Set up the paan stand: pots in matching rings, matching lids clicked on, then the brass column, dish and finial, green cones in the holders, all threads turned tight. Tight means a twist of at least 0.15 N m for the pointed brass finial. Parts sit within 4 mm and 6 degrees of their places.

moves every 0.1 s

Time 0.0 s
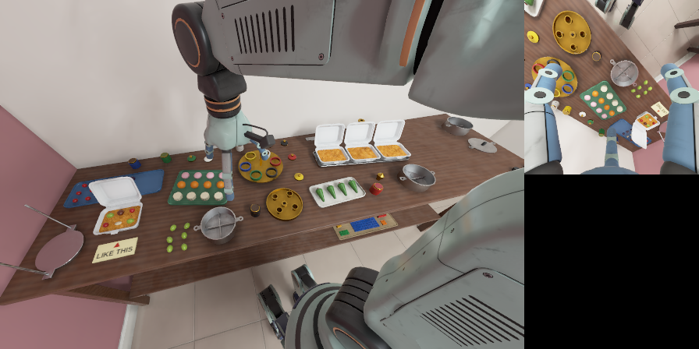C550 R484578323500600500412500452142t500418647i571541647m429541647e547506262

hold
R500497500
R500490500e500491499
R500482500e500482499
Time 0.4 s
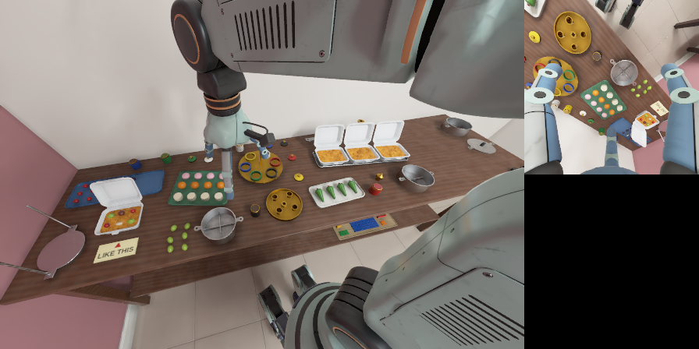C550 R484577323499600501412500452142t500418647i571541647m429541647e547507262

R500481501e499479500
R500485500e499483500
R500491500e500491500
R500498500
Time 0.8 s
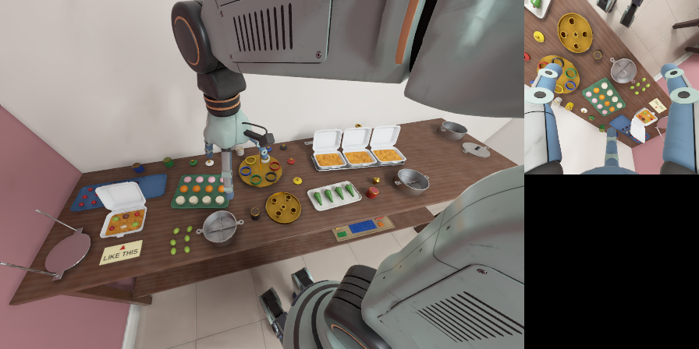C550 R484578323500600500412500452142t500418647i571541647m429541647e547506262

hold
hold
hold
R507503509500497500500t500508500i493496500m507496500
R514508518500493500500t500512500i490494500m510494500
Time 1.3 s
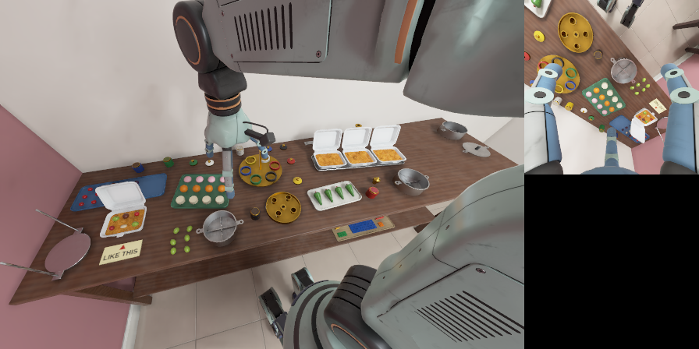C550 R485578325500600500413500451142t500420647i569540647m431540647e546506263

R518523524500489500500t500511500i490494500m510494500
R518538524500486500500t500509499i491495499m509495499
R514550519500487500500t500506500i491495500m509495500
R509557512501489500500t500505500i490495500m510495500
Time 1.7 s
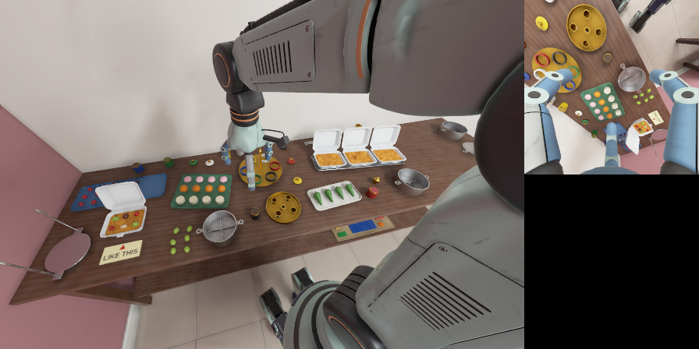C550 R492593334499600499423499436115t500433647i556532647m444532647e542507266

R504562506501489500500t500505500i490494500m510494500
R501561502501490500500t500507500i490494500m510494500
R500561501501490500500t500508500i490494500m510494500
R500560500501490500500t500508500i490494500m510494500
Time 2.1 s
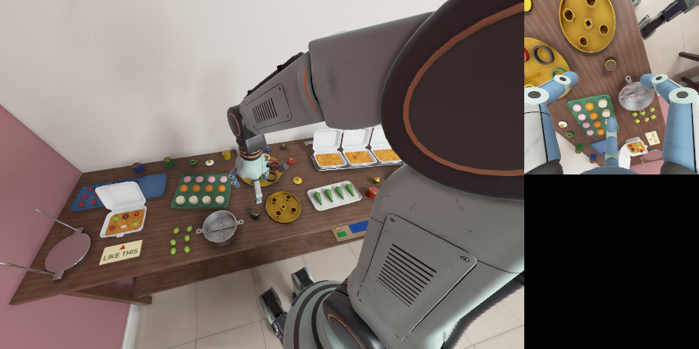C550 R493621336500600500435500424092t500441647i545526647m455526647e535510276

R500559500501490500500t500508500i490494500m510494500
R500556500500490500500t500508500i490494500m510494500
R499542500500493500500t500509500i495497500m505497500
R500528500501495500500t500511500i496498500m504498500
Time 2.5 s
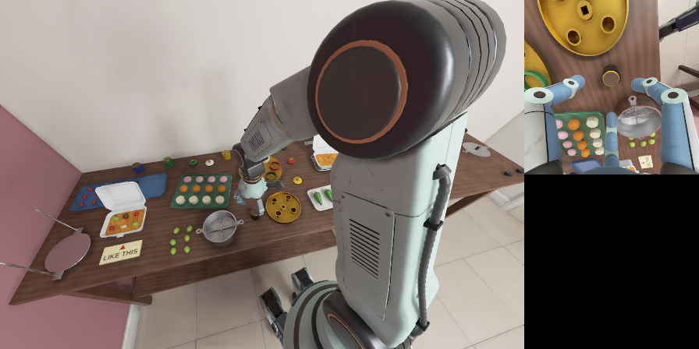C550 R493644336500600500446500416069t500451647i534520647m466520647e527516289

R500513500t500512500
Rt500503499i493496498m507496498
Rt500511497i483490494m518490494
Rt500504499i496498499m504498499
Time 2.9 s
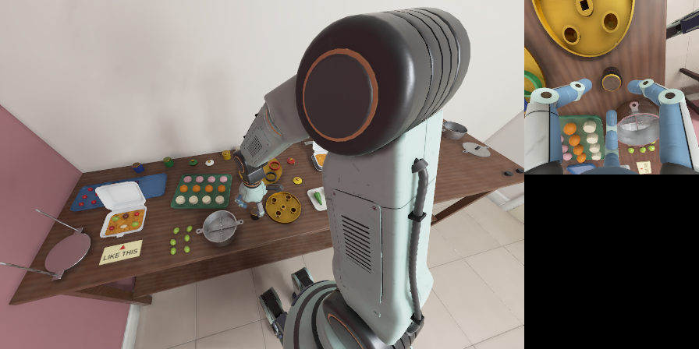C550 R493647336500600501448500415053t500460646i527516645m473516645e525517291

R500502500t500503501i502501502m498501502
R501511500i506504503m494504503
R502520500t500501500i499499500m501499500
R501524501t500503500i501501500m499501500
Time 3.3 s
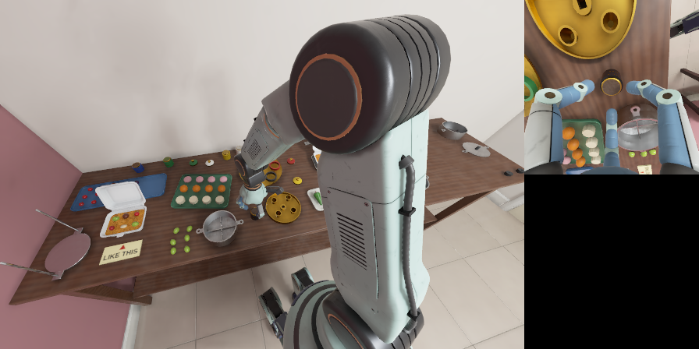C550 R493652336500600501448500415051t500464647i528516646m472516646e524519293

R500523501
R500520500
R500517500
R500510500
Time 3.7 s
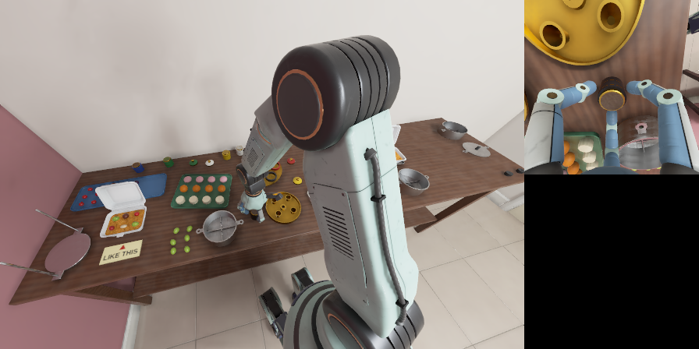C550 R493661336500600501448500415050t500467646i528517646m472517646e520523299

hold
hold
Rt500505500i496498500m504498500
hold
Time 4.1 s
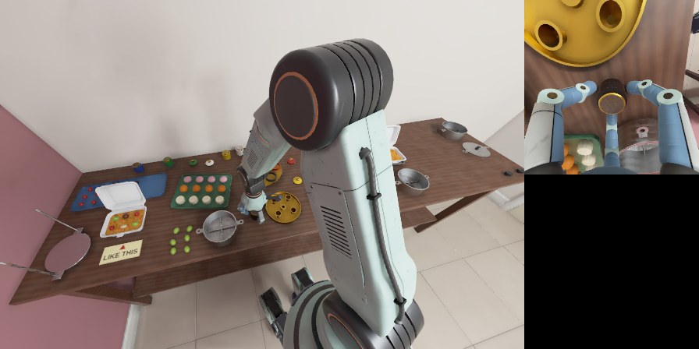C550 R493662336500600501448500415049t500467646i528517646m472517646e519524300

Ri496498500m504497500
Rt500505500i496498500m504497500
Ri497497500
Rt500505500i499499500m504498500
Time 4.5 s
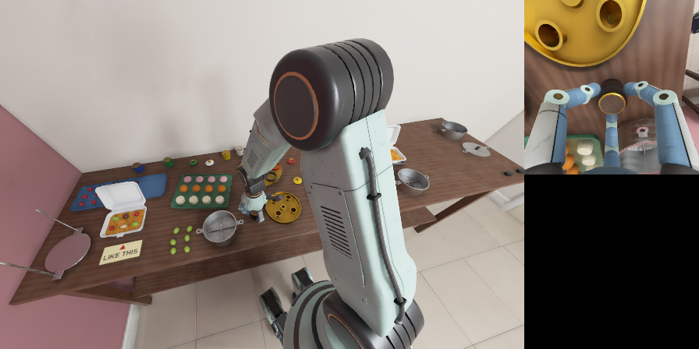C550 R493662336500600501448500415039t500473647i524514647m476514647e519524300

Rt500502499i497498499m504498499
Rt500507497i490494496m510494496
Rt500512495i483490493m515490493
Rt500513495i483490492m516490492
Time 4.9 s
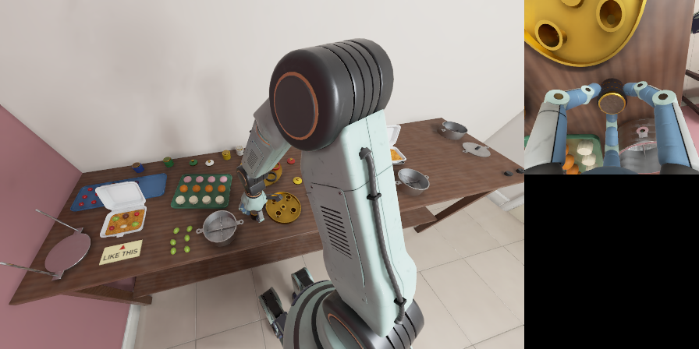C550 R493662336500600501448500415036t500474646i523514646m478513646e519524300

hold
Ri485491493
Rm515492493
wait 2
R500489500
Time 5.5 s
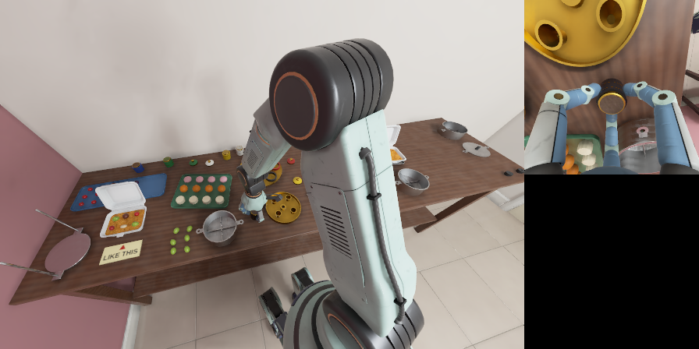C550 R494661336500600501448500415036t500474646i523514646m478513646e519524300

R500477500500502500500
R501470501500505500500
R503469505499507500500
R507473518499509500500
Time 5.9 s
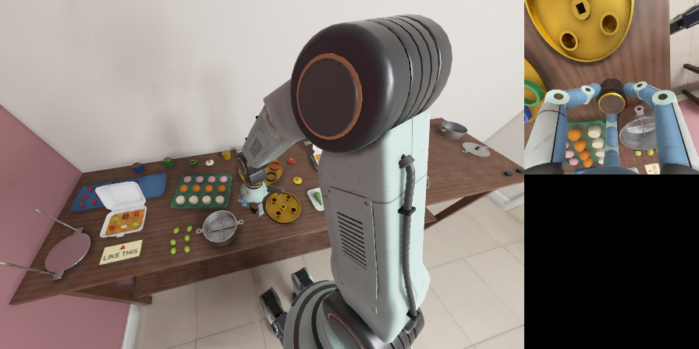C550 R494649338500600500441500420036t500474646i523514646m478513646e525518293

R512480533500510500500
R516488545500509500500
R519493552500508500500
R520497555500507500500
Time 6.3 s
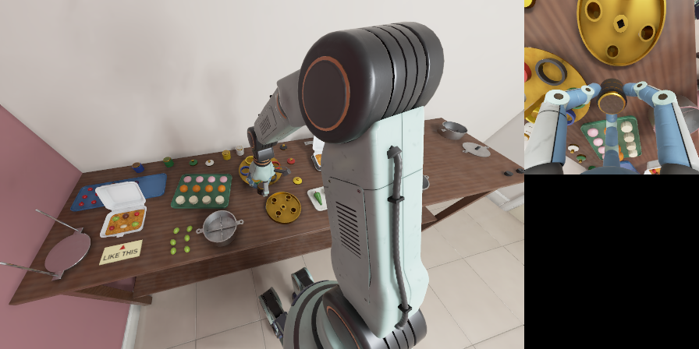C550 R502644359499600500430500428036t500474646i523514646m478513646e527520298

R521501556500507500500
R520505553501507500500
R518508549501508499500
R512511534501509499500
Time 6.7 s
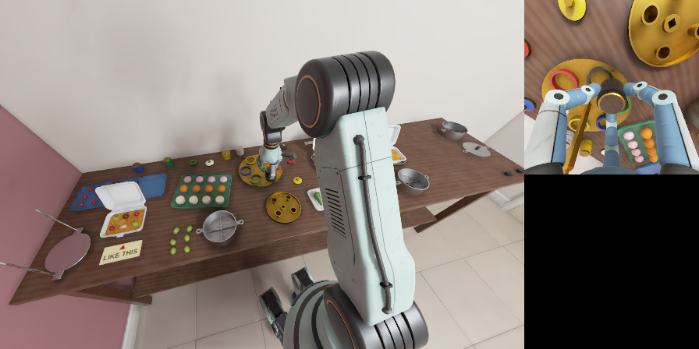C550 R510646380500600500422500437036t500474646i523514646m478513646e528529312

R507513520501508500500
R503508508
hold
hold
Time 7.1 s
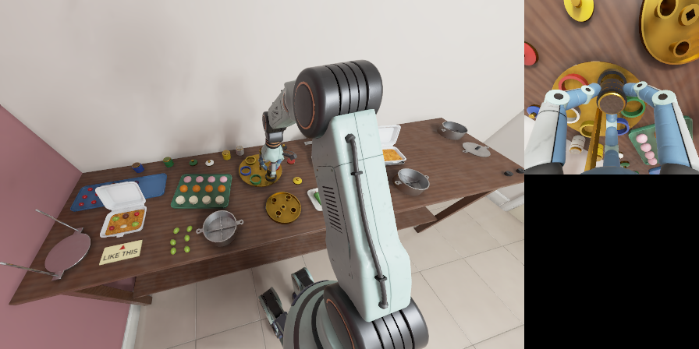C550 R511649384499600500419500441036t500474646i523514646m478513646e529533316

hold
R499500500500501500500
R500501500
R500502499500500500500
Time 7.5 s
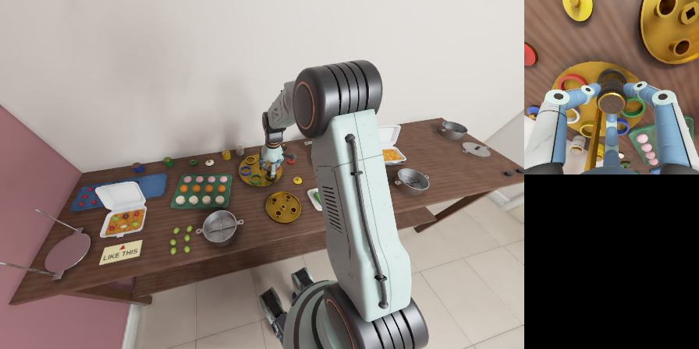C550 R511650384499600500419500442036t500474646i523514646m478513646e529533316

R500503499
R500504500
R500504500
R500504500
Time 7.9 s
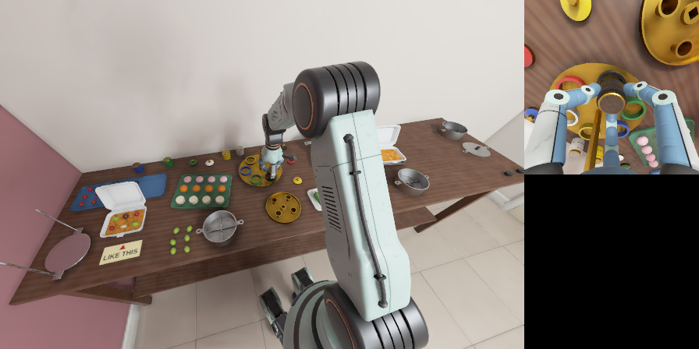C550 R511651384500600500419500441036t500474646i523514646m478513646e528534317

R500504500
R500504500
R500504500
R500505500
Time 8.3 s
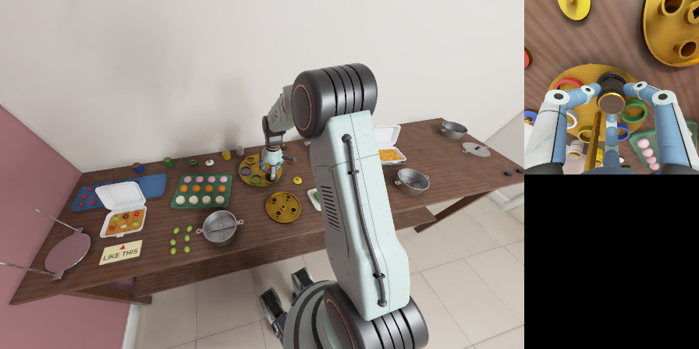C550 R511653384499600500419500441036t500474646i523514646m478513646e528535318

R500505500
R500505500
R500505500
R500505500
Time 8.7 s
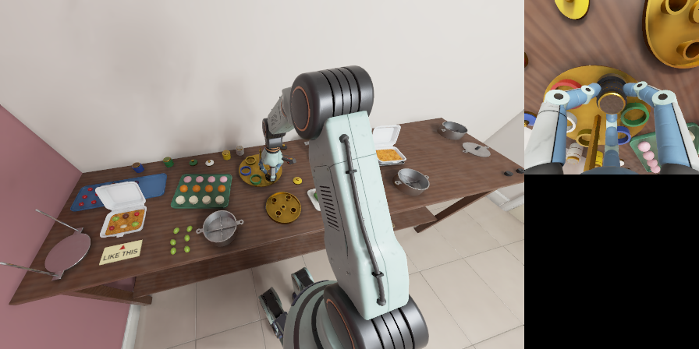C550 R511656384499600500419500441036t500474646i523514646m478513646e528536319

R500504500
hold
R500500500
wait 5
Rt500506498i493495497m507495497
Rt500499500i499500500m501500500
Rt500498500i502501500m498501500
Rt500496500i503502500m497502500
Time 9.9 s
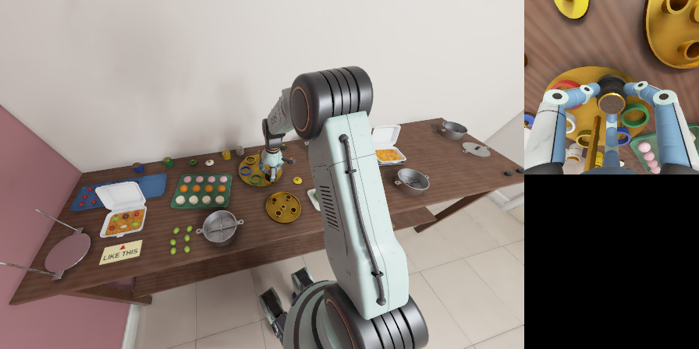C550 R511656384500600501419500441040t500472646i524515646m476514646e528536319

Rt500496500i504502500m496502500
hold
Rt500498500
Rt500498500m498501500
R500493499t500495500i504502500m495503500
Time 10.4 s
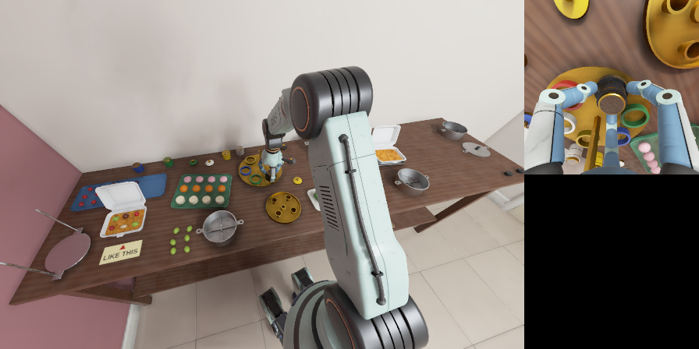C550 R511656384499600500419500441048t500468646i528516646m473516646e528536319

R500482499t500495500i504502500
R500468499502497500500
R500452499504493500500
R499444500507489501500
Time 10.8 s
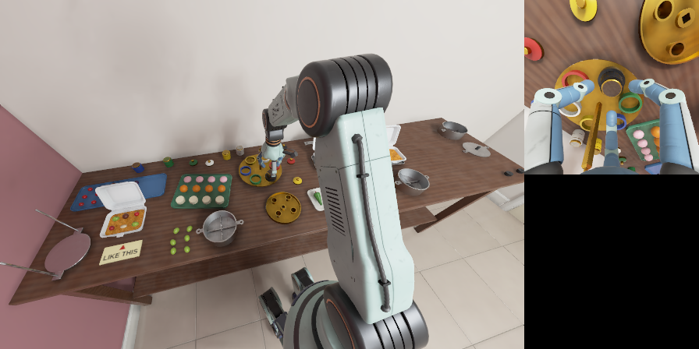C550 R511642383499600504422502438057t500463646i531518646m468518646e530529312

R497443502508486501500
R490448509509485502500
R479457519509485503500
R469470528509485503500
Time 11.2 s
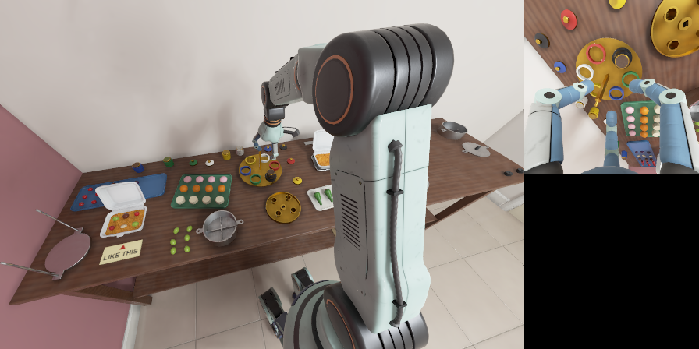C550 R506619388494598517437509423057t500463646i532518646m468518646e531521302

R463482534508487503500
R465490532506490503500
R475497524504494502500
R486500513502497501500
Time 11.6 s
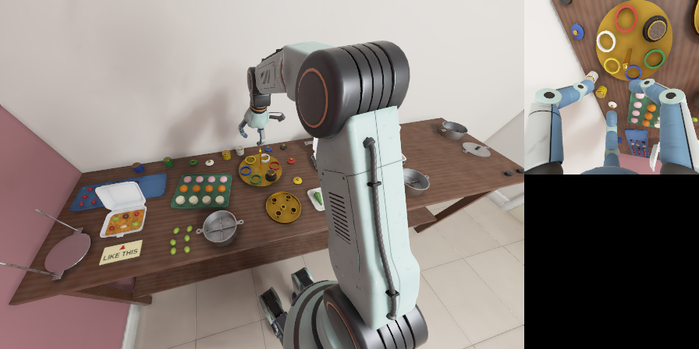C550 R492614401488596524449514415058t500463646i532518646m468518646e527526307

R494500505501498501500
hold
hold
hold
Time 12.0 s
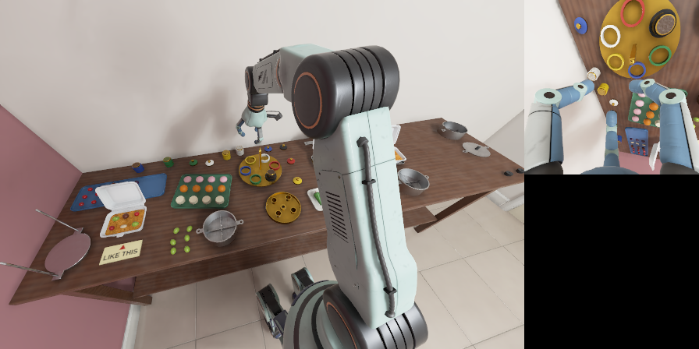C550 R490614402486596524451515414058t500463646i532518646m468518646e527527309

B502503498
B505508494
B508513490
B511519486
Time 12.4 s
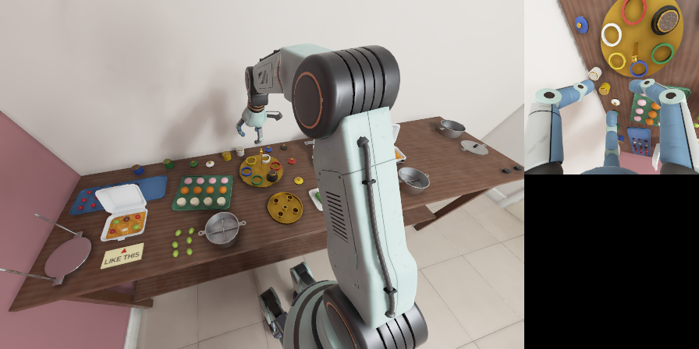C550 R490614402486596524451515414058t500463646i532518646m468518646e528527308

B514523482
B516527479
B519530476
B520533474
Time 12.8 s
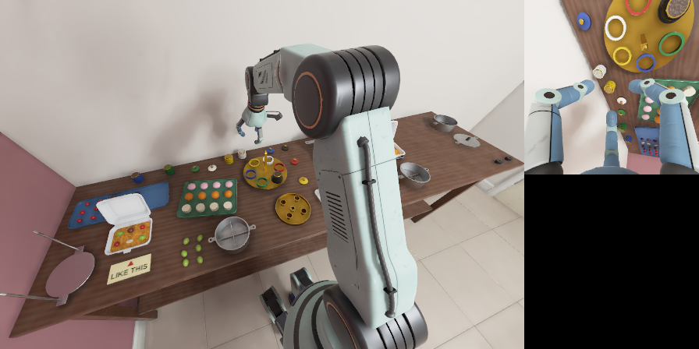C550 R490614402486596524451515414058t500463646i532518646m468518646e528527308

B521535474
B522536473
B522535473
B521533474
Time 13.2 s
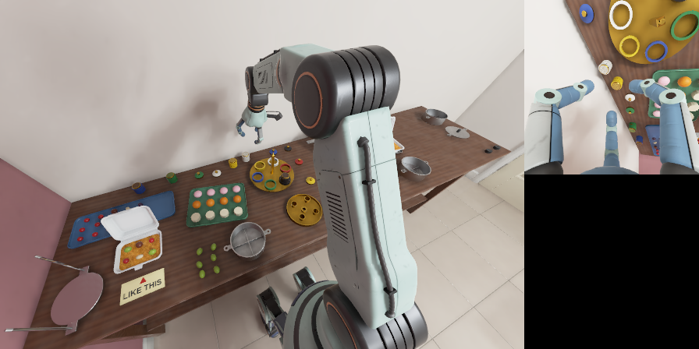C550 R490614402486596524451515414058t500463646i532518646m468518646e529527308

B520532475
B518530477
B516526480
B513522483
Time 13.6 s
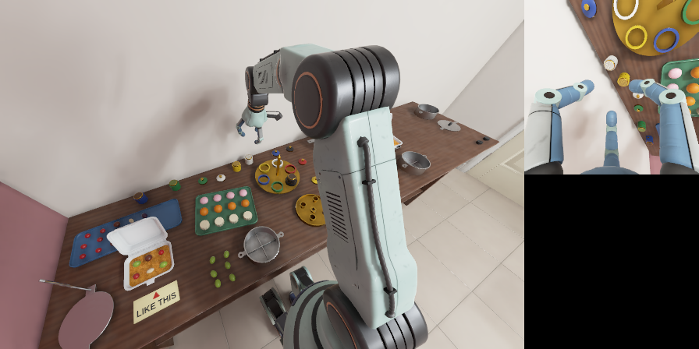C550 R490614402486596524451515414058t500463646i532518646m468518646e528527308

B510517486
B508513490
B505507494
hold
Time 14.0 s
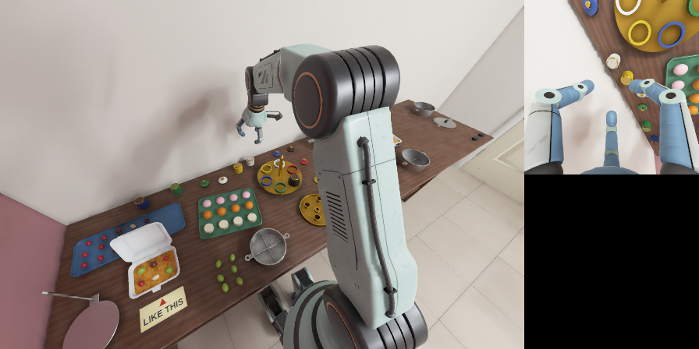C550 R490614402487596524451515414058t500463646i532518646m468518646e528527308

hold
hold
hold
hold
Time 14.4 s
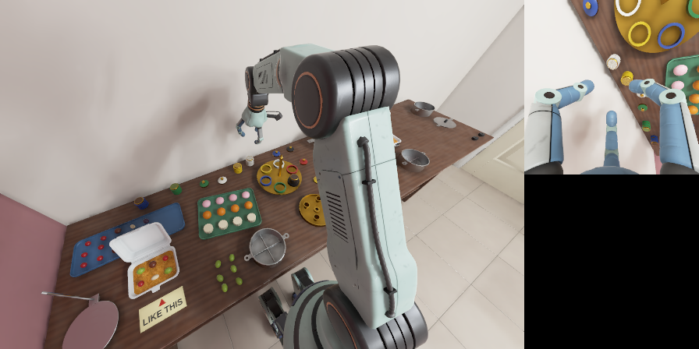C550 R490614402486596524451515414058t500463646i532518646m468518646e527527309

hold
hold
R496507508
R492517516
R492535518
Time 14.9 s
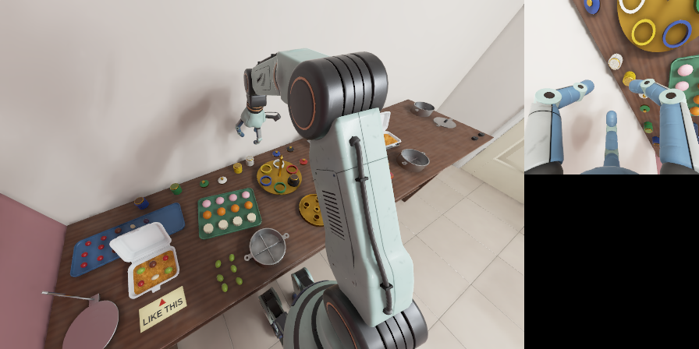C550 R488618406486596524451515414058t500463646i532518646m468518646e525531312

R494549514
R496555508
R497555504
R499542502
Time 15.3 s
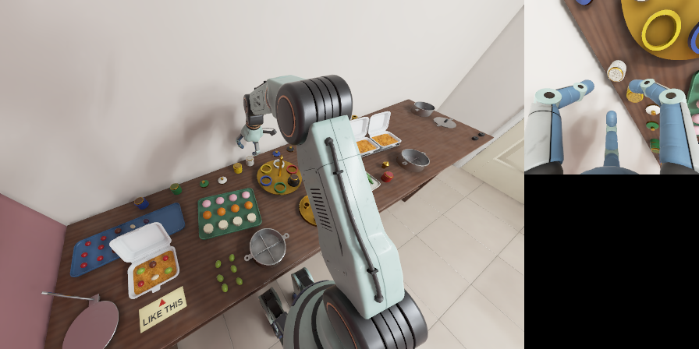C550 R486640410486596524451514414058t500463646i532518646m468518646e522541321

R500528500
R500513499
hold
R500500500
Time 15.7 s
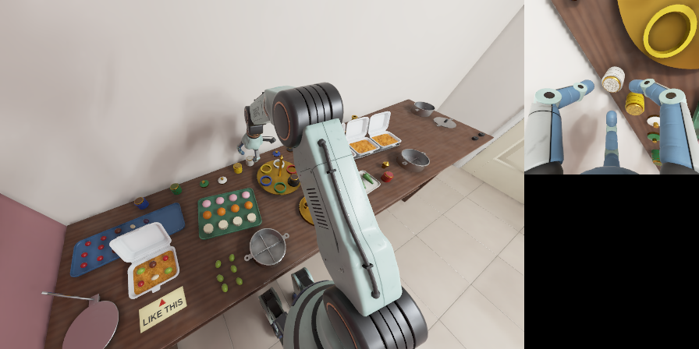C550 R486648410486596524451515414058t500463646i532518646m468518646e521544323

hold
R500502501
R498509502t500504499i495497499m505497499
R497518504t500503500i497498500m503498500
R497522505t500505499i494496499m506497499
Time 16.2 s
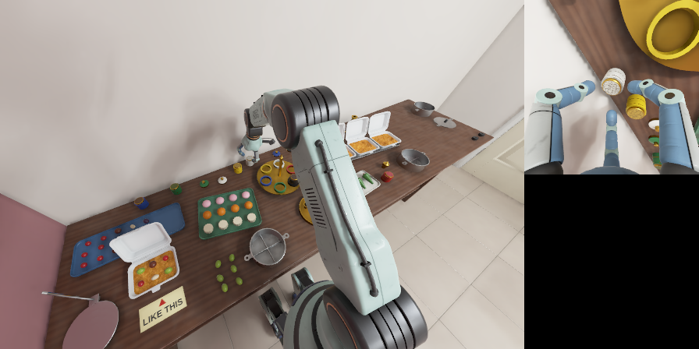C550 R486652411486596524451515414052t500466646i529517646m471517646e520547325

R497521506t500501501i500500501m500500501
R497519505t500504500i495497499m505497499
R497516504t500499501i502501501m498501501
R498508502m499501500
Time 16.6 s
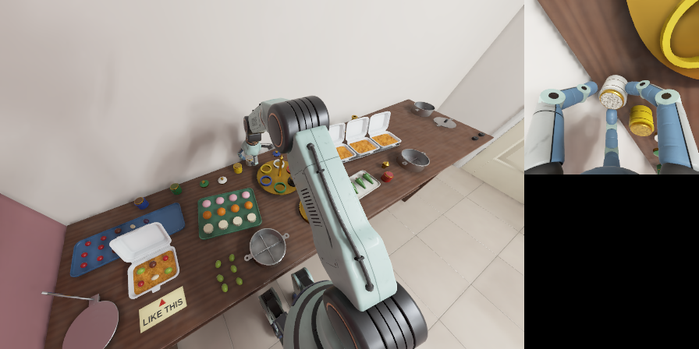C550 R484660413486596524451515414045t500469646i526515646m474515646e519553329

R500503500
hold
Rt500505500i495497500m504498500
Ri495497500
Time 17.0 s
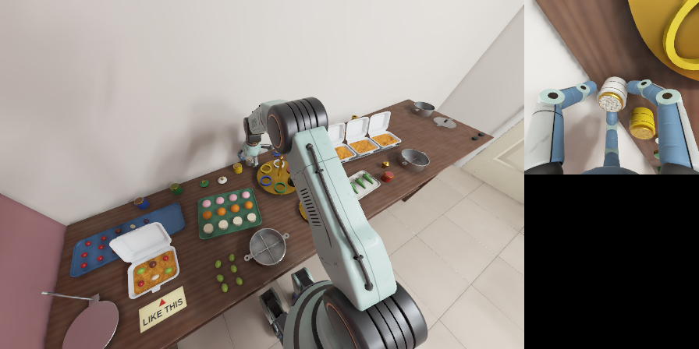C550 R484661413486596524451515414049t500467647i528516647m472517646e519553329

Rt500506500i495497500
Rt500505500i495497500m504497500
Rt500505500i499499500m501499500
Rt500503499i496498498m503498499
Rt500508497i489494495m510494496
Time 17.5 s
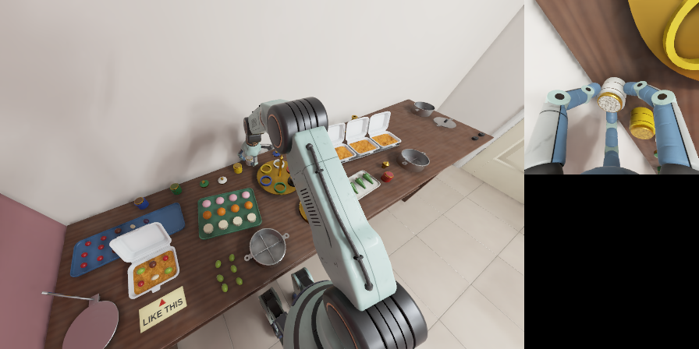C550 R484661413486596524451515414040t500473647i524514647m475515647e519553329

Rt500512495i483490492m516491493
Rt500513494i483490492m518490492
hold
Rt500512495
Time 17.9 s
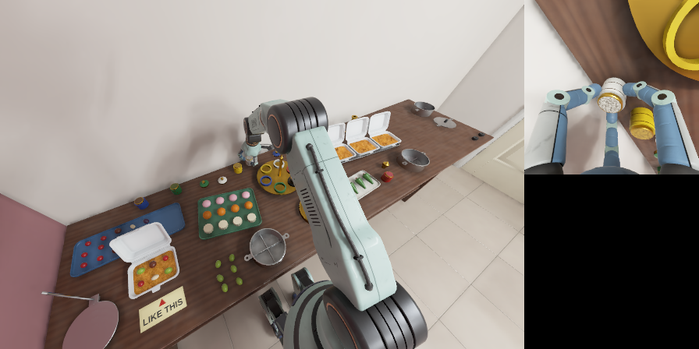C550 R484661413486596524451515414037t500475646i523513646m476514646e519553329

Rm516490493
hold
R500498500
R501489497
R503478494
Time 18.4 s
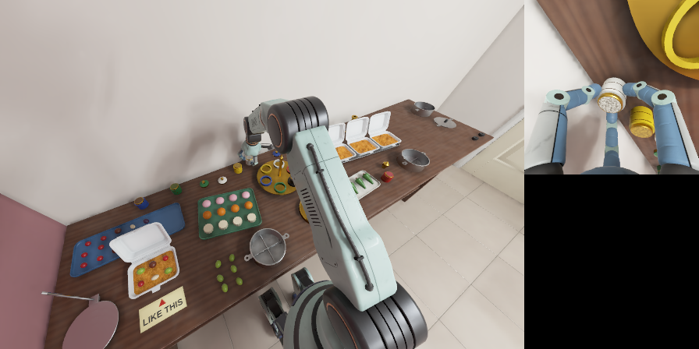C550 R485659412486596524451515414037t500475646i523513646m476514646e519552328

R504468493
R505465493500501500500
R506474495500506500500
R511485497500512500500
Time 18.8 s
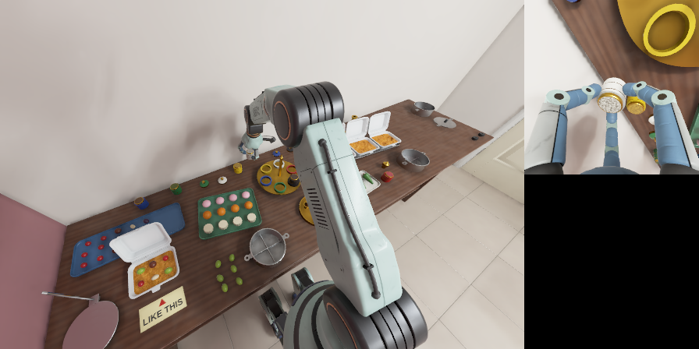C550 R487646410487596525448515416037t500475646i523513646m476514646e521543323

R527492496499521500500
R544494493499530500500
R554497491500535500500
R556501490500537499500
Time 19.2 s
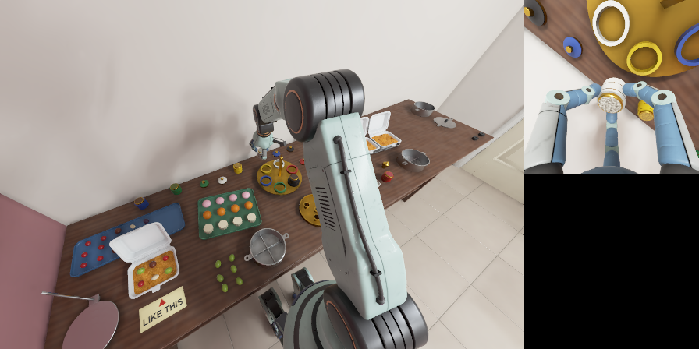C550 R504644407497596528419514444037t500475646i523513646m476514646e526537319

R550506492500538499500
R540511494499536499500
R524512496499528499500i483492493m517490493
R510511498500520499500
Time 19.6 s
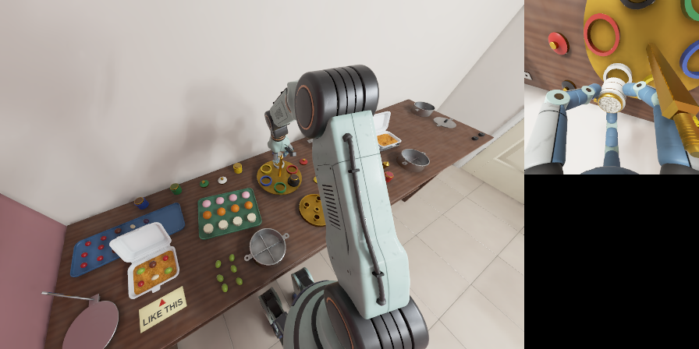C550 R522647404511596525401514491037t500475646i523513646m476514646e530536319

R502506500500510500500
R500502500500503500500
hold
hold
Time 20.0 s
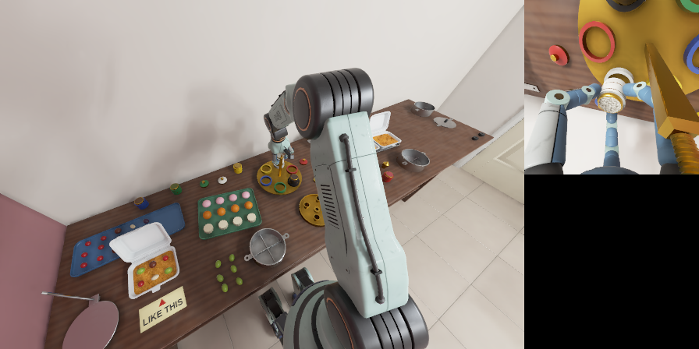C550 R522649404514596524401514500037t500475646i522513646m476514646e529537320

hold
R500501500498500501500
R499503499496500502500
R499504499
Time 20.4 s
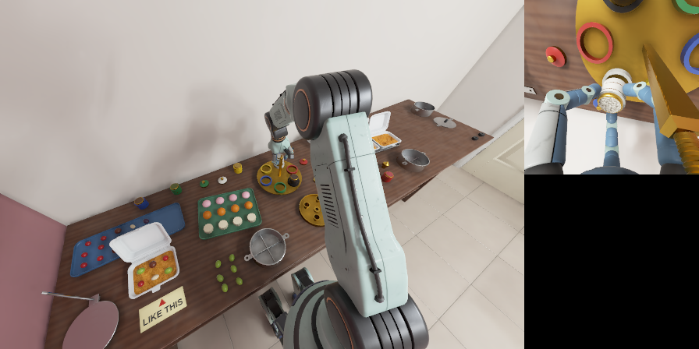C550 R522650404512597520401513500037t500475646i522513646m476514646e529538321

R499504499
R499504499499500500500
R500505500
R500505500
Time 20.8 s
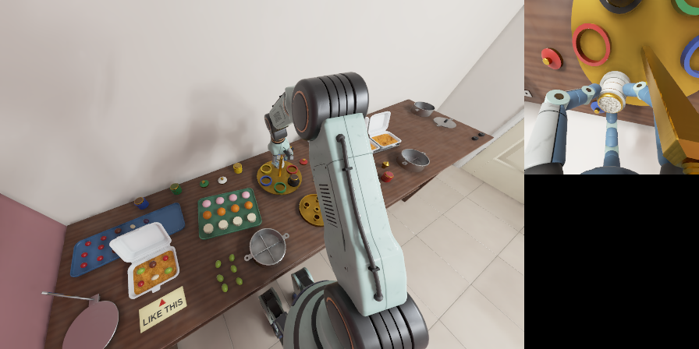C550 R522652404512597519401513499037t500475646i522513646m476514646e529539322

R500505500
R500505500
R500505500
R500505500
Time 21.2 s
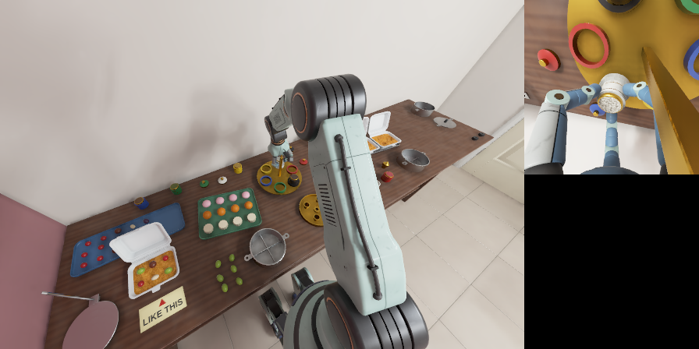C550 R522654404512597519401513500037t500475646i522513646m476514646e529540323

R500505500
Rt500511496m518491493
R500500500
hold
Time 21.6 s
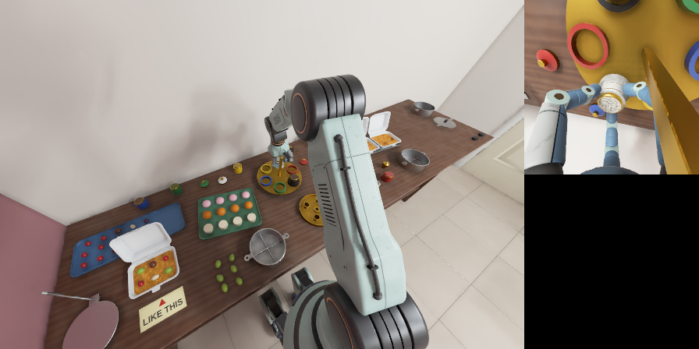C550 R522655404512597520401513500037t500475646i522513646m476514646e529541323

R500500500
hold
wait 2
Rt500507498i490495496m511494496
Rt500501500i498499500m502499500
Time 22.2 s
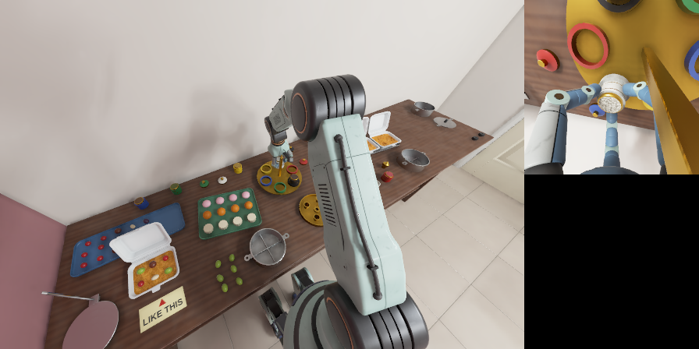C550 R522655404512597520401513499037t500474646i523513647m476514646e529541323

Rt500498500i501501500m499501500
Rt500496500i503502500m497502500
Rt500495500i505503500m496503500
Rt500495500i505503500m495502500
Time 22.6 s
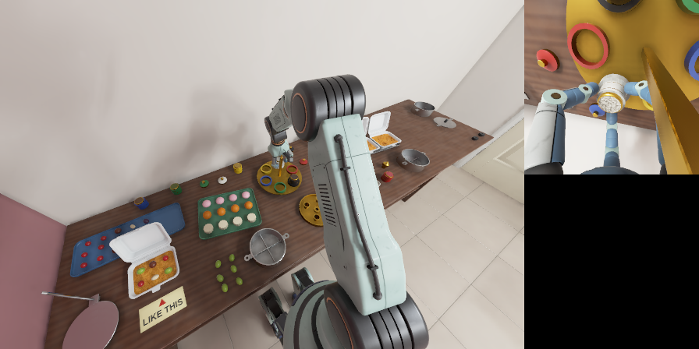C550 R522655404512597519401513499045t500470647i526515647m473517647e529541323

Ri504502500m498501500
hold
R500496500t500495500i504502500m497501500
R500485500
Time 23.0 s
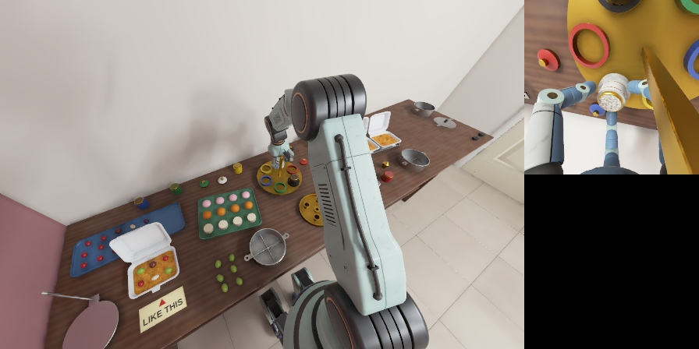C550 R522653404512597519401513499054t500465647i530517647m470518647e529540323

R500476500500497501500
R499476500499492501500
R490481499497485501500
R473487498496479501500
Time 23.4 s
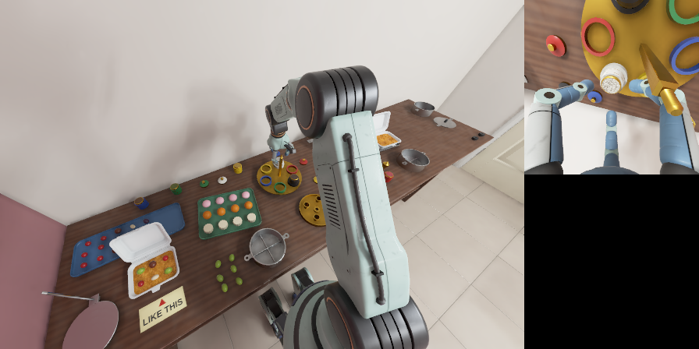C550 R518644403508598519402511483058t500463647i532518647m468518647e530536319

R456491497496477501500
R445495496496479500500
R441498495496482500500
R439500495497484501500
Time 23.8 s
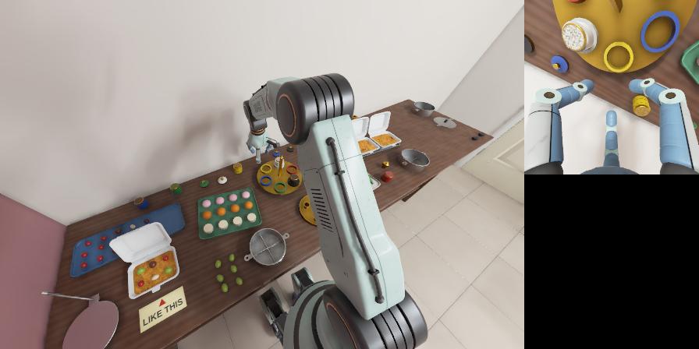C550 R494642401503599514412509453058t500463647i532518647m468518647e522539320

R440503495497483500500
R444506496496479500500
R452510497496477500500
R471512498496480500500
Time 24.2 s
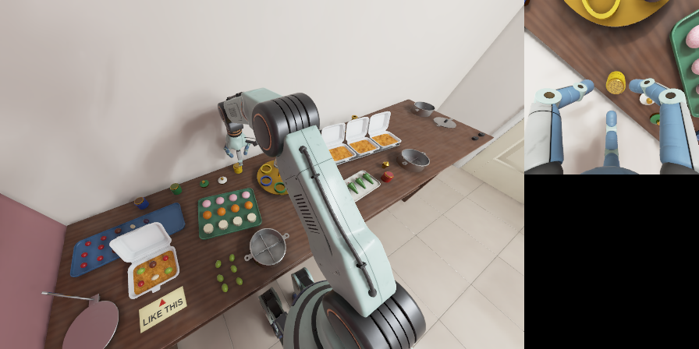C550 R472645399500600509431507428058t500463647i532518647m468518647e512548322

R487510499497485500500
R496505500499493500500
hold
hold
hold
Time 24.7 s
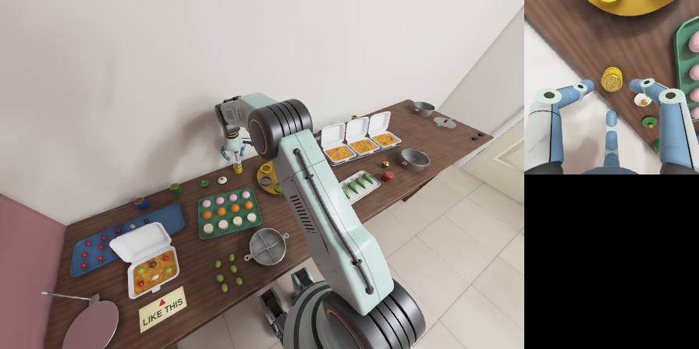C550 R469647399500600507438505422058t500463647i532518647m468518647e510552324

R501511501t500501500i498499500m502499500
R501522502t500506499i492496498m508496498
R501526502t500503499i496498499m503498499
R500524502t500508498i490494497m509495497
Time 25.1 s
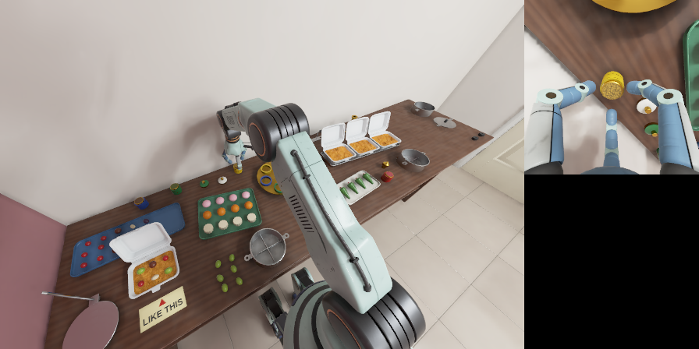C550 R470655399500600507438505422048t500467646i527516646m473516646e509556325

R500521501t500500501i502501501m498501501
R500517501t500499501
R500510501
hold
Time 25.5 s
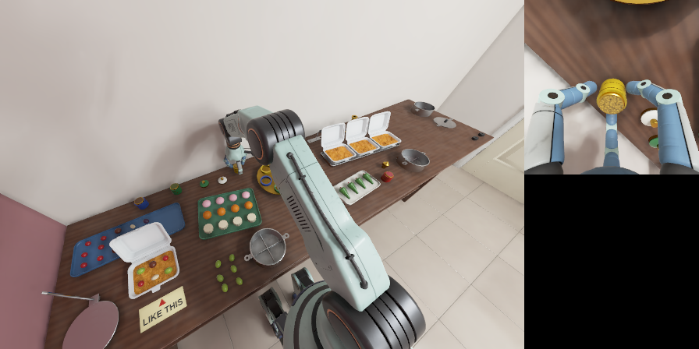C550 R470662400500600507438505422050t500467646i528516647m471516646e508560327

hold
Rt500505500i496497500m504498500
hold
Ri495497500
Rt500505500i495498500m504498500
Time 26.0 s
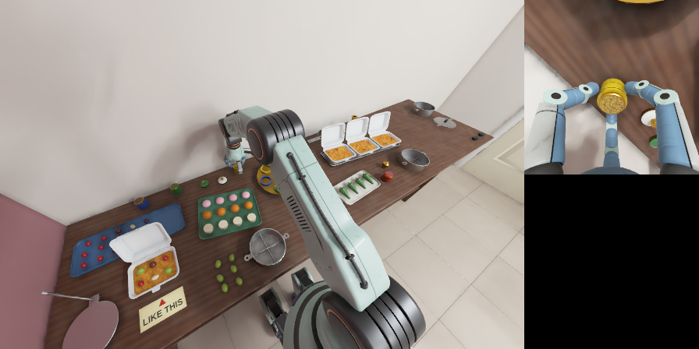C550 R470662400500600507438505422042t500471646i525514647m474515646e508560327

Rt500505500i495498500m504498500
Ri498499500m504498500
Rt500502499i495497498m504497498
Rt500507497i489493495m511494496
Rt500512494i483490491m516490492
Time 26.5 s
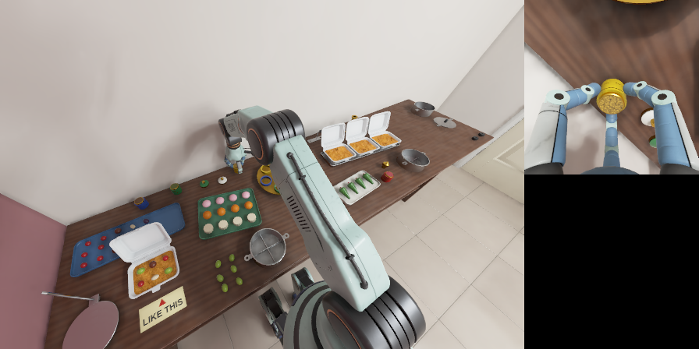C550 R470662400500600507438505422038t500474647i523513647m476514647e508560327

Rt500513495i483490492m517491493
hold
Ri484491493
hold
Rm516491493
hold
R500498500
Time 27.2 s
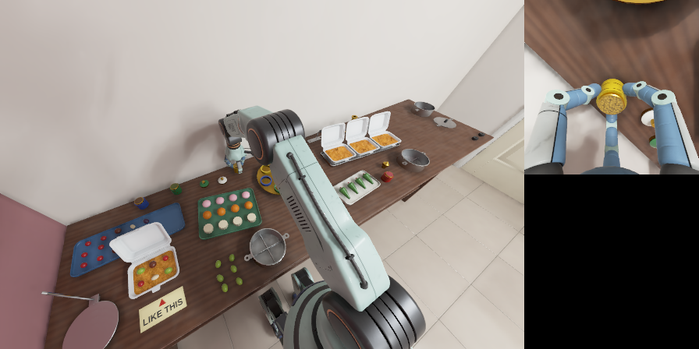C550 R470662400500600507438505422036t500474646i523513646m477513646e508560327

R500488500
R501476500
R503468499
R508468498500502500500
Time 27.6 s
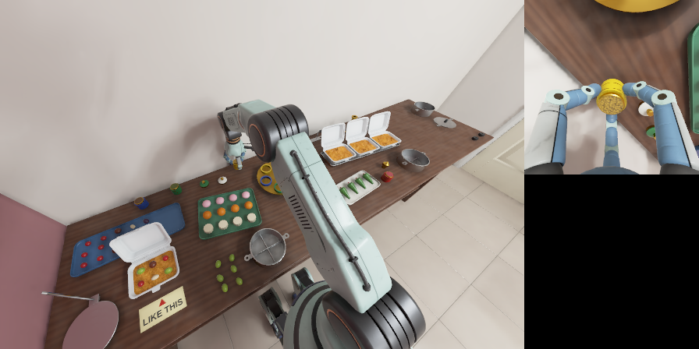C550 R470653400500600507438505422036t500474646i523513646m477513646e509555325

R522473497500515500500
R538481495499529500500
R551491494499533500500
R557499493500531499500
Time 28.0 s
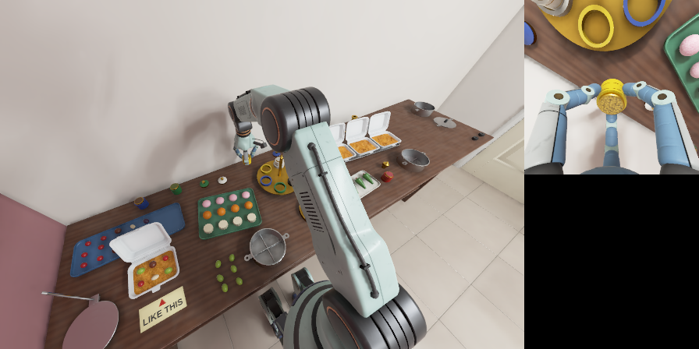C550 R485645398501600507415505448036t500474646i523513646m477513646e517544322

R554505493500533499500
R545510494499534500500
R529512496499528500500
R513511498500520499500
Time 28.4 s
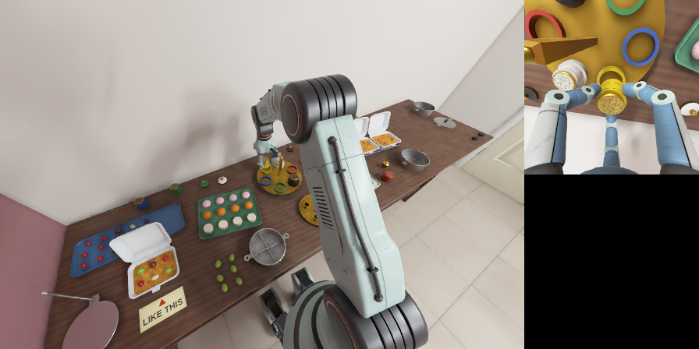C550 R505648395504600505400504492036t500474646i523513646m477513646e524540321

R503506500500510499500
R500502500
hold
R500500500500500500500
hold
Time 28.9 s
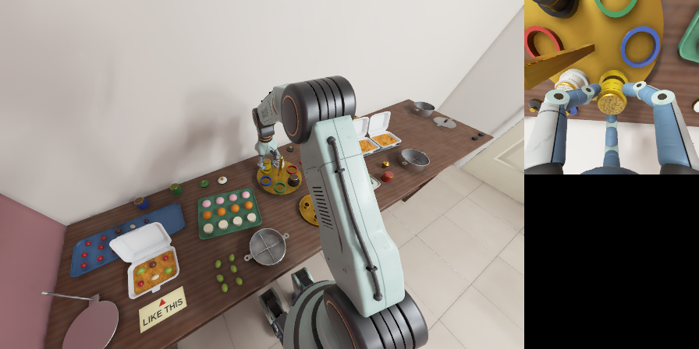C550 R506650395505600504400505501036t500474646i523513646m477513646e525541322

R500502500
R500503500
R500504500
R500504500
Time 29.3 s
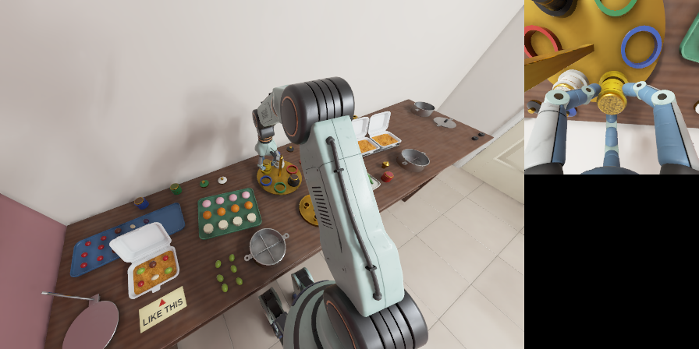C550 R506652395505600504400505501036t500474646i523513646m477513646e524541322

R500504500
R500504500
R500505500
R500505500
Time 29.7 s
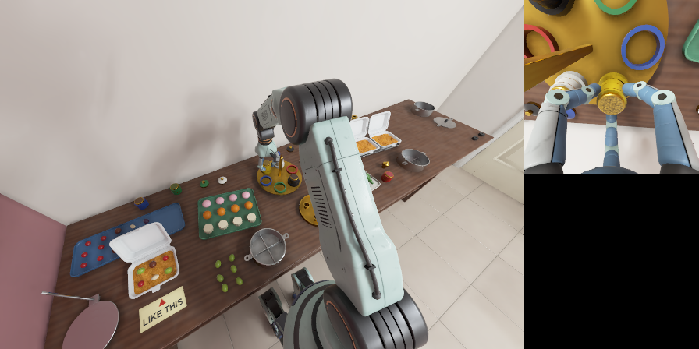C550 R506654395505600504400505501036t500474646i523513646m477513646e524542323

R500505500
R500506500
R500506500
R500505500
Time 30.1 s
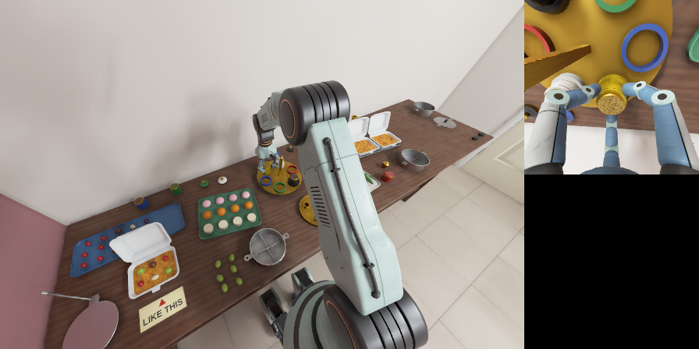C550 R506656396505600504400505501036t500474646i523513646m477513646e524544324

R500500500
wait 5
Rt500510496i486493494m514493494
Rt500504499i494497498m506497498
Rt500499500i501500500m499500500
Rt500497500i502501500m498501500
Rt500495500i504502500m496502500
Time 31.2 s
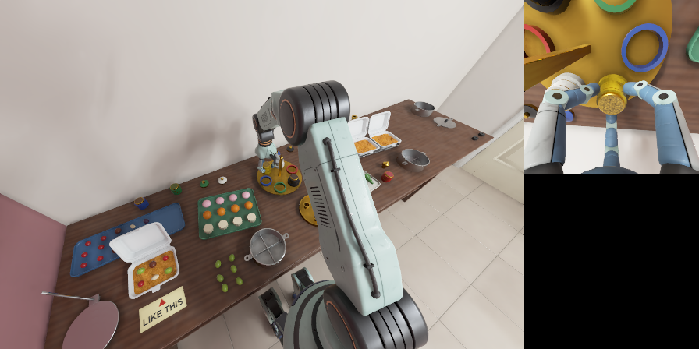C550 R506656396505600504400505501041t500472646i525514646m475514646e524543324

hold
Ri503502500
Rt500498500
R500499499t500496500i503502500m497502500
R500490499t500495500i504503500m496503500
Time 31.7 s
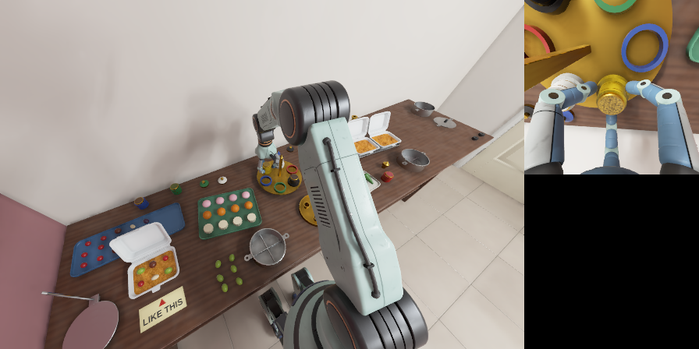C550 R506656395505600504400505501049t500468646i528516646m472516646e524543324

R500478500
R500471500500503500500
R502468501500506500500t500499500
R514472505499509500500m499500500
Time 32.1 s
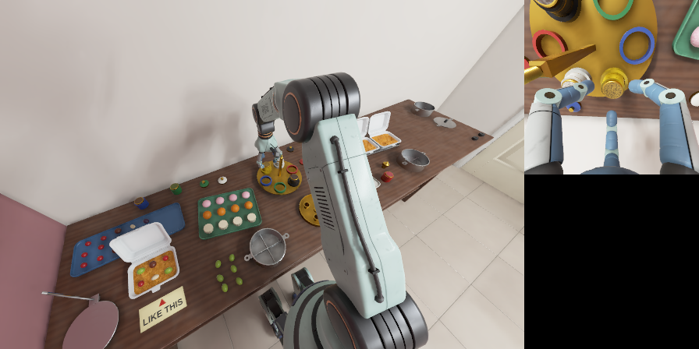C550 R506644395505600504400505506057t500464646i531518646m469518646e525538320

R528478511499511501500
R541487517499510501500
R552492521500509501500
R557496522500509500500
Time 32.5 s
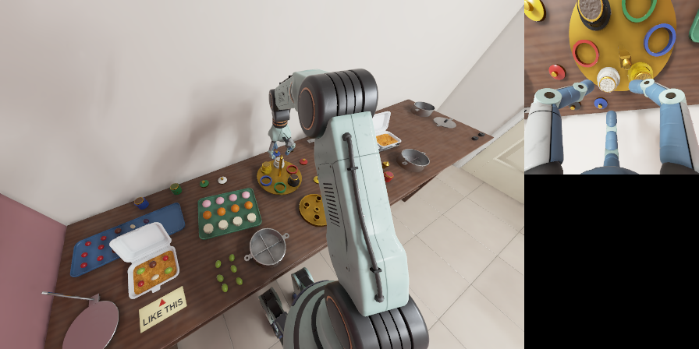C550 R523637402504600502402504521057t500463646i532518646m468518646e533538322

R558498523500508500500
R557500523500508500500
R559501522500509500500
R559501518500510500500
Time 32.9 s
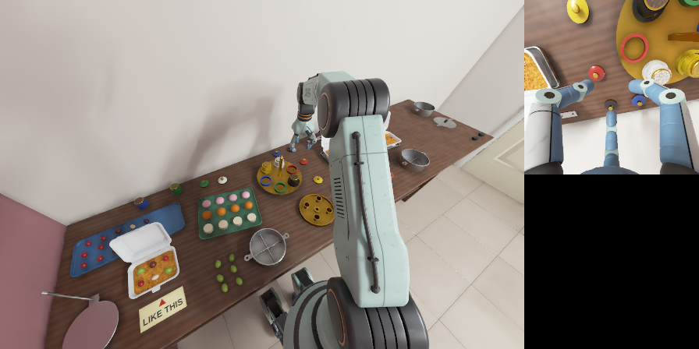C550 R549637412504600501406503533057t500463646i532518646m468518646e544545329

R560500514500511500500
R561500510500511501500
R560501505500511501500
R561501499500511500500
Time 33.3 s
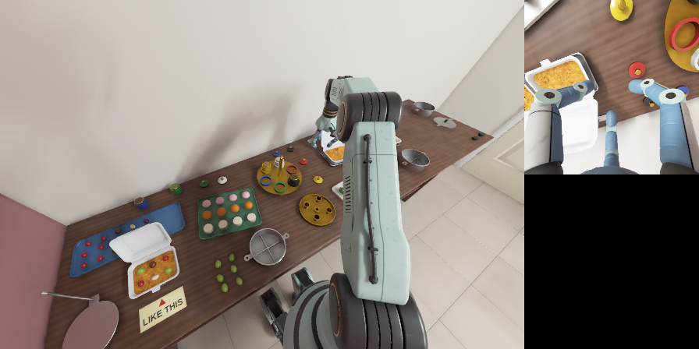C550 R575637417502600500413502549057t500463646i532518646m468518646e558552334

R561500495500511500500
R560500489500511500500
R559500484500510500500
R558500479501510500500
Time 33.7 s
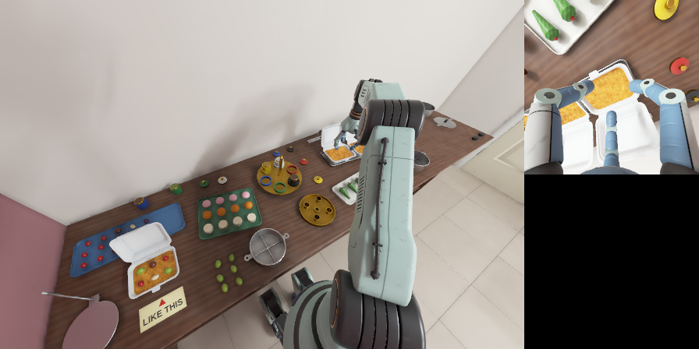C550 R602637412502600500422502562057t500463646i532518646m468518646e571555333

R555500476501510500500
R555500472500510500500
R553501471500509500500
R554503470500509500500
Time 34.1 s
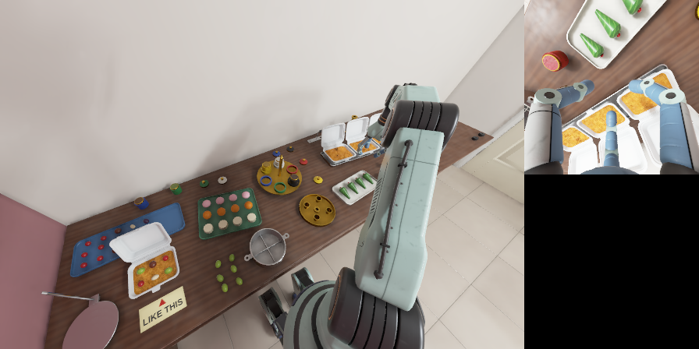C550 R627637401501600500432500573057t500463646i532518646m468518646e582553328

R553506470500509500500
R549512472500510501500
R545518475500511501500
R532522482499510500500
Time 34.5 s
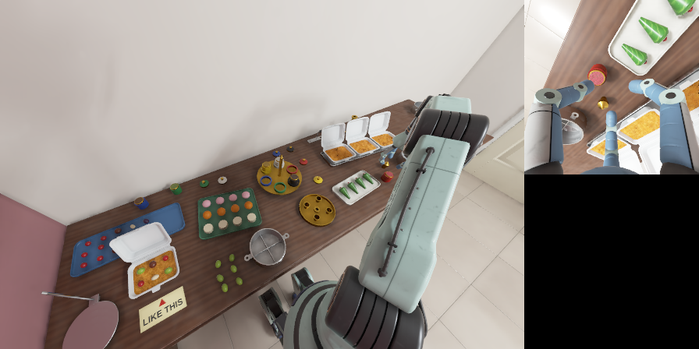C550 R649642388499600500444499583057t500463646i532518646m468518646e595557323

R516521491500508500500
R505513498500505500500
R501505500
R500501500
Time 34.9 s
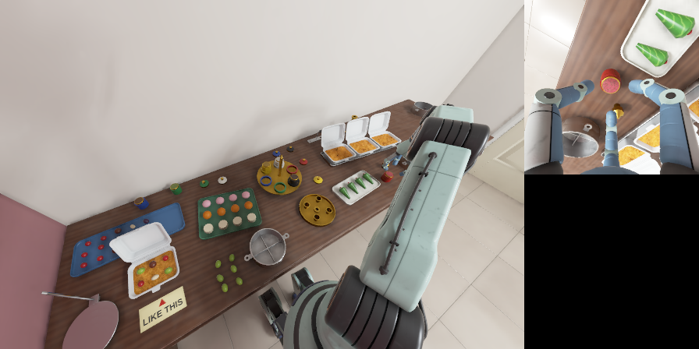C550 R653648386499600500451499587057t500463646i532518646m468518646e598561323

hold
R500500500t500503500i497498500m503499500
R500508500i496498499m503498499
R501518500t500502500i498499500m502499500
R501523500t500504499i495497499m505497499
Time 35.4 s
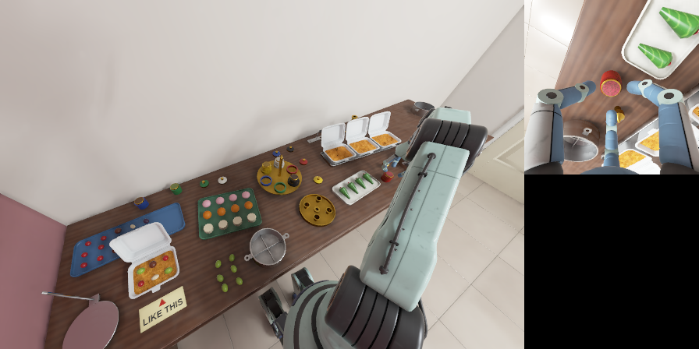C550 R653652386499600500451500587052t500466646i529517646m470517646e598562324

R500523500t500500501i500500501m501500501
R500520500t500503499i496498499m503498499
R500518500t500499501i502501501m499501501
R500511500t500499500
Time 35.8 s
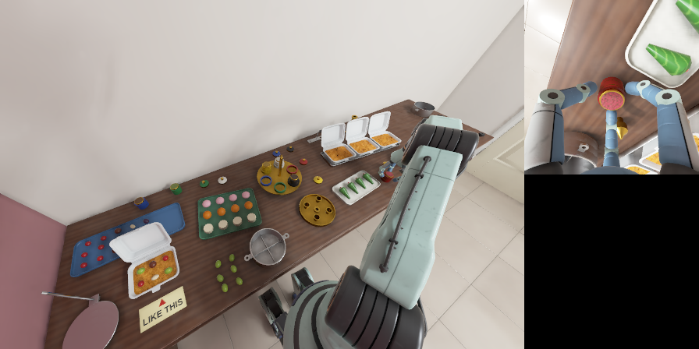C550 R653661386499600500451500587047t500468646i527516646m473516646e600567325

R500504500
hold
Rt500505500i495497500m504497500
hold
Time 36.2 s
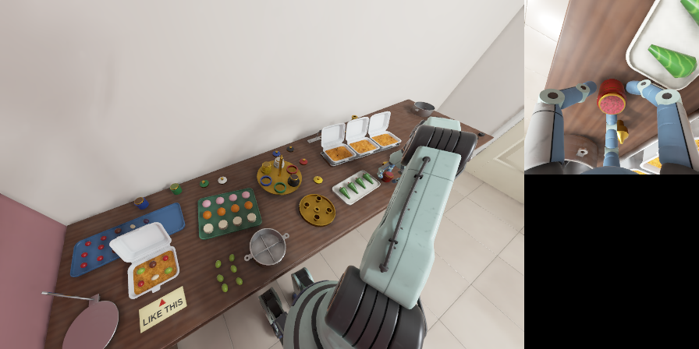C550 R653662386499600500451500587047t500469647i527516647m473516647e600567325

Rt500505500m505497500
Rt500505500i495497500m505497500
Rt500505500i495497500m505498500
Rt500501500i499499500m501499500
Rt500504498i493496497m507496497
Rt500509496i487492494m513492494
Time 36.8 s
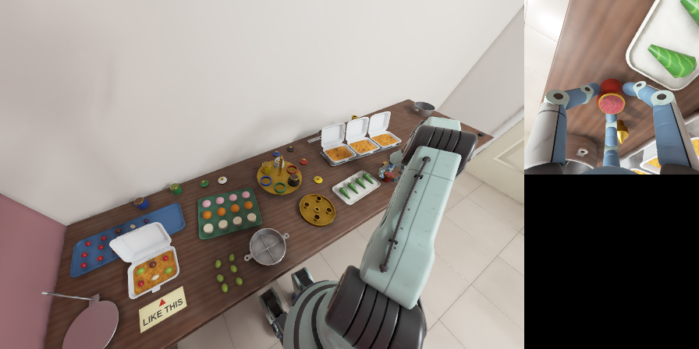C550 R653662386499600500451500587038t500473647i523513647m476513647e600567325

Rt500514494i482490491m518490491
Rm517491492
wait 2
R500487500500499500500
R499474500500497500500
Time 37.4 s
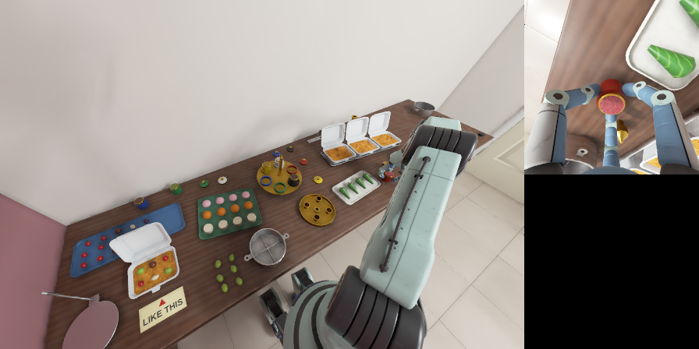C550 R653660386499600500450500587036t500474646i522513647m477513646e599566325

R497467500500494499500
R491469500500491500500
R474475502500487500500
R455482504500486500500
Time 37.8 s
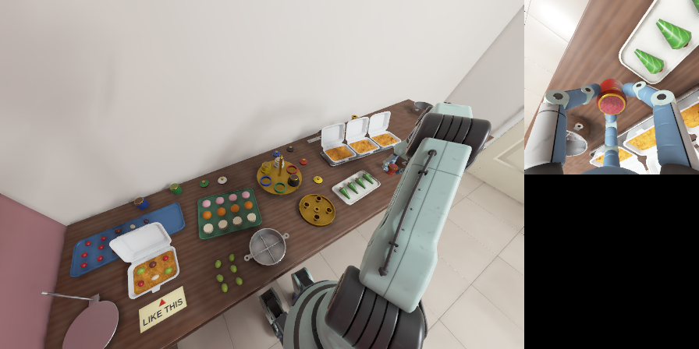C550 R648648386500600500439500579036t500474646i522513647m477513646e594556323

R442489505500488500500
R438493505500489500500
R436497505500489501500
R435499505500489501500
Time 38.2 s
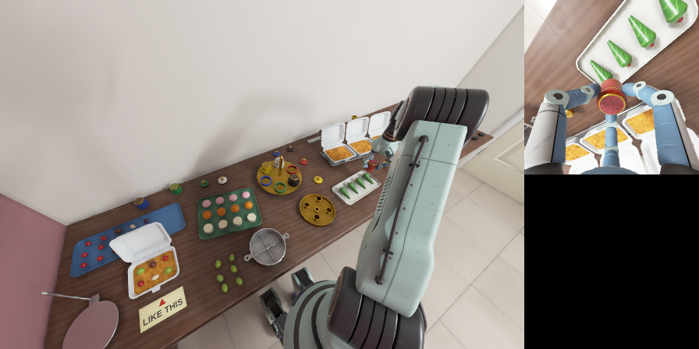C550 R622644388500600501426499567036t500474646i522513647m477513646e578543322

R435499505499489500500
R435499505499488500500
R437500505500487501500
R436500505500487501500
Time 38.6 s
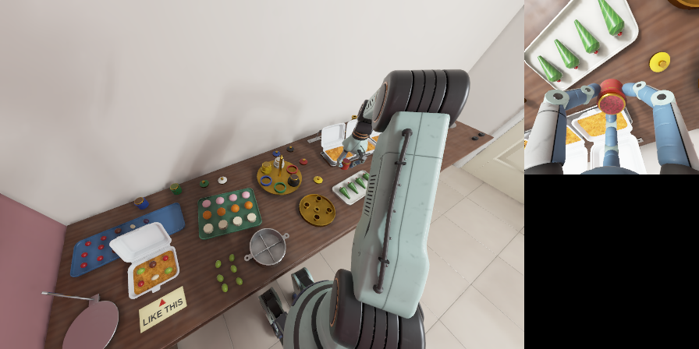C550 R593644391500600500415500552036t500474646i522513647m477513646e563536321

R436499505500488501500
R436499505500488501500
R437500505500490500500
R438502505500491500500
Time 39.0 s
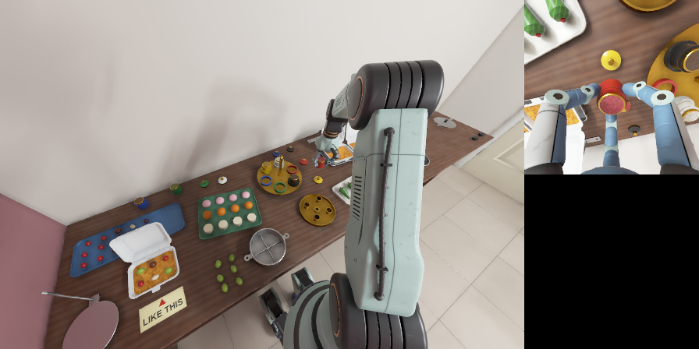C550 R565644393500600500407500537036t500474646i522513647m477513646e551534320

R437504505500490501500
R443507505500488501500
R459511504500488501500
R475512502500489501500
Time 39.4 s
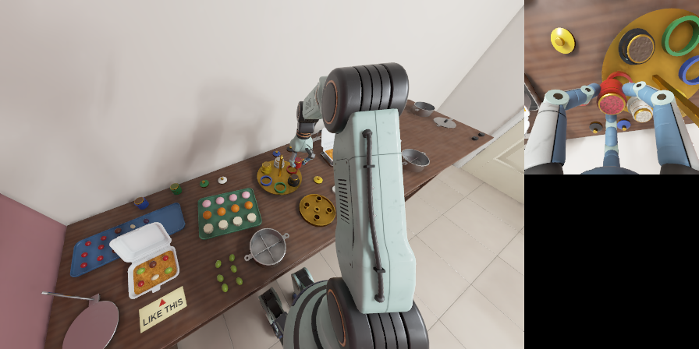C550 R541647394500600500402500520036t500474646i522513647m477513646e541536321

R489508501500493501500
hold
hold
Rt500512496m517492493
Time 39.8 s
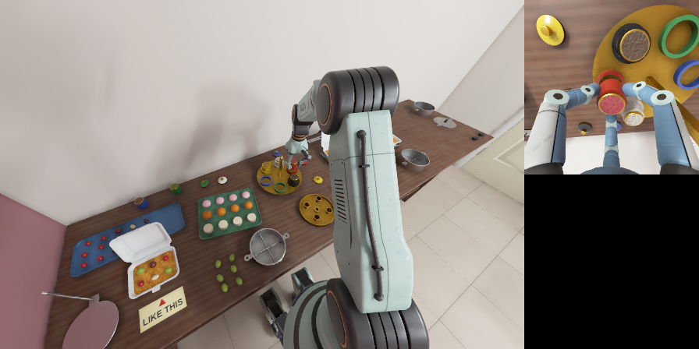C550 R538649395499600500401499514036t500474646i522513647m477513646e540537322

hold
R500502500
R501503500
R501504500
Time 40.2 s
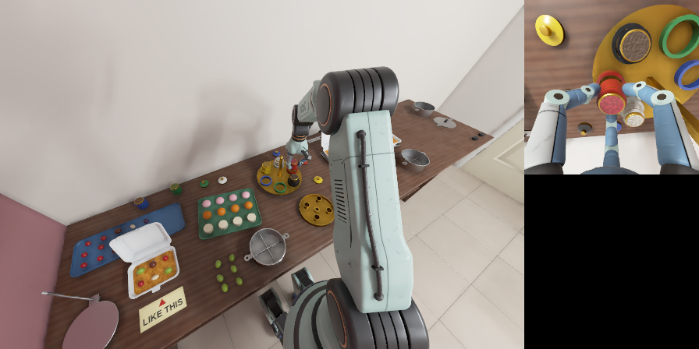C550 R538650395499600500401499514036t500474646i522513647m477513646e540537323

R501504500
R500504500
R500504500
R500504500
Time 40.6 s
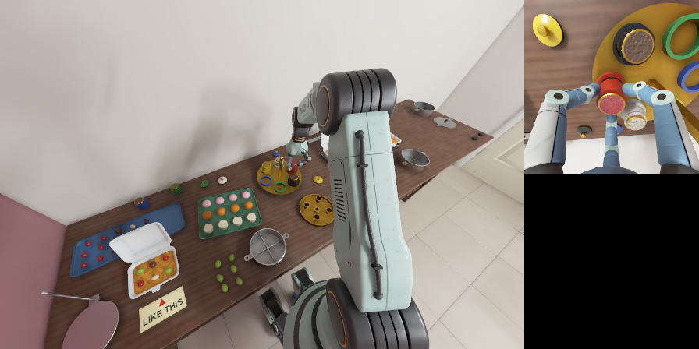C550 R538652395499600500401499514036t500474646i522513647m477513646e540538323

R501504500
R500505500
R500505500
R500505500
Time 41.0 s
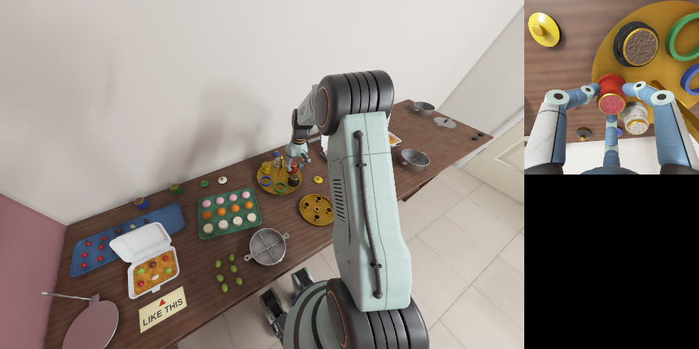C550 R538654395499600500401499514036t500474646i522513647m477513646e540539324

R500505500
R500505500
R500505500
R500503500
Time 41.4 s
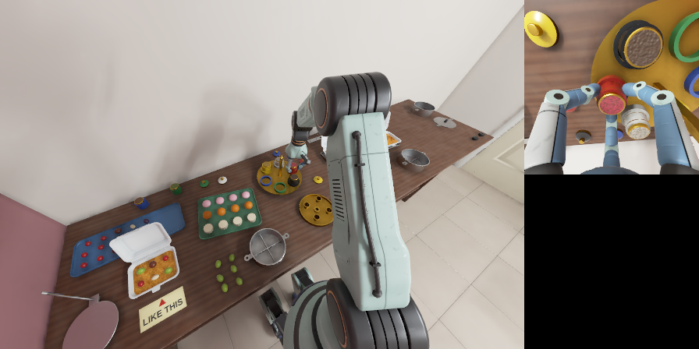C550 R538656395499600500401499514036t500474646i522513646m477513646e540540325

R500500500
hold
hold
R500500500
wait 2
Rt500508497i489494495m511495496
Rt500502499i497498499m503499499
Rt500498500i501501500m499501500
Rt500496500i503502500m497502500
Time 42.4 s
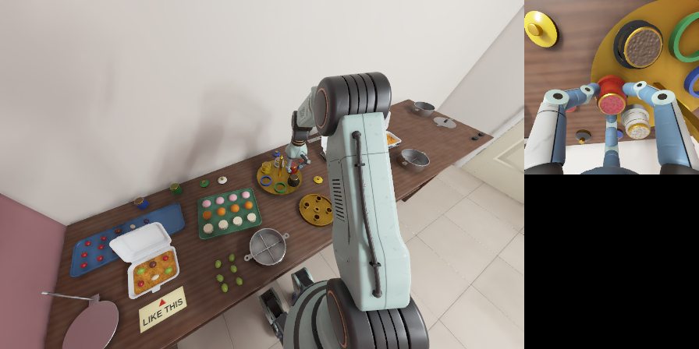C550 R538656395499600500401499514039t500473646i524514647m476514647e540540325

Rt500494500i505503500m495503500
Rt500495500i505503500m495503500
Rm497502500
Ri501501500
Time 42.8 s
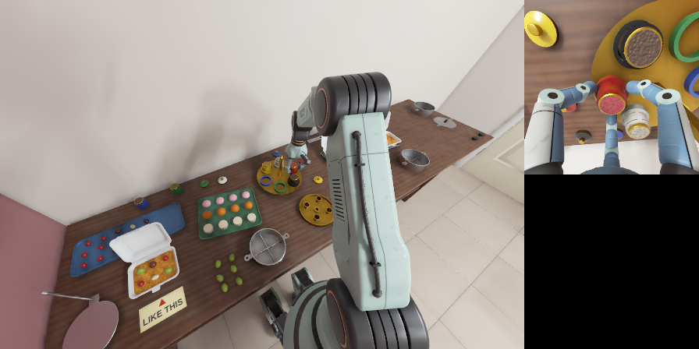C550 R538656395499600500401499514050t500467646i529516647m471516647e540540325

R500497500t500496500i503502500m497502500
R500486500i503502500
R500472500501498499500
R500457499502492498500
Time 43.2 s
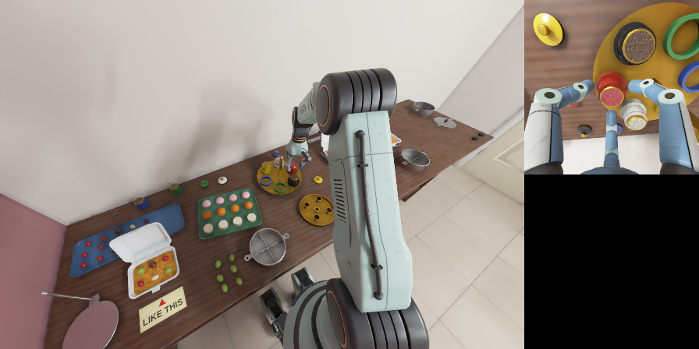C550 R538649395500600501401500513057t500463646i531518647m469518647e540537322

R499446499502486498500
R497443499503482498500
R490447499504480498500
R475453499504478498500
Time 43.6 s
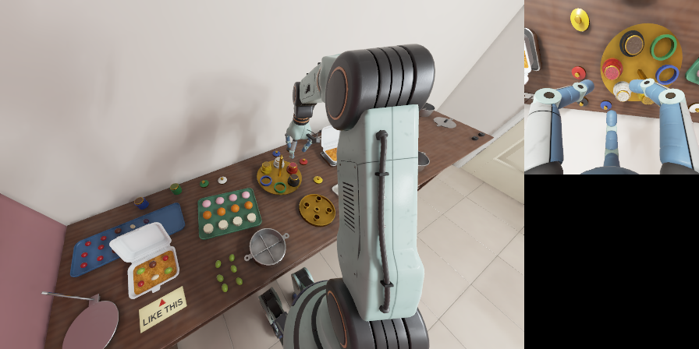C550 R536626395502600506401503488057t500463646i532519647m468518647e539527311

R461464499504478498500
R450476498504480498500
R444486498504483499500
R441493499504484500500
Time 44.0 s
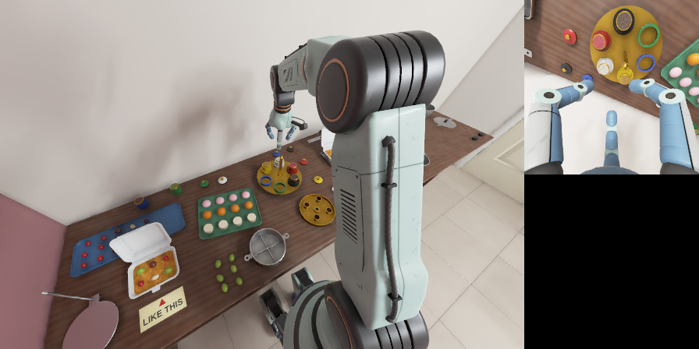C550 R515614394502599513409507459057t500463646i532519647m468518647e533523305

R441499499503484500500
R441506498503483501500
R443514499504482501500
R448525499505480501500
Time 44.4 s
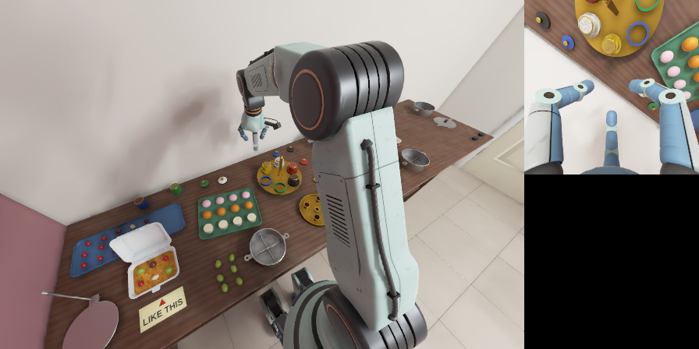C550 R490616393498598518423510437058t500463646i532519647m468518647e524526306

R454536499505478502500
R468545499505478503500
R481547499505481502500
R492538500503487502500
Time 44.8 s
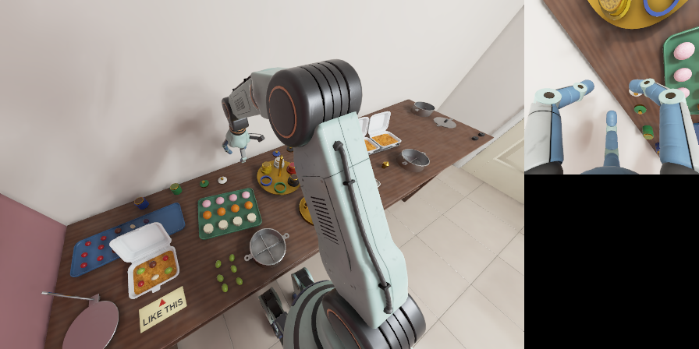C550 R474634393490597524446514417058t500463646i532519647m468518647e518532310

R498525500502492502500
R501512500
hold
R500500500
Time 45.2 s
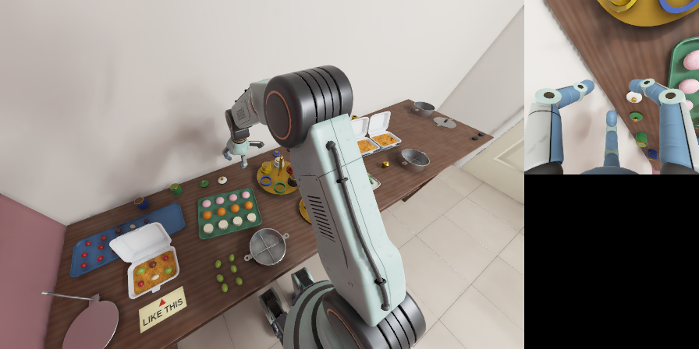C550 R473640393486596524452515414058t500463646i532519647m468518647e517534312

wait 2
B500503500
B500507500
B500511500
B500515500
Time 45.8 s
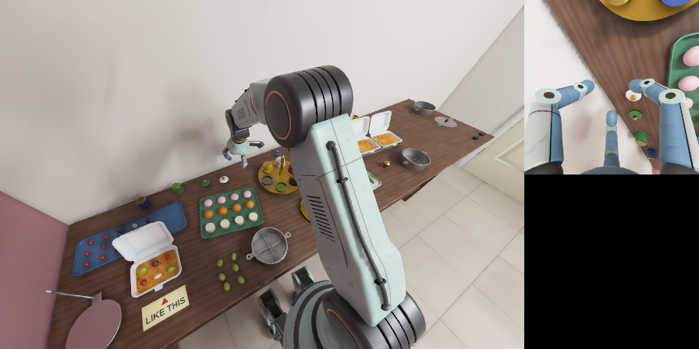C550 R473640393486596524452515414058t500463646i532519647m468518647e517534312

B500519500
B500523500
B500526500
B501529500
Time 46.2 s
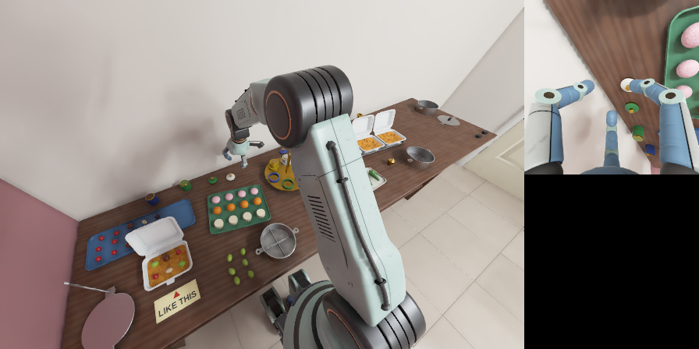C550 R473640393486596524452515414058t500463646i532519647m468518647e517534312

B501531501
B500534501
B500535500
B500536500
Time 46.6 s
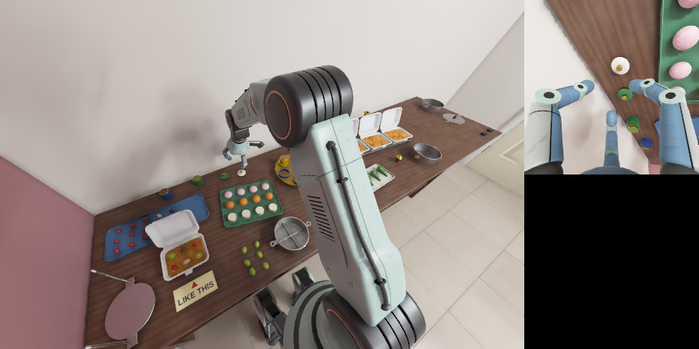C550 R473640393486596524452515414058t500463646i532519647m468518647e517534312

B500537500
B500538500
B501538500
B501537500
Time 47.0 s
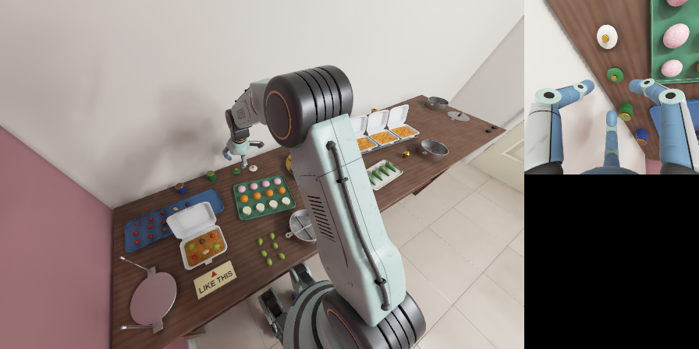C550 R473640393486596525452515414058t500463646i532519647m468518647e518534312

B500536500
B500534500
B500531501
B500529501
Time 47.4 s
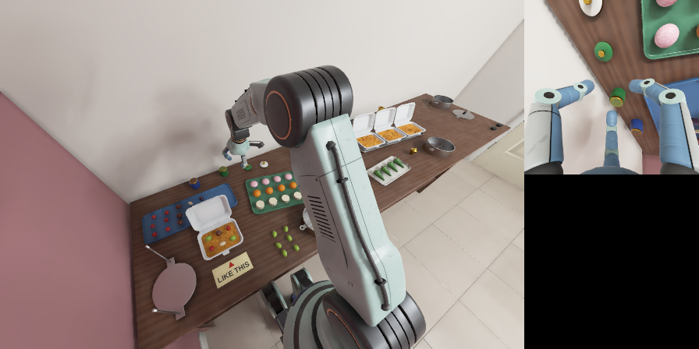C550 R473640393486596525452515414058t500463646i532519647m468518647e517534312

B500526500
B500524500
B500520500
B500516500
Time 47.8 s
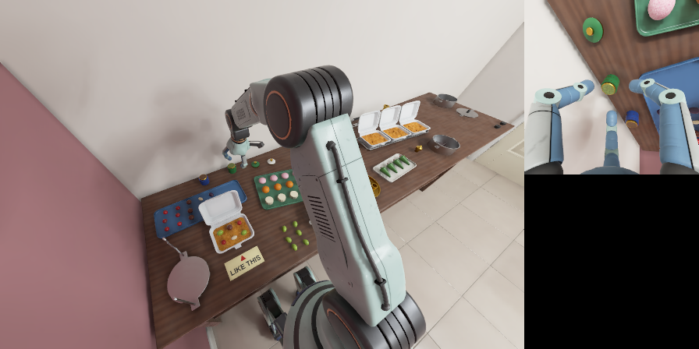C550 R473640393486596525452515414058t500463646i532519647m468518647e518534312

B500512500
B500508500
hold
hold
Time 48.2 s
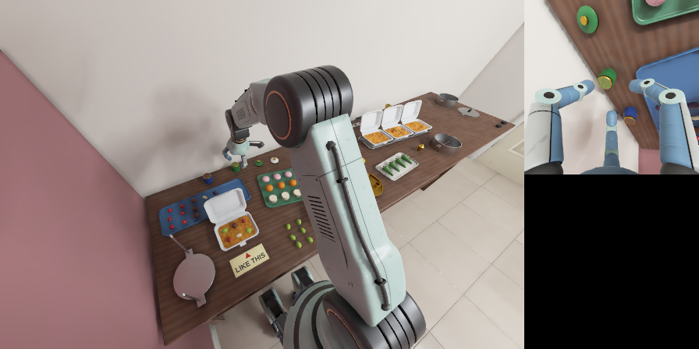C550 R473640393486596525452515414058t500463646i532519647m468518647e518534312

hold
hold
hold
R495501505
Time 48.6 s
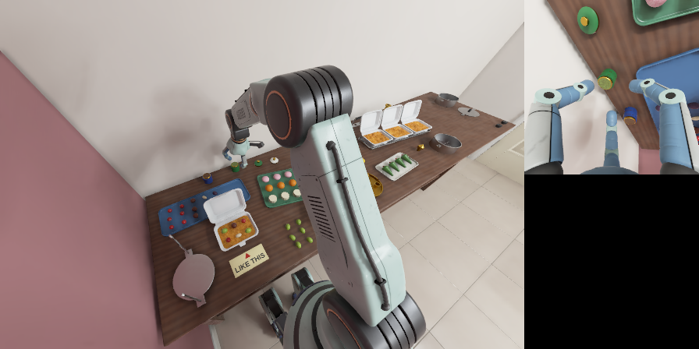C550 R473640393486596524452515414058t500463646i532519647m468518647e517534312

R490504511
R488510513
R489516511
R493516507
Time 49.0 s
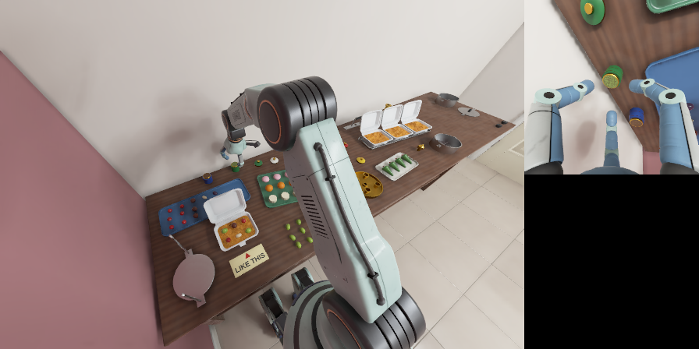C550 R469645397486596524452515414058t500463646i532519647m468518647e514540316

R497513503
R500508501
hold
hold
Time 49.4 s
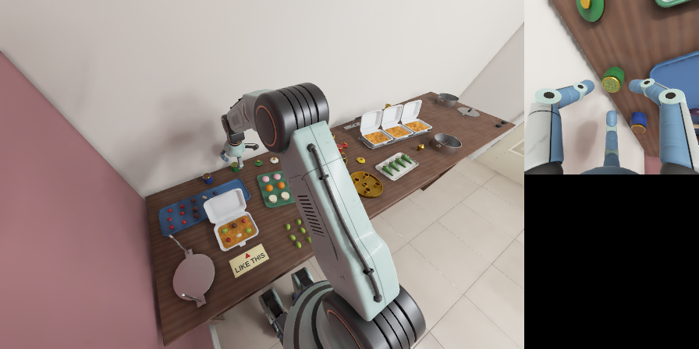C550 R468648398486596524452515414058t500463646i532519647m468518647e513542318

hold
R499509502t500501500i497498499m502498499
R497519505t500506499i492495498m508495498
R496523506t500501500i497498500m503498500
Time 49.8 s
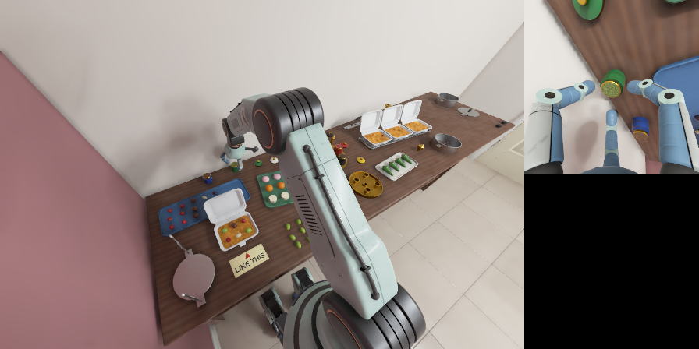C550 R467654400486596524452515414049t500466646i528516646m472516646e512545320

R497521506t500506499i492495498m508496498
R498518505t500500501i502501501m498501501
R498515504
R499509502
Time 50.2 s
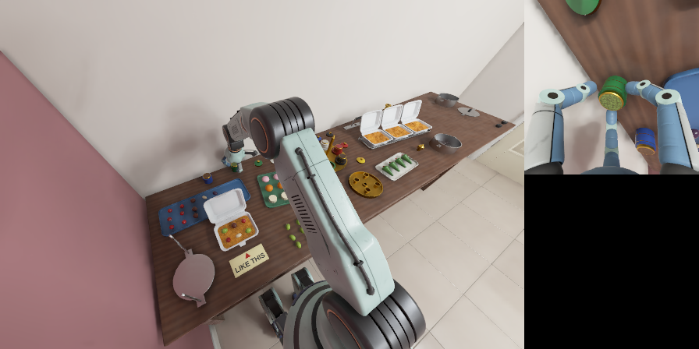C550 R466661402486596524452515414048t500467647i528516646m472516646e510551323

hold
Rm499501500
R500499500t500506500i496498500m504498500
hold
Rt500506500
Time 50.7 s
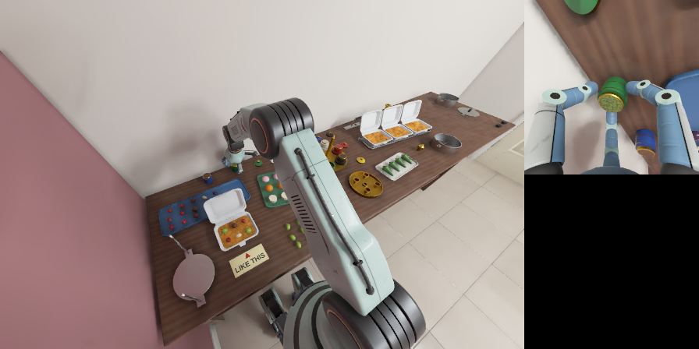C550 R466661402486596524452515414044t500471647i526515647m474515646e510551323

Rt500506500i496497500m504498500
Rt500506500i496497500m504498500
Rt500503499i496498499m503498499
Rt500507497i490494496m510494496
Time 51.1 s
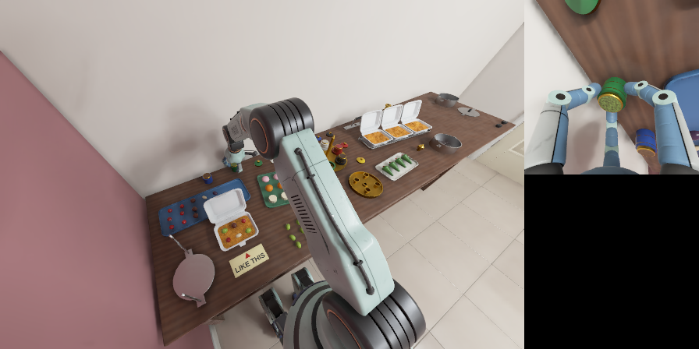C550 R466661402486596524452515414040t500474647i525514647m475514647e510551323

Rt500512494i484491492m516491492
Rt500513494i483490492m517490492
Rm516491493
hold
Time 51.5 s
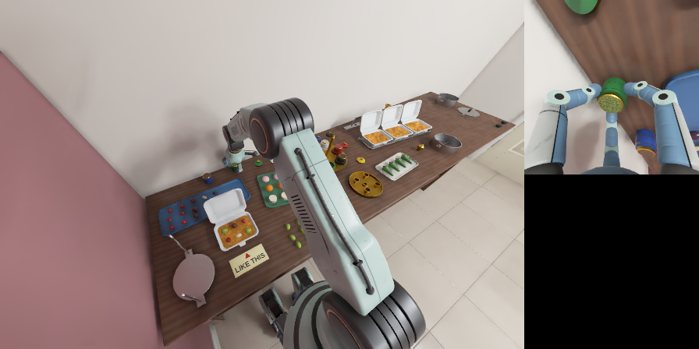C550 R466661402486596524452515414037t500475646i524514646m477514646e510551323

hold
R501488497
R503475494
R504466492500501500500
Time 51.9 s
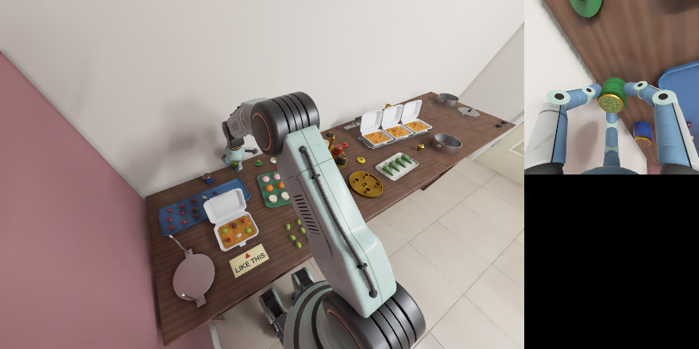C550 R467654400486596525452515414037t500475646i524514646m477514646e511548321

R506465493500503500500
R512474496500507500500
R521485499500511500500
R538493501499512500500
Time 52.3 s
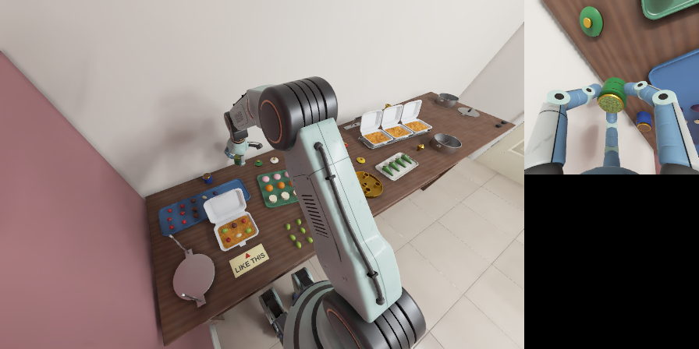C550 R474644399489596526441515420037t500475646i524514646m477514646e515539316

R552495501499512500500
R561497501500511500500
R562499500500509499500
R563500501500510499500
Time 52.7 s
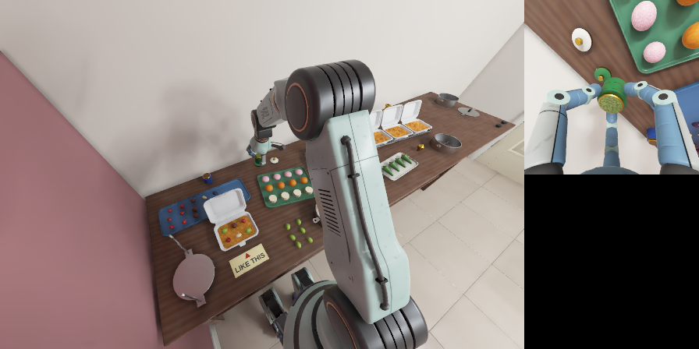C550 R501644399493596527430515431037t500475646i524514646m477514646e525533315

R562500501500512500500
R563501501499513500500
R562501501499512499500
R563500501500513499500
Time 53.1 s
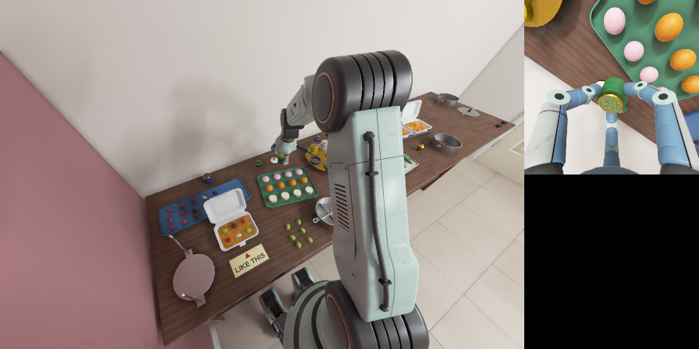C550 R529644400498596528418514445037t500475646i524514646m477514646e535530314

R563500500500513499500
R561500501500512499500
R561501501500512500500
R562501501500511500500
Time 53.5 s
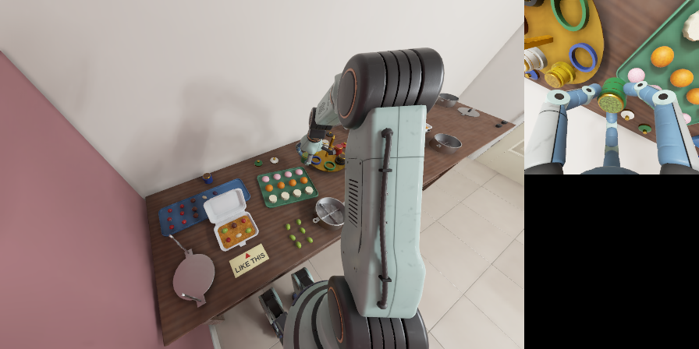C550 R557644401503596528409514461037t500475646i524514646m477514646e545529315

R562502501500510499500
R560505501500511499500
R556508501500512499500
R539511501500512499500
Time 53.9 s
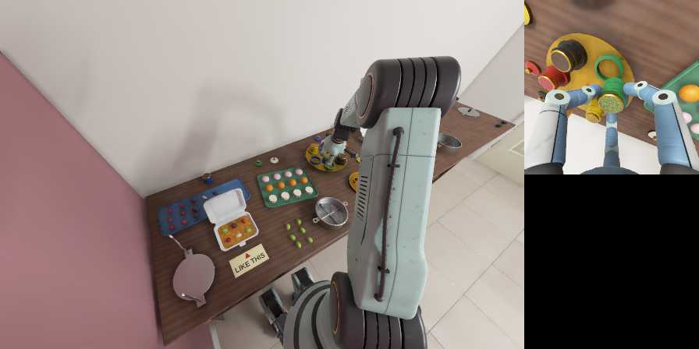C550 R582647401508596526404514477037t500475646i524514646m477514646e555532318

R524512501500512500500
R509508500500507500500t500511496i483491492
R502503500
R500500500500501499500
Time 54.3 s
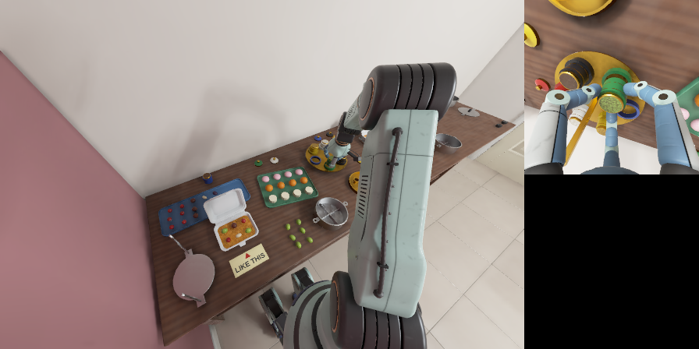C550 R586650401510596525402514486037t500475646i524514646m477514646e558535320

R500499500
hold
hold
R500502501497499500500
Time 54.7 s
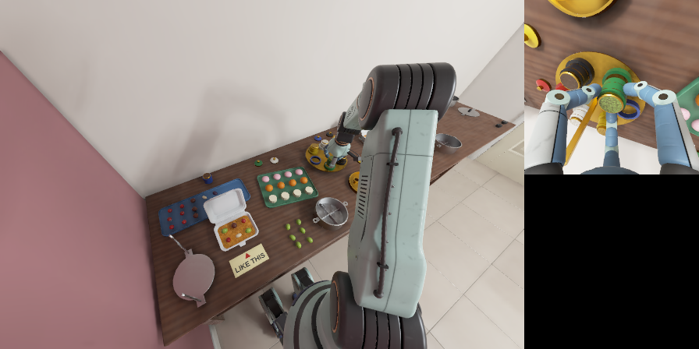C550 R586650401511596525402515486037t500475646i524514646m477514646e557535320

R501504501495499501500
R501505501
R500505501
R499505500
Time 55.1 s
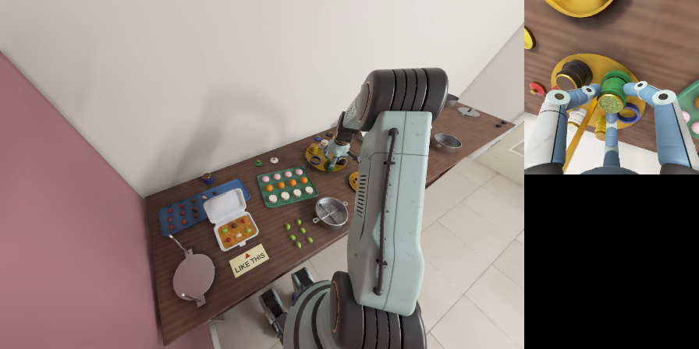C550 R586652402510597521402513485037t500475646i524514646m477514646e558537323

R500505500
R500505500
R500505500
R500505499
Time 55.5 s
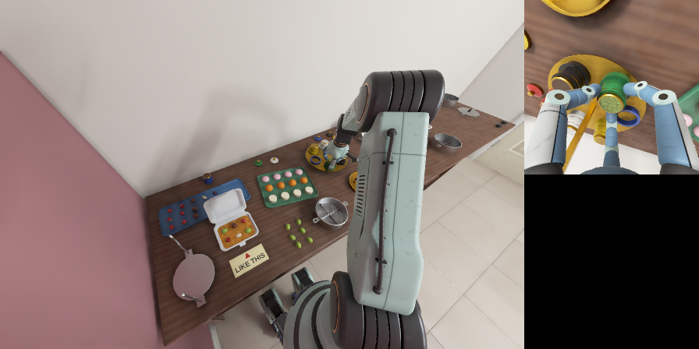C550 R586654402510597521402513485037t500475646i524514646m477514646e558538323

R500505499
R500503500
R500500500
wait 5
Rt500510496i485492493m514493494
Rt500505498i493496497m507497498
Rt500499500i501500500m499500500
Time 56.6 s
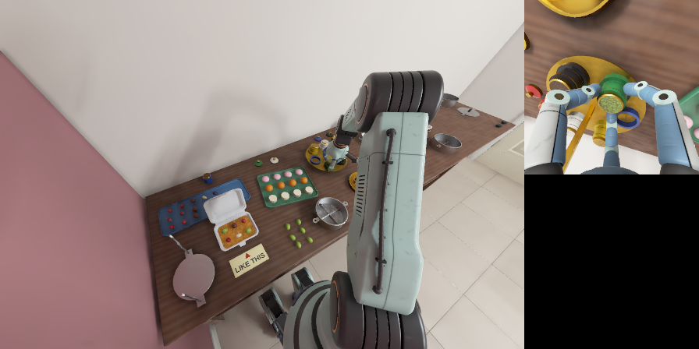C550 R586655401510597521402513485038t500474646i524514646m476514646e558538324

Rt500497500i502501500m498501500
Rt500496500i504502500m496502500
Rt500496500
Ri503502500
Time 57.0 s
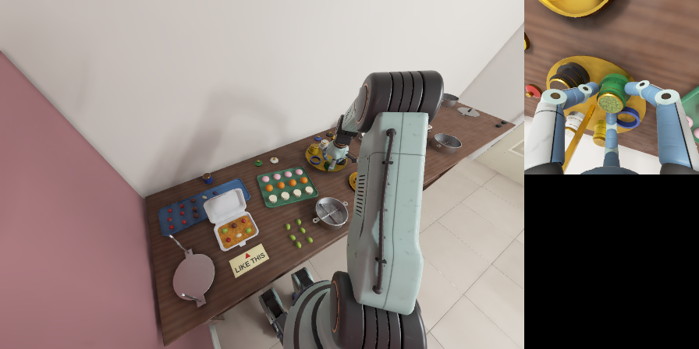C550 R586655401510597521402513485046t500470646i526515646m472516646e558538324

Ri503502501m500501500
R500500500t500498500i504502501m500501500
R500492500t500498500i505503501m499501500
R500480500t500498500
R499475500499498500500i501500500
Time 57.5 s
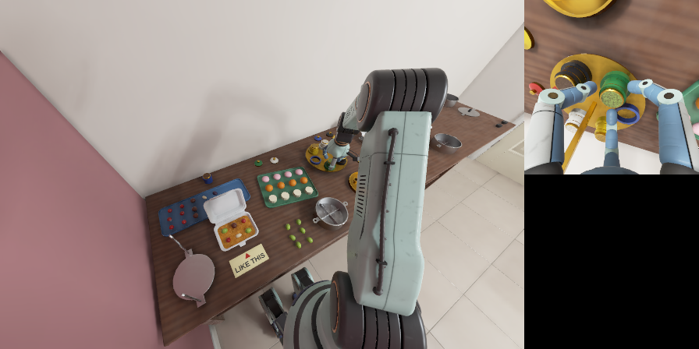C550 R586651401510597521402513485051t500467646i530518647m472517646e558536322

R496478499499495501500i499499500
R482484498499492501500
R465489497498491500500
R451493495498491500500
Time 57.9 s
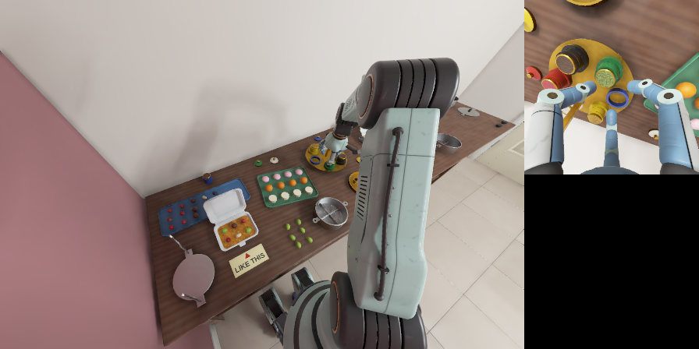C550 R578643401507598520404512475051t500467646i530517647m471517646e554532318

R442495494498492501500
R440498493499493501500
R439499493499492501500
R439500493498492501500
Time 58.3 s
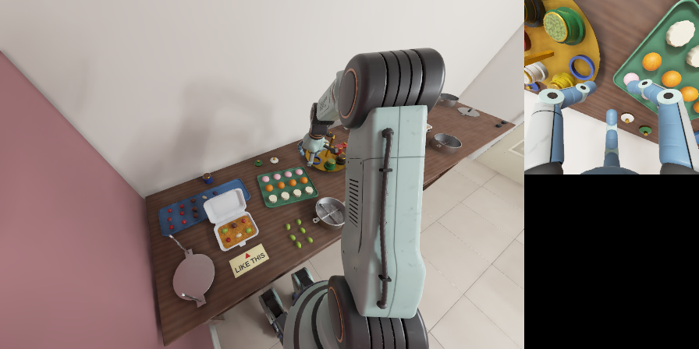C550 R552642397504598519408511463051t500467646i529517647m471517646e544529315

R439500493498491501500
R438500493498490501500
R439499494498490501500
R438499494498490501500
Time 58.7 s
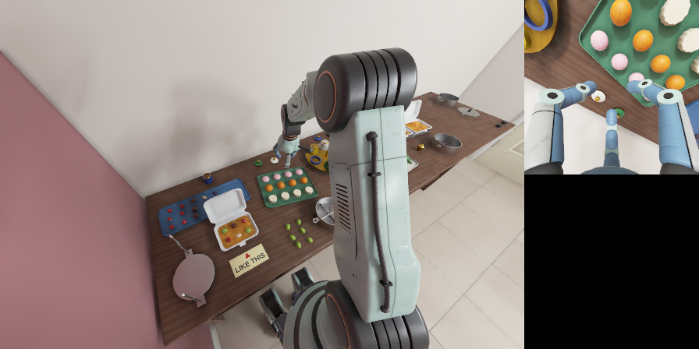C550 R524642394501599517414509450051t500467646i529517647m471517646e534529313

R439500494498490501500
R439500493498490501500
R438500493498490500500
R438499494499491500500
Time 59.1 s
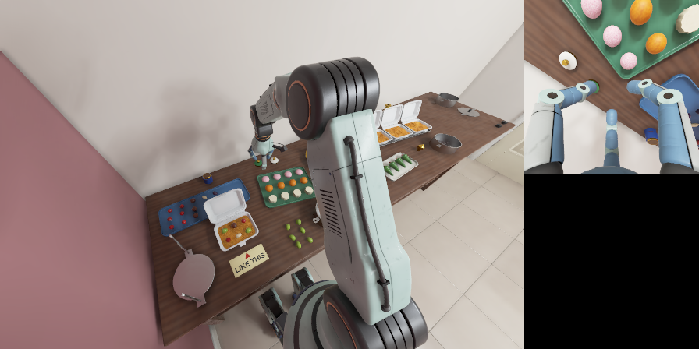C550 R497642391499599514423508437051t500467646i529517647m471517646e524532313

R438500494499491501500
R439500494498490501500
R440500494498491500500
R438500493498492500500
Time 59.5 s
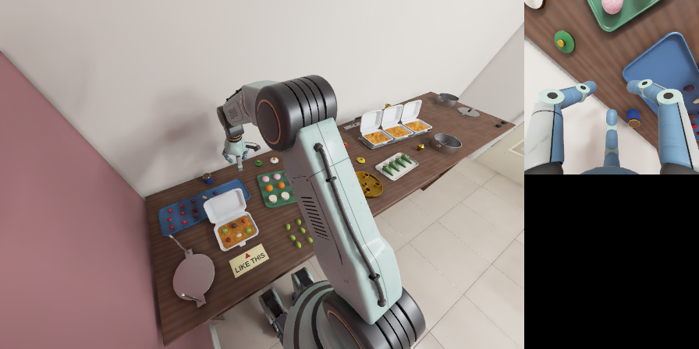C550 R470641388498599511432506427051t500467646i529517647m471517646e512539315

R438501493499492501500
R440504494499492501500
R442507494498491500500
R456510496498491500500
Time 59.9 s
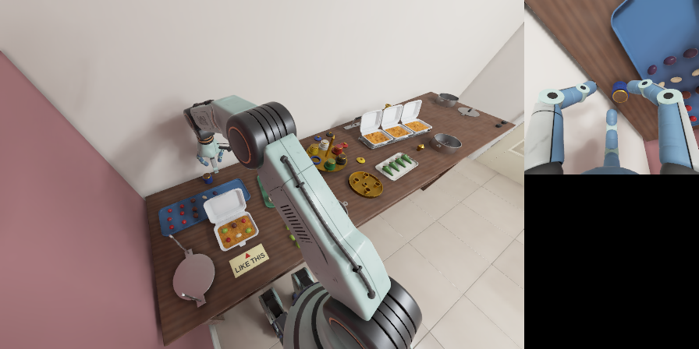C550 R444643385497600508442505419051t500467646i529517647m471517646e499552317

R471513497499491500500
R487509499500493501500
R496503500500497501500
R500500500
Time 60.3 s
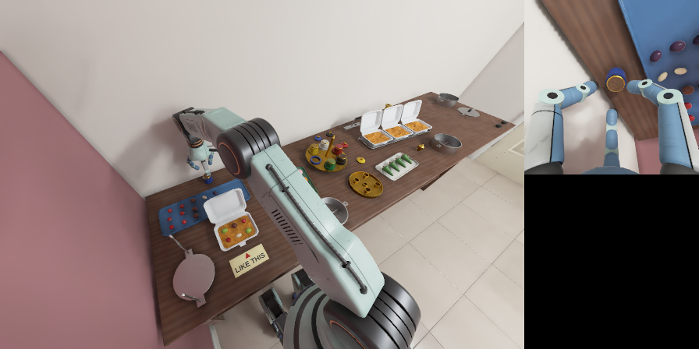C550 R435647384496600507450504413051t500467646i529517647m471517646e494559318

hold
hold
R500508499
R499519497
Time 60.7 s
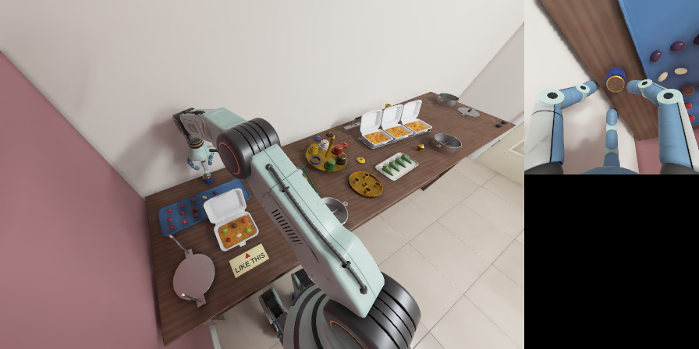C550 R435648384496600507450504413051t500467646i529517647m471517646e494560318

R498526497
R498527498
R499524499
R499520501
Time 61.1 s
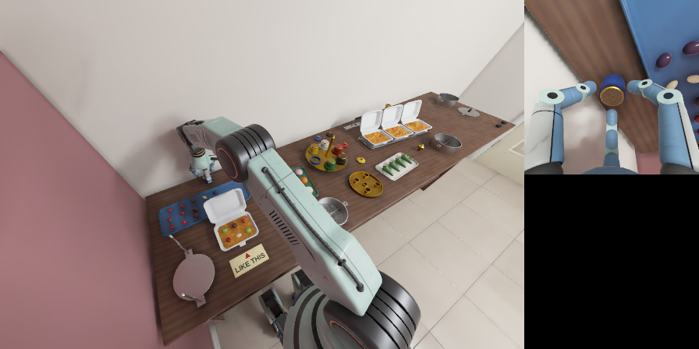C550 R435659383496600506450504413051t500467646i529517647m471517646e492564319

R499513501
hold
hold
Rt500502500i498499500m501499500
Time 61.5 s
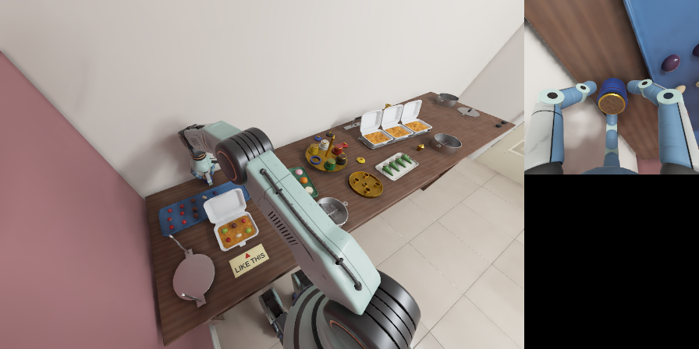C550 R435662383496600507450504413051t500467646i529517647m471517646e492566319

Rt500504500i496498500m503498500
Rt500504500i496498500
Rt500504500i496498500m503498500
Rt500504500i496497500m503498500
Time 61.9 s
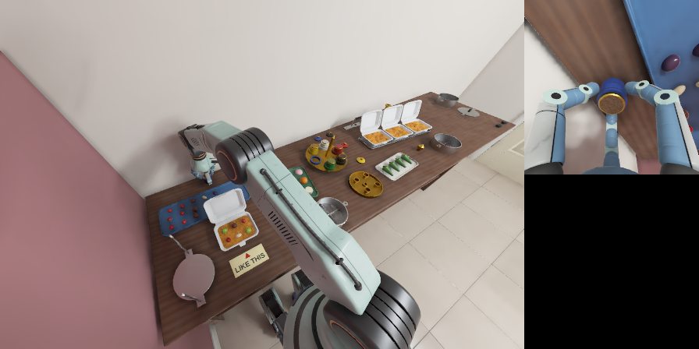C550 R435662383496600507450504414042t500472646i525515647m474515646e492566319

Rt500504500i496497500m503498500
Rt500502500i498499500m503498500
Rm500500501
Rt500506498i492495497m506497498
Rt500511496i486491494m512493495
Rt500514494i482489491m517491492
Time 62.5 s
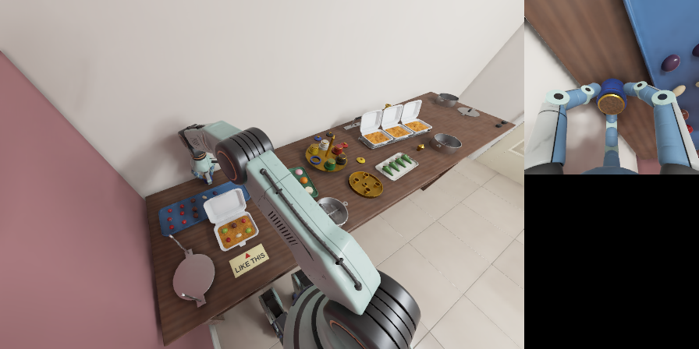C550 R435662383496600507450504413037t500474646i523514647m476513646e492566319

Rt500512495i484490492m515492493
Rt500508497i488493495m510494496
hold
hold
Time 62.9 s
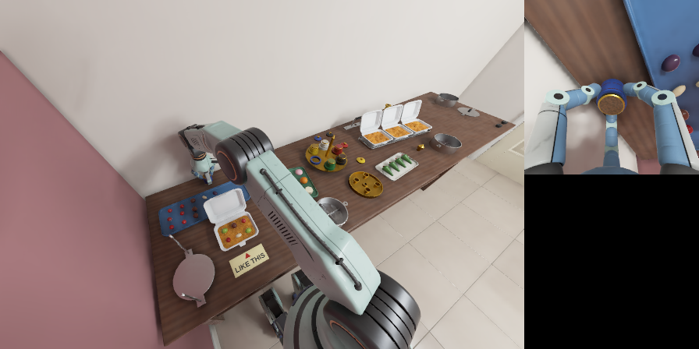C550 R435662383496600507450504413037t500474646i523514646m477513646e492566319

R501488500500501500500m510495496
R501475500500502500500
R503469500500505500500
R507469501500508500500
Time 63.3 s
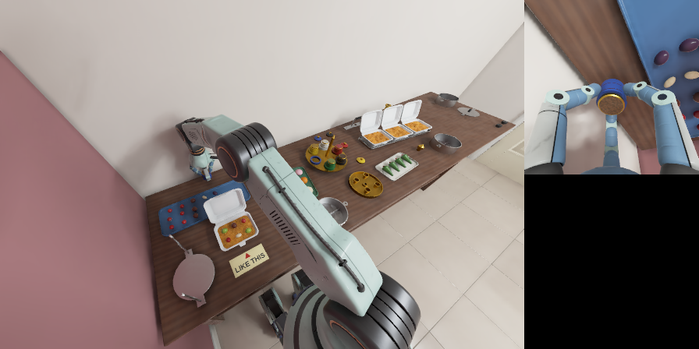C550 R435654383496600507447504416037t500474646i523514646m477513646e493561318

R523475505500511500500t500510496i487491494m512494495
R541482508499512500500t500511496i486490493m514493494
R554487511499511500500t500512495i484489492m516492493
R558493512500509500500
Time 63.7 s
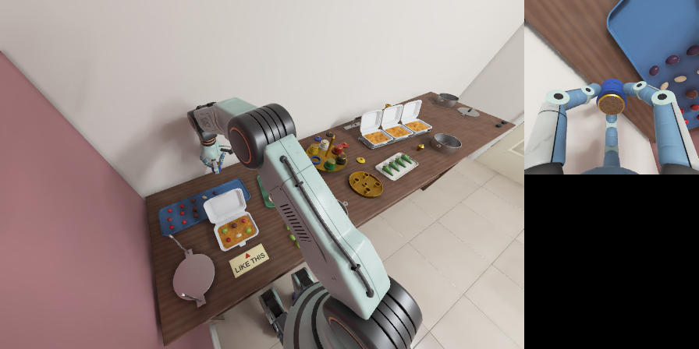C550 R451645386497600507433503426036t500474646i523513646m477513646e502550318

R560497512500508499500
R560499512500508499500
R562500513500509499500
R561500512500510500500
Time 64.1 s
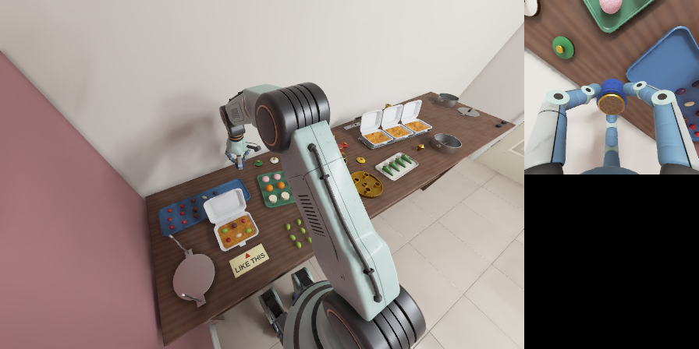C550 R478645392498600507424503435036t500474646i523513646m477513646e515542318

R562500513500511500500
R561500513499511499500
R560500513499510499500
R561501512500510499500
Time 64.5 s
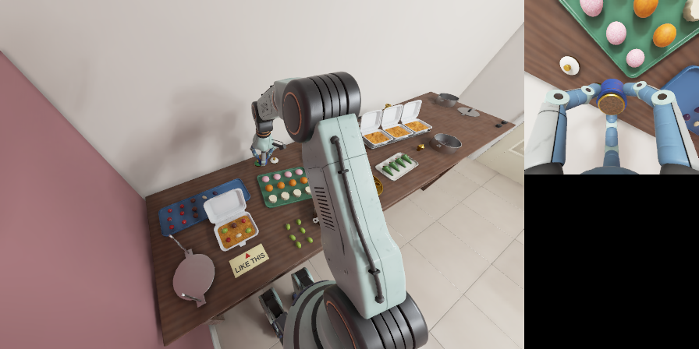C550 R505645398499600507415503448036t500474646i523513646m477513646e526538320

R561500512500510500500
R561500512500510500500
R562501513500510499500
R561501513500510499500
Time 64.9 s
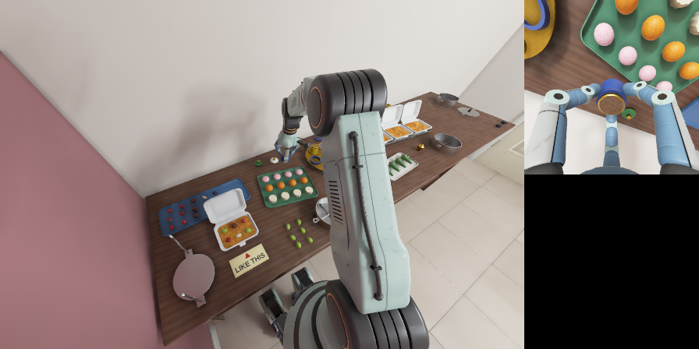C550 R532645403500600507408503462036t500474646i523513646m477513646e537539323

R561501513500509499500
R561502513500508500500
R559505513500509500500
R555508512500510499500
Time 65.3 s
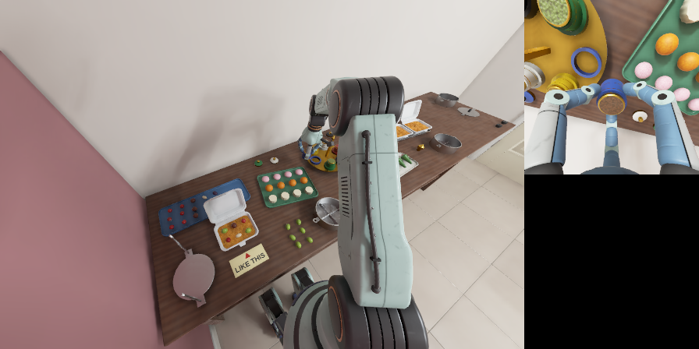C550 R559646409501600506403502475036t500474646i523513646m477513646e549543328

R538511508501510499500
R522512505501509499500
R509508502500506499500
R503502501500502500500
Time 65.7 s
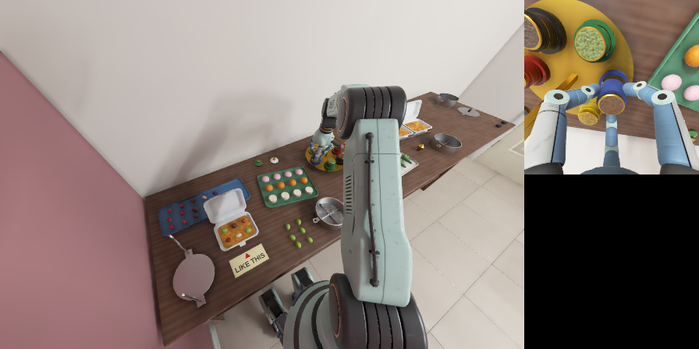C550 R571651412502600506401503487036t500474646i523513646m477513646e554548331

hold
hold
R499500499
R499501499
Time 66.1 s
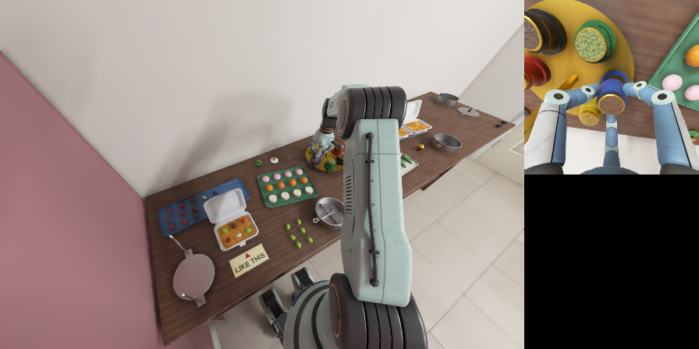C550 R571651412502600507401503487036t500474646i523513646m477513646e555548331

R499502499
R499502499
R499503499
R499504499
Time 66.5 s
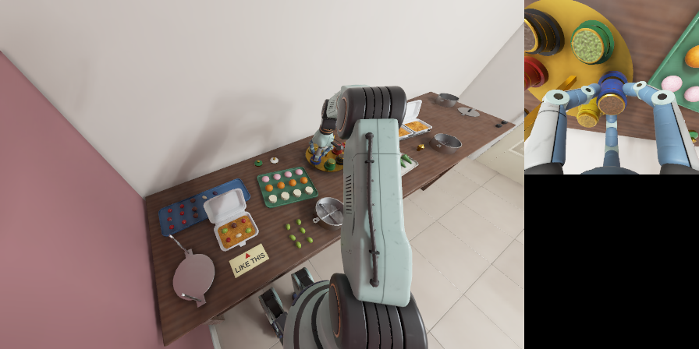C550 R570652411502600507401503487036t500474646i523513646m477513646e554548331

R500505499
R500505500
R500505500
R500505500
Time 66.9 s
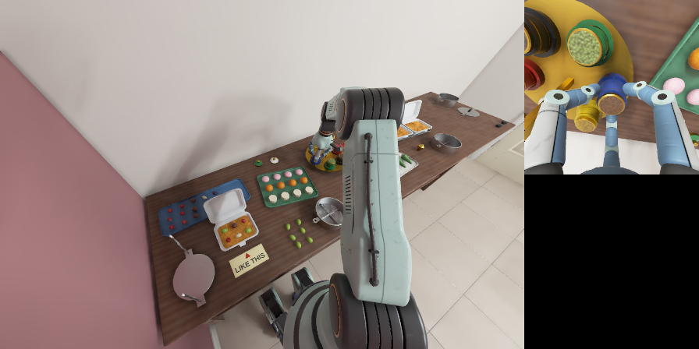C550 R570654411502600507401503487036t500474646i523513646m477513646e554549332

R500505500
R500505500
R500505500
hold
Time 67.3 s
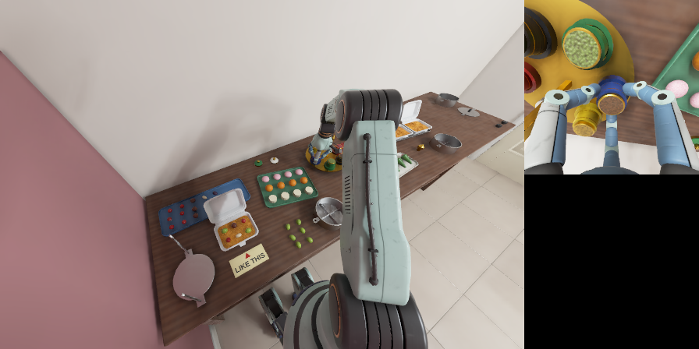C550 R570656411502600507401503487036t500475646i523513646m477513646e555550332

R500500500
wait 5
Rt500511496i485491493m513492494
Rt500505499i493496498m506496498
Rt500499500i501500500m500501500
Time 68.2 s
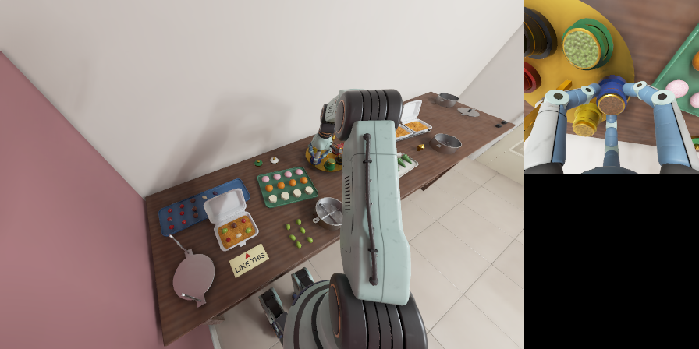C550 R570656411502600507401503487036t500474646i523513646m477513646e555550333

Rt500497500i502501500m498502500
Rt500496500i504502500m496502500
Rt500496500m497502500
Ri503502500
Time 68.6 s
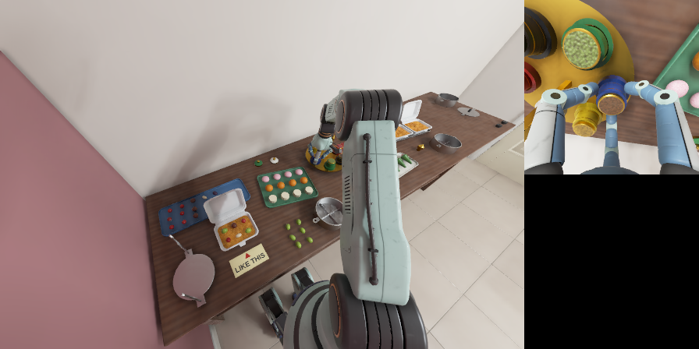C550 R570656411502600507401503487044t500470646i526515647m474515646e555550332

Rt500498500
Rt500502500i498499500m501499500
R500491500t500504500i496498500m503498500
R500479500
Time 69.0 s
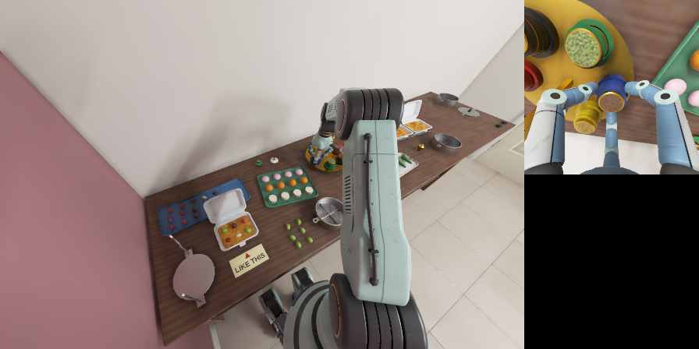C550 R570653411502600507401503487042t500471646i525515647m474515646e554549332

R497475500500497500500t500504500i496497500m503498500
R492480499500493500500t500504501i496498500m503498501
R477487500500491500500t500503500i497498500m503498500
R459492501500490500500t500503499i495497498m504498499
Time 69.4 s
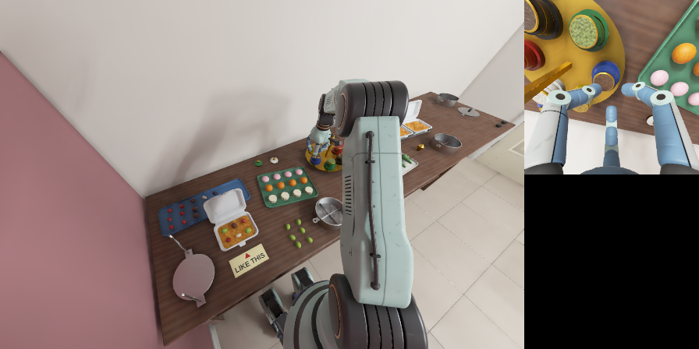C550 R563646411501600507403503477034t500475647i522512647m478513646e552545329

R445495501500490499500t500501500i499500500m502499500
R439497500500491499500
R435499501500491500500i501501501
R435499501500491500500
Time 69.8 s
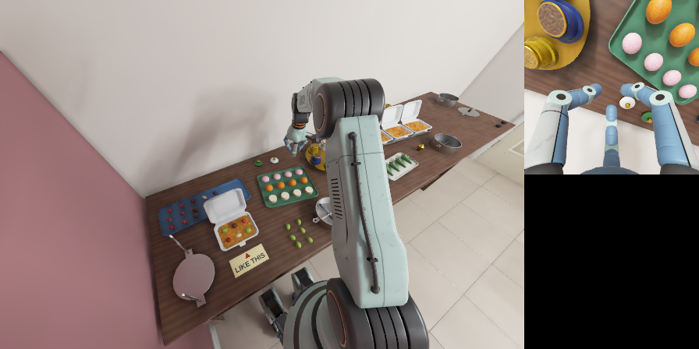C550 R536644411502600507407504463032t500476647i521512647m479512647e540544328

R435500501500491500500
R435501501500491501500
R438504501500491501500
R440506501500490500500
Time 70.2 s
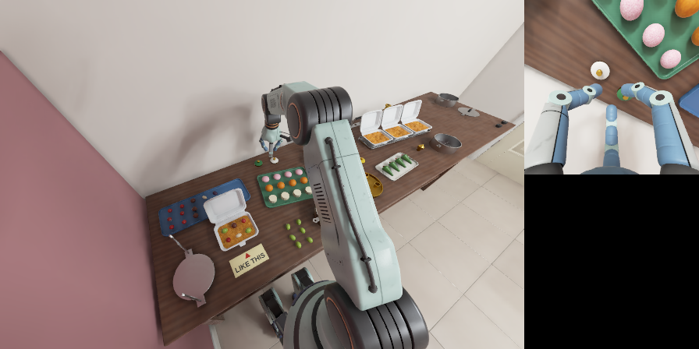C550 R508645412501600507413504450032t500476647i521512647m479512647e528548328

R453510500500489500500
R470513500500489501500
R486510500500492501500
R496504501
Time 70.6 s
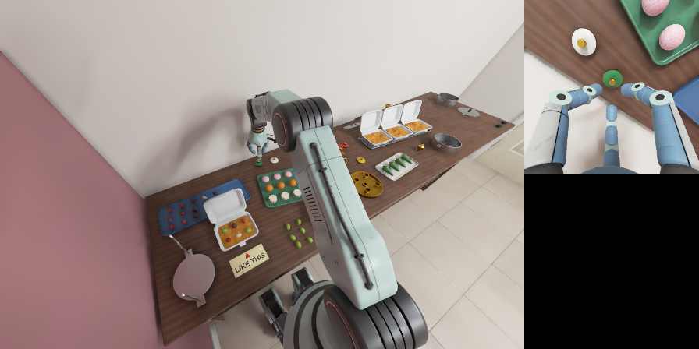C550 R496650411500600507421504439032t500476647i521512647m479512647e521554330

hold
hold
R500509500t500503500i498499500m502499500
R500519501t500503499i497498499m503498499
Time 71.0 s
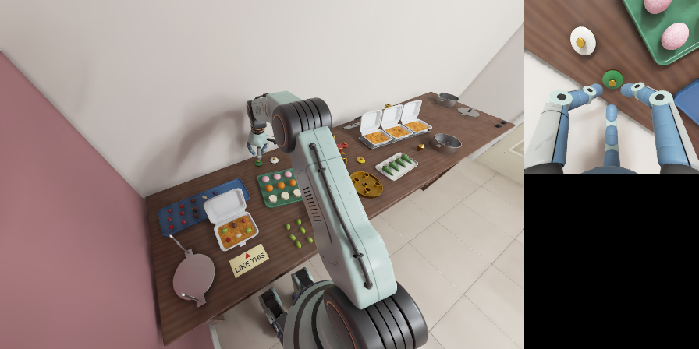C550 R496652412499600507421504439030t500477647i520512647m480511647e521554331

R500524502t500508497i491494496m509495496
R499524502t500502499i497498499m503499499
R499521501t500507498i492495497m508496497
R500516501t500499501i500500501m499500501
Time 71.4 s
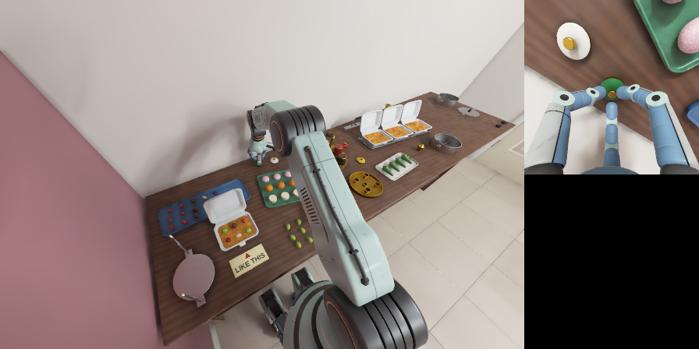C550 R496662412500600507421504439016t500483645i513508644m486508644e520560333

R500508501t500505498i493496497m506496497
Rt500499501i501501501m499500501
Rt500497501i504503502m497502502
Rt500500502i501501503m495503503
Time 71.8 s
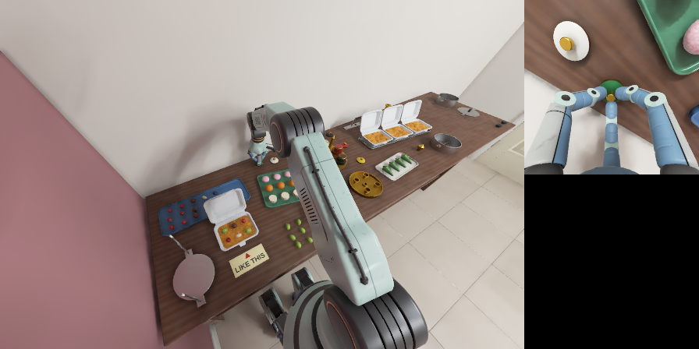C550 R496663412499600507421504439018t500482645i514508645m486508645e520561334

hold
Rt500503501
Rt500504500i496498500
Rt500505500i496497500
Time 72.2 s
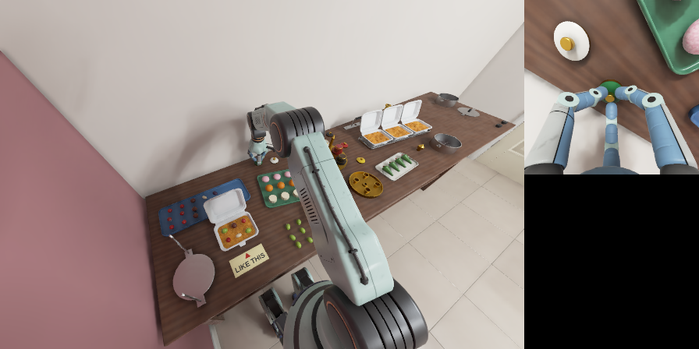C550 R496663412499600507421504439016t500485647i512507647m483509646e520561334

Rt500501500i496497500
Rt500499500i496497500
Ri496497500
Ri496497500
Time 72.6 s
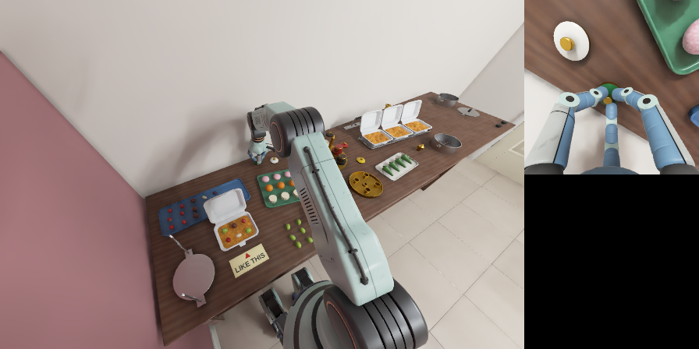C550 R496663412499600507421504439012t500485647i507504647m483510646e520561334

Ri496497500
Rt500506497i494497496m507496497
Rt500512494i488493491m514492493
Rt500516492i484491487m519489489
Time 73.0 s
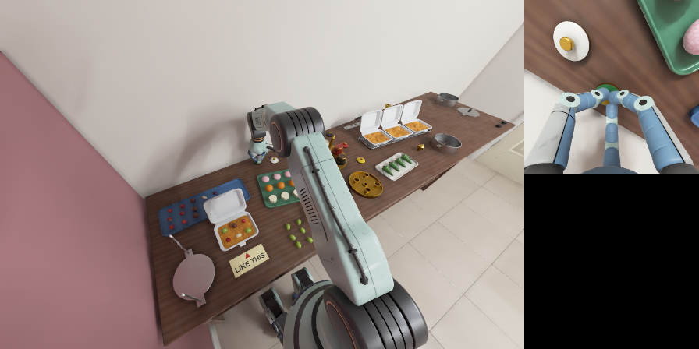C550 R496663412499600507421504439001t500489645i501501643m489507644e520561334

Rt500512495i489493492m513492493
Rt500510495m510494494
Rt500511494i488492491m512493493
Rt500501501i503501503m499501503
Rt500501502
Rm500500503
Rt500504500i501499501m503498500
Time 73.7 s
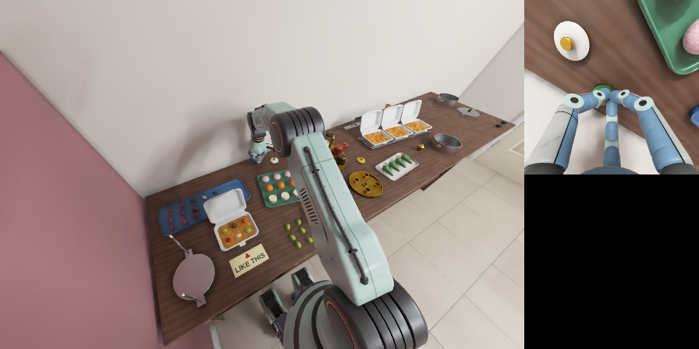C550 R496663412499600507421504439002t500490647i503503646m489507647e520561334

R500497500t500506500m504497500
R500487500500501500500m505497499
R501476500500503500500t500505499m505497500
R502467499500506500500m506497499
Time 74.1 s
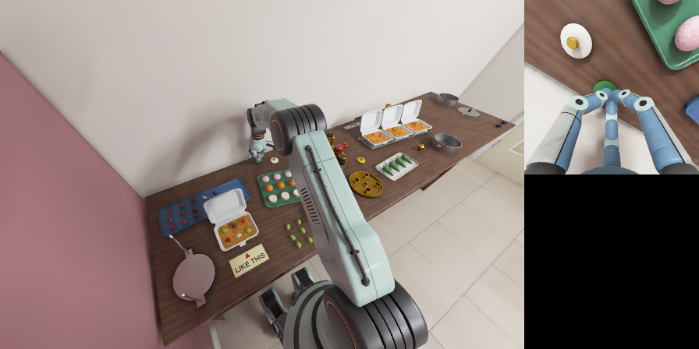C550 R496658412500600507420504441000t500492648i504504647m491505648e521558332

R506464499500508500500t500506497i497496498m505497497
R519469497500511500500t500510494i490492494m510494493
R534477495499512500500t500515492i485489489m516491489
R547484493499511500500t500518489i480486485m520489485
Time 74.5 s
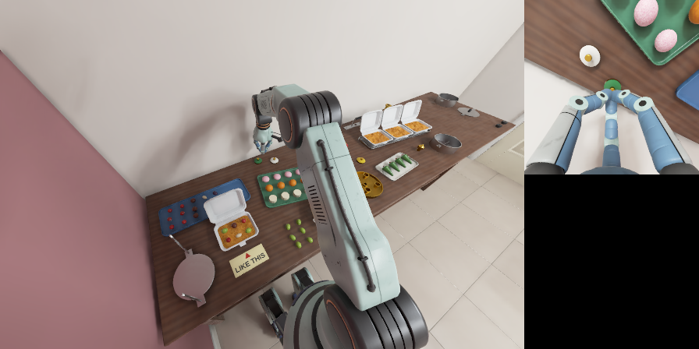C550 R504644411500600507411504454000t500494647i503504647m492504647e525549328

R555491492500510500500t500517490i482487486m519490487
R559496492500509500500t500509495i490492493m510494494
R558499492499508500500t500504498i497496498m504498498
R559500491499509499500m503498498
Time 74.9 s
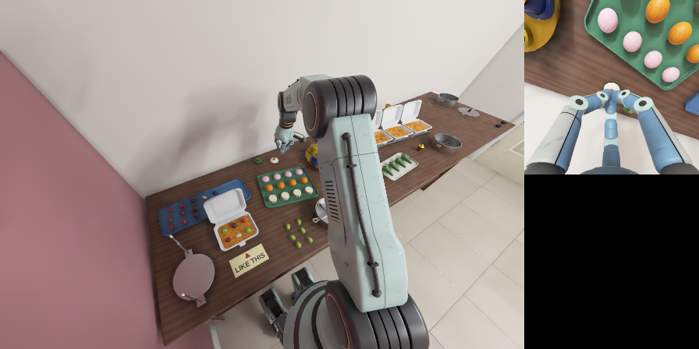C550 R529642408501600507406503467000t500494647i503505647m492503647e536541325

R560500491500510499500t500504497i497497497
R559500491500510499500
R558500492500510500500
R559500492500511500500
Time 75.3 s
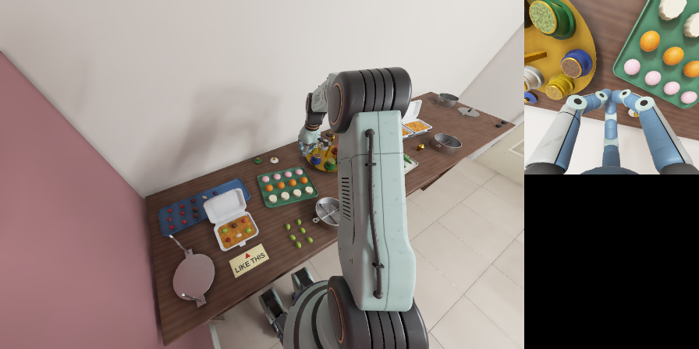C550 R555642404502600507402503481000t500493647i504505646m491504647e547537323

R558501492500511499500t500504498
R557501492499510499500
R550501493499508500500
R538500495500506500500
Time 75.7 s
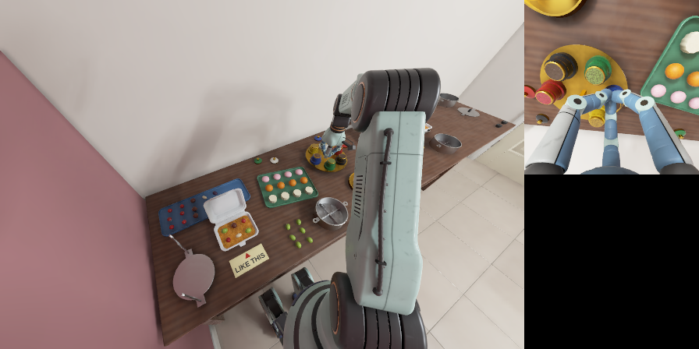C550 R580642401503600506400503496000t500493647i504505646m491504647e557538323

R523500497500504499500i496497498
R510500498500502499500
hold
hold
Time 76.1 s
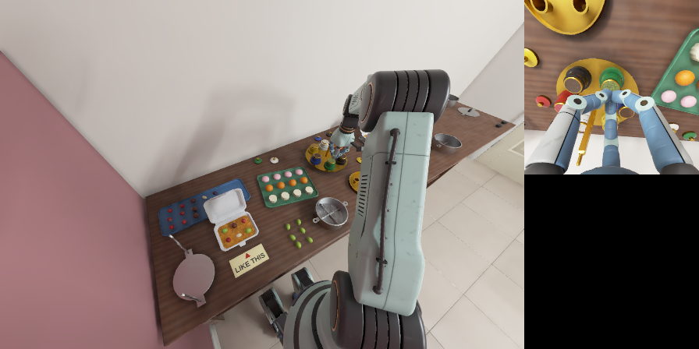C550 R586642400504600506400504500000t500493647i504505647m491504647e560538323

R499495502494498499500
R499490503488495498500
R498489505482493496500i497497498
R498490506480493495500t500503498
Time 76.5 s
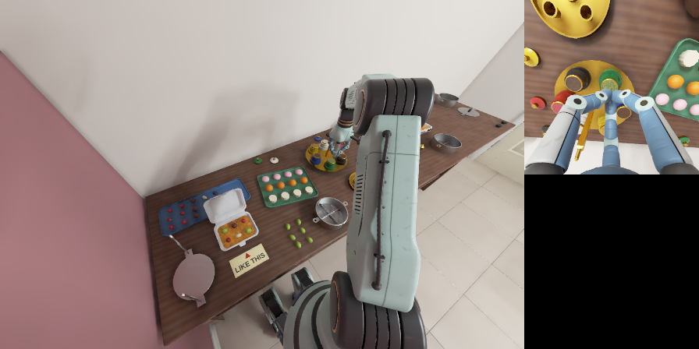C550 R586638401507599490400506493000t500493647i504505647m491504647e560544328

R498494506483494495500
R499497505487495496500i497498498
R499499502
Rt500504498
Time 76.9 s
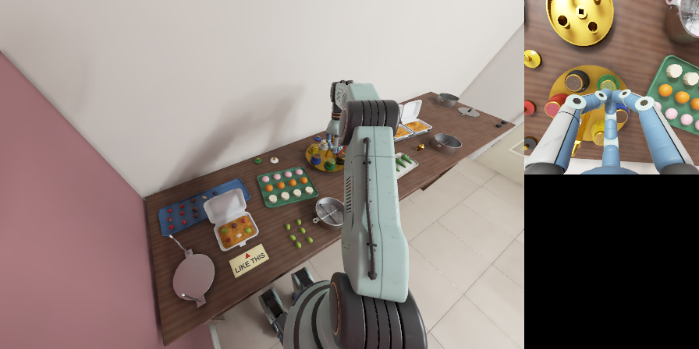C550 R585637402514595472402510484000t500492647i504505646m491503647e559557336

hold
hold
R500495502500504501500
R500490503500508502500
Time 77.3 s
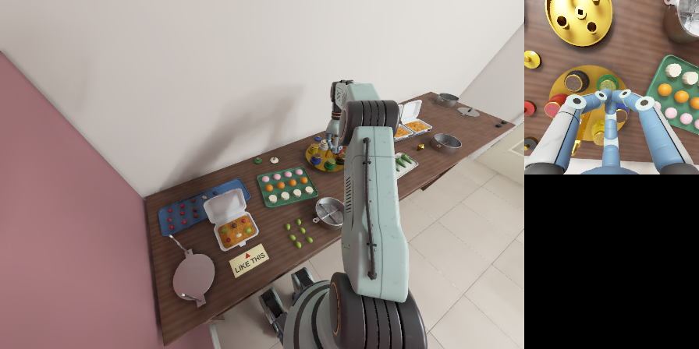C550 R585636402512595472401509487000t500493647i504505646m491503647e560557336

R499492505500508503500
R499495505500507503500
R499498503500505501500
hold
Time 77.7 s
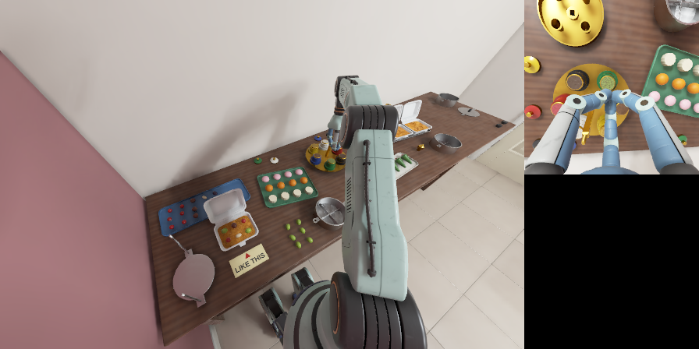C550 R585633404507595471400506497000t500493647i504505646m491503647e562561337

hold
hold
R489500502501502501500t500502498i498499498m503499498
R476500504502505501500t500495499i505502500m498502499
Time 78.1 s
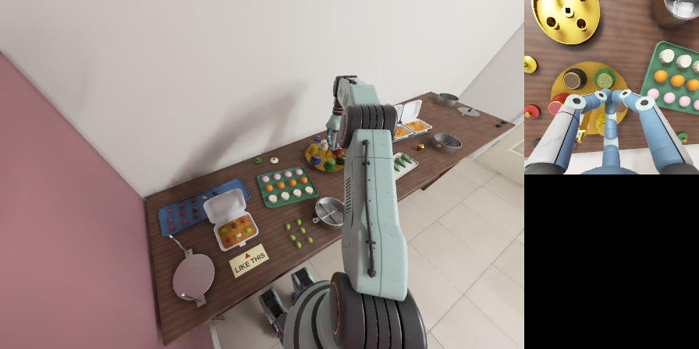C550 R581633404505596472400505500000t500492646i504505646m491503646e561560337

R460500505502509501500t500488500i512506501m492505500
R449500506503512501500t500486500i513507501m490506500
R444499507504514501500t500490501m492505501
R442499507505515501500t500496500i505503500
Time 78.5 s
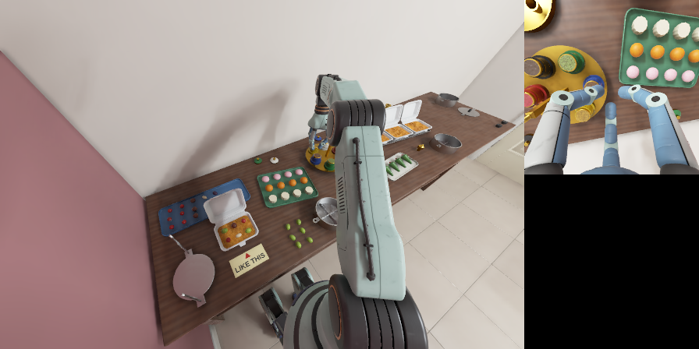C550 R559633407499597476402504519025t500479646i516511647m482509646e553557337

R442500507505516501500i502500500m499501500
R442500507505517501500t500501500m500501500
R442500508506518501500
R441499508506519501500i500499500
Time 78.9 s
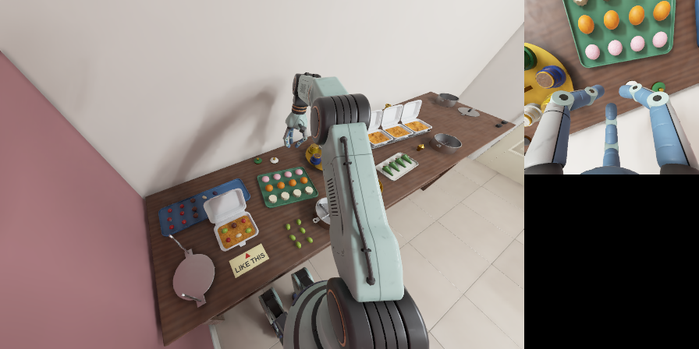C550 R533633411494599486410501544025t500479646i518511647m482510646e542553335

R442500508506520500500m501500500
R443501508507521499500
R444506508506521499500t500501500i499499500
R447514508506520499500
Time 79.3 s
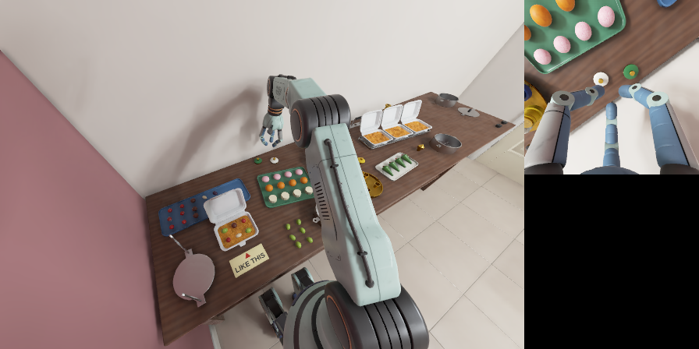C550 R507635414492600497428497570024t500480646i517510647m483510646e531553333

R456526507506520498500
R470533505506519498500
R484532503504515498500
R494523501503509499500
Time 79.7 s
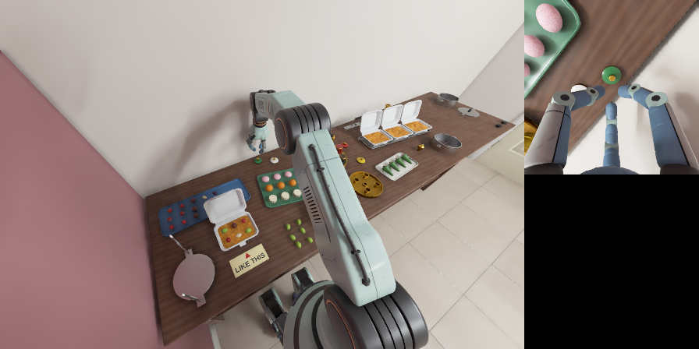C550 R496648416496600505447494585023t500481646i517510647m483510646e523558333

R499512500502504500500
hold
R500500500500500500500
hold
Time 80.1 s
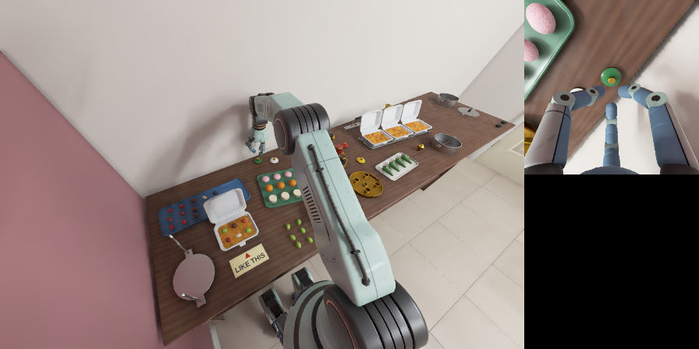C550 R496650416496600506449492586023t500481646i517510647m483510646e522559333

hold
R499509500
R498519500
R498524500
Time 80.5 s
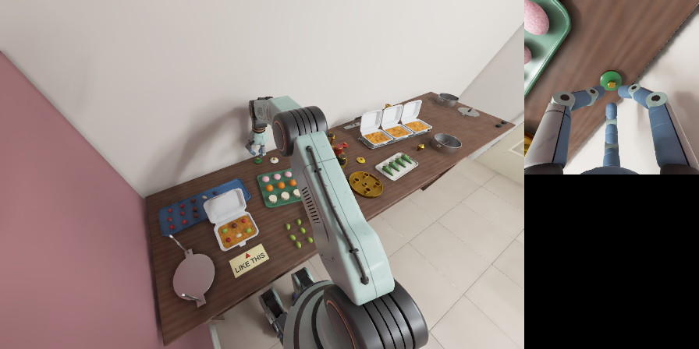C550 R495655416496600506449493586023t500481646i517510647m483510646e522561334

R498524500
R499521500
R499516501
R500508501
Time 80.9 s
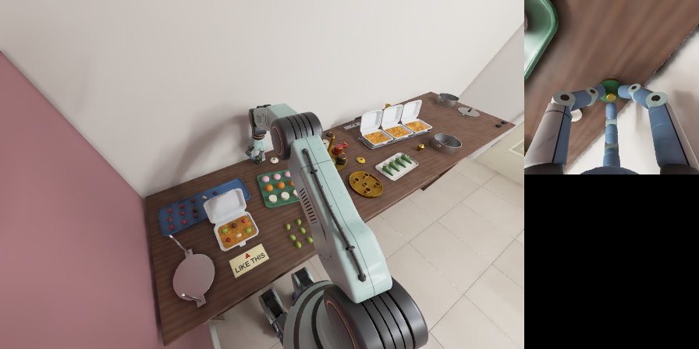C550 R495663416496600506449493586023t500481646i517510647m483510646e521566336

R500503500
hold
hold
R500499500
R500498499t500505500i496497500m504498500
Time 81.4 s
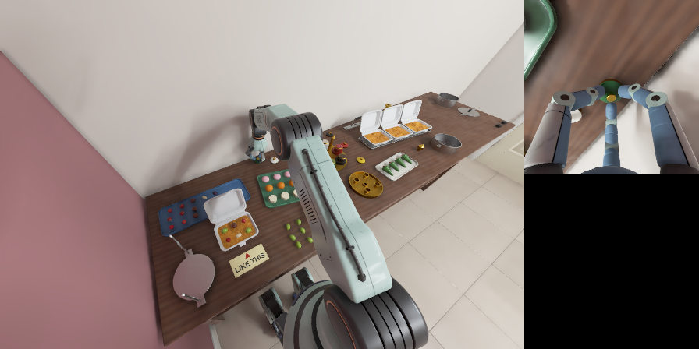C550 R495663416496600506449493586023t500481646i517510647m483510646e521566336

hold
Ri495497500
Rt500505500i495497500m504498500
Rt500505500i495497500m504498500
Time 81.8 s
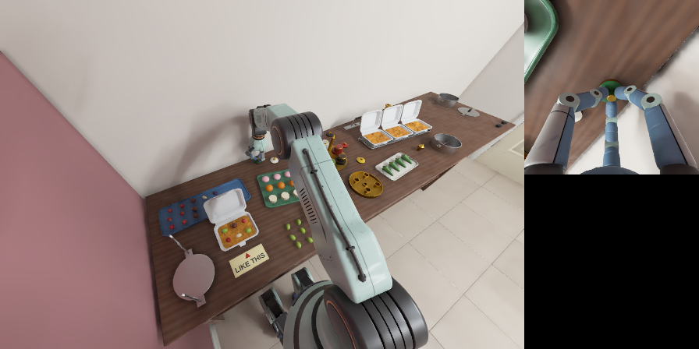C550 R495663416496600506449493586012t500486647i512507647m487508647e521565336

Ri495497500m504498500
Ri499500499m499500500
Rt500506497i491495495m508495496
Rt500511494i484491490m515491491
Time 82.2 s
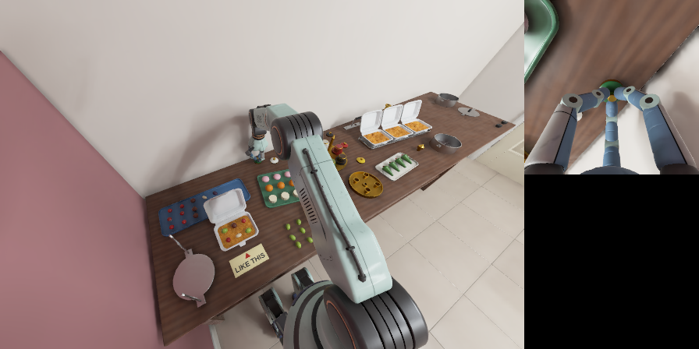C550 R495663416496600506449493586009t500489647i510507647m488508647e521565336

Rt500515491i480487486m521488486
hold
Ri481489487
hold
Rm519489488
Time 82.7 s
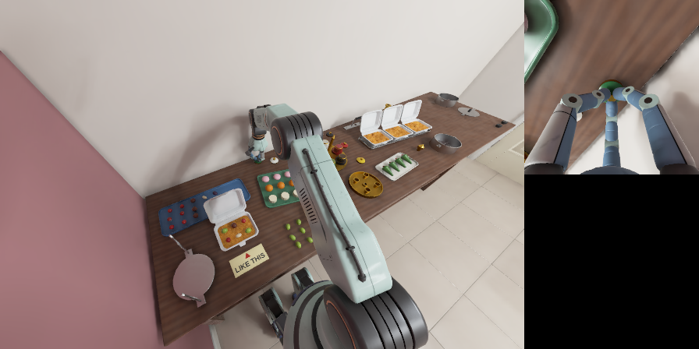C550 R495663416496600506449493586007t500489646i510506647m489507646e521565336

hold
R501498500
R501488499
R501475499500501500500
R501463498500502500500
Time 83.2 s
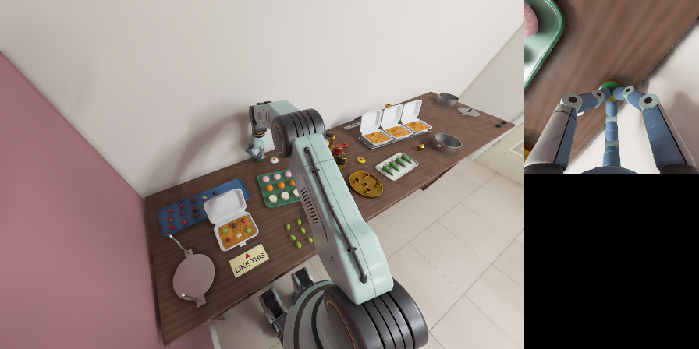C550 R495658416496600506450492586007t500489646i510506647m489507646e522562334

R502459498500503500500
R509467497500507500500
R518480496499510500500
R535487495499512500500
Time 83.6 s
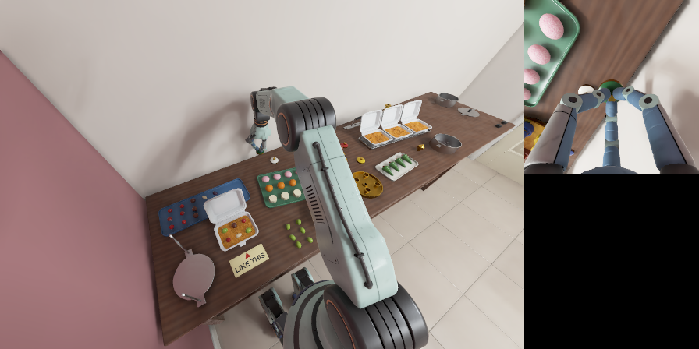C550 R499644415496600507458492591007t500489646i510506647m489507646e524553331

R552491492500512500500
R561495490500510500500
R562498490500509499500
R562500490499509499500
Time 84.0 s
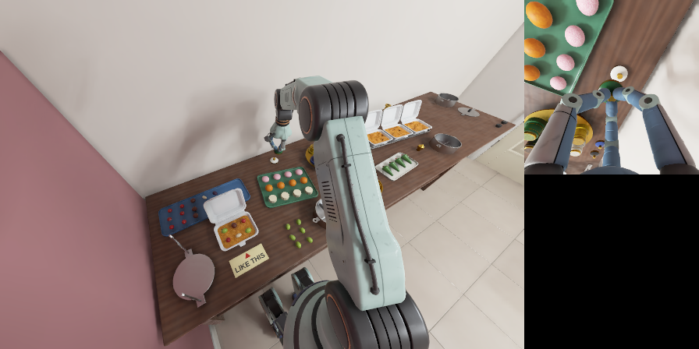C550 R524641411498600507473492596007t500489646i510506647m489507646e535544327

R563500490499510500500
R562500490500511500500
R562500490500512499500
R563500490500512499500
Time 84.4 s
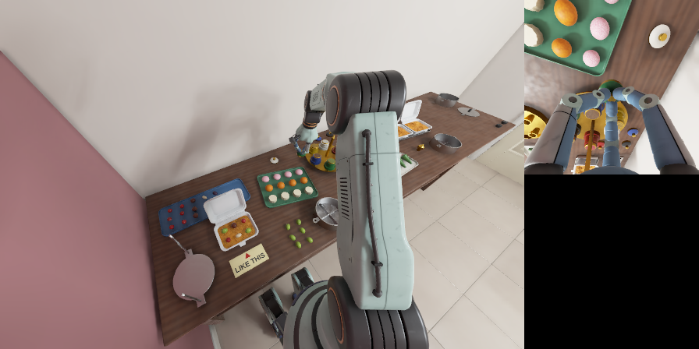C550 R552641407499600507490493599007t500489646i510506647m489507646e546539325

R562501490500512499500
R561500490500512500500
R556500491499511500500
R544500493499508499500
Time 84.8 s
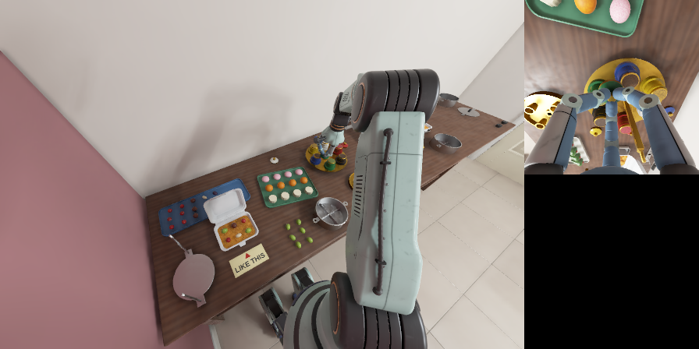C550 R578641403500600507508493599007t500489646i510506647m489507646e557538324

R528500496500505499500
R514500498
hold
Rt500513493i481490487m520490487
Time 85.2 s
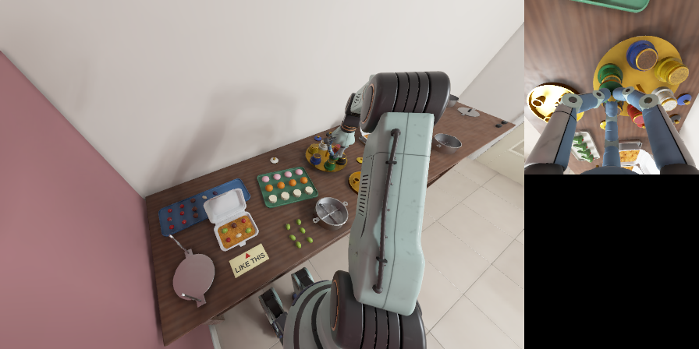C550 R586641401500600507512493599007t500489646i510506647m489507646e561539323

hold
R499501500
R498506500
R497512501
R498513501
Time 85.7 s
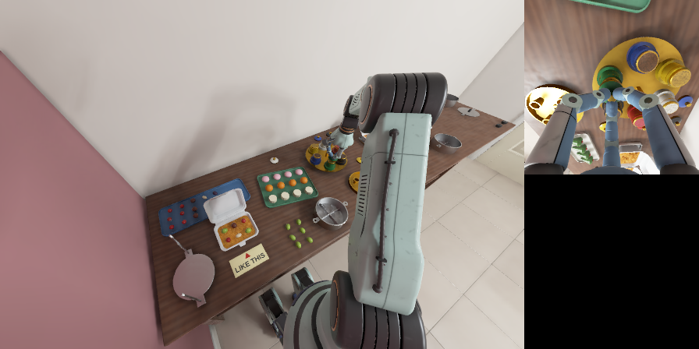C550 R586644402501600507512493599007t500489646i509506647m489507646e561540324

R499511500
R500509500
R500508500
R500508500
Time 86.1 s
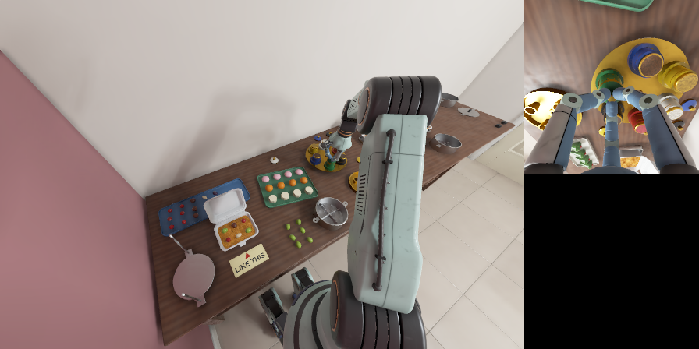C550 R586647402501600507512493599007t500490646i509506646m489507646e561541326

R500511500
hold
Rt500513493i481489487m518489488
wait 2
R500505500t500520488i473484479m527484480
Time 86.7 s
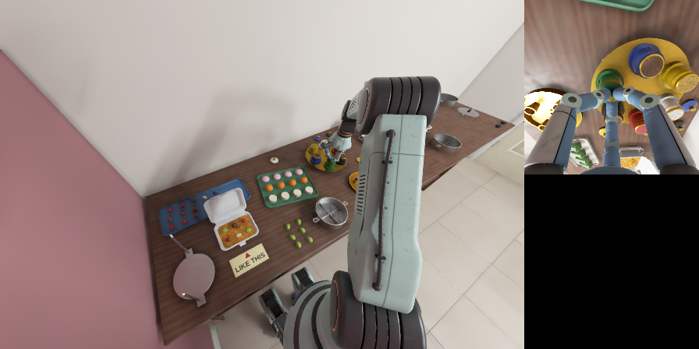C550 R586648402501600507512493599007t500490645i509506646m489507646e561541326

R500500500t500519489i475485481m525485482
Rt500507497i491495495m509495495
R500500500t500499500i501501500m499501500
Rt500496500i503502500m497502500
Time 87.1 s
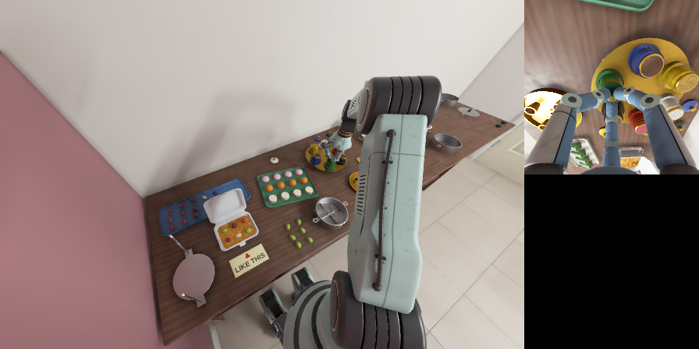C550 R586647402501600507512493599010t500489646i511507647m487508646e561541326

Rt500494500i504502500m496502500
Rt500493500i506503500m495503500
Rm496502500
Rt500497501m499500500
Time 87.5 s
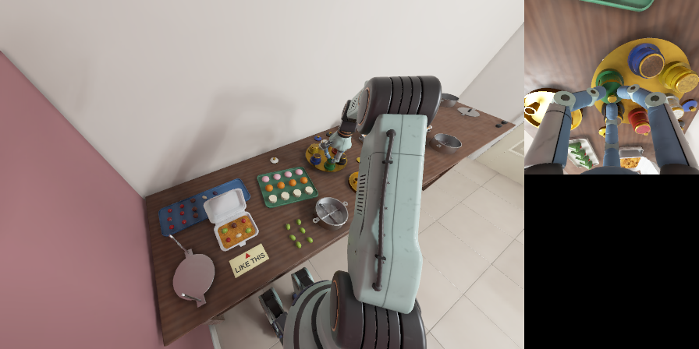C550 R586648402501600507512493599022t500482646i516509647m483511646e561541325

R500498500t500494501i505503500m496502500
R500489500
R499480500500499500500
R493480501499495500500i502501500
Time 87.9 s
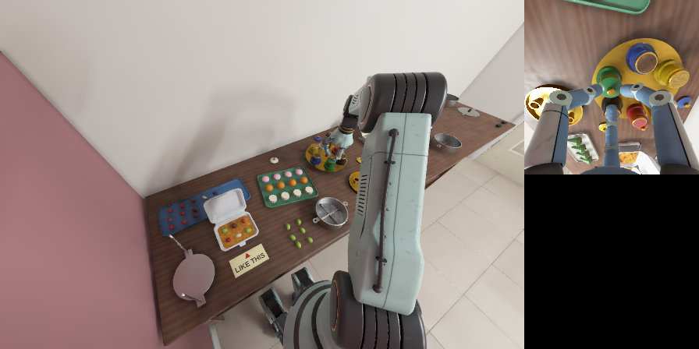C550 R585642402501600507510493599031t500476647i520512646m480512646e560539324

R485485504499492500500
R468491509499490500500
R452495512498490500500
R443497513498491500500
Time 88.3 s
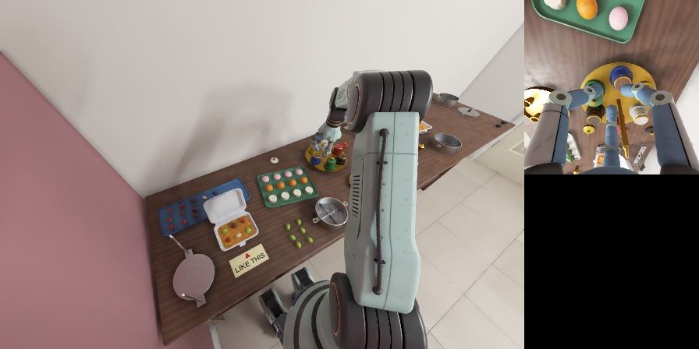C550 R569638406500600505496495600032t500476647i521512647m479512646e555539324

R440498514499492500500
R439499515499492501500
R439501515499492501500
R440504515499491500500
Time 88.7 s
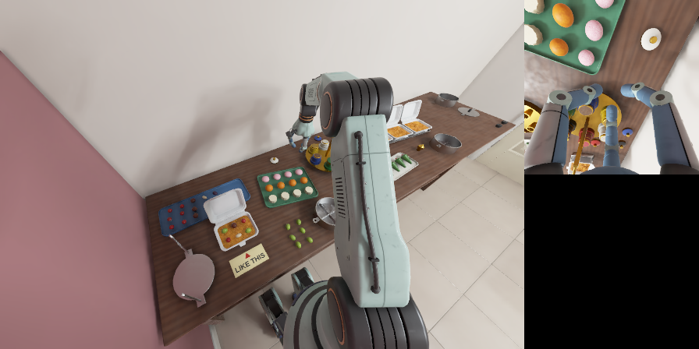C550 R542638412500600503483497599032t500476647i521512647m479512646e544543328

R440507514499490500500
R445514513499489500500
R452521512499488500500
R469523508499489501500
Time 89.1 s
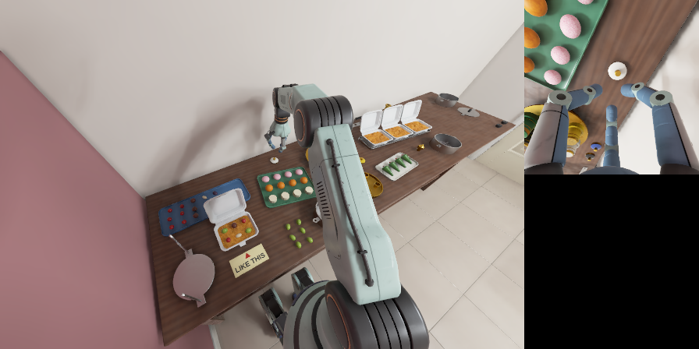C550 R519645417500600501467499594032t500476647i521512647m479512646e533554334

R486521504499491501500
R496513501
R499505500
hold
hold
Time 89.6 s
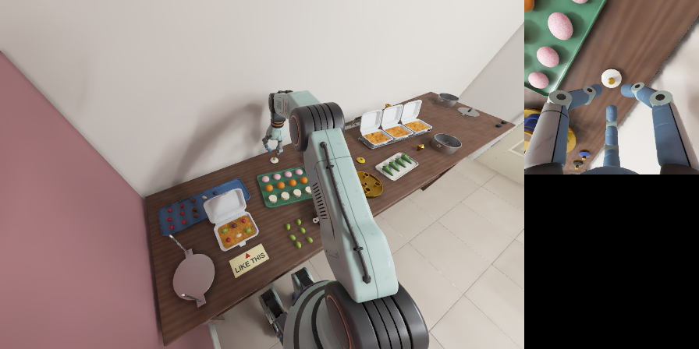C550 R517650417499600500461500592032t500476647i521512647m479512646e531559336

R500509500t500504500i496498500m504498500
R499518500
R499524500t500501500i499499500m500499500
R500525499t500505498i494496498m505497498
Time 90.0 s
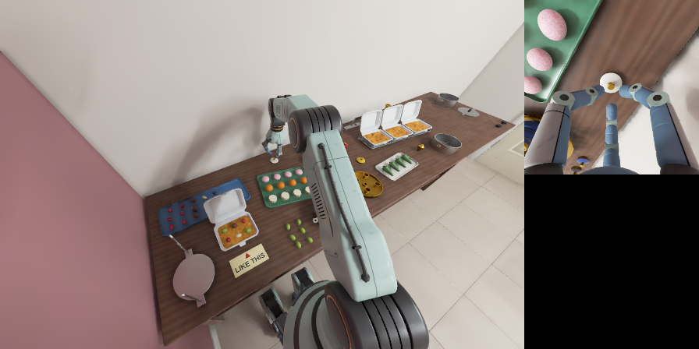C550 R517656417499600500461500592025t500479647i518511647m482511646e531562337

R500521500t500501500i500499500m500499500
R500515500t500505498i495497498m505497498
R500508500t500507497i492495496m508495496
Rt500499501i501501501m500500501
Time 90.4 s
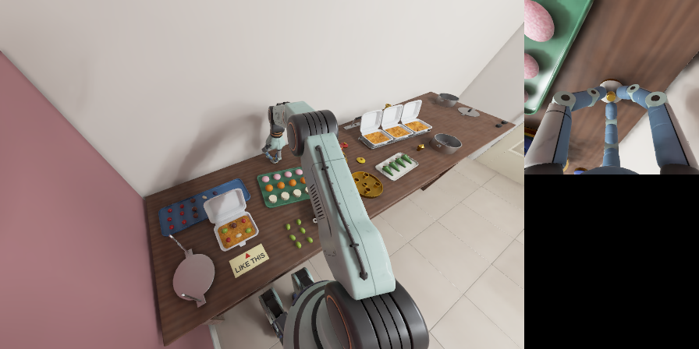C550 R517663417499600500461500592016t500484645i514508645m486508645e531565338

hold
Rt500497502i502501502m498502502
Rt500507497i491495496m508496496
Rt500505500i497498500m503498500
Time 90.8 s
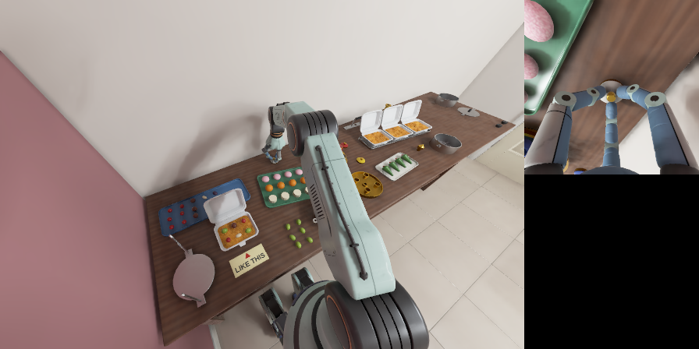C550 R517663417499600500461500592016t500483646i513508646m486508645e531565338

Ri497499501m502499501
Rt500499500i500500501m499500500
Rt500505497i492495495m508495495
Rt500510493i485491489m515492490
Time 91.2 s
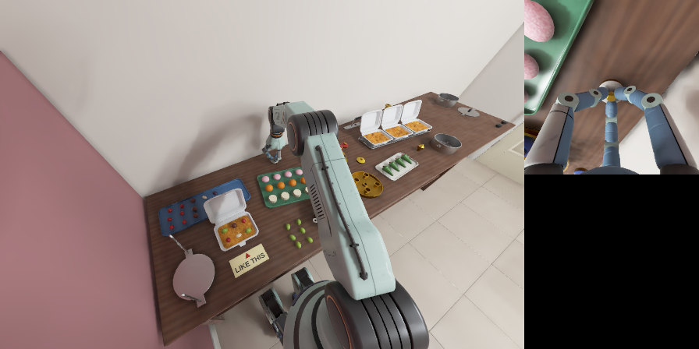C550 R517663417499600500461500592011t500486645i511506646m488507645e531565338

Rt500512494i485491490m515492491
Rt500512494i485492491m514492492
hold
hold
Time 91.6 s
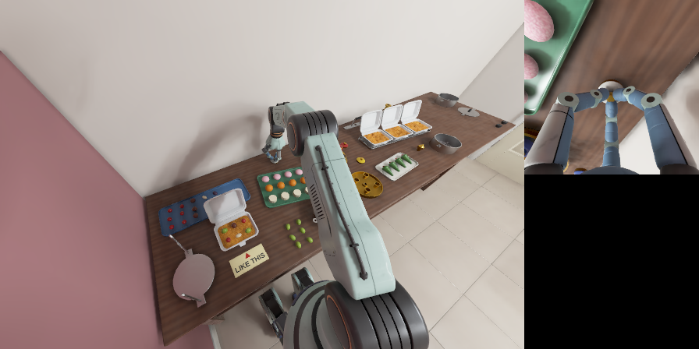C550 R517663417499600500461500592008t500487645i510505644m489506644e531565338

Rt500506497i493496496m507496496
Rt500499500i500499500m501500500
Rt500498500i502501500m498501500
Rt500498500
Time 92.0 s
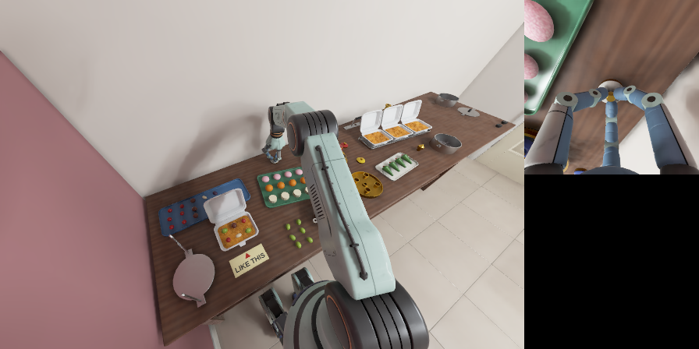C550 R517663417499600500461500592012t500485645i511506645m488507645e531565338

hold
hold
hold
R500502500
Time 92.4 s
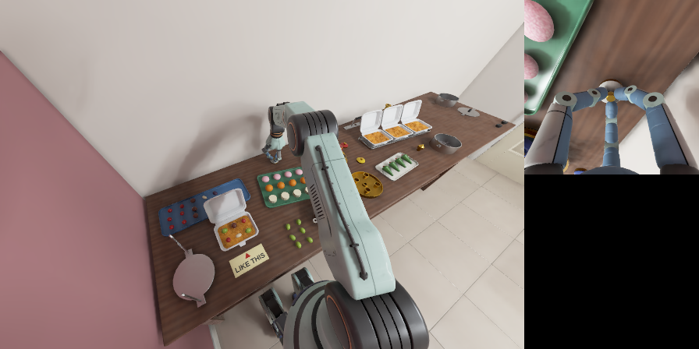C550 R517663417499600500461500592013t500485645i512506645m487507644e531565338

Rt500502502i499500502m500500502
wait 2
Rt500499500i502501501m502499501
Rm503498500
Rm504498500
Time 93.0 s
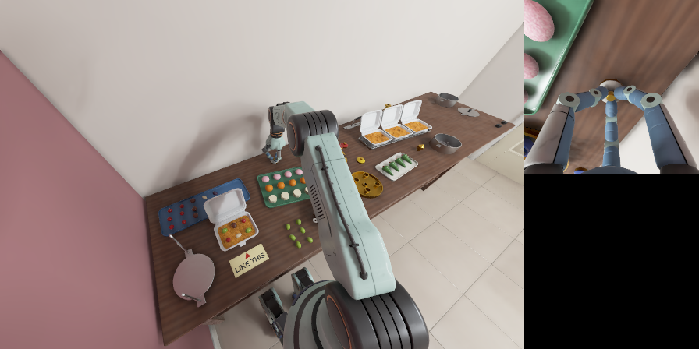C550 R517663417499600500461499592012t500484647i512506646m489507646e531565338

R499503500t500507497i493497497m505497497
Rt500513494i486493492m512493492
Rt500517492i480489488m517490488
Ri483490489
Ri483489489
hold
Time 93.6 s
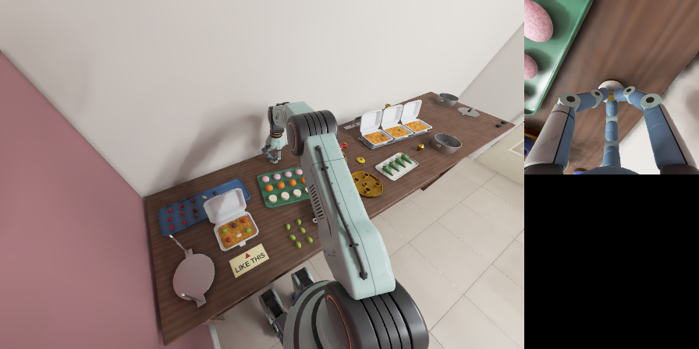C550 R517663417499600500461500592007t500488646i510506645m490506645e531565339

hold
R500490500500499500500
R500475500500498500500
R501457499500495500500
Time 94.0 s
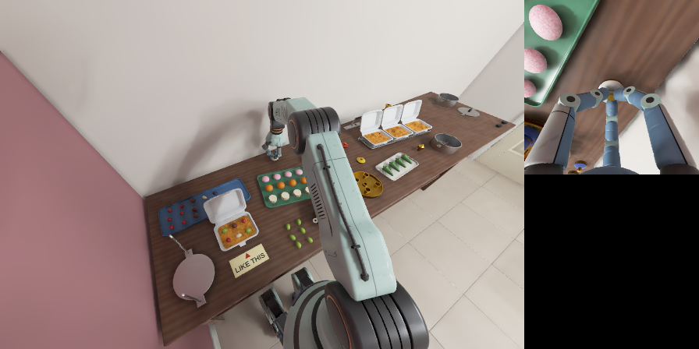C550 R517656417499600500459500591007t500487646i510506645m490506645e531563337

R500445498500492500500
R494445494500490500500
R487453486500489500500
R475464474500489500500
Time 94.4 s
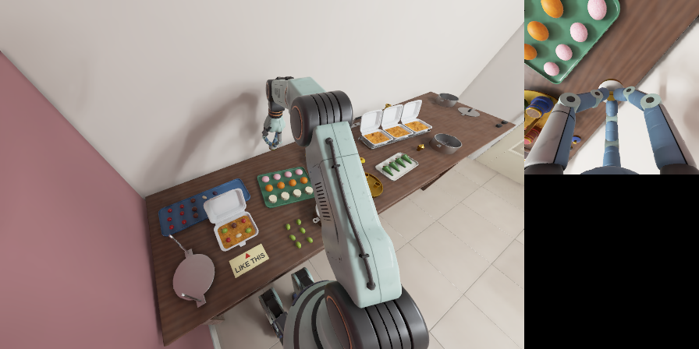C550 R513634413499600501446499584007t500487646i510506645m490506645e530551331

R465473464500490500500
R458483458499491499500
R457491457499492499500
R457497457500492500500
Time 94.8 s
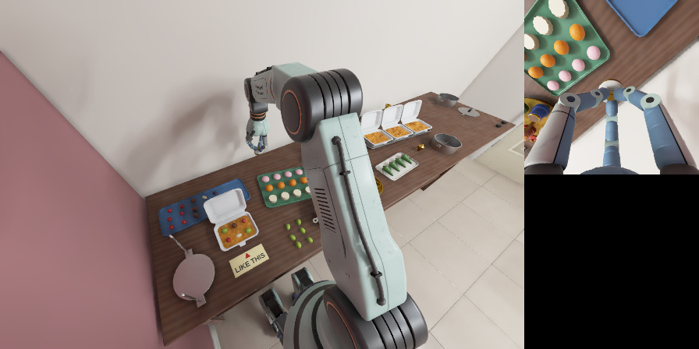C550 R495627395500600501435499576007t500487646i510506645m490506645e524537318

R461499460500492501500
R470500469499494500500
R481500480499496500500
R490501491
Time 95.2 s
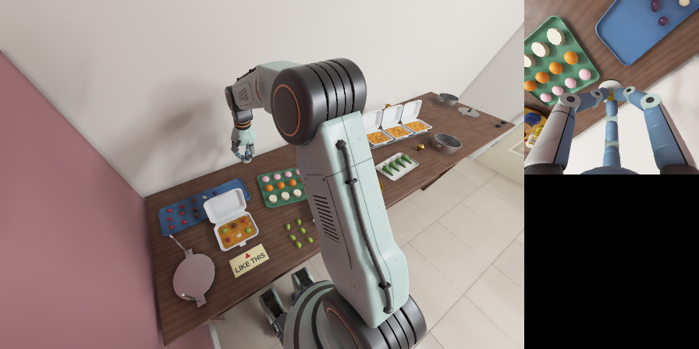C550 R483627382500600501429499570007t500487646i510506645m490506645e520531310

R497500498
hold
hold
hold
B500497500
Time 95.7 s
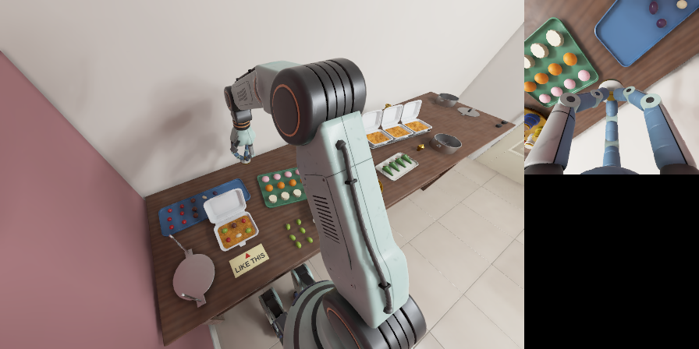C550 R483627382500600500429499570007t500487646i510506645m490506645e520531310

B500494500
B500491500
R501500500 B500489500
B500486500
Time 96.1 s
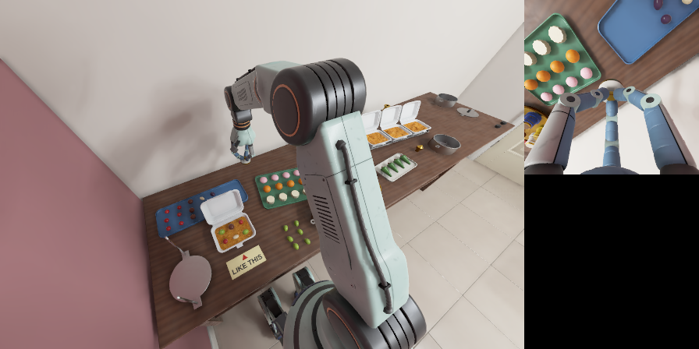C550 R483627382500600500429500570007t500487646i510506645m490506645e520531310

B500483500
B500480500
B500478500
B500476500
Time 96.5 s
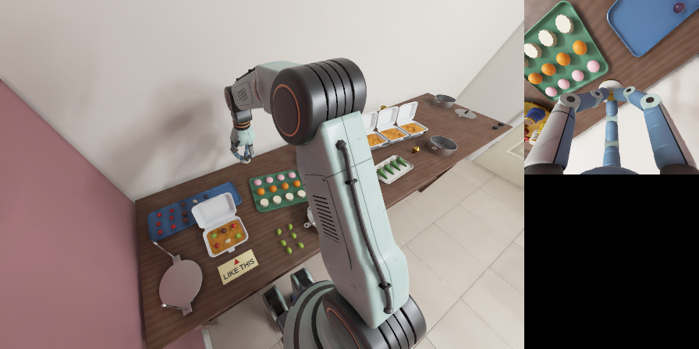C550 R483627382500600500429499570007t500487646i510506645m490506645e520531310

B500474500
B499471499
B499469499
Rt499515492i484489489m515490490 B500467500
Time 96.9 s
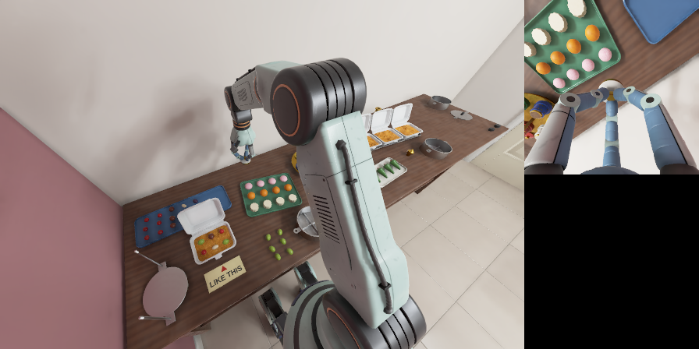C550 R483627382500600500429499570007t500487646i510506645m490506645e520531310

B500466500
B500464500
B500463500
B500462500
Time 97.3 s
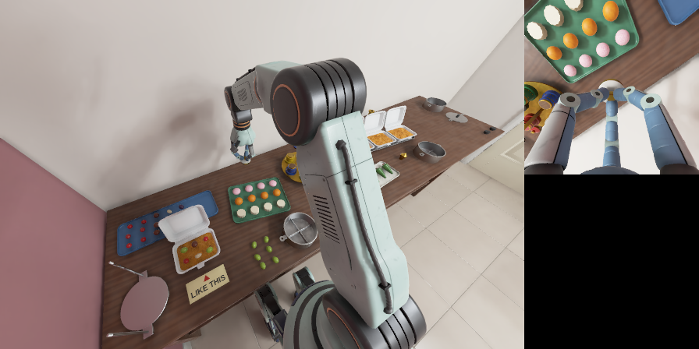C550 R483627382500600500429499570007t500487646i510506645m490506645e520531310

B500461500
B500461500
B499461500
B499461499
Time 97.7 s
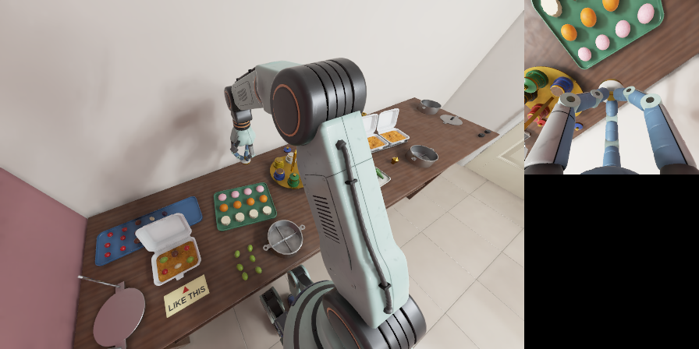C550 R483627382500600500429500570007t500487646i510506645m490506645e520531310

B500461499
B500461500
B500462500
B500462500
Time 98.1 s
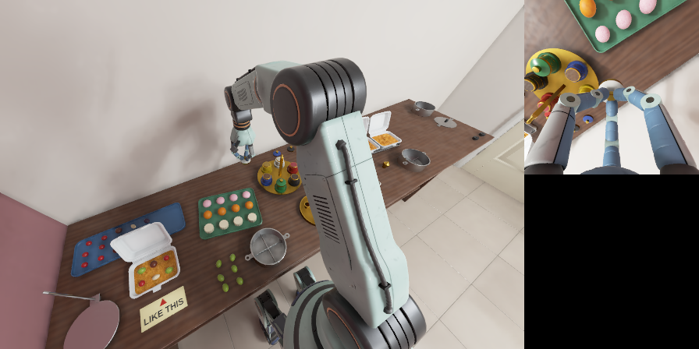C550 R483627382500600500429499570007t500487646i510506645m490506645e520531310

B500463500
B500464500
B499466500
B499468500
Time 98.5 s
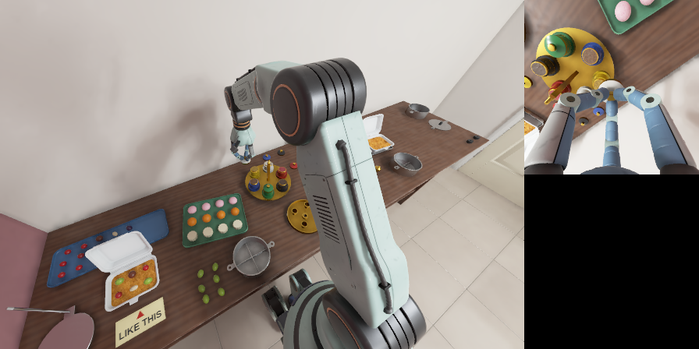C550 R483627382499600500429499570007t500487646i510506645m490506645e520531310

B500470499
B500471499
B500473500
B500476500
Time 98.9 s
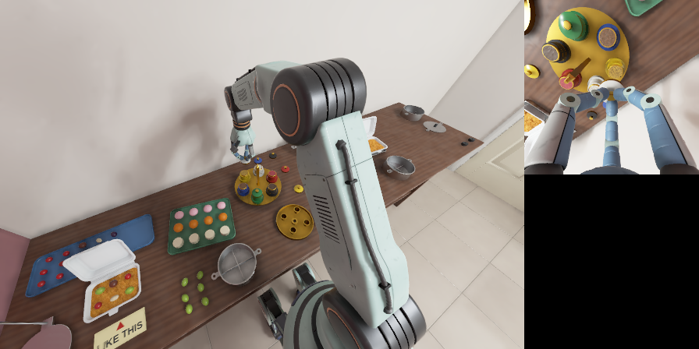C550 R483627382500600500429499570007t500487646i510506645m490506645e520531310

B500478500
B500481500
B500483500
Rt499515492 B500486500
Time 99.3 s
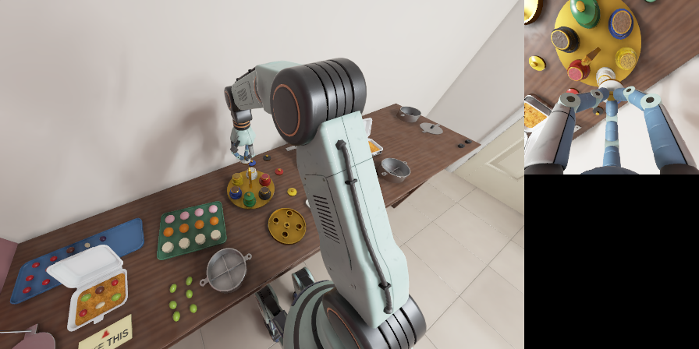C550 R483627382500600500429499570007t500487646i510506645m490506645e520531310

Rt499515492 B500489500
Rt499515492 B500492500
Rt499515492i484488489 B500494500
Rt499515492
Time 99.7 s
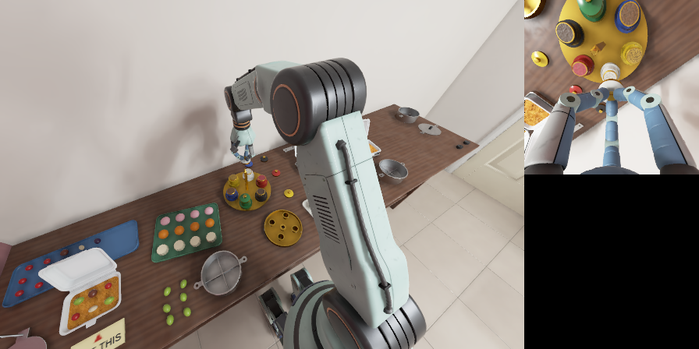C550 R483627382499600500429499570007t500487646i510506645m490506645e520531310

Rt499515492
Rt499515492m514491491
Rt499515492
Rt499515492
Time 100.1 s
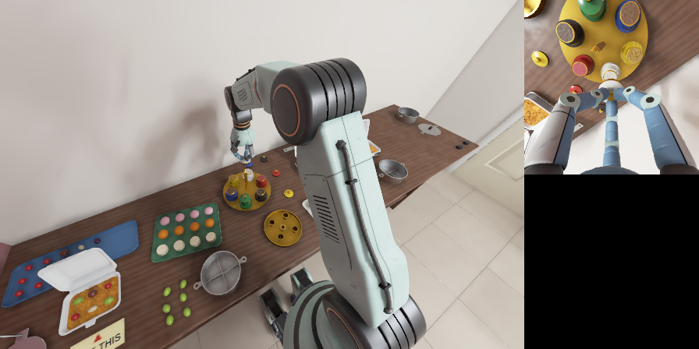C550 R483627382500600500429499570007t500487646i510506645m490506645e520531310

Rt498515492
Rt498515492
Rt498515492
Rt498515492
Rt498515492
Rt498515492
R501505501t498515492
R502512504t498515492
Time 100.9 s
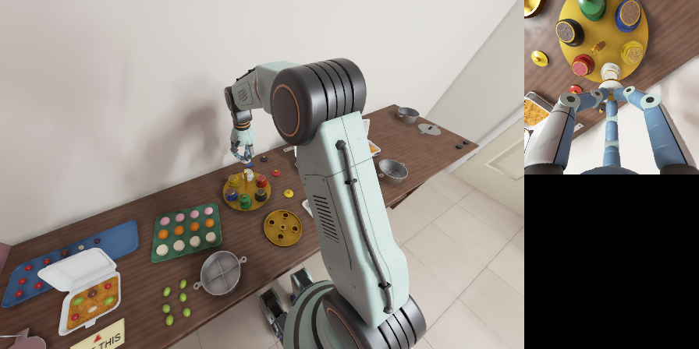C550 R483628383500600500429499570007t500487646i510506645m490506645e520531310

R502521504t498515492i484489490
R502529503t498515492
R501526501t498515492
R500519500t498515492
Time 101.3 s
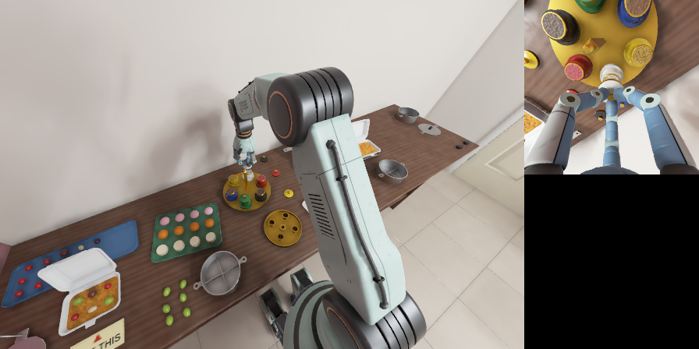C550 R484639384500600500429500570007t500487646i510506646m490506645e518535314

R499510500t498515492
R500504500t498515492
Rt498515492
Rt498515492
R500500500t498515492
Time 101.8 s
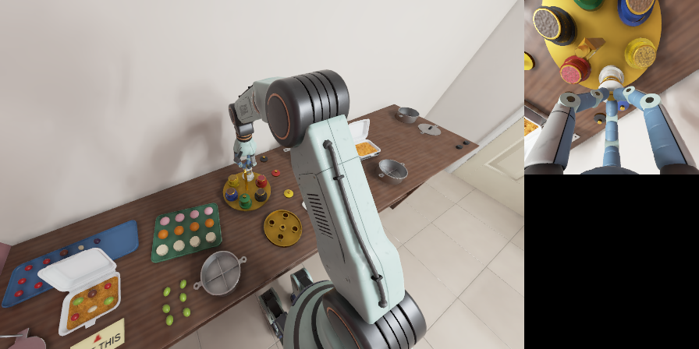C550 R484641384500600500429499570007t500487646i510506646m490506645e518536315

R500505500t498515492
R500511500t498515492
R500513500t498516492
R500511500t498516492
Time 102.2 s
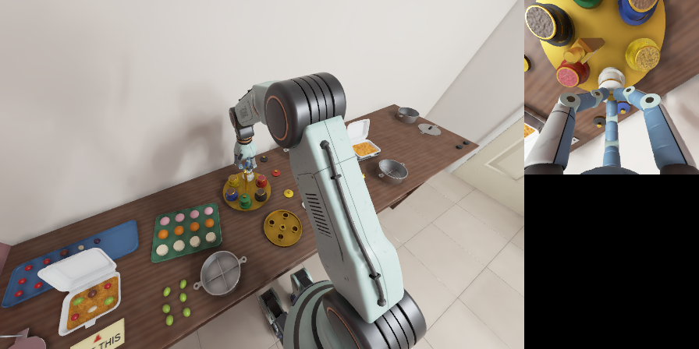C550 R484645384500600500429500570007t500488646i510506646m490506645e517538316

R500509500t498515492
R500508500t498515491m515490490
R500507500t498515491
R500510500t498515491
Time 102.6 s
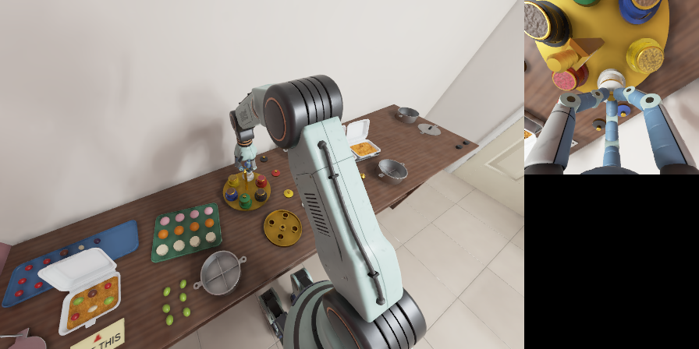C550 R483648384499600501429499570007t500488646i510506646m490506645e517539317

R500511500t498515492m514491492
Rt500514493i483490489m516490490
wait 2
R500505500t500517491i479488486m519488487
R500501500t500516491i480488486m519489487
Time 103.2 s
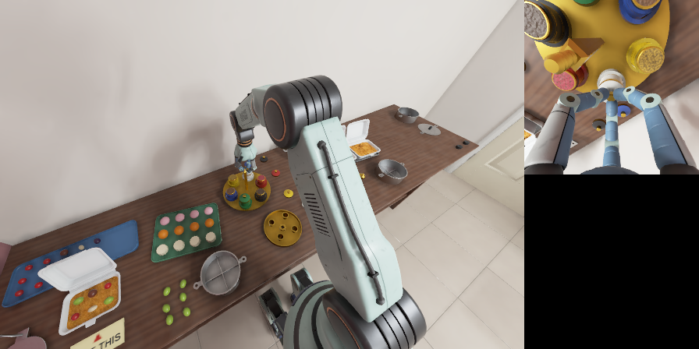C550 R483648384499600500429499570007t500488646i510506645m490506645e517539317

R500500500t500506497i493496496m507496496
Rt500499500i501500500m499501500
Rt500497500i503502500m497502500
Rt500496500i504502500m496502500
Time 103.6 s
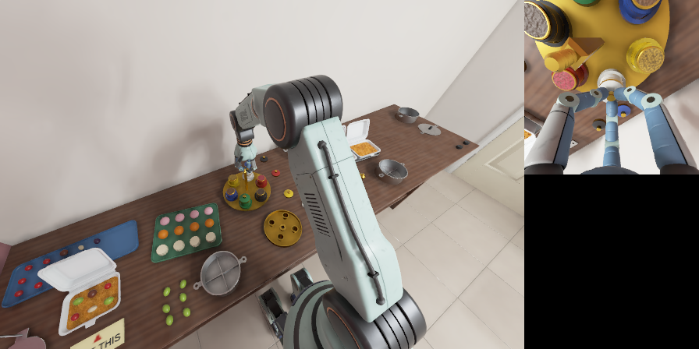C550 R484648384500600500429500570011t500486646i511507646m489507645e517539317

hold
hold
hold
R500498500t500499500i502501500m498501500
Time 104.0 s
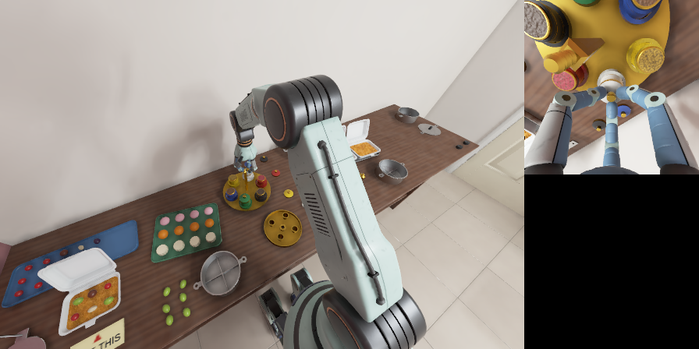C550 R484648384500600500429500570017t500483646i514508646m486509645e517539317

R500489500t500498501i502501501m498501501
R500479501500502500500i502501501m498501501
R500479507501505501500i502501501
R500484517501508501500
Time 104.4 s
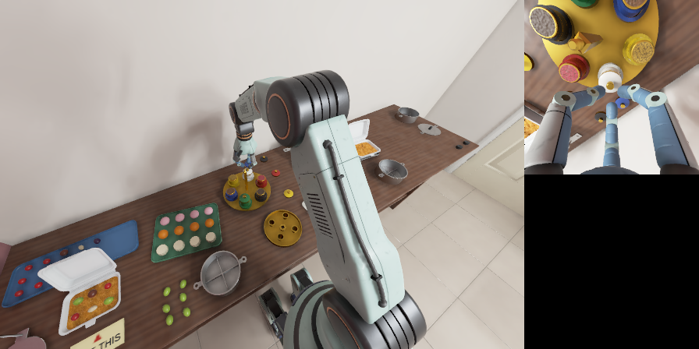C550 R484640386499600501432498574021t500481647i516509646m484510646e518537315

R499491536501511501500m499500500
R498499550502512502500
R499513548502513502500
R499523538503514502500
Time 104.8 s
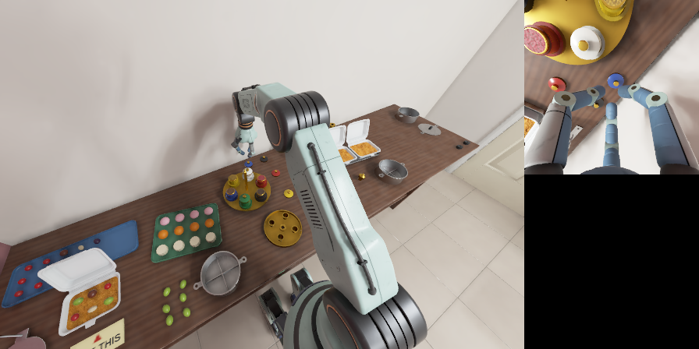C550 R483642405497600503448495585022t500481647i517510647m484510646e517549325

R499527523503512501500
R499524509502508501500
R499515503
hold
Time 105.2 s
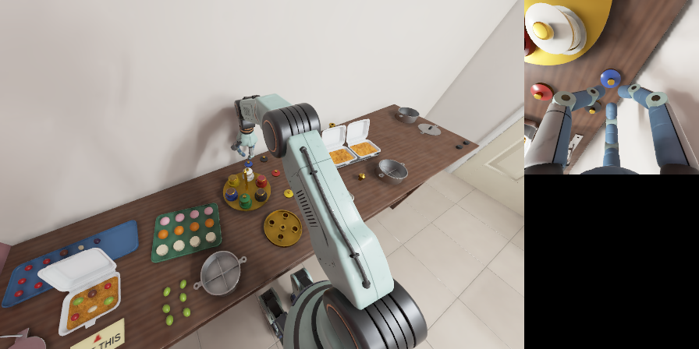C550 R483650410496600506456493590022t500481647i517510647m483510646e516557330

hold
hold
R500508500
R499517501
R499522501
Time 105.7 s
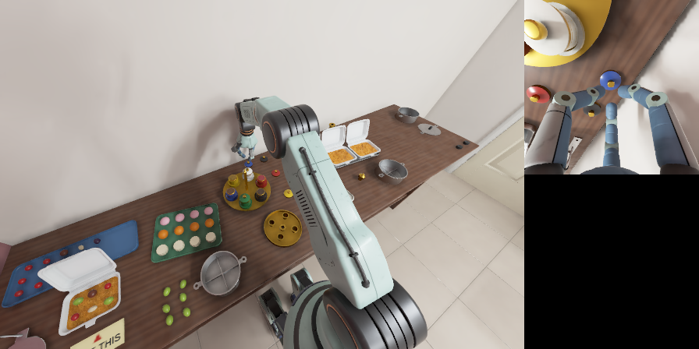C550 R482654410496600506456493590022t500481647i517510647m483510646e516559331

R499523501
R499520501
R500515501
R500508500
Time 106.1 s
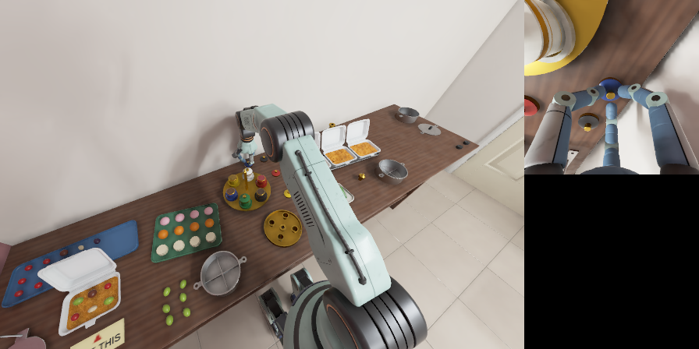C550 R482662410496600506456493590022t500481647i517510647m483510646e515564333

hold
R500500500
Rt500505500i496497500m504498500
hold
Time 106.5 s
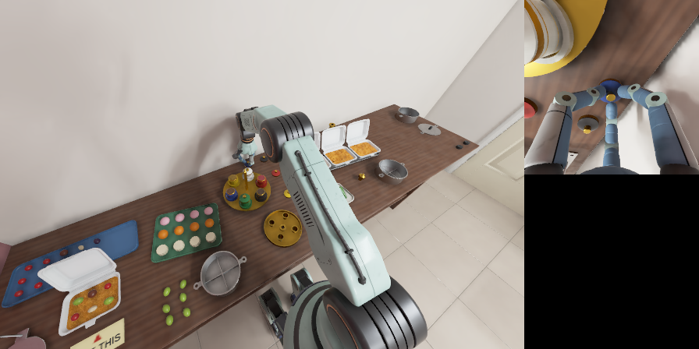C550 R482663410496600506456493590019t500483647i515509647m485509646e515564333

Rt500506500i496497500
Rt500506500i495497500m504498500
Rt500506500i495498500m504498500
Rt500506500i497499500m501499500
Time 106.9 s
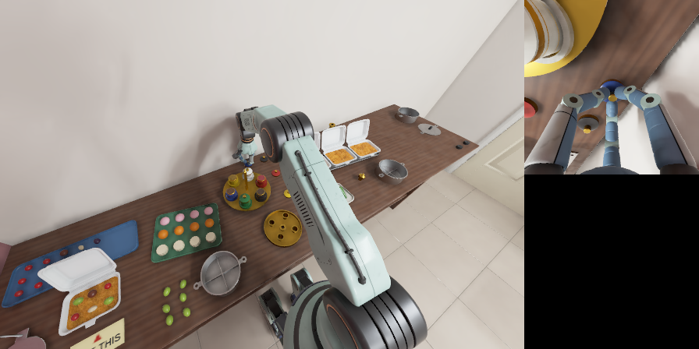C550 R482663410496600506456493590011t500489648i512507648m488508647e515564333

Rt500507499i500500499m499499499
Rt500506496i491494495m508495496
Rt500511493i484490490m516490491
Rt500514490i478486485m522488486
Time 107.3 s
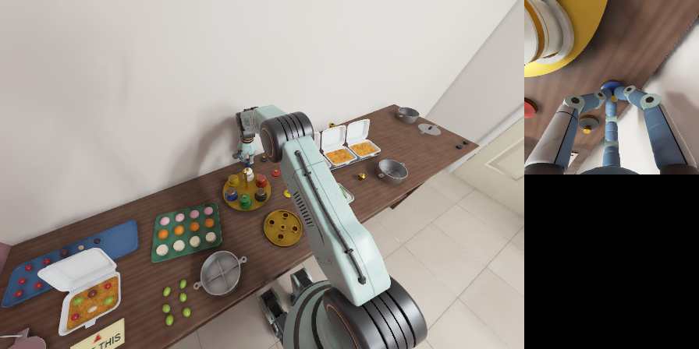C550 R482663410496600506456493590007t500491646i511506647m488506646e515564333

Rt500514492i479488486m521489487
hold
Ri479490487m520491488
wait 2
R500489500
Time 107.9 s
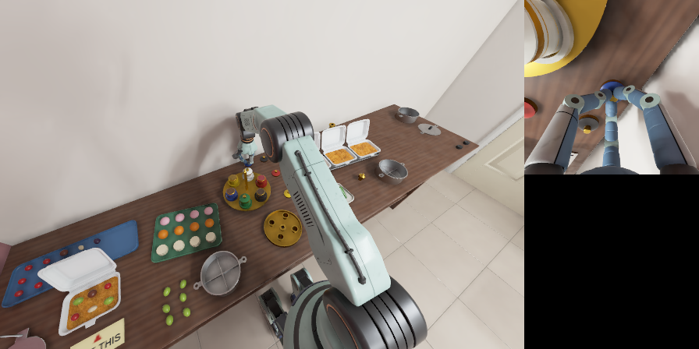C550 R482663410496600506456493590007t500492646i511505647m488507646e515564333

R500477500500499500500
R499465499500497500500t500513493i478491487m521491488
R497460497500494500500
R490464490500492500500
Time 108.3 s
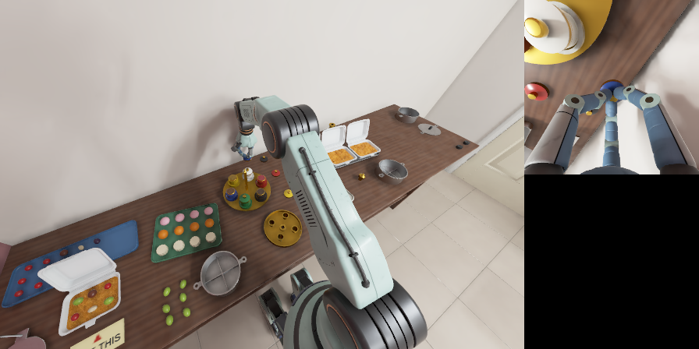C550 R482649410496600506452492587007t500492646i511506647m488507646e516557330

R480473480500492500500
R469484470500492500500
R464492462500492500500
R470497455500491500500t500512493m521492487
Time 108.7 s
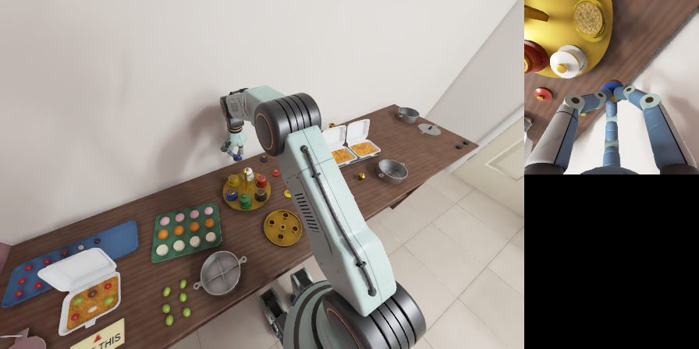C550 R470641397495600506442492581007t500492646i511506647m488507646e512548322

R479499448499490500500
R490500444499491500500
R499500443500491500500
R506500445500492500500
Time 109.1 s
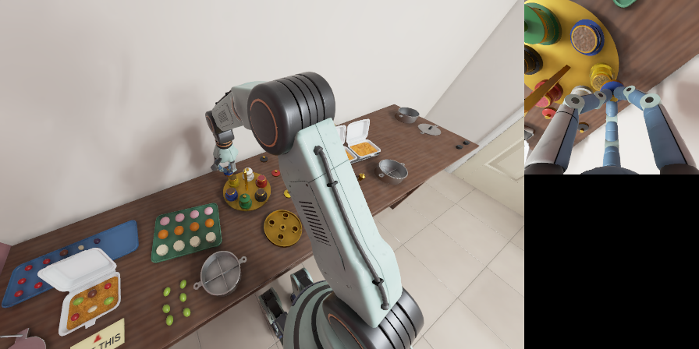C550 R464641373494600506431492572007t500492646i511506647m489507646e512534309

R510501450499494500500i477492486
R509501462499496500500
R506500476499498499500
R503500489499499499500m522493487
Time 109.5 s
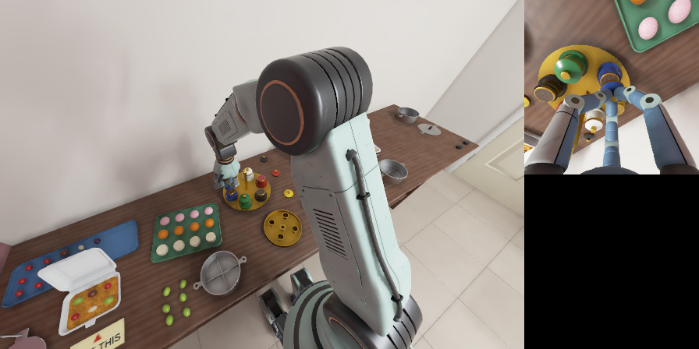C550 R468641356494600505426492567007t500492646i511507647m488507646e516525300

hold
hold
hold
hold
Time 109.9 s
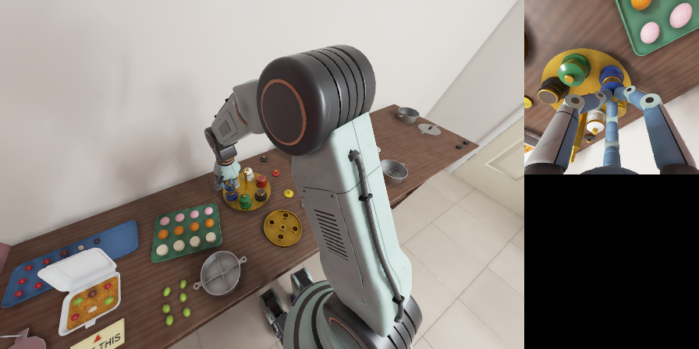C550 R468641356494600505426493567007t500492646i511507647m489508646e516525299

R500506500t500511494
R500513500
R500513500
R501511500
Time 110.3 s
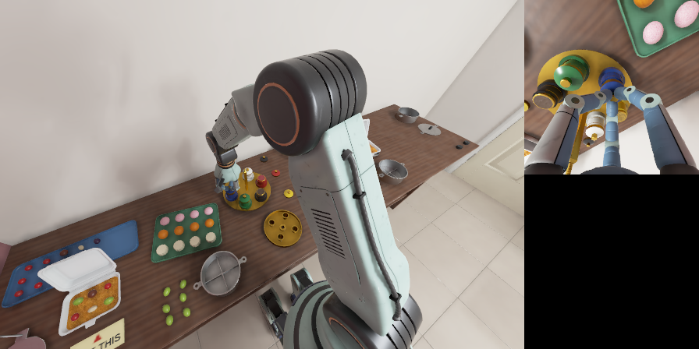C550 R468645356494600505426493567007t500492646i511507647m489508646e515527301

R500509500
R500508500
R500508500
R500511500t500510495m522493487
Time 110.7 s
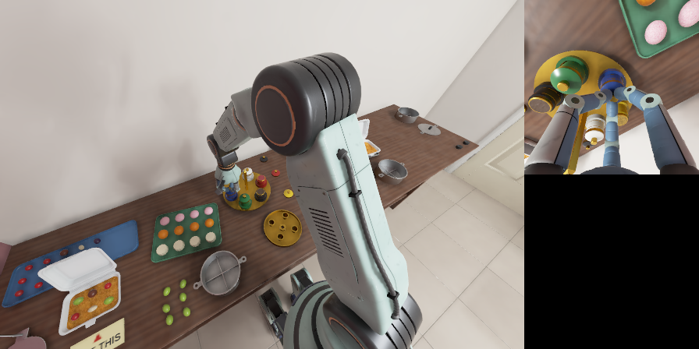C550 R468647356494600505426492567007t500492646i511507647m489508646e514528302

Rt500513492i480488487m519488488
hold
hold
R500505500t500520487i472484478m527484479
R500501500t500519488i474485481m525485482
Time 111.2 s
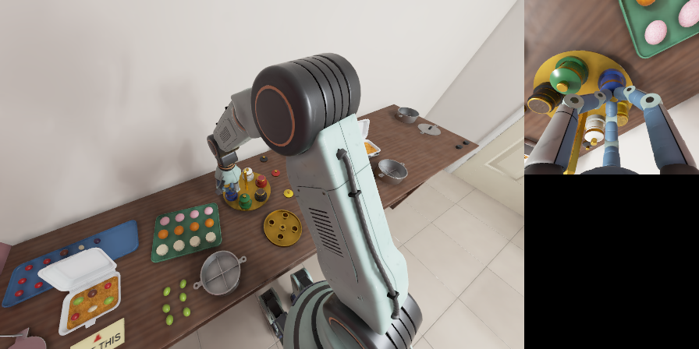C550 R468647356494600505426492567006t500492645i511506646m488507646e514528302

R500500500t500507497i490495495m509495495
Rt500499500i501502500m499501500
Rt500496500i503503500m497502500
Rt500495500i504503500m496503500
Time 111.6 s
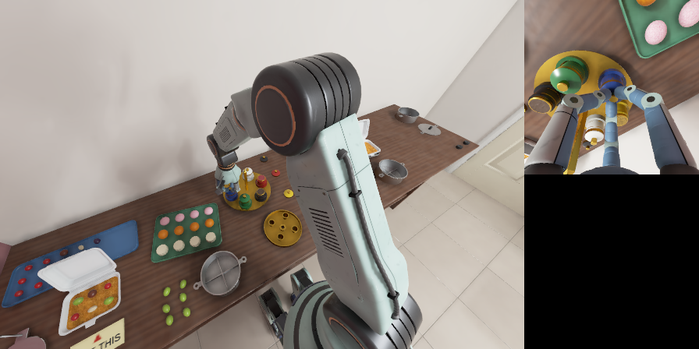C550 R468647356494600505426492567010t500490646i513507647m487507646e514527302

Rt500490500i505504500m494504500
hold
Ri502502500m499501500
R500498500t500494500i504503500m497502500
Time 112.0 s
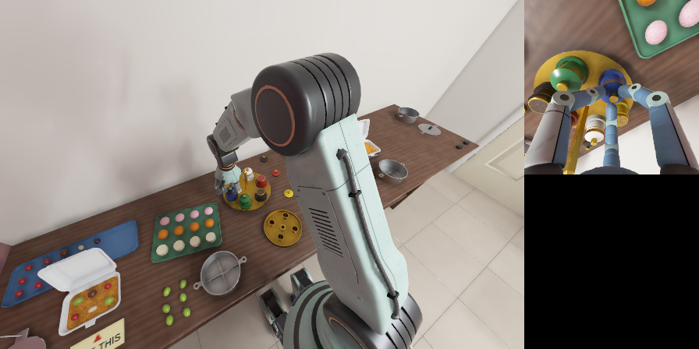C550 R468647356494600505426493567024t500481646i517510646m482511646e514528302

R500488500t500495501
R500476500500501500500
R500462500500503500500
R502452500499506500500i501500500
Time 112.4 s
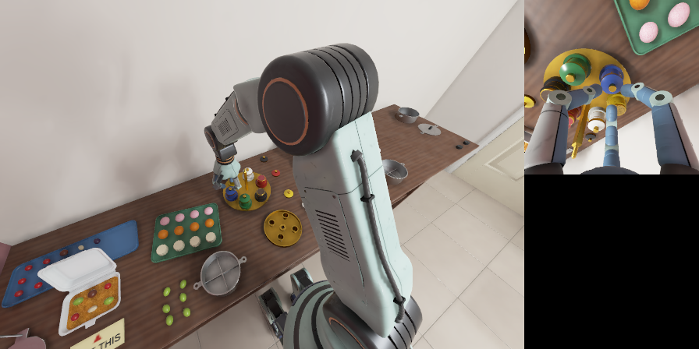C550 R468637356494600505427493568032t500476647i520512646m479512646e517524298

R509454501499508499500
R519461502499509499500
R534470504499509499500
R548479505499508499500
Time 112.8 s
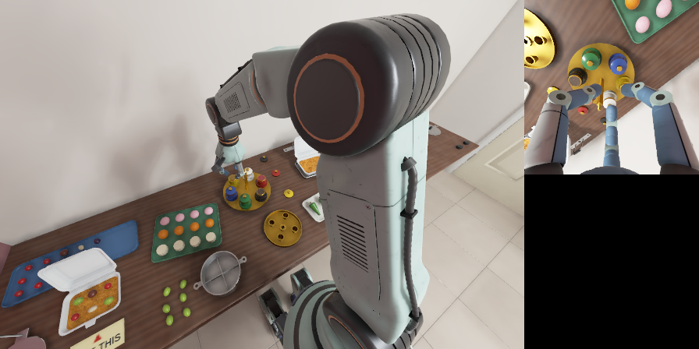C550 R477620357496600504436494577032t500476647i521512646m479512646e525517291

R556487507499507499500
R558494507499507499500
R559500507499507499500
R557506507499507499500
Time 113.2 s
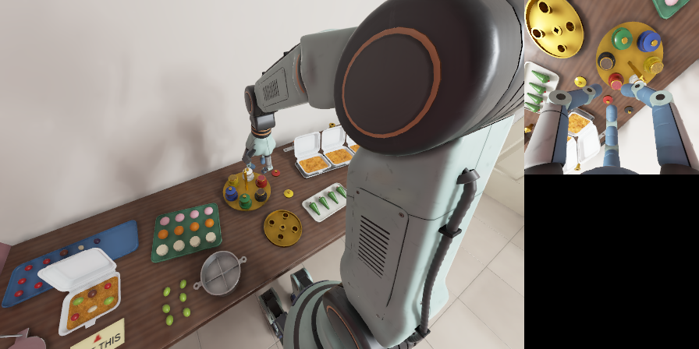C550 R502616360496600503445495584032t500476647i521512646m479512646e534513286

R555515507499508498500
R551524507498509498500
R543536507498510498500
R533546505499510499500
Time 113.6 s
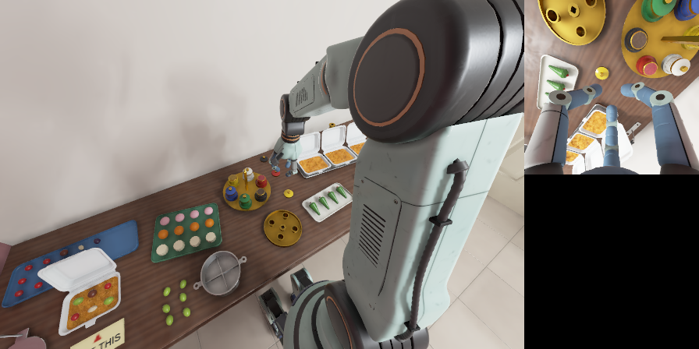C550 R524627363498600501457498590032t500476647i521512646m479512646e537515291

R521551503500508499500
R512550502500507499500
R506540501500506499500
R501525501500504499500
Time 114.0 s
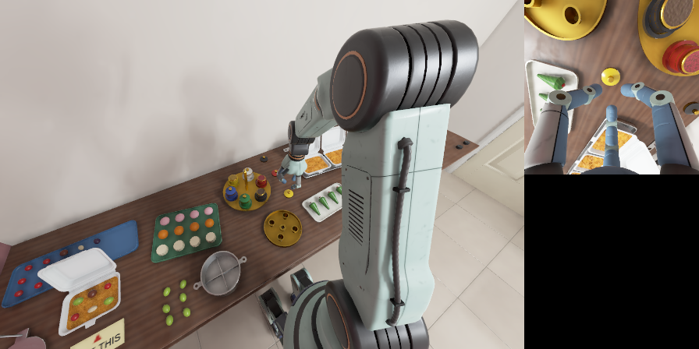C550 R531647364499600500468499595032t500476647i521512646m479512646e537521303

R500512499
R500504499
hold
hold
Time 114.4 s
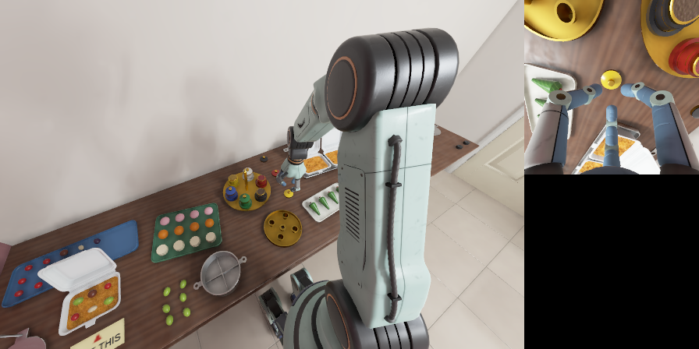C550 R531651364500600500469499595032t500476647i521512646m479512646e536523305

R500508500t500505500i496498500m503498500
R500517500
R500522501t500504500m503498500
R500523501t500503499i497498499m503498499
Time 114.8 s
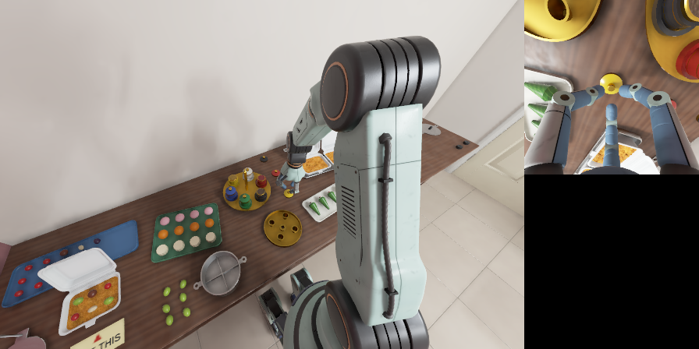C550 R531657364500600500469500595025t500480647i518510647m482511646e536526309

R500519500t500506497i492495496m508495497
R500514500t500499500i499500500m501499500
R500508500t500498501i501501501
R500503500m497502502
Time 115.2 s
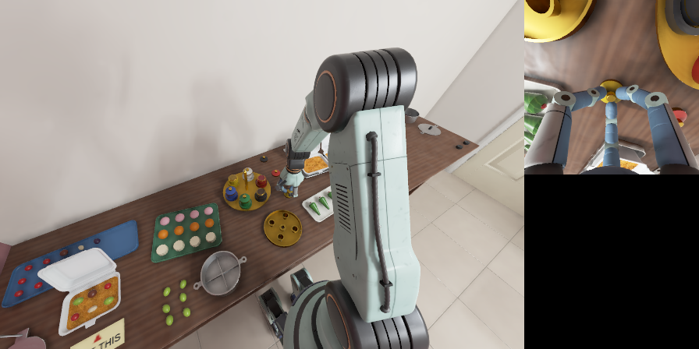C550 R531663364500600500469500595019t500482646i515509646m485509645e535529313

hold
hold
R501500500t500505500i496498500m503498501
hold
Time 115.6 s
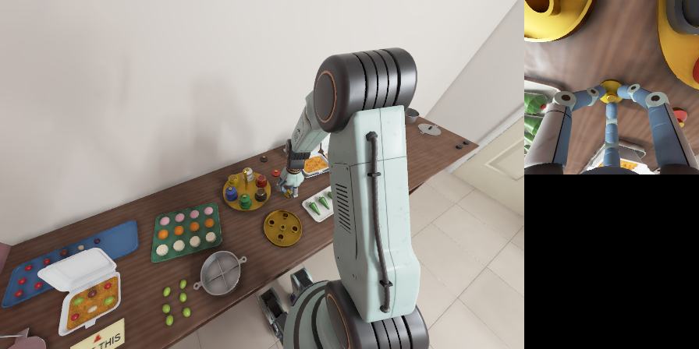C550 R531663364500600501469499595019t500483647i515509647m485509647e535529313

Rt500505500i496497500m504497500
Rt500505500i495497500m505497500
Rt500503500m506497500
Rt500501499i494497499m506496499
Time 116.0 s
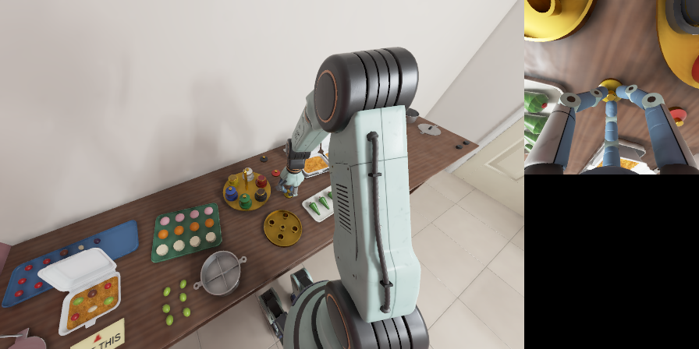C550 R531663364500600501469499595015t500485648i514508648m486508649e535529313

Ri493496499m508496499
Ri493496499m509495498
Ri493496499
Ri491496498m510495497
Rt500505498i491496495m511495494
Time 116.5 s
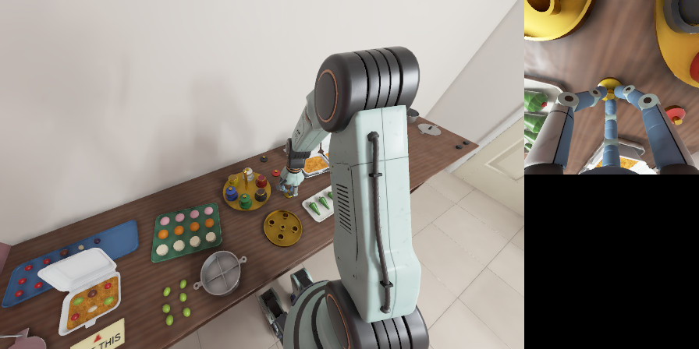C550 R531662364500600501469499595013t500484647i512506649m488506650e535528313

R501504498t500511495i484492490m517491490
Rt500516492i478488485m521489485
Rt500517492i479488486m521488486
hold
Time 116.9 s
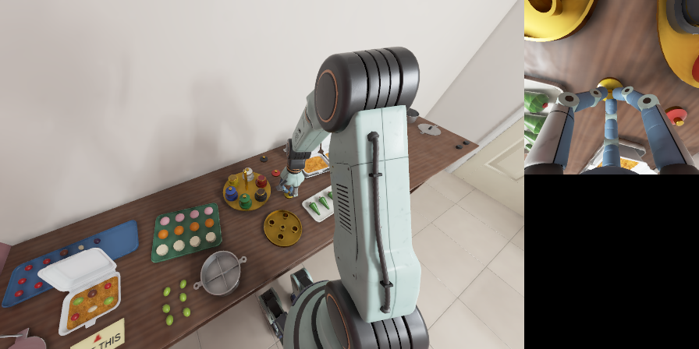C550 R532663364500600501469499595007t500485647i509505647m492504647e535528313

R500500500t500516492i481488487
R500490500500498500500
R500475500500495500500
R500457500500490500500
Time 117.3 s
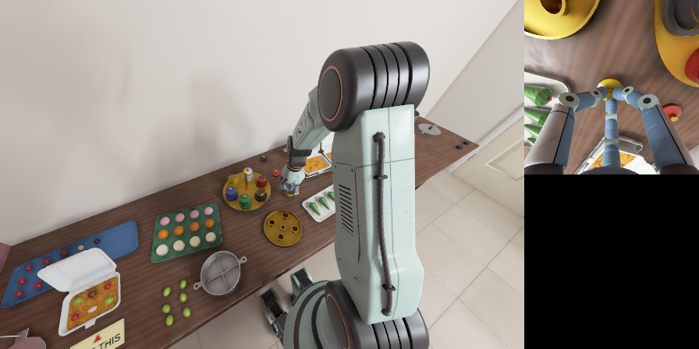C550 R532658363500600501466499594007t500485647i509505647m492504647e536526309

R498445501500485500500
R492447506499481500500
R483456514499480500500
R469469525500479500500t500516491m519487486
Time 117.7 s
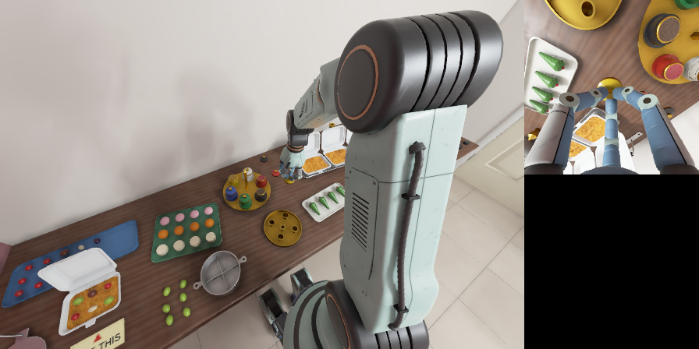C550 R528635367499600500442499582007t500485647i509505647m492504647e537518298

R458481533500479500500
R451492533500481500500
R445498530500481500500
R442500519500480500500
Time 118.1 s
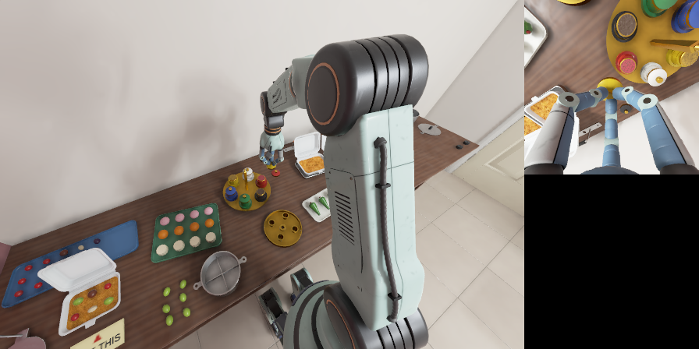C550 R507630380500600500420500560007t500485646i509505647m492504647e529525307

R439500508500480501500
R438501496501481501500
R441504487501482501500
R447512484500483501500i482487487
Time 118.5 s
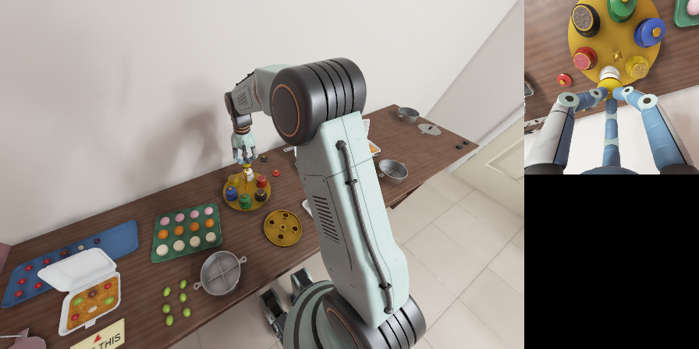C550 R480631379500600500406500534007t500485646i509505647m492504647e518531310

R457520487500485501500i482487488m518487487
R473523492500491500500
R488522496
R496513499
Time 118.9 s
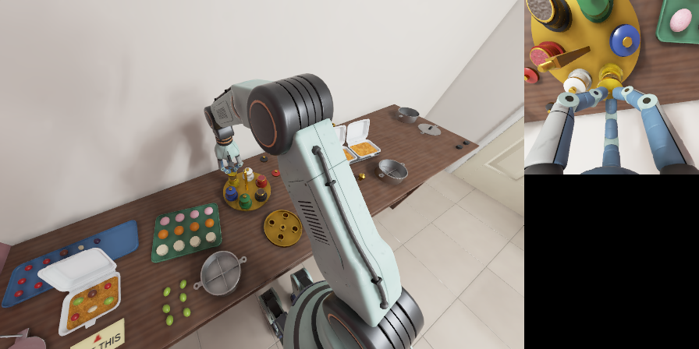C550 R467640375500600500402500520007t500485646i510505647m492504647e511537311

R500504500
hold
hold
R501506500
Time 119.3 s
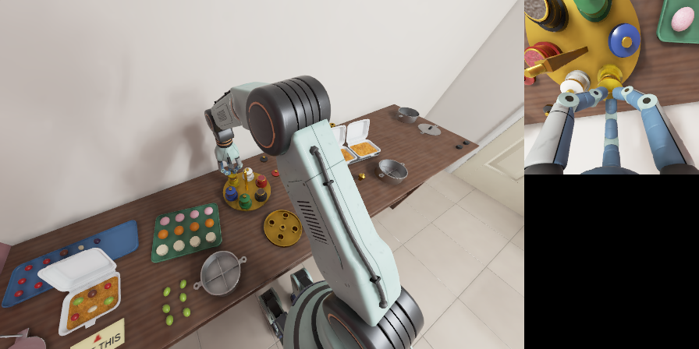C550 R466641375500600500402500520007t500485646i510505647m492504647e511537312

R502512501t500517491i482487488m518486487
R501513501
R500511500
R500509500
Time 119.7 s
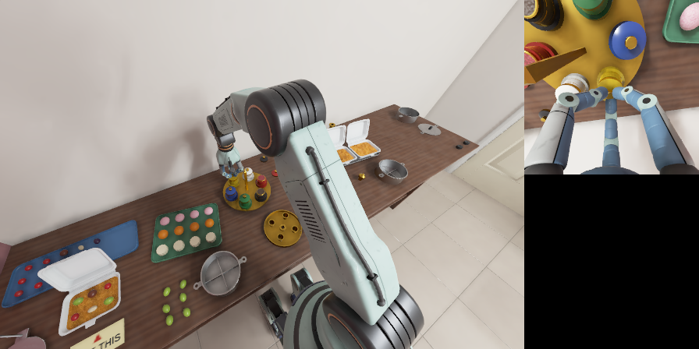C550 R467647375500600500402500520007t500485646i510504648m491504647e510539313

R500508500
R500509500
R500511500500500500500
Rt500516492i479489486m521489486
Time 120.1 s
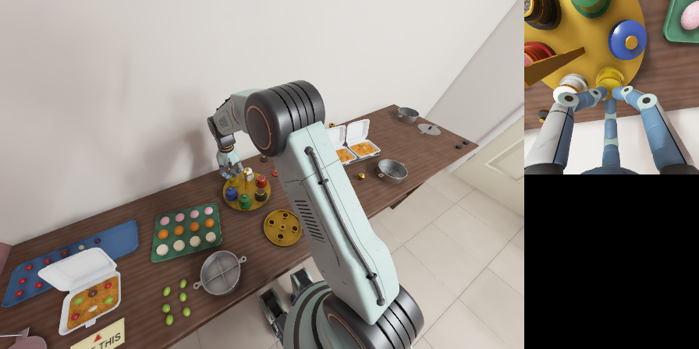C550 R466647376499600501402499520007t500484647i509504647m491503647e509540314

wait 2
R501505500t500524487i471485477m529485477
R501501500t500522488i473486480m527486479
R500500500t500507497i490494495m510494495
Rt500498500i502500500m499500500
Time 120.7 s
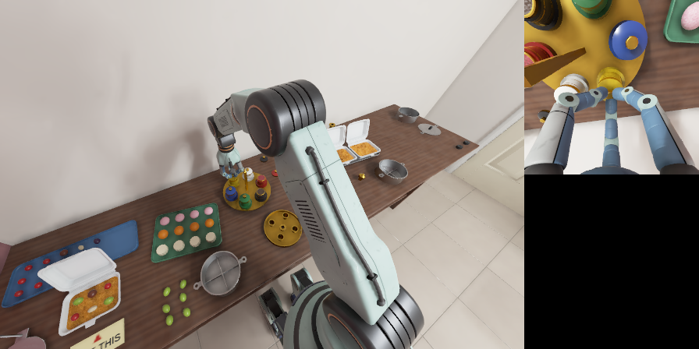C550 R467647375500600500402500520007t500485647i509505647m492504647e510539313

Rt500496500i504501500m497501500
Rt500495500i505502500m495502500
Rt500493500i508505499m490506499
Rt500496500i506504499m490506499
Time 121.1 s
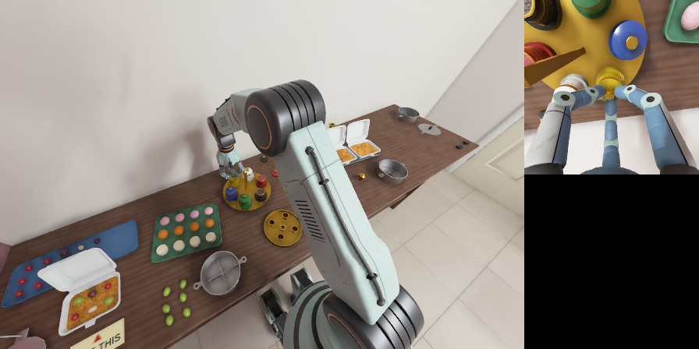C550 R467647375500600500402500520017t500479647i514507647m487506647e510540313

Rt500501500i503503500m494504500
R500498500t500499500i505504500m495504500
R500489500
R501480500500501500500i503502500m498502500
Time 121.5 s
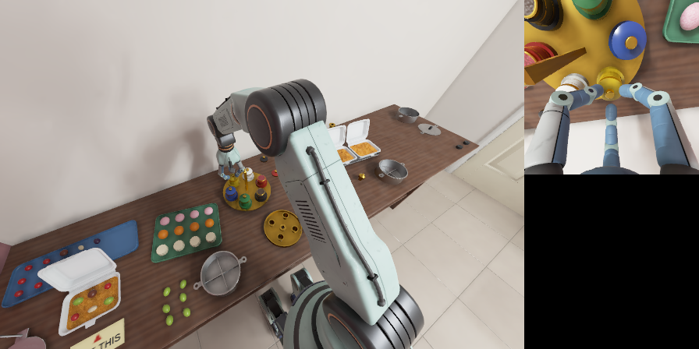C550 R467645375500600500402500520030t500477647i520511647m480511647e510539313

R507480502500504500500
R515486506500507500500
R530491512500507500500
R545495517500507500500
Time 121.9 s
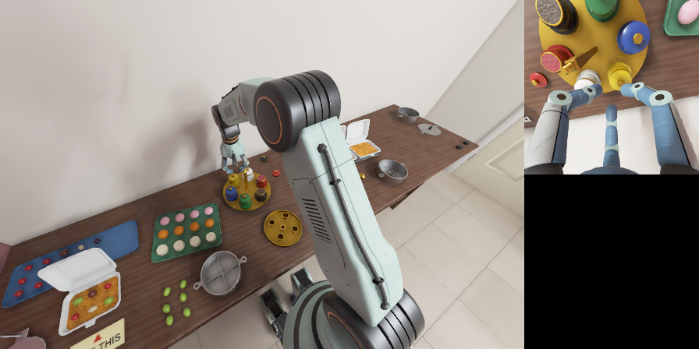C550 R474639378500600500404499528032t500476647i521512647m479512647e515535312

R554497520500507500500
R558499522500507500500
R558503522500506500500
R556507522500507499500
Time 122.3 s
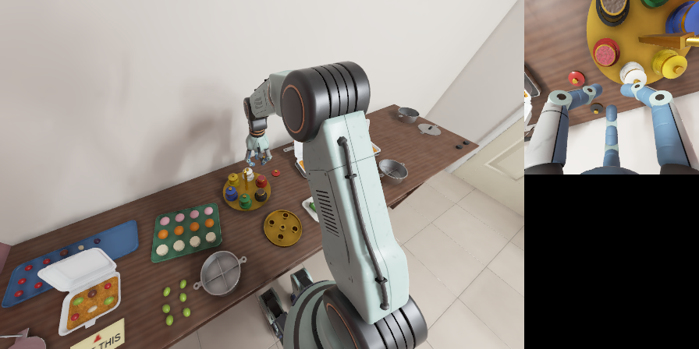C550 R499638388499600500408499538032t500476647i521512647m479512647e525533315

R551515520500509499500
R543522517500510500500
R527524511500508500500
R513522504500506499500
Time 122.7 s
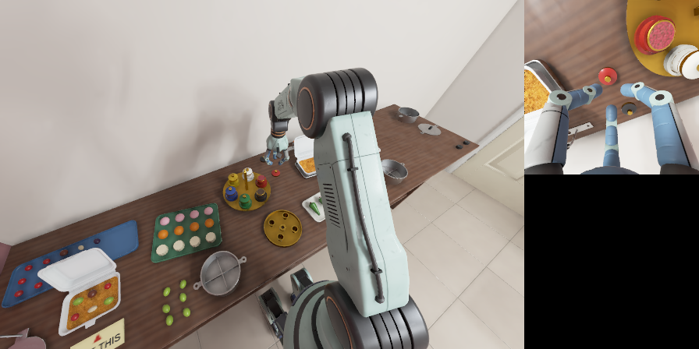C550 R517647395499600500413499550032t500476647i521512647m479512647e531538321

R503513501
R500504500
hold
R500500500500501500500
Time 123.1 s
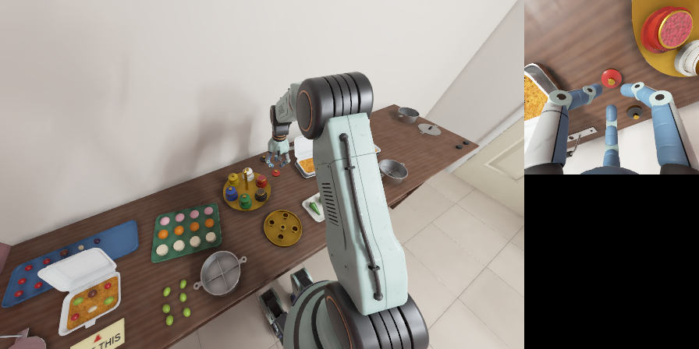C550 R518650395500600500415500552032t500476647i521512647m479512647e531539323

hold
hold
R500508500t500504500i496498500m504498500
R500517500t500505498i495497498m505497498
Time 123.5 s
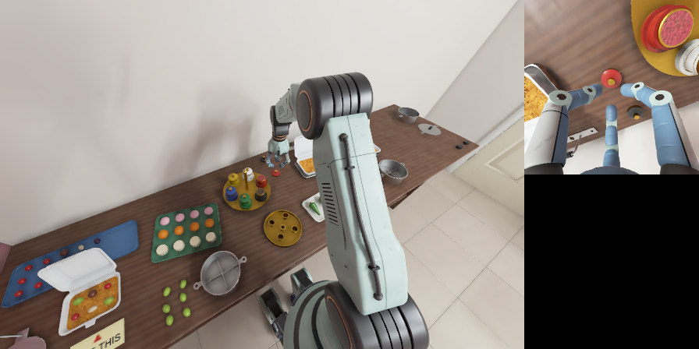C550 R518651395500600500415500553031t500477647i520512647m480512647e531540323

R500523500t500504500i497498500m504498500
R500524499t500505498i494496497m506497497
R500520499t500499501i501501501m499501501
R499515500t500504499i494497498m505497498
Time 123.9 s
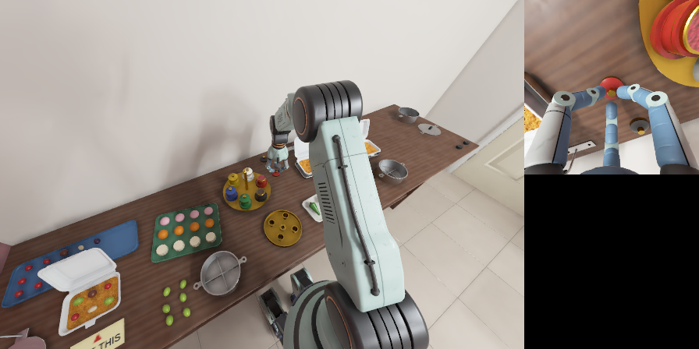C550 R518661395500600500415500553019t500482646i515508645m485509645e530545327

R499508500t500498501i502501502m498501502
R500503500
Ri503502501
hold
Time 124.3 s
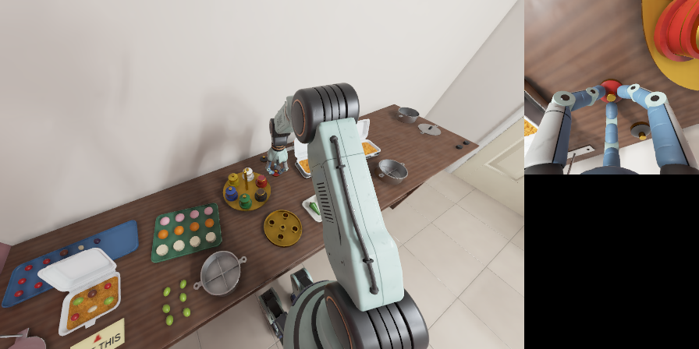C550 R518663395500600500415500553022t500481646i516509647m484510647e530546328

Rt500505500i495498500m504497500
Rt500505500i496498500
R501500500t500505500m505497500
Rt500505500i496497500m505497500
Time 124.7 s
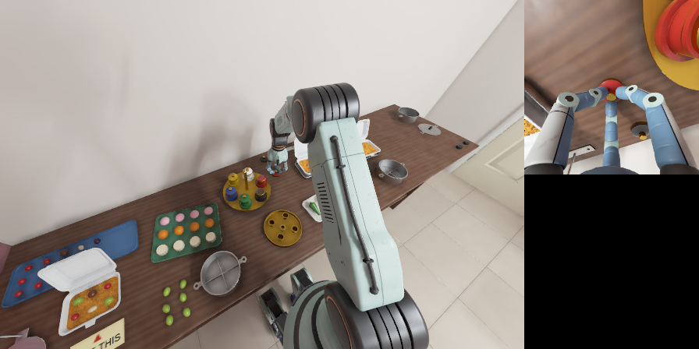C550 R518663395500600500415500553014t500485647i513508647m487507647e530546328

Rt500505500i496497500m505497500
Rt500500499i496497500m506497499
Rt500499499i499500499m507496498
R500500500m508496498
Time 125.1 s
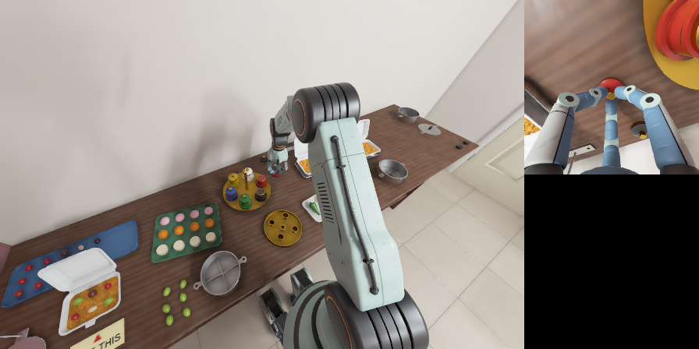C550 R518663395500600500415499553011t500484647i512507647m491505648e530545327

R500491500500499500500t500502499i497499498m503499498
R500478499500498500500t500508497i489494495m507496495
R500464499500494500500t500513494i484490491m512493491
R499453499500491500500m513492492
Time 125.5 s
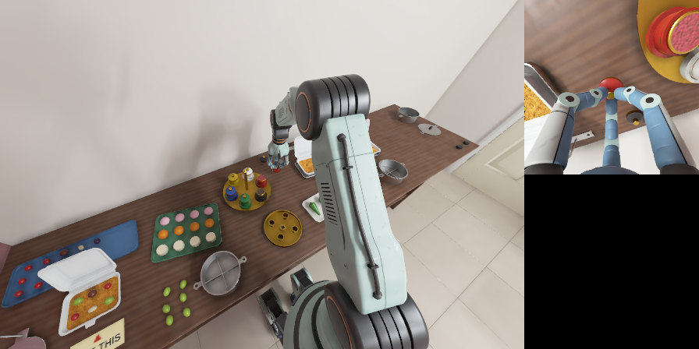C550 R518651395499600501412499547008t500486646i510507646m492505646e531541324

R495455493500489500500
R488464486500489500500t500513493i485489490m514492491
R478475476500489500500t500514493i484488489m515491490
R471486467499489500500
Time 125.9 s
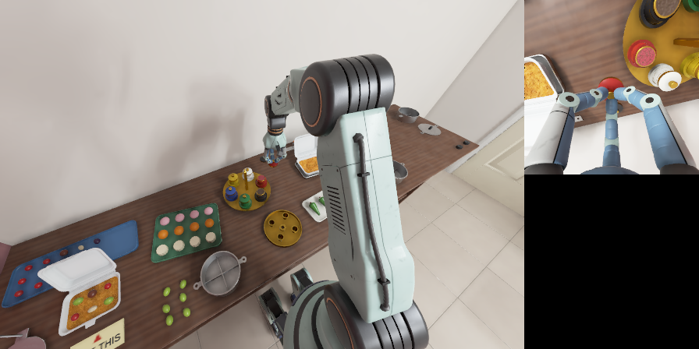C550 R511637387499600501405499532007t500486646i510507646m493504646e530531314

R468498464499489500500t500514493i483487489
R470507467500490500500t500515492i482486488m516490489
R479512477500492500500t500516492
R489513489499494500500m517490489
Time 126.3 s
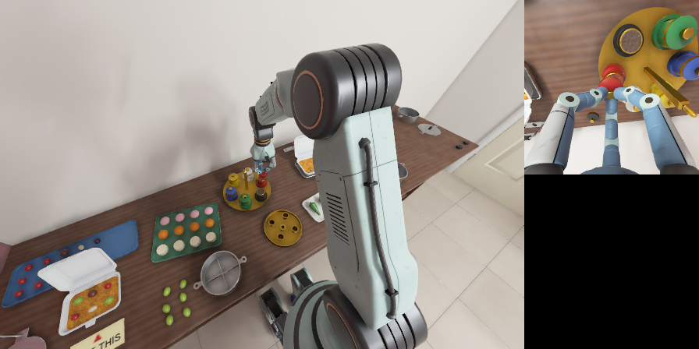C550 R500640375500600501402500519007t500486646i510506647m493504646e526526307

R496509496499496500500
hold
hold
R499506502497500500500
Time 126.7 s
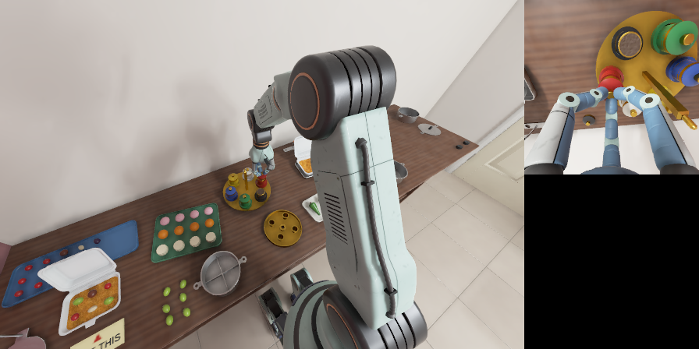C550 R500641374500600500401500516007t500486646i510506647m493504646e525527308

R499511504495500499500i482485487m516490489
R499513504
R499510502499500499500
R500508500
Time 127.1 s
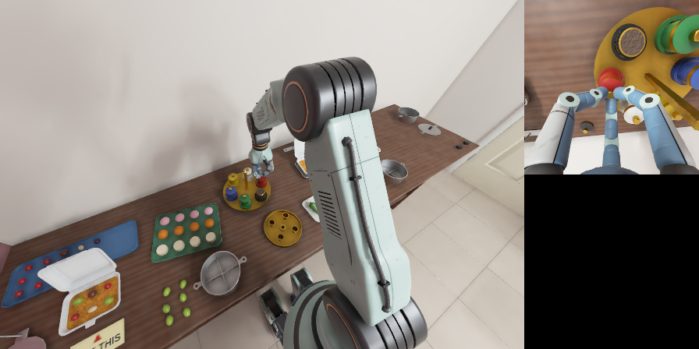C550 R499647375501600495401502516007t500486647i510506647m493504646e524531312

R500508500
R500508500
R500509500
R500510500
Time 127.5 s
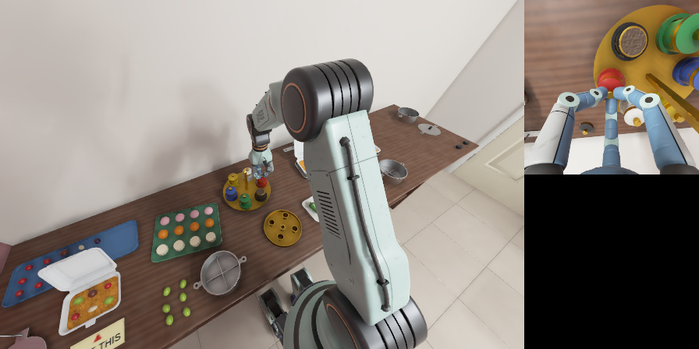C550 R499648376501600496401502516007t500486647i511505646m493503646e523532313

Rt500516492i480489487m518490488
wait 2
R501504499t500523487i472484479m526486479
R501501499t500521488i474485481m524486481
R500500499t500507497i491494495m509495495
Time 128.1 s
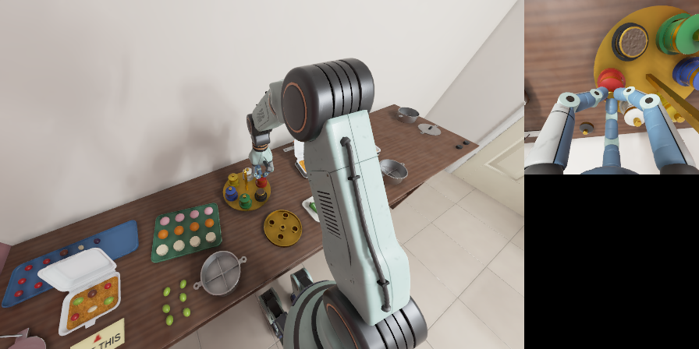C550 R499647375501600496401502516006t500486646i509507646m493504646e524532313

Rt500498500i502499500m499500500
Rt500496500i504500500m497501500
Rt500495500i505502500m495502500
Rt500494500i506503500m490505500
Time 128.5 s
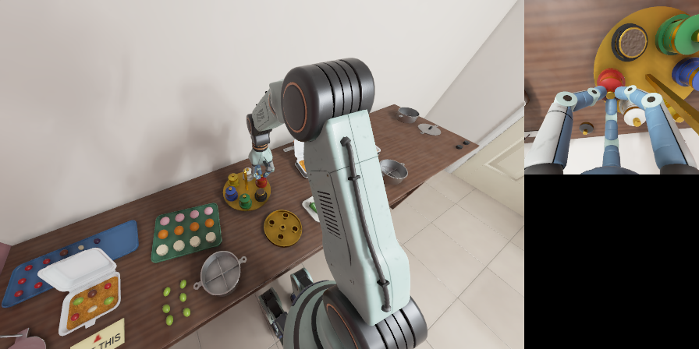C550 R499647375501600496401502516013t500482647i513507647m491505646e524532313

Rt500497500i505503500m490506500
Rt500500499i503502500
R500498500t500497500i505503500m494504501
R500490500
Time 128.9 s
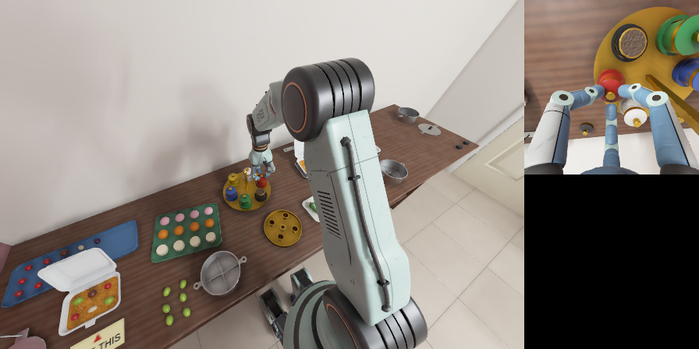C550 R499647375501600496401502516026t500479646i518510647m481511646e524532313

R500482501i503502500
R501482503500503500500
R501485508501507501500
R502490522501514502500
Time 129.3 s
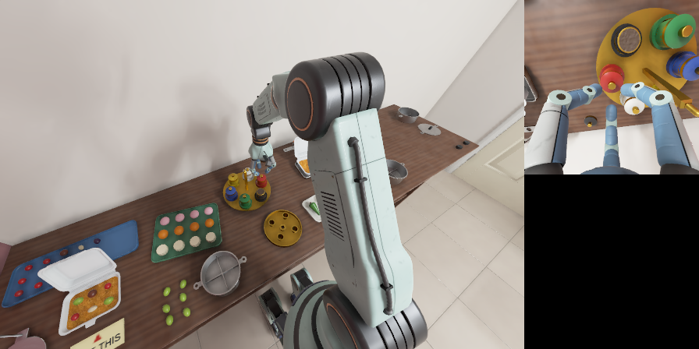C550 R500640377501600496402501521032t500476647i521512647m479512647e525529311

R503493537501520502500
R504497549502520501500
R504499555502519501500
R505502557502520501500
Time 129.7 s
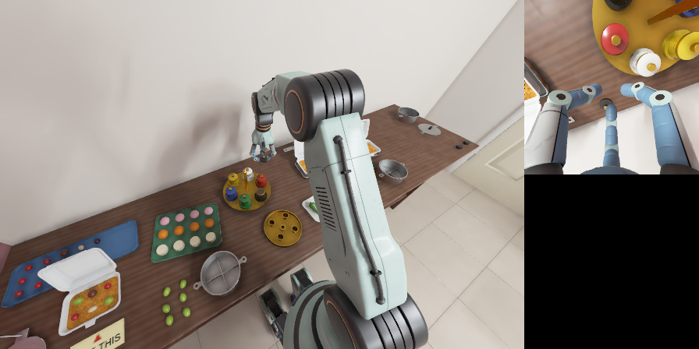C550 R501638396498600498413499548032t500476647i521512647m479512647e526539321

R505507555503523502500
R504516547504526502500
R502523536504527501500
R501524522503523500500
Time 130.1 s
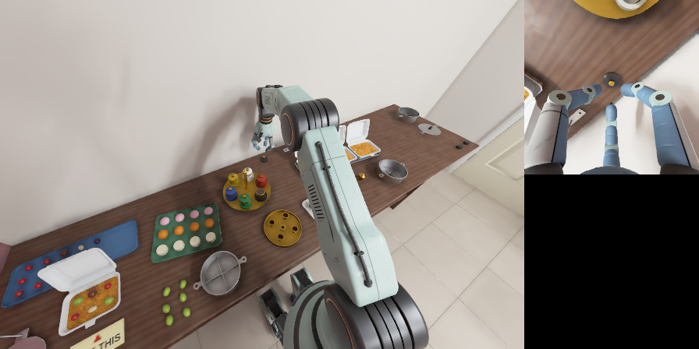C550 R502644417496600503437495578032t500476647i521512647m479512647e526557334

R501520509503515500500
R500512503502508500500
R500504500501503500500
hold
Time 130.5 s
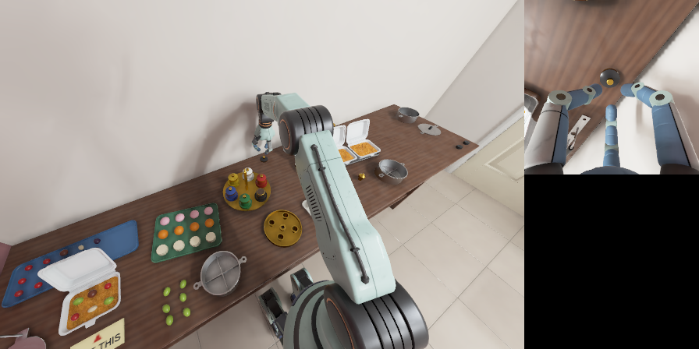C550 R503650420496600506449493586032t500476647i521512647m479512647e526561335

hold
R500509500t500505500i496498500m504498500
R500518501t500505499i495497498m506497498
R500523501t500504500i496498500m504498500
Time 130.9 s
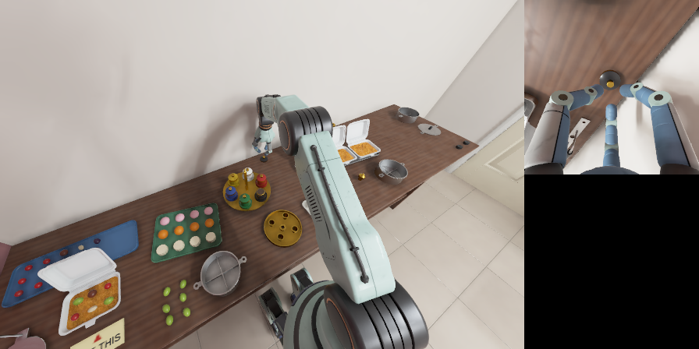C550 R503654420496600506449493586026t500479647i518511646m482510647e525562336

R500523501t500505498i494496497m507496497
R500520501t500499500i501501500m499500500
R500515501t500499501i501500501m499501501
R500509500t500498501
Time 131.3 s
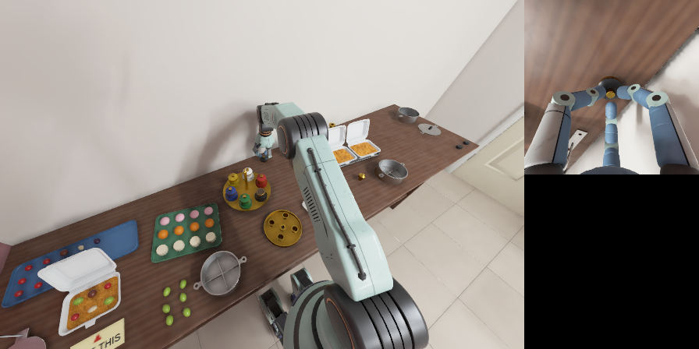C550 R503662420496600506449493586021t500481646i516509645m484509646e525567338

Rm499501501
hold
hold
Rt500505500i495498500m505497500
R501500499
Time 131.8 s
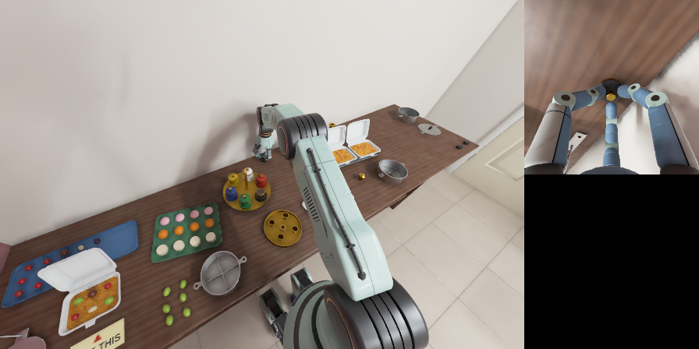C550 R503663420496600506449493586019t500482647i516509647m485509647e525567338

Rt500505500i495498500
Rt500505500i495497500m505497500
Rt500505500i495497500m505497500
Rt500505500i495497500m505497500
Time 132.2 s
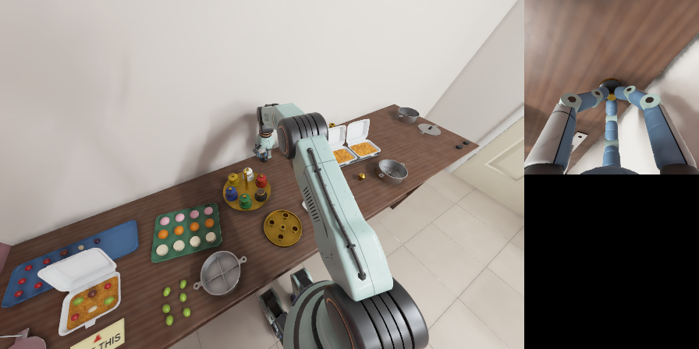C550 R503663420496600506449493586010t500487647i511507648m489507648e525567338

R500498500t500505497i493496495m507496495
R500487500500499500500t500510493i486492490m514492490
R500473500t500515490i480488485m520489485
R501457498500497500500t500515492i482489488m518489488
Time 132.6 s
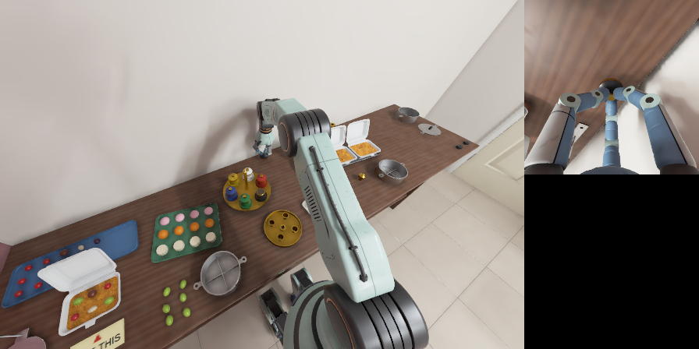C550 R503655420496600506448493585007t500488646i510506646m490506646e525564336

R503448495500496500500
R508454482500495500500
R515468468500495500500
R521481454499495500500
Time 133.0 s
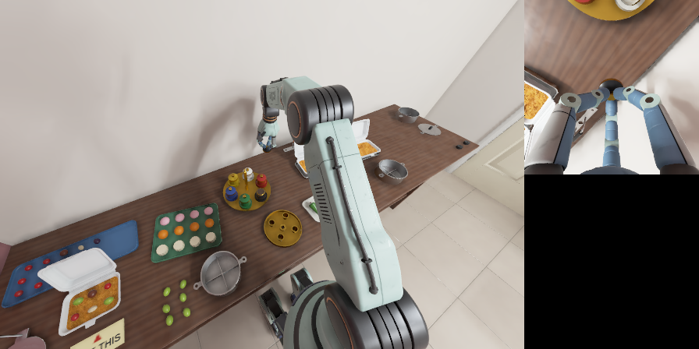C550 R508637410496600507442492581007t500488646i510506646m490506646e528547328

R523491443499495500500
R516498438499495500500
R506501436499495500500
R492501438499495500500
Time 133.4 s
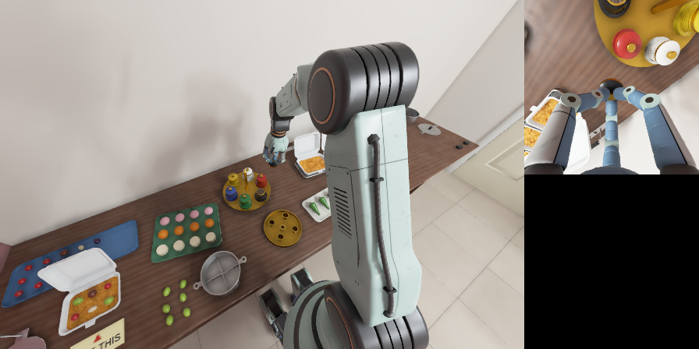C550 R513636383495600506436492576007t500488646i510506646m490506646e532527309

R480501440499495499500
R472504443499495499500
R470508449499495500500
R478512465499496500500
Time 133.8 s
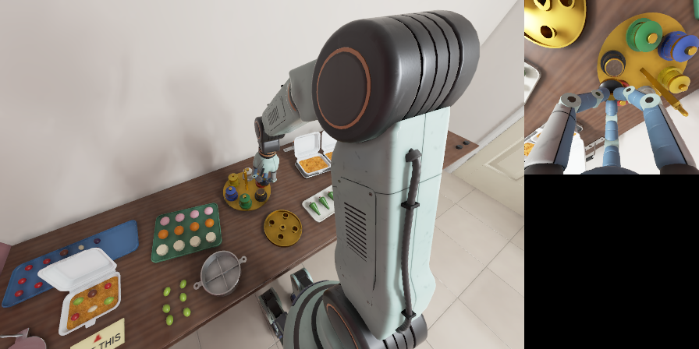C550 R502638359495600506430492571007t500488646i510506646m490506646e530518296

R487514480499497500500
R494510492
hold
hold
hold
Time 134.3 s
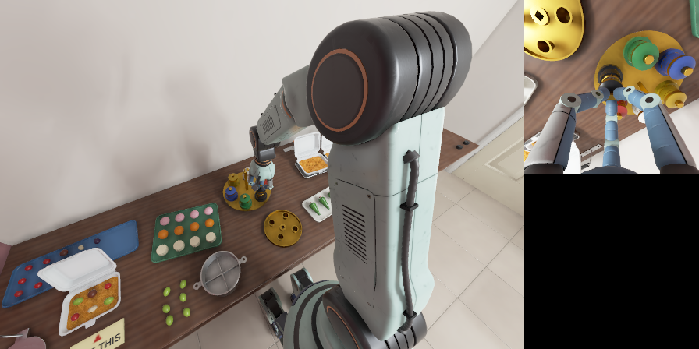C550 R500641356495600505429493570007t500488646i510506646m490506646e529518295

R499506500
R499512500
R499512500
R500510500
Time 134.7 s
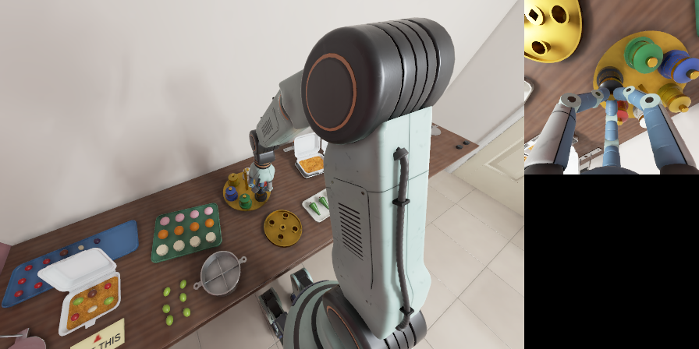C550 R499645356495600505429493570007t500488646i510506646m490506646e528520297

R500509500
R500508500
R500508500
R500510501
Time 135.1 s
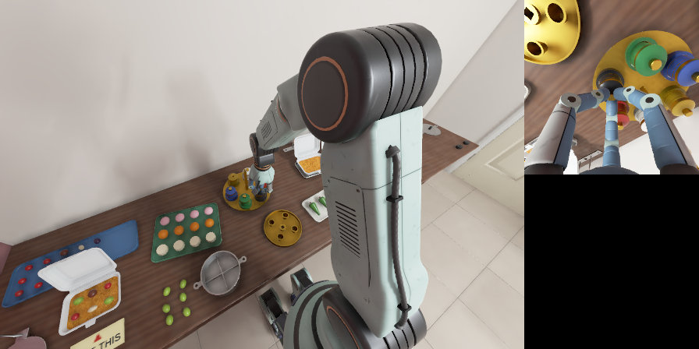C550 R499647356495600505429493570007t500488646i510506646m490506646e527521299

hold
hold
R499505500t500520488i474484480m526484480
R499501500t500519489i475485482m524485482
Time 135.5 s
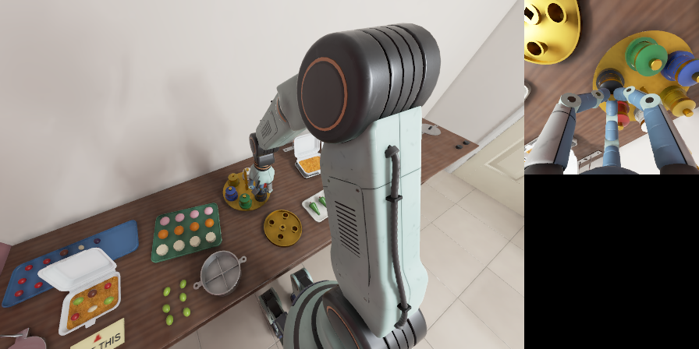C550 R499647356495600505429493570007t500489646i510506646m490506646e527521299

R500500500t500507497i491495495m509495495
Rt500499500i501501500m499501500
Rt500497500i503502500m497502500
Rt500495500i504502500m496502500
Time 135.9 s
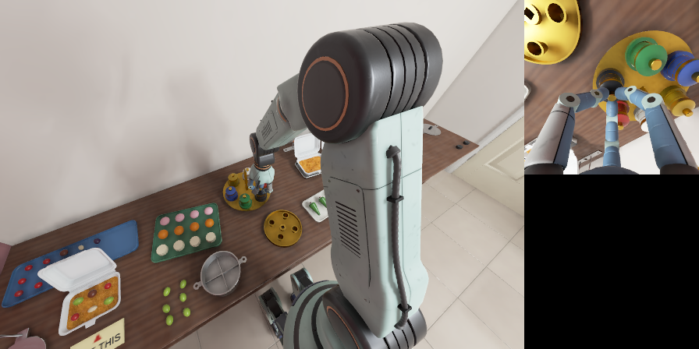C550 R499647356495600505429493570012t500486646i512508646m488508646e527520298

Rt500493500i506503500m494503500
Ri505502500m495502500
Ri503501500m497501500
R500498500500499500500t500494500i506503500m494503500
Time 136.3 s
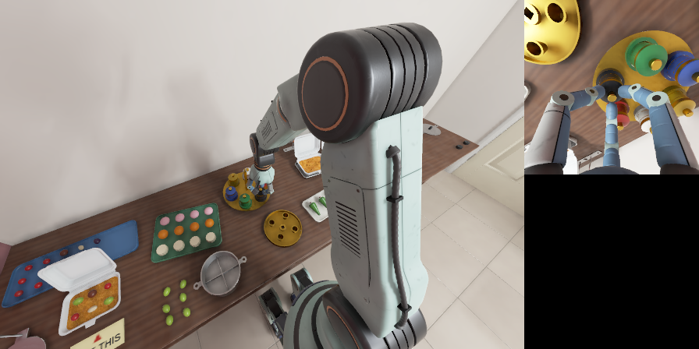C550 R499647356495600505429493570023t500480646i517510646m483510646e527520298

R500487500t500486500i513507500m487507500
R500474500500498500500
R500462501500494500500
R501457504499490499500
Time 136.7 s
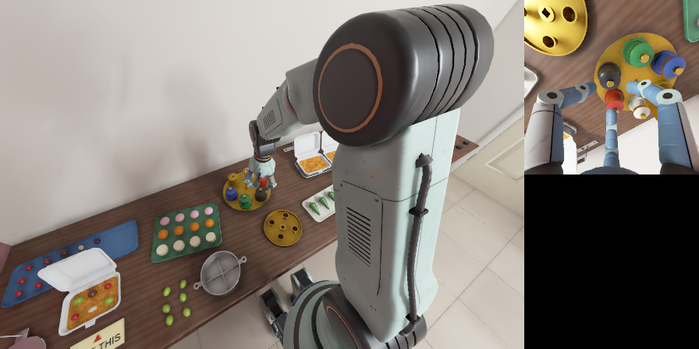C550 R499634356495600505424493565050t500467646i529517646m471516646e530517293

R503460517498486498500
R505468532498485498500t500499501
R508480548499486498500
R510487558499487499500
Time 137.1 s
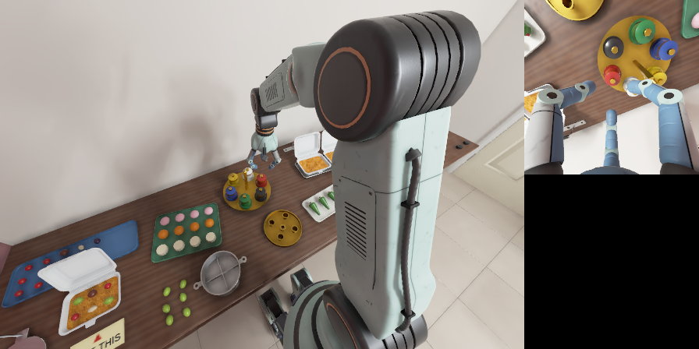C550 R502622372497600502412496547052t500466647i530517646m471517646e531518296

R511494562499489499500
R511498564500490499500
R511500563501489498500
R510500558501489498500
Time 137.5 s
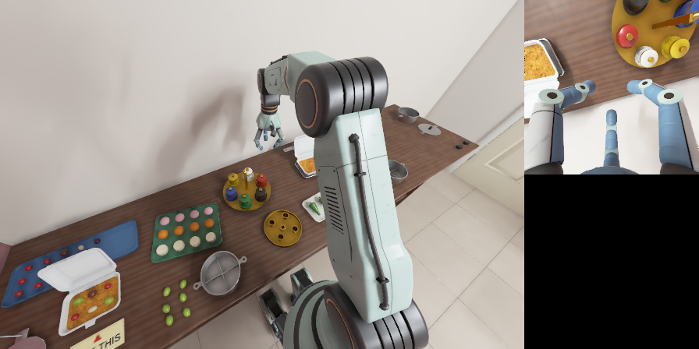C550 R507621399499600500405499532052t500466647i530517646m471517646e529532315

R508501545500492499500
R505501530500495499500
R502500515501497500500
hold
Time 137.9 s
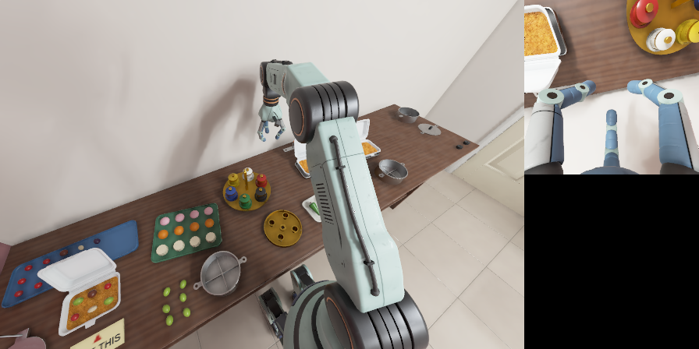C550 R509621410499600500403499525052t500466647i530517646m471517646e529544326

hold
hold
hold
B500498500
B500496500
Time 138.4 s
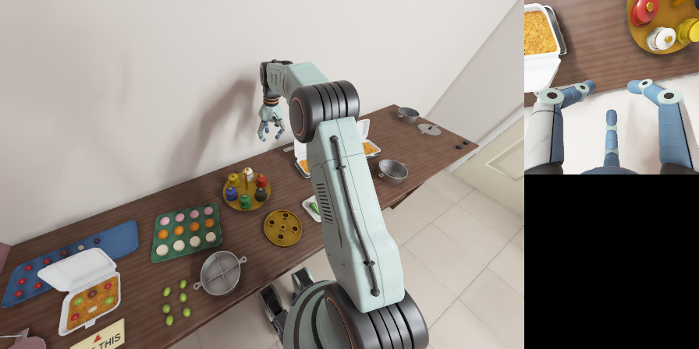C550 R509621410499600500403499525052t500466647i530517646m471517646e529544326

B500492500
B499489500
B499486500
B499483500
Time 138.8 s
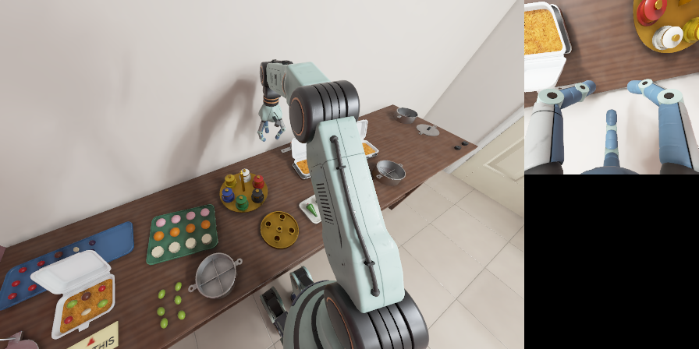C550 R509621410499600500403499525052t500466647i530517646m471517646e529544326

B499480500
B499477500
B499474500
B498472500
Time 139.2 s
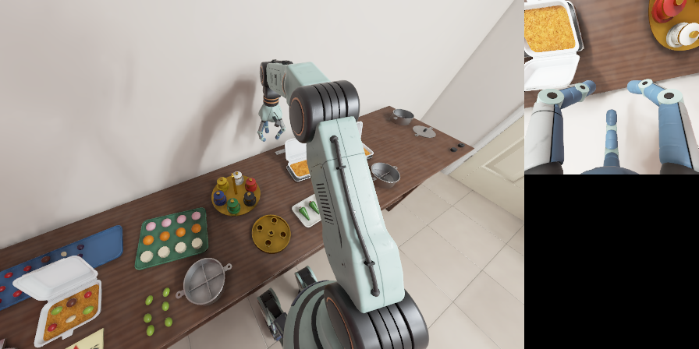C550 R509621410499600500403499525052t500466647i530517646m471517646e529544326

B498471500
B498468500
B498467500
B498465500
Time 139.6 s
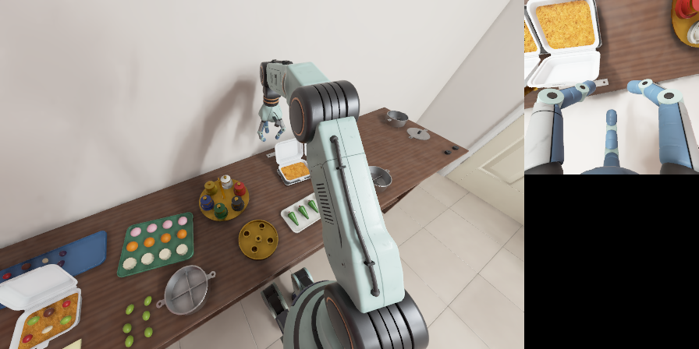C550 R509621410499600500403499525052t500466647i530517646m471517646e529544326

B498463500
B498463500
B498462500
B498461500
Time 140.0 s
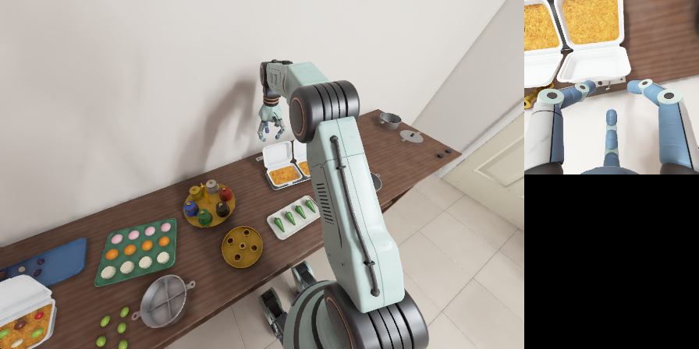C550 R509621410499600500403499525052t500466647i530517646m471517646e529544326

B498461500
B498461500
B498462500
B498463500
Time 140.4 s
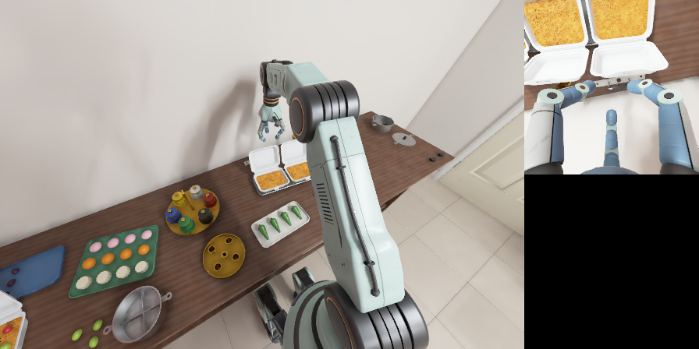C550 R509621410499600500403499525052t500466647i530517646m471517646e529544326

B498463500
B498464500
B498465500
B499467500
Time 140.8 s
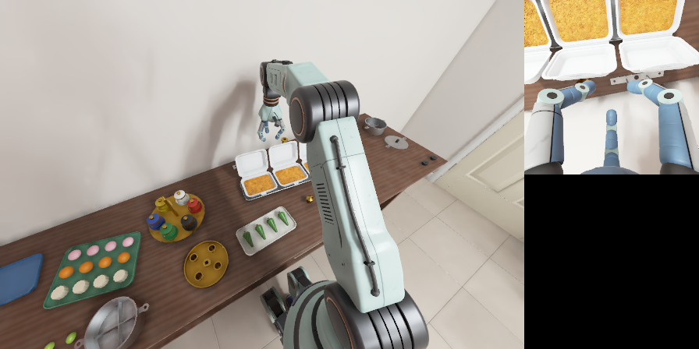C550 R509621410499600500403499525052t500466647i530517646m471517646e529544326

B499470500
B498471500
B498473500
R501500500 B499476500
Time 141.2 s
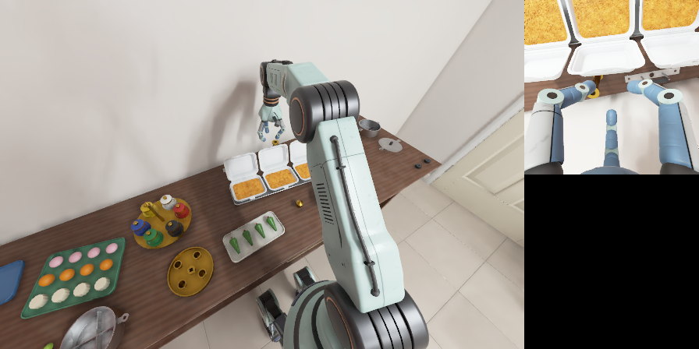C550 R509621410499600500403499525052t500466647i530517646m471517646e529544326

B499478500
B499481500
B499484500
B499487500
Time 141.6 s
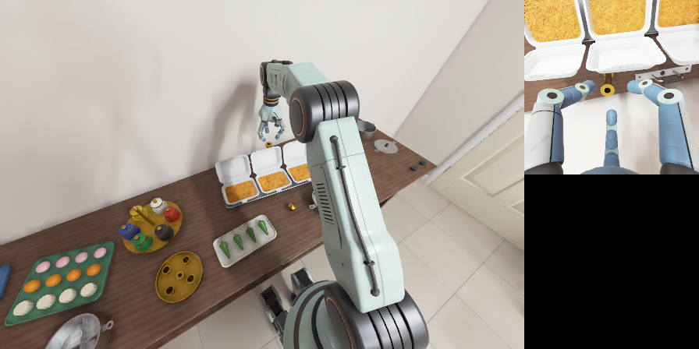C550 R509621410499600500403499525052t500466647i530517646m471517646e529544326

B500490500
B500494500
B500497500
hold
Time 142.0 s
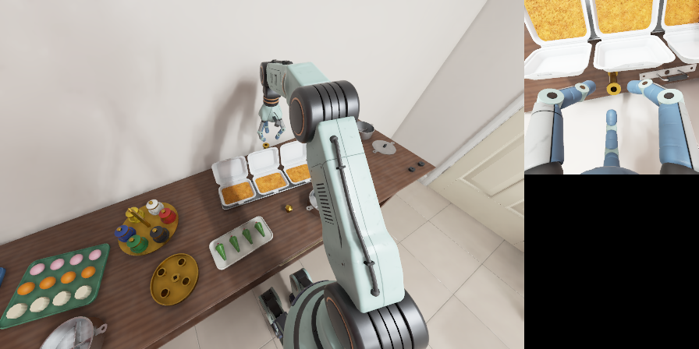C550 R509621410499600500403499525052t500466647i530517646m471517646e529544326

hold
hold
hold
R497502507
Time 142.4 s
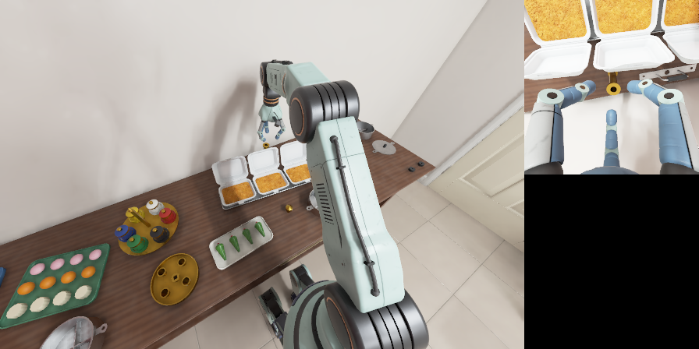C550 R509621410499600500403499525052t500466647i530517646m471517646e529544326

R494506514
R492517517
R493525514
R496523508
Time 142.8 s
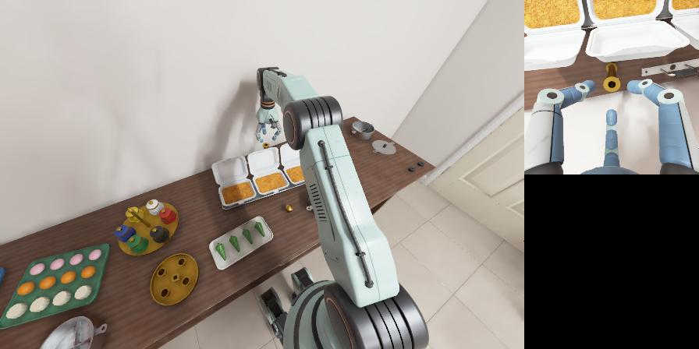C550 R506629416499600500403499525052t500466647i530517646m471517646e527554332

R499518503
R500510500
hold
hold
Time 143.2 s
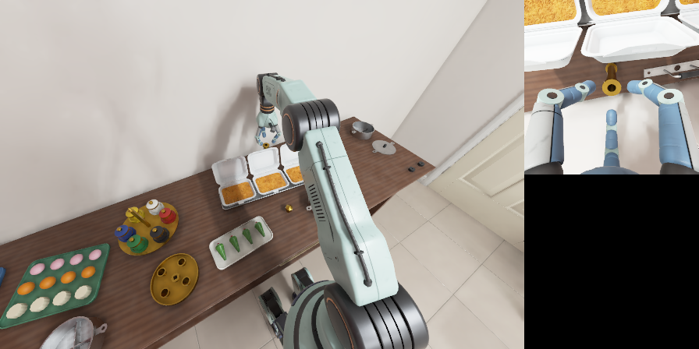C550 R505632417499600500403499525052t500466647i530517646m471517646e527556333

R500509500500499500500t500501500
R500519500t500505499i495497499m505497499
R500523500t500502500i498499500m502499500
R500522500t500504499i495497499m505497499
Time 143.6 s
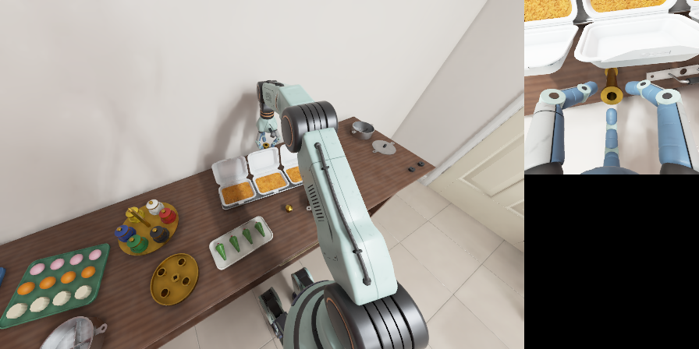C550 R505640417499600500403499524046t500469646i527515646m473515646e527558334

R499520501t500499500i501500500m499500500
R499517500
R500510500i502501501m498501501
hold
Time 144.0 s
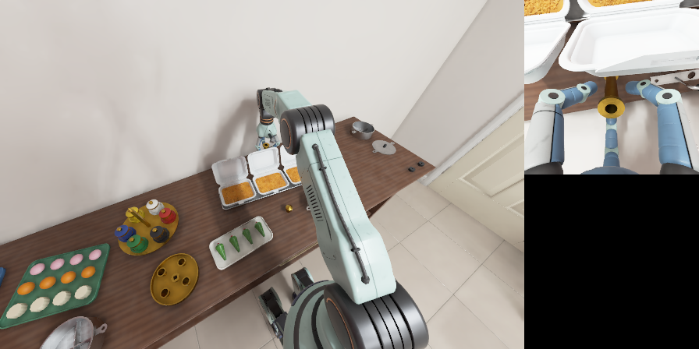C550 R505646417499600500403499524048t500468646i528516647m472516646e526560335

hold
R500500500t500504500i496498500m504498500
Ri495498500
Rt500504500i495498500m505498500
Rt500504500i495498500m504498500
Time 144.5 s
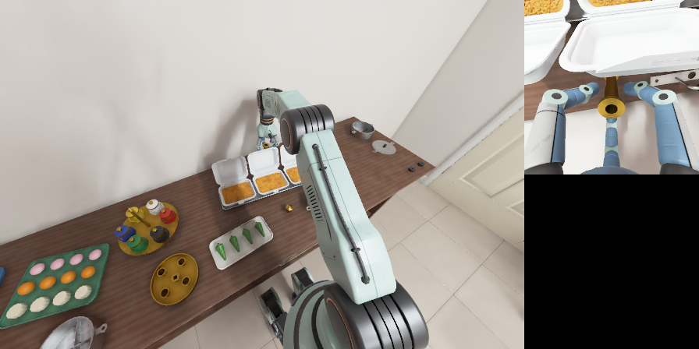C550 R505646417499600500403499524039t500472646i524514647m476514647e526560335

Rt500504500i496497500m504498500
Rt500504500i496497500m504497500
Rt500504500i496497500m504497500
Rt500504500i495498500m504498500
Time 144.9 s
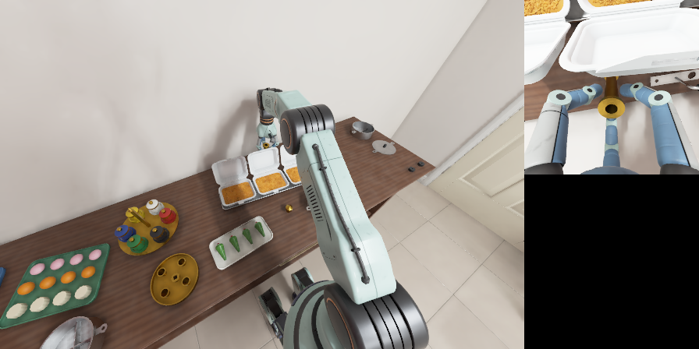C550 R505646417499600500403499524029t500477646i519511647m481511647e526560335

Rt500504500i495498500m505498500
Rt500504500i495497500m505498500
Rt500504500i495497500m504497500
Rt500504500i495497500m504497500
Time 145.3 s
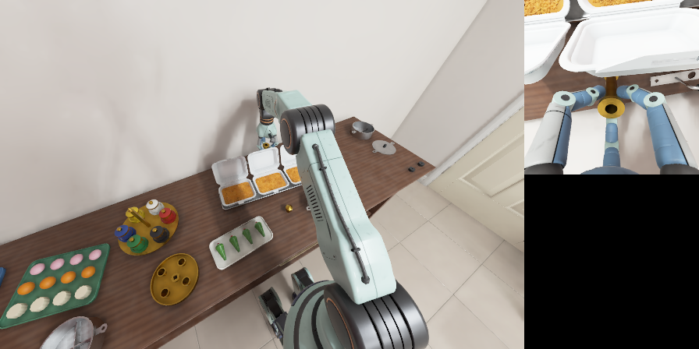C550 R505646417499600500403499524019t500482646i514508647m485509647e526560335

Rt500504500i500500499m500500499
Rt500502499i495497498m505498498
Rt500506497i490494495m510495495
Rt500509495i485491492m515491492
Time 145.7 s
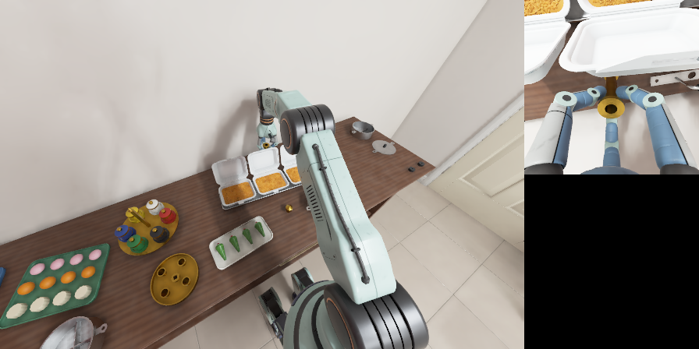C550 R505646417499600500403499524017t500483646i513508647m486508647e526560335

Rt500510495
hold
hold
R500488500
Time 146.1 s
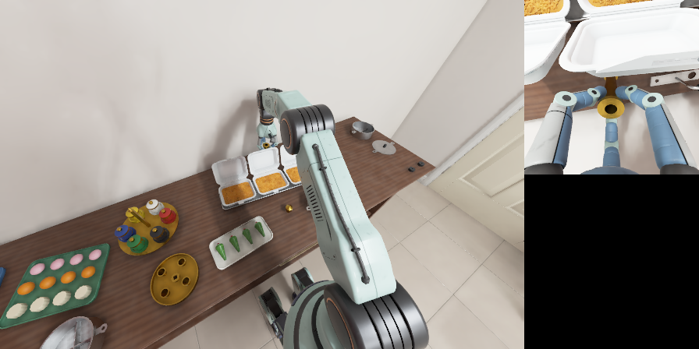C550 R505646417499600500403499524016t500483646i513507647m486508646e526560335

R501474499m514493493
R502457496
R502445494
R502440493
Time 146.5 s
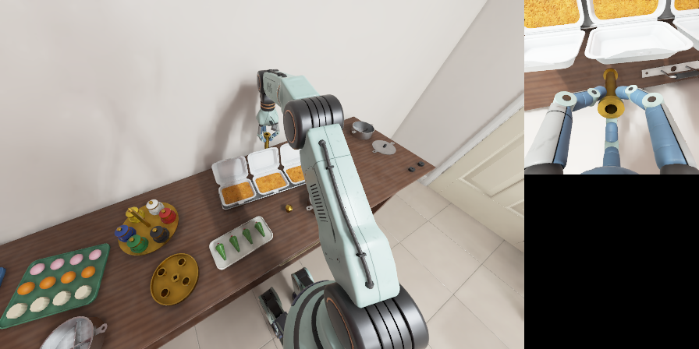C550 R506625415499600500403499524016t500483646i513507647m486508646e527553332

R502439493
R502443493
R501448491
R497463485500499500500
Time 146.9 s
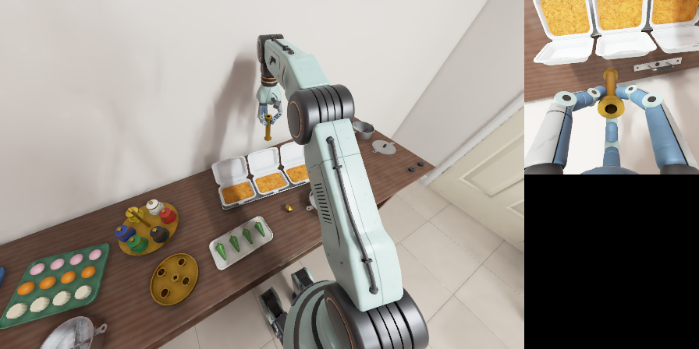C550 R506602412499600501403499524016t500483646i513507647m486508646e528547327

R493478476500497500500
R486490461500494500500
R482496450500492500500
R479499444499491500500
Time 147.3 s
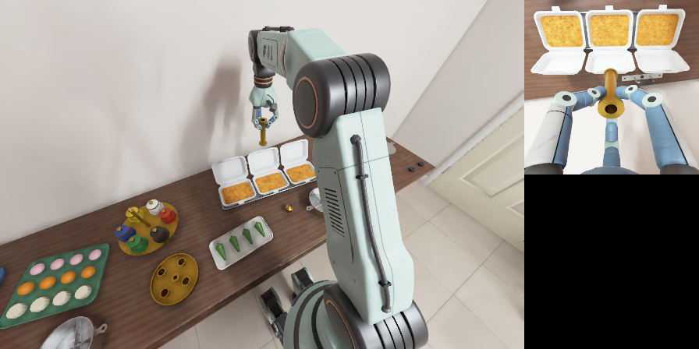C550 R500598394499600501401499515016t500483646i513507647m486508646e528530313

R478500444499490500500
R474500446499489500500
R468499448500489500500
R461499454500488500500
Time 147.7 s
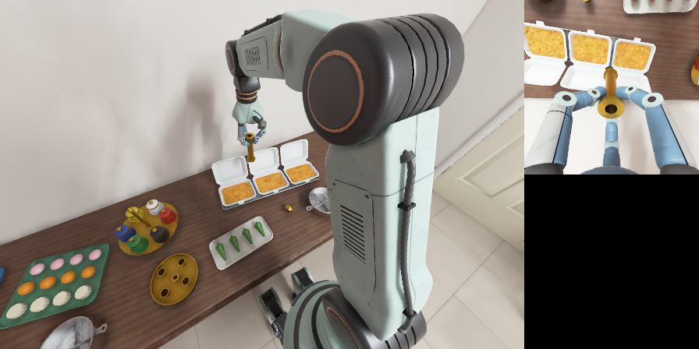C550 R487598370499600501400499498016t500483646i513507647m486508646e528518295

R455499461499488500500
R449500469499489500500
R445499476499490500500
R443499482499490500500
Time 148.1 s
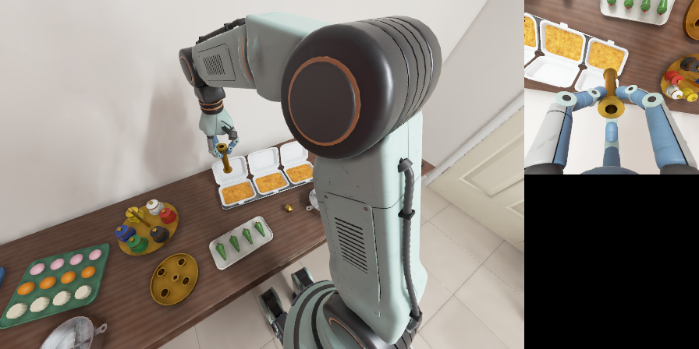C550 R464598357500600500402500481016t500483646i513507647m486508646e522518291

R440499486500490501500
R440499491500492501500
R441499494500492501500
R441500497500492501500
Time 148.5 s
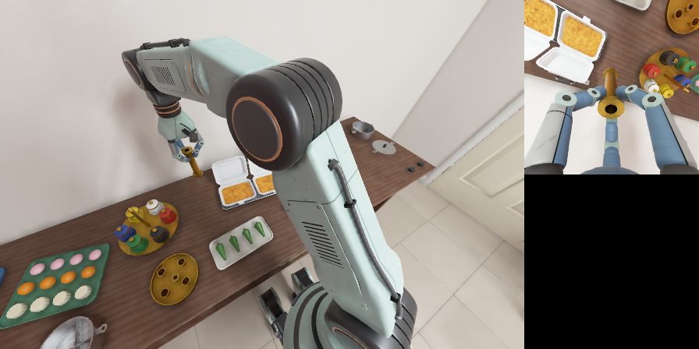C550 R438597353500600501405500468016t500483646i513507647m486508646e507527296

R444500498500492501500
R458500499500494500500
R473499499500496500500
R488499500
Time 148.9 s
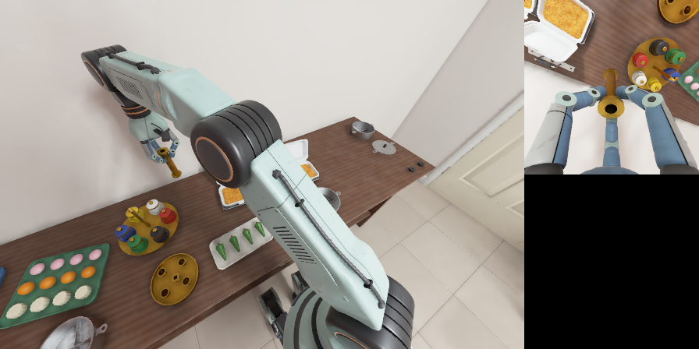C550 R422598352500600500408500461016t500483646i513507647m486508646e493542300

R496499501
R500499501500500501500
hold
hold
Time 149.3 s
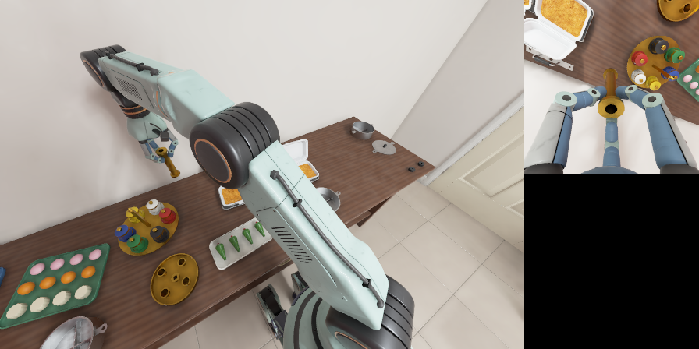C550 R421598352499600500408499461016t500483646i513507647m486508646e492542300

hold
B500503500
B499509500
B497515500
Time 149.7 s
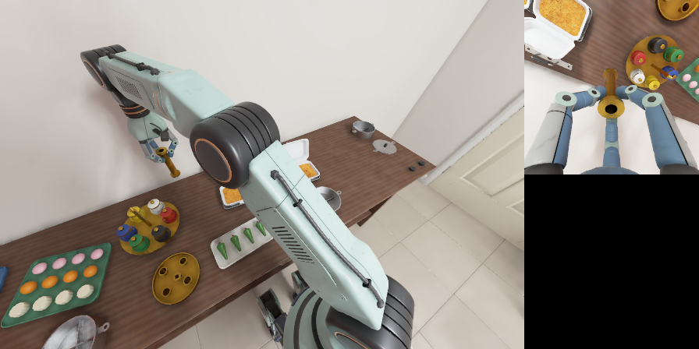C550 R421598352499600500408499461016t500483646i513507647m486508646e492542300

B496520500
B496525500
B496529501
B495532501
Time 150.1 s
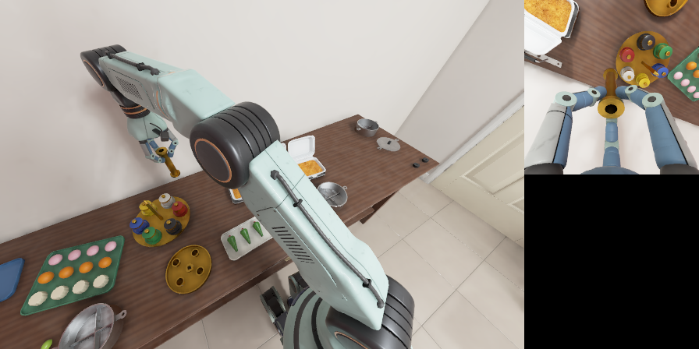C550 R421598352499600500408499461016t500483646i513507647m486508646e493542301

B494534500
B494535500
B494535500
B495533501
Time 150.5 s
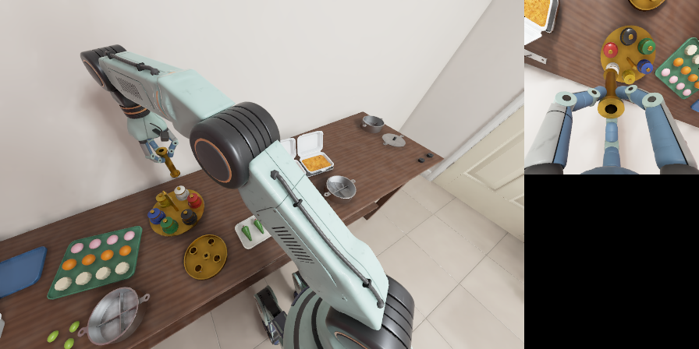C550 R421598352499600500408499461016t500483646i513507647m486508646e494542302

B495532501
B496528500
B496524500
B497519500
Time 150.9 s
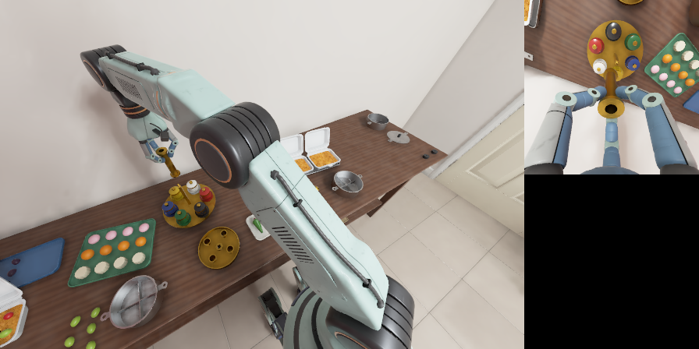C550 R421598352499600500408499461016t500483646i513507647m486508646e493542301

Ri485493492m513492493 B498513500
B499507500
hold
hold
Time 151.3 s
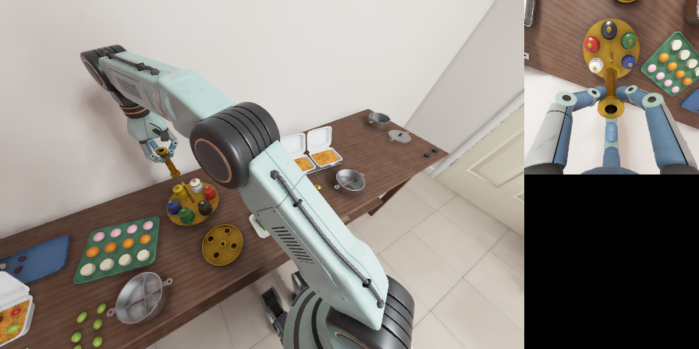C550 R421598352499600500408499461016t500483646i513508647m486508647e492542300

hold
hold
hold
R499504500
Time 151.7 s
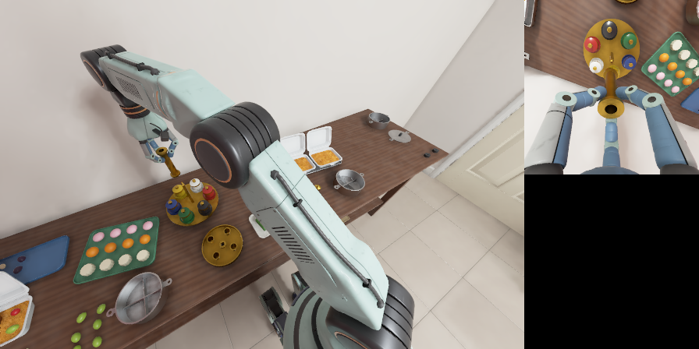C550 R421598352499600500408499461016t500483646i513508647m486508647e492542300

R497509500
R497510500
R499509500
hold
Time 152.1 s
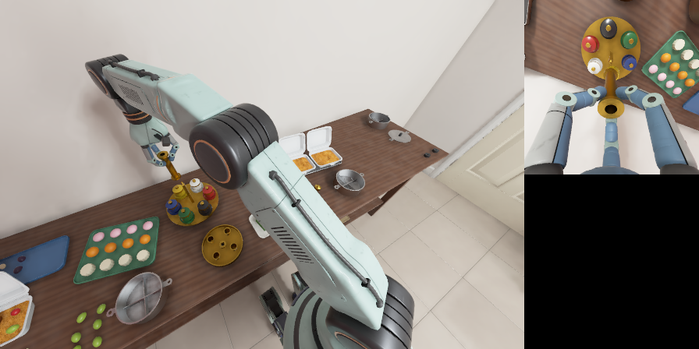C550 R421602352499600500408500461016t500483646i513508647m486508647e491543301

Ri487492492m514493492
R500499500
hold
R501500499
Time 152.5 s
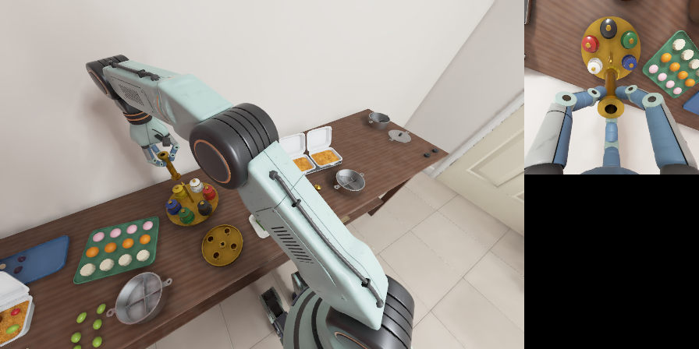C550 R421602352499600500408499461016t500483646i513507647m486508646e491543301

R507500495
R513501490500500501500
R513504490
R510507493499500501500
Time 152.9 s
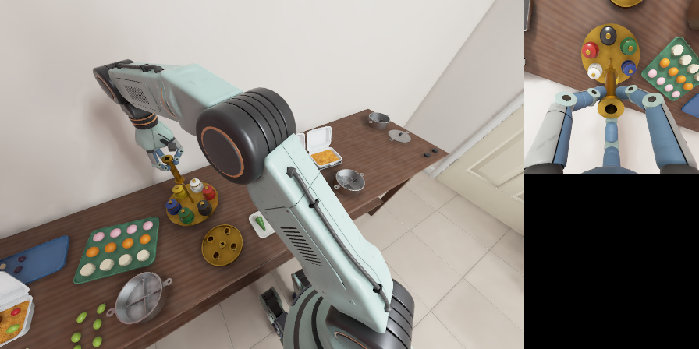C550 R425604349498600500408498461016t500483646i513507647m486508646e496536298

R504509497
R501509500
R500505500
hold
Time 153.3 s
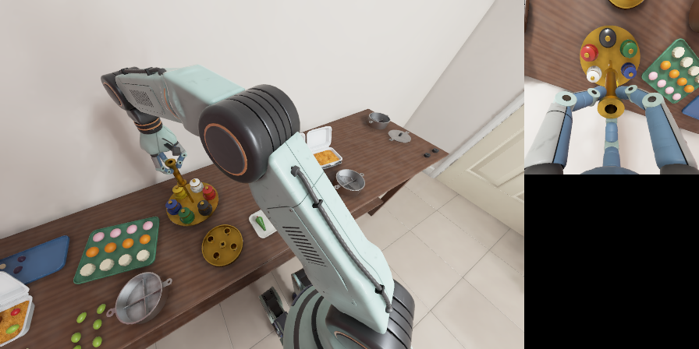C550 R426607348498600499408498461016t500483646i513507647m486508646e498535297

hold
R500501500
R500503500
R500505500
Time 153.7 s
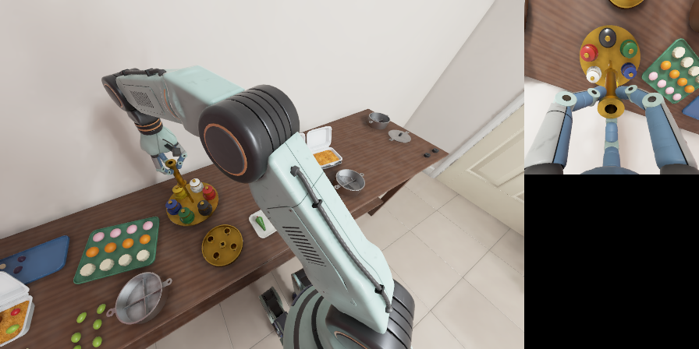C550 R426607349498600500408498461016t500483646i513507647m486508646e498535298

R500505500
R500505499
R500505499
R500505500
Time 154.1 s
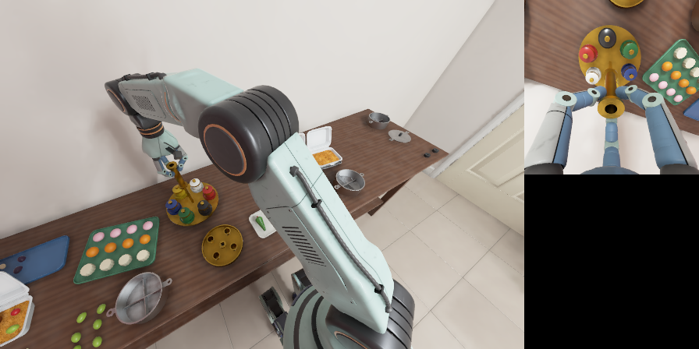C550 R426610348498600499408498461016t500483646i513507647m486508646e497535298

R500505500
R500503500
R500501500
hold
hold
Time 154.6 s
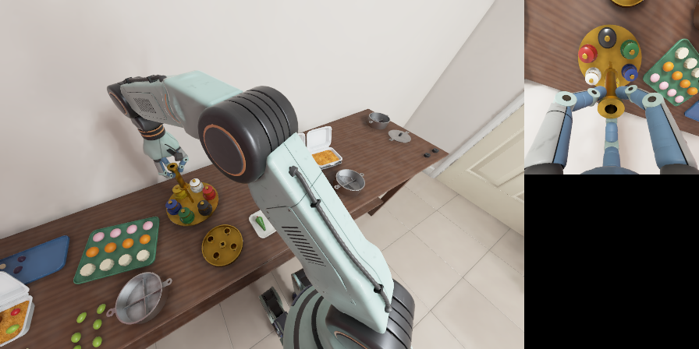C550 R426611348498600499408498461016t500483646i513507647m486508646e497536298

hold
R500509500
R500520500
R500529500
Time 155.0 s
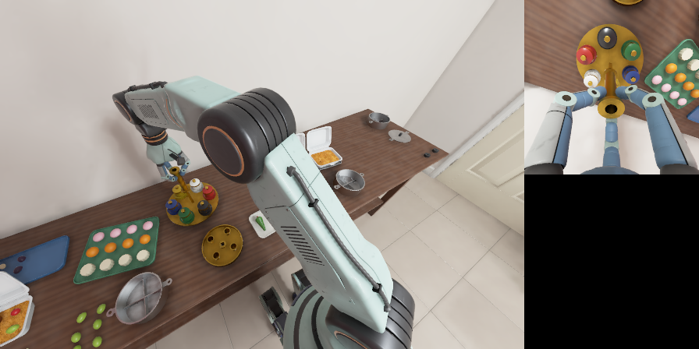C550 R426617348498600499408498461016t500483646i513507647m486508646e497536298

R500534500
R500537500
R499535500m513494493
R500529500
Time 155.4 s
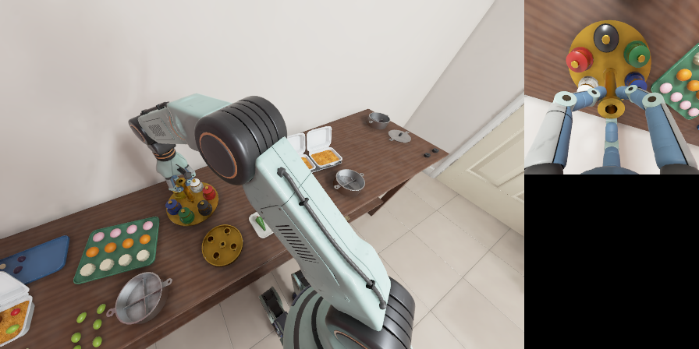C550 R426633348498600499408498461016t500483646i513507647m486508646e494540300

R500521500
R500514500
R500510500
R500505500
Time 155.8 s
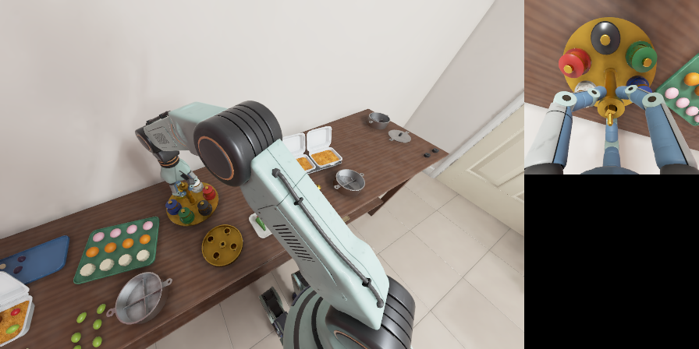C550 R426639348498600499408498461016t500483646i513507647m486508646e493543302

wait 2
R500500500t500505498i493496497m507496497
Rt500499500i499500500m501500500
Rt500498500i502501500m498501500
Rt500496500i503502500m496502500
Rt500490500i511506499m490506499
Rt500486500i515509499m487508499
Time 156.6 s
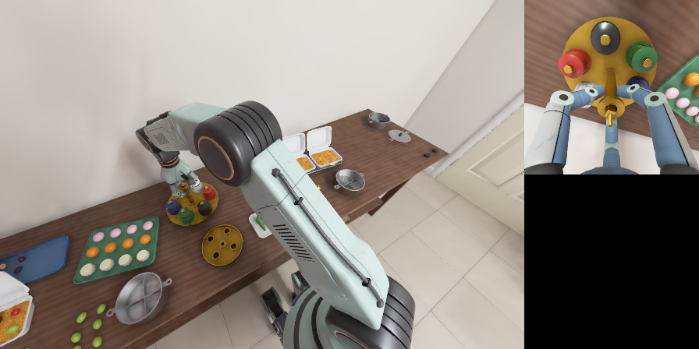C550 R426639348498600499408498461025t500478646i517510647m482510647e493543302

Rt500490500i511507500m490506500
Ri506504500
hold
hold
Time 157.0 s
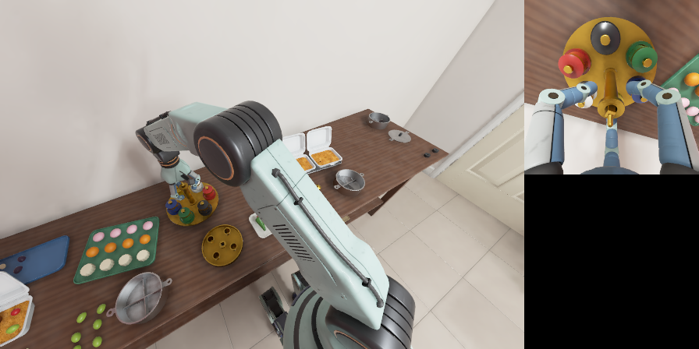C550 R426639348498600499408498461048t500468646i528516646m473516646e493543302

R500495500
R500487500
R500476500
R500467500
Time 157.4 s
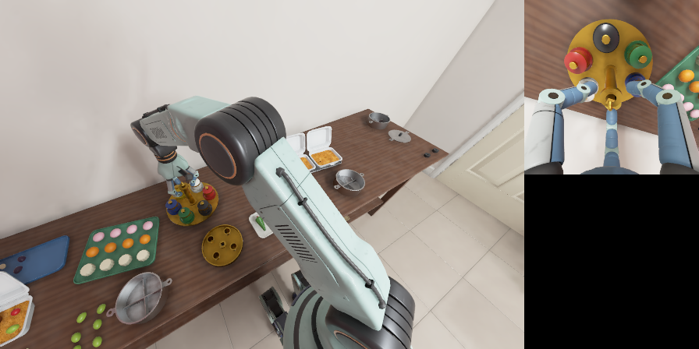C550 R426632348498600500408498461048t500468646i528516646m473516646e494541301

R500467500
R500476500
R500486500
R500495500
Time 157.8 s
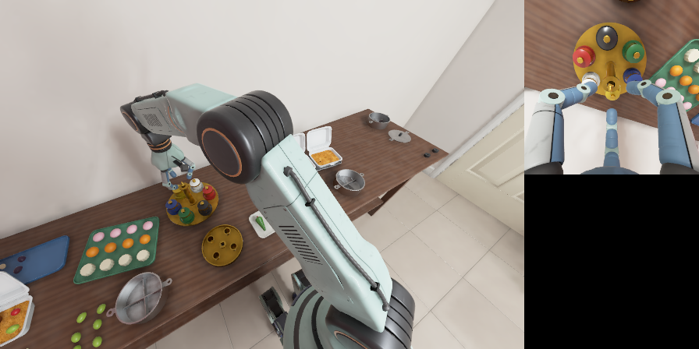C550 R426622348498600500408498461048t500468646i528516646m473516646e496538299

R500499500
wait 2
Rt500496501i503502501m496502501
Rt500476503i520512503m479512503
Rt500448497i545526497m454526497
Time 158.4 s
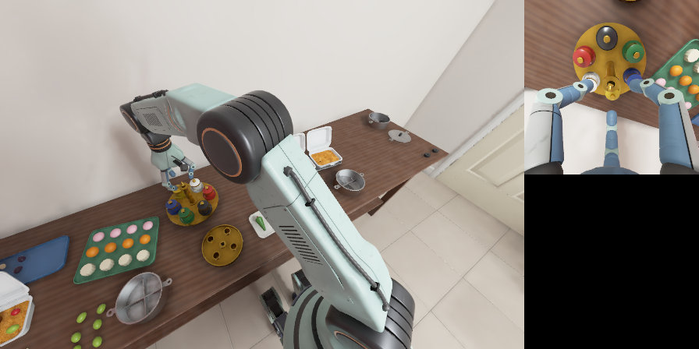C550 R426622348498600499408498461072t500455649i538522649m462522649e496538299

Rt500437486i556532487m445532487
Rt500447479i550529479m450529479
Rt500469482
hold
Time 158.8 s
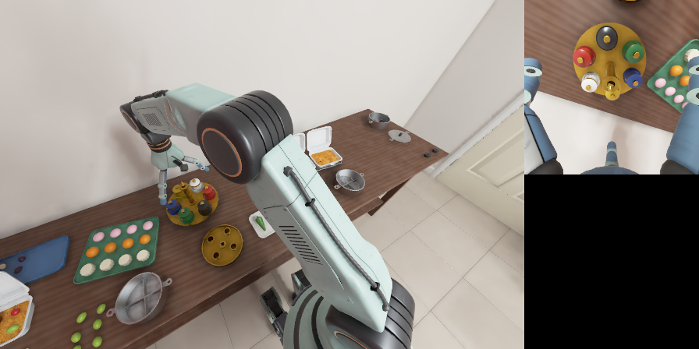C550 R426622348498600499408498461142t500400635i593554631m407554631e496538299

hold
hold
R507500492500499500500t500508506i497498502m503498502
R516500482t500512509i489493508m511493508
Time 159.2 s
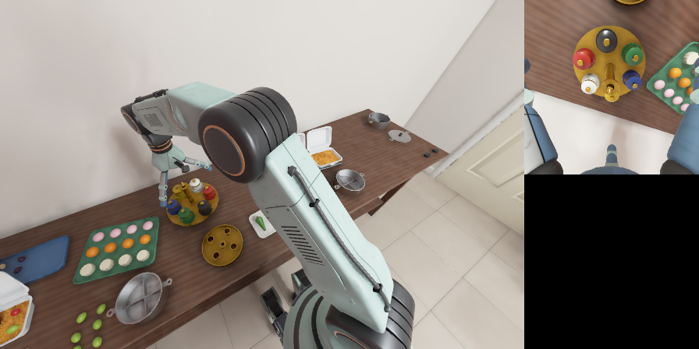C550 R428623346498600499408498460142t500395631i593554631m406554631e497536298

R526500471500498500500
R533500462500497499500t500507505i490494507m509495506
R537501458500496499500t500505503i498499501m503498502
R538502457500496499500t500499499i498499501m503498502
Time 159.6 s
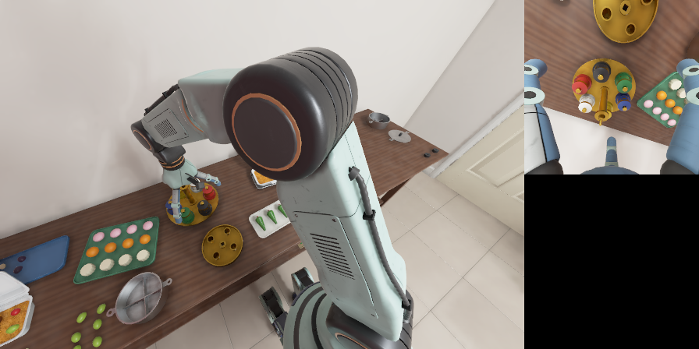C550 R442623330498600500410498456142t500405638i584548637m416548637e508523289

R537505458500497499500t500503501i493496504m509495505
R537511458500497499500t500501501i498499502m503499502
R534521461499496499500t500505503i493496504m508496504
R530530466499495499500t500511506i485491507m515491507
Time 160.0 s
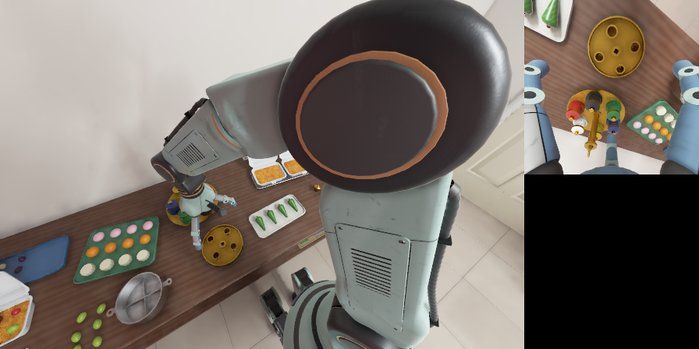C550 R458630312498600500413499451142t500407639i579545641m423545641e520514280

R522539475500495499500t500501500i498499501m502499501
R514543483500496499500t500497499i505503498m493504497
R507535492500497499500i510506495
R503524497500498500500m493504496
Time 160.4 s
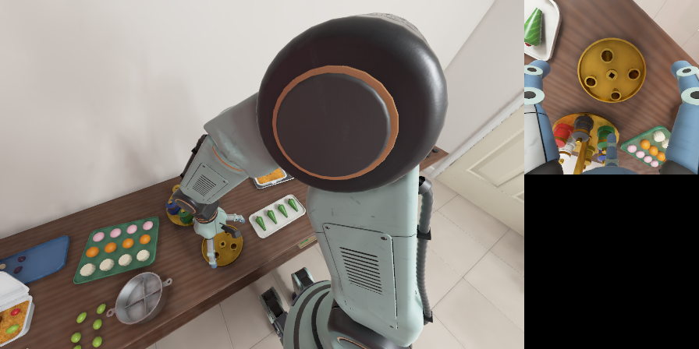C550 R464646306499600501416500446142t500407640i580546640m420546640e517516281

R501512499
hold
hold
hold
R500512501
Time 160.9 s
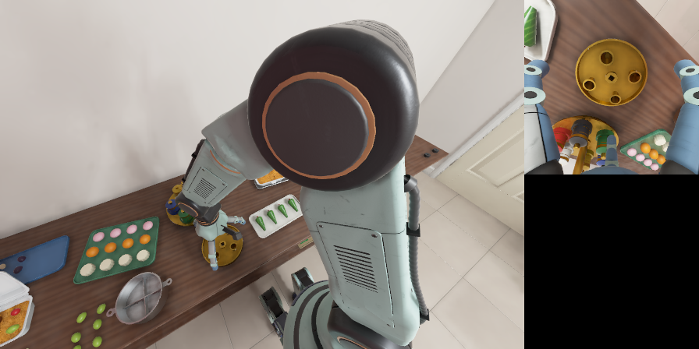C550 R464648305499600501416500446142t500406639i581547639m419547639e515517282

R500525501
R500531500
R500531500
R500527500
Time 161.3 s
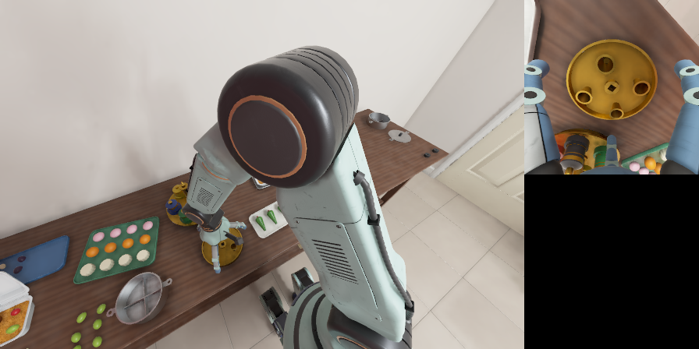C550 R464660306499600500416500446142t500406639i581547639m419547639e507523287

R500520500
R500511500
hold
hold
Rt500506504i496498503m504498503
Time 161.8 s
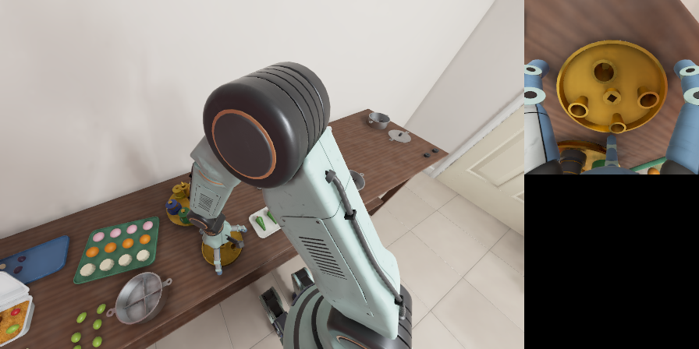C550 R464666306499600501416500446142t500406639i581547639m419547639e503526289

hold
Ri496498503m504498503
Rt500504502i496498503m504498503
Ri496498503m504498503
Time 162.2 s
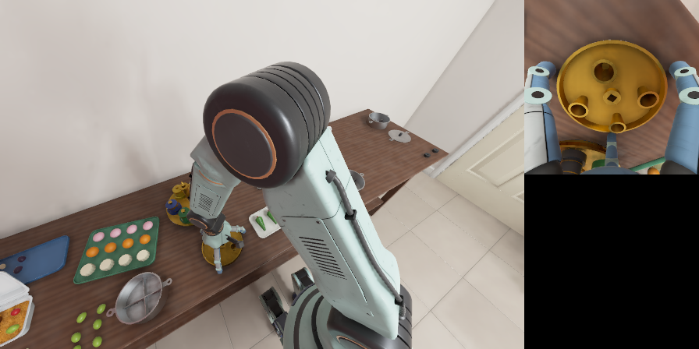C550 R464666306499600501416499446142t500412643i577545642m423545642e503526289

Ri496497503m504497503
Rt500502501i496497503m504497503
Rt500502501i495497502m505497502
Rt500502502i495497502m505497502
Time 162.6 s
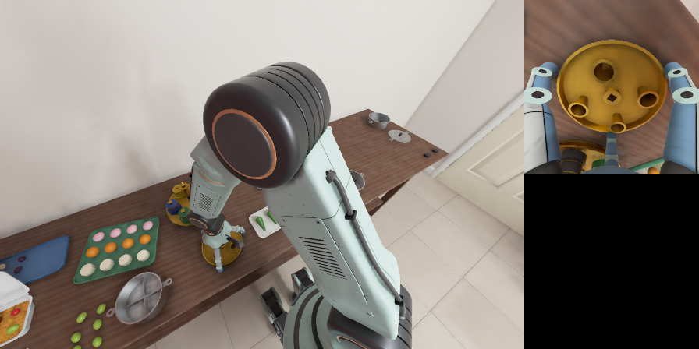C550 R464666306499600501416499446142t500415645i573542646m427542646e503526289

Rt500497499
Ri501501500m503498501
Rt500504501i492496503m507496503
Rt500512504i484491505m516491505
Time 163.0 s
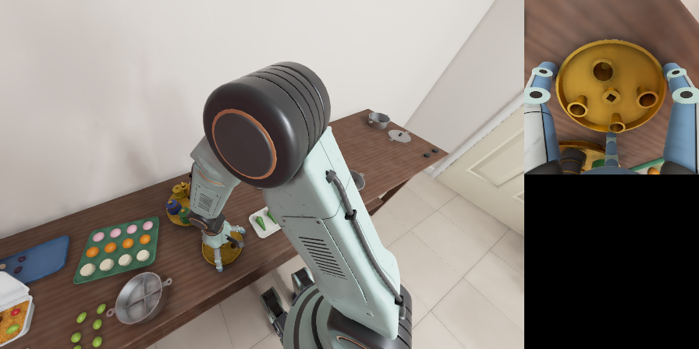C550 R464666306499600501416499446142t500414645i572541646m430540647e503526289

Rt500519506i474485506m524486506
Rt500518505i473485506m526486505
hold
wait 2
R500487500
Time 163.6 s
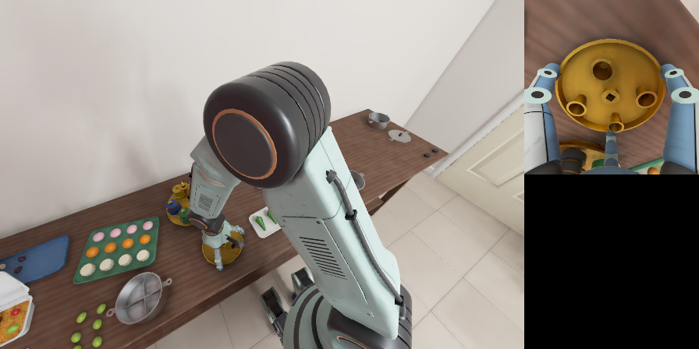C550 R464666306499600501416500446142t500418646i569539647m432538647e503526289

R500472500
R501455499
R500441500
R498435501
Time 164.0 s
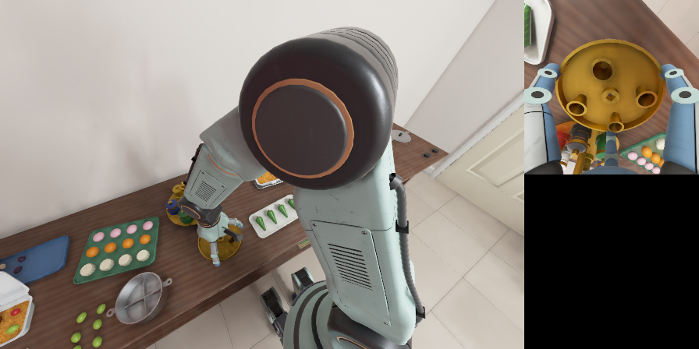C550 R464647306499600501416499446142t500418646i569539647m432538647e515517282

R495437504
R483443511
R470452519
R458466527
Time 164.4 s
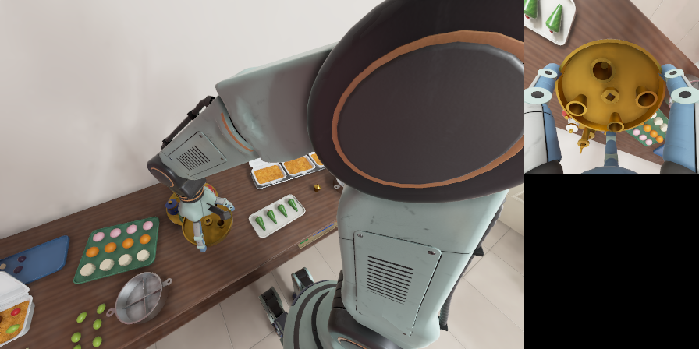C550 R456622310499600501416500446142t500418646i569539647m432538647e523513277

R450478532m526488505
R446488534
R446495534
R445498535501500501500
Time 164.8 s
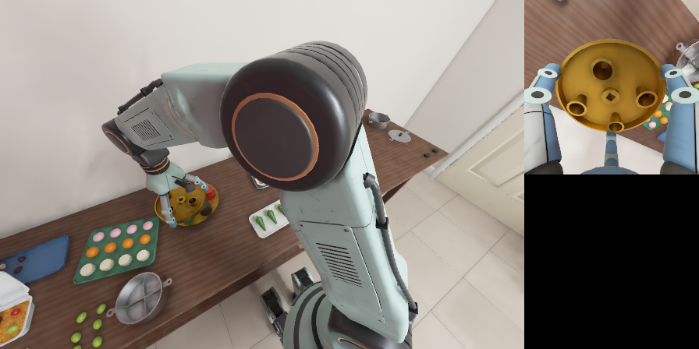C550 R434616325500600500416500446142t500418646i569539647m432538647e506523286

R445501535
R446504534
R450507532
R464510523501500502500
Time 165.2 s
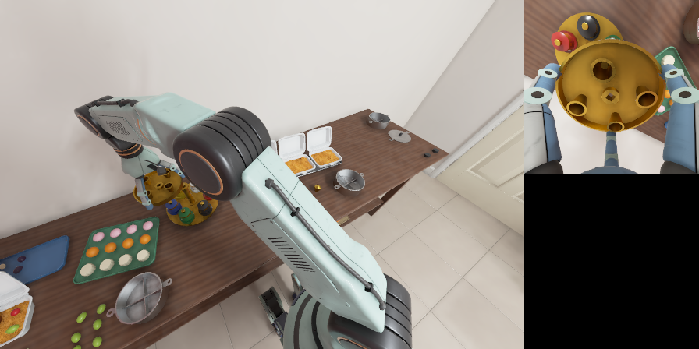C550 R411618339500600500416500445142t500418646i569539647m433538648e486545296

R478512514
R491506507
hold
R500499500
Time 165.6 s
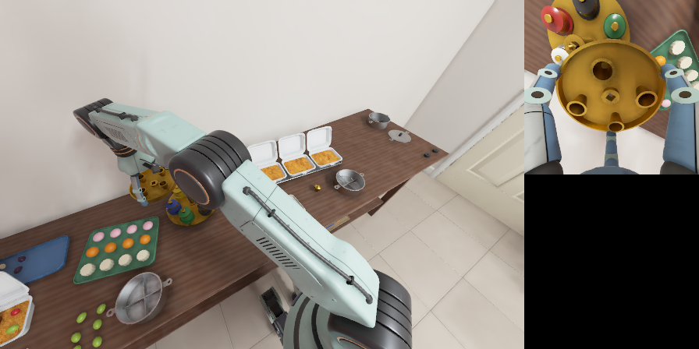C550 R405621343499600501416499445142t500418646i569539647m433538648e481553298

hold
R501500500
R510500503
R521499506
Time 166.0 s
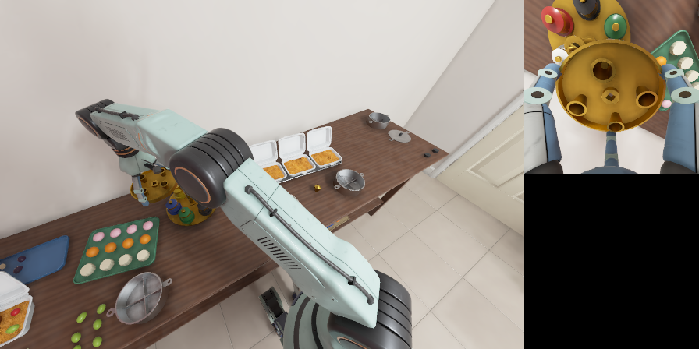C550 R407622343498600501416499445142t500418646i569539647m433538648e483551298

R530499508
R534500508
R534501509500499500500
R529502507
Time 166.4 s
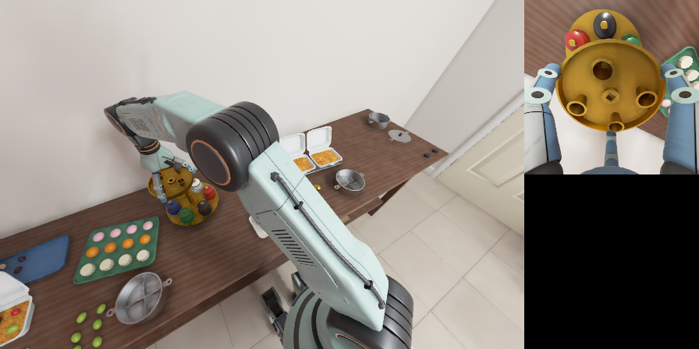C550 R420622347498600501417499445142t500418646i569539647m433538648e492540299

R518505505
R508507502
R502508501
R500508500
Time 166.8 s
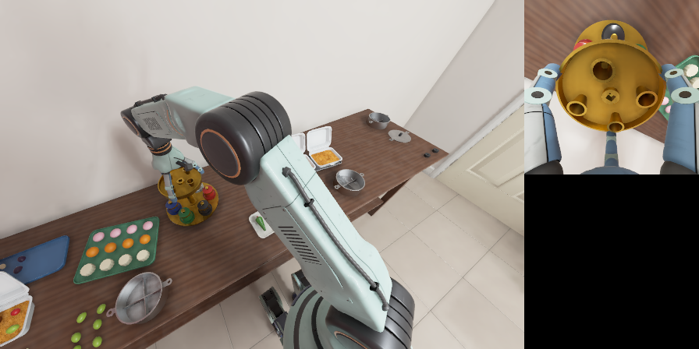C550 R425625348498600501417499445142t500418646i569539647m433538648e495538299

R500505500
hold
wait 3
R501498500
R501499500t500516504i473486506m526488505
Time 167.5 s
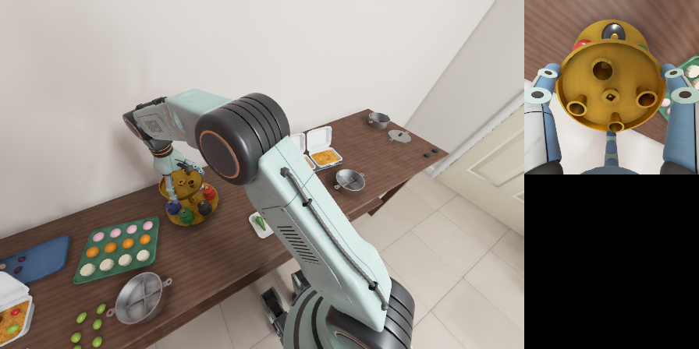C550 R425627348498600501417499445142t500418646i569539647m433538648e495538299

R501502500
R500504500
R500504500
R500503500
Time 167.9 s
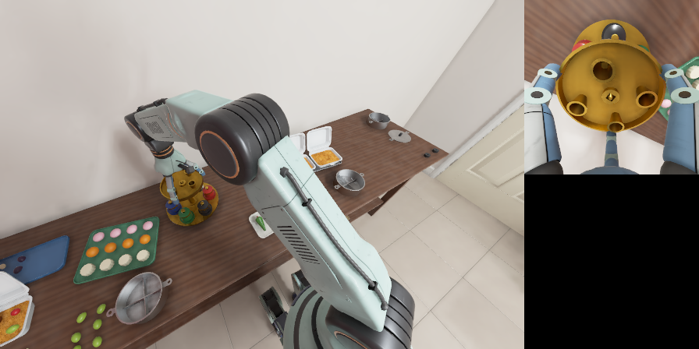C550 R426628348498600501417499445142t500418646i569539647m433538647e495539299

R500503500
R500504500
R501504500
R501503500
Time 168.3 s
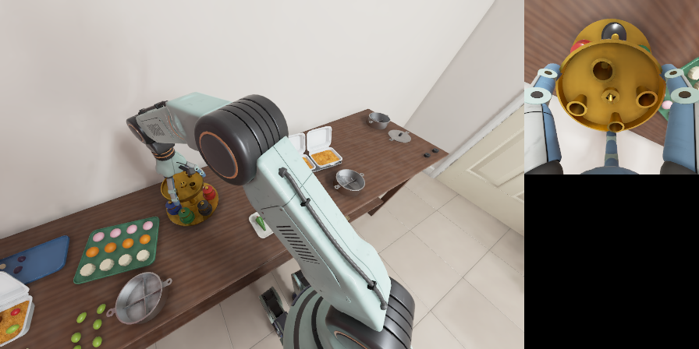C550 R426630349498600501417499445142t500418646i569539647m433538647e495539300

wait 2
R500502500t500508502i486493504m513494503
Rt500500501i500500501m500500501
Rt500498500i502501500m498501500
Rt500496499i503502499m497502499
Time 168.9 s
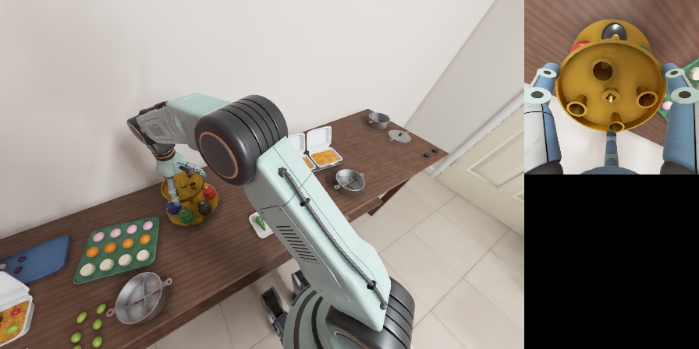C550 R426631349498600501417499445142t500416646i571541646m430540647e494540300

Rt500491495i508505495m492505495
Rt500490494i509505494m490506494
Rt500495496i506504495m493505495
Ri502501498
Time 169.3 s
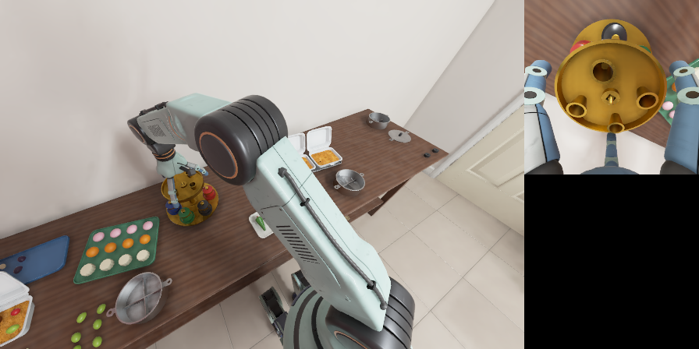C550 R426631349498600501417499445142t500407641i579545642m422545642e494540300

Rt500502501
hold
hold
hold
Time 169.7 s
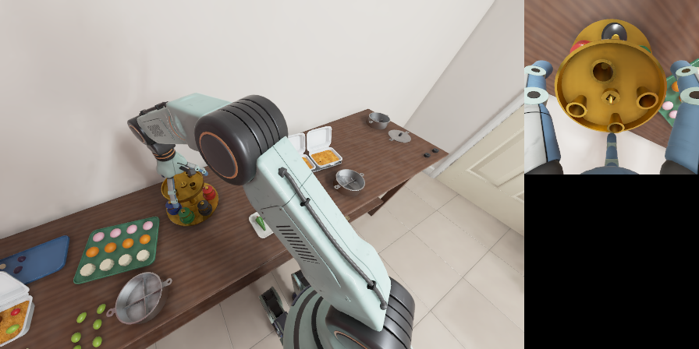C550 R426631349498600501417499445142t500409642i579545641m421546641e494540300

R500493499
R500480499
R501473500500501500500t500512505i490495505m510494505
R503474501500502500500t500513505
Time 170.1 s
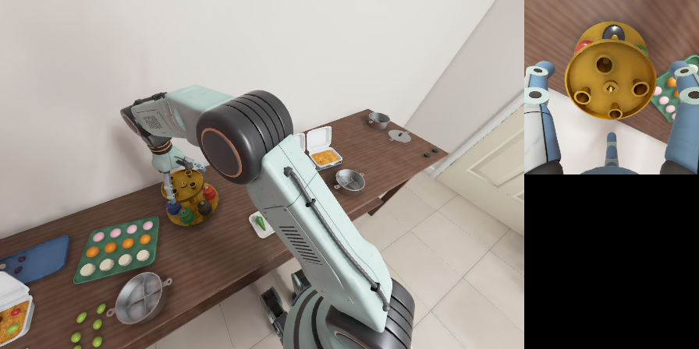C550 R426622349498600501416499446142t500414644i575543643m425543643e496537299

R515481502500504499500i491495505
R533489504500505499500i492495502m508495502
R548494506500505500500t500502500i488493501m513493501
R559497508499505500500t500502500i489493500m512493500
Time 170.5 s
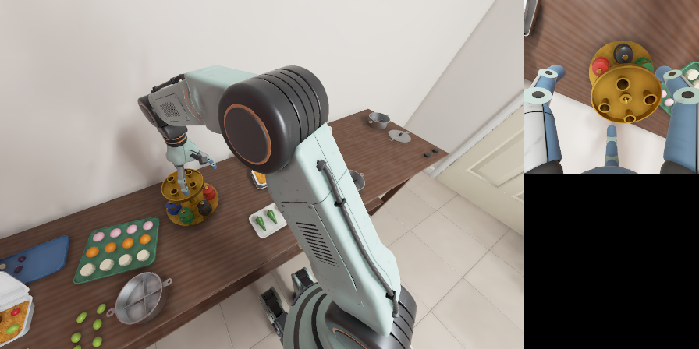C550 R442618351498600501412499452131t500423647i562536647m438536647e505529297

R564498508499504500500t500505500i490494500m510494500
R563500508500504500500t500510500i490494500m510494500
R564500508500505499500t500510500i489494500m511493500
R565500508499505499500t500510500i490494500m511494500
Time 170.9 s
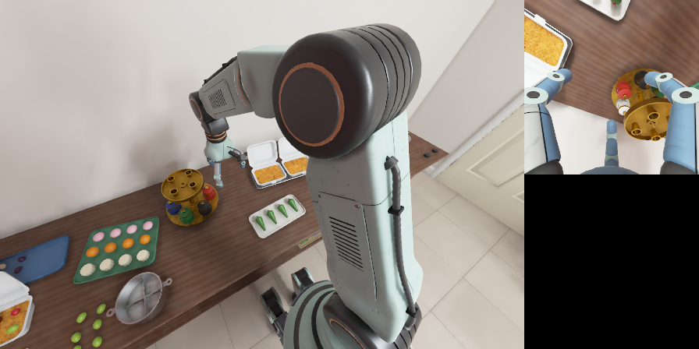C550 R470618355498600501409498458105t500433647i550529647m451528646e520520293

R565501508499505499500t500509500i490494500m511494500
R564501509500505499500t500509500i490494500m511494500
R564500509500506499500t500509500i490494500m510494500
R563500509500506499500t500509500i490494500m510494500
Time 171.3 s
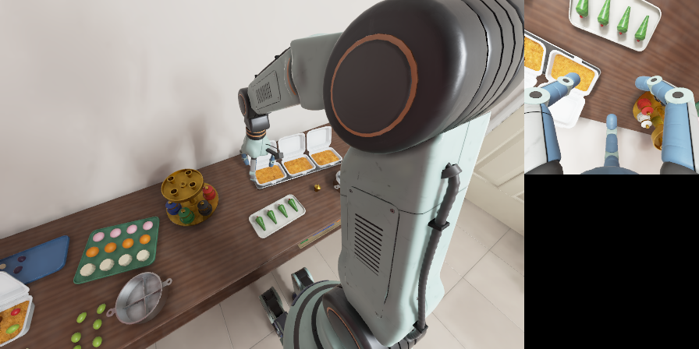C550 R499618359498600501406498466080t500444647i539522647m463522646e531514288

R563501508500506499500t500510500i490494500m510494500
R563501509500505499500t500510500i489494500m509495500
R563500509500505499500t500511500i495498500m504497500
R563501509500506499500t500512500i495498500m503498500
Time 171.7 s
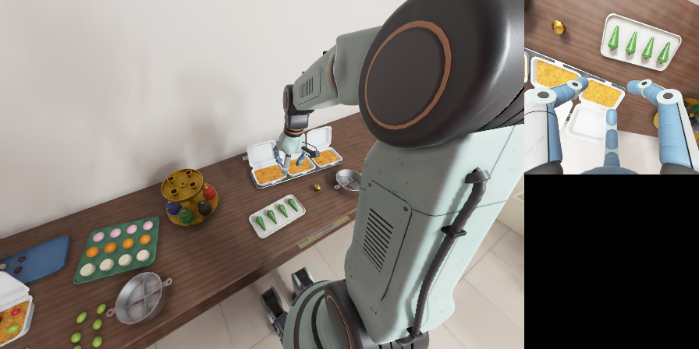C550 R527618362498600501404498474057t500456647i529517647m471517646e538512286

R562504509500506499500t500512500i498499500
R563510510500506498500t500502500
R558521509499506498500t500507498i489493497m511494497
R551534508499507499500t500505500i500499500m501500500
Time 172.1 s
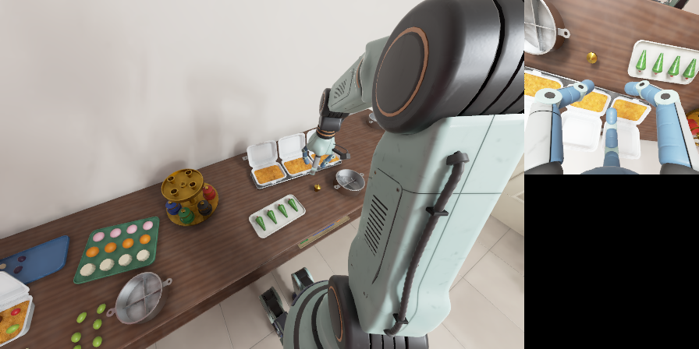C550 R553625366498600500401499483043t500465646i523514646m476514645e543514291

R541546507500508499500t500508498i493496497m507496497
R528554505500507499500t500502500i505503501m495503501
R515550503500505499500m496502501
R506538502501504499500t500499501
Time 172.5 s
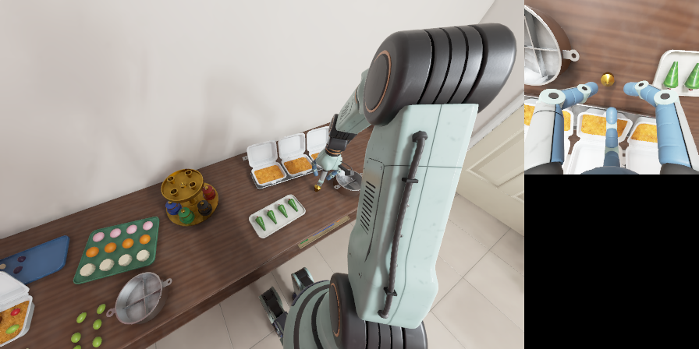C550 R564646368499600500400499492044t500469646i526515646m474515646e549522305

R501523501
R499509500
hold
R500500500
hold
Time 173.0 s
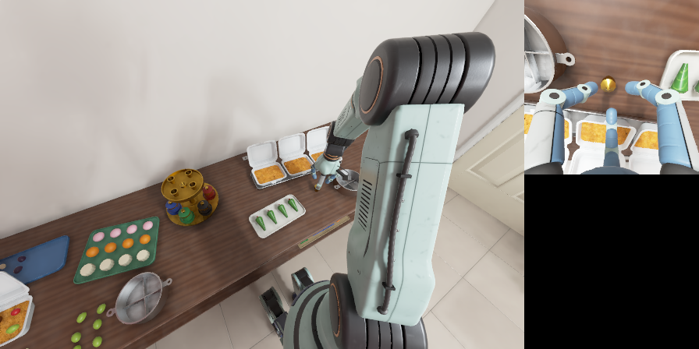C550 R564650368499600501400499493046t500469646i527515646m473515646e549524309

R501505502t500501500i498499500m502499500
R502513504t500505499i493496498m507496498
R502518504t500502500i498499500m502499500
R501520503t500506499i493496498m507496498
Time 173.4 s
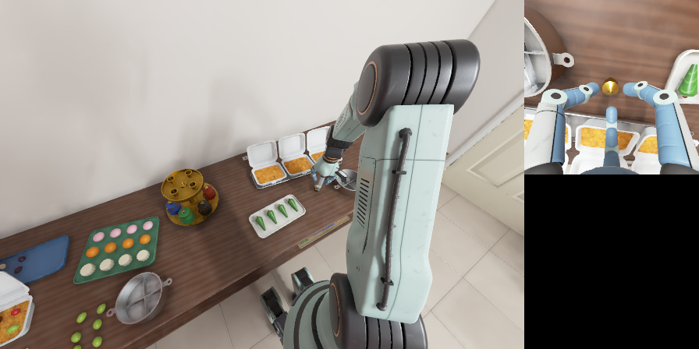C550 R565655369499600500400499494038t500472646i523513645m477513645e550527312

R501519502t500501500i499500500m501500500
R500516501t500505499i494497498m506496498
R500511500t500498501i503502502m497502502
R500505500
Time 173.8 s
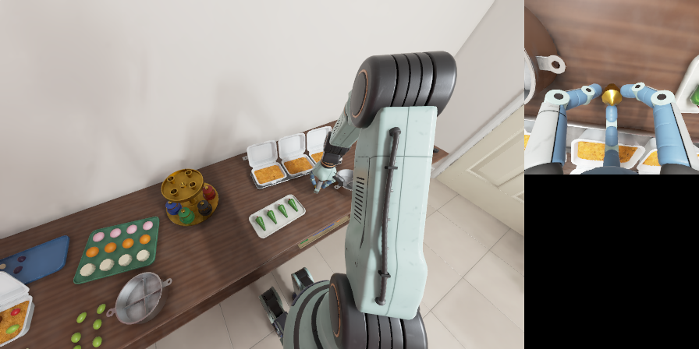C550 R565662369499600500400499493031t500475646i520512645m480511645e551531317

R500501500
hold
Rt500505500i495497500m505497500
Rm505497500
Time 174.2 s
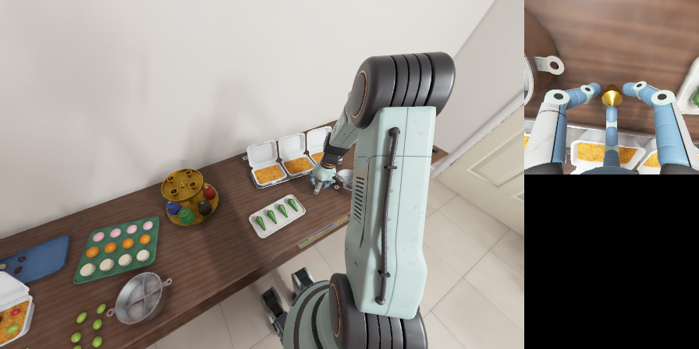C550 R565662369499600501400499493035t500475647i522513647m478513647e551531317

Rt500505500
Rt500505500i495497500m505497500
Rt500505500i499499500m505497500
Rt500501500i498499499m502499499
Rt500504497i493496496m506496496
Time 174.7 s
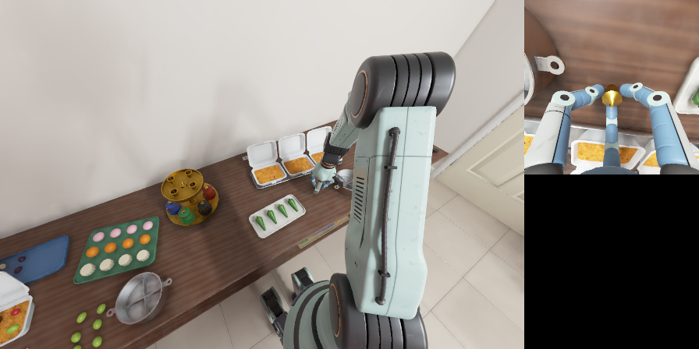C550 R565662369499600501400499494027t500479647i519511648m482511648e551531317

Rt500508496i487492494m511493494
Ri489493495m510494495
hold
hold
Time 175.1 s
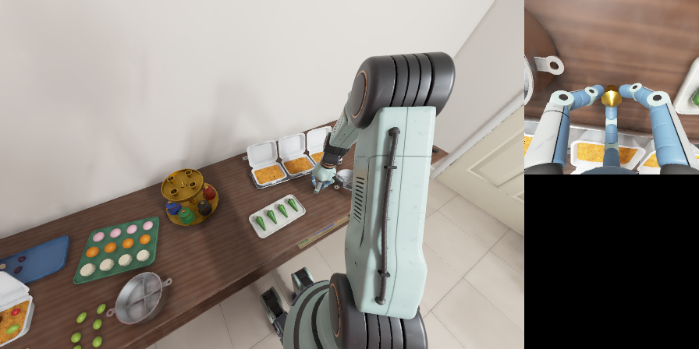C550 R565662369499600501400499494025t500479646i518510647m482510646e551531317

R500487500500498500500m510495495
R500471500500495500500i489494495m511495495
R501455499500489500500
R500442499500482500500t500509496i488493494
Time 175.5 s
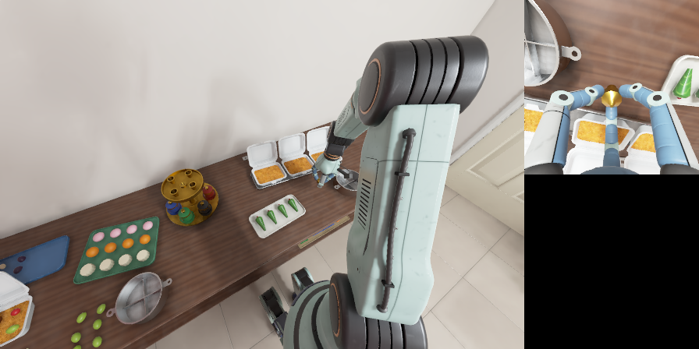C550 R565647369499600501402500481025t500479646i518510647m483510646e550525310

R498435499500477500500t500510496i487492494m513493494
R493436498500474500500i486492493
R479443496499472500500
R463452494499471500500
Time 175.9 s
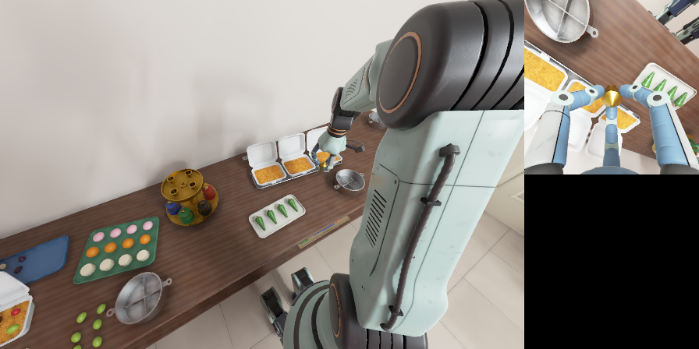C550 R559621368500600500417500445025t500479646i518510646m483510646e546515295

R450467493500473500500
R441478491500475500500
R438489490500477501500
R437496490500479501500
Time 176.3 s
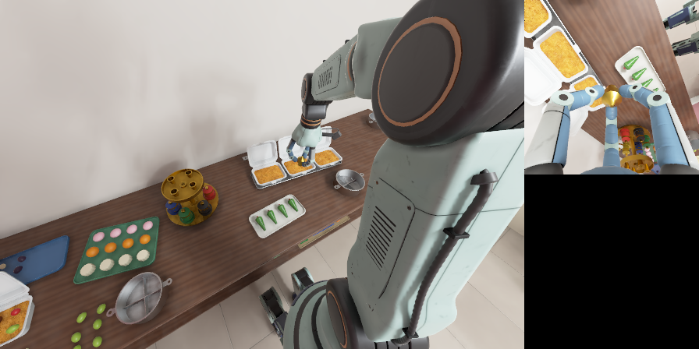C550 R533612364500600501443500418025t500479646i518510646m483510646e540512285

R436499490500480501500
R435500491500479501500
R435500491500479501500
R435501490500478501500
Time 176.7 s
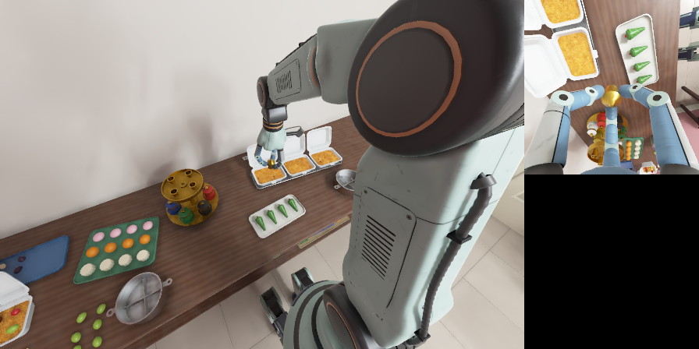C550 R505612359500600501472501404025t500479646i518510646m483510646e535512285

R435501490500478501500
R435501490499479501500
R435500491499479501500
R434500491500479501500
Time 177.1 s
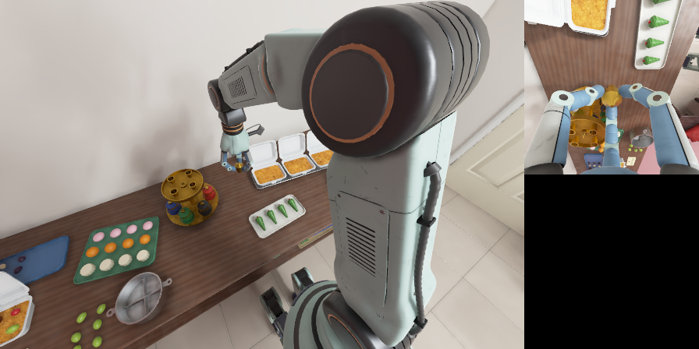C550 R477612355500600500505500400025t500479646i518510646m483510646e527516289

R435501490500480501500
R435501490500480501500
R435501491500482501500
R436502491500484501500
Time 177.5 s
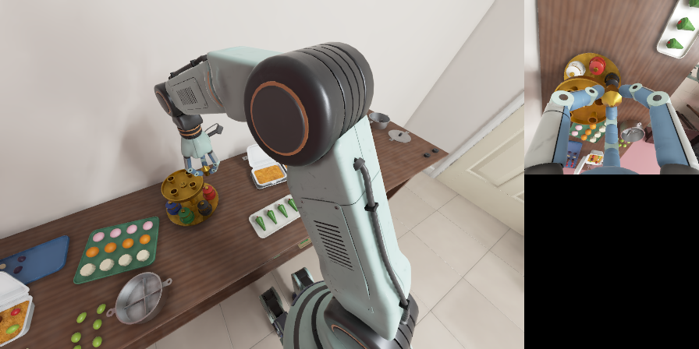C550 R448612350500600500533500406025t500479646i518510646m483510646e513523294

R438506490500482501500
R443509491500480501500
R459512494500480501500t500510495i487491493m514494493
R478512497500483501500
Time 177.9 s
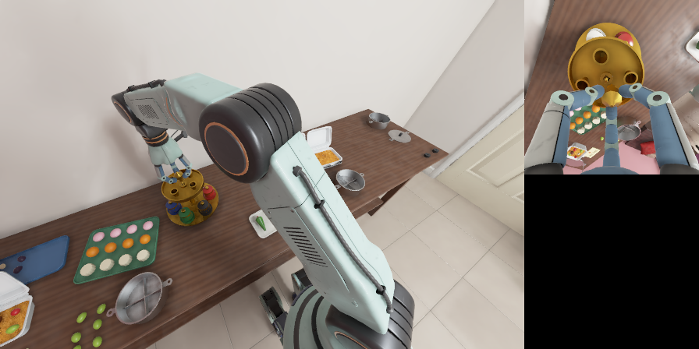C550 R427616346500600500559500419024t500480646i518510646m483510646e498534297

R492507499500490501500
hold
R500500501
hold
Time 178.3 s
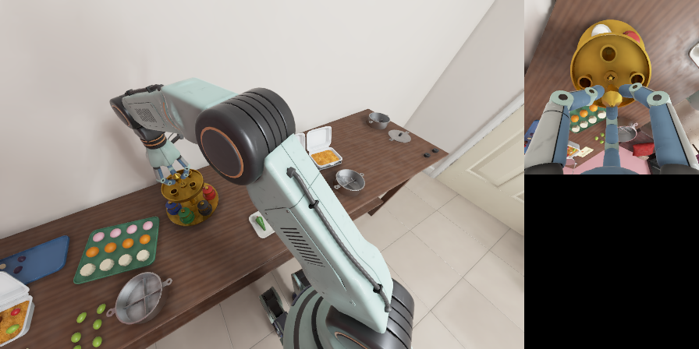C550 R426617346499600500564500423024t500480646i518510646m483510646e496536297

hold
R500501501
R500503503
R501504504
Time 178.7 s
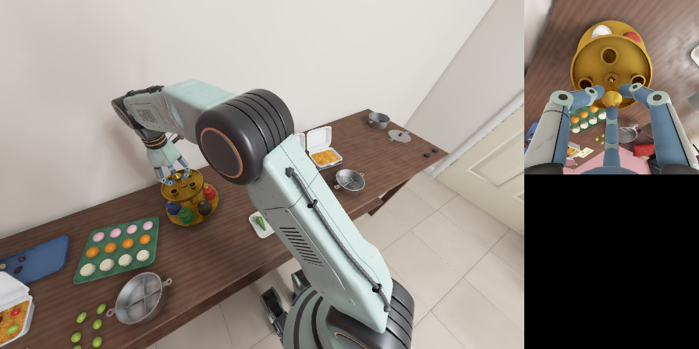C550 R426618347499600500563501423024t500480646i518510646m483510646e496537298

R501504504
R500504503
R499504503
R500504502t500510496i486492493m512493494
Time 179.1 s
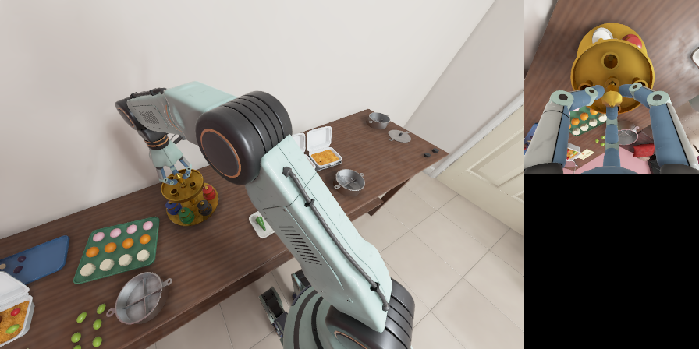C550 R426620349499600500563500423024t500480646i518510646m483510646e496538299

R500504501
R500504500
R500504500
R500504500
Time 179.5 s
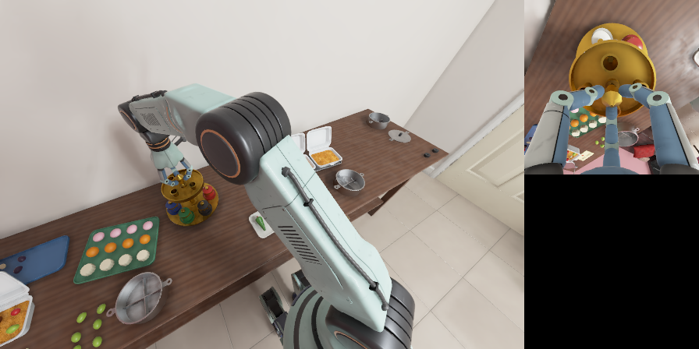C550 R426622349499600500563501423024t500479646i518510646m483510646e495538299

R500504500
R500504500
R500504500
R500500500
hold
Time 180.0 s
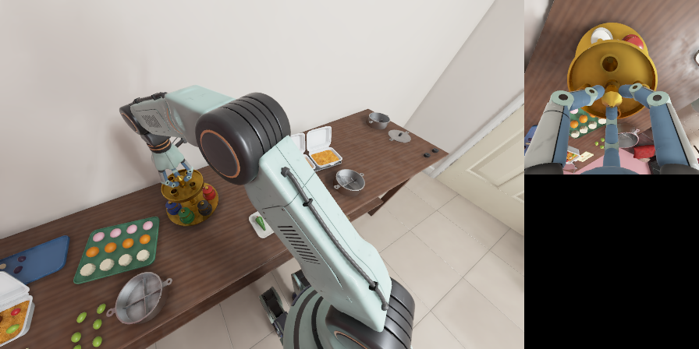C550 R426623349499600500563501423024t500480646i518510646m483510646e495538299

hold
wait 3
R500500501500521500500
R500500501500543500500t500511495i485491492m514493493
R499500501500551500500
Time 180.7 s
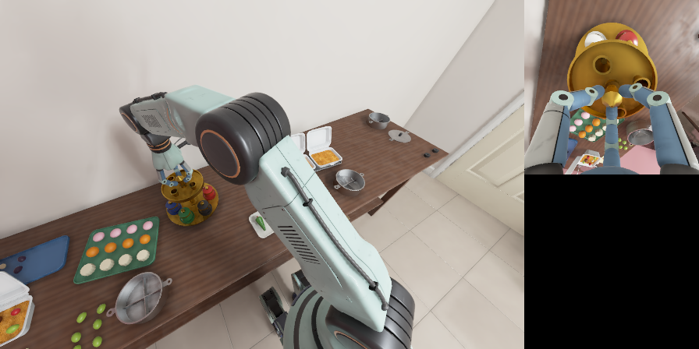C550 R426623349499600500536500407024t500480646i518510646m483510646e495538299

R499500501500550500500
R500500501500551500500m514492493
R500500501500551500500
R500500501500551500500
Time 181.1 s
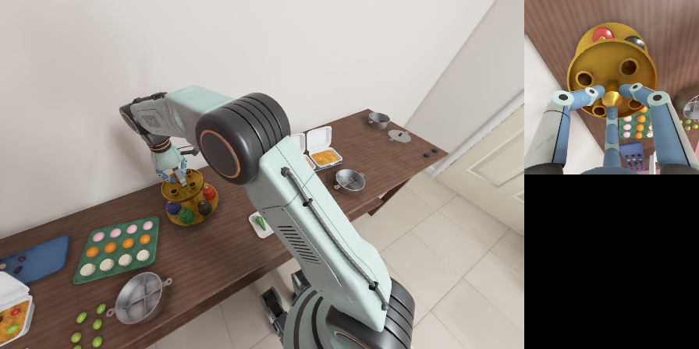C550 R426623349499600500461500408024t500480646i518510646m483510646e495539299

R500500501500551500500
R500500501500551500500
R500500501500551500500
R500500501500551500500
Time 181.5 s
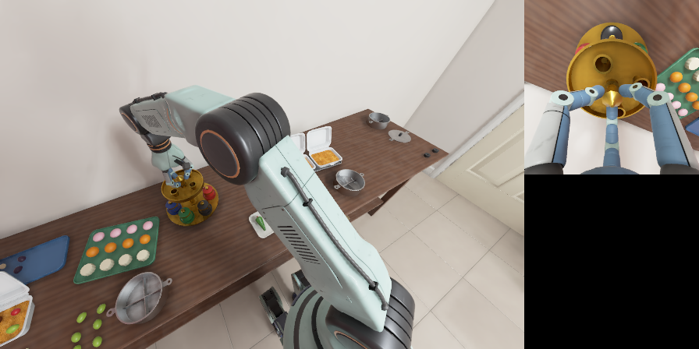C550 R426623349499600500408500461024t500480646i518510646m484510646e495539299

R500500500500551500500
R500500500500551500500
R500500501500551500500
R500500501500551500500
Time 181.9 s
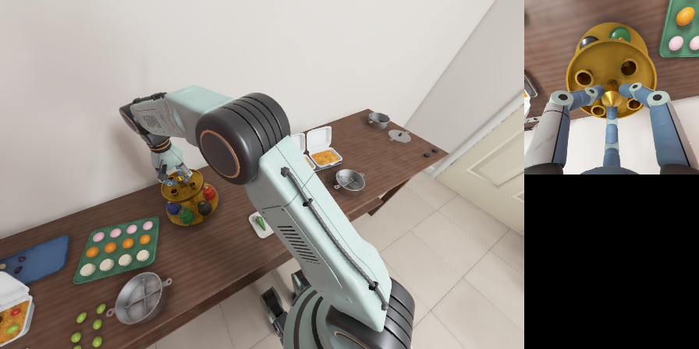C550 R426623349500600500407499537024t500479646i519510646m484510646e495539299

R500500500500552500500
R500500500500552501500
R500500500500551501500
R500500500500551500500
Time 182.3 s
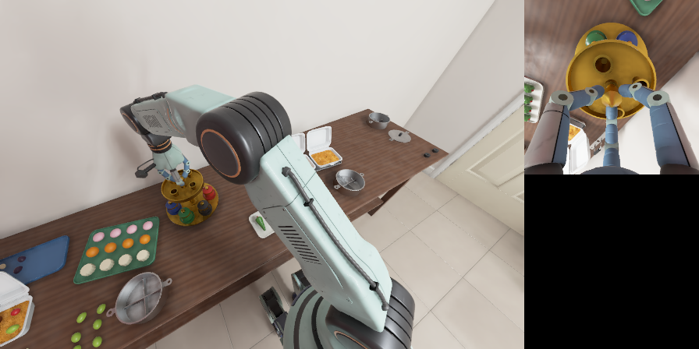C550 R426623349499600500459499591024t500479646i518510646m484510646e495538299

R500500500500551500500
R499500500500551500500
R499500500500552500500i484493492m513492493
R499500500500551500500
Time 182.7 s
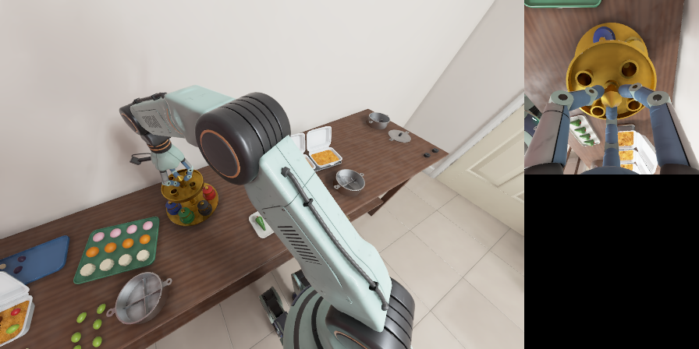C550 R426623349500600501535500594024t500479646i518510646m483510646e495538299

R500500501500551501500
R500500501500551501500
R500500500500552500500
R499500500500551500500
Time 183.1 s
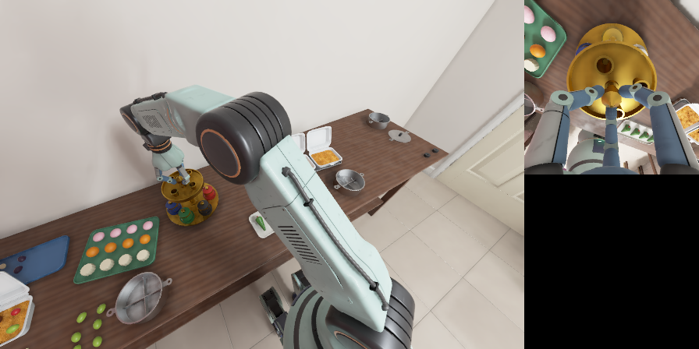C550 R426623349499600501591500542024t500479646i517510646m483509646e495538299

R499500500500551500500
R500500501500551500500
R500500501500547500500
R500500500500529500500
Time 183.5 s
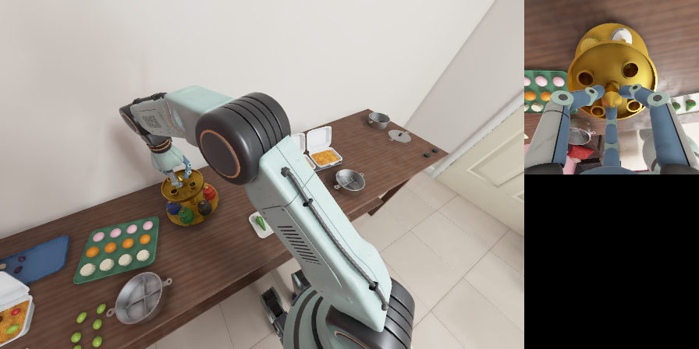C550 R426623349499600500595501469024t500480646i517511646m482510646e495538299

R500500500500511500500i485491493m515492493
hold
hold
R500500501500495500500t500508497i489493495m511494495
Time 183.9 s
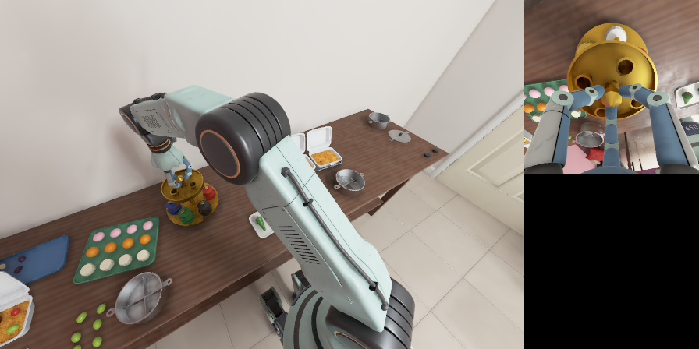C550 R426623349499600500592501460024t500480646i517511646m483510646e495538299

R500500501500488500500t500503499i496498498m504498498
R500500501500471500500t500499500i501500500m499501500
R500500501500454500500t500497500i503501500m498502500
R500500501500446500500t500496500i504501500m498502500
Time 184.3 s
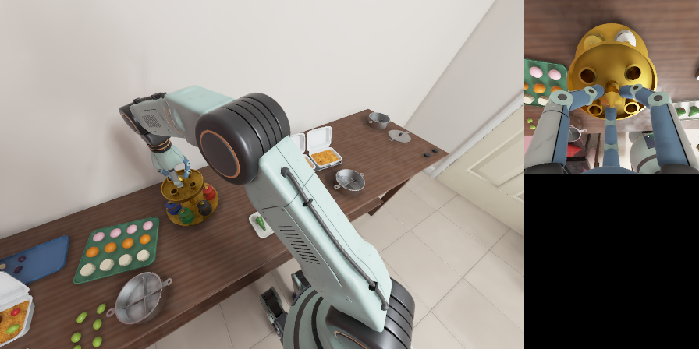C550 R426623349499600500600501500028t500478646i518512647m480510647e495539299

R500501500500445500500
R500501500500445500500t500499500
R500500500500445500500i502501500m498501500
R500500500500446500500t500499500
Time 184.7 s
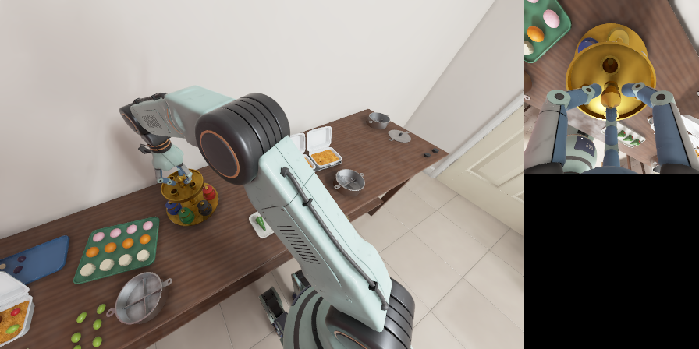C550 R426624349500600500567500574033t500475646i521513646m479512647e495539299

R500500500500445500500m498501500
R500500500500446500500m499501500
R500500500500446500500
R500500500500446500500t500499500
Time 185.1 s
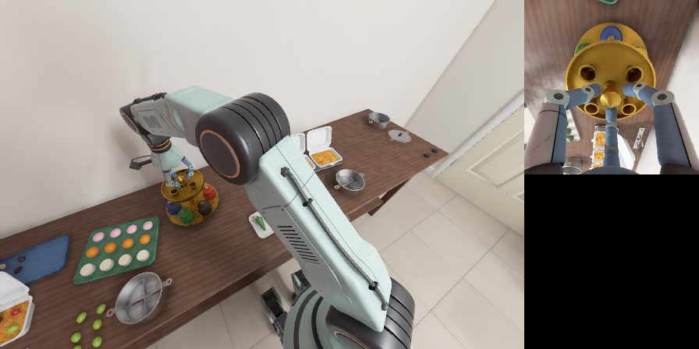C550 R426624349499600500490499599036t500474646i522513646m477513647e495539299

R500500500500446500500
R500500500500446500500
R500500500500445500500
R500500500500445500500
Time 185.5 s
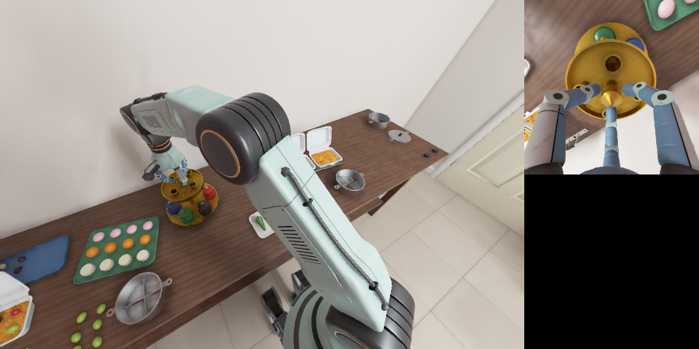C550 R426624349499600500420499560037t500474646i522513646m477513647e495538299

R500500500500445500500
R500500500500445500500
R500500500500445500500
R500500500500446500500
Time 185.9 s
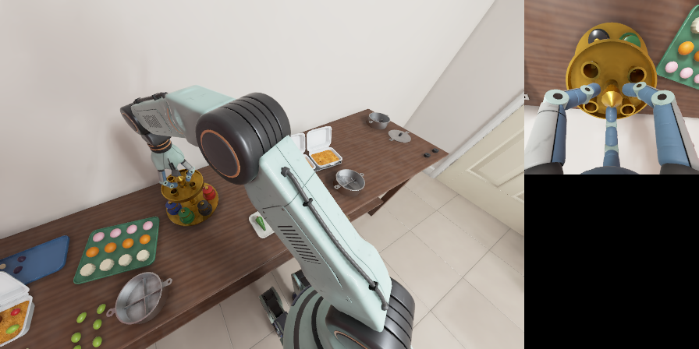C550 R426624349499600500402499482037t500474646i522513646m477513647e495539299

R500500500501445500500
R500500500501445500500
R500499499500446500500
R500500500500446500500
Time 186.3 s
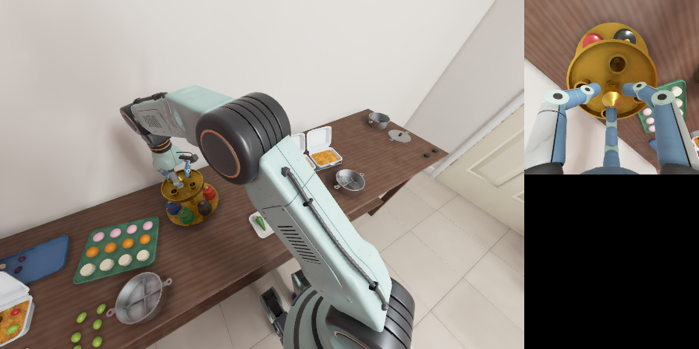C550 R426623349499600500447500415037t500474646i522513646m477513647e495538299

R500500500500445500500
R500500500500445500500
R500500500501446500500t500504500i496497500m505498500
R500500500501446500500
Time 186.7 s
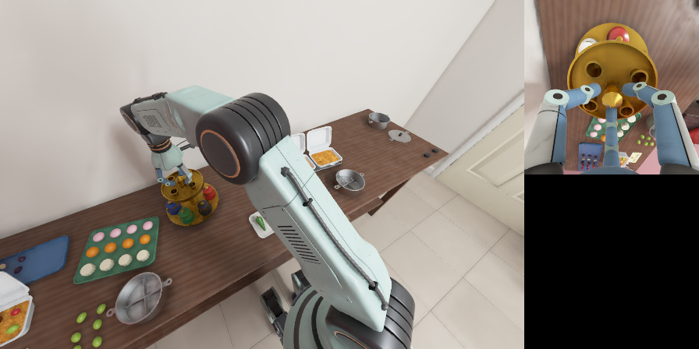C550 R426623349499600500526500403036t500474646i522513646m477513647e495538299

R500500500500449500500m505498500
R500500500500471500500t500504501i496497500m505497500
R500500500500496500500t500504501i499500500m501500500
R500500500500522500500t500504500i500500499
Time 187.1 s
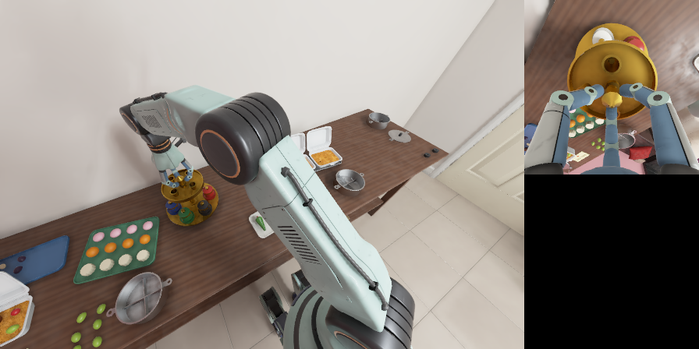C550 R426623349499600500566501425027t500479647i519511647m481511648e495538299

R500500500500542500500t500502499i496498498m505497498
R500500500500550500500t500504497i491495496m509493496
R500500500500551500500t500506497i489495496m511492495
R500500500500552500500m510493495
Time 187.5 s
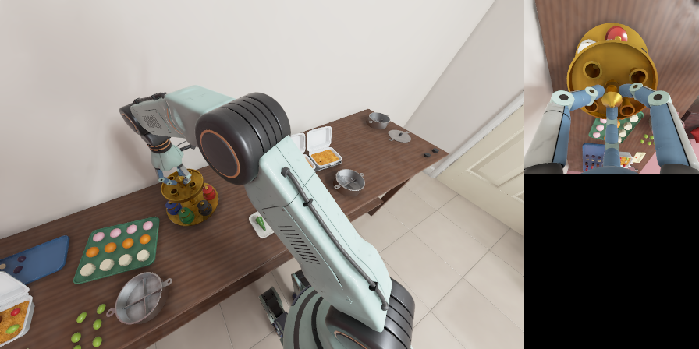C550 R426623349499600500502500400026t500479646i519510646m482511647e495538299

R500500501500552500500m509494496
R500500501500552500500
R500500500500551500500
R500500500500551500500
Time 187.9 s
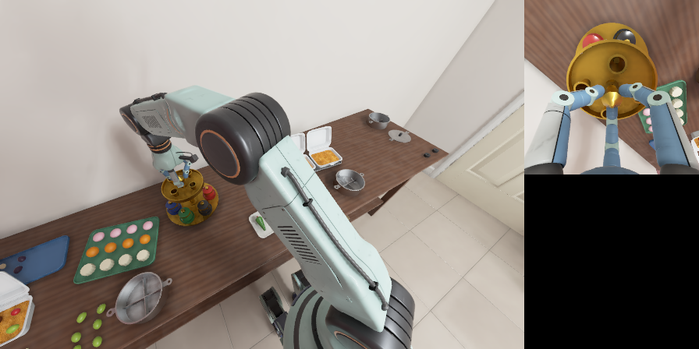C550 R426624349499600501431500428025t500480646i519510646m482511647e495538299

R500500501500551500500
R500500501500551500500
R500500500500552500500
R500500500500551501500
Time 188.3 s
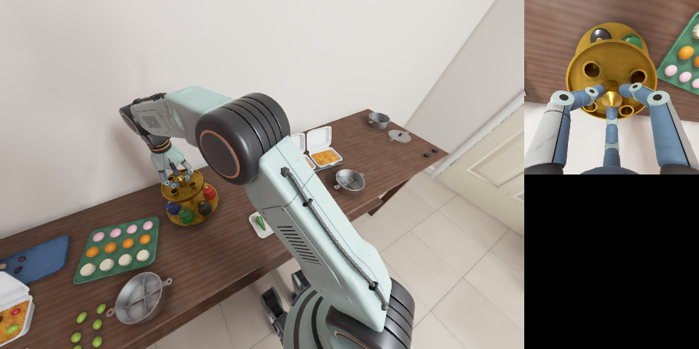C550 R426624349500600501400500496025t500480646i519510646m483511647e495538299

R500500501500552501500
R500500501499552500500
R499500501499551500500i490498496m508493496
R499500500500551500500
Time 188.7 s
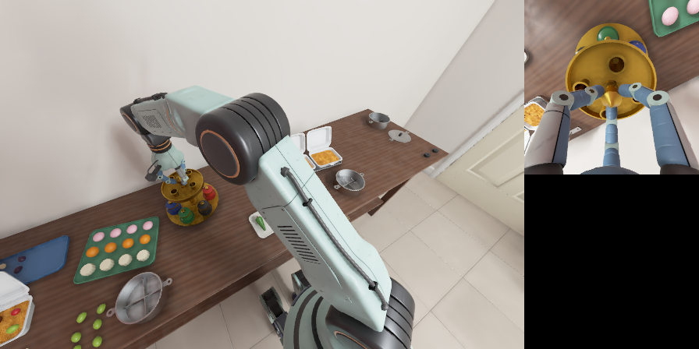C550 R426624349499600500427499568025t500479647i518509646m482510647e495539300

R500500500500551500500
R500500500500552500500
R500500500500551500500
R500500500500552500500
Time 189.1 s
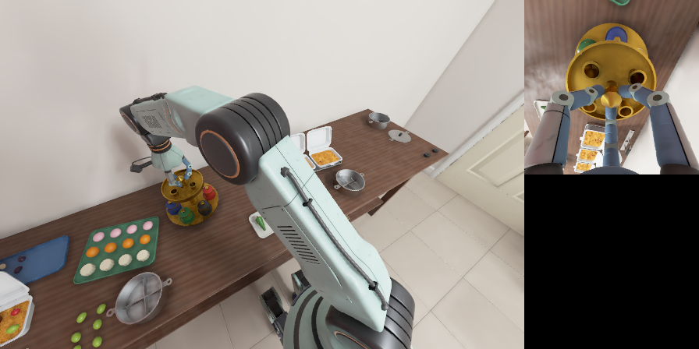C550 R426624349499600500495500600025t500479647i518510646m482509647e495539299

R500500500500552500500
R500500500500551500500
R500500500500552500500
R500500500500552500500
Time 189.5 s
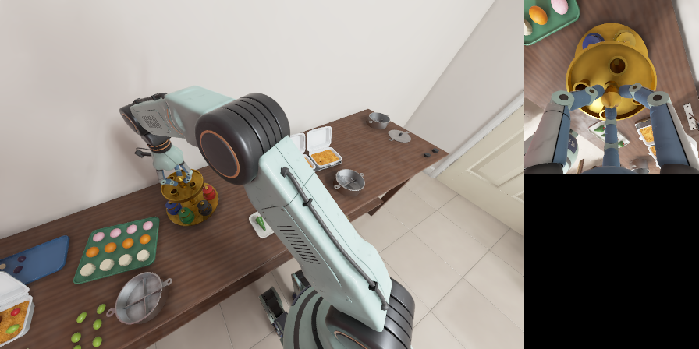C550 R426624349500600500567500574025t500479647i518510646m482509647e495539299

R500500500500552500500
R500500500500552500500t500507497i492496497m510495496
R500500500500551500500
R500500500500551500500
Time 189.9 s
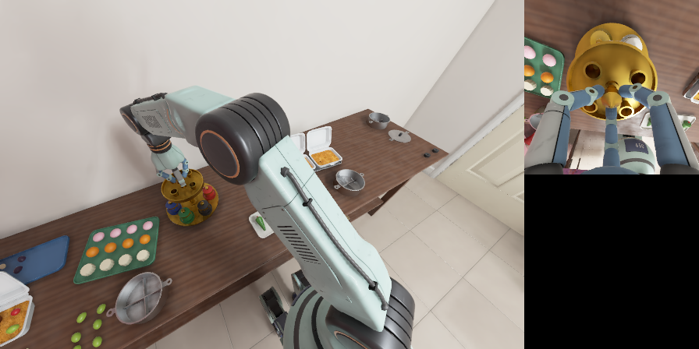C550 R426624349499600500600501505025t500479646i518510646m482510647e495539299

R500500501500547500500
R500500501500530500500
R500500500500510500500
hold
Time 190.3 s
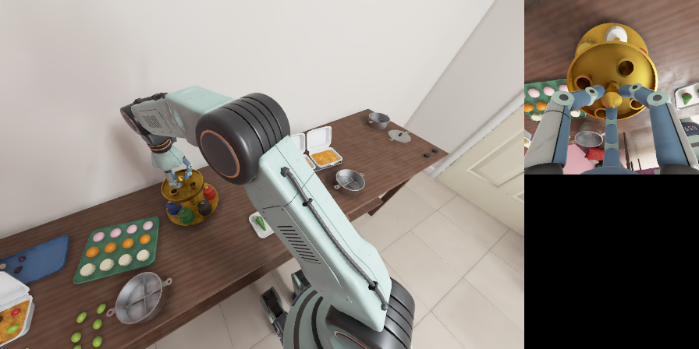C550 R426624349499600500592501460025t500480646i518510646m482510647e495539300

hold
R500500500501496500500t500503499i495498499m505497498
R500500501501488500500t500499500i499500500m501500500
R500500501500471500500t500498500i502501500m498501500
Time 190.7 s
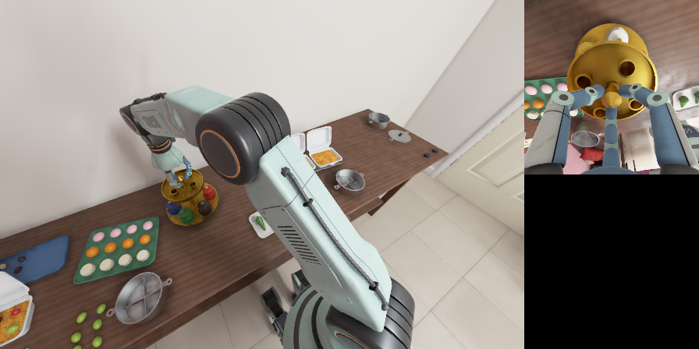C550 R426624349499600501595501468026t500479647i518511647m481510647e495538299

R500500500500455500500t500496500i504502500m497503500
R500500500500447500500t500496500i505502500m497503500
R500500500500445500500
R500500500500445500500i502501500m498501500
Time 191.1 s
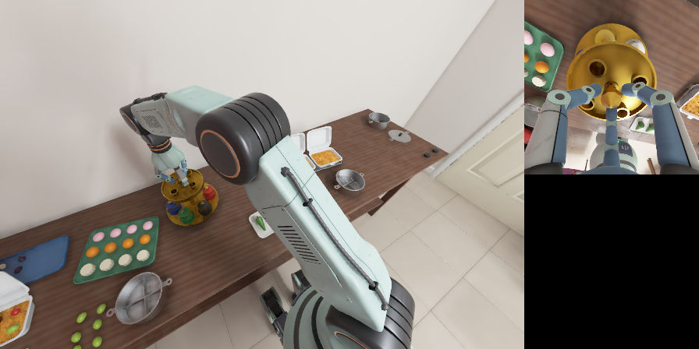C550 R426624349499600500591500541035t500475647i522513647m478513648e495539299

R500500500500445500500m499501499
R500500500500445500500
R500500500500445500500m500500499
R500500500500446500500
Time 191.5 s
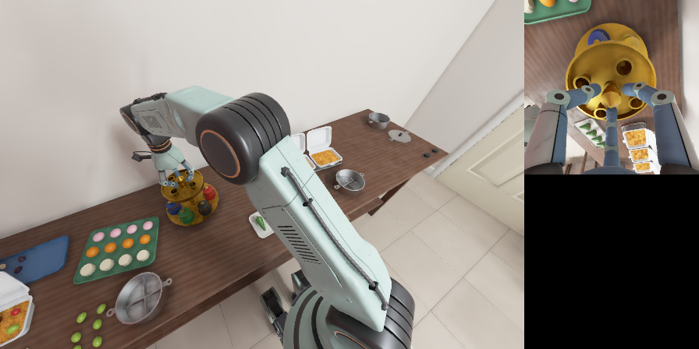C550 R426624349499600500531500595037t500474647i523513647m477513647e495538299

R500500500500446500500
R500500500500445500500
R500500500500445500500
R500500500500446500500
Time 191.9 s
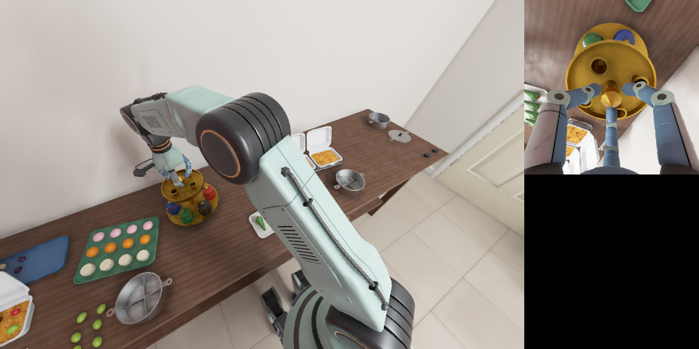C550 R426624349499600500451499587036t500474647i523513647m477513646e495538299

R500500500500446500500
R500500500500445500500
R500500500500445500500
R500500500500445500500
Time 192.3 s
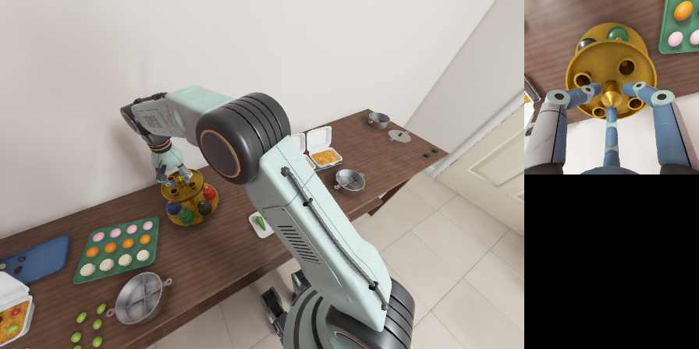C550 R426624349499600500403499524036t500474647i523513647m477513646e495538299

R500500500501445500500
R500500500501446500500
R499500500500445500500
R499500500500445500500
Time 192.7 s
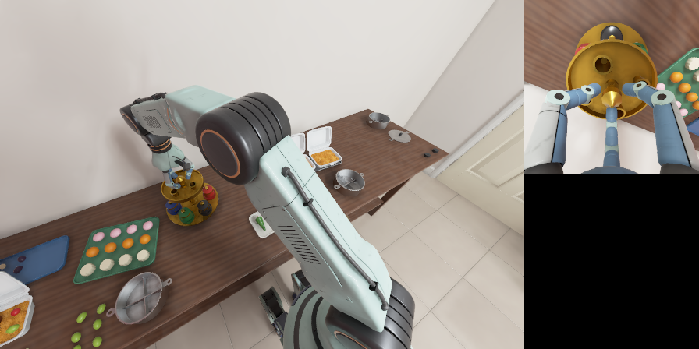C550 R426624349499600500417499444036t500474647i523513647m477513646e495539299

R500500500500446500500
R501500500500445500500
R500500500501446500500
R500500500501445500500
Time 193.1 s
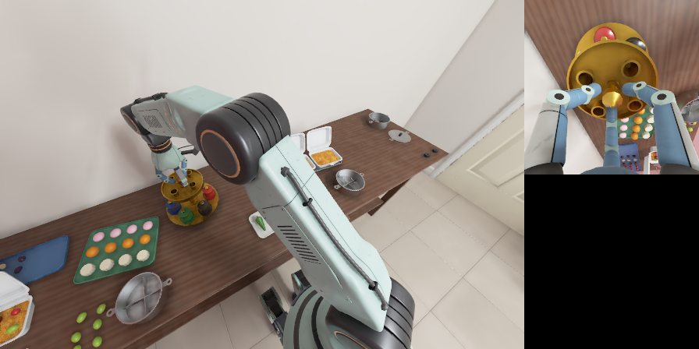C550 R426624349499600500485500401036t500474647i523513647m477513646e495539299

R500500500500446500500t500505500i495497500m504498500
R500500500500446500500
R500500500500450500500t500505500i495497500m504498500
R500500500500470500500t500505500i495497500m504497500
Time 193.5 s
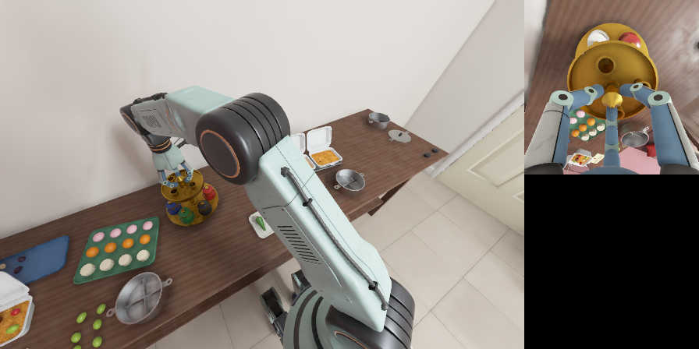C550 R426624349499600500560500420028t500479647i519511647m480512647e495539299

R500500500500494500500t500505500i499499499m504497500
R500500500500522500500t500502499i496497498m503498499
R500501500500542500500t500505497i492495496m507496496
R500501500500551500500i490495496m507495496
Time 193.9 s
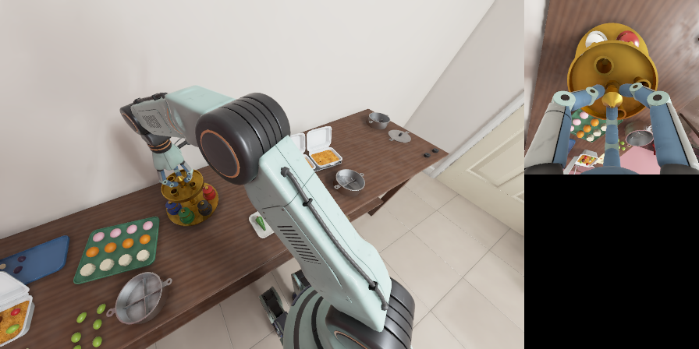C550 R426624349499600500538500408026t500480647i519510647m482511647e495539299

R500500500500551500500t500506497i490495495m507495496
R500500500500551500500
R499500500500552500500i490496496
R499499500500551500500
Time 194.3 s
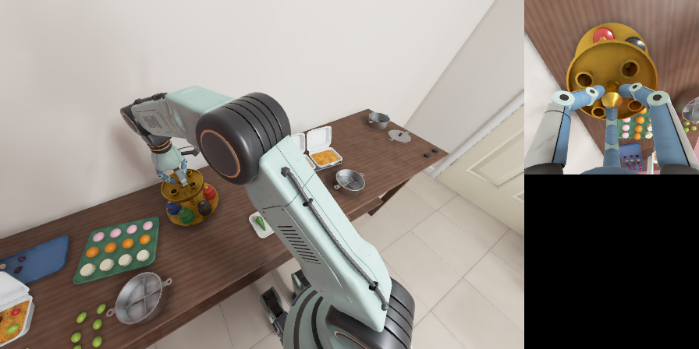C550 R426624349499600500463500407025t500480646i518510647m482511646e495538299

R499499500500551500500
R499500500500552500500
R499500500500552500500
R499499501500551500500
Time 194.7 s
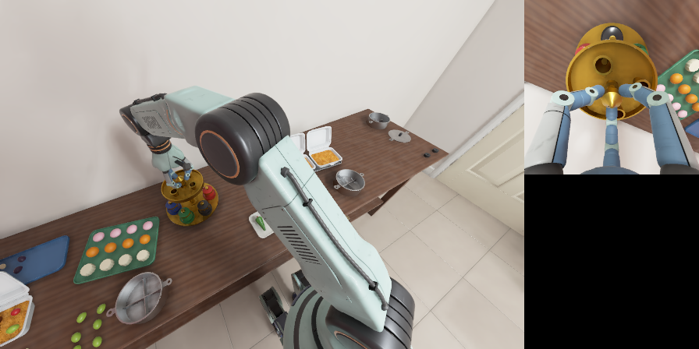C550 R426624349500600501408500460025t500480646i518510647m482511646e495539299

R499500501500551501500
R500500501500551501500
R500499501500551500500
R499500501500552500500
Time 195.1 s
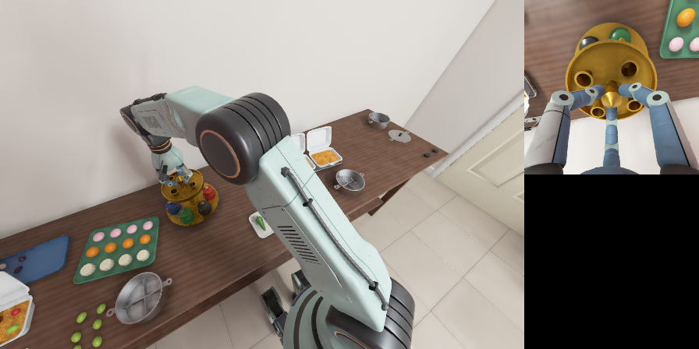C550 R426624349500600500407499536025t500479646i518510647m482510646e495539299

R499500501500551500500
R500499501500551501500
R500500501500551501500
R500500501500552500500
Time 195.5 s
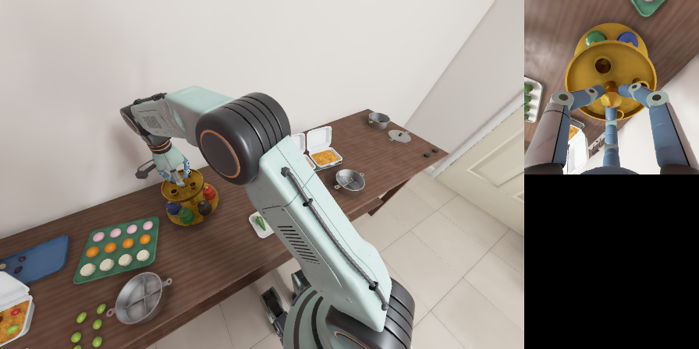C550 R426624349499600500458499591025t500479646i518509647m482510646e495538299

R500499501500552500500
R500500501500552500500
R500500501500551500500
R500499500500552500500
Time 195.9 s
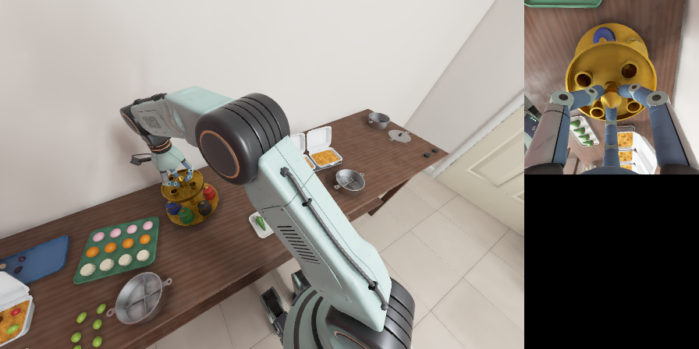C550 R426624349499600500534500594025t500479646i518510647m481510646e495539300

R500500500500553500500
R500500500500552500500
R500499500500551500500
R500500500500551500500
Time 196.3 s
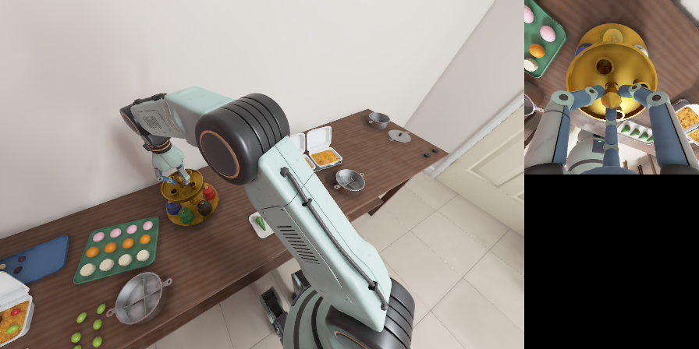C550 R426624349499600500591500542025t500480646i517510647m481510646e495539299

R500500500500552500500
R500499500500552500500
R500499500500548500500
R500500500500529500500
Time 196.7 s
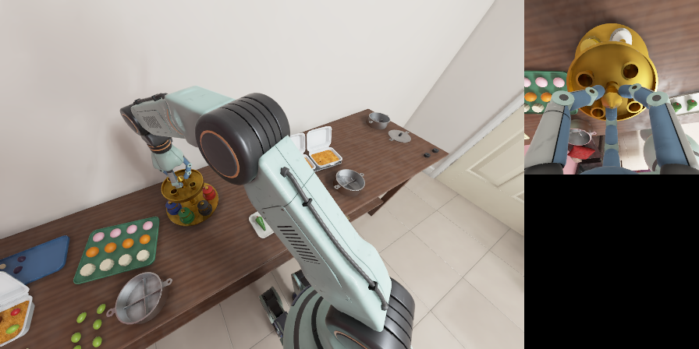C550 R426624349499600500595501468025t500480646i517510647m481510646e495539299

R500500500500511500500
hold
hold
R500499500500495500500t500505498i494497497m506497498
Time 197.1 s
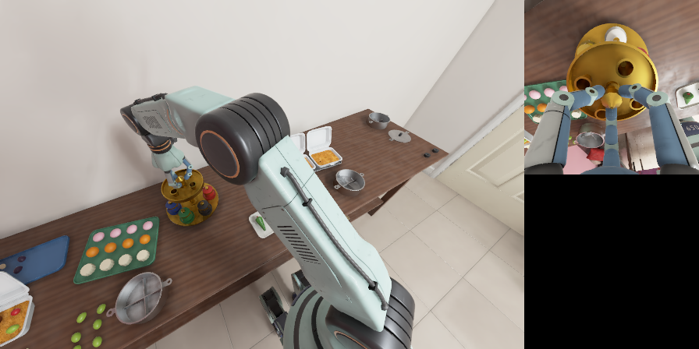C550 R426624349499600500591501459025t500480646i517510647m481510646e495539299

R500499500500488500500t500502499i498499499m502499499
R500500500500471500500t500499500i501500500m499501500
R500500500500454500500t500497500i503501500m498502500
R500500500500447500500t500495500i504502500m497502500
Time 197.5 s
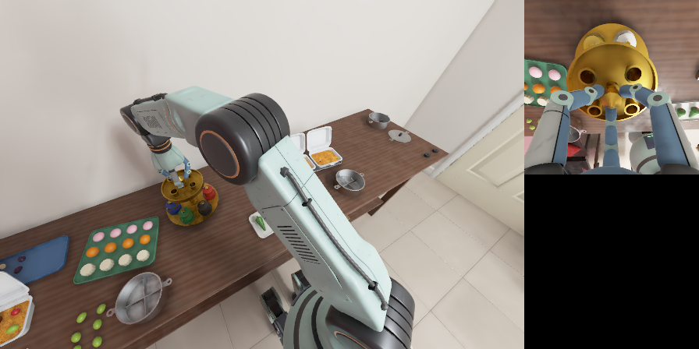C550 R426624349499600500600501501029t500478646i519511647m479511646e495539300

R500500500500446500500
R500500500500445500500i503502500m499501500
R500500500500445500500i502501500
R500500500500444500500
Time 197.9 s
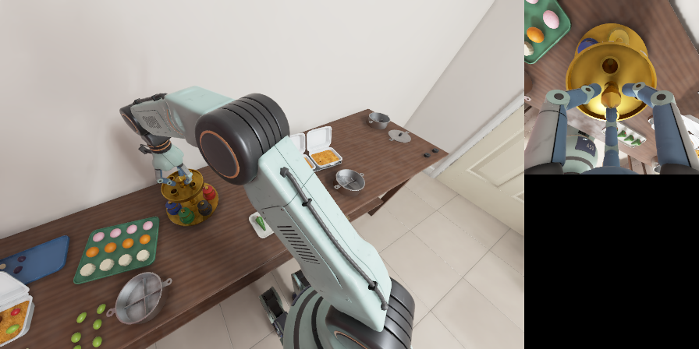C550 R426624349500600500568500574036t500474646i522513647m478512646e495539300

R500500500500445500500m500501500
R500500500500446500500t500499500
R500500500500446500500
R500500500500446500500
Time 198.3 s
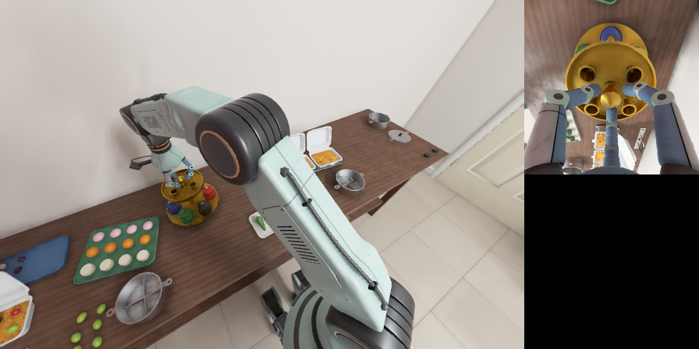C550 R426624349499600500491500600037t500474646i523513647m478513646e495539299

R500500500500445500500
R500500500500446500500
R500500500500446500500
R500500500500446500500
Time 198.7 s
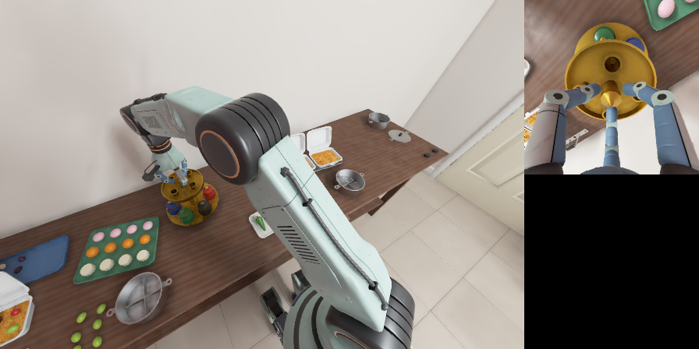C550 R426624349499600500421499561037t500473646i523513647m478513646e495539299

R500500500500445500500
R500500500500445500500
R500500500500445500500
R500500500500444500500
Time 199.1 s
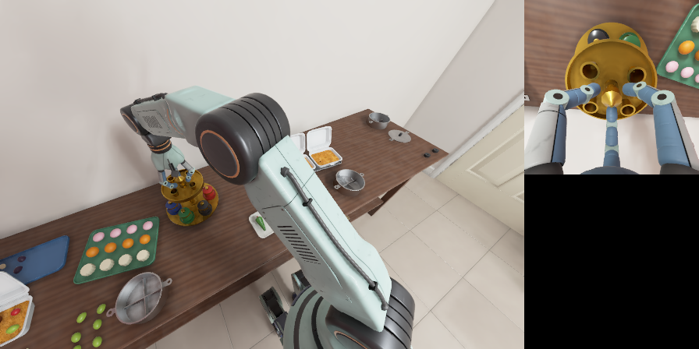C550 R426624349499600500402499482037t500473646i523513647m478513646e495539300

R500500500500445500500
R500500500501445500500
R500500500501446500500
R500500500500446500500
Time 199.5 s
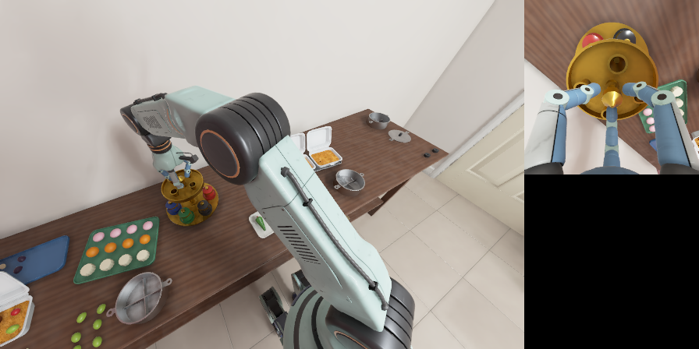C550 R426624349499600500446500416037t500473646i523513647m478513646e495539299

R500500500500445500500
R500500500500444500500
R500500500500445500500t500504500i495497500m504497500
R500500500500446500500
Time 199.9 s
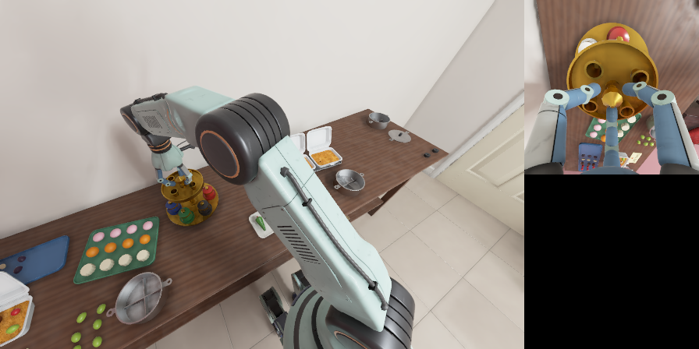C550 R426624349499600500526500403036t500474646i522513647m478513646e495539300

R500500500501449500500t500504500
R500500500501470500500t500504500i495497499m504498500
R500500500500496500500t500504500i499499499m500501500
R500500500500522500500t500504500
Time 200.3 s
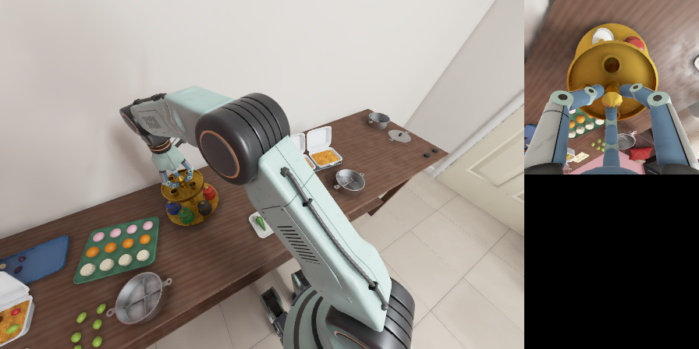C550 R426624349499600500566501424027t500479647i519511647m480511647e495539299

R500500500500542500500t500501500i497497499m503498499
R500500500500551500500t500503498i491496497m508494497
R500500500500552500500t500505497i488495496m510494496
R500500500500551500500t500506497
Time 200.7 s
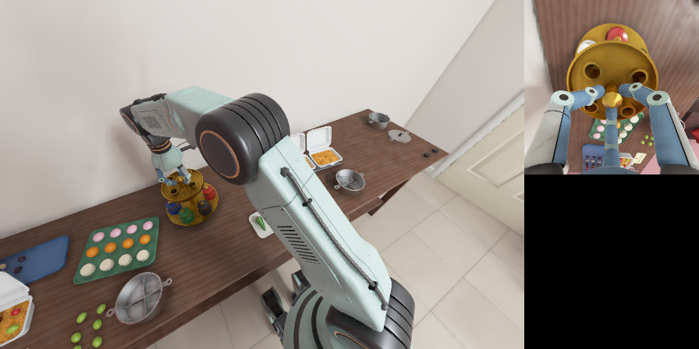C550 R426624349500600501502501400026t500480646i519510647m481510647e495539299

R500500500500552501500i489497496
R499500500500552501500
R499500500499552500500
R499500500499552500500
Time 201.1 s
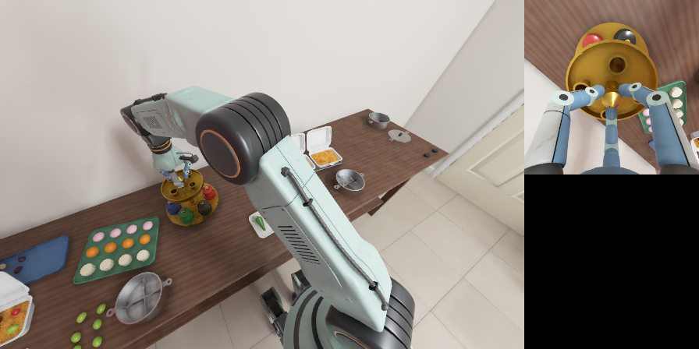C550 R426624349499600500431500427025t500480646i518510647m482510647e495539299

R499500501500552500500
R499500501500552500500
R499500501500551500500
R499500501500551500500
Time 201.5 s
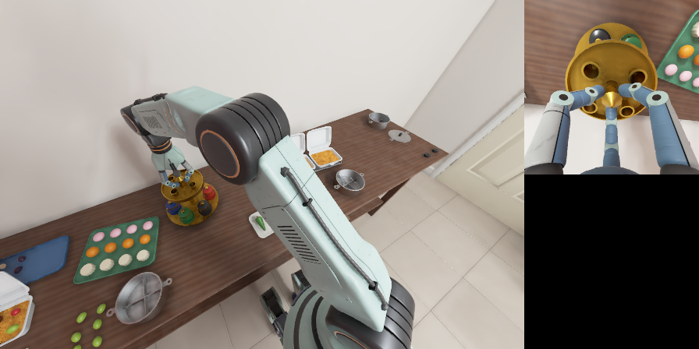C550 R426624349499600500400499498025t500480646i519509647m482510647e495539300

R499500501500550500500
R499500501500551500500
R500500501500552500500
R500500501500552500500
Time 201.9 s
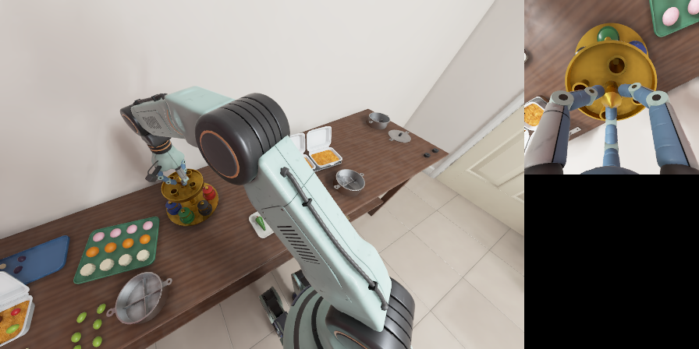C550 R426624349499600500427499568025t500479646i518509647m482510647e495539300

R500500501500552500500
R500500501500551500500
R500500501500551500500
R500500501500552500500i489499496
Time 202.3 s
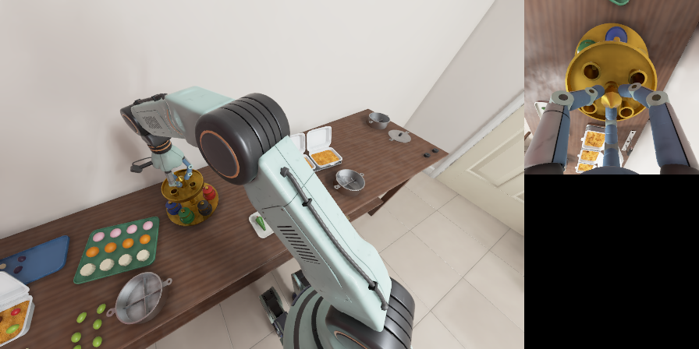C550 R426624349499600500497500600025t500479646i518509647m482510647e495539300

R500500501500551500500
R500500501500552500500
R500500501500551500500
R500500500500551500500
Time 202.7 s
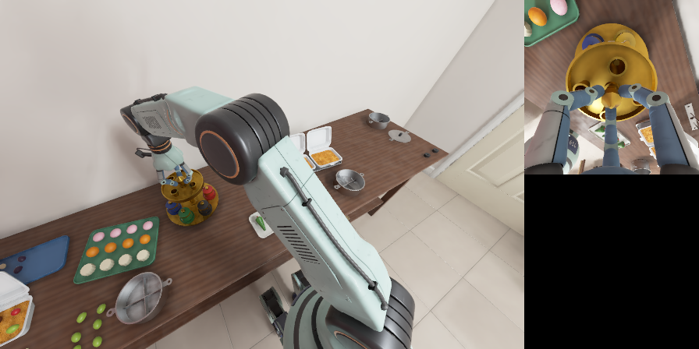C550 R426624349499600500568500574025t500479646i517510647m481509647e495539300

R500500500500551500500
R500500500500552500500t500505498i490497496m510497496
R500500500500552500500
R500500500500552500500
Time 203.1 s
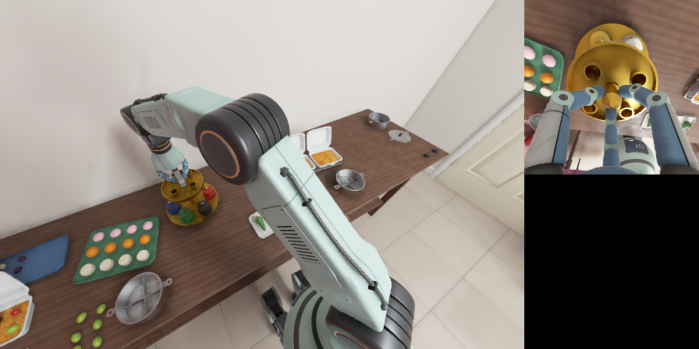C550 R426624349499600500600501505025t500480646i517510647m481510647e495539300

R500500500500548500500
R500500500500531500500
hold
hold
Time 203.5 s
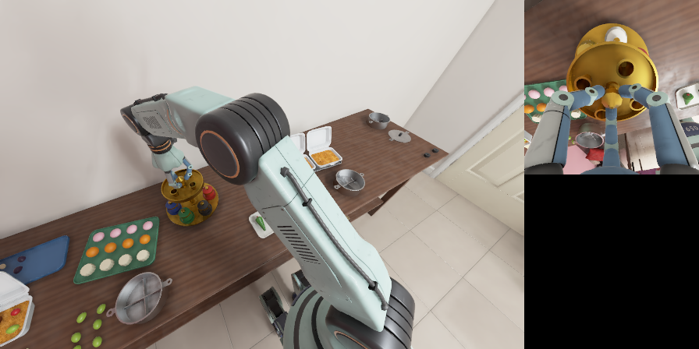C550 R426624349499600500592501460025t500480646i517510647m481510647e495539300

hold
R500499500500495500500t500502499i495499498m505498498
R500499500500488500500t500499500i499500500m501500500
R500500500500471500500t500498500i502501500m498501500
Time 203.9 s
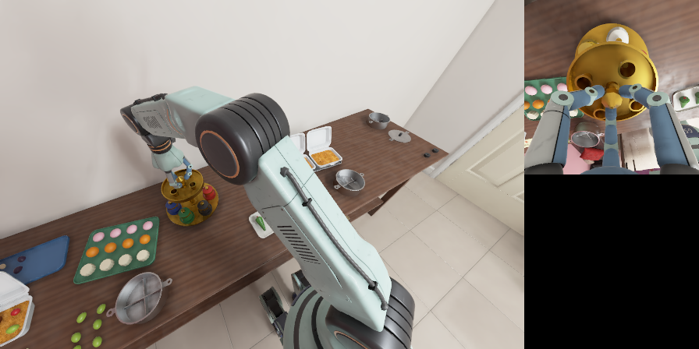C550 R426624349499600500595501468027t500479646i518511647m480510647e495539299

R500500500500455500500t500496500i504502500m497503500
R500500500500447500500t500496500m497503500
R500500500500446500500t500498500i504502500
R500500500500445500500t500498500m499501500
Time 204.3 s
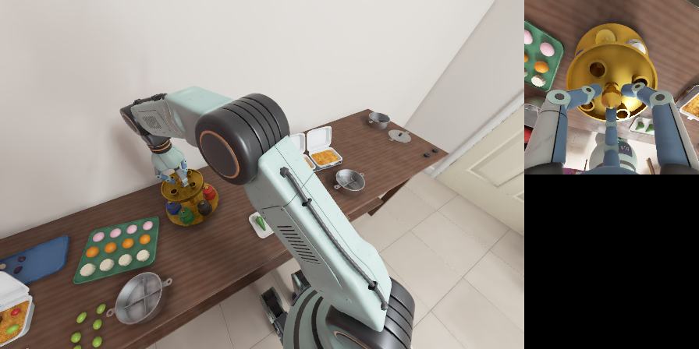C550 R426624349499600500591500541035t500475646i521513647m477513647e495539300

R500500500500446500500i502500500
R500500500500445500500
R500500500500445500500
R500500500500445500500
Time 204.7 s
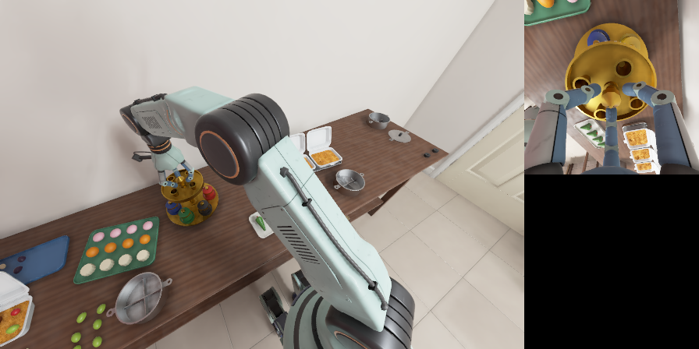C550 R426624349500600500532500595037t500474646i523513647m477513647e495539299

R500500500500444500500
R500500500500445500500
R500500500500446500500
R500500500500446500500
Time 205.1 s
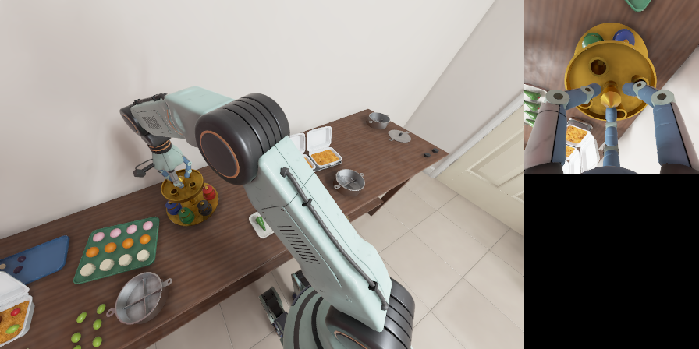C550 R426624349499600500452499588037t500474646i523513647m477513647e495539299

R500500500500445500500
R500500500500445500500
R500500500500446500500
R500500500500445500500
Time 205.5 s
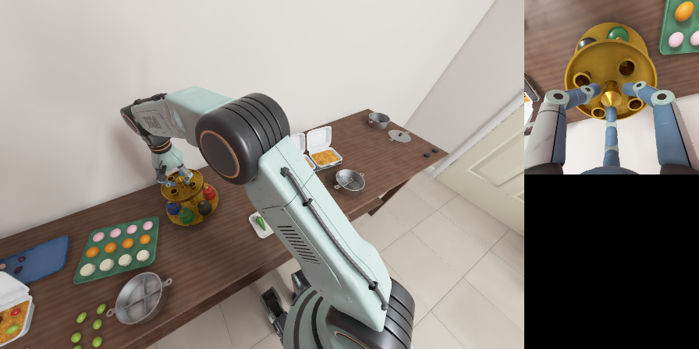C550 R426624349499600500403499523037t500474646i523513647m477513647e495539299

R500500500500446500500
R500500500500445500500
R500500500500445500500
R500500500501446500500
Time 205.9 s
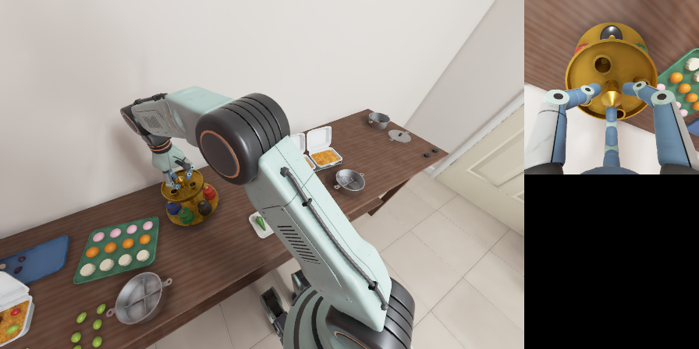C550 R426624349499600500417499444037t500474646i523513647m477513647e495539300

R500500500501446500500
R500500500500446500500
R500500500500446500500
R500500500500446500500
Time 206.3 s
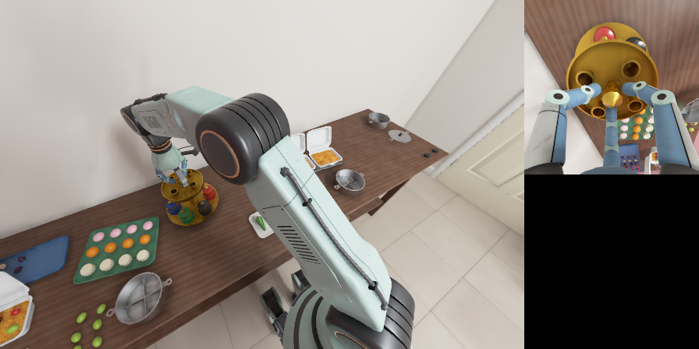C550 R426624349499600500484500401037t500474646i523513647m477513647e495539299

R500500500500445500500t500504501i495497500m505497500
R500500500500446500500
R500500500501449500500t500504501i495497500m505497500
R500500500501471500500t500506500i495497500m505497500
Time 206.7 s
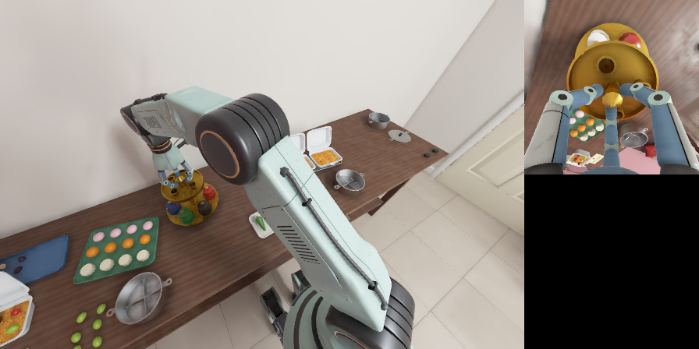C550 R426624349499600500561501421029t500478647i520511647m480511647e495539299

R500500500500492500500t500506499i499500499m501500499
Rt500502499i497498499m503499499
Rt500506497i491495496m509496496
Rt500509495i486491493m515492493
Rt500513494i483489491m518491491
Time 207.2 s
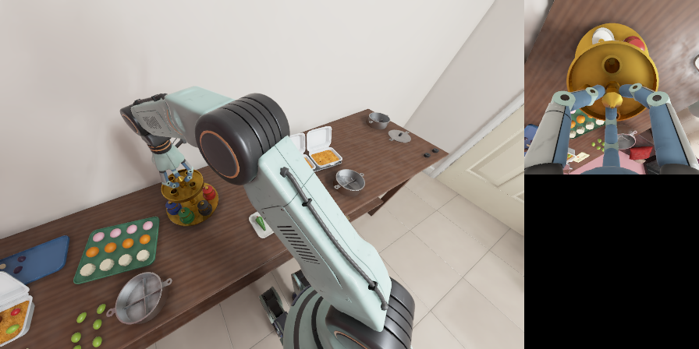C550 R426624349499600500566501425025t500480647i518511647m481510647e495539300

R500500500500504500500
R500499500500522500500t500512495i484490491
R500499500500541500500i483491491
R500499500500549500500
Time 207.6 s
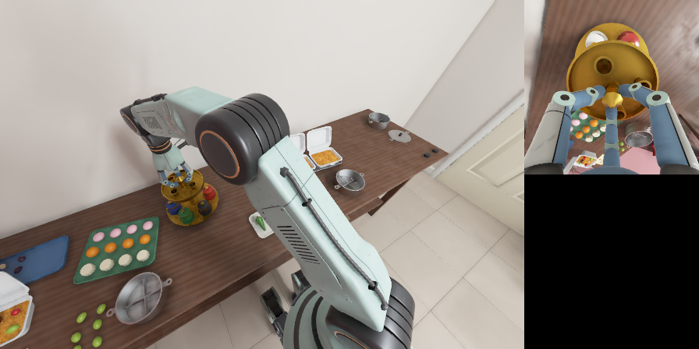C550 R426624349499600500540500408024t500481646i518510647m482510647e495539299

R500499500500552500500
R500499500500552500500
R500499500500551500500
R500499500500551500500
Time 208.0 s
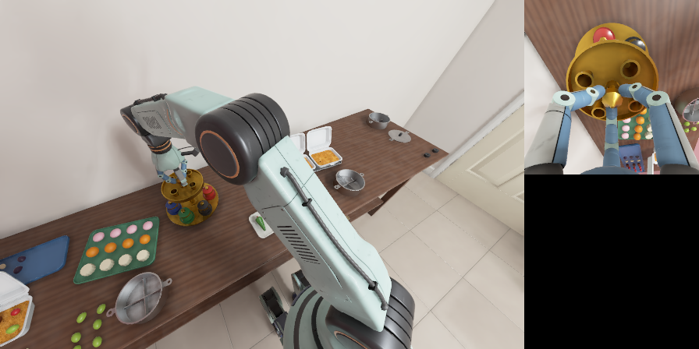C550 R426624349500600500463500407024t500481646i518510647m482510647e495539299

R500499500500551500500
R499499500500551500500
R499500500500551500500i482493492m516490492
R499500500500551501500
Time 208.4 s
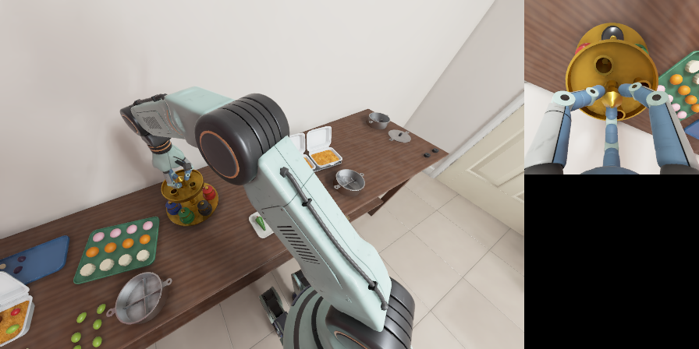C550 R426624349500600500409500459024t500480647i519509647m483510647e495539300

R500499500500552501500
R499499500500551500500
R499500501500552500500
R499500501500552500500
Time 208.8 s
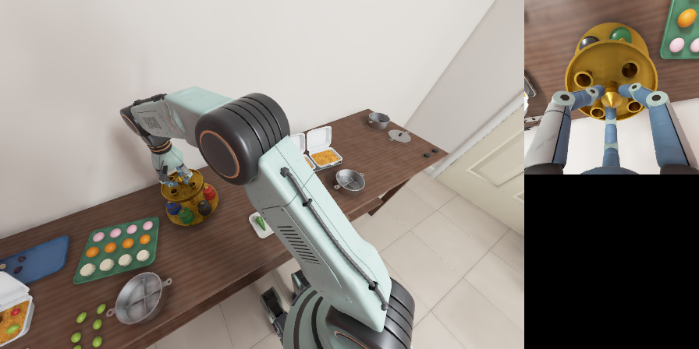C550 R426624349500600501406499535024t500480647i518510647m482509647e495539299

R499500501500552500500
R499500501500551501500
R500500501500551501500
R500500501500551500500
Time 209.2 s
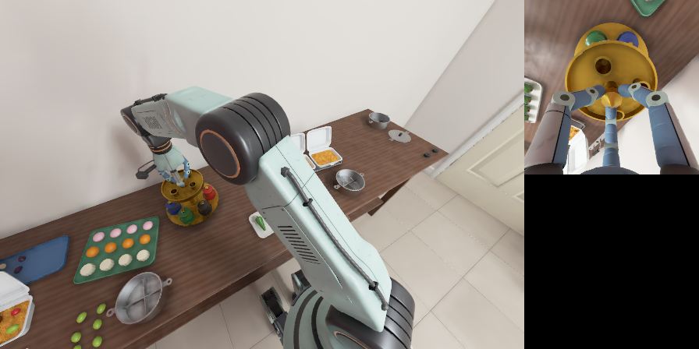C550 R426624349499600500459499591024t500480647i518509647m482510647e495539299

R499500501500551500500
R499500501500552500500
R500500501500552500500
R500500501500552500500
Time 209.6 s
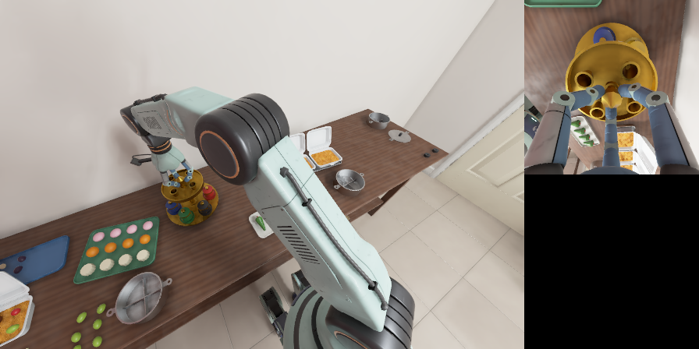C550 R426624349500600500534500594024t500480647i518509647m482509647e495539300

R500500501500552500500
R500500501500552500500i482495491m516490491
R500500501500551500500
R500500500500500500500
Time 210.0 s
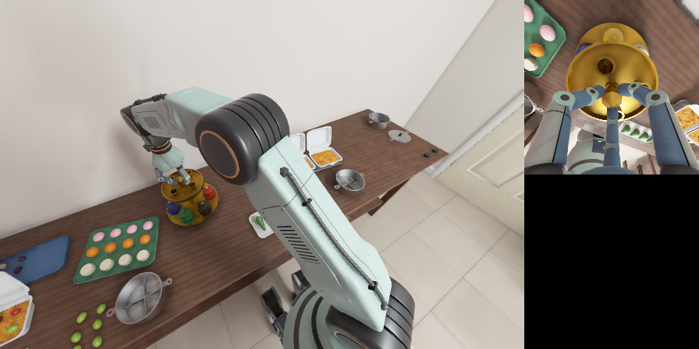C550 R426624349500600500591500543024t500480647i519507647m484512647e495539300

Ri480498491m513486491
hold
hold
hold
R501500500500501500500
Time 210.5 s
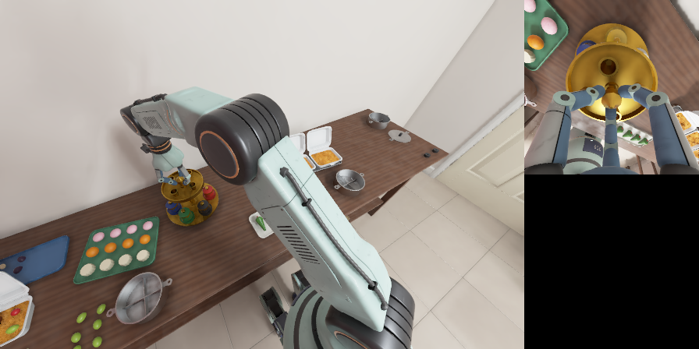C550 R426624349499600500580500560024t500480647i517510646m481509647e495539299

R501500500500508500500t500517491i477491487m524485485
R501500499500515500500t500520490i474490485m527484483
R501500499500518500500i473490484m527483482
R501500500500518500500m525481483
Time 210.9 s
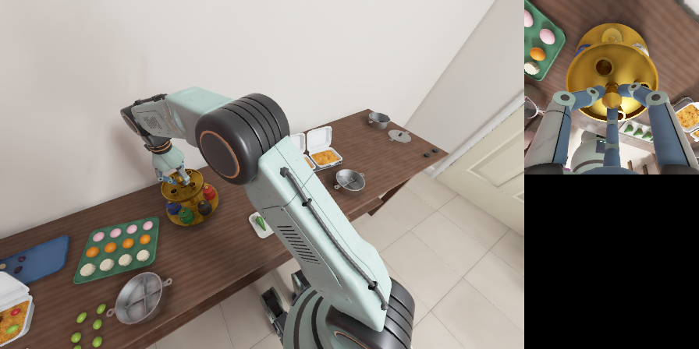C550 R426625349499600500590501544023t500481646i518508646m483512647e495539299

R501500500500518500500i471493484m523480483
R500500500500498500500
R500500500500491500500t500520490i469495483m522479483
hold
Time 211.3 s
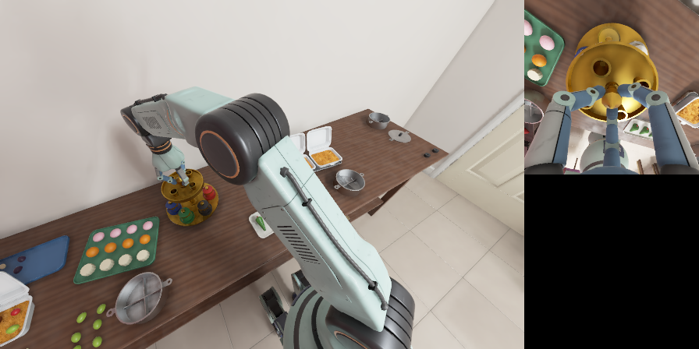C550 R426625349499600500592501540023t500481646i518508646m483511647e495539299

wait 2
Rt500517492i474493486m520482486
Rt500507497i489497496m509492496
Rt500499500i501500500m499500500
Rt500497500i502502500m498501500
Rt500496500i503503500m496502500
Rt500493500i505505500m494503500
Ri505505500
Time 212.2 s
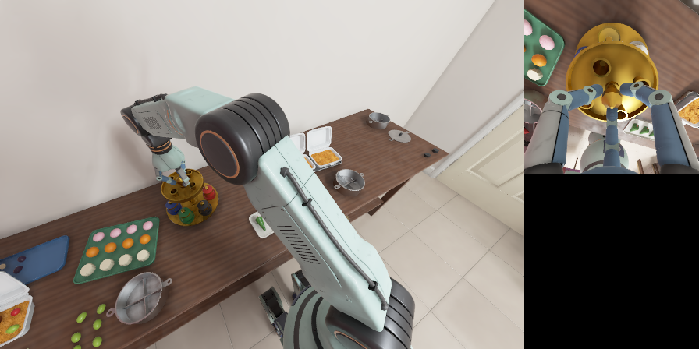C550 R426625349499600500592501540033t500476647i522511647m479513647e495539299

Rt500497500i503503500m497501500
R500499500t500497500i502502500m497501500
R500489500t500493500i506504500m493503500
R500477500
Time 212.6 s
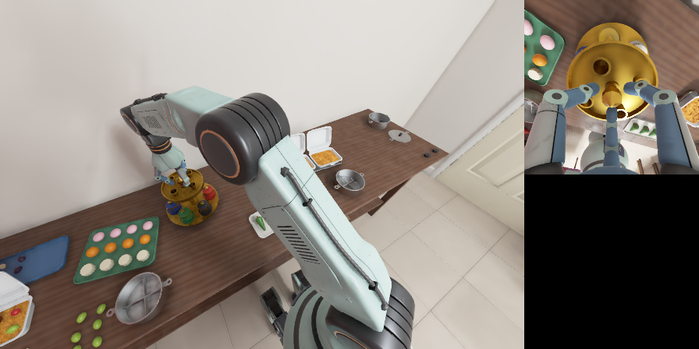C550 R426623349499600500592501540043t500470647i526514647m474515647e495538299

R501471500500504500500
R503470500500509500500
R516475500500513500500
R533483500500515501500
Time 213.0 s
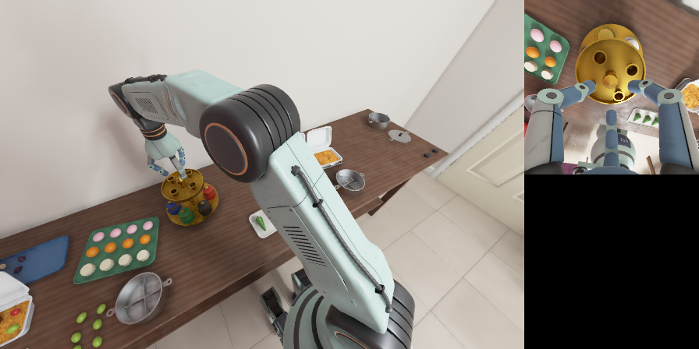C550 R429611349499600500596501528054t500465647i530517647m469517647e499534297

R549489500499515501500
R559493501499513500500
R562497501500512500500
R563499501500512500500
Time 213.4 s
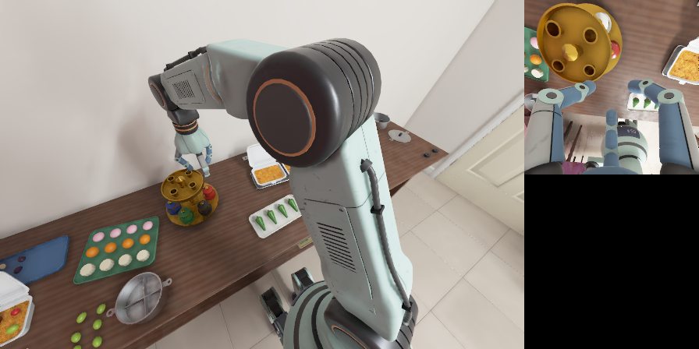C550 R453607349497600500600503508054t500465647i531517647m469517647e516521291

R563499500500513500500
R563500500500514500500
R564500501500515500500
R563500501499515499500
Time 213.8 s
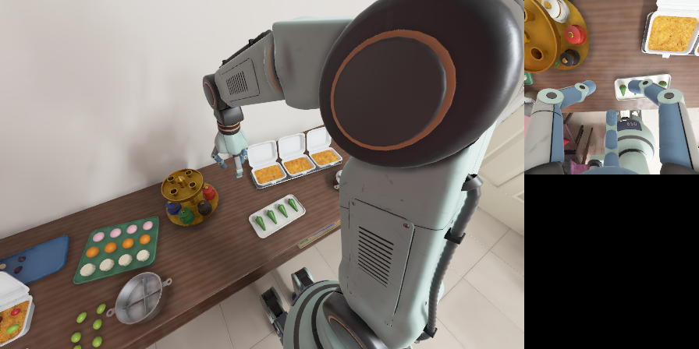C550 R481607350496600501599504487054t500465647i531517647m469517647e531513283

R563500501500515499500
R563500501500514500500
R563500501500514500500
R563500501500515499500
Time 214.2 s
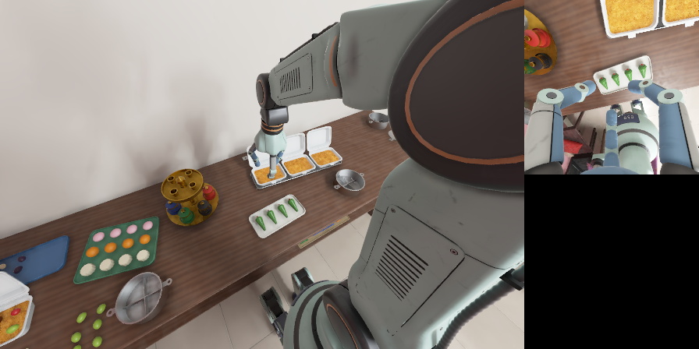C550 R509607350495600502593505465054t500465647i531517647m469517647e539509274

R562502501500515499500
R562504502500516500500
R560512502500517500500
R557522502500518499500
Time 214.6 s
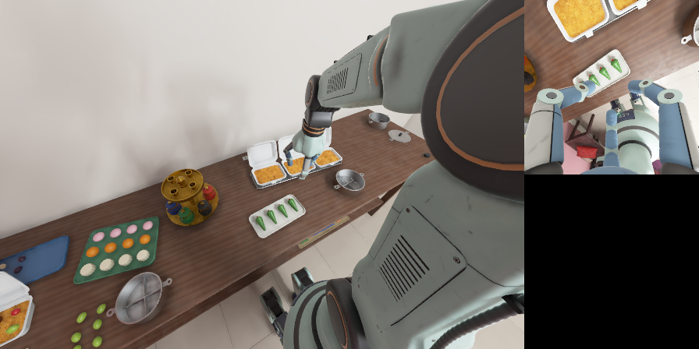C550 R536610351494600503582506443054t500465647i531517647m469517647e541508271

R549536502501519499500
R539547502501520499500
R526555502500519499500
R515558502501517500500
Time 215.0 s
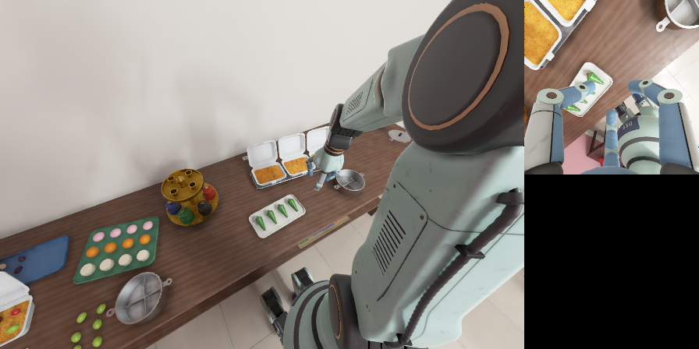C550 R553628351496600504562506422054t500465647i531517647m469517647e543510282

R506548501501513500500
R501532500501508499500
R500518500500504499500
R500506501
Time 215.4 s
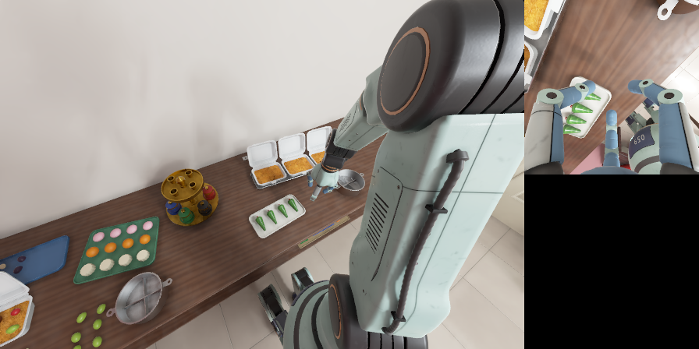C550 R555644351497600506550507414054t500465647i531517647m469517647e545514292

hold
hold
hold
B500502500
B501506500
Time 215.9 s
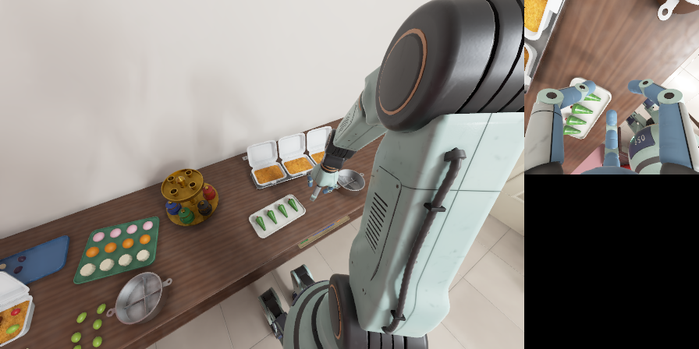C550 R555644351497600506550506414054t500465647i531517647m469517647e544515292

B501510500
B502515500
B502520499
B503523499
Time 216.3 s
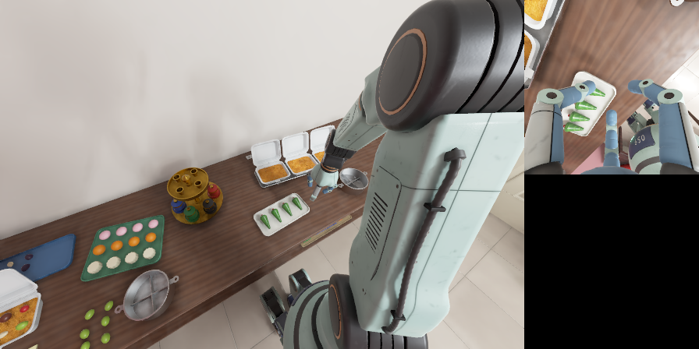C550 R555644351497600506550506414054t500465647i531517647m469517647e544515292

B503527499
B503530500
B504533500
R499500499 B504534499
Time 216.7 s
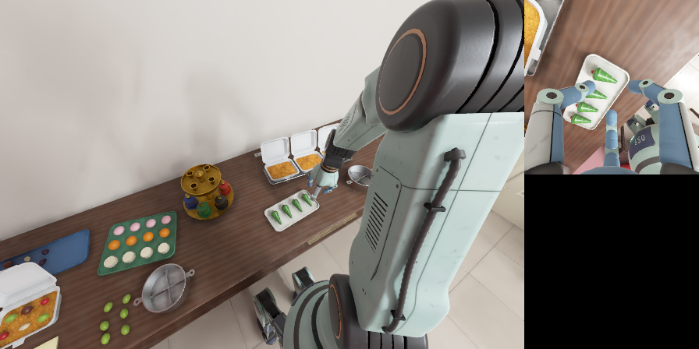C550 R555644351497600506550507414054t500465647i531517647m469517647e545515293

B504536499
B504537499
B504538499
B504536499
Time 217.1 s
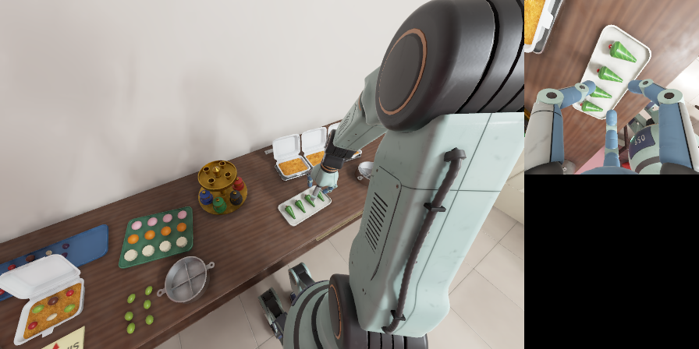C550 R555644351497600506550506414054t500465647i531517647m469517647e545515293

B504535499
B504534500
B504532500
B504529499
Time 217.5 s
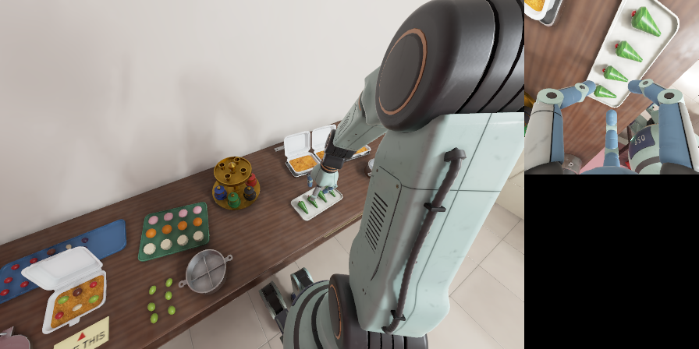C550 R555644351497600506550506414054t500465647i531517647m469517647e545515293

B503526499
B502522500
B502518500
B502514499
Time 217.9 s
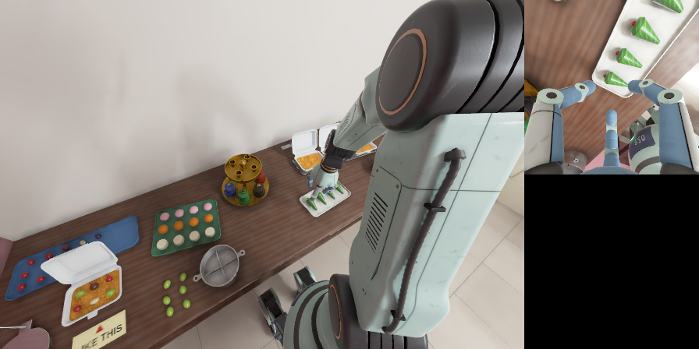C550 R555644351497600506550507414054t500465647i531517647m469517647e545515293

B501509499
B500504500
hold
hold
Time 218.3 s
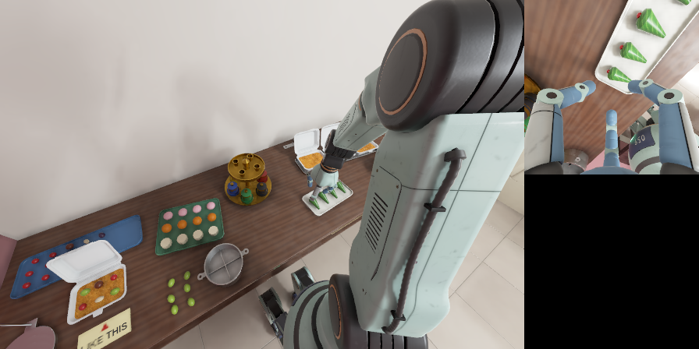C550 R555644351497600506550506414054t500465647i531517647m469517647e545515293

hold
hold
hold
hold
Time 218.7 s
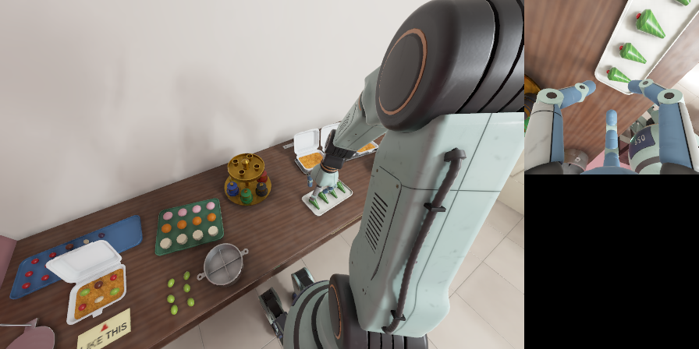C550 R555644351497600506550506414054t500465647i531517647m469517647e545515293

R502503503
R504506506
R504508505500499500500
R502509502
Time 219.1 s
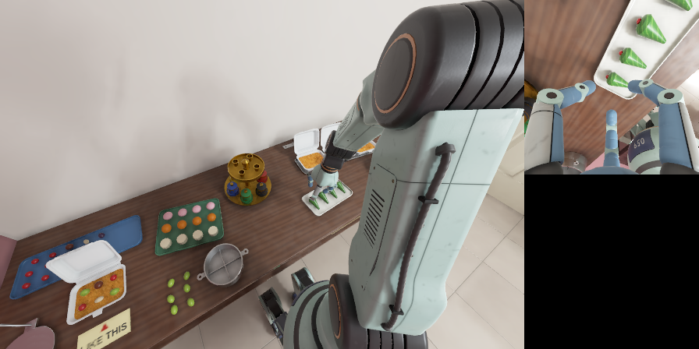C550 R556647353497600505551506414054t500465647i531517647m469517647e545516295

R500506500
R500502500
hold
hold
R500512500t500505500i495497500m505497500
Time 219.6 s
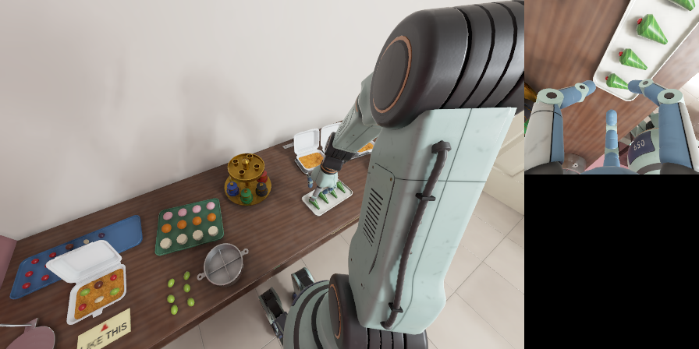C550 R557648353497600506551506414054t500465647i531517647m469517647e546517297

R500524500500499500500t500503499i495498499m505497498
R500528501500498500500t500504500i496498500m505498500
R500527501t500503499i496498498m505498498
R500524500t500502500i499499500m501500500
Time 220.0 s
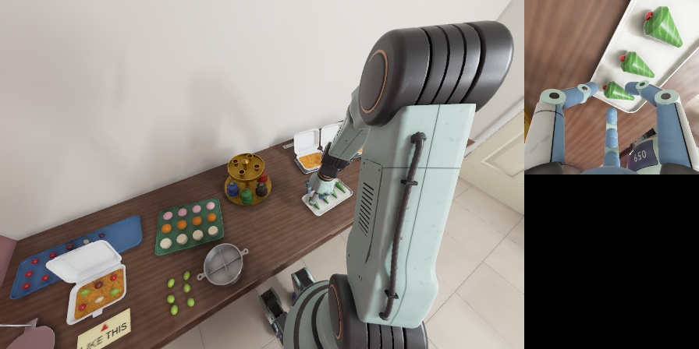C550 R557659353497600505553506415044t500470646i526515646m475515646e547522306

R500519500t500503499i496497499m504498499
R500511500t500499501i501500501m499500501
Rt500499501
Rt500499501
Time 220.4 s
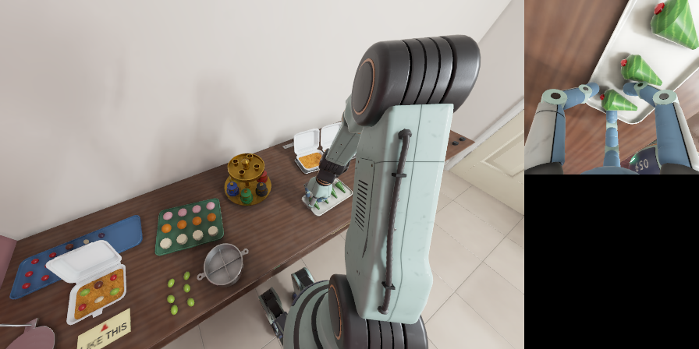C550 R557664353497600505553506415041t500470647i524514646m477514646e547525310

Rt500505500i496498501m503498501
Ri496498500
Rt500506500i496498500m504497500
Rt500505500i495497500m505497500
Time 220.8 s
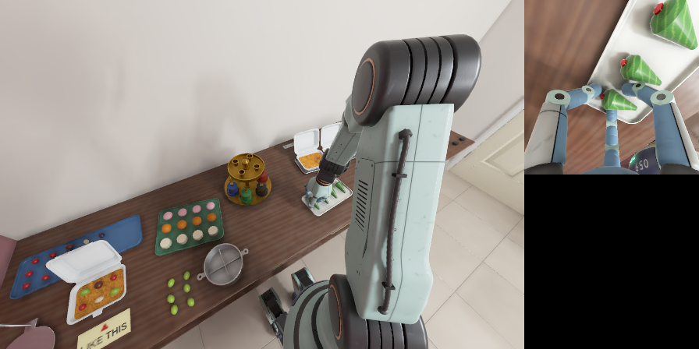C550 R557664353497600505553506415033t500475647i522512647m479512647e547525310

Rt500505500i495497500m505497500
Rt500505500m505497500
Rt500502499i498499499m502499499
Rt500503498i495498497m505497497
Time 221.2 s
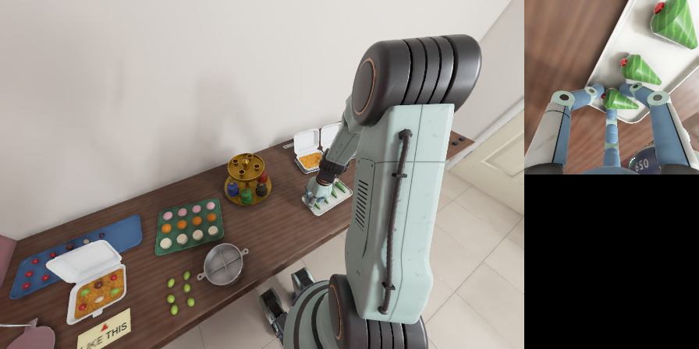C550 R557664353497600505553506415027t500479647i519511647m481511648e547525310

hold
hold
Ri496498499
hold
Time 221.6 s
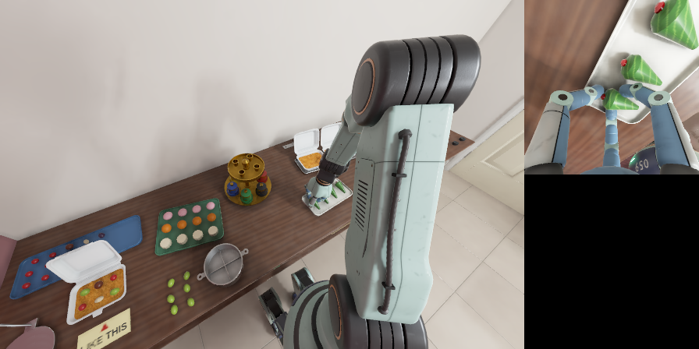C550 R557664353497600505553506415027t500479646i519511646m482510646e547525310

hold
R500488500501500501500
R500475500501499502500
R500462499502499504500
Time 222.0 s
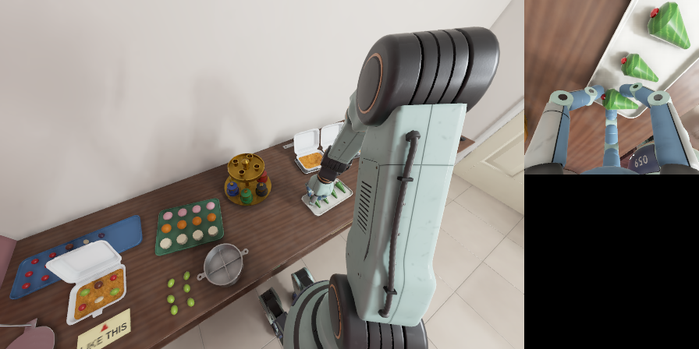C550 R557659353495600506553508416026t500479646i519510647m482510646e547522305

R500453499504498507500
R500449499506498508500
R500448500507497508500m505499498
R499449501507496509500
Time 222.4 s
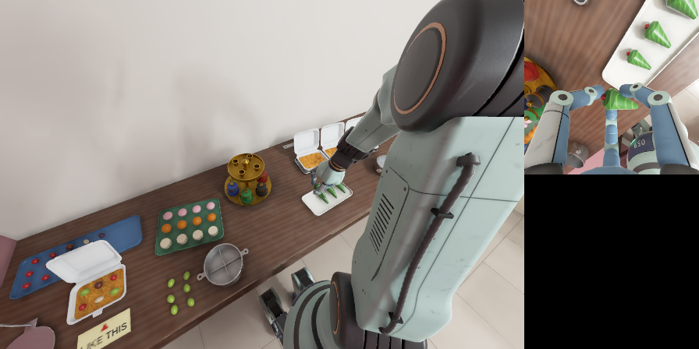C550 R556637353484598515554521419026t500479646i519510647m482510646e546512287

R496451502507494511500
R488454506508490513500
R479457510509487514500
R470465515508484516500
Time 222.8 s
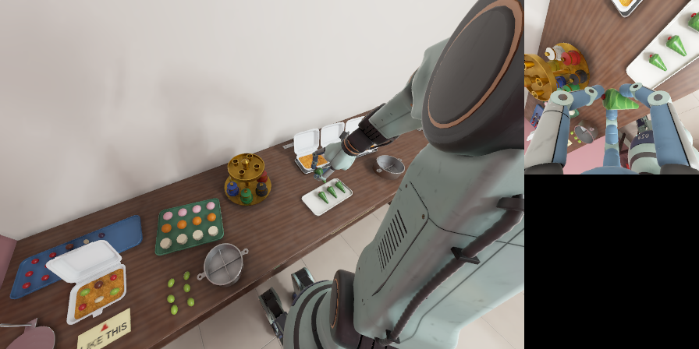C550 R551616356465591522559540430026t500479646i519510647m482510646e544509276

R463474518507481518500
R459484521506480518500
R457491522505479518500i494499498m504498499
R455497523505479518500
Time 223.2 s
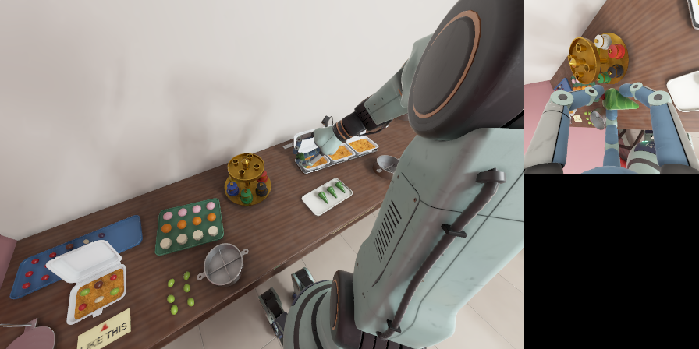C550 R532607364437576515563562453026t500479646i519510647m482510646e547512286

R454501523505480518500
R453503523505481517500
R452504523505482516500
R453505523506483515500
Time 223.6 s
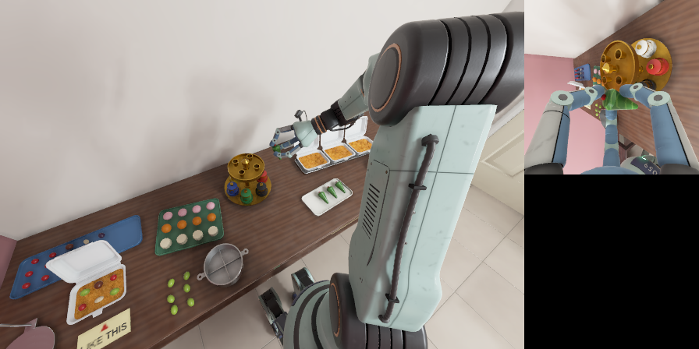C550 R511607373418558499556579477027t500479646i519511647m481510647e548521304

R453507523507483516500
R456511522507483521500
R460514520508484524500
R473515514506489522500i496497498m506499498
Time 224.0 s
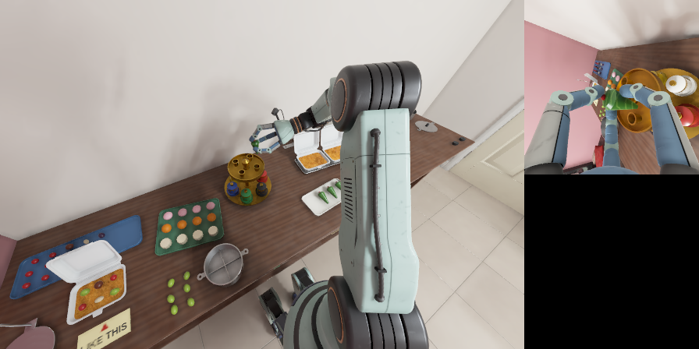C550 R492609382408534481534594499026t500479646i519511647m481510647e545537323

R486514506504494517500
R495509501502497510500
R499504500
hold
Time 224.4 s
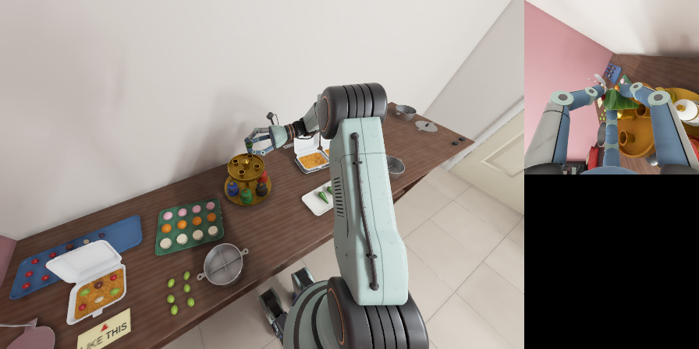C550 R488613383405519476518598504026t500479646i519510647m482511647e544546330

R500501500499501500500
hold
R500501500
R499504498499500497500t500501500i494499498m504498498
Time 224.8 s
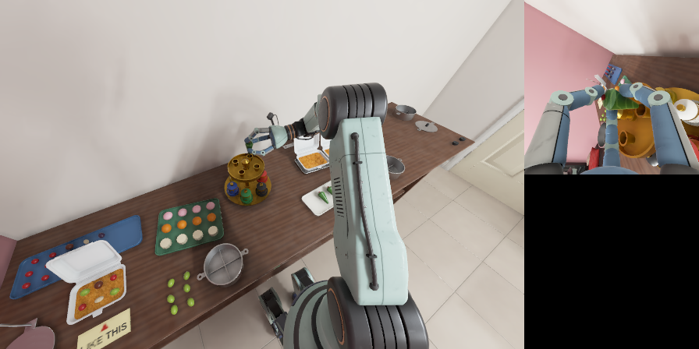C550 R488613384405518477518598503026t500479646i519510647m482511647e544546330

R499508497498501494500
R499510498
R499510499m505498498
R500510500i495498498
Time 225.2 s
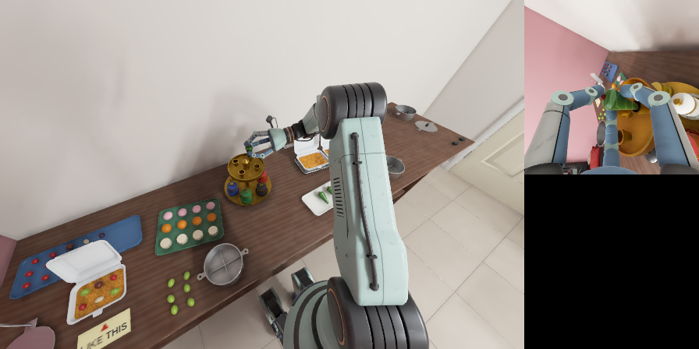C550 R488617383405523477523597501027t500479646i519511646m482510646e544546330

R500509500
R500509500
R500508500
R500505500
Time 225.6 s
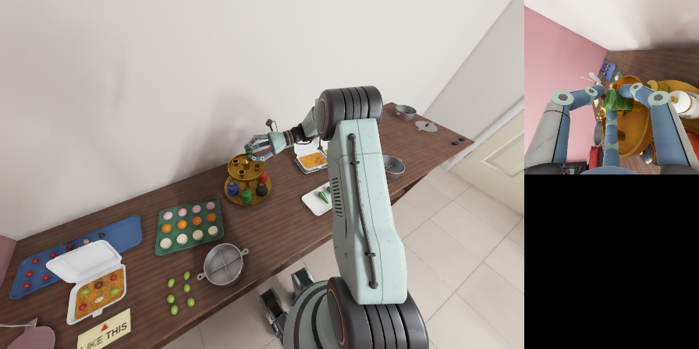C550 R488621383405523477523597501027t500479646i519511646m482510646e544548332

hold
hold
hold
Rt500501500i497499499m502499499
Rt500501500i499500500m500500501
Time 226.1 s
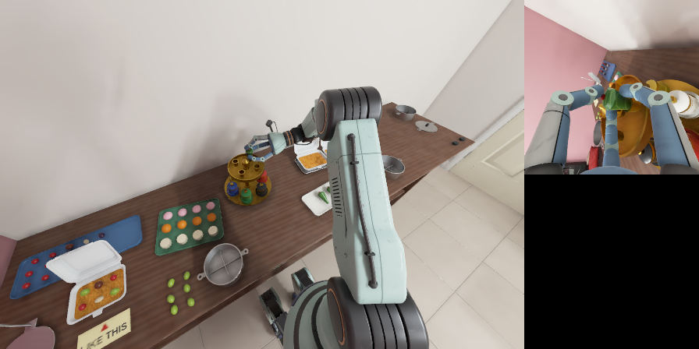C550 R488621383405523477523597501027t500479647i519511646m482510646e544549332

Rt500498500i502501500m498501500
Rt500495500i504502500m496502500
Rt500493500i505503500m495503500
Rt500495500
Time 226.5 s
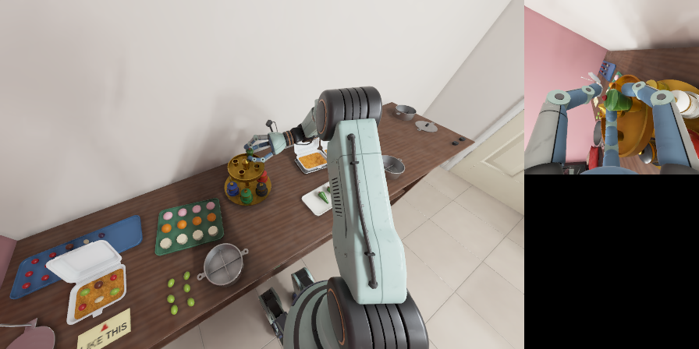C550 R488621383405523477523597501036t500473647i523513647m478513647e544548332

Rm497502500
hold
R506498501
R517493504
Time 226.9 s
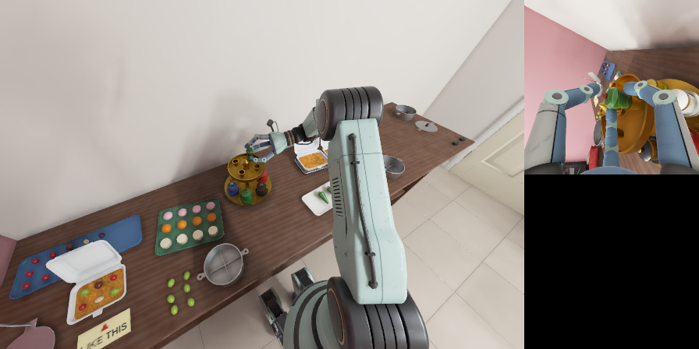C550 R490620383405523477523597501040t500472647i525514647m476514647e544548332

R529491503501501497500t500493500i506504500m494504500
R538491497504502492500
R545493489509503486500i505503500
R552495482514504480500
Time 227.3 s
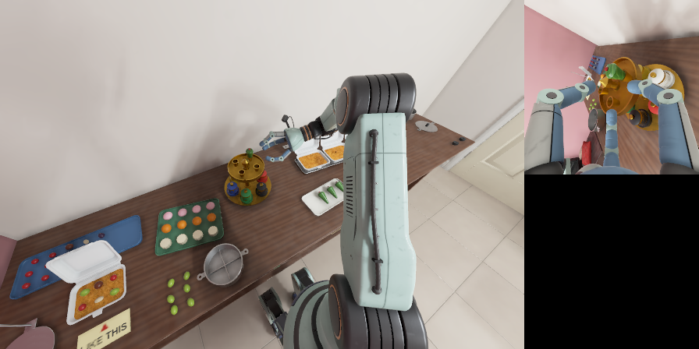C550 R508618381409539484538592509053t500465647i530517647m470517647e550540326

R556497479517503476500
R557498477518501474500
R556498478518499473500
R557499478517497472500
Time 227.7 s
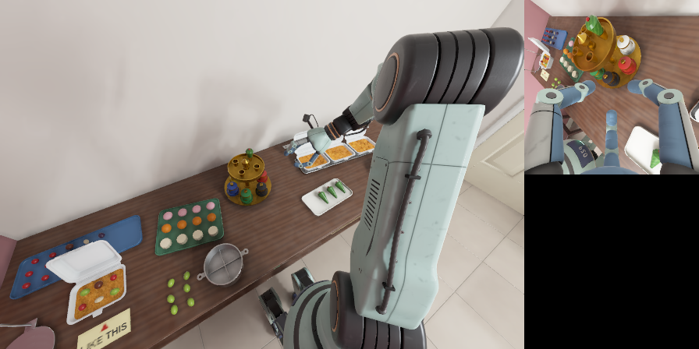C550 R534617372431572501569566530054t500465647i530517647m470518647e553523307

R555503478516494472500
R555510479515490470500
R549520481513485470500
R543532483510478469500
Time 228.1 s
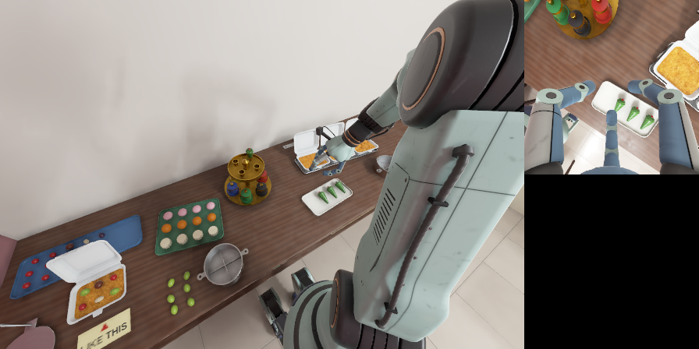C550 R558624363466593510580524555054t500465647i530517647m470518647e551514293

R534543487506473471500
R523550492503470476500
R513547496501473482500
R505536499500480488500
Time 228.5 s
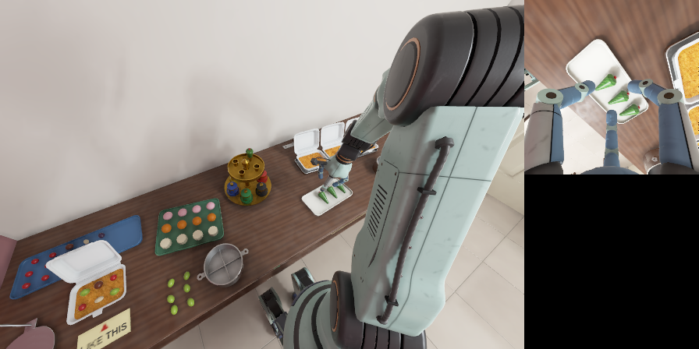C550 R567644360493600506555499583054t500465647i530517647m470518647e550517298

R501521500499489493500
R500509500499495497500
hold
hold
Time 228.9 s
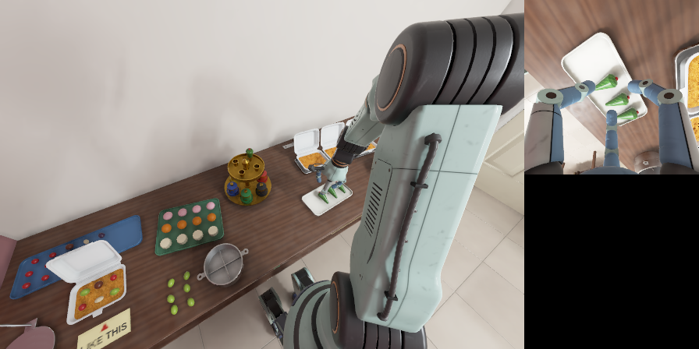C550 R568648360497600505549497587054t500465647i530517647m470518647e550519302

R500512500t500505500i495497500m505497500
R501525500500499500500
R502529501501498500500t500502500i498499500m502499500
R501527501t500504499i495497498m505497498
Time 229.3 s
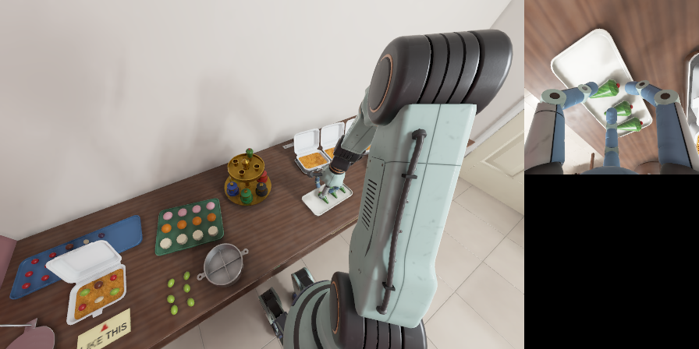C550 R568658360497600506547497588046t500469647i527515647m473516647e552523307

R500524500t500501500i499500500m501499500
R500520500
R500512500500500500500
hold
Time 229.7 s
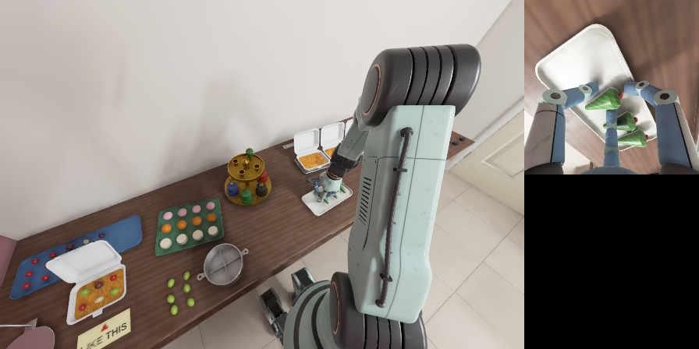C550 R568664360497600506547497588043t500470646i526515647m475514646e553528313

hold
Rt500505500i495497500m504498500
hold
Rt500505500m504498500
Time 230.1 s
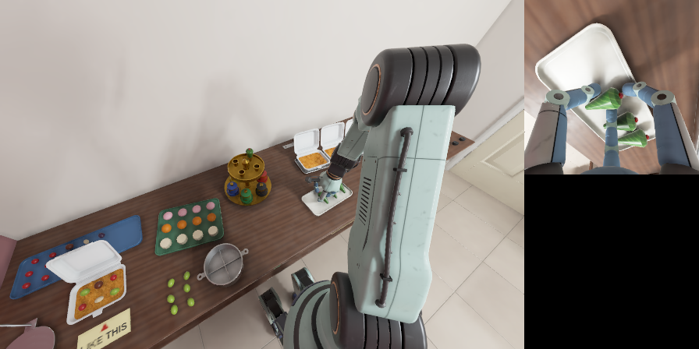C550 R568664360497600506547497588035t500475646i522513647m478513646e553528313

Rt500505500i495497500m504498500
Rt500505500i495497500m504498500
Rt500505500m504498500
Rt500502500m504498500
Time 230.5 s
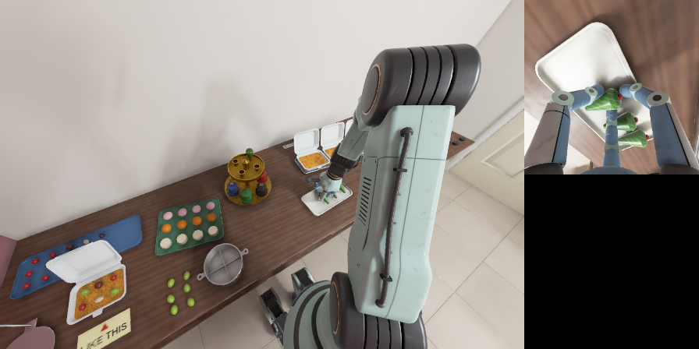C550 R568664360497600506547497588028t500479647i519511647m480512647e553528313

Rt500503499i496497498m503498499
Rt500503498i495497497m504497498
hold
hold
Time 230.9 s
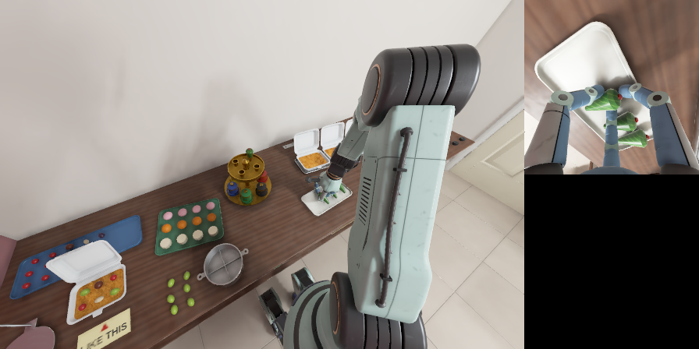C550 R568664360497600506547497588026t500479646i518510646m481511646e553528313

hold
hold
R500487500501500501500
R500472500502499502500
R500458499504499505500
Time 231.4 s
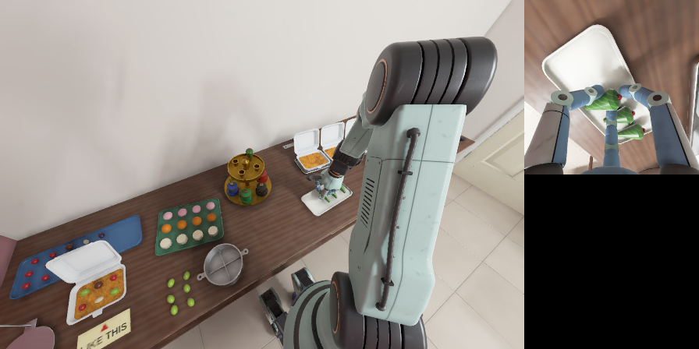C550 R568659360495600507547496588026t500479646i517510646m481511646e552524309

R500449499506498507500
R501445500508497508500
R500445500510496509500i497498499
R496446500511495510500
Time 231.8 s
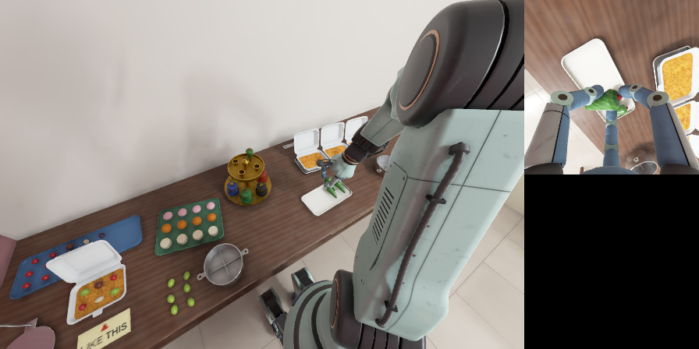C550 R568635360483597519544491589026t500479646i517510646m481511646e551514292

R490447500512493511500
R480453502513489513500
R469460504513485515500
R460470506512483516500
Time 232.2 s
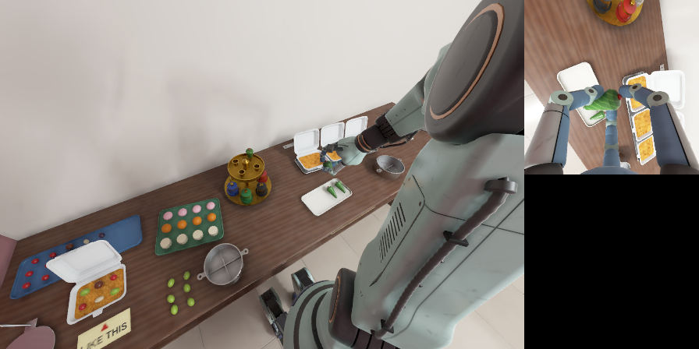C550 R559614361462587532532481593026t500479646i518510646m481511646e547509279

R453479507511481518500
R449489507509481518500
R447496508508481518500
R446500508507482517500
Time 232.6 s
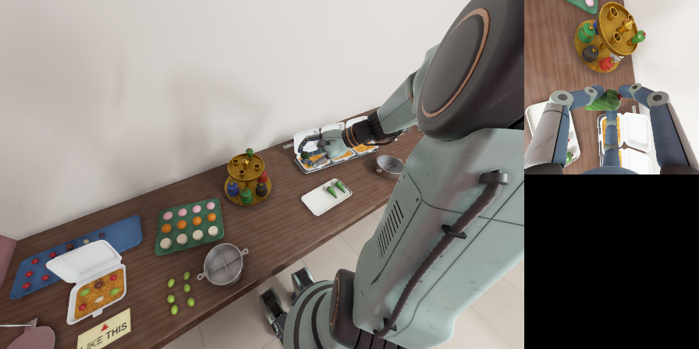C550 R536607364433569528512473595026t500479646i518510646m481511646e548511284

R446502508507482516500
R445504508507482516500
R445506508506484516500
R447509508507486519500
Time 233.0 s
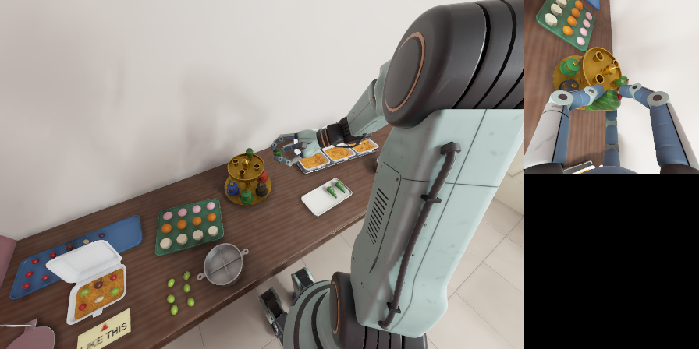C550 R512607367414549514495464593026t500479646i518510646m481511646e548517297

R450512507507487522500
R464515505506491521500
R481515503505497517500
R492511500503500511500
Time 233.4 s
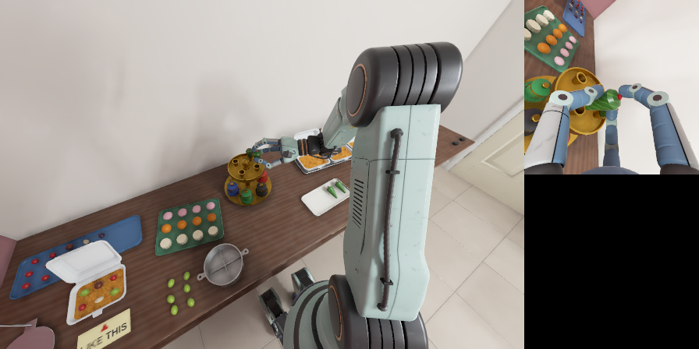C550 R496612369402521506495453588026t500479646i518510646m481511646e547528314

hold
hold
hold
hold
hold
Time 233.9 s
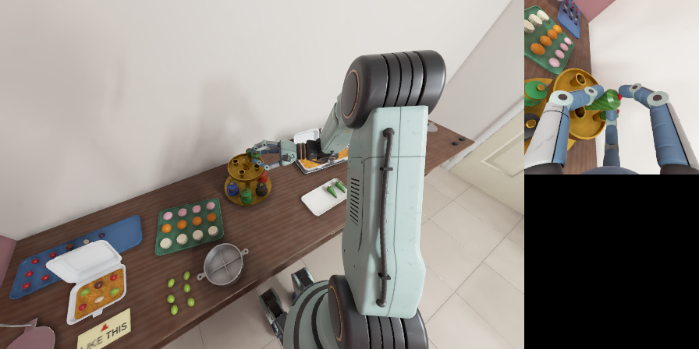C550 R495613369402517506497452588026t500479646i518510646m481511646e547530316

R501505499500500499500
R502509498501500497500
R502510499
R501509500
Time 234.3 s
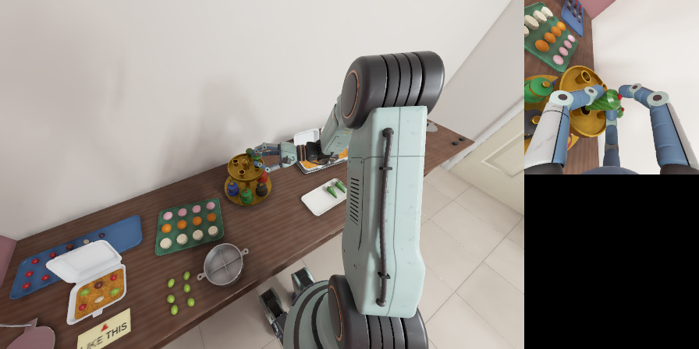C550 R496616368402520506496451587026t500479646i518510646m481511646e547531317

R500510500
R499510500
R500509500
R500508500
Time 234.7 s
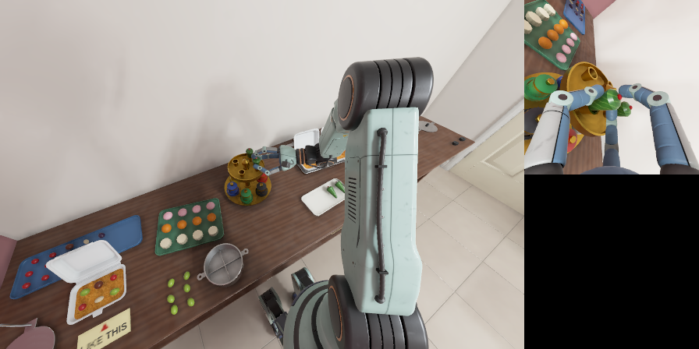C550 R496620368402520506496451587026t500479646i518510646m481511646e547533319

hold
R500501500
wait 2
Ri498498499
Rt500501500i499499500m501499500
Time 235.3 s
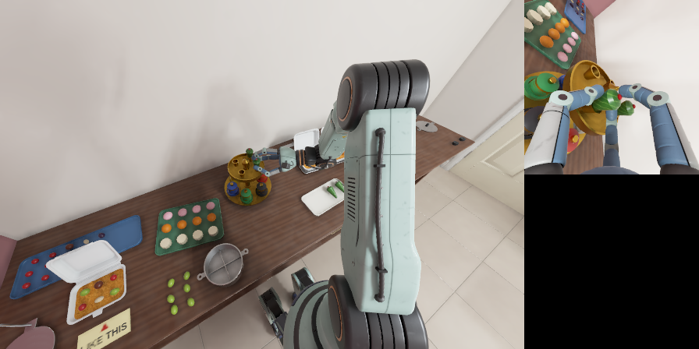C550 R496621368402520506496451587026t500479646i518510646m481511646e547534320

Rt500499500i501500500m499500500
Rt500497500i502502500m497501500
Rt500495500i504503500m496502500
Ri504503500m496503500
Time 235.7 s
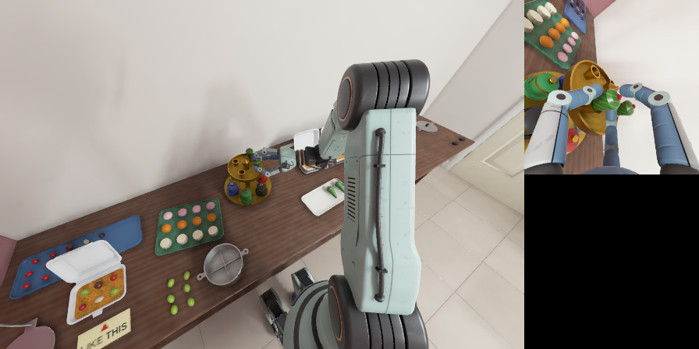C550 R496621368402520506496451587032t500476646i520511646m479512647e547534320

Ri504502500m497502500
hold
R501500500t500499500i502501500
R509497500
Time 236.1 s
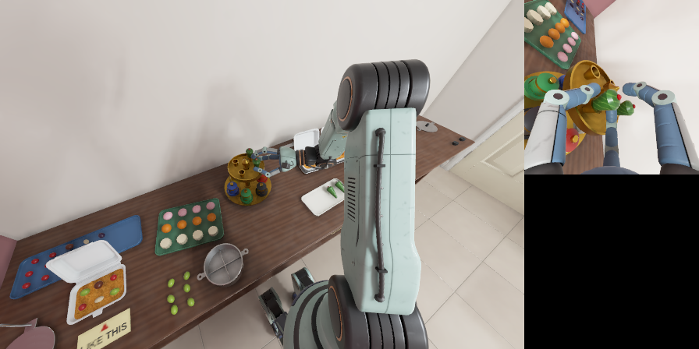C550 R496621368402520506496451587039t500473647i523514646m476514647e547534320

R520493499t500496500i503502500m497502500
R535491498497502494500t500493500i507504500m494504500
R549492497492504487500t500493500
R556494497488507482500
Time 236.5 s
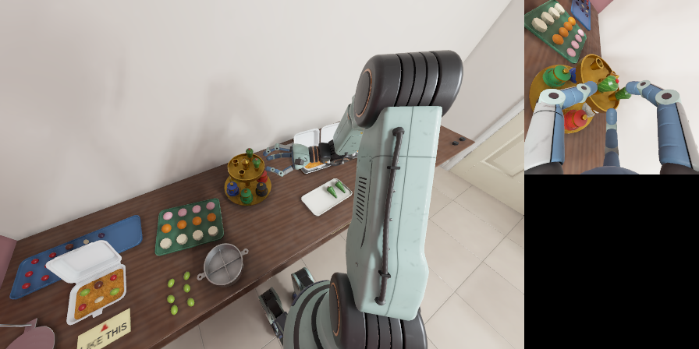C550 R511618368405529508494457590050t500467647i529517647m472517647e553529315

R558497498486510478500i502501500
R557498499486513475500
R558498499486515474500
R560499498487517475500
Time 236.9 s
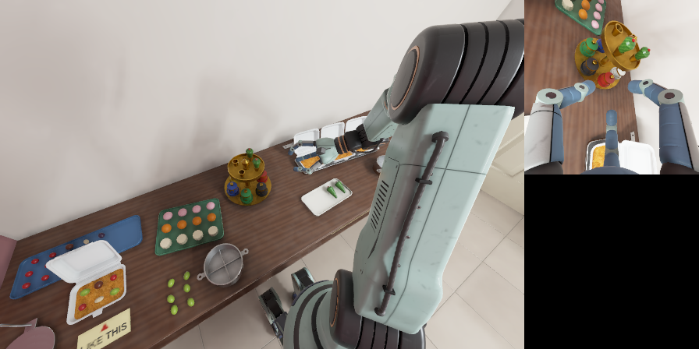C550 R537618367423562515501477597054t500465647i530518647m470518647e556519301

R558501498488518476500
R558506499487520475500
R555512500487521475500
R551524500487521475500
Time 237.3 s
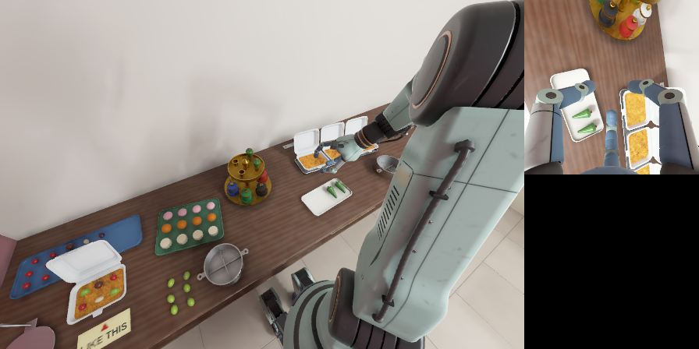C550 R563621367455587519524491597054t500465647i530518647m470518647e555515294

R544536500487520475500
R532545501488517477500
R520549502489513481500
R510543501492509486500
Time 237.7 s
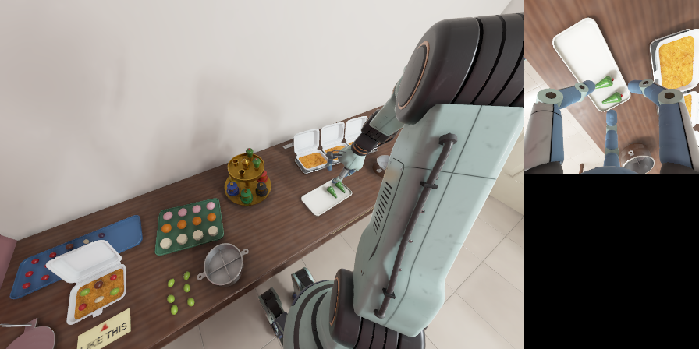C550 R578639367488599509545497589054t500465647i530518647m470518647e556520302

R503531501496505491500
R500516500498502496500
hold
hold
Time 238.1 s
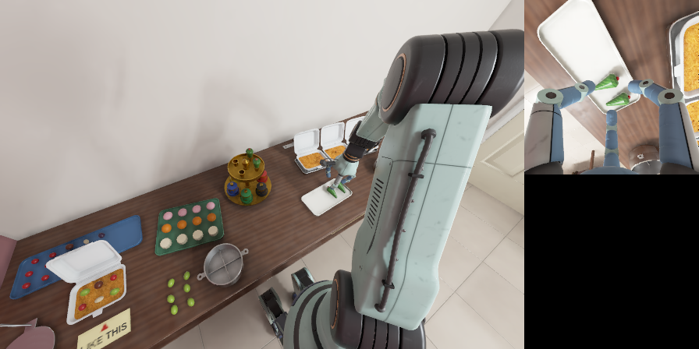C550 R579648367496600505549497587054t500465647i530518647m470518647e556523307

R500512501t500504500i497498500m503498500
R501525502500501499500t500505500i496497500m504497500
R501530502t500505500m504497500
R500527501t500503499i496498499m504498499
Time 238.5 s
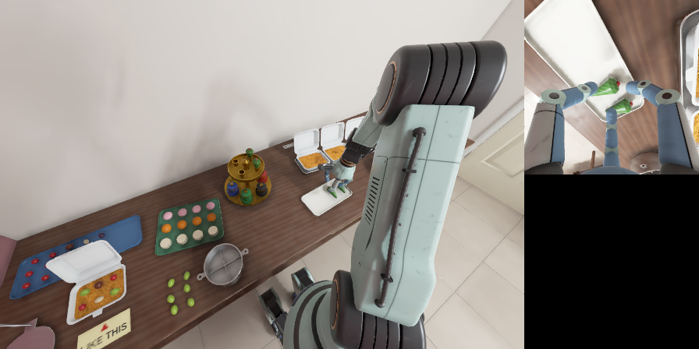C550 R580656367497600505550497587046t500469647i527515647m473515647e557527312

R500523500t500504499i495498499m505497499
R500519500t500501500i499500500m501500500
R500512500t500499501
hold
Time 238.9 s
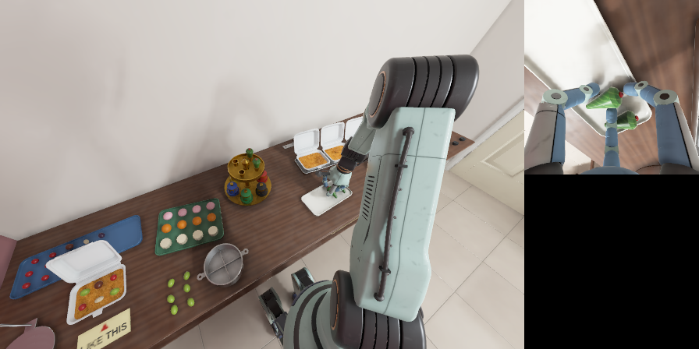C550 R580664367497600505550497587041t500471646i525514646m476514646e559531317

Rt500499500
Rt500505500i496498500m504498500
hold
Rt500505500m504497500
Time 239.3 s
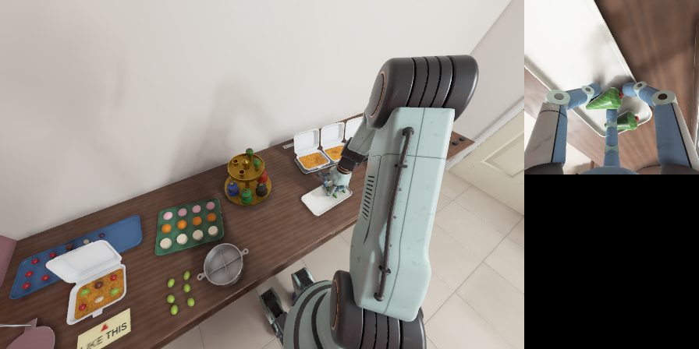C550 R580664367497600505550497587035t500475647i522513646m478513646e559531317

Rt500505500i496498500m504497500
Rt500505500i496498500m504497500
Rt500505500i496497500m504498500
Rt500501500i500499500m501500500
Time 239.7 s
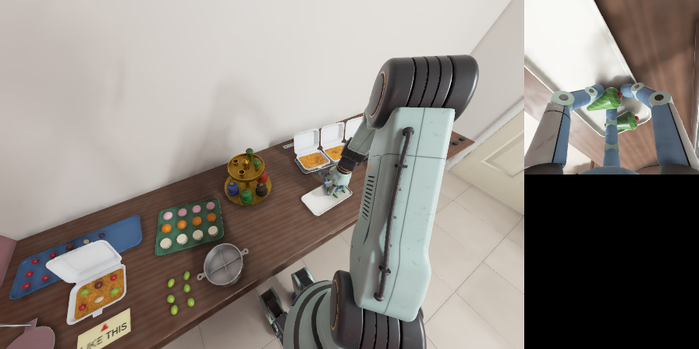C550 R580664367497600505550497587028t500478647i520512647m481511647e559531317

Rt500503498i496497498m504498498
Rm504497498
Rt500505498i495497498m505497498
hold
hold
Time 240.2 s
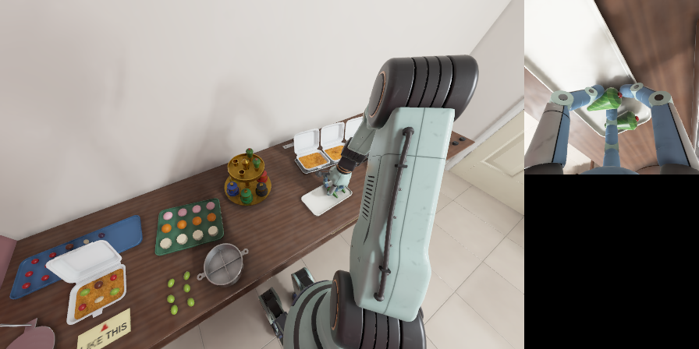C550 R580664367497600505550497587027t500479646i519511646m482511646e559531317

R500487500500495500500
R500472500500488498500
R499457500501476495500
R499448500500465493500
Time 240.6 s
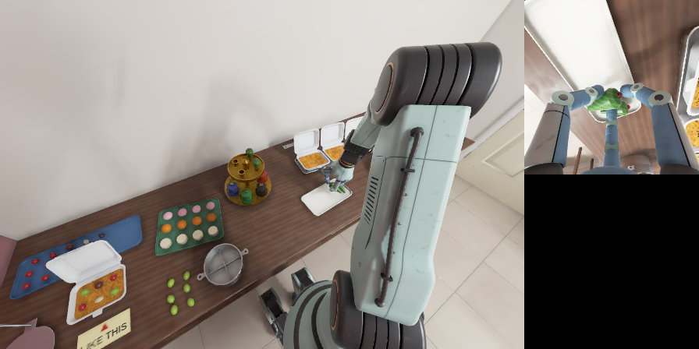C550 R580653367500600506531495595027t500479646i519511646m482511646e556525310

R499445499499461491500
R499444500498460489500
R497447500497460489500
R495451501496461488500m504496498
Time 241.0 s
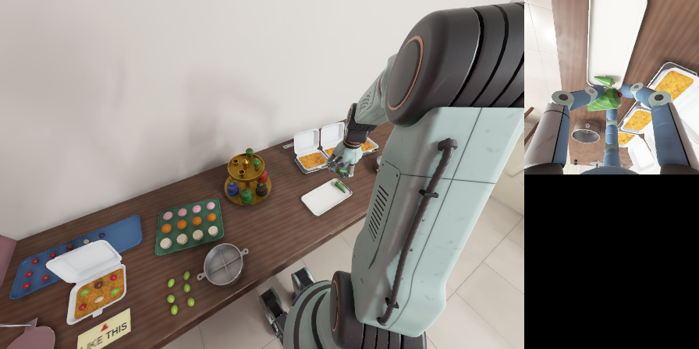C550 R579629367511599507471497596027t500479646i519511646m482511646e549516295

R491458501494461488500
R485463501492461488500
R480469501491462488500
R476473502489462488500
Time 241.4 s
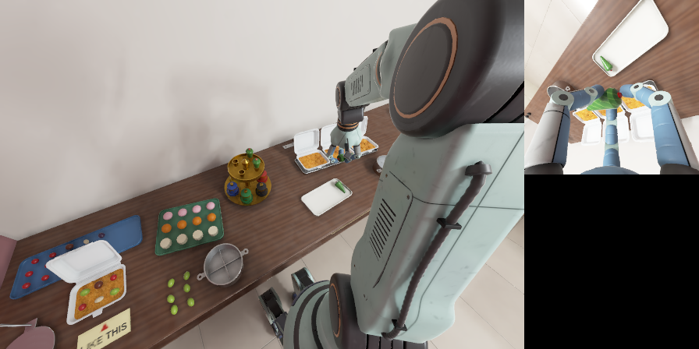C550 R573612368525596508423515562027t500479647i519511646m481511646e544512286

R472479503488463488500
R469484503487463488500
R465488503487463488500
R461491503486463488500
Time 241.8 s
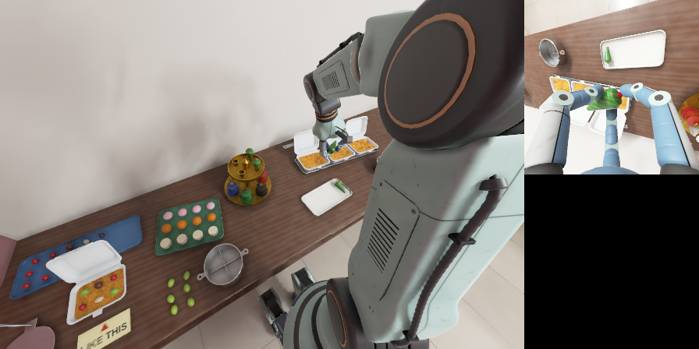C550 R560604369539592508408539506027t500479647i519511646m481511646e540511283

R458495503485463488500
R457498503485464487500
R455500503484464486500
R454501503484466485500
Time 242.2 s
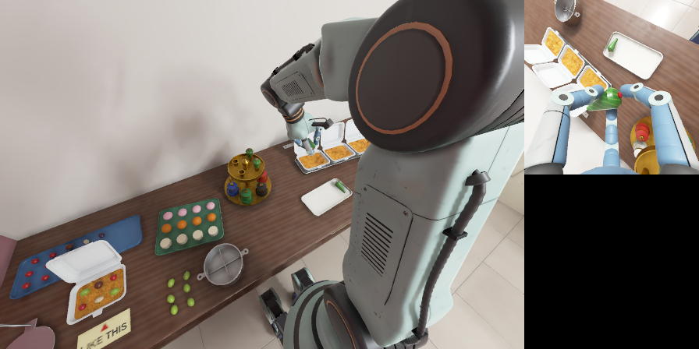C550 R541602370552585513431550449027t500479647i519511646m481511646e535513286

R453501503485466484500
R453501503485466483500
R452501503485466481500
R451502503485467480500
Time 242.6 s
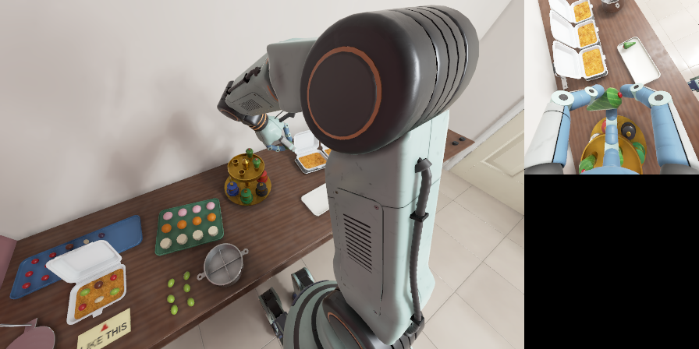C550 R520602372564573525481546413027t500479647i519511646m481511646e525517291

R449502503486469480500
R447502503488471479500
R445503503489472478500
R446505503490474477500
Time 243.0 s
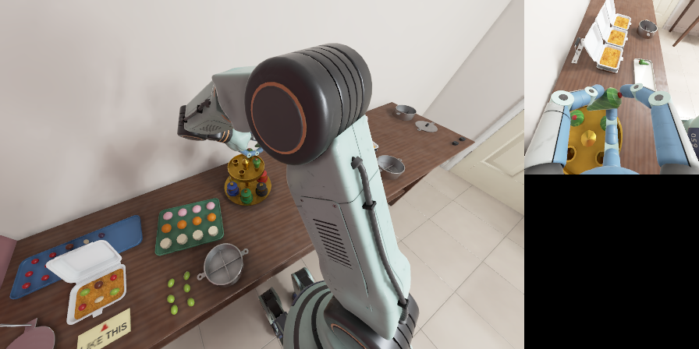C550 R497603373570557543534526410027t500479647i519511646m481511646e511525295

R448510503489475474500
R454514503489477470500
R463519503488480467500
R474521502489483466500
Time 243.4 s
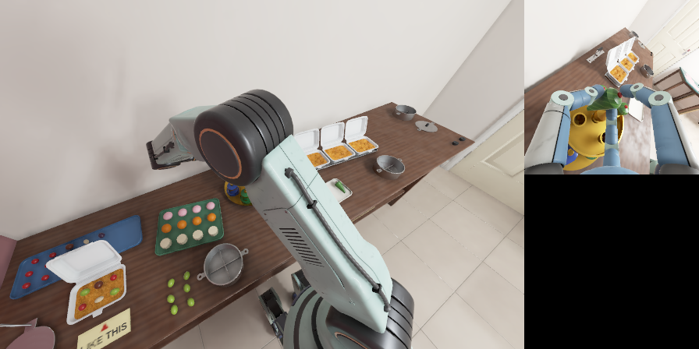C550 R477608375573534560567487427027t500479647i519511646m481511646e494539298

R487518501492488473500
R495514499494492480500
R499507499497496489500
hold
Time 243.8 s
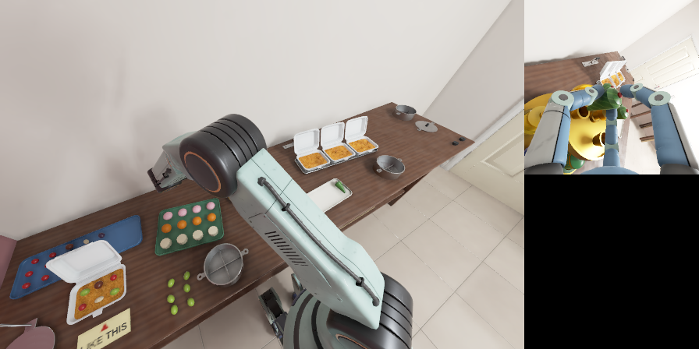C550 R473613375572517567567459438027t500479647i519511646m481511646e487547299

hold
hold
R500506501498500501500
R500511501497500502500
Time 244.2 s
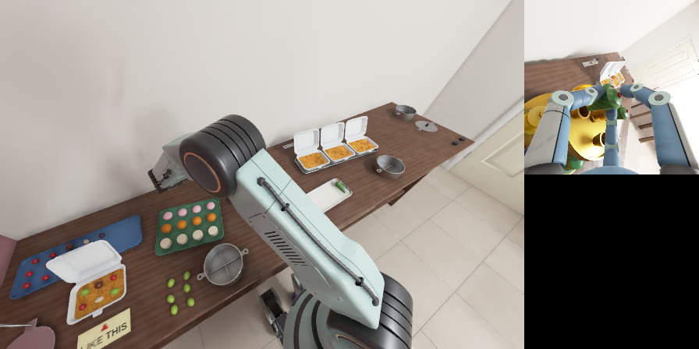C550 R473614375572518567567458439027t500479647i519511646m481511646e487547300

R500512500
R500512500
R500512500
R500511500
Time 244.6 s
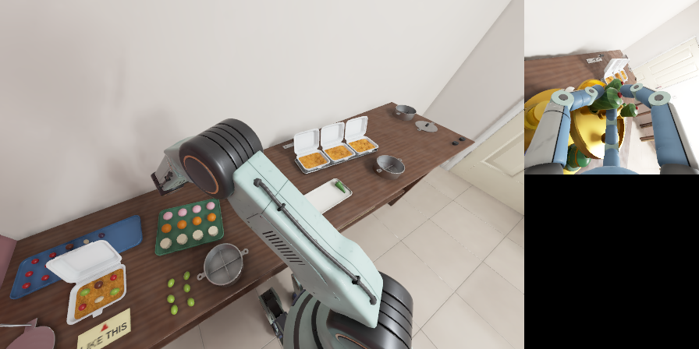C550 R473620375572519567568458439027t500479647i519511646m481511646e485550301

R500506500
R500502500
hold
hold
Rt500503499i497498499m503497498
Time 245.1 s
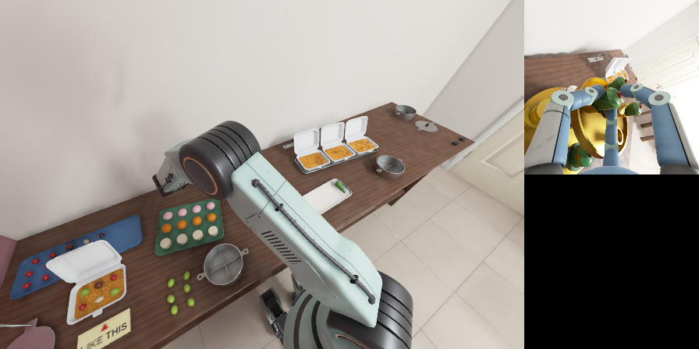C550 R473621375572520567568459439027t500479647i519511646m481511646e485551301

Rt500501500i499499500m501499500
Rt500499500i501501500m499501500
Rt500497500i503502500m497502500
Rt500495500i505503500m495503500
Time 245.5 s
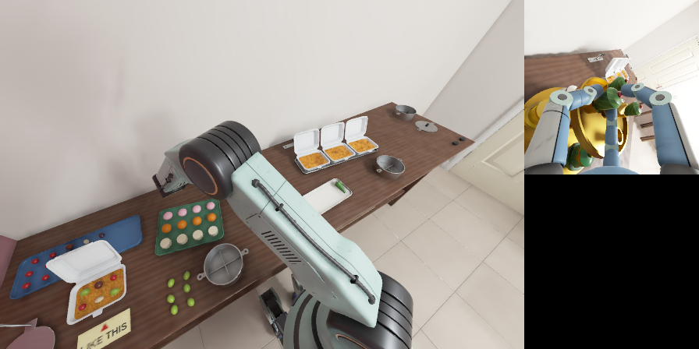C550 R473621375572520567568459439031t500477647i521513646m480512646e485551301

Rt500494500
Rt500496500i503501500
Ri501500500
R499499499
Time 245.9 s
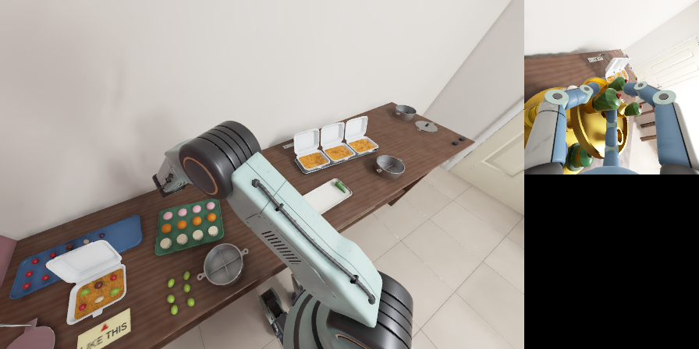C550 R473621375572520567568458439040t500472647i524514647m476514647e485551301

R492496492
R484491486500500501500t500495500i505503500m495503500
R483483485502502506500t500493500i506503500m494504500
R489478489504504512500
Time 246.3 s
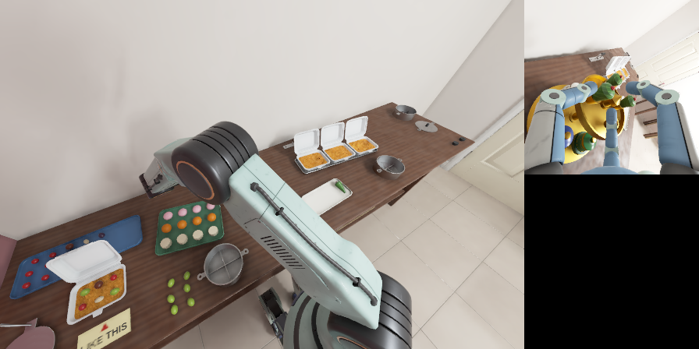C550 R467616369572523566569464437050t500467647i528516647m472516647e484549298

R497479494506507519500
R507482497508511525500
R525485495510516529500
R542487492510521530500
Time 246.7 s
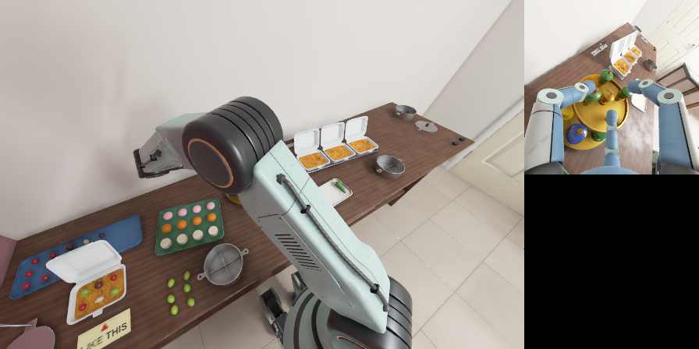C550 R474609367571543556562500422054t500465647i530517647m470518647e493538295

R553490489509523526500
R559494487508525522500
R560497487508527520500
R561498488509530519500
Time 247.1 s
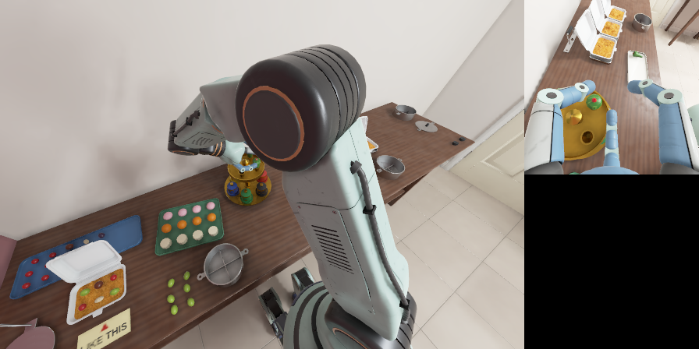C550 R500607361570562535523527407054t500465647i530517647m470518647e511523292

R560499491512534520500
R559499494515538521500
R556499497516540519500
R554499499516541517500
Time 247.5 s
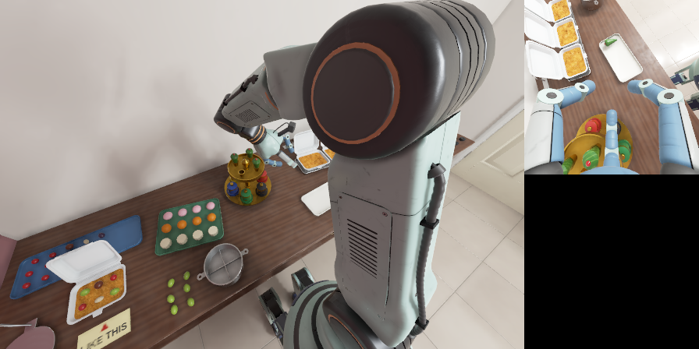C550 R525607358562577512459545421054t500465647i530517647m470518647e527516288

R551499503517541515500
R550499505518541514500
R549499507518542512500
R548499509518542511500
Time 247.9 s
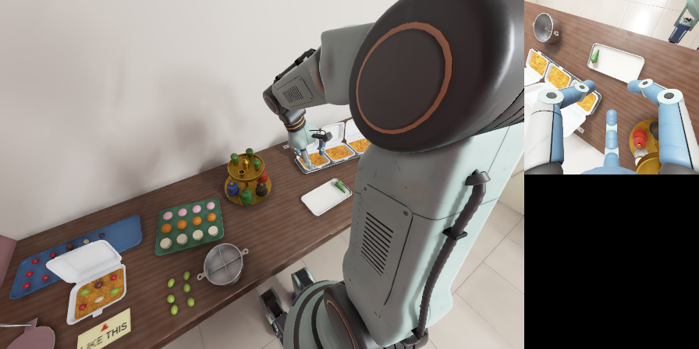C550 R547607361547588499414546476054t500465647i530517647m470518647e536513286

R548499512518542510500
R549500513518542509500
R546502513518542508500
R545505514518543509500
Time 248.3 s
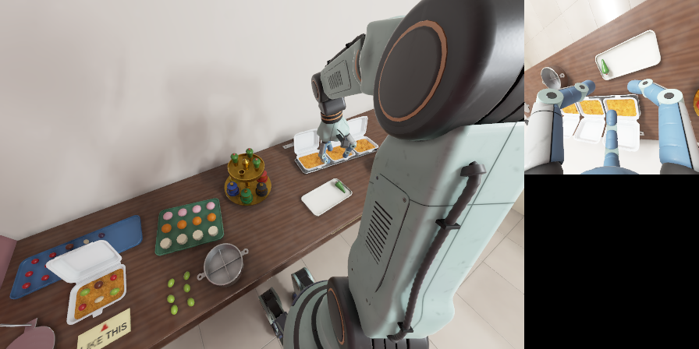C550 R567608367532595498416529545054t500465647i530517647m470518647e542513288

R541511513516542509500
R539517513515544509500
R534523511513544509500
R530530509512544510500
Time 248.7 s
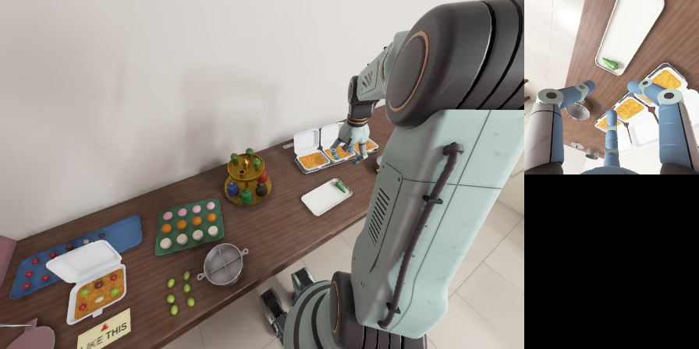C550 R583616372517599502462505592054t500465647i530517647m470518647e548515294

R524537508510544510500
R519545506508545511500
R511551504505543511500
R506552502502540510500
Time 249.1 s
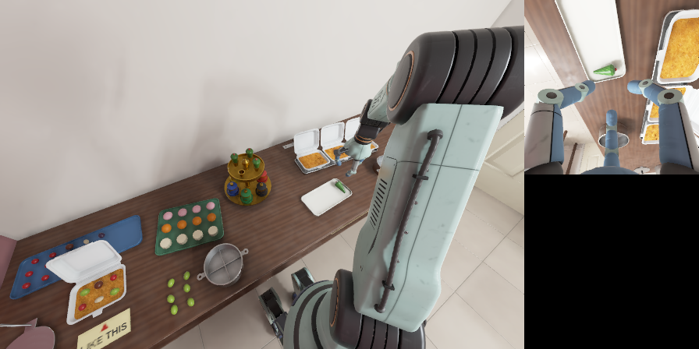C550 R590637374503600505528495596054t500465647i530517647m470518647e557522305

R503543500501531508500
R501529499501520505500
R500514499501510503500
hold
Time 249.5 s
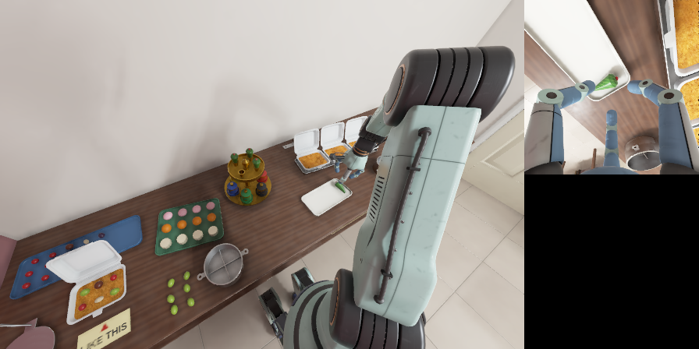C550 R591648374497600506553497585054t500465647i530517647m470518647e562528312

hold
hold
hold
R500512501t500506500i496498500m504497500
R500524501t500504499i496498499m504497499
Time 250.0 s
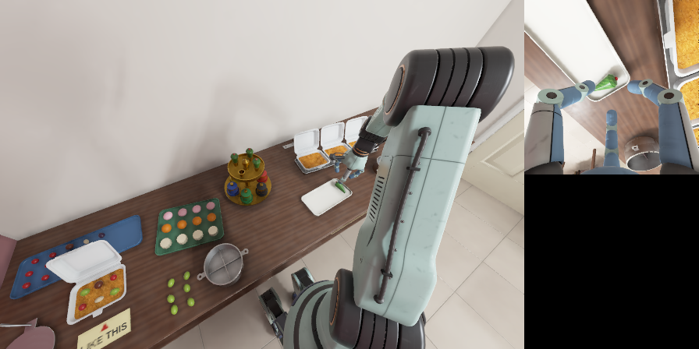C550 R591649374497600506552497585052t500466647i530517647m470517647e562529313

R500529501500499500500t500505500i496498500m504498500
R501527500t500503499i496498499m504498499
R501524500t500503499i496498499m504498499
R500519500t500502500i498499500m502499500
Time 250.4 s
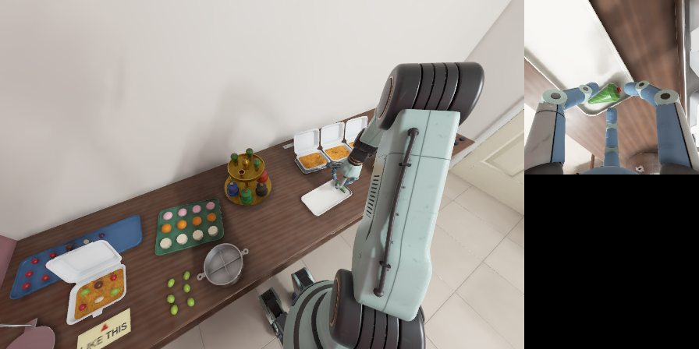C550 R591661374497600506552497586041t500471646i525514646m475514646e564534319

R500511500t500499501i501500501m499500501
Rm498501501
Rm496503502
Rt500505500i496498500m501500502
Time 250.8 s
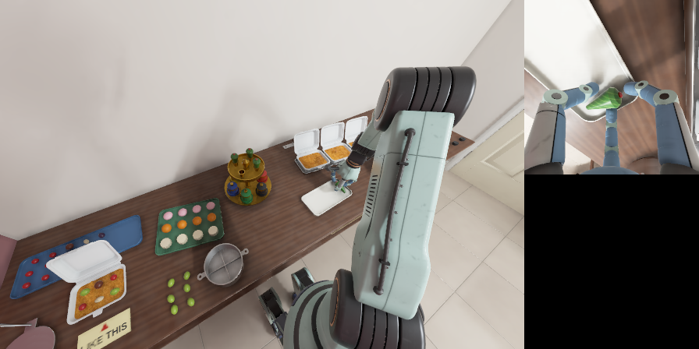C550 R591664375497600506552496586040t500471647i525514647m478513645e565536320

hold
Rt500506500i495498500m502499502
R500501500t500506500i496498500m504498500
Rt500505500i496497500m505498500
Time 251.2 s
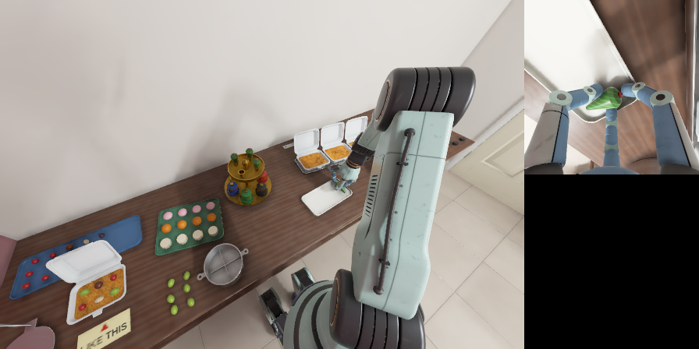C550 R591664374497600506551496586031t500477647i521512647m480511647e565536320

Rt500506500i496497500m505497500
Rt500503499i497498499m503498499
Rt500504498i495497498m504497498
Ri495497497m504497497
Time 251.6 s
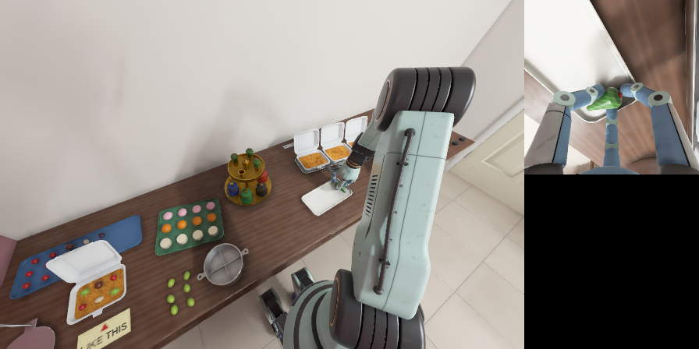C550 R591664374497600506551497586028t500479647i520512647m482511647e565536320

hold
Ri496498498
hold
hold
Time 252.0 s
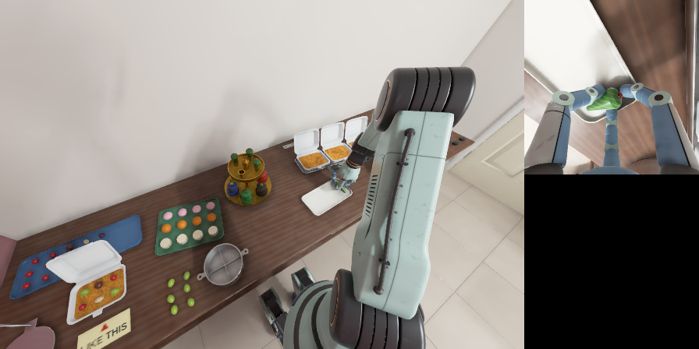C550 R591664374497600506551497586027t500479647i519512646m481511647e565536320

R499488500500496499500
R499474500500490497500
R499461499499479493500
R499453500498468490500
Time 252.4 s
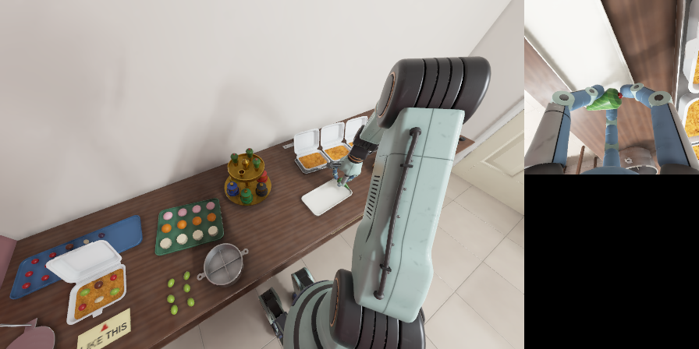C550 R591654374501600505536495593027t500479647i519512646m481511647e562530315

R499448500498462488500
R499448500497462487500
R497452499495464487500
R495455498493464487500
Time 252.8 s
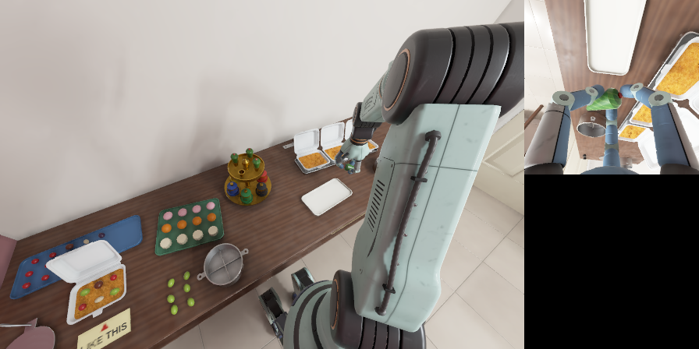C550 R590631374517598506479498598027t500479647i519512646m481511647e553520303

R491461496492464487500
R487465494490464486500
R482471492488464486500
R478476491487465487500
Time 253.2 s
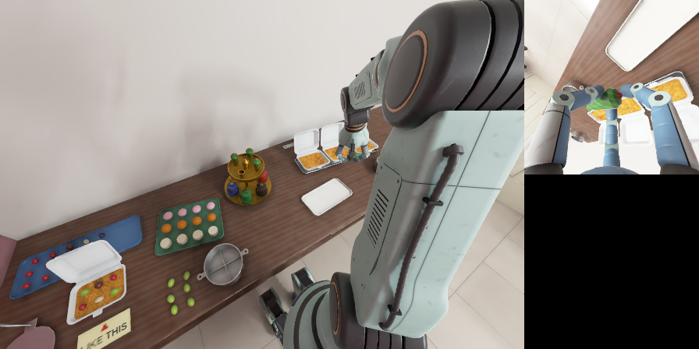C550 R585616372534594506432520571027t500479647i519512646m481511647e547515293

R475481490486466487500
R472485488485466487500
R469490486485466488500
R467494485484466488500
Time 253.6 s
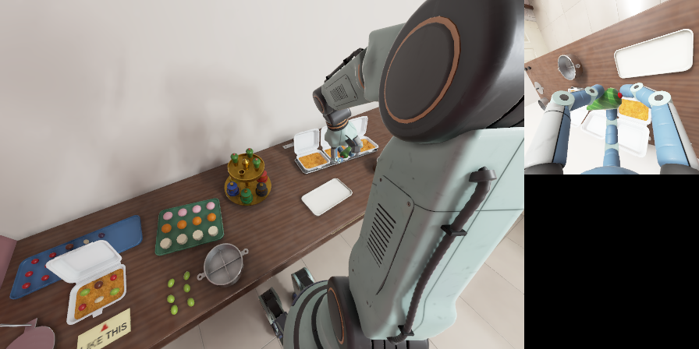C550 R573609367548587509414545522027t500479647i519512646m481511647e541512284

R465497484483466488500
R465499484483467488500
R464500485484466487500
R465501487485467486500
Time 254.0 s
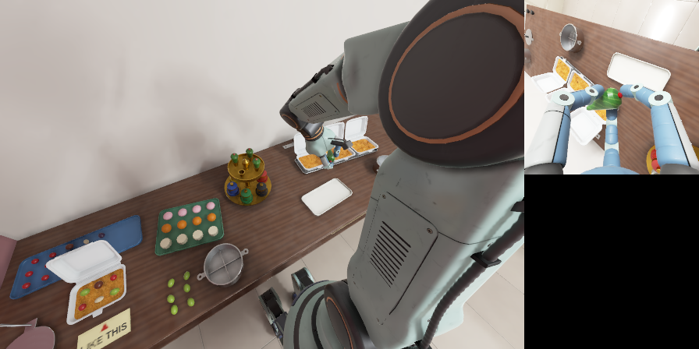C550 R558607360559579516428560465027t500479647i519512646m481511647e539510279

R464501488485467485500
R465501490485467485500
R465501492485467484500
R464501493486468483500
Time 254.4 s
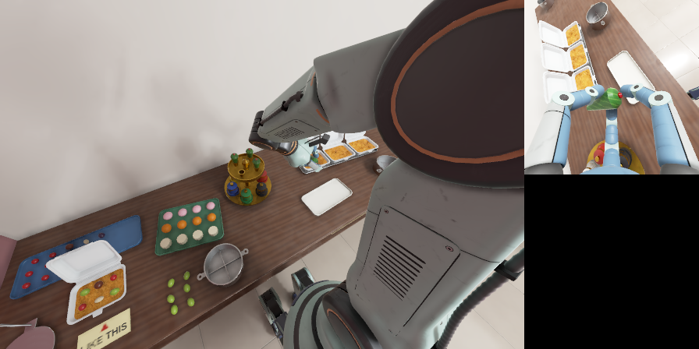C550 R542607355565569531473560425027t500479647i519512646m481511647e536510277

R463502495488468482500
R463502496488468482500
R462501498489469480500
R461501500491469479500
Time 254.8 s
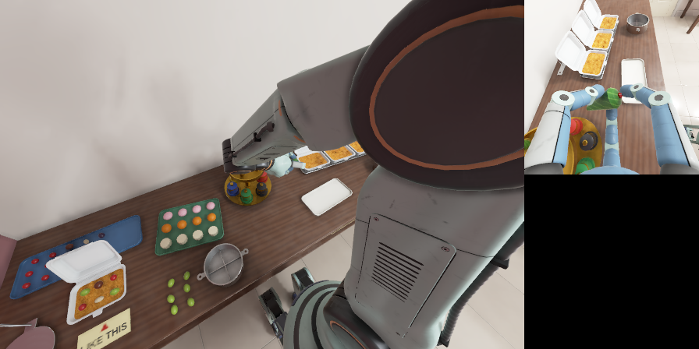C550 R525608354563557552529545415027t500479647i519512646m481511647e531511278

R459501503492469477500
R457501505493470476500
R453502507495473477500
R450502508497477479500i498498499m504496498
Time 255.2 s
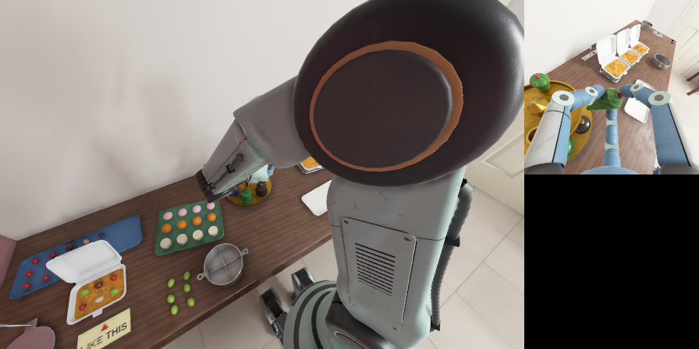C550 R506608356553543573575517436027t500479647i519512646m481511647e521514281

R449504509498477477500
R452507509499475474500
R463509507499477471500
R473511505499479470500
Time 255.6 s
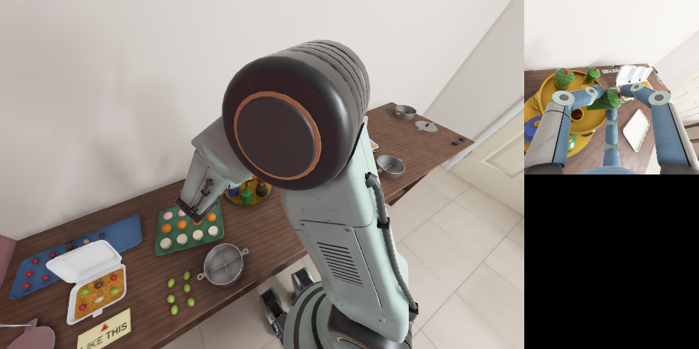C550 R485610360538526589592482466027t500479647i519512646m481511646e508522285

R485510503499484475500
R494508501500489483500
R499504500500494491500
hold
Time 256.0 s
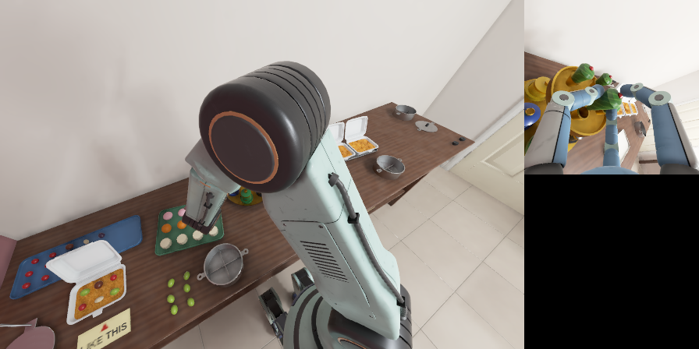C550 R481613361528518594588456482027t500479647i519511646m481511646e503525287

hold
hold
hold
R501506499499500499500
R501512498
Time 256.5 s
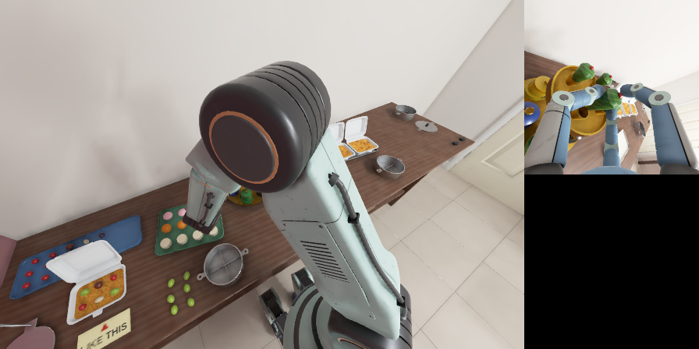C550 R481614361528518594588456483027t500479647i519511646m481511646e503526288

R501513498499501499500
R500512499
R500512500500500500500
R500511500
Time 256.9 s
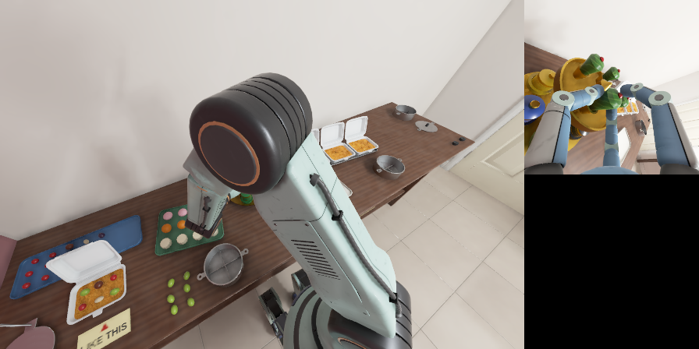C550 R481620360529518594587455482027t500479647i519511646m481511646e499529289

R500507500
hold
hold
hold
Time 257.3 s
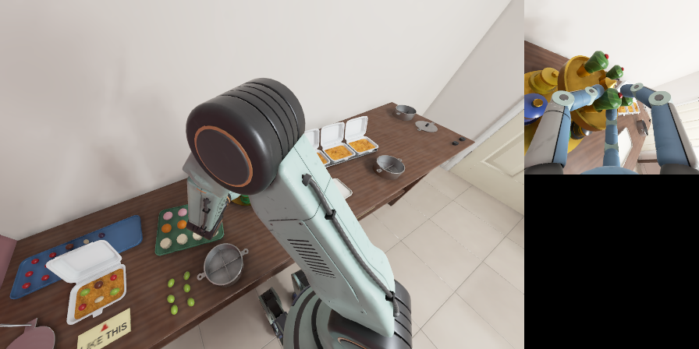C550 R481622360529518594587455482027t500479647i519512646m481510646e498530290

Rt500502499i499499499m502499499
Rt500501500i499500500m500501500
Rt500498500i502501500m498501500
Rt500496500i504502500m496502500
Rt500493500i506503500m495503500
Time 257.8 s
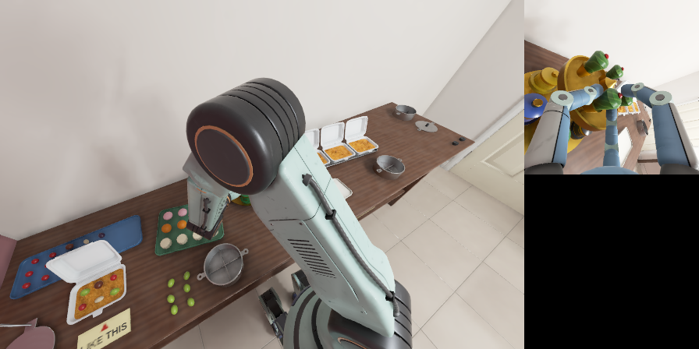C550 R481622360529519594587455482031t500477647i521512646m480511646e498530290

Ri503502500
Rt500497499
hold
R498498495
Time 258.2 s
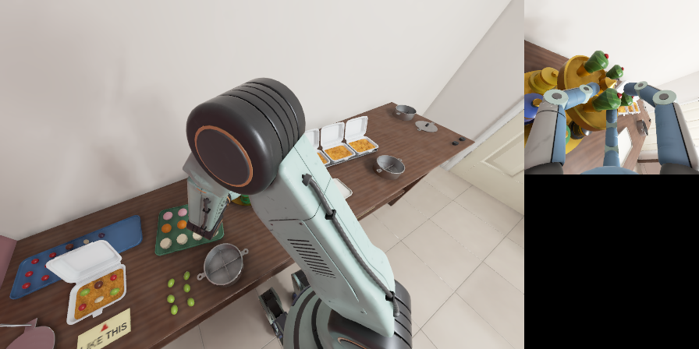C550 R481622360529519594587455482040t500472646i524514647m476514647e498530290

R495494485
R492486474
R490476465
R489469462
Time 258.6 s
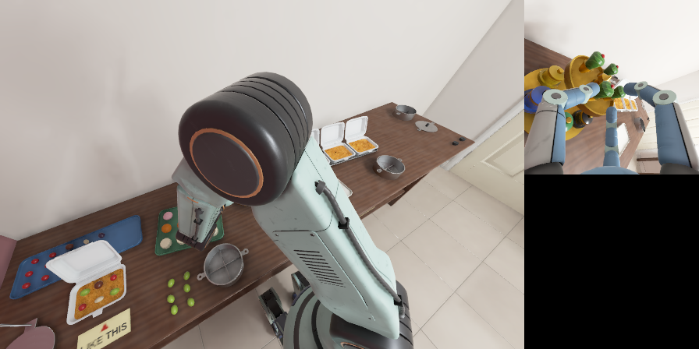C550 R478615350528519594588455483040t500472646i524514646m476514647e500526283

R489464462
R491467469
R494476479
R496486488
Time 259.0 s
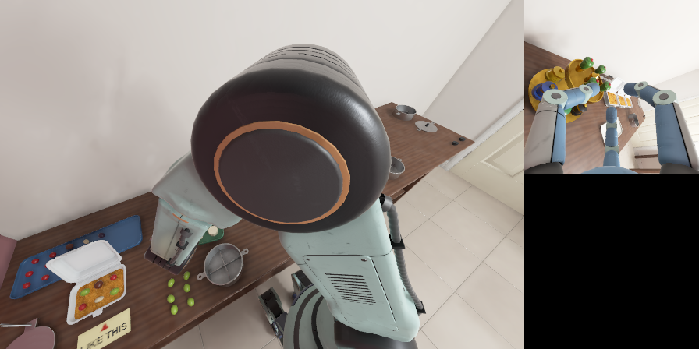C550 R474602336528519594588455483040t500472646i524514646m476514647e507519274

R498495496
hold
R500500500
hold
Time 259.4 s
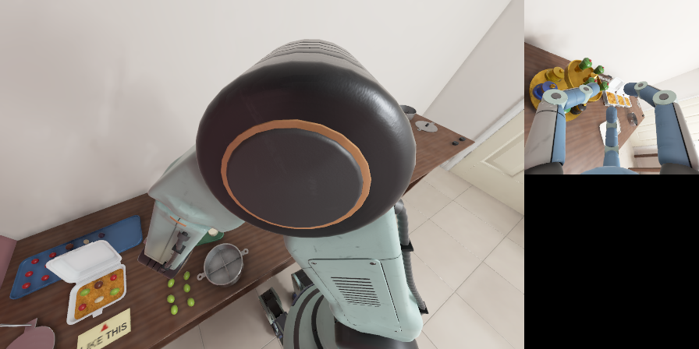C550 R473601335528518594587455482040t500472646i524514646m476514647e507518274

hold
hold
hold
hold
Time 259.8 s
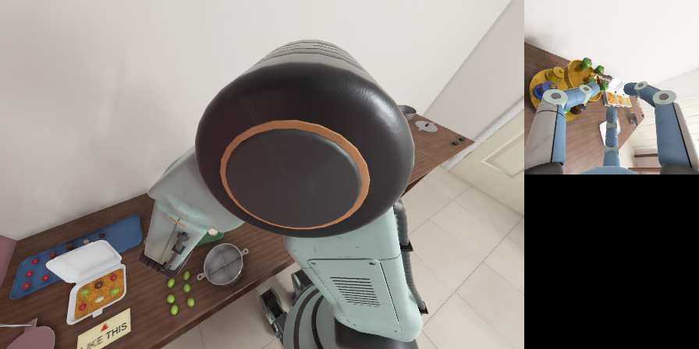C550 R473601335528518594587455482040t500472646i524514647m476514647e507518274

hold
hold
hold
hold
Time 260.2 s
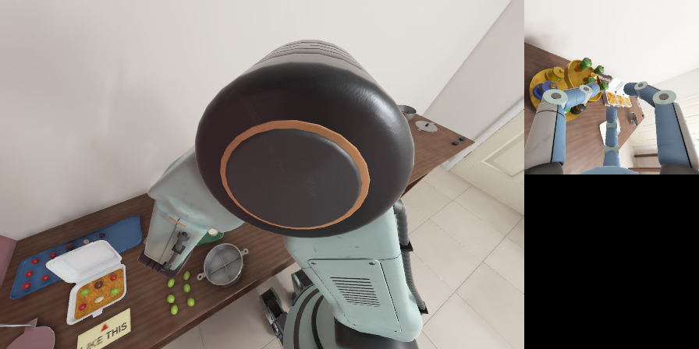C550 R473601335528518594587455482040t500472646i524514647m476514647e507518274

done
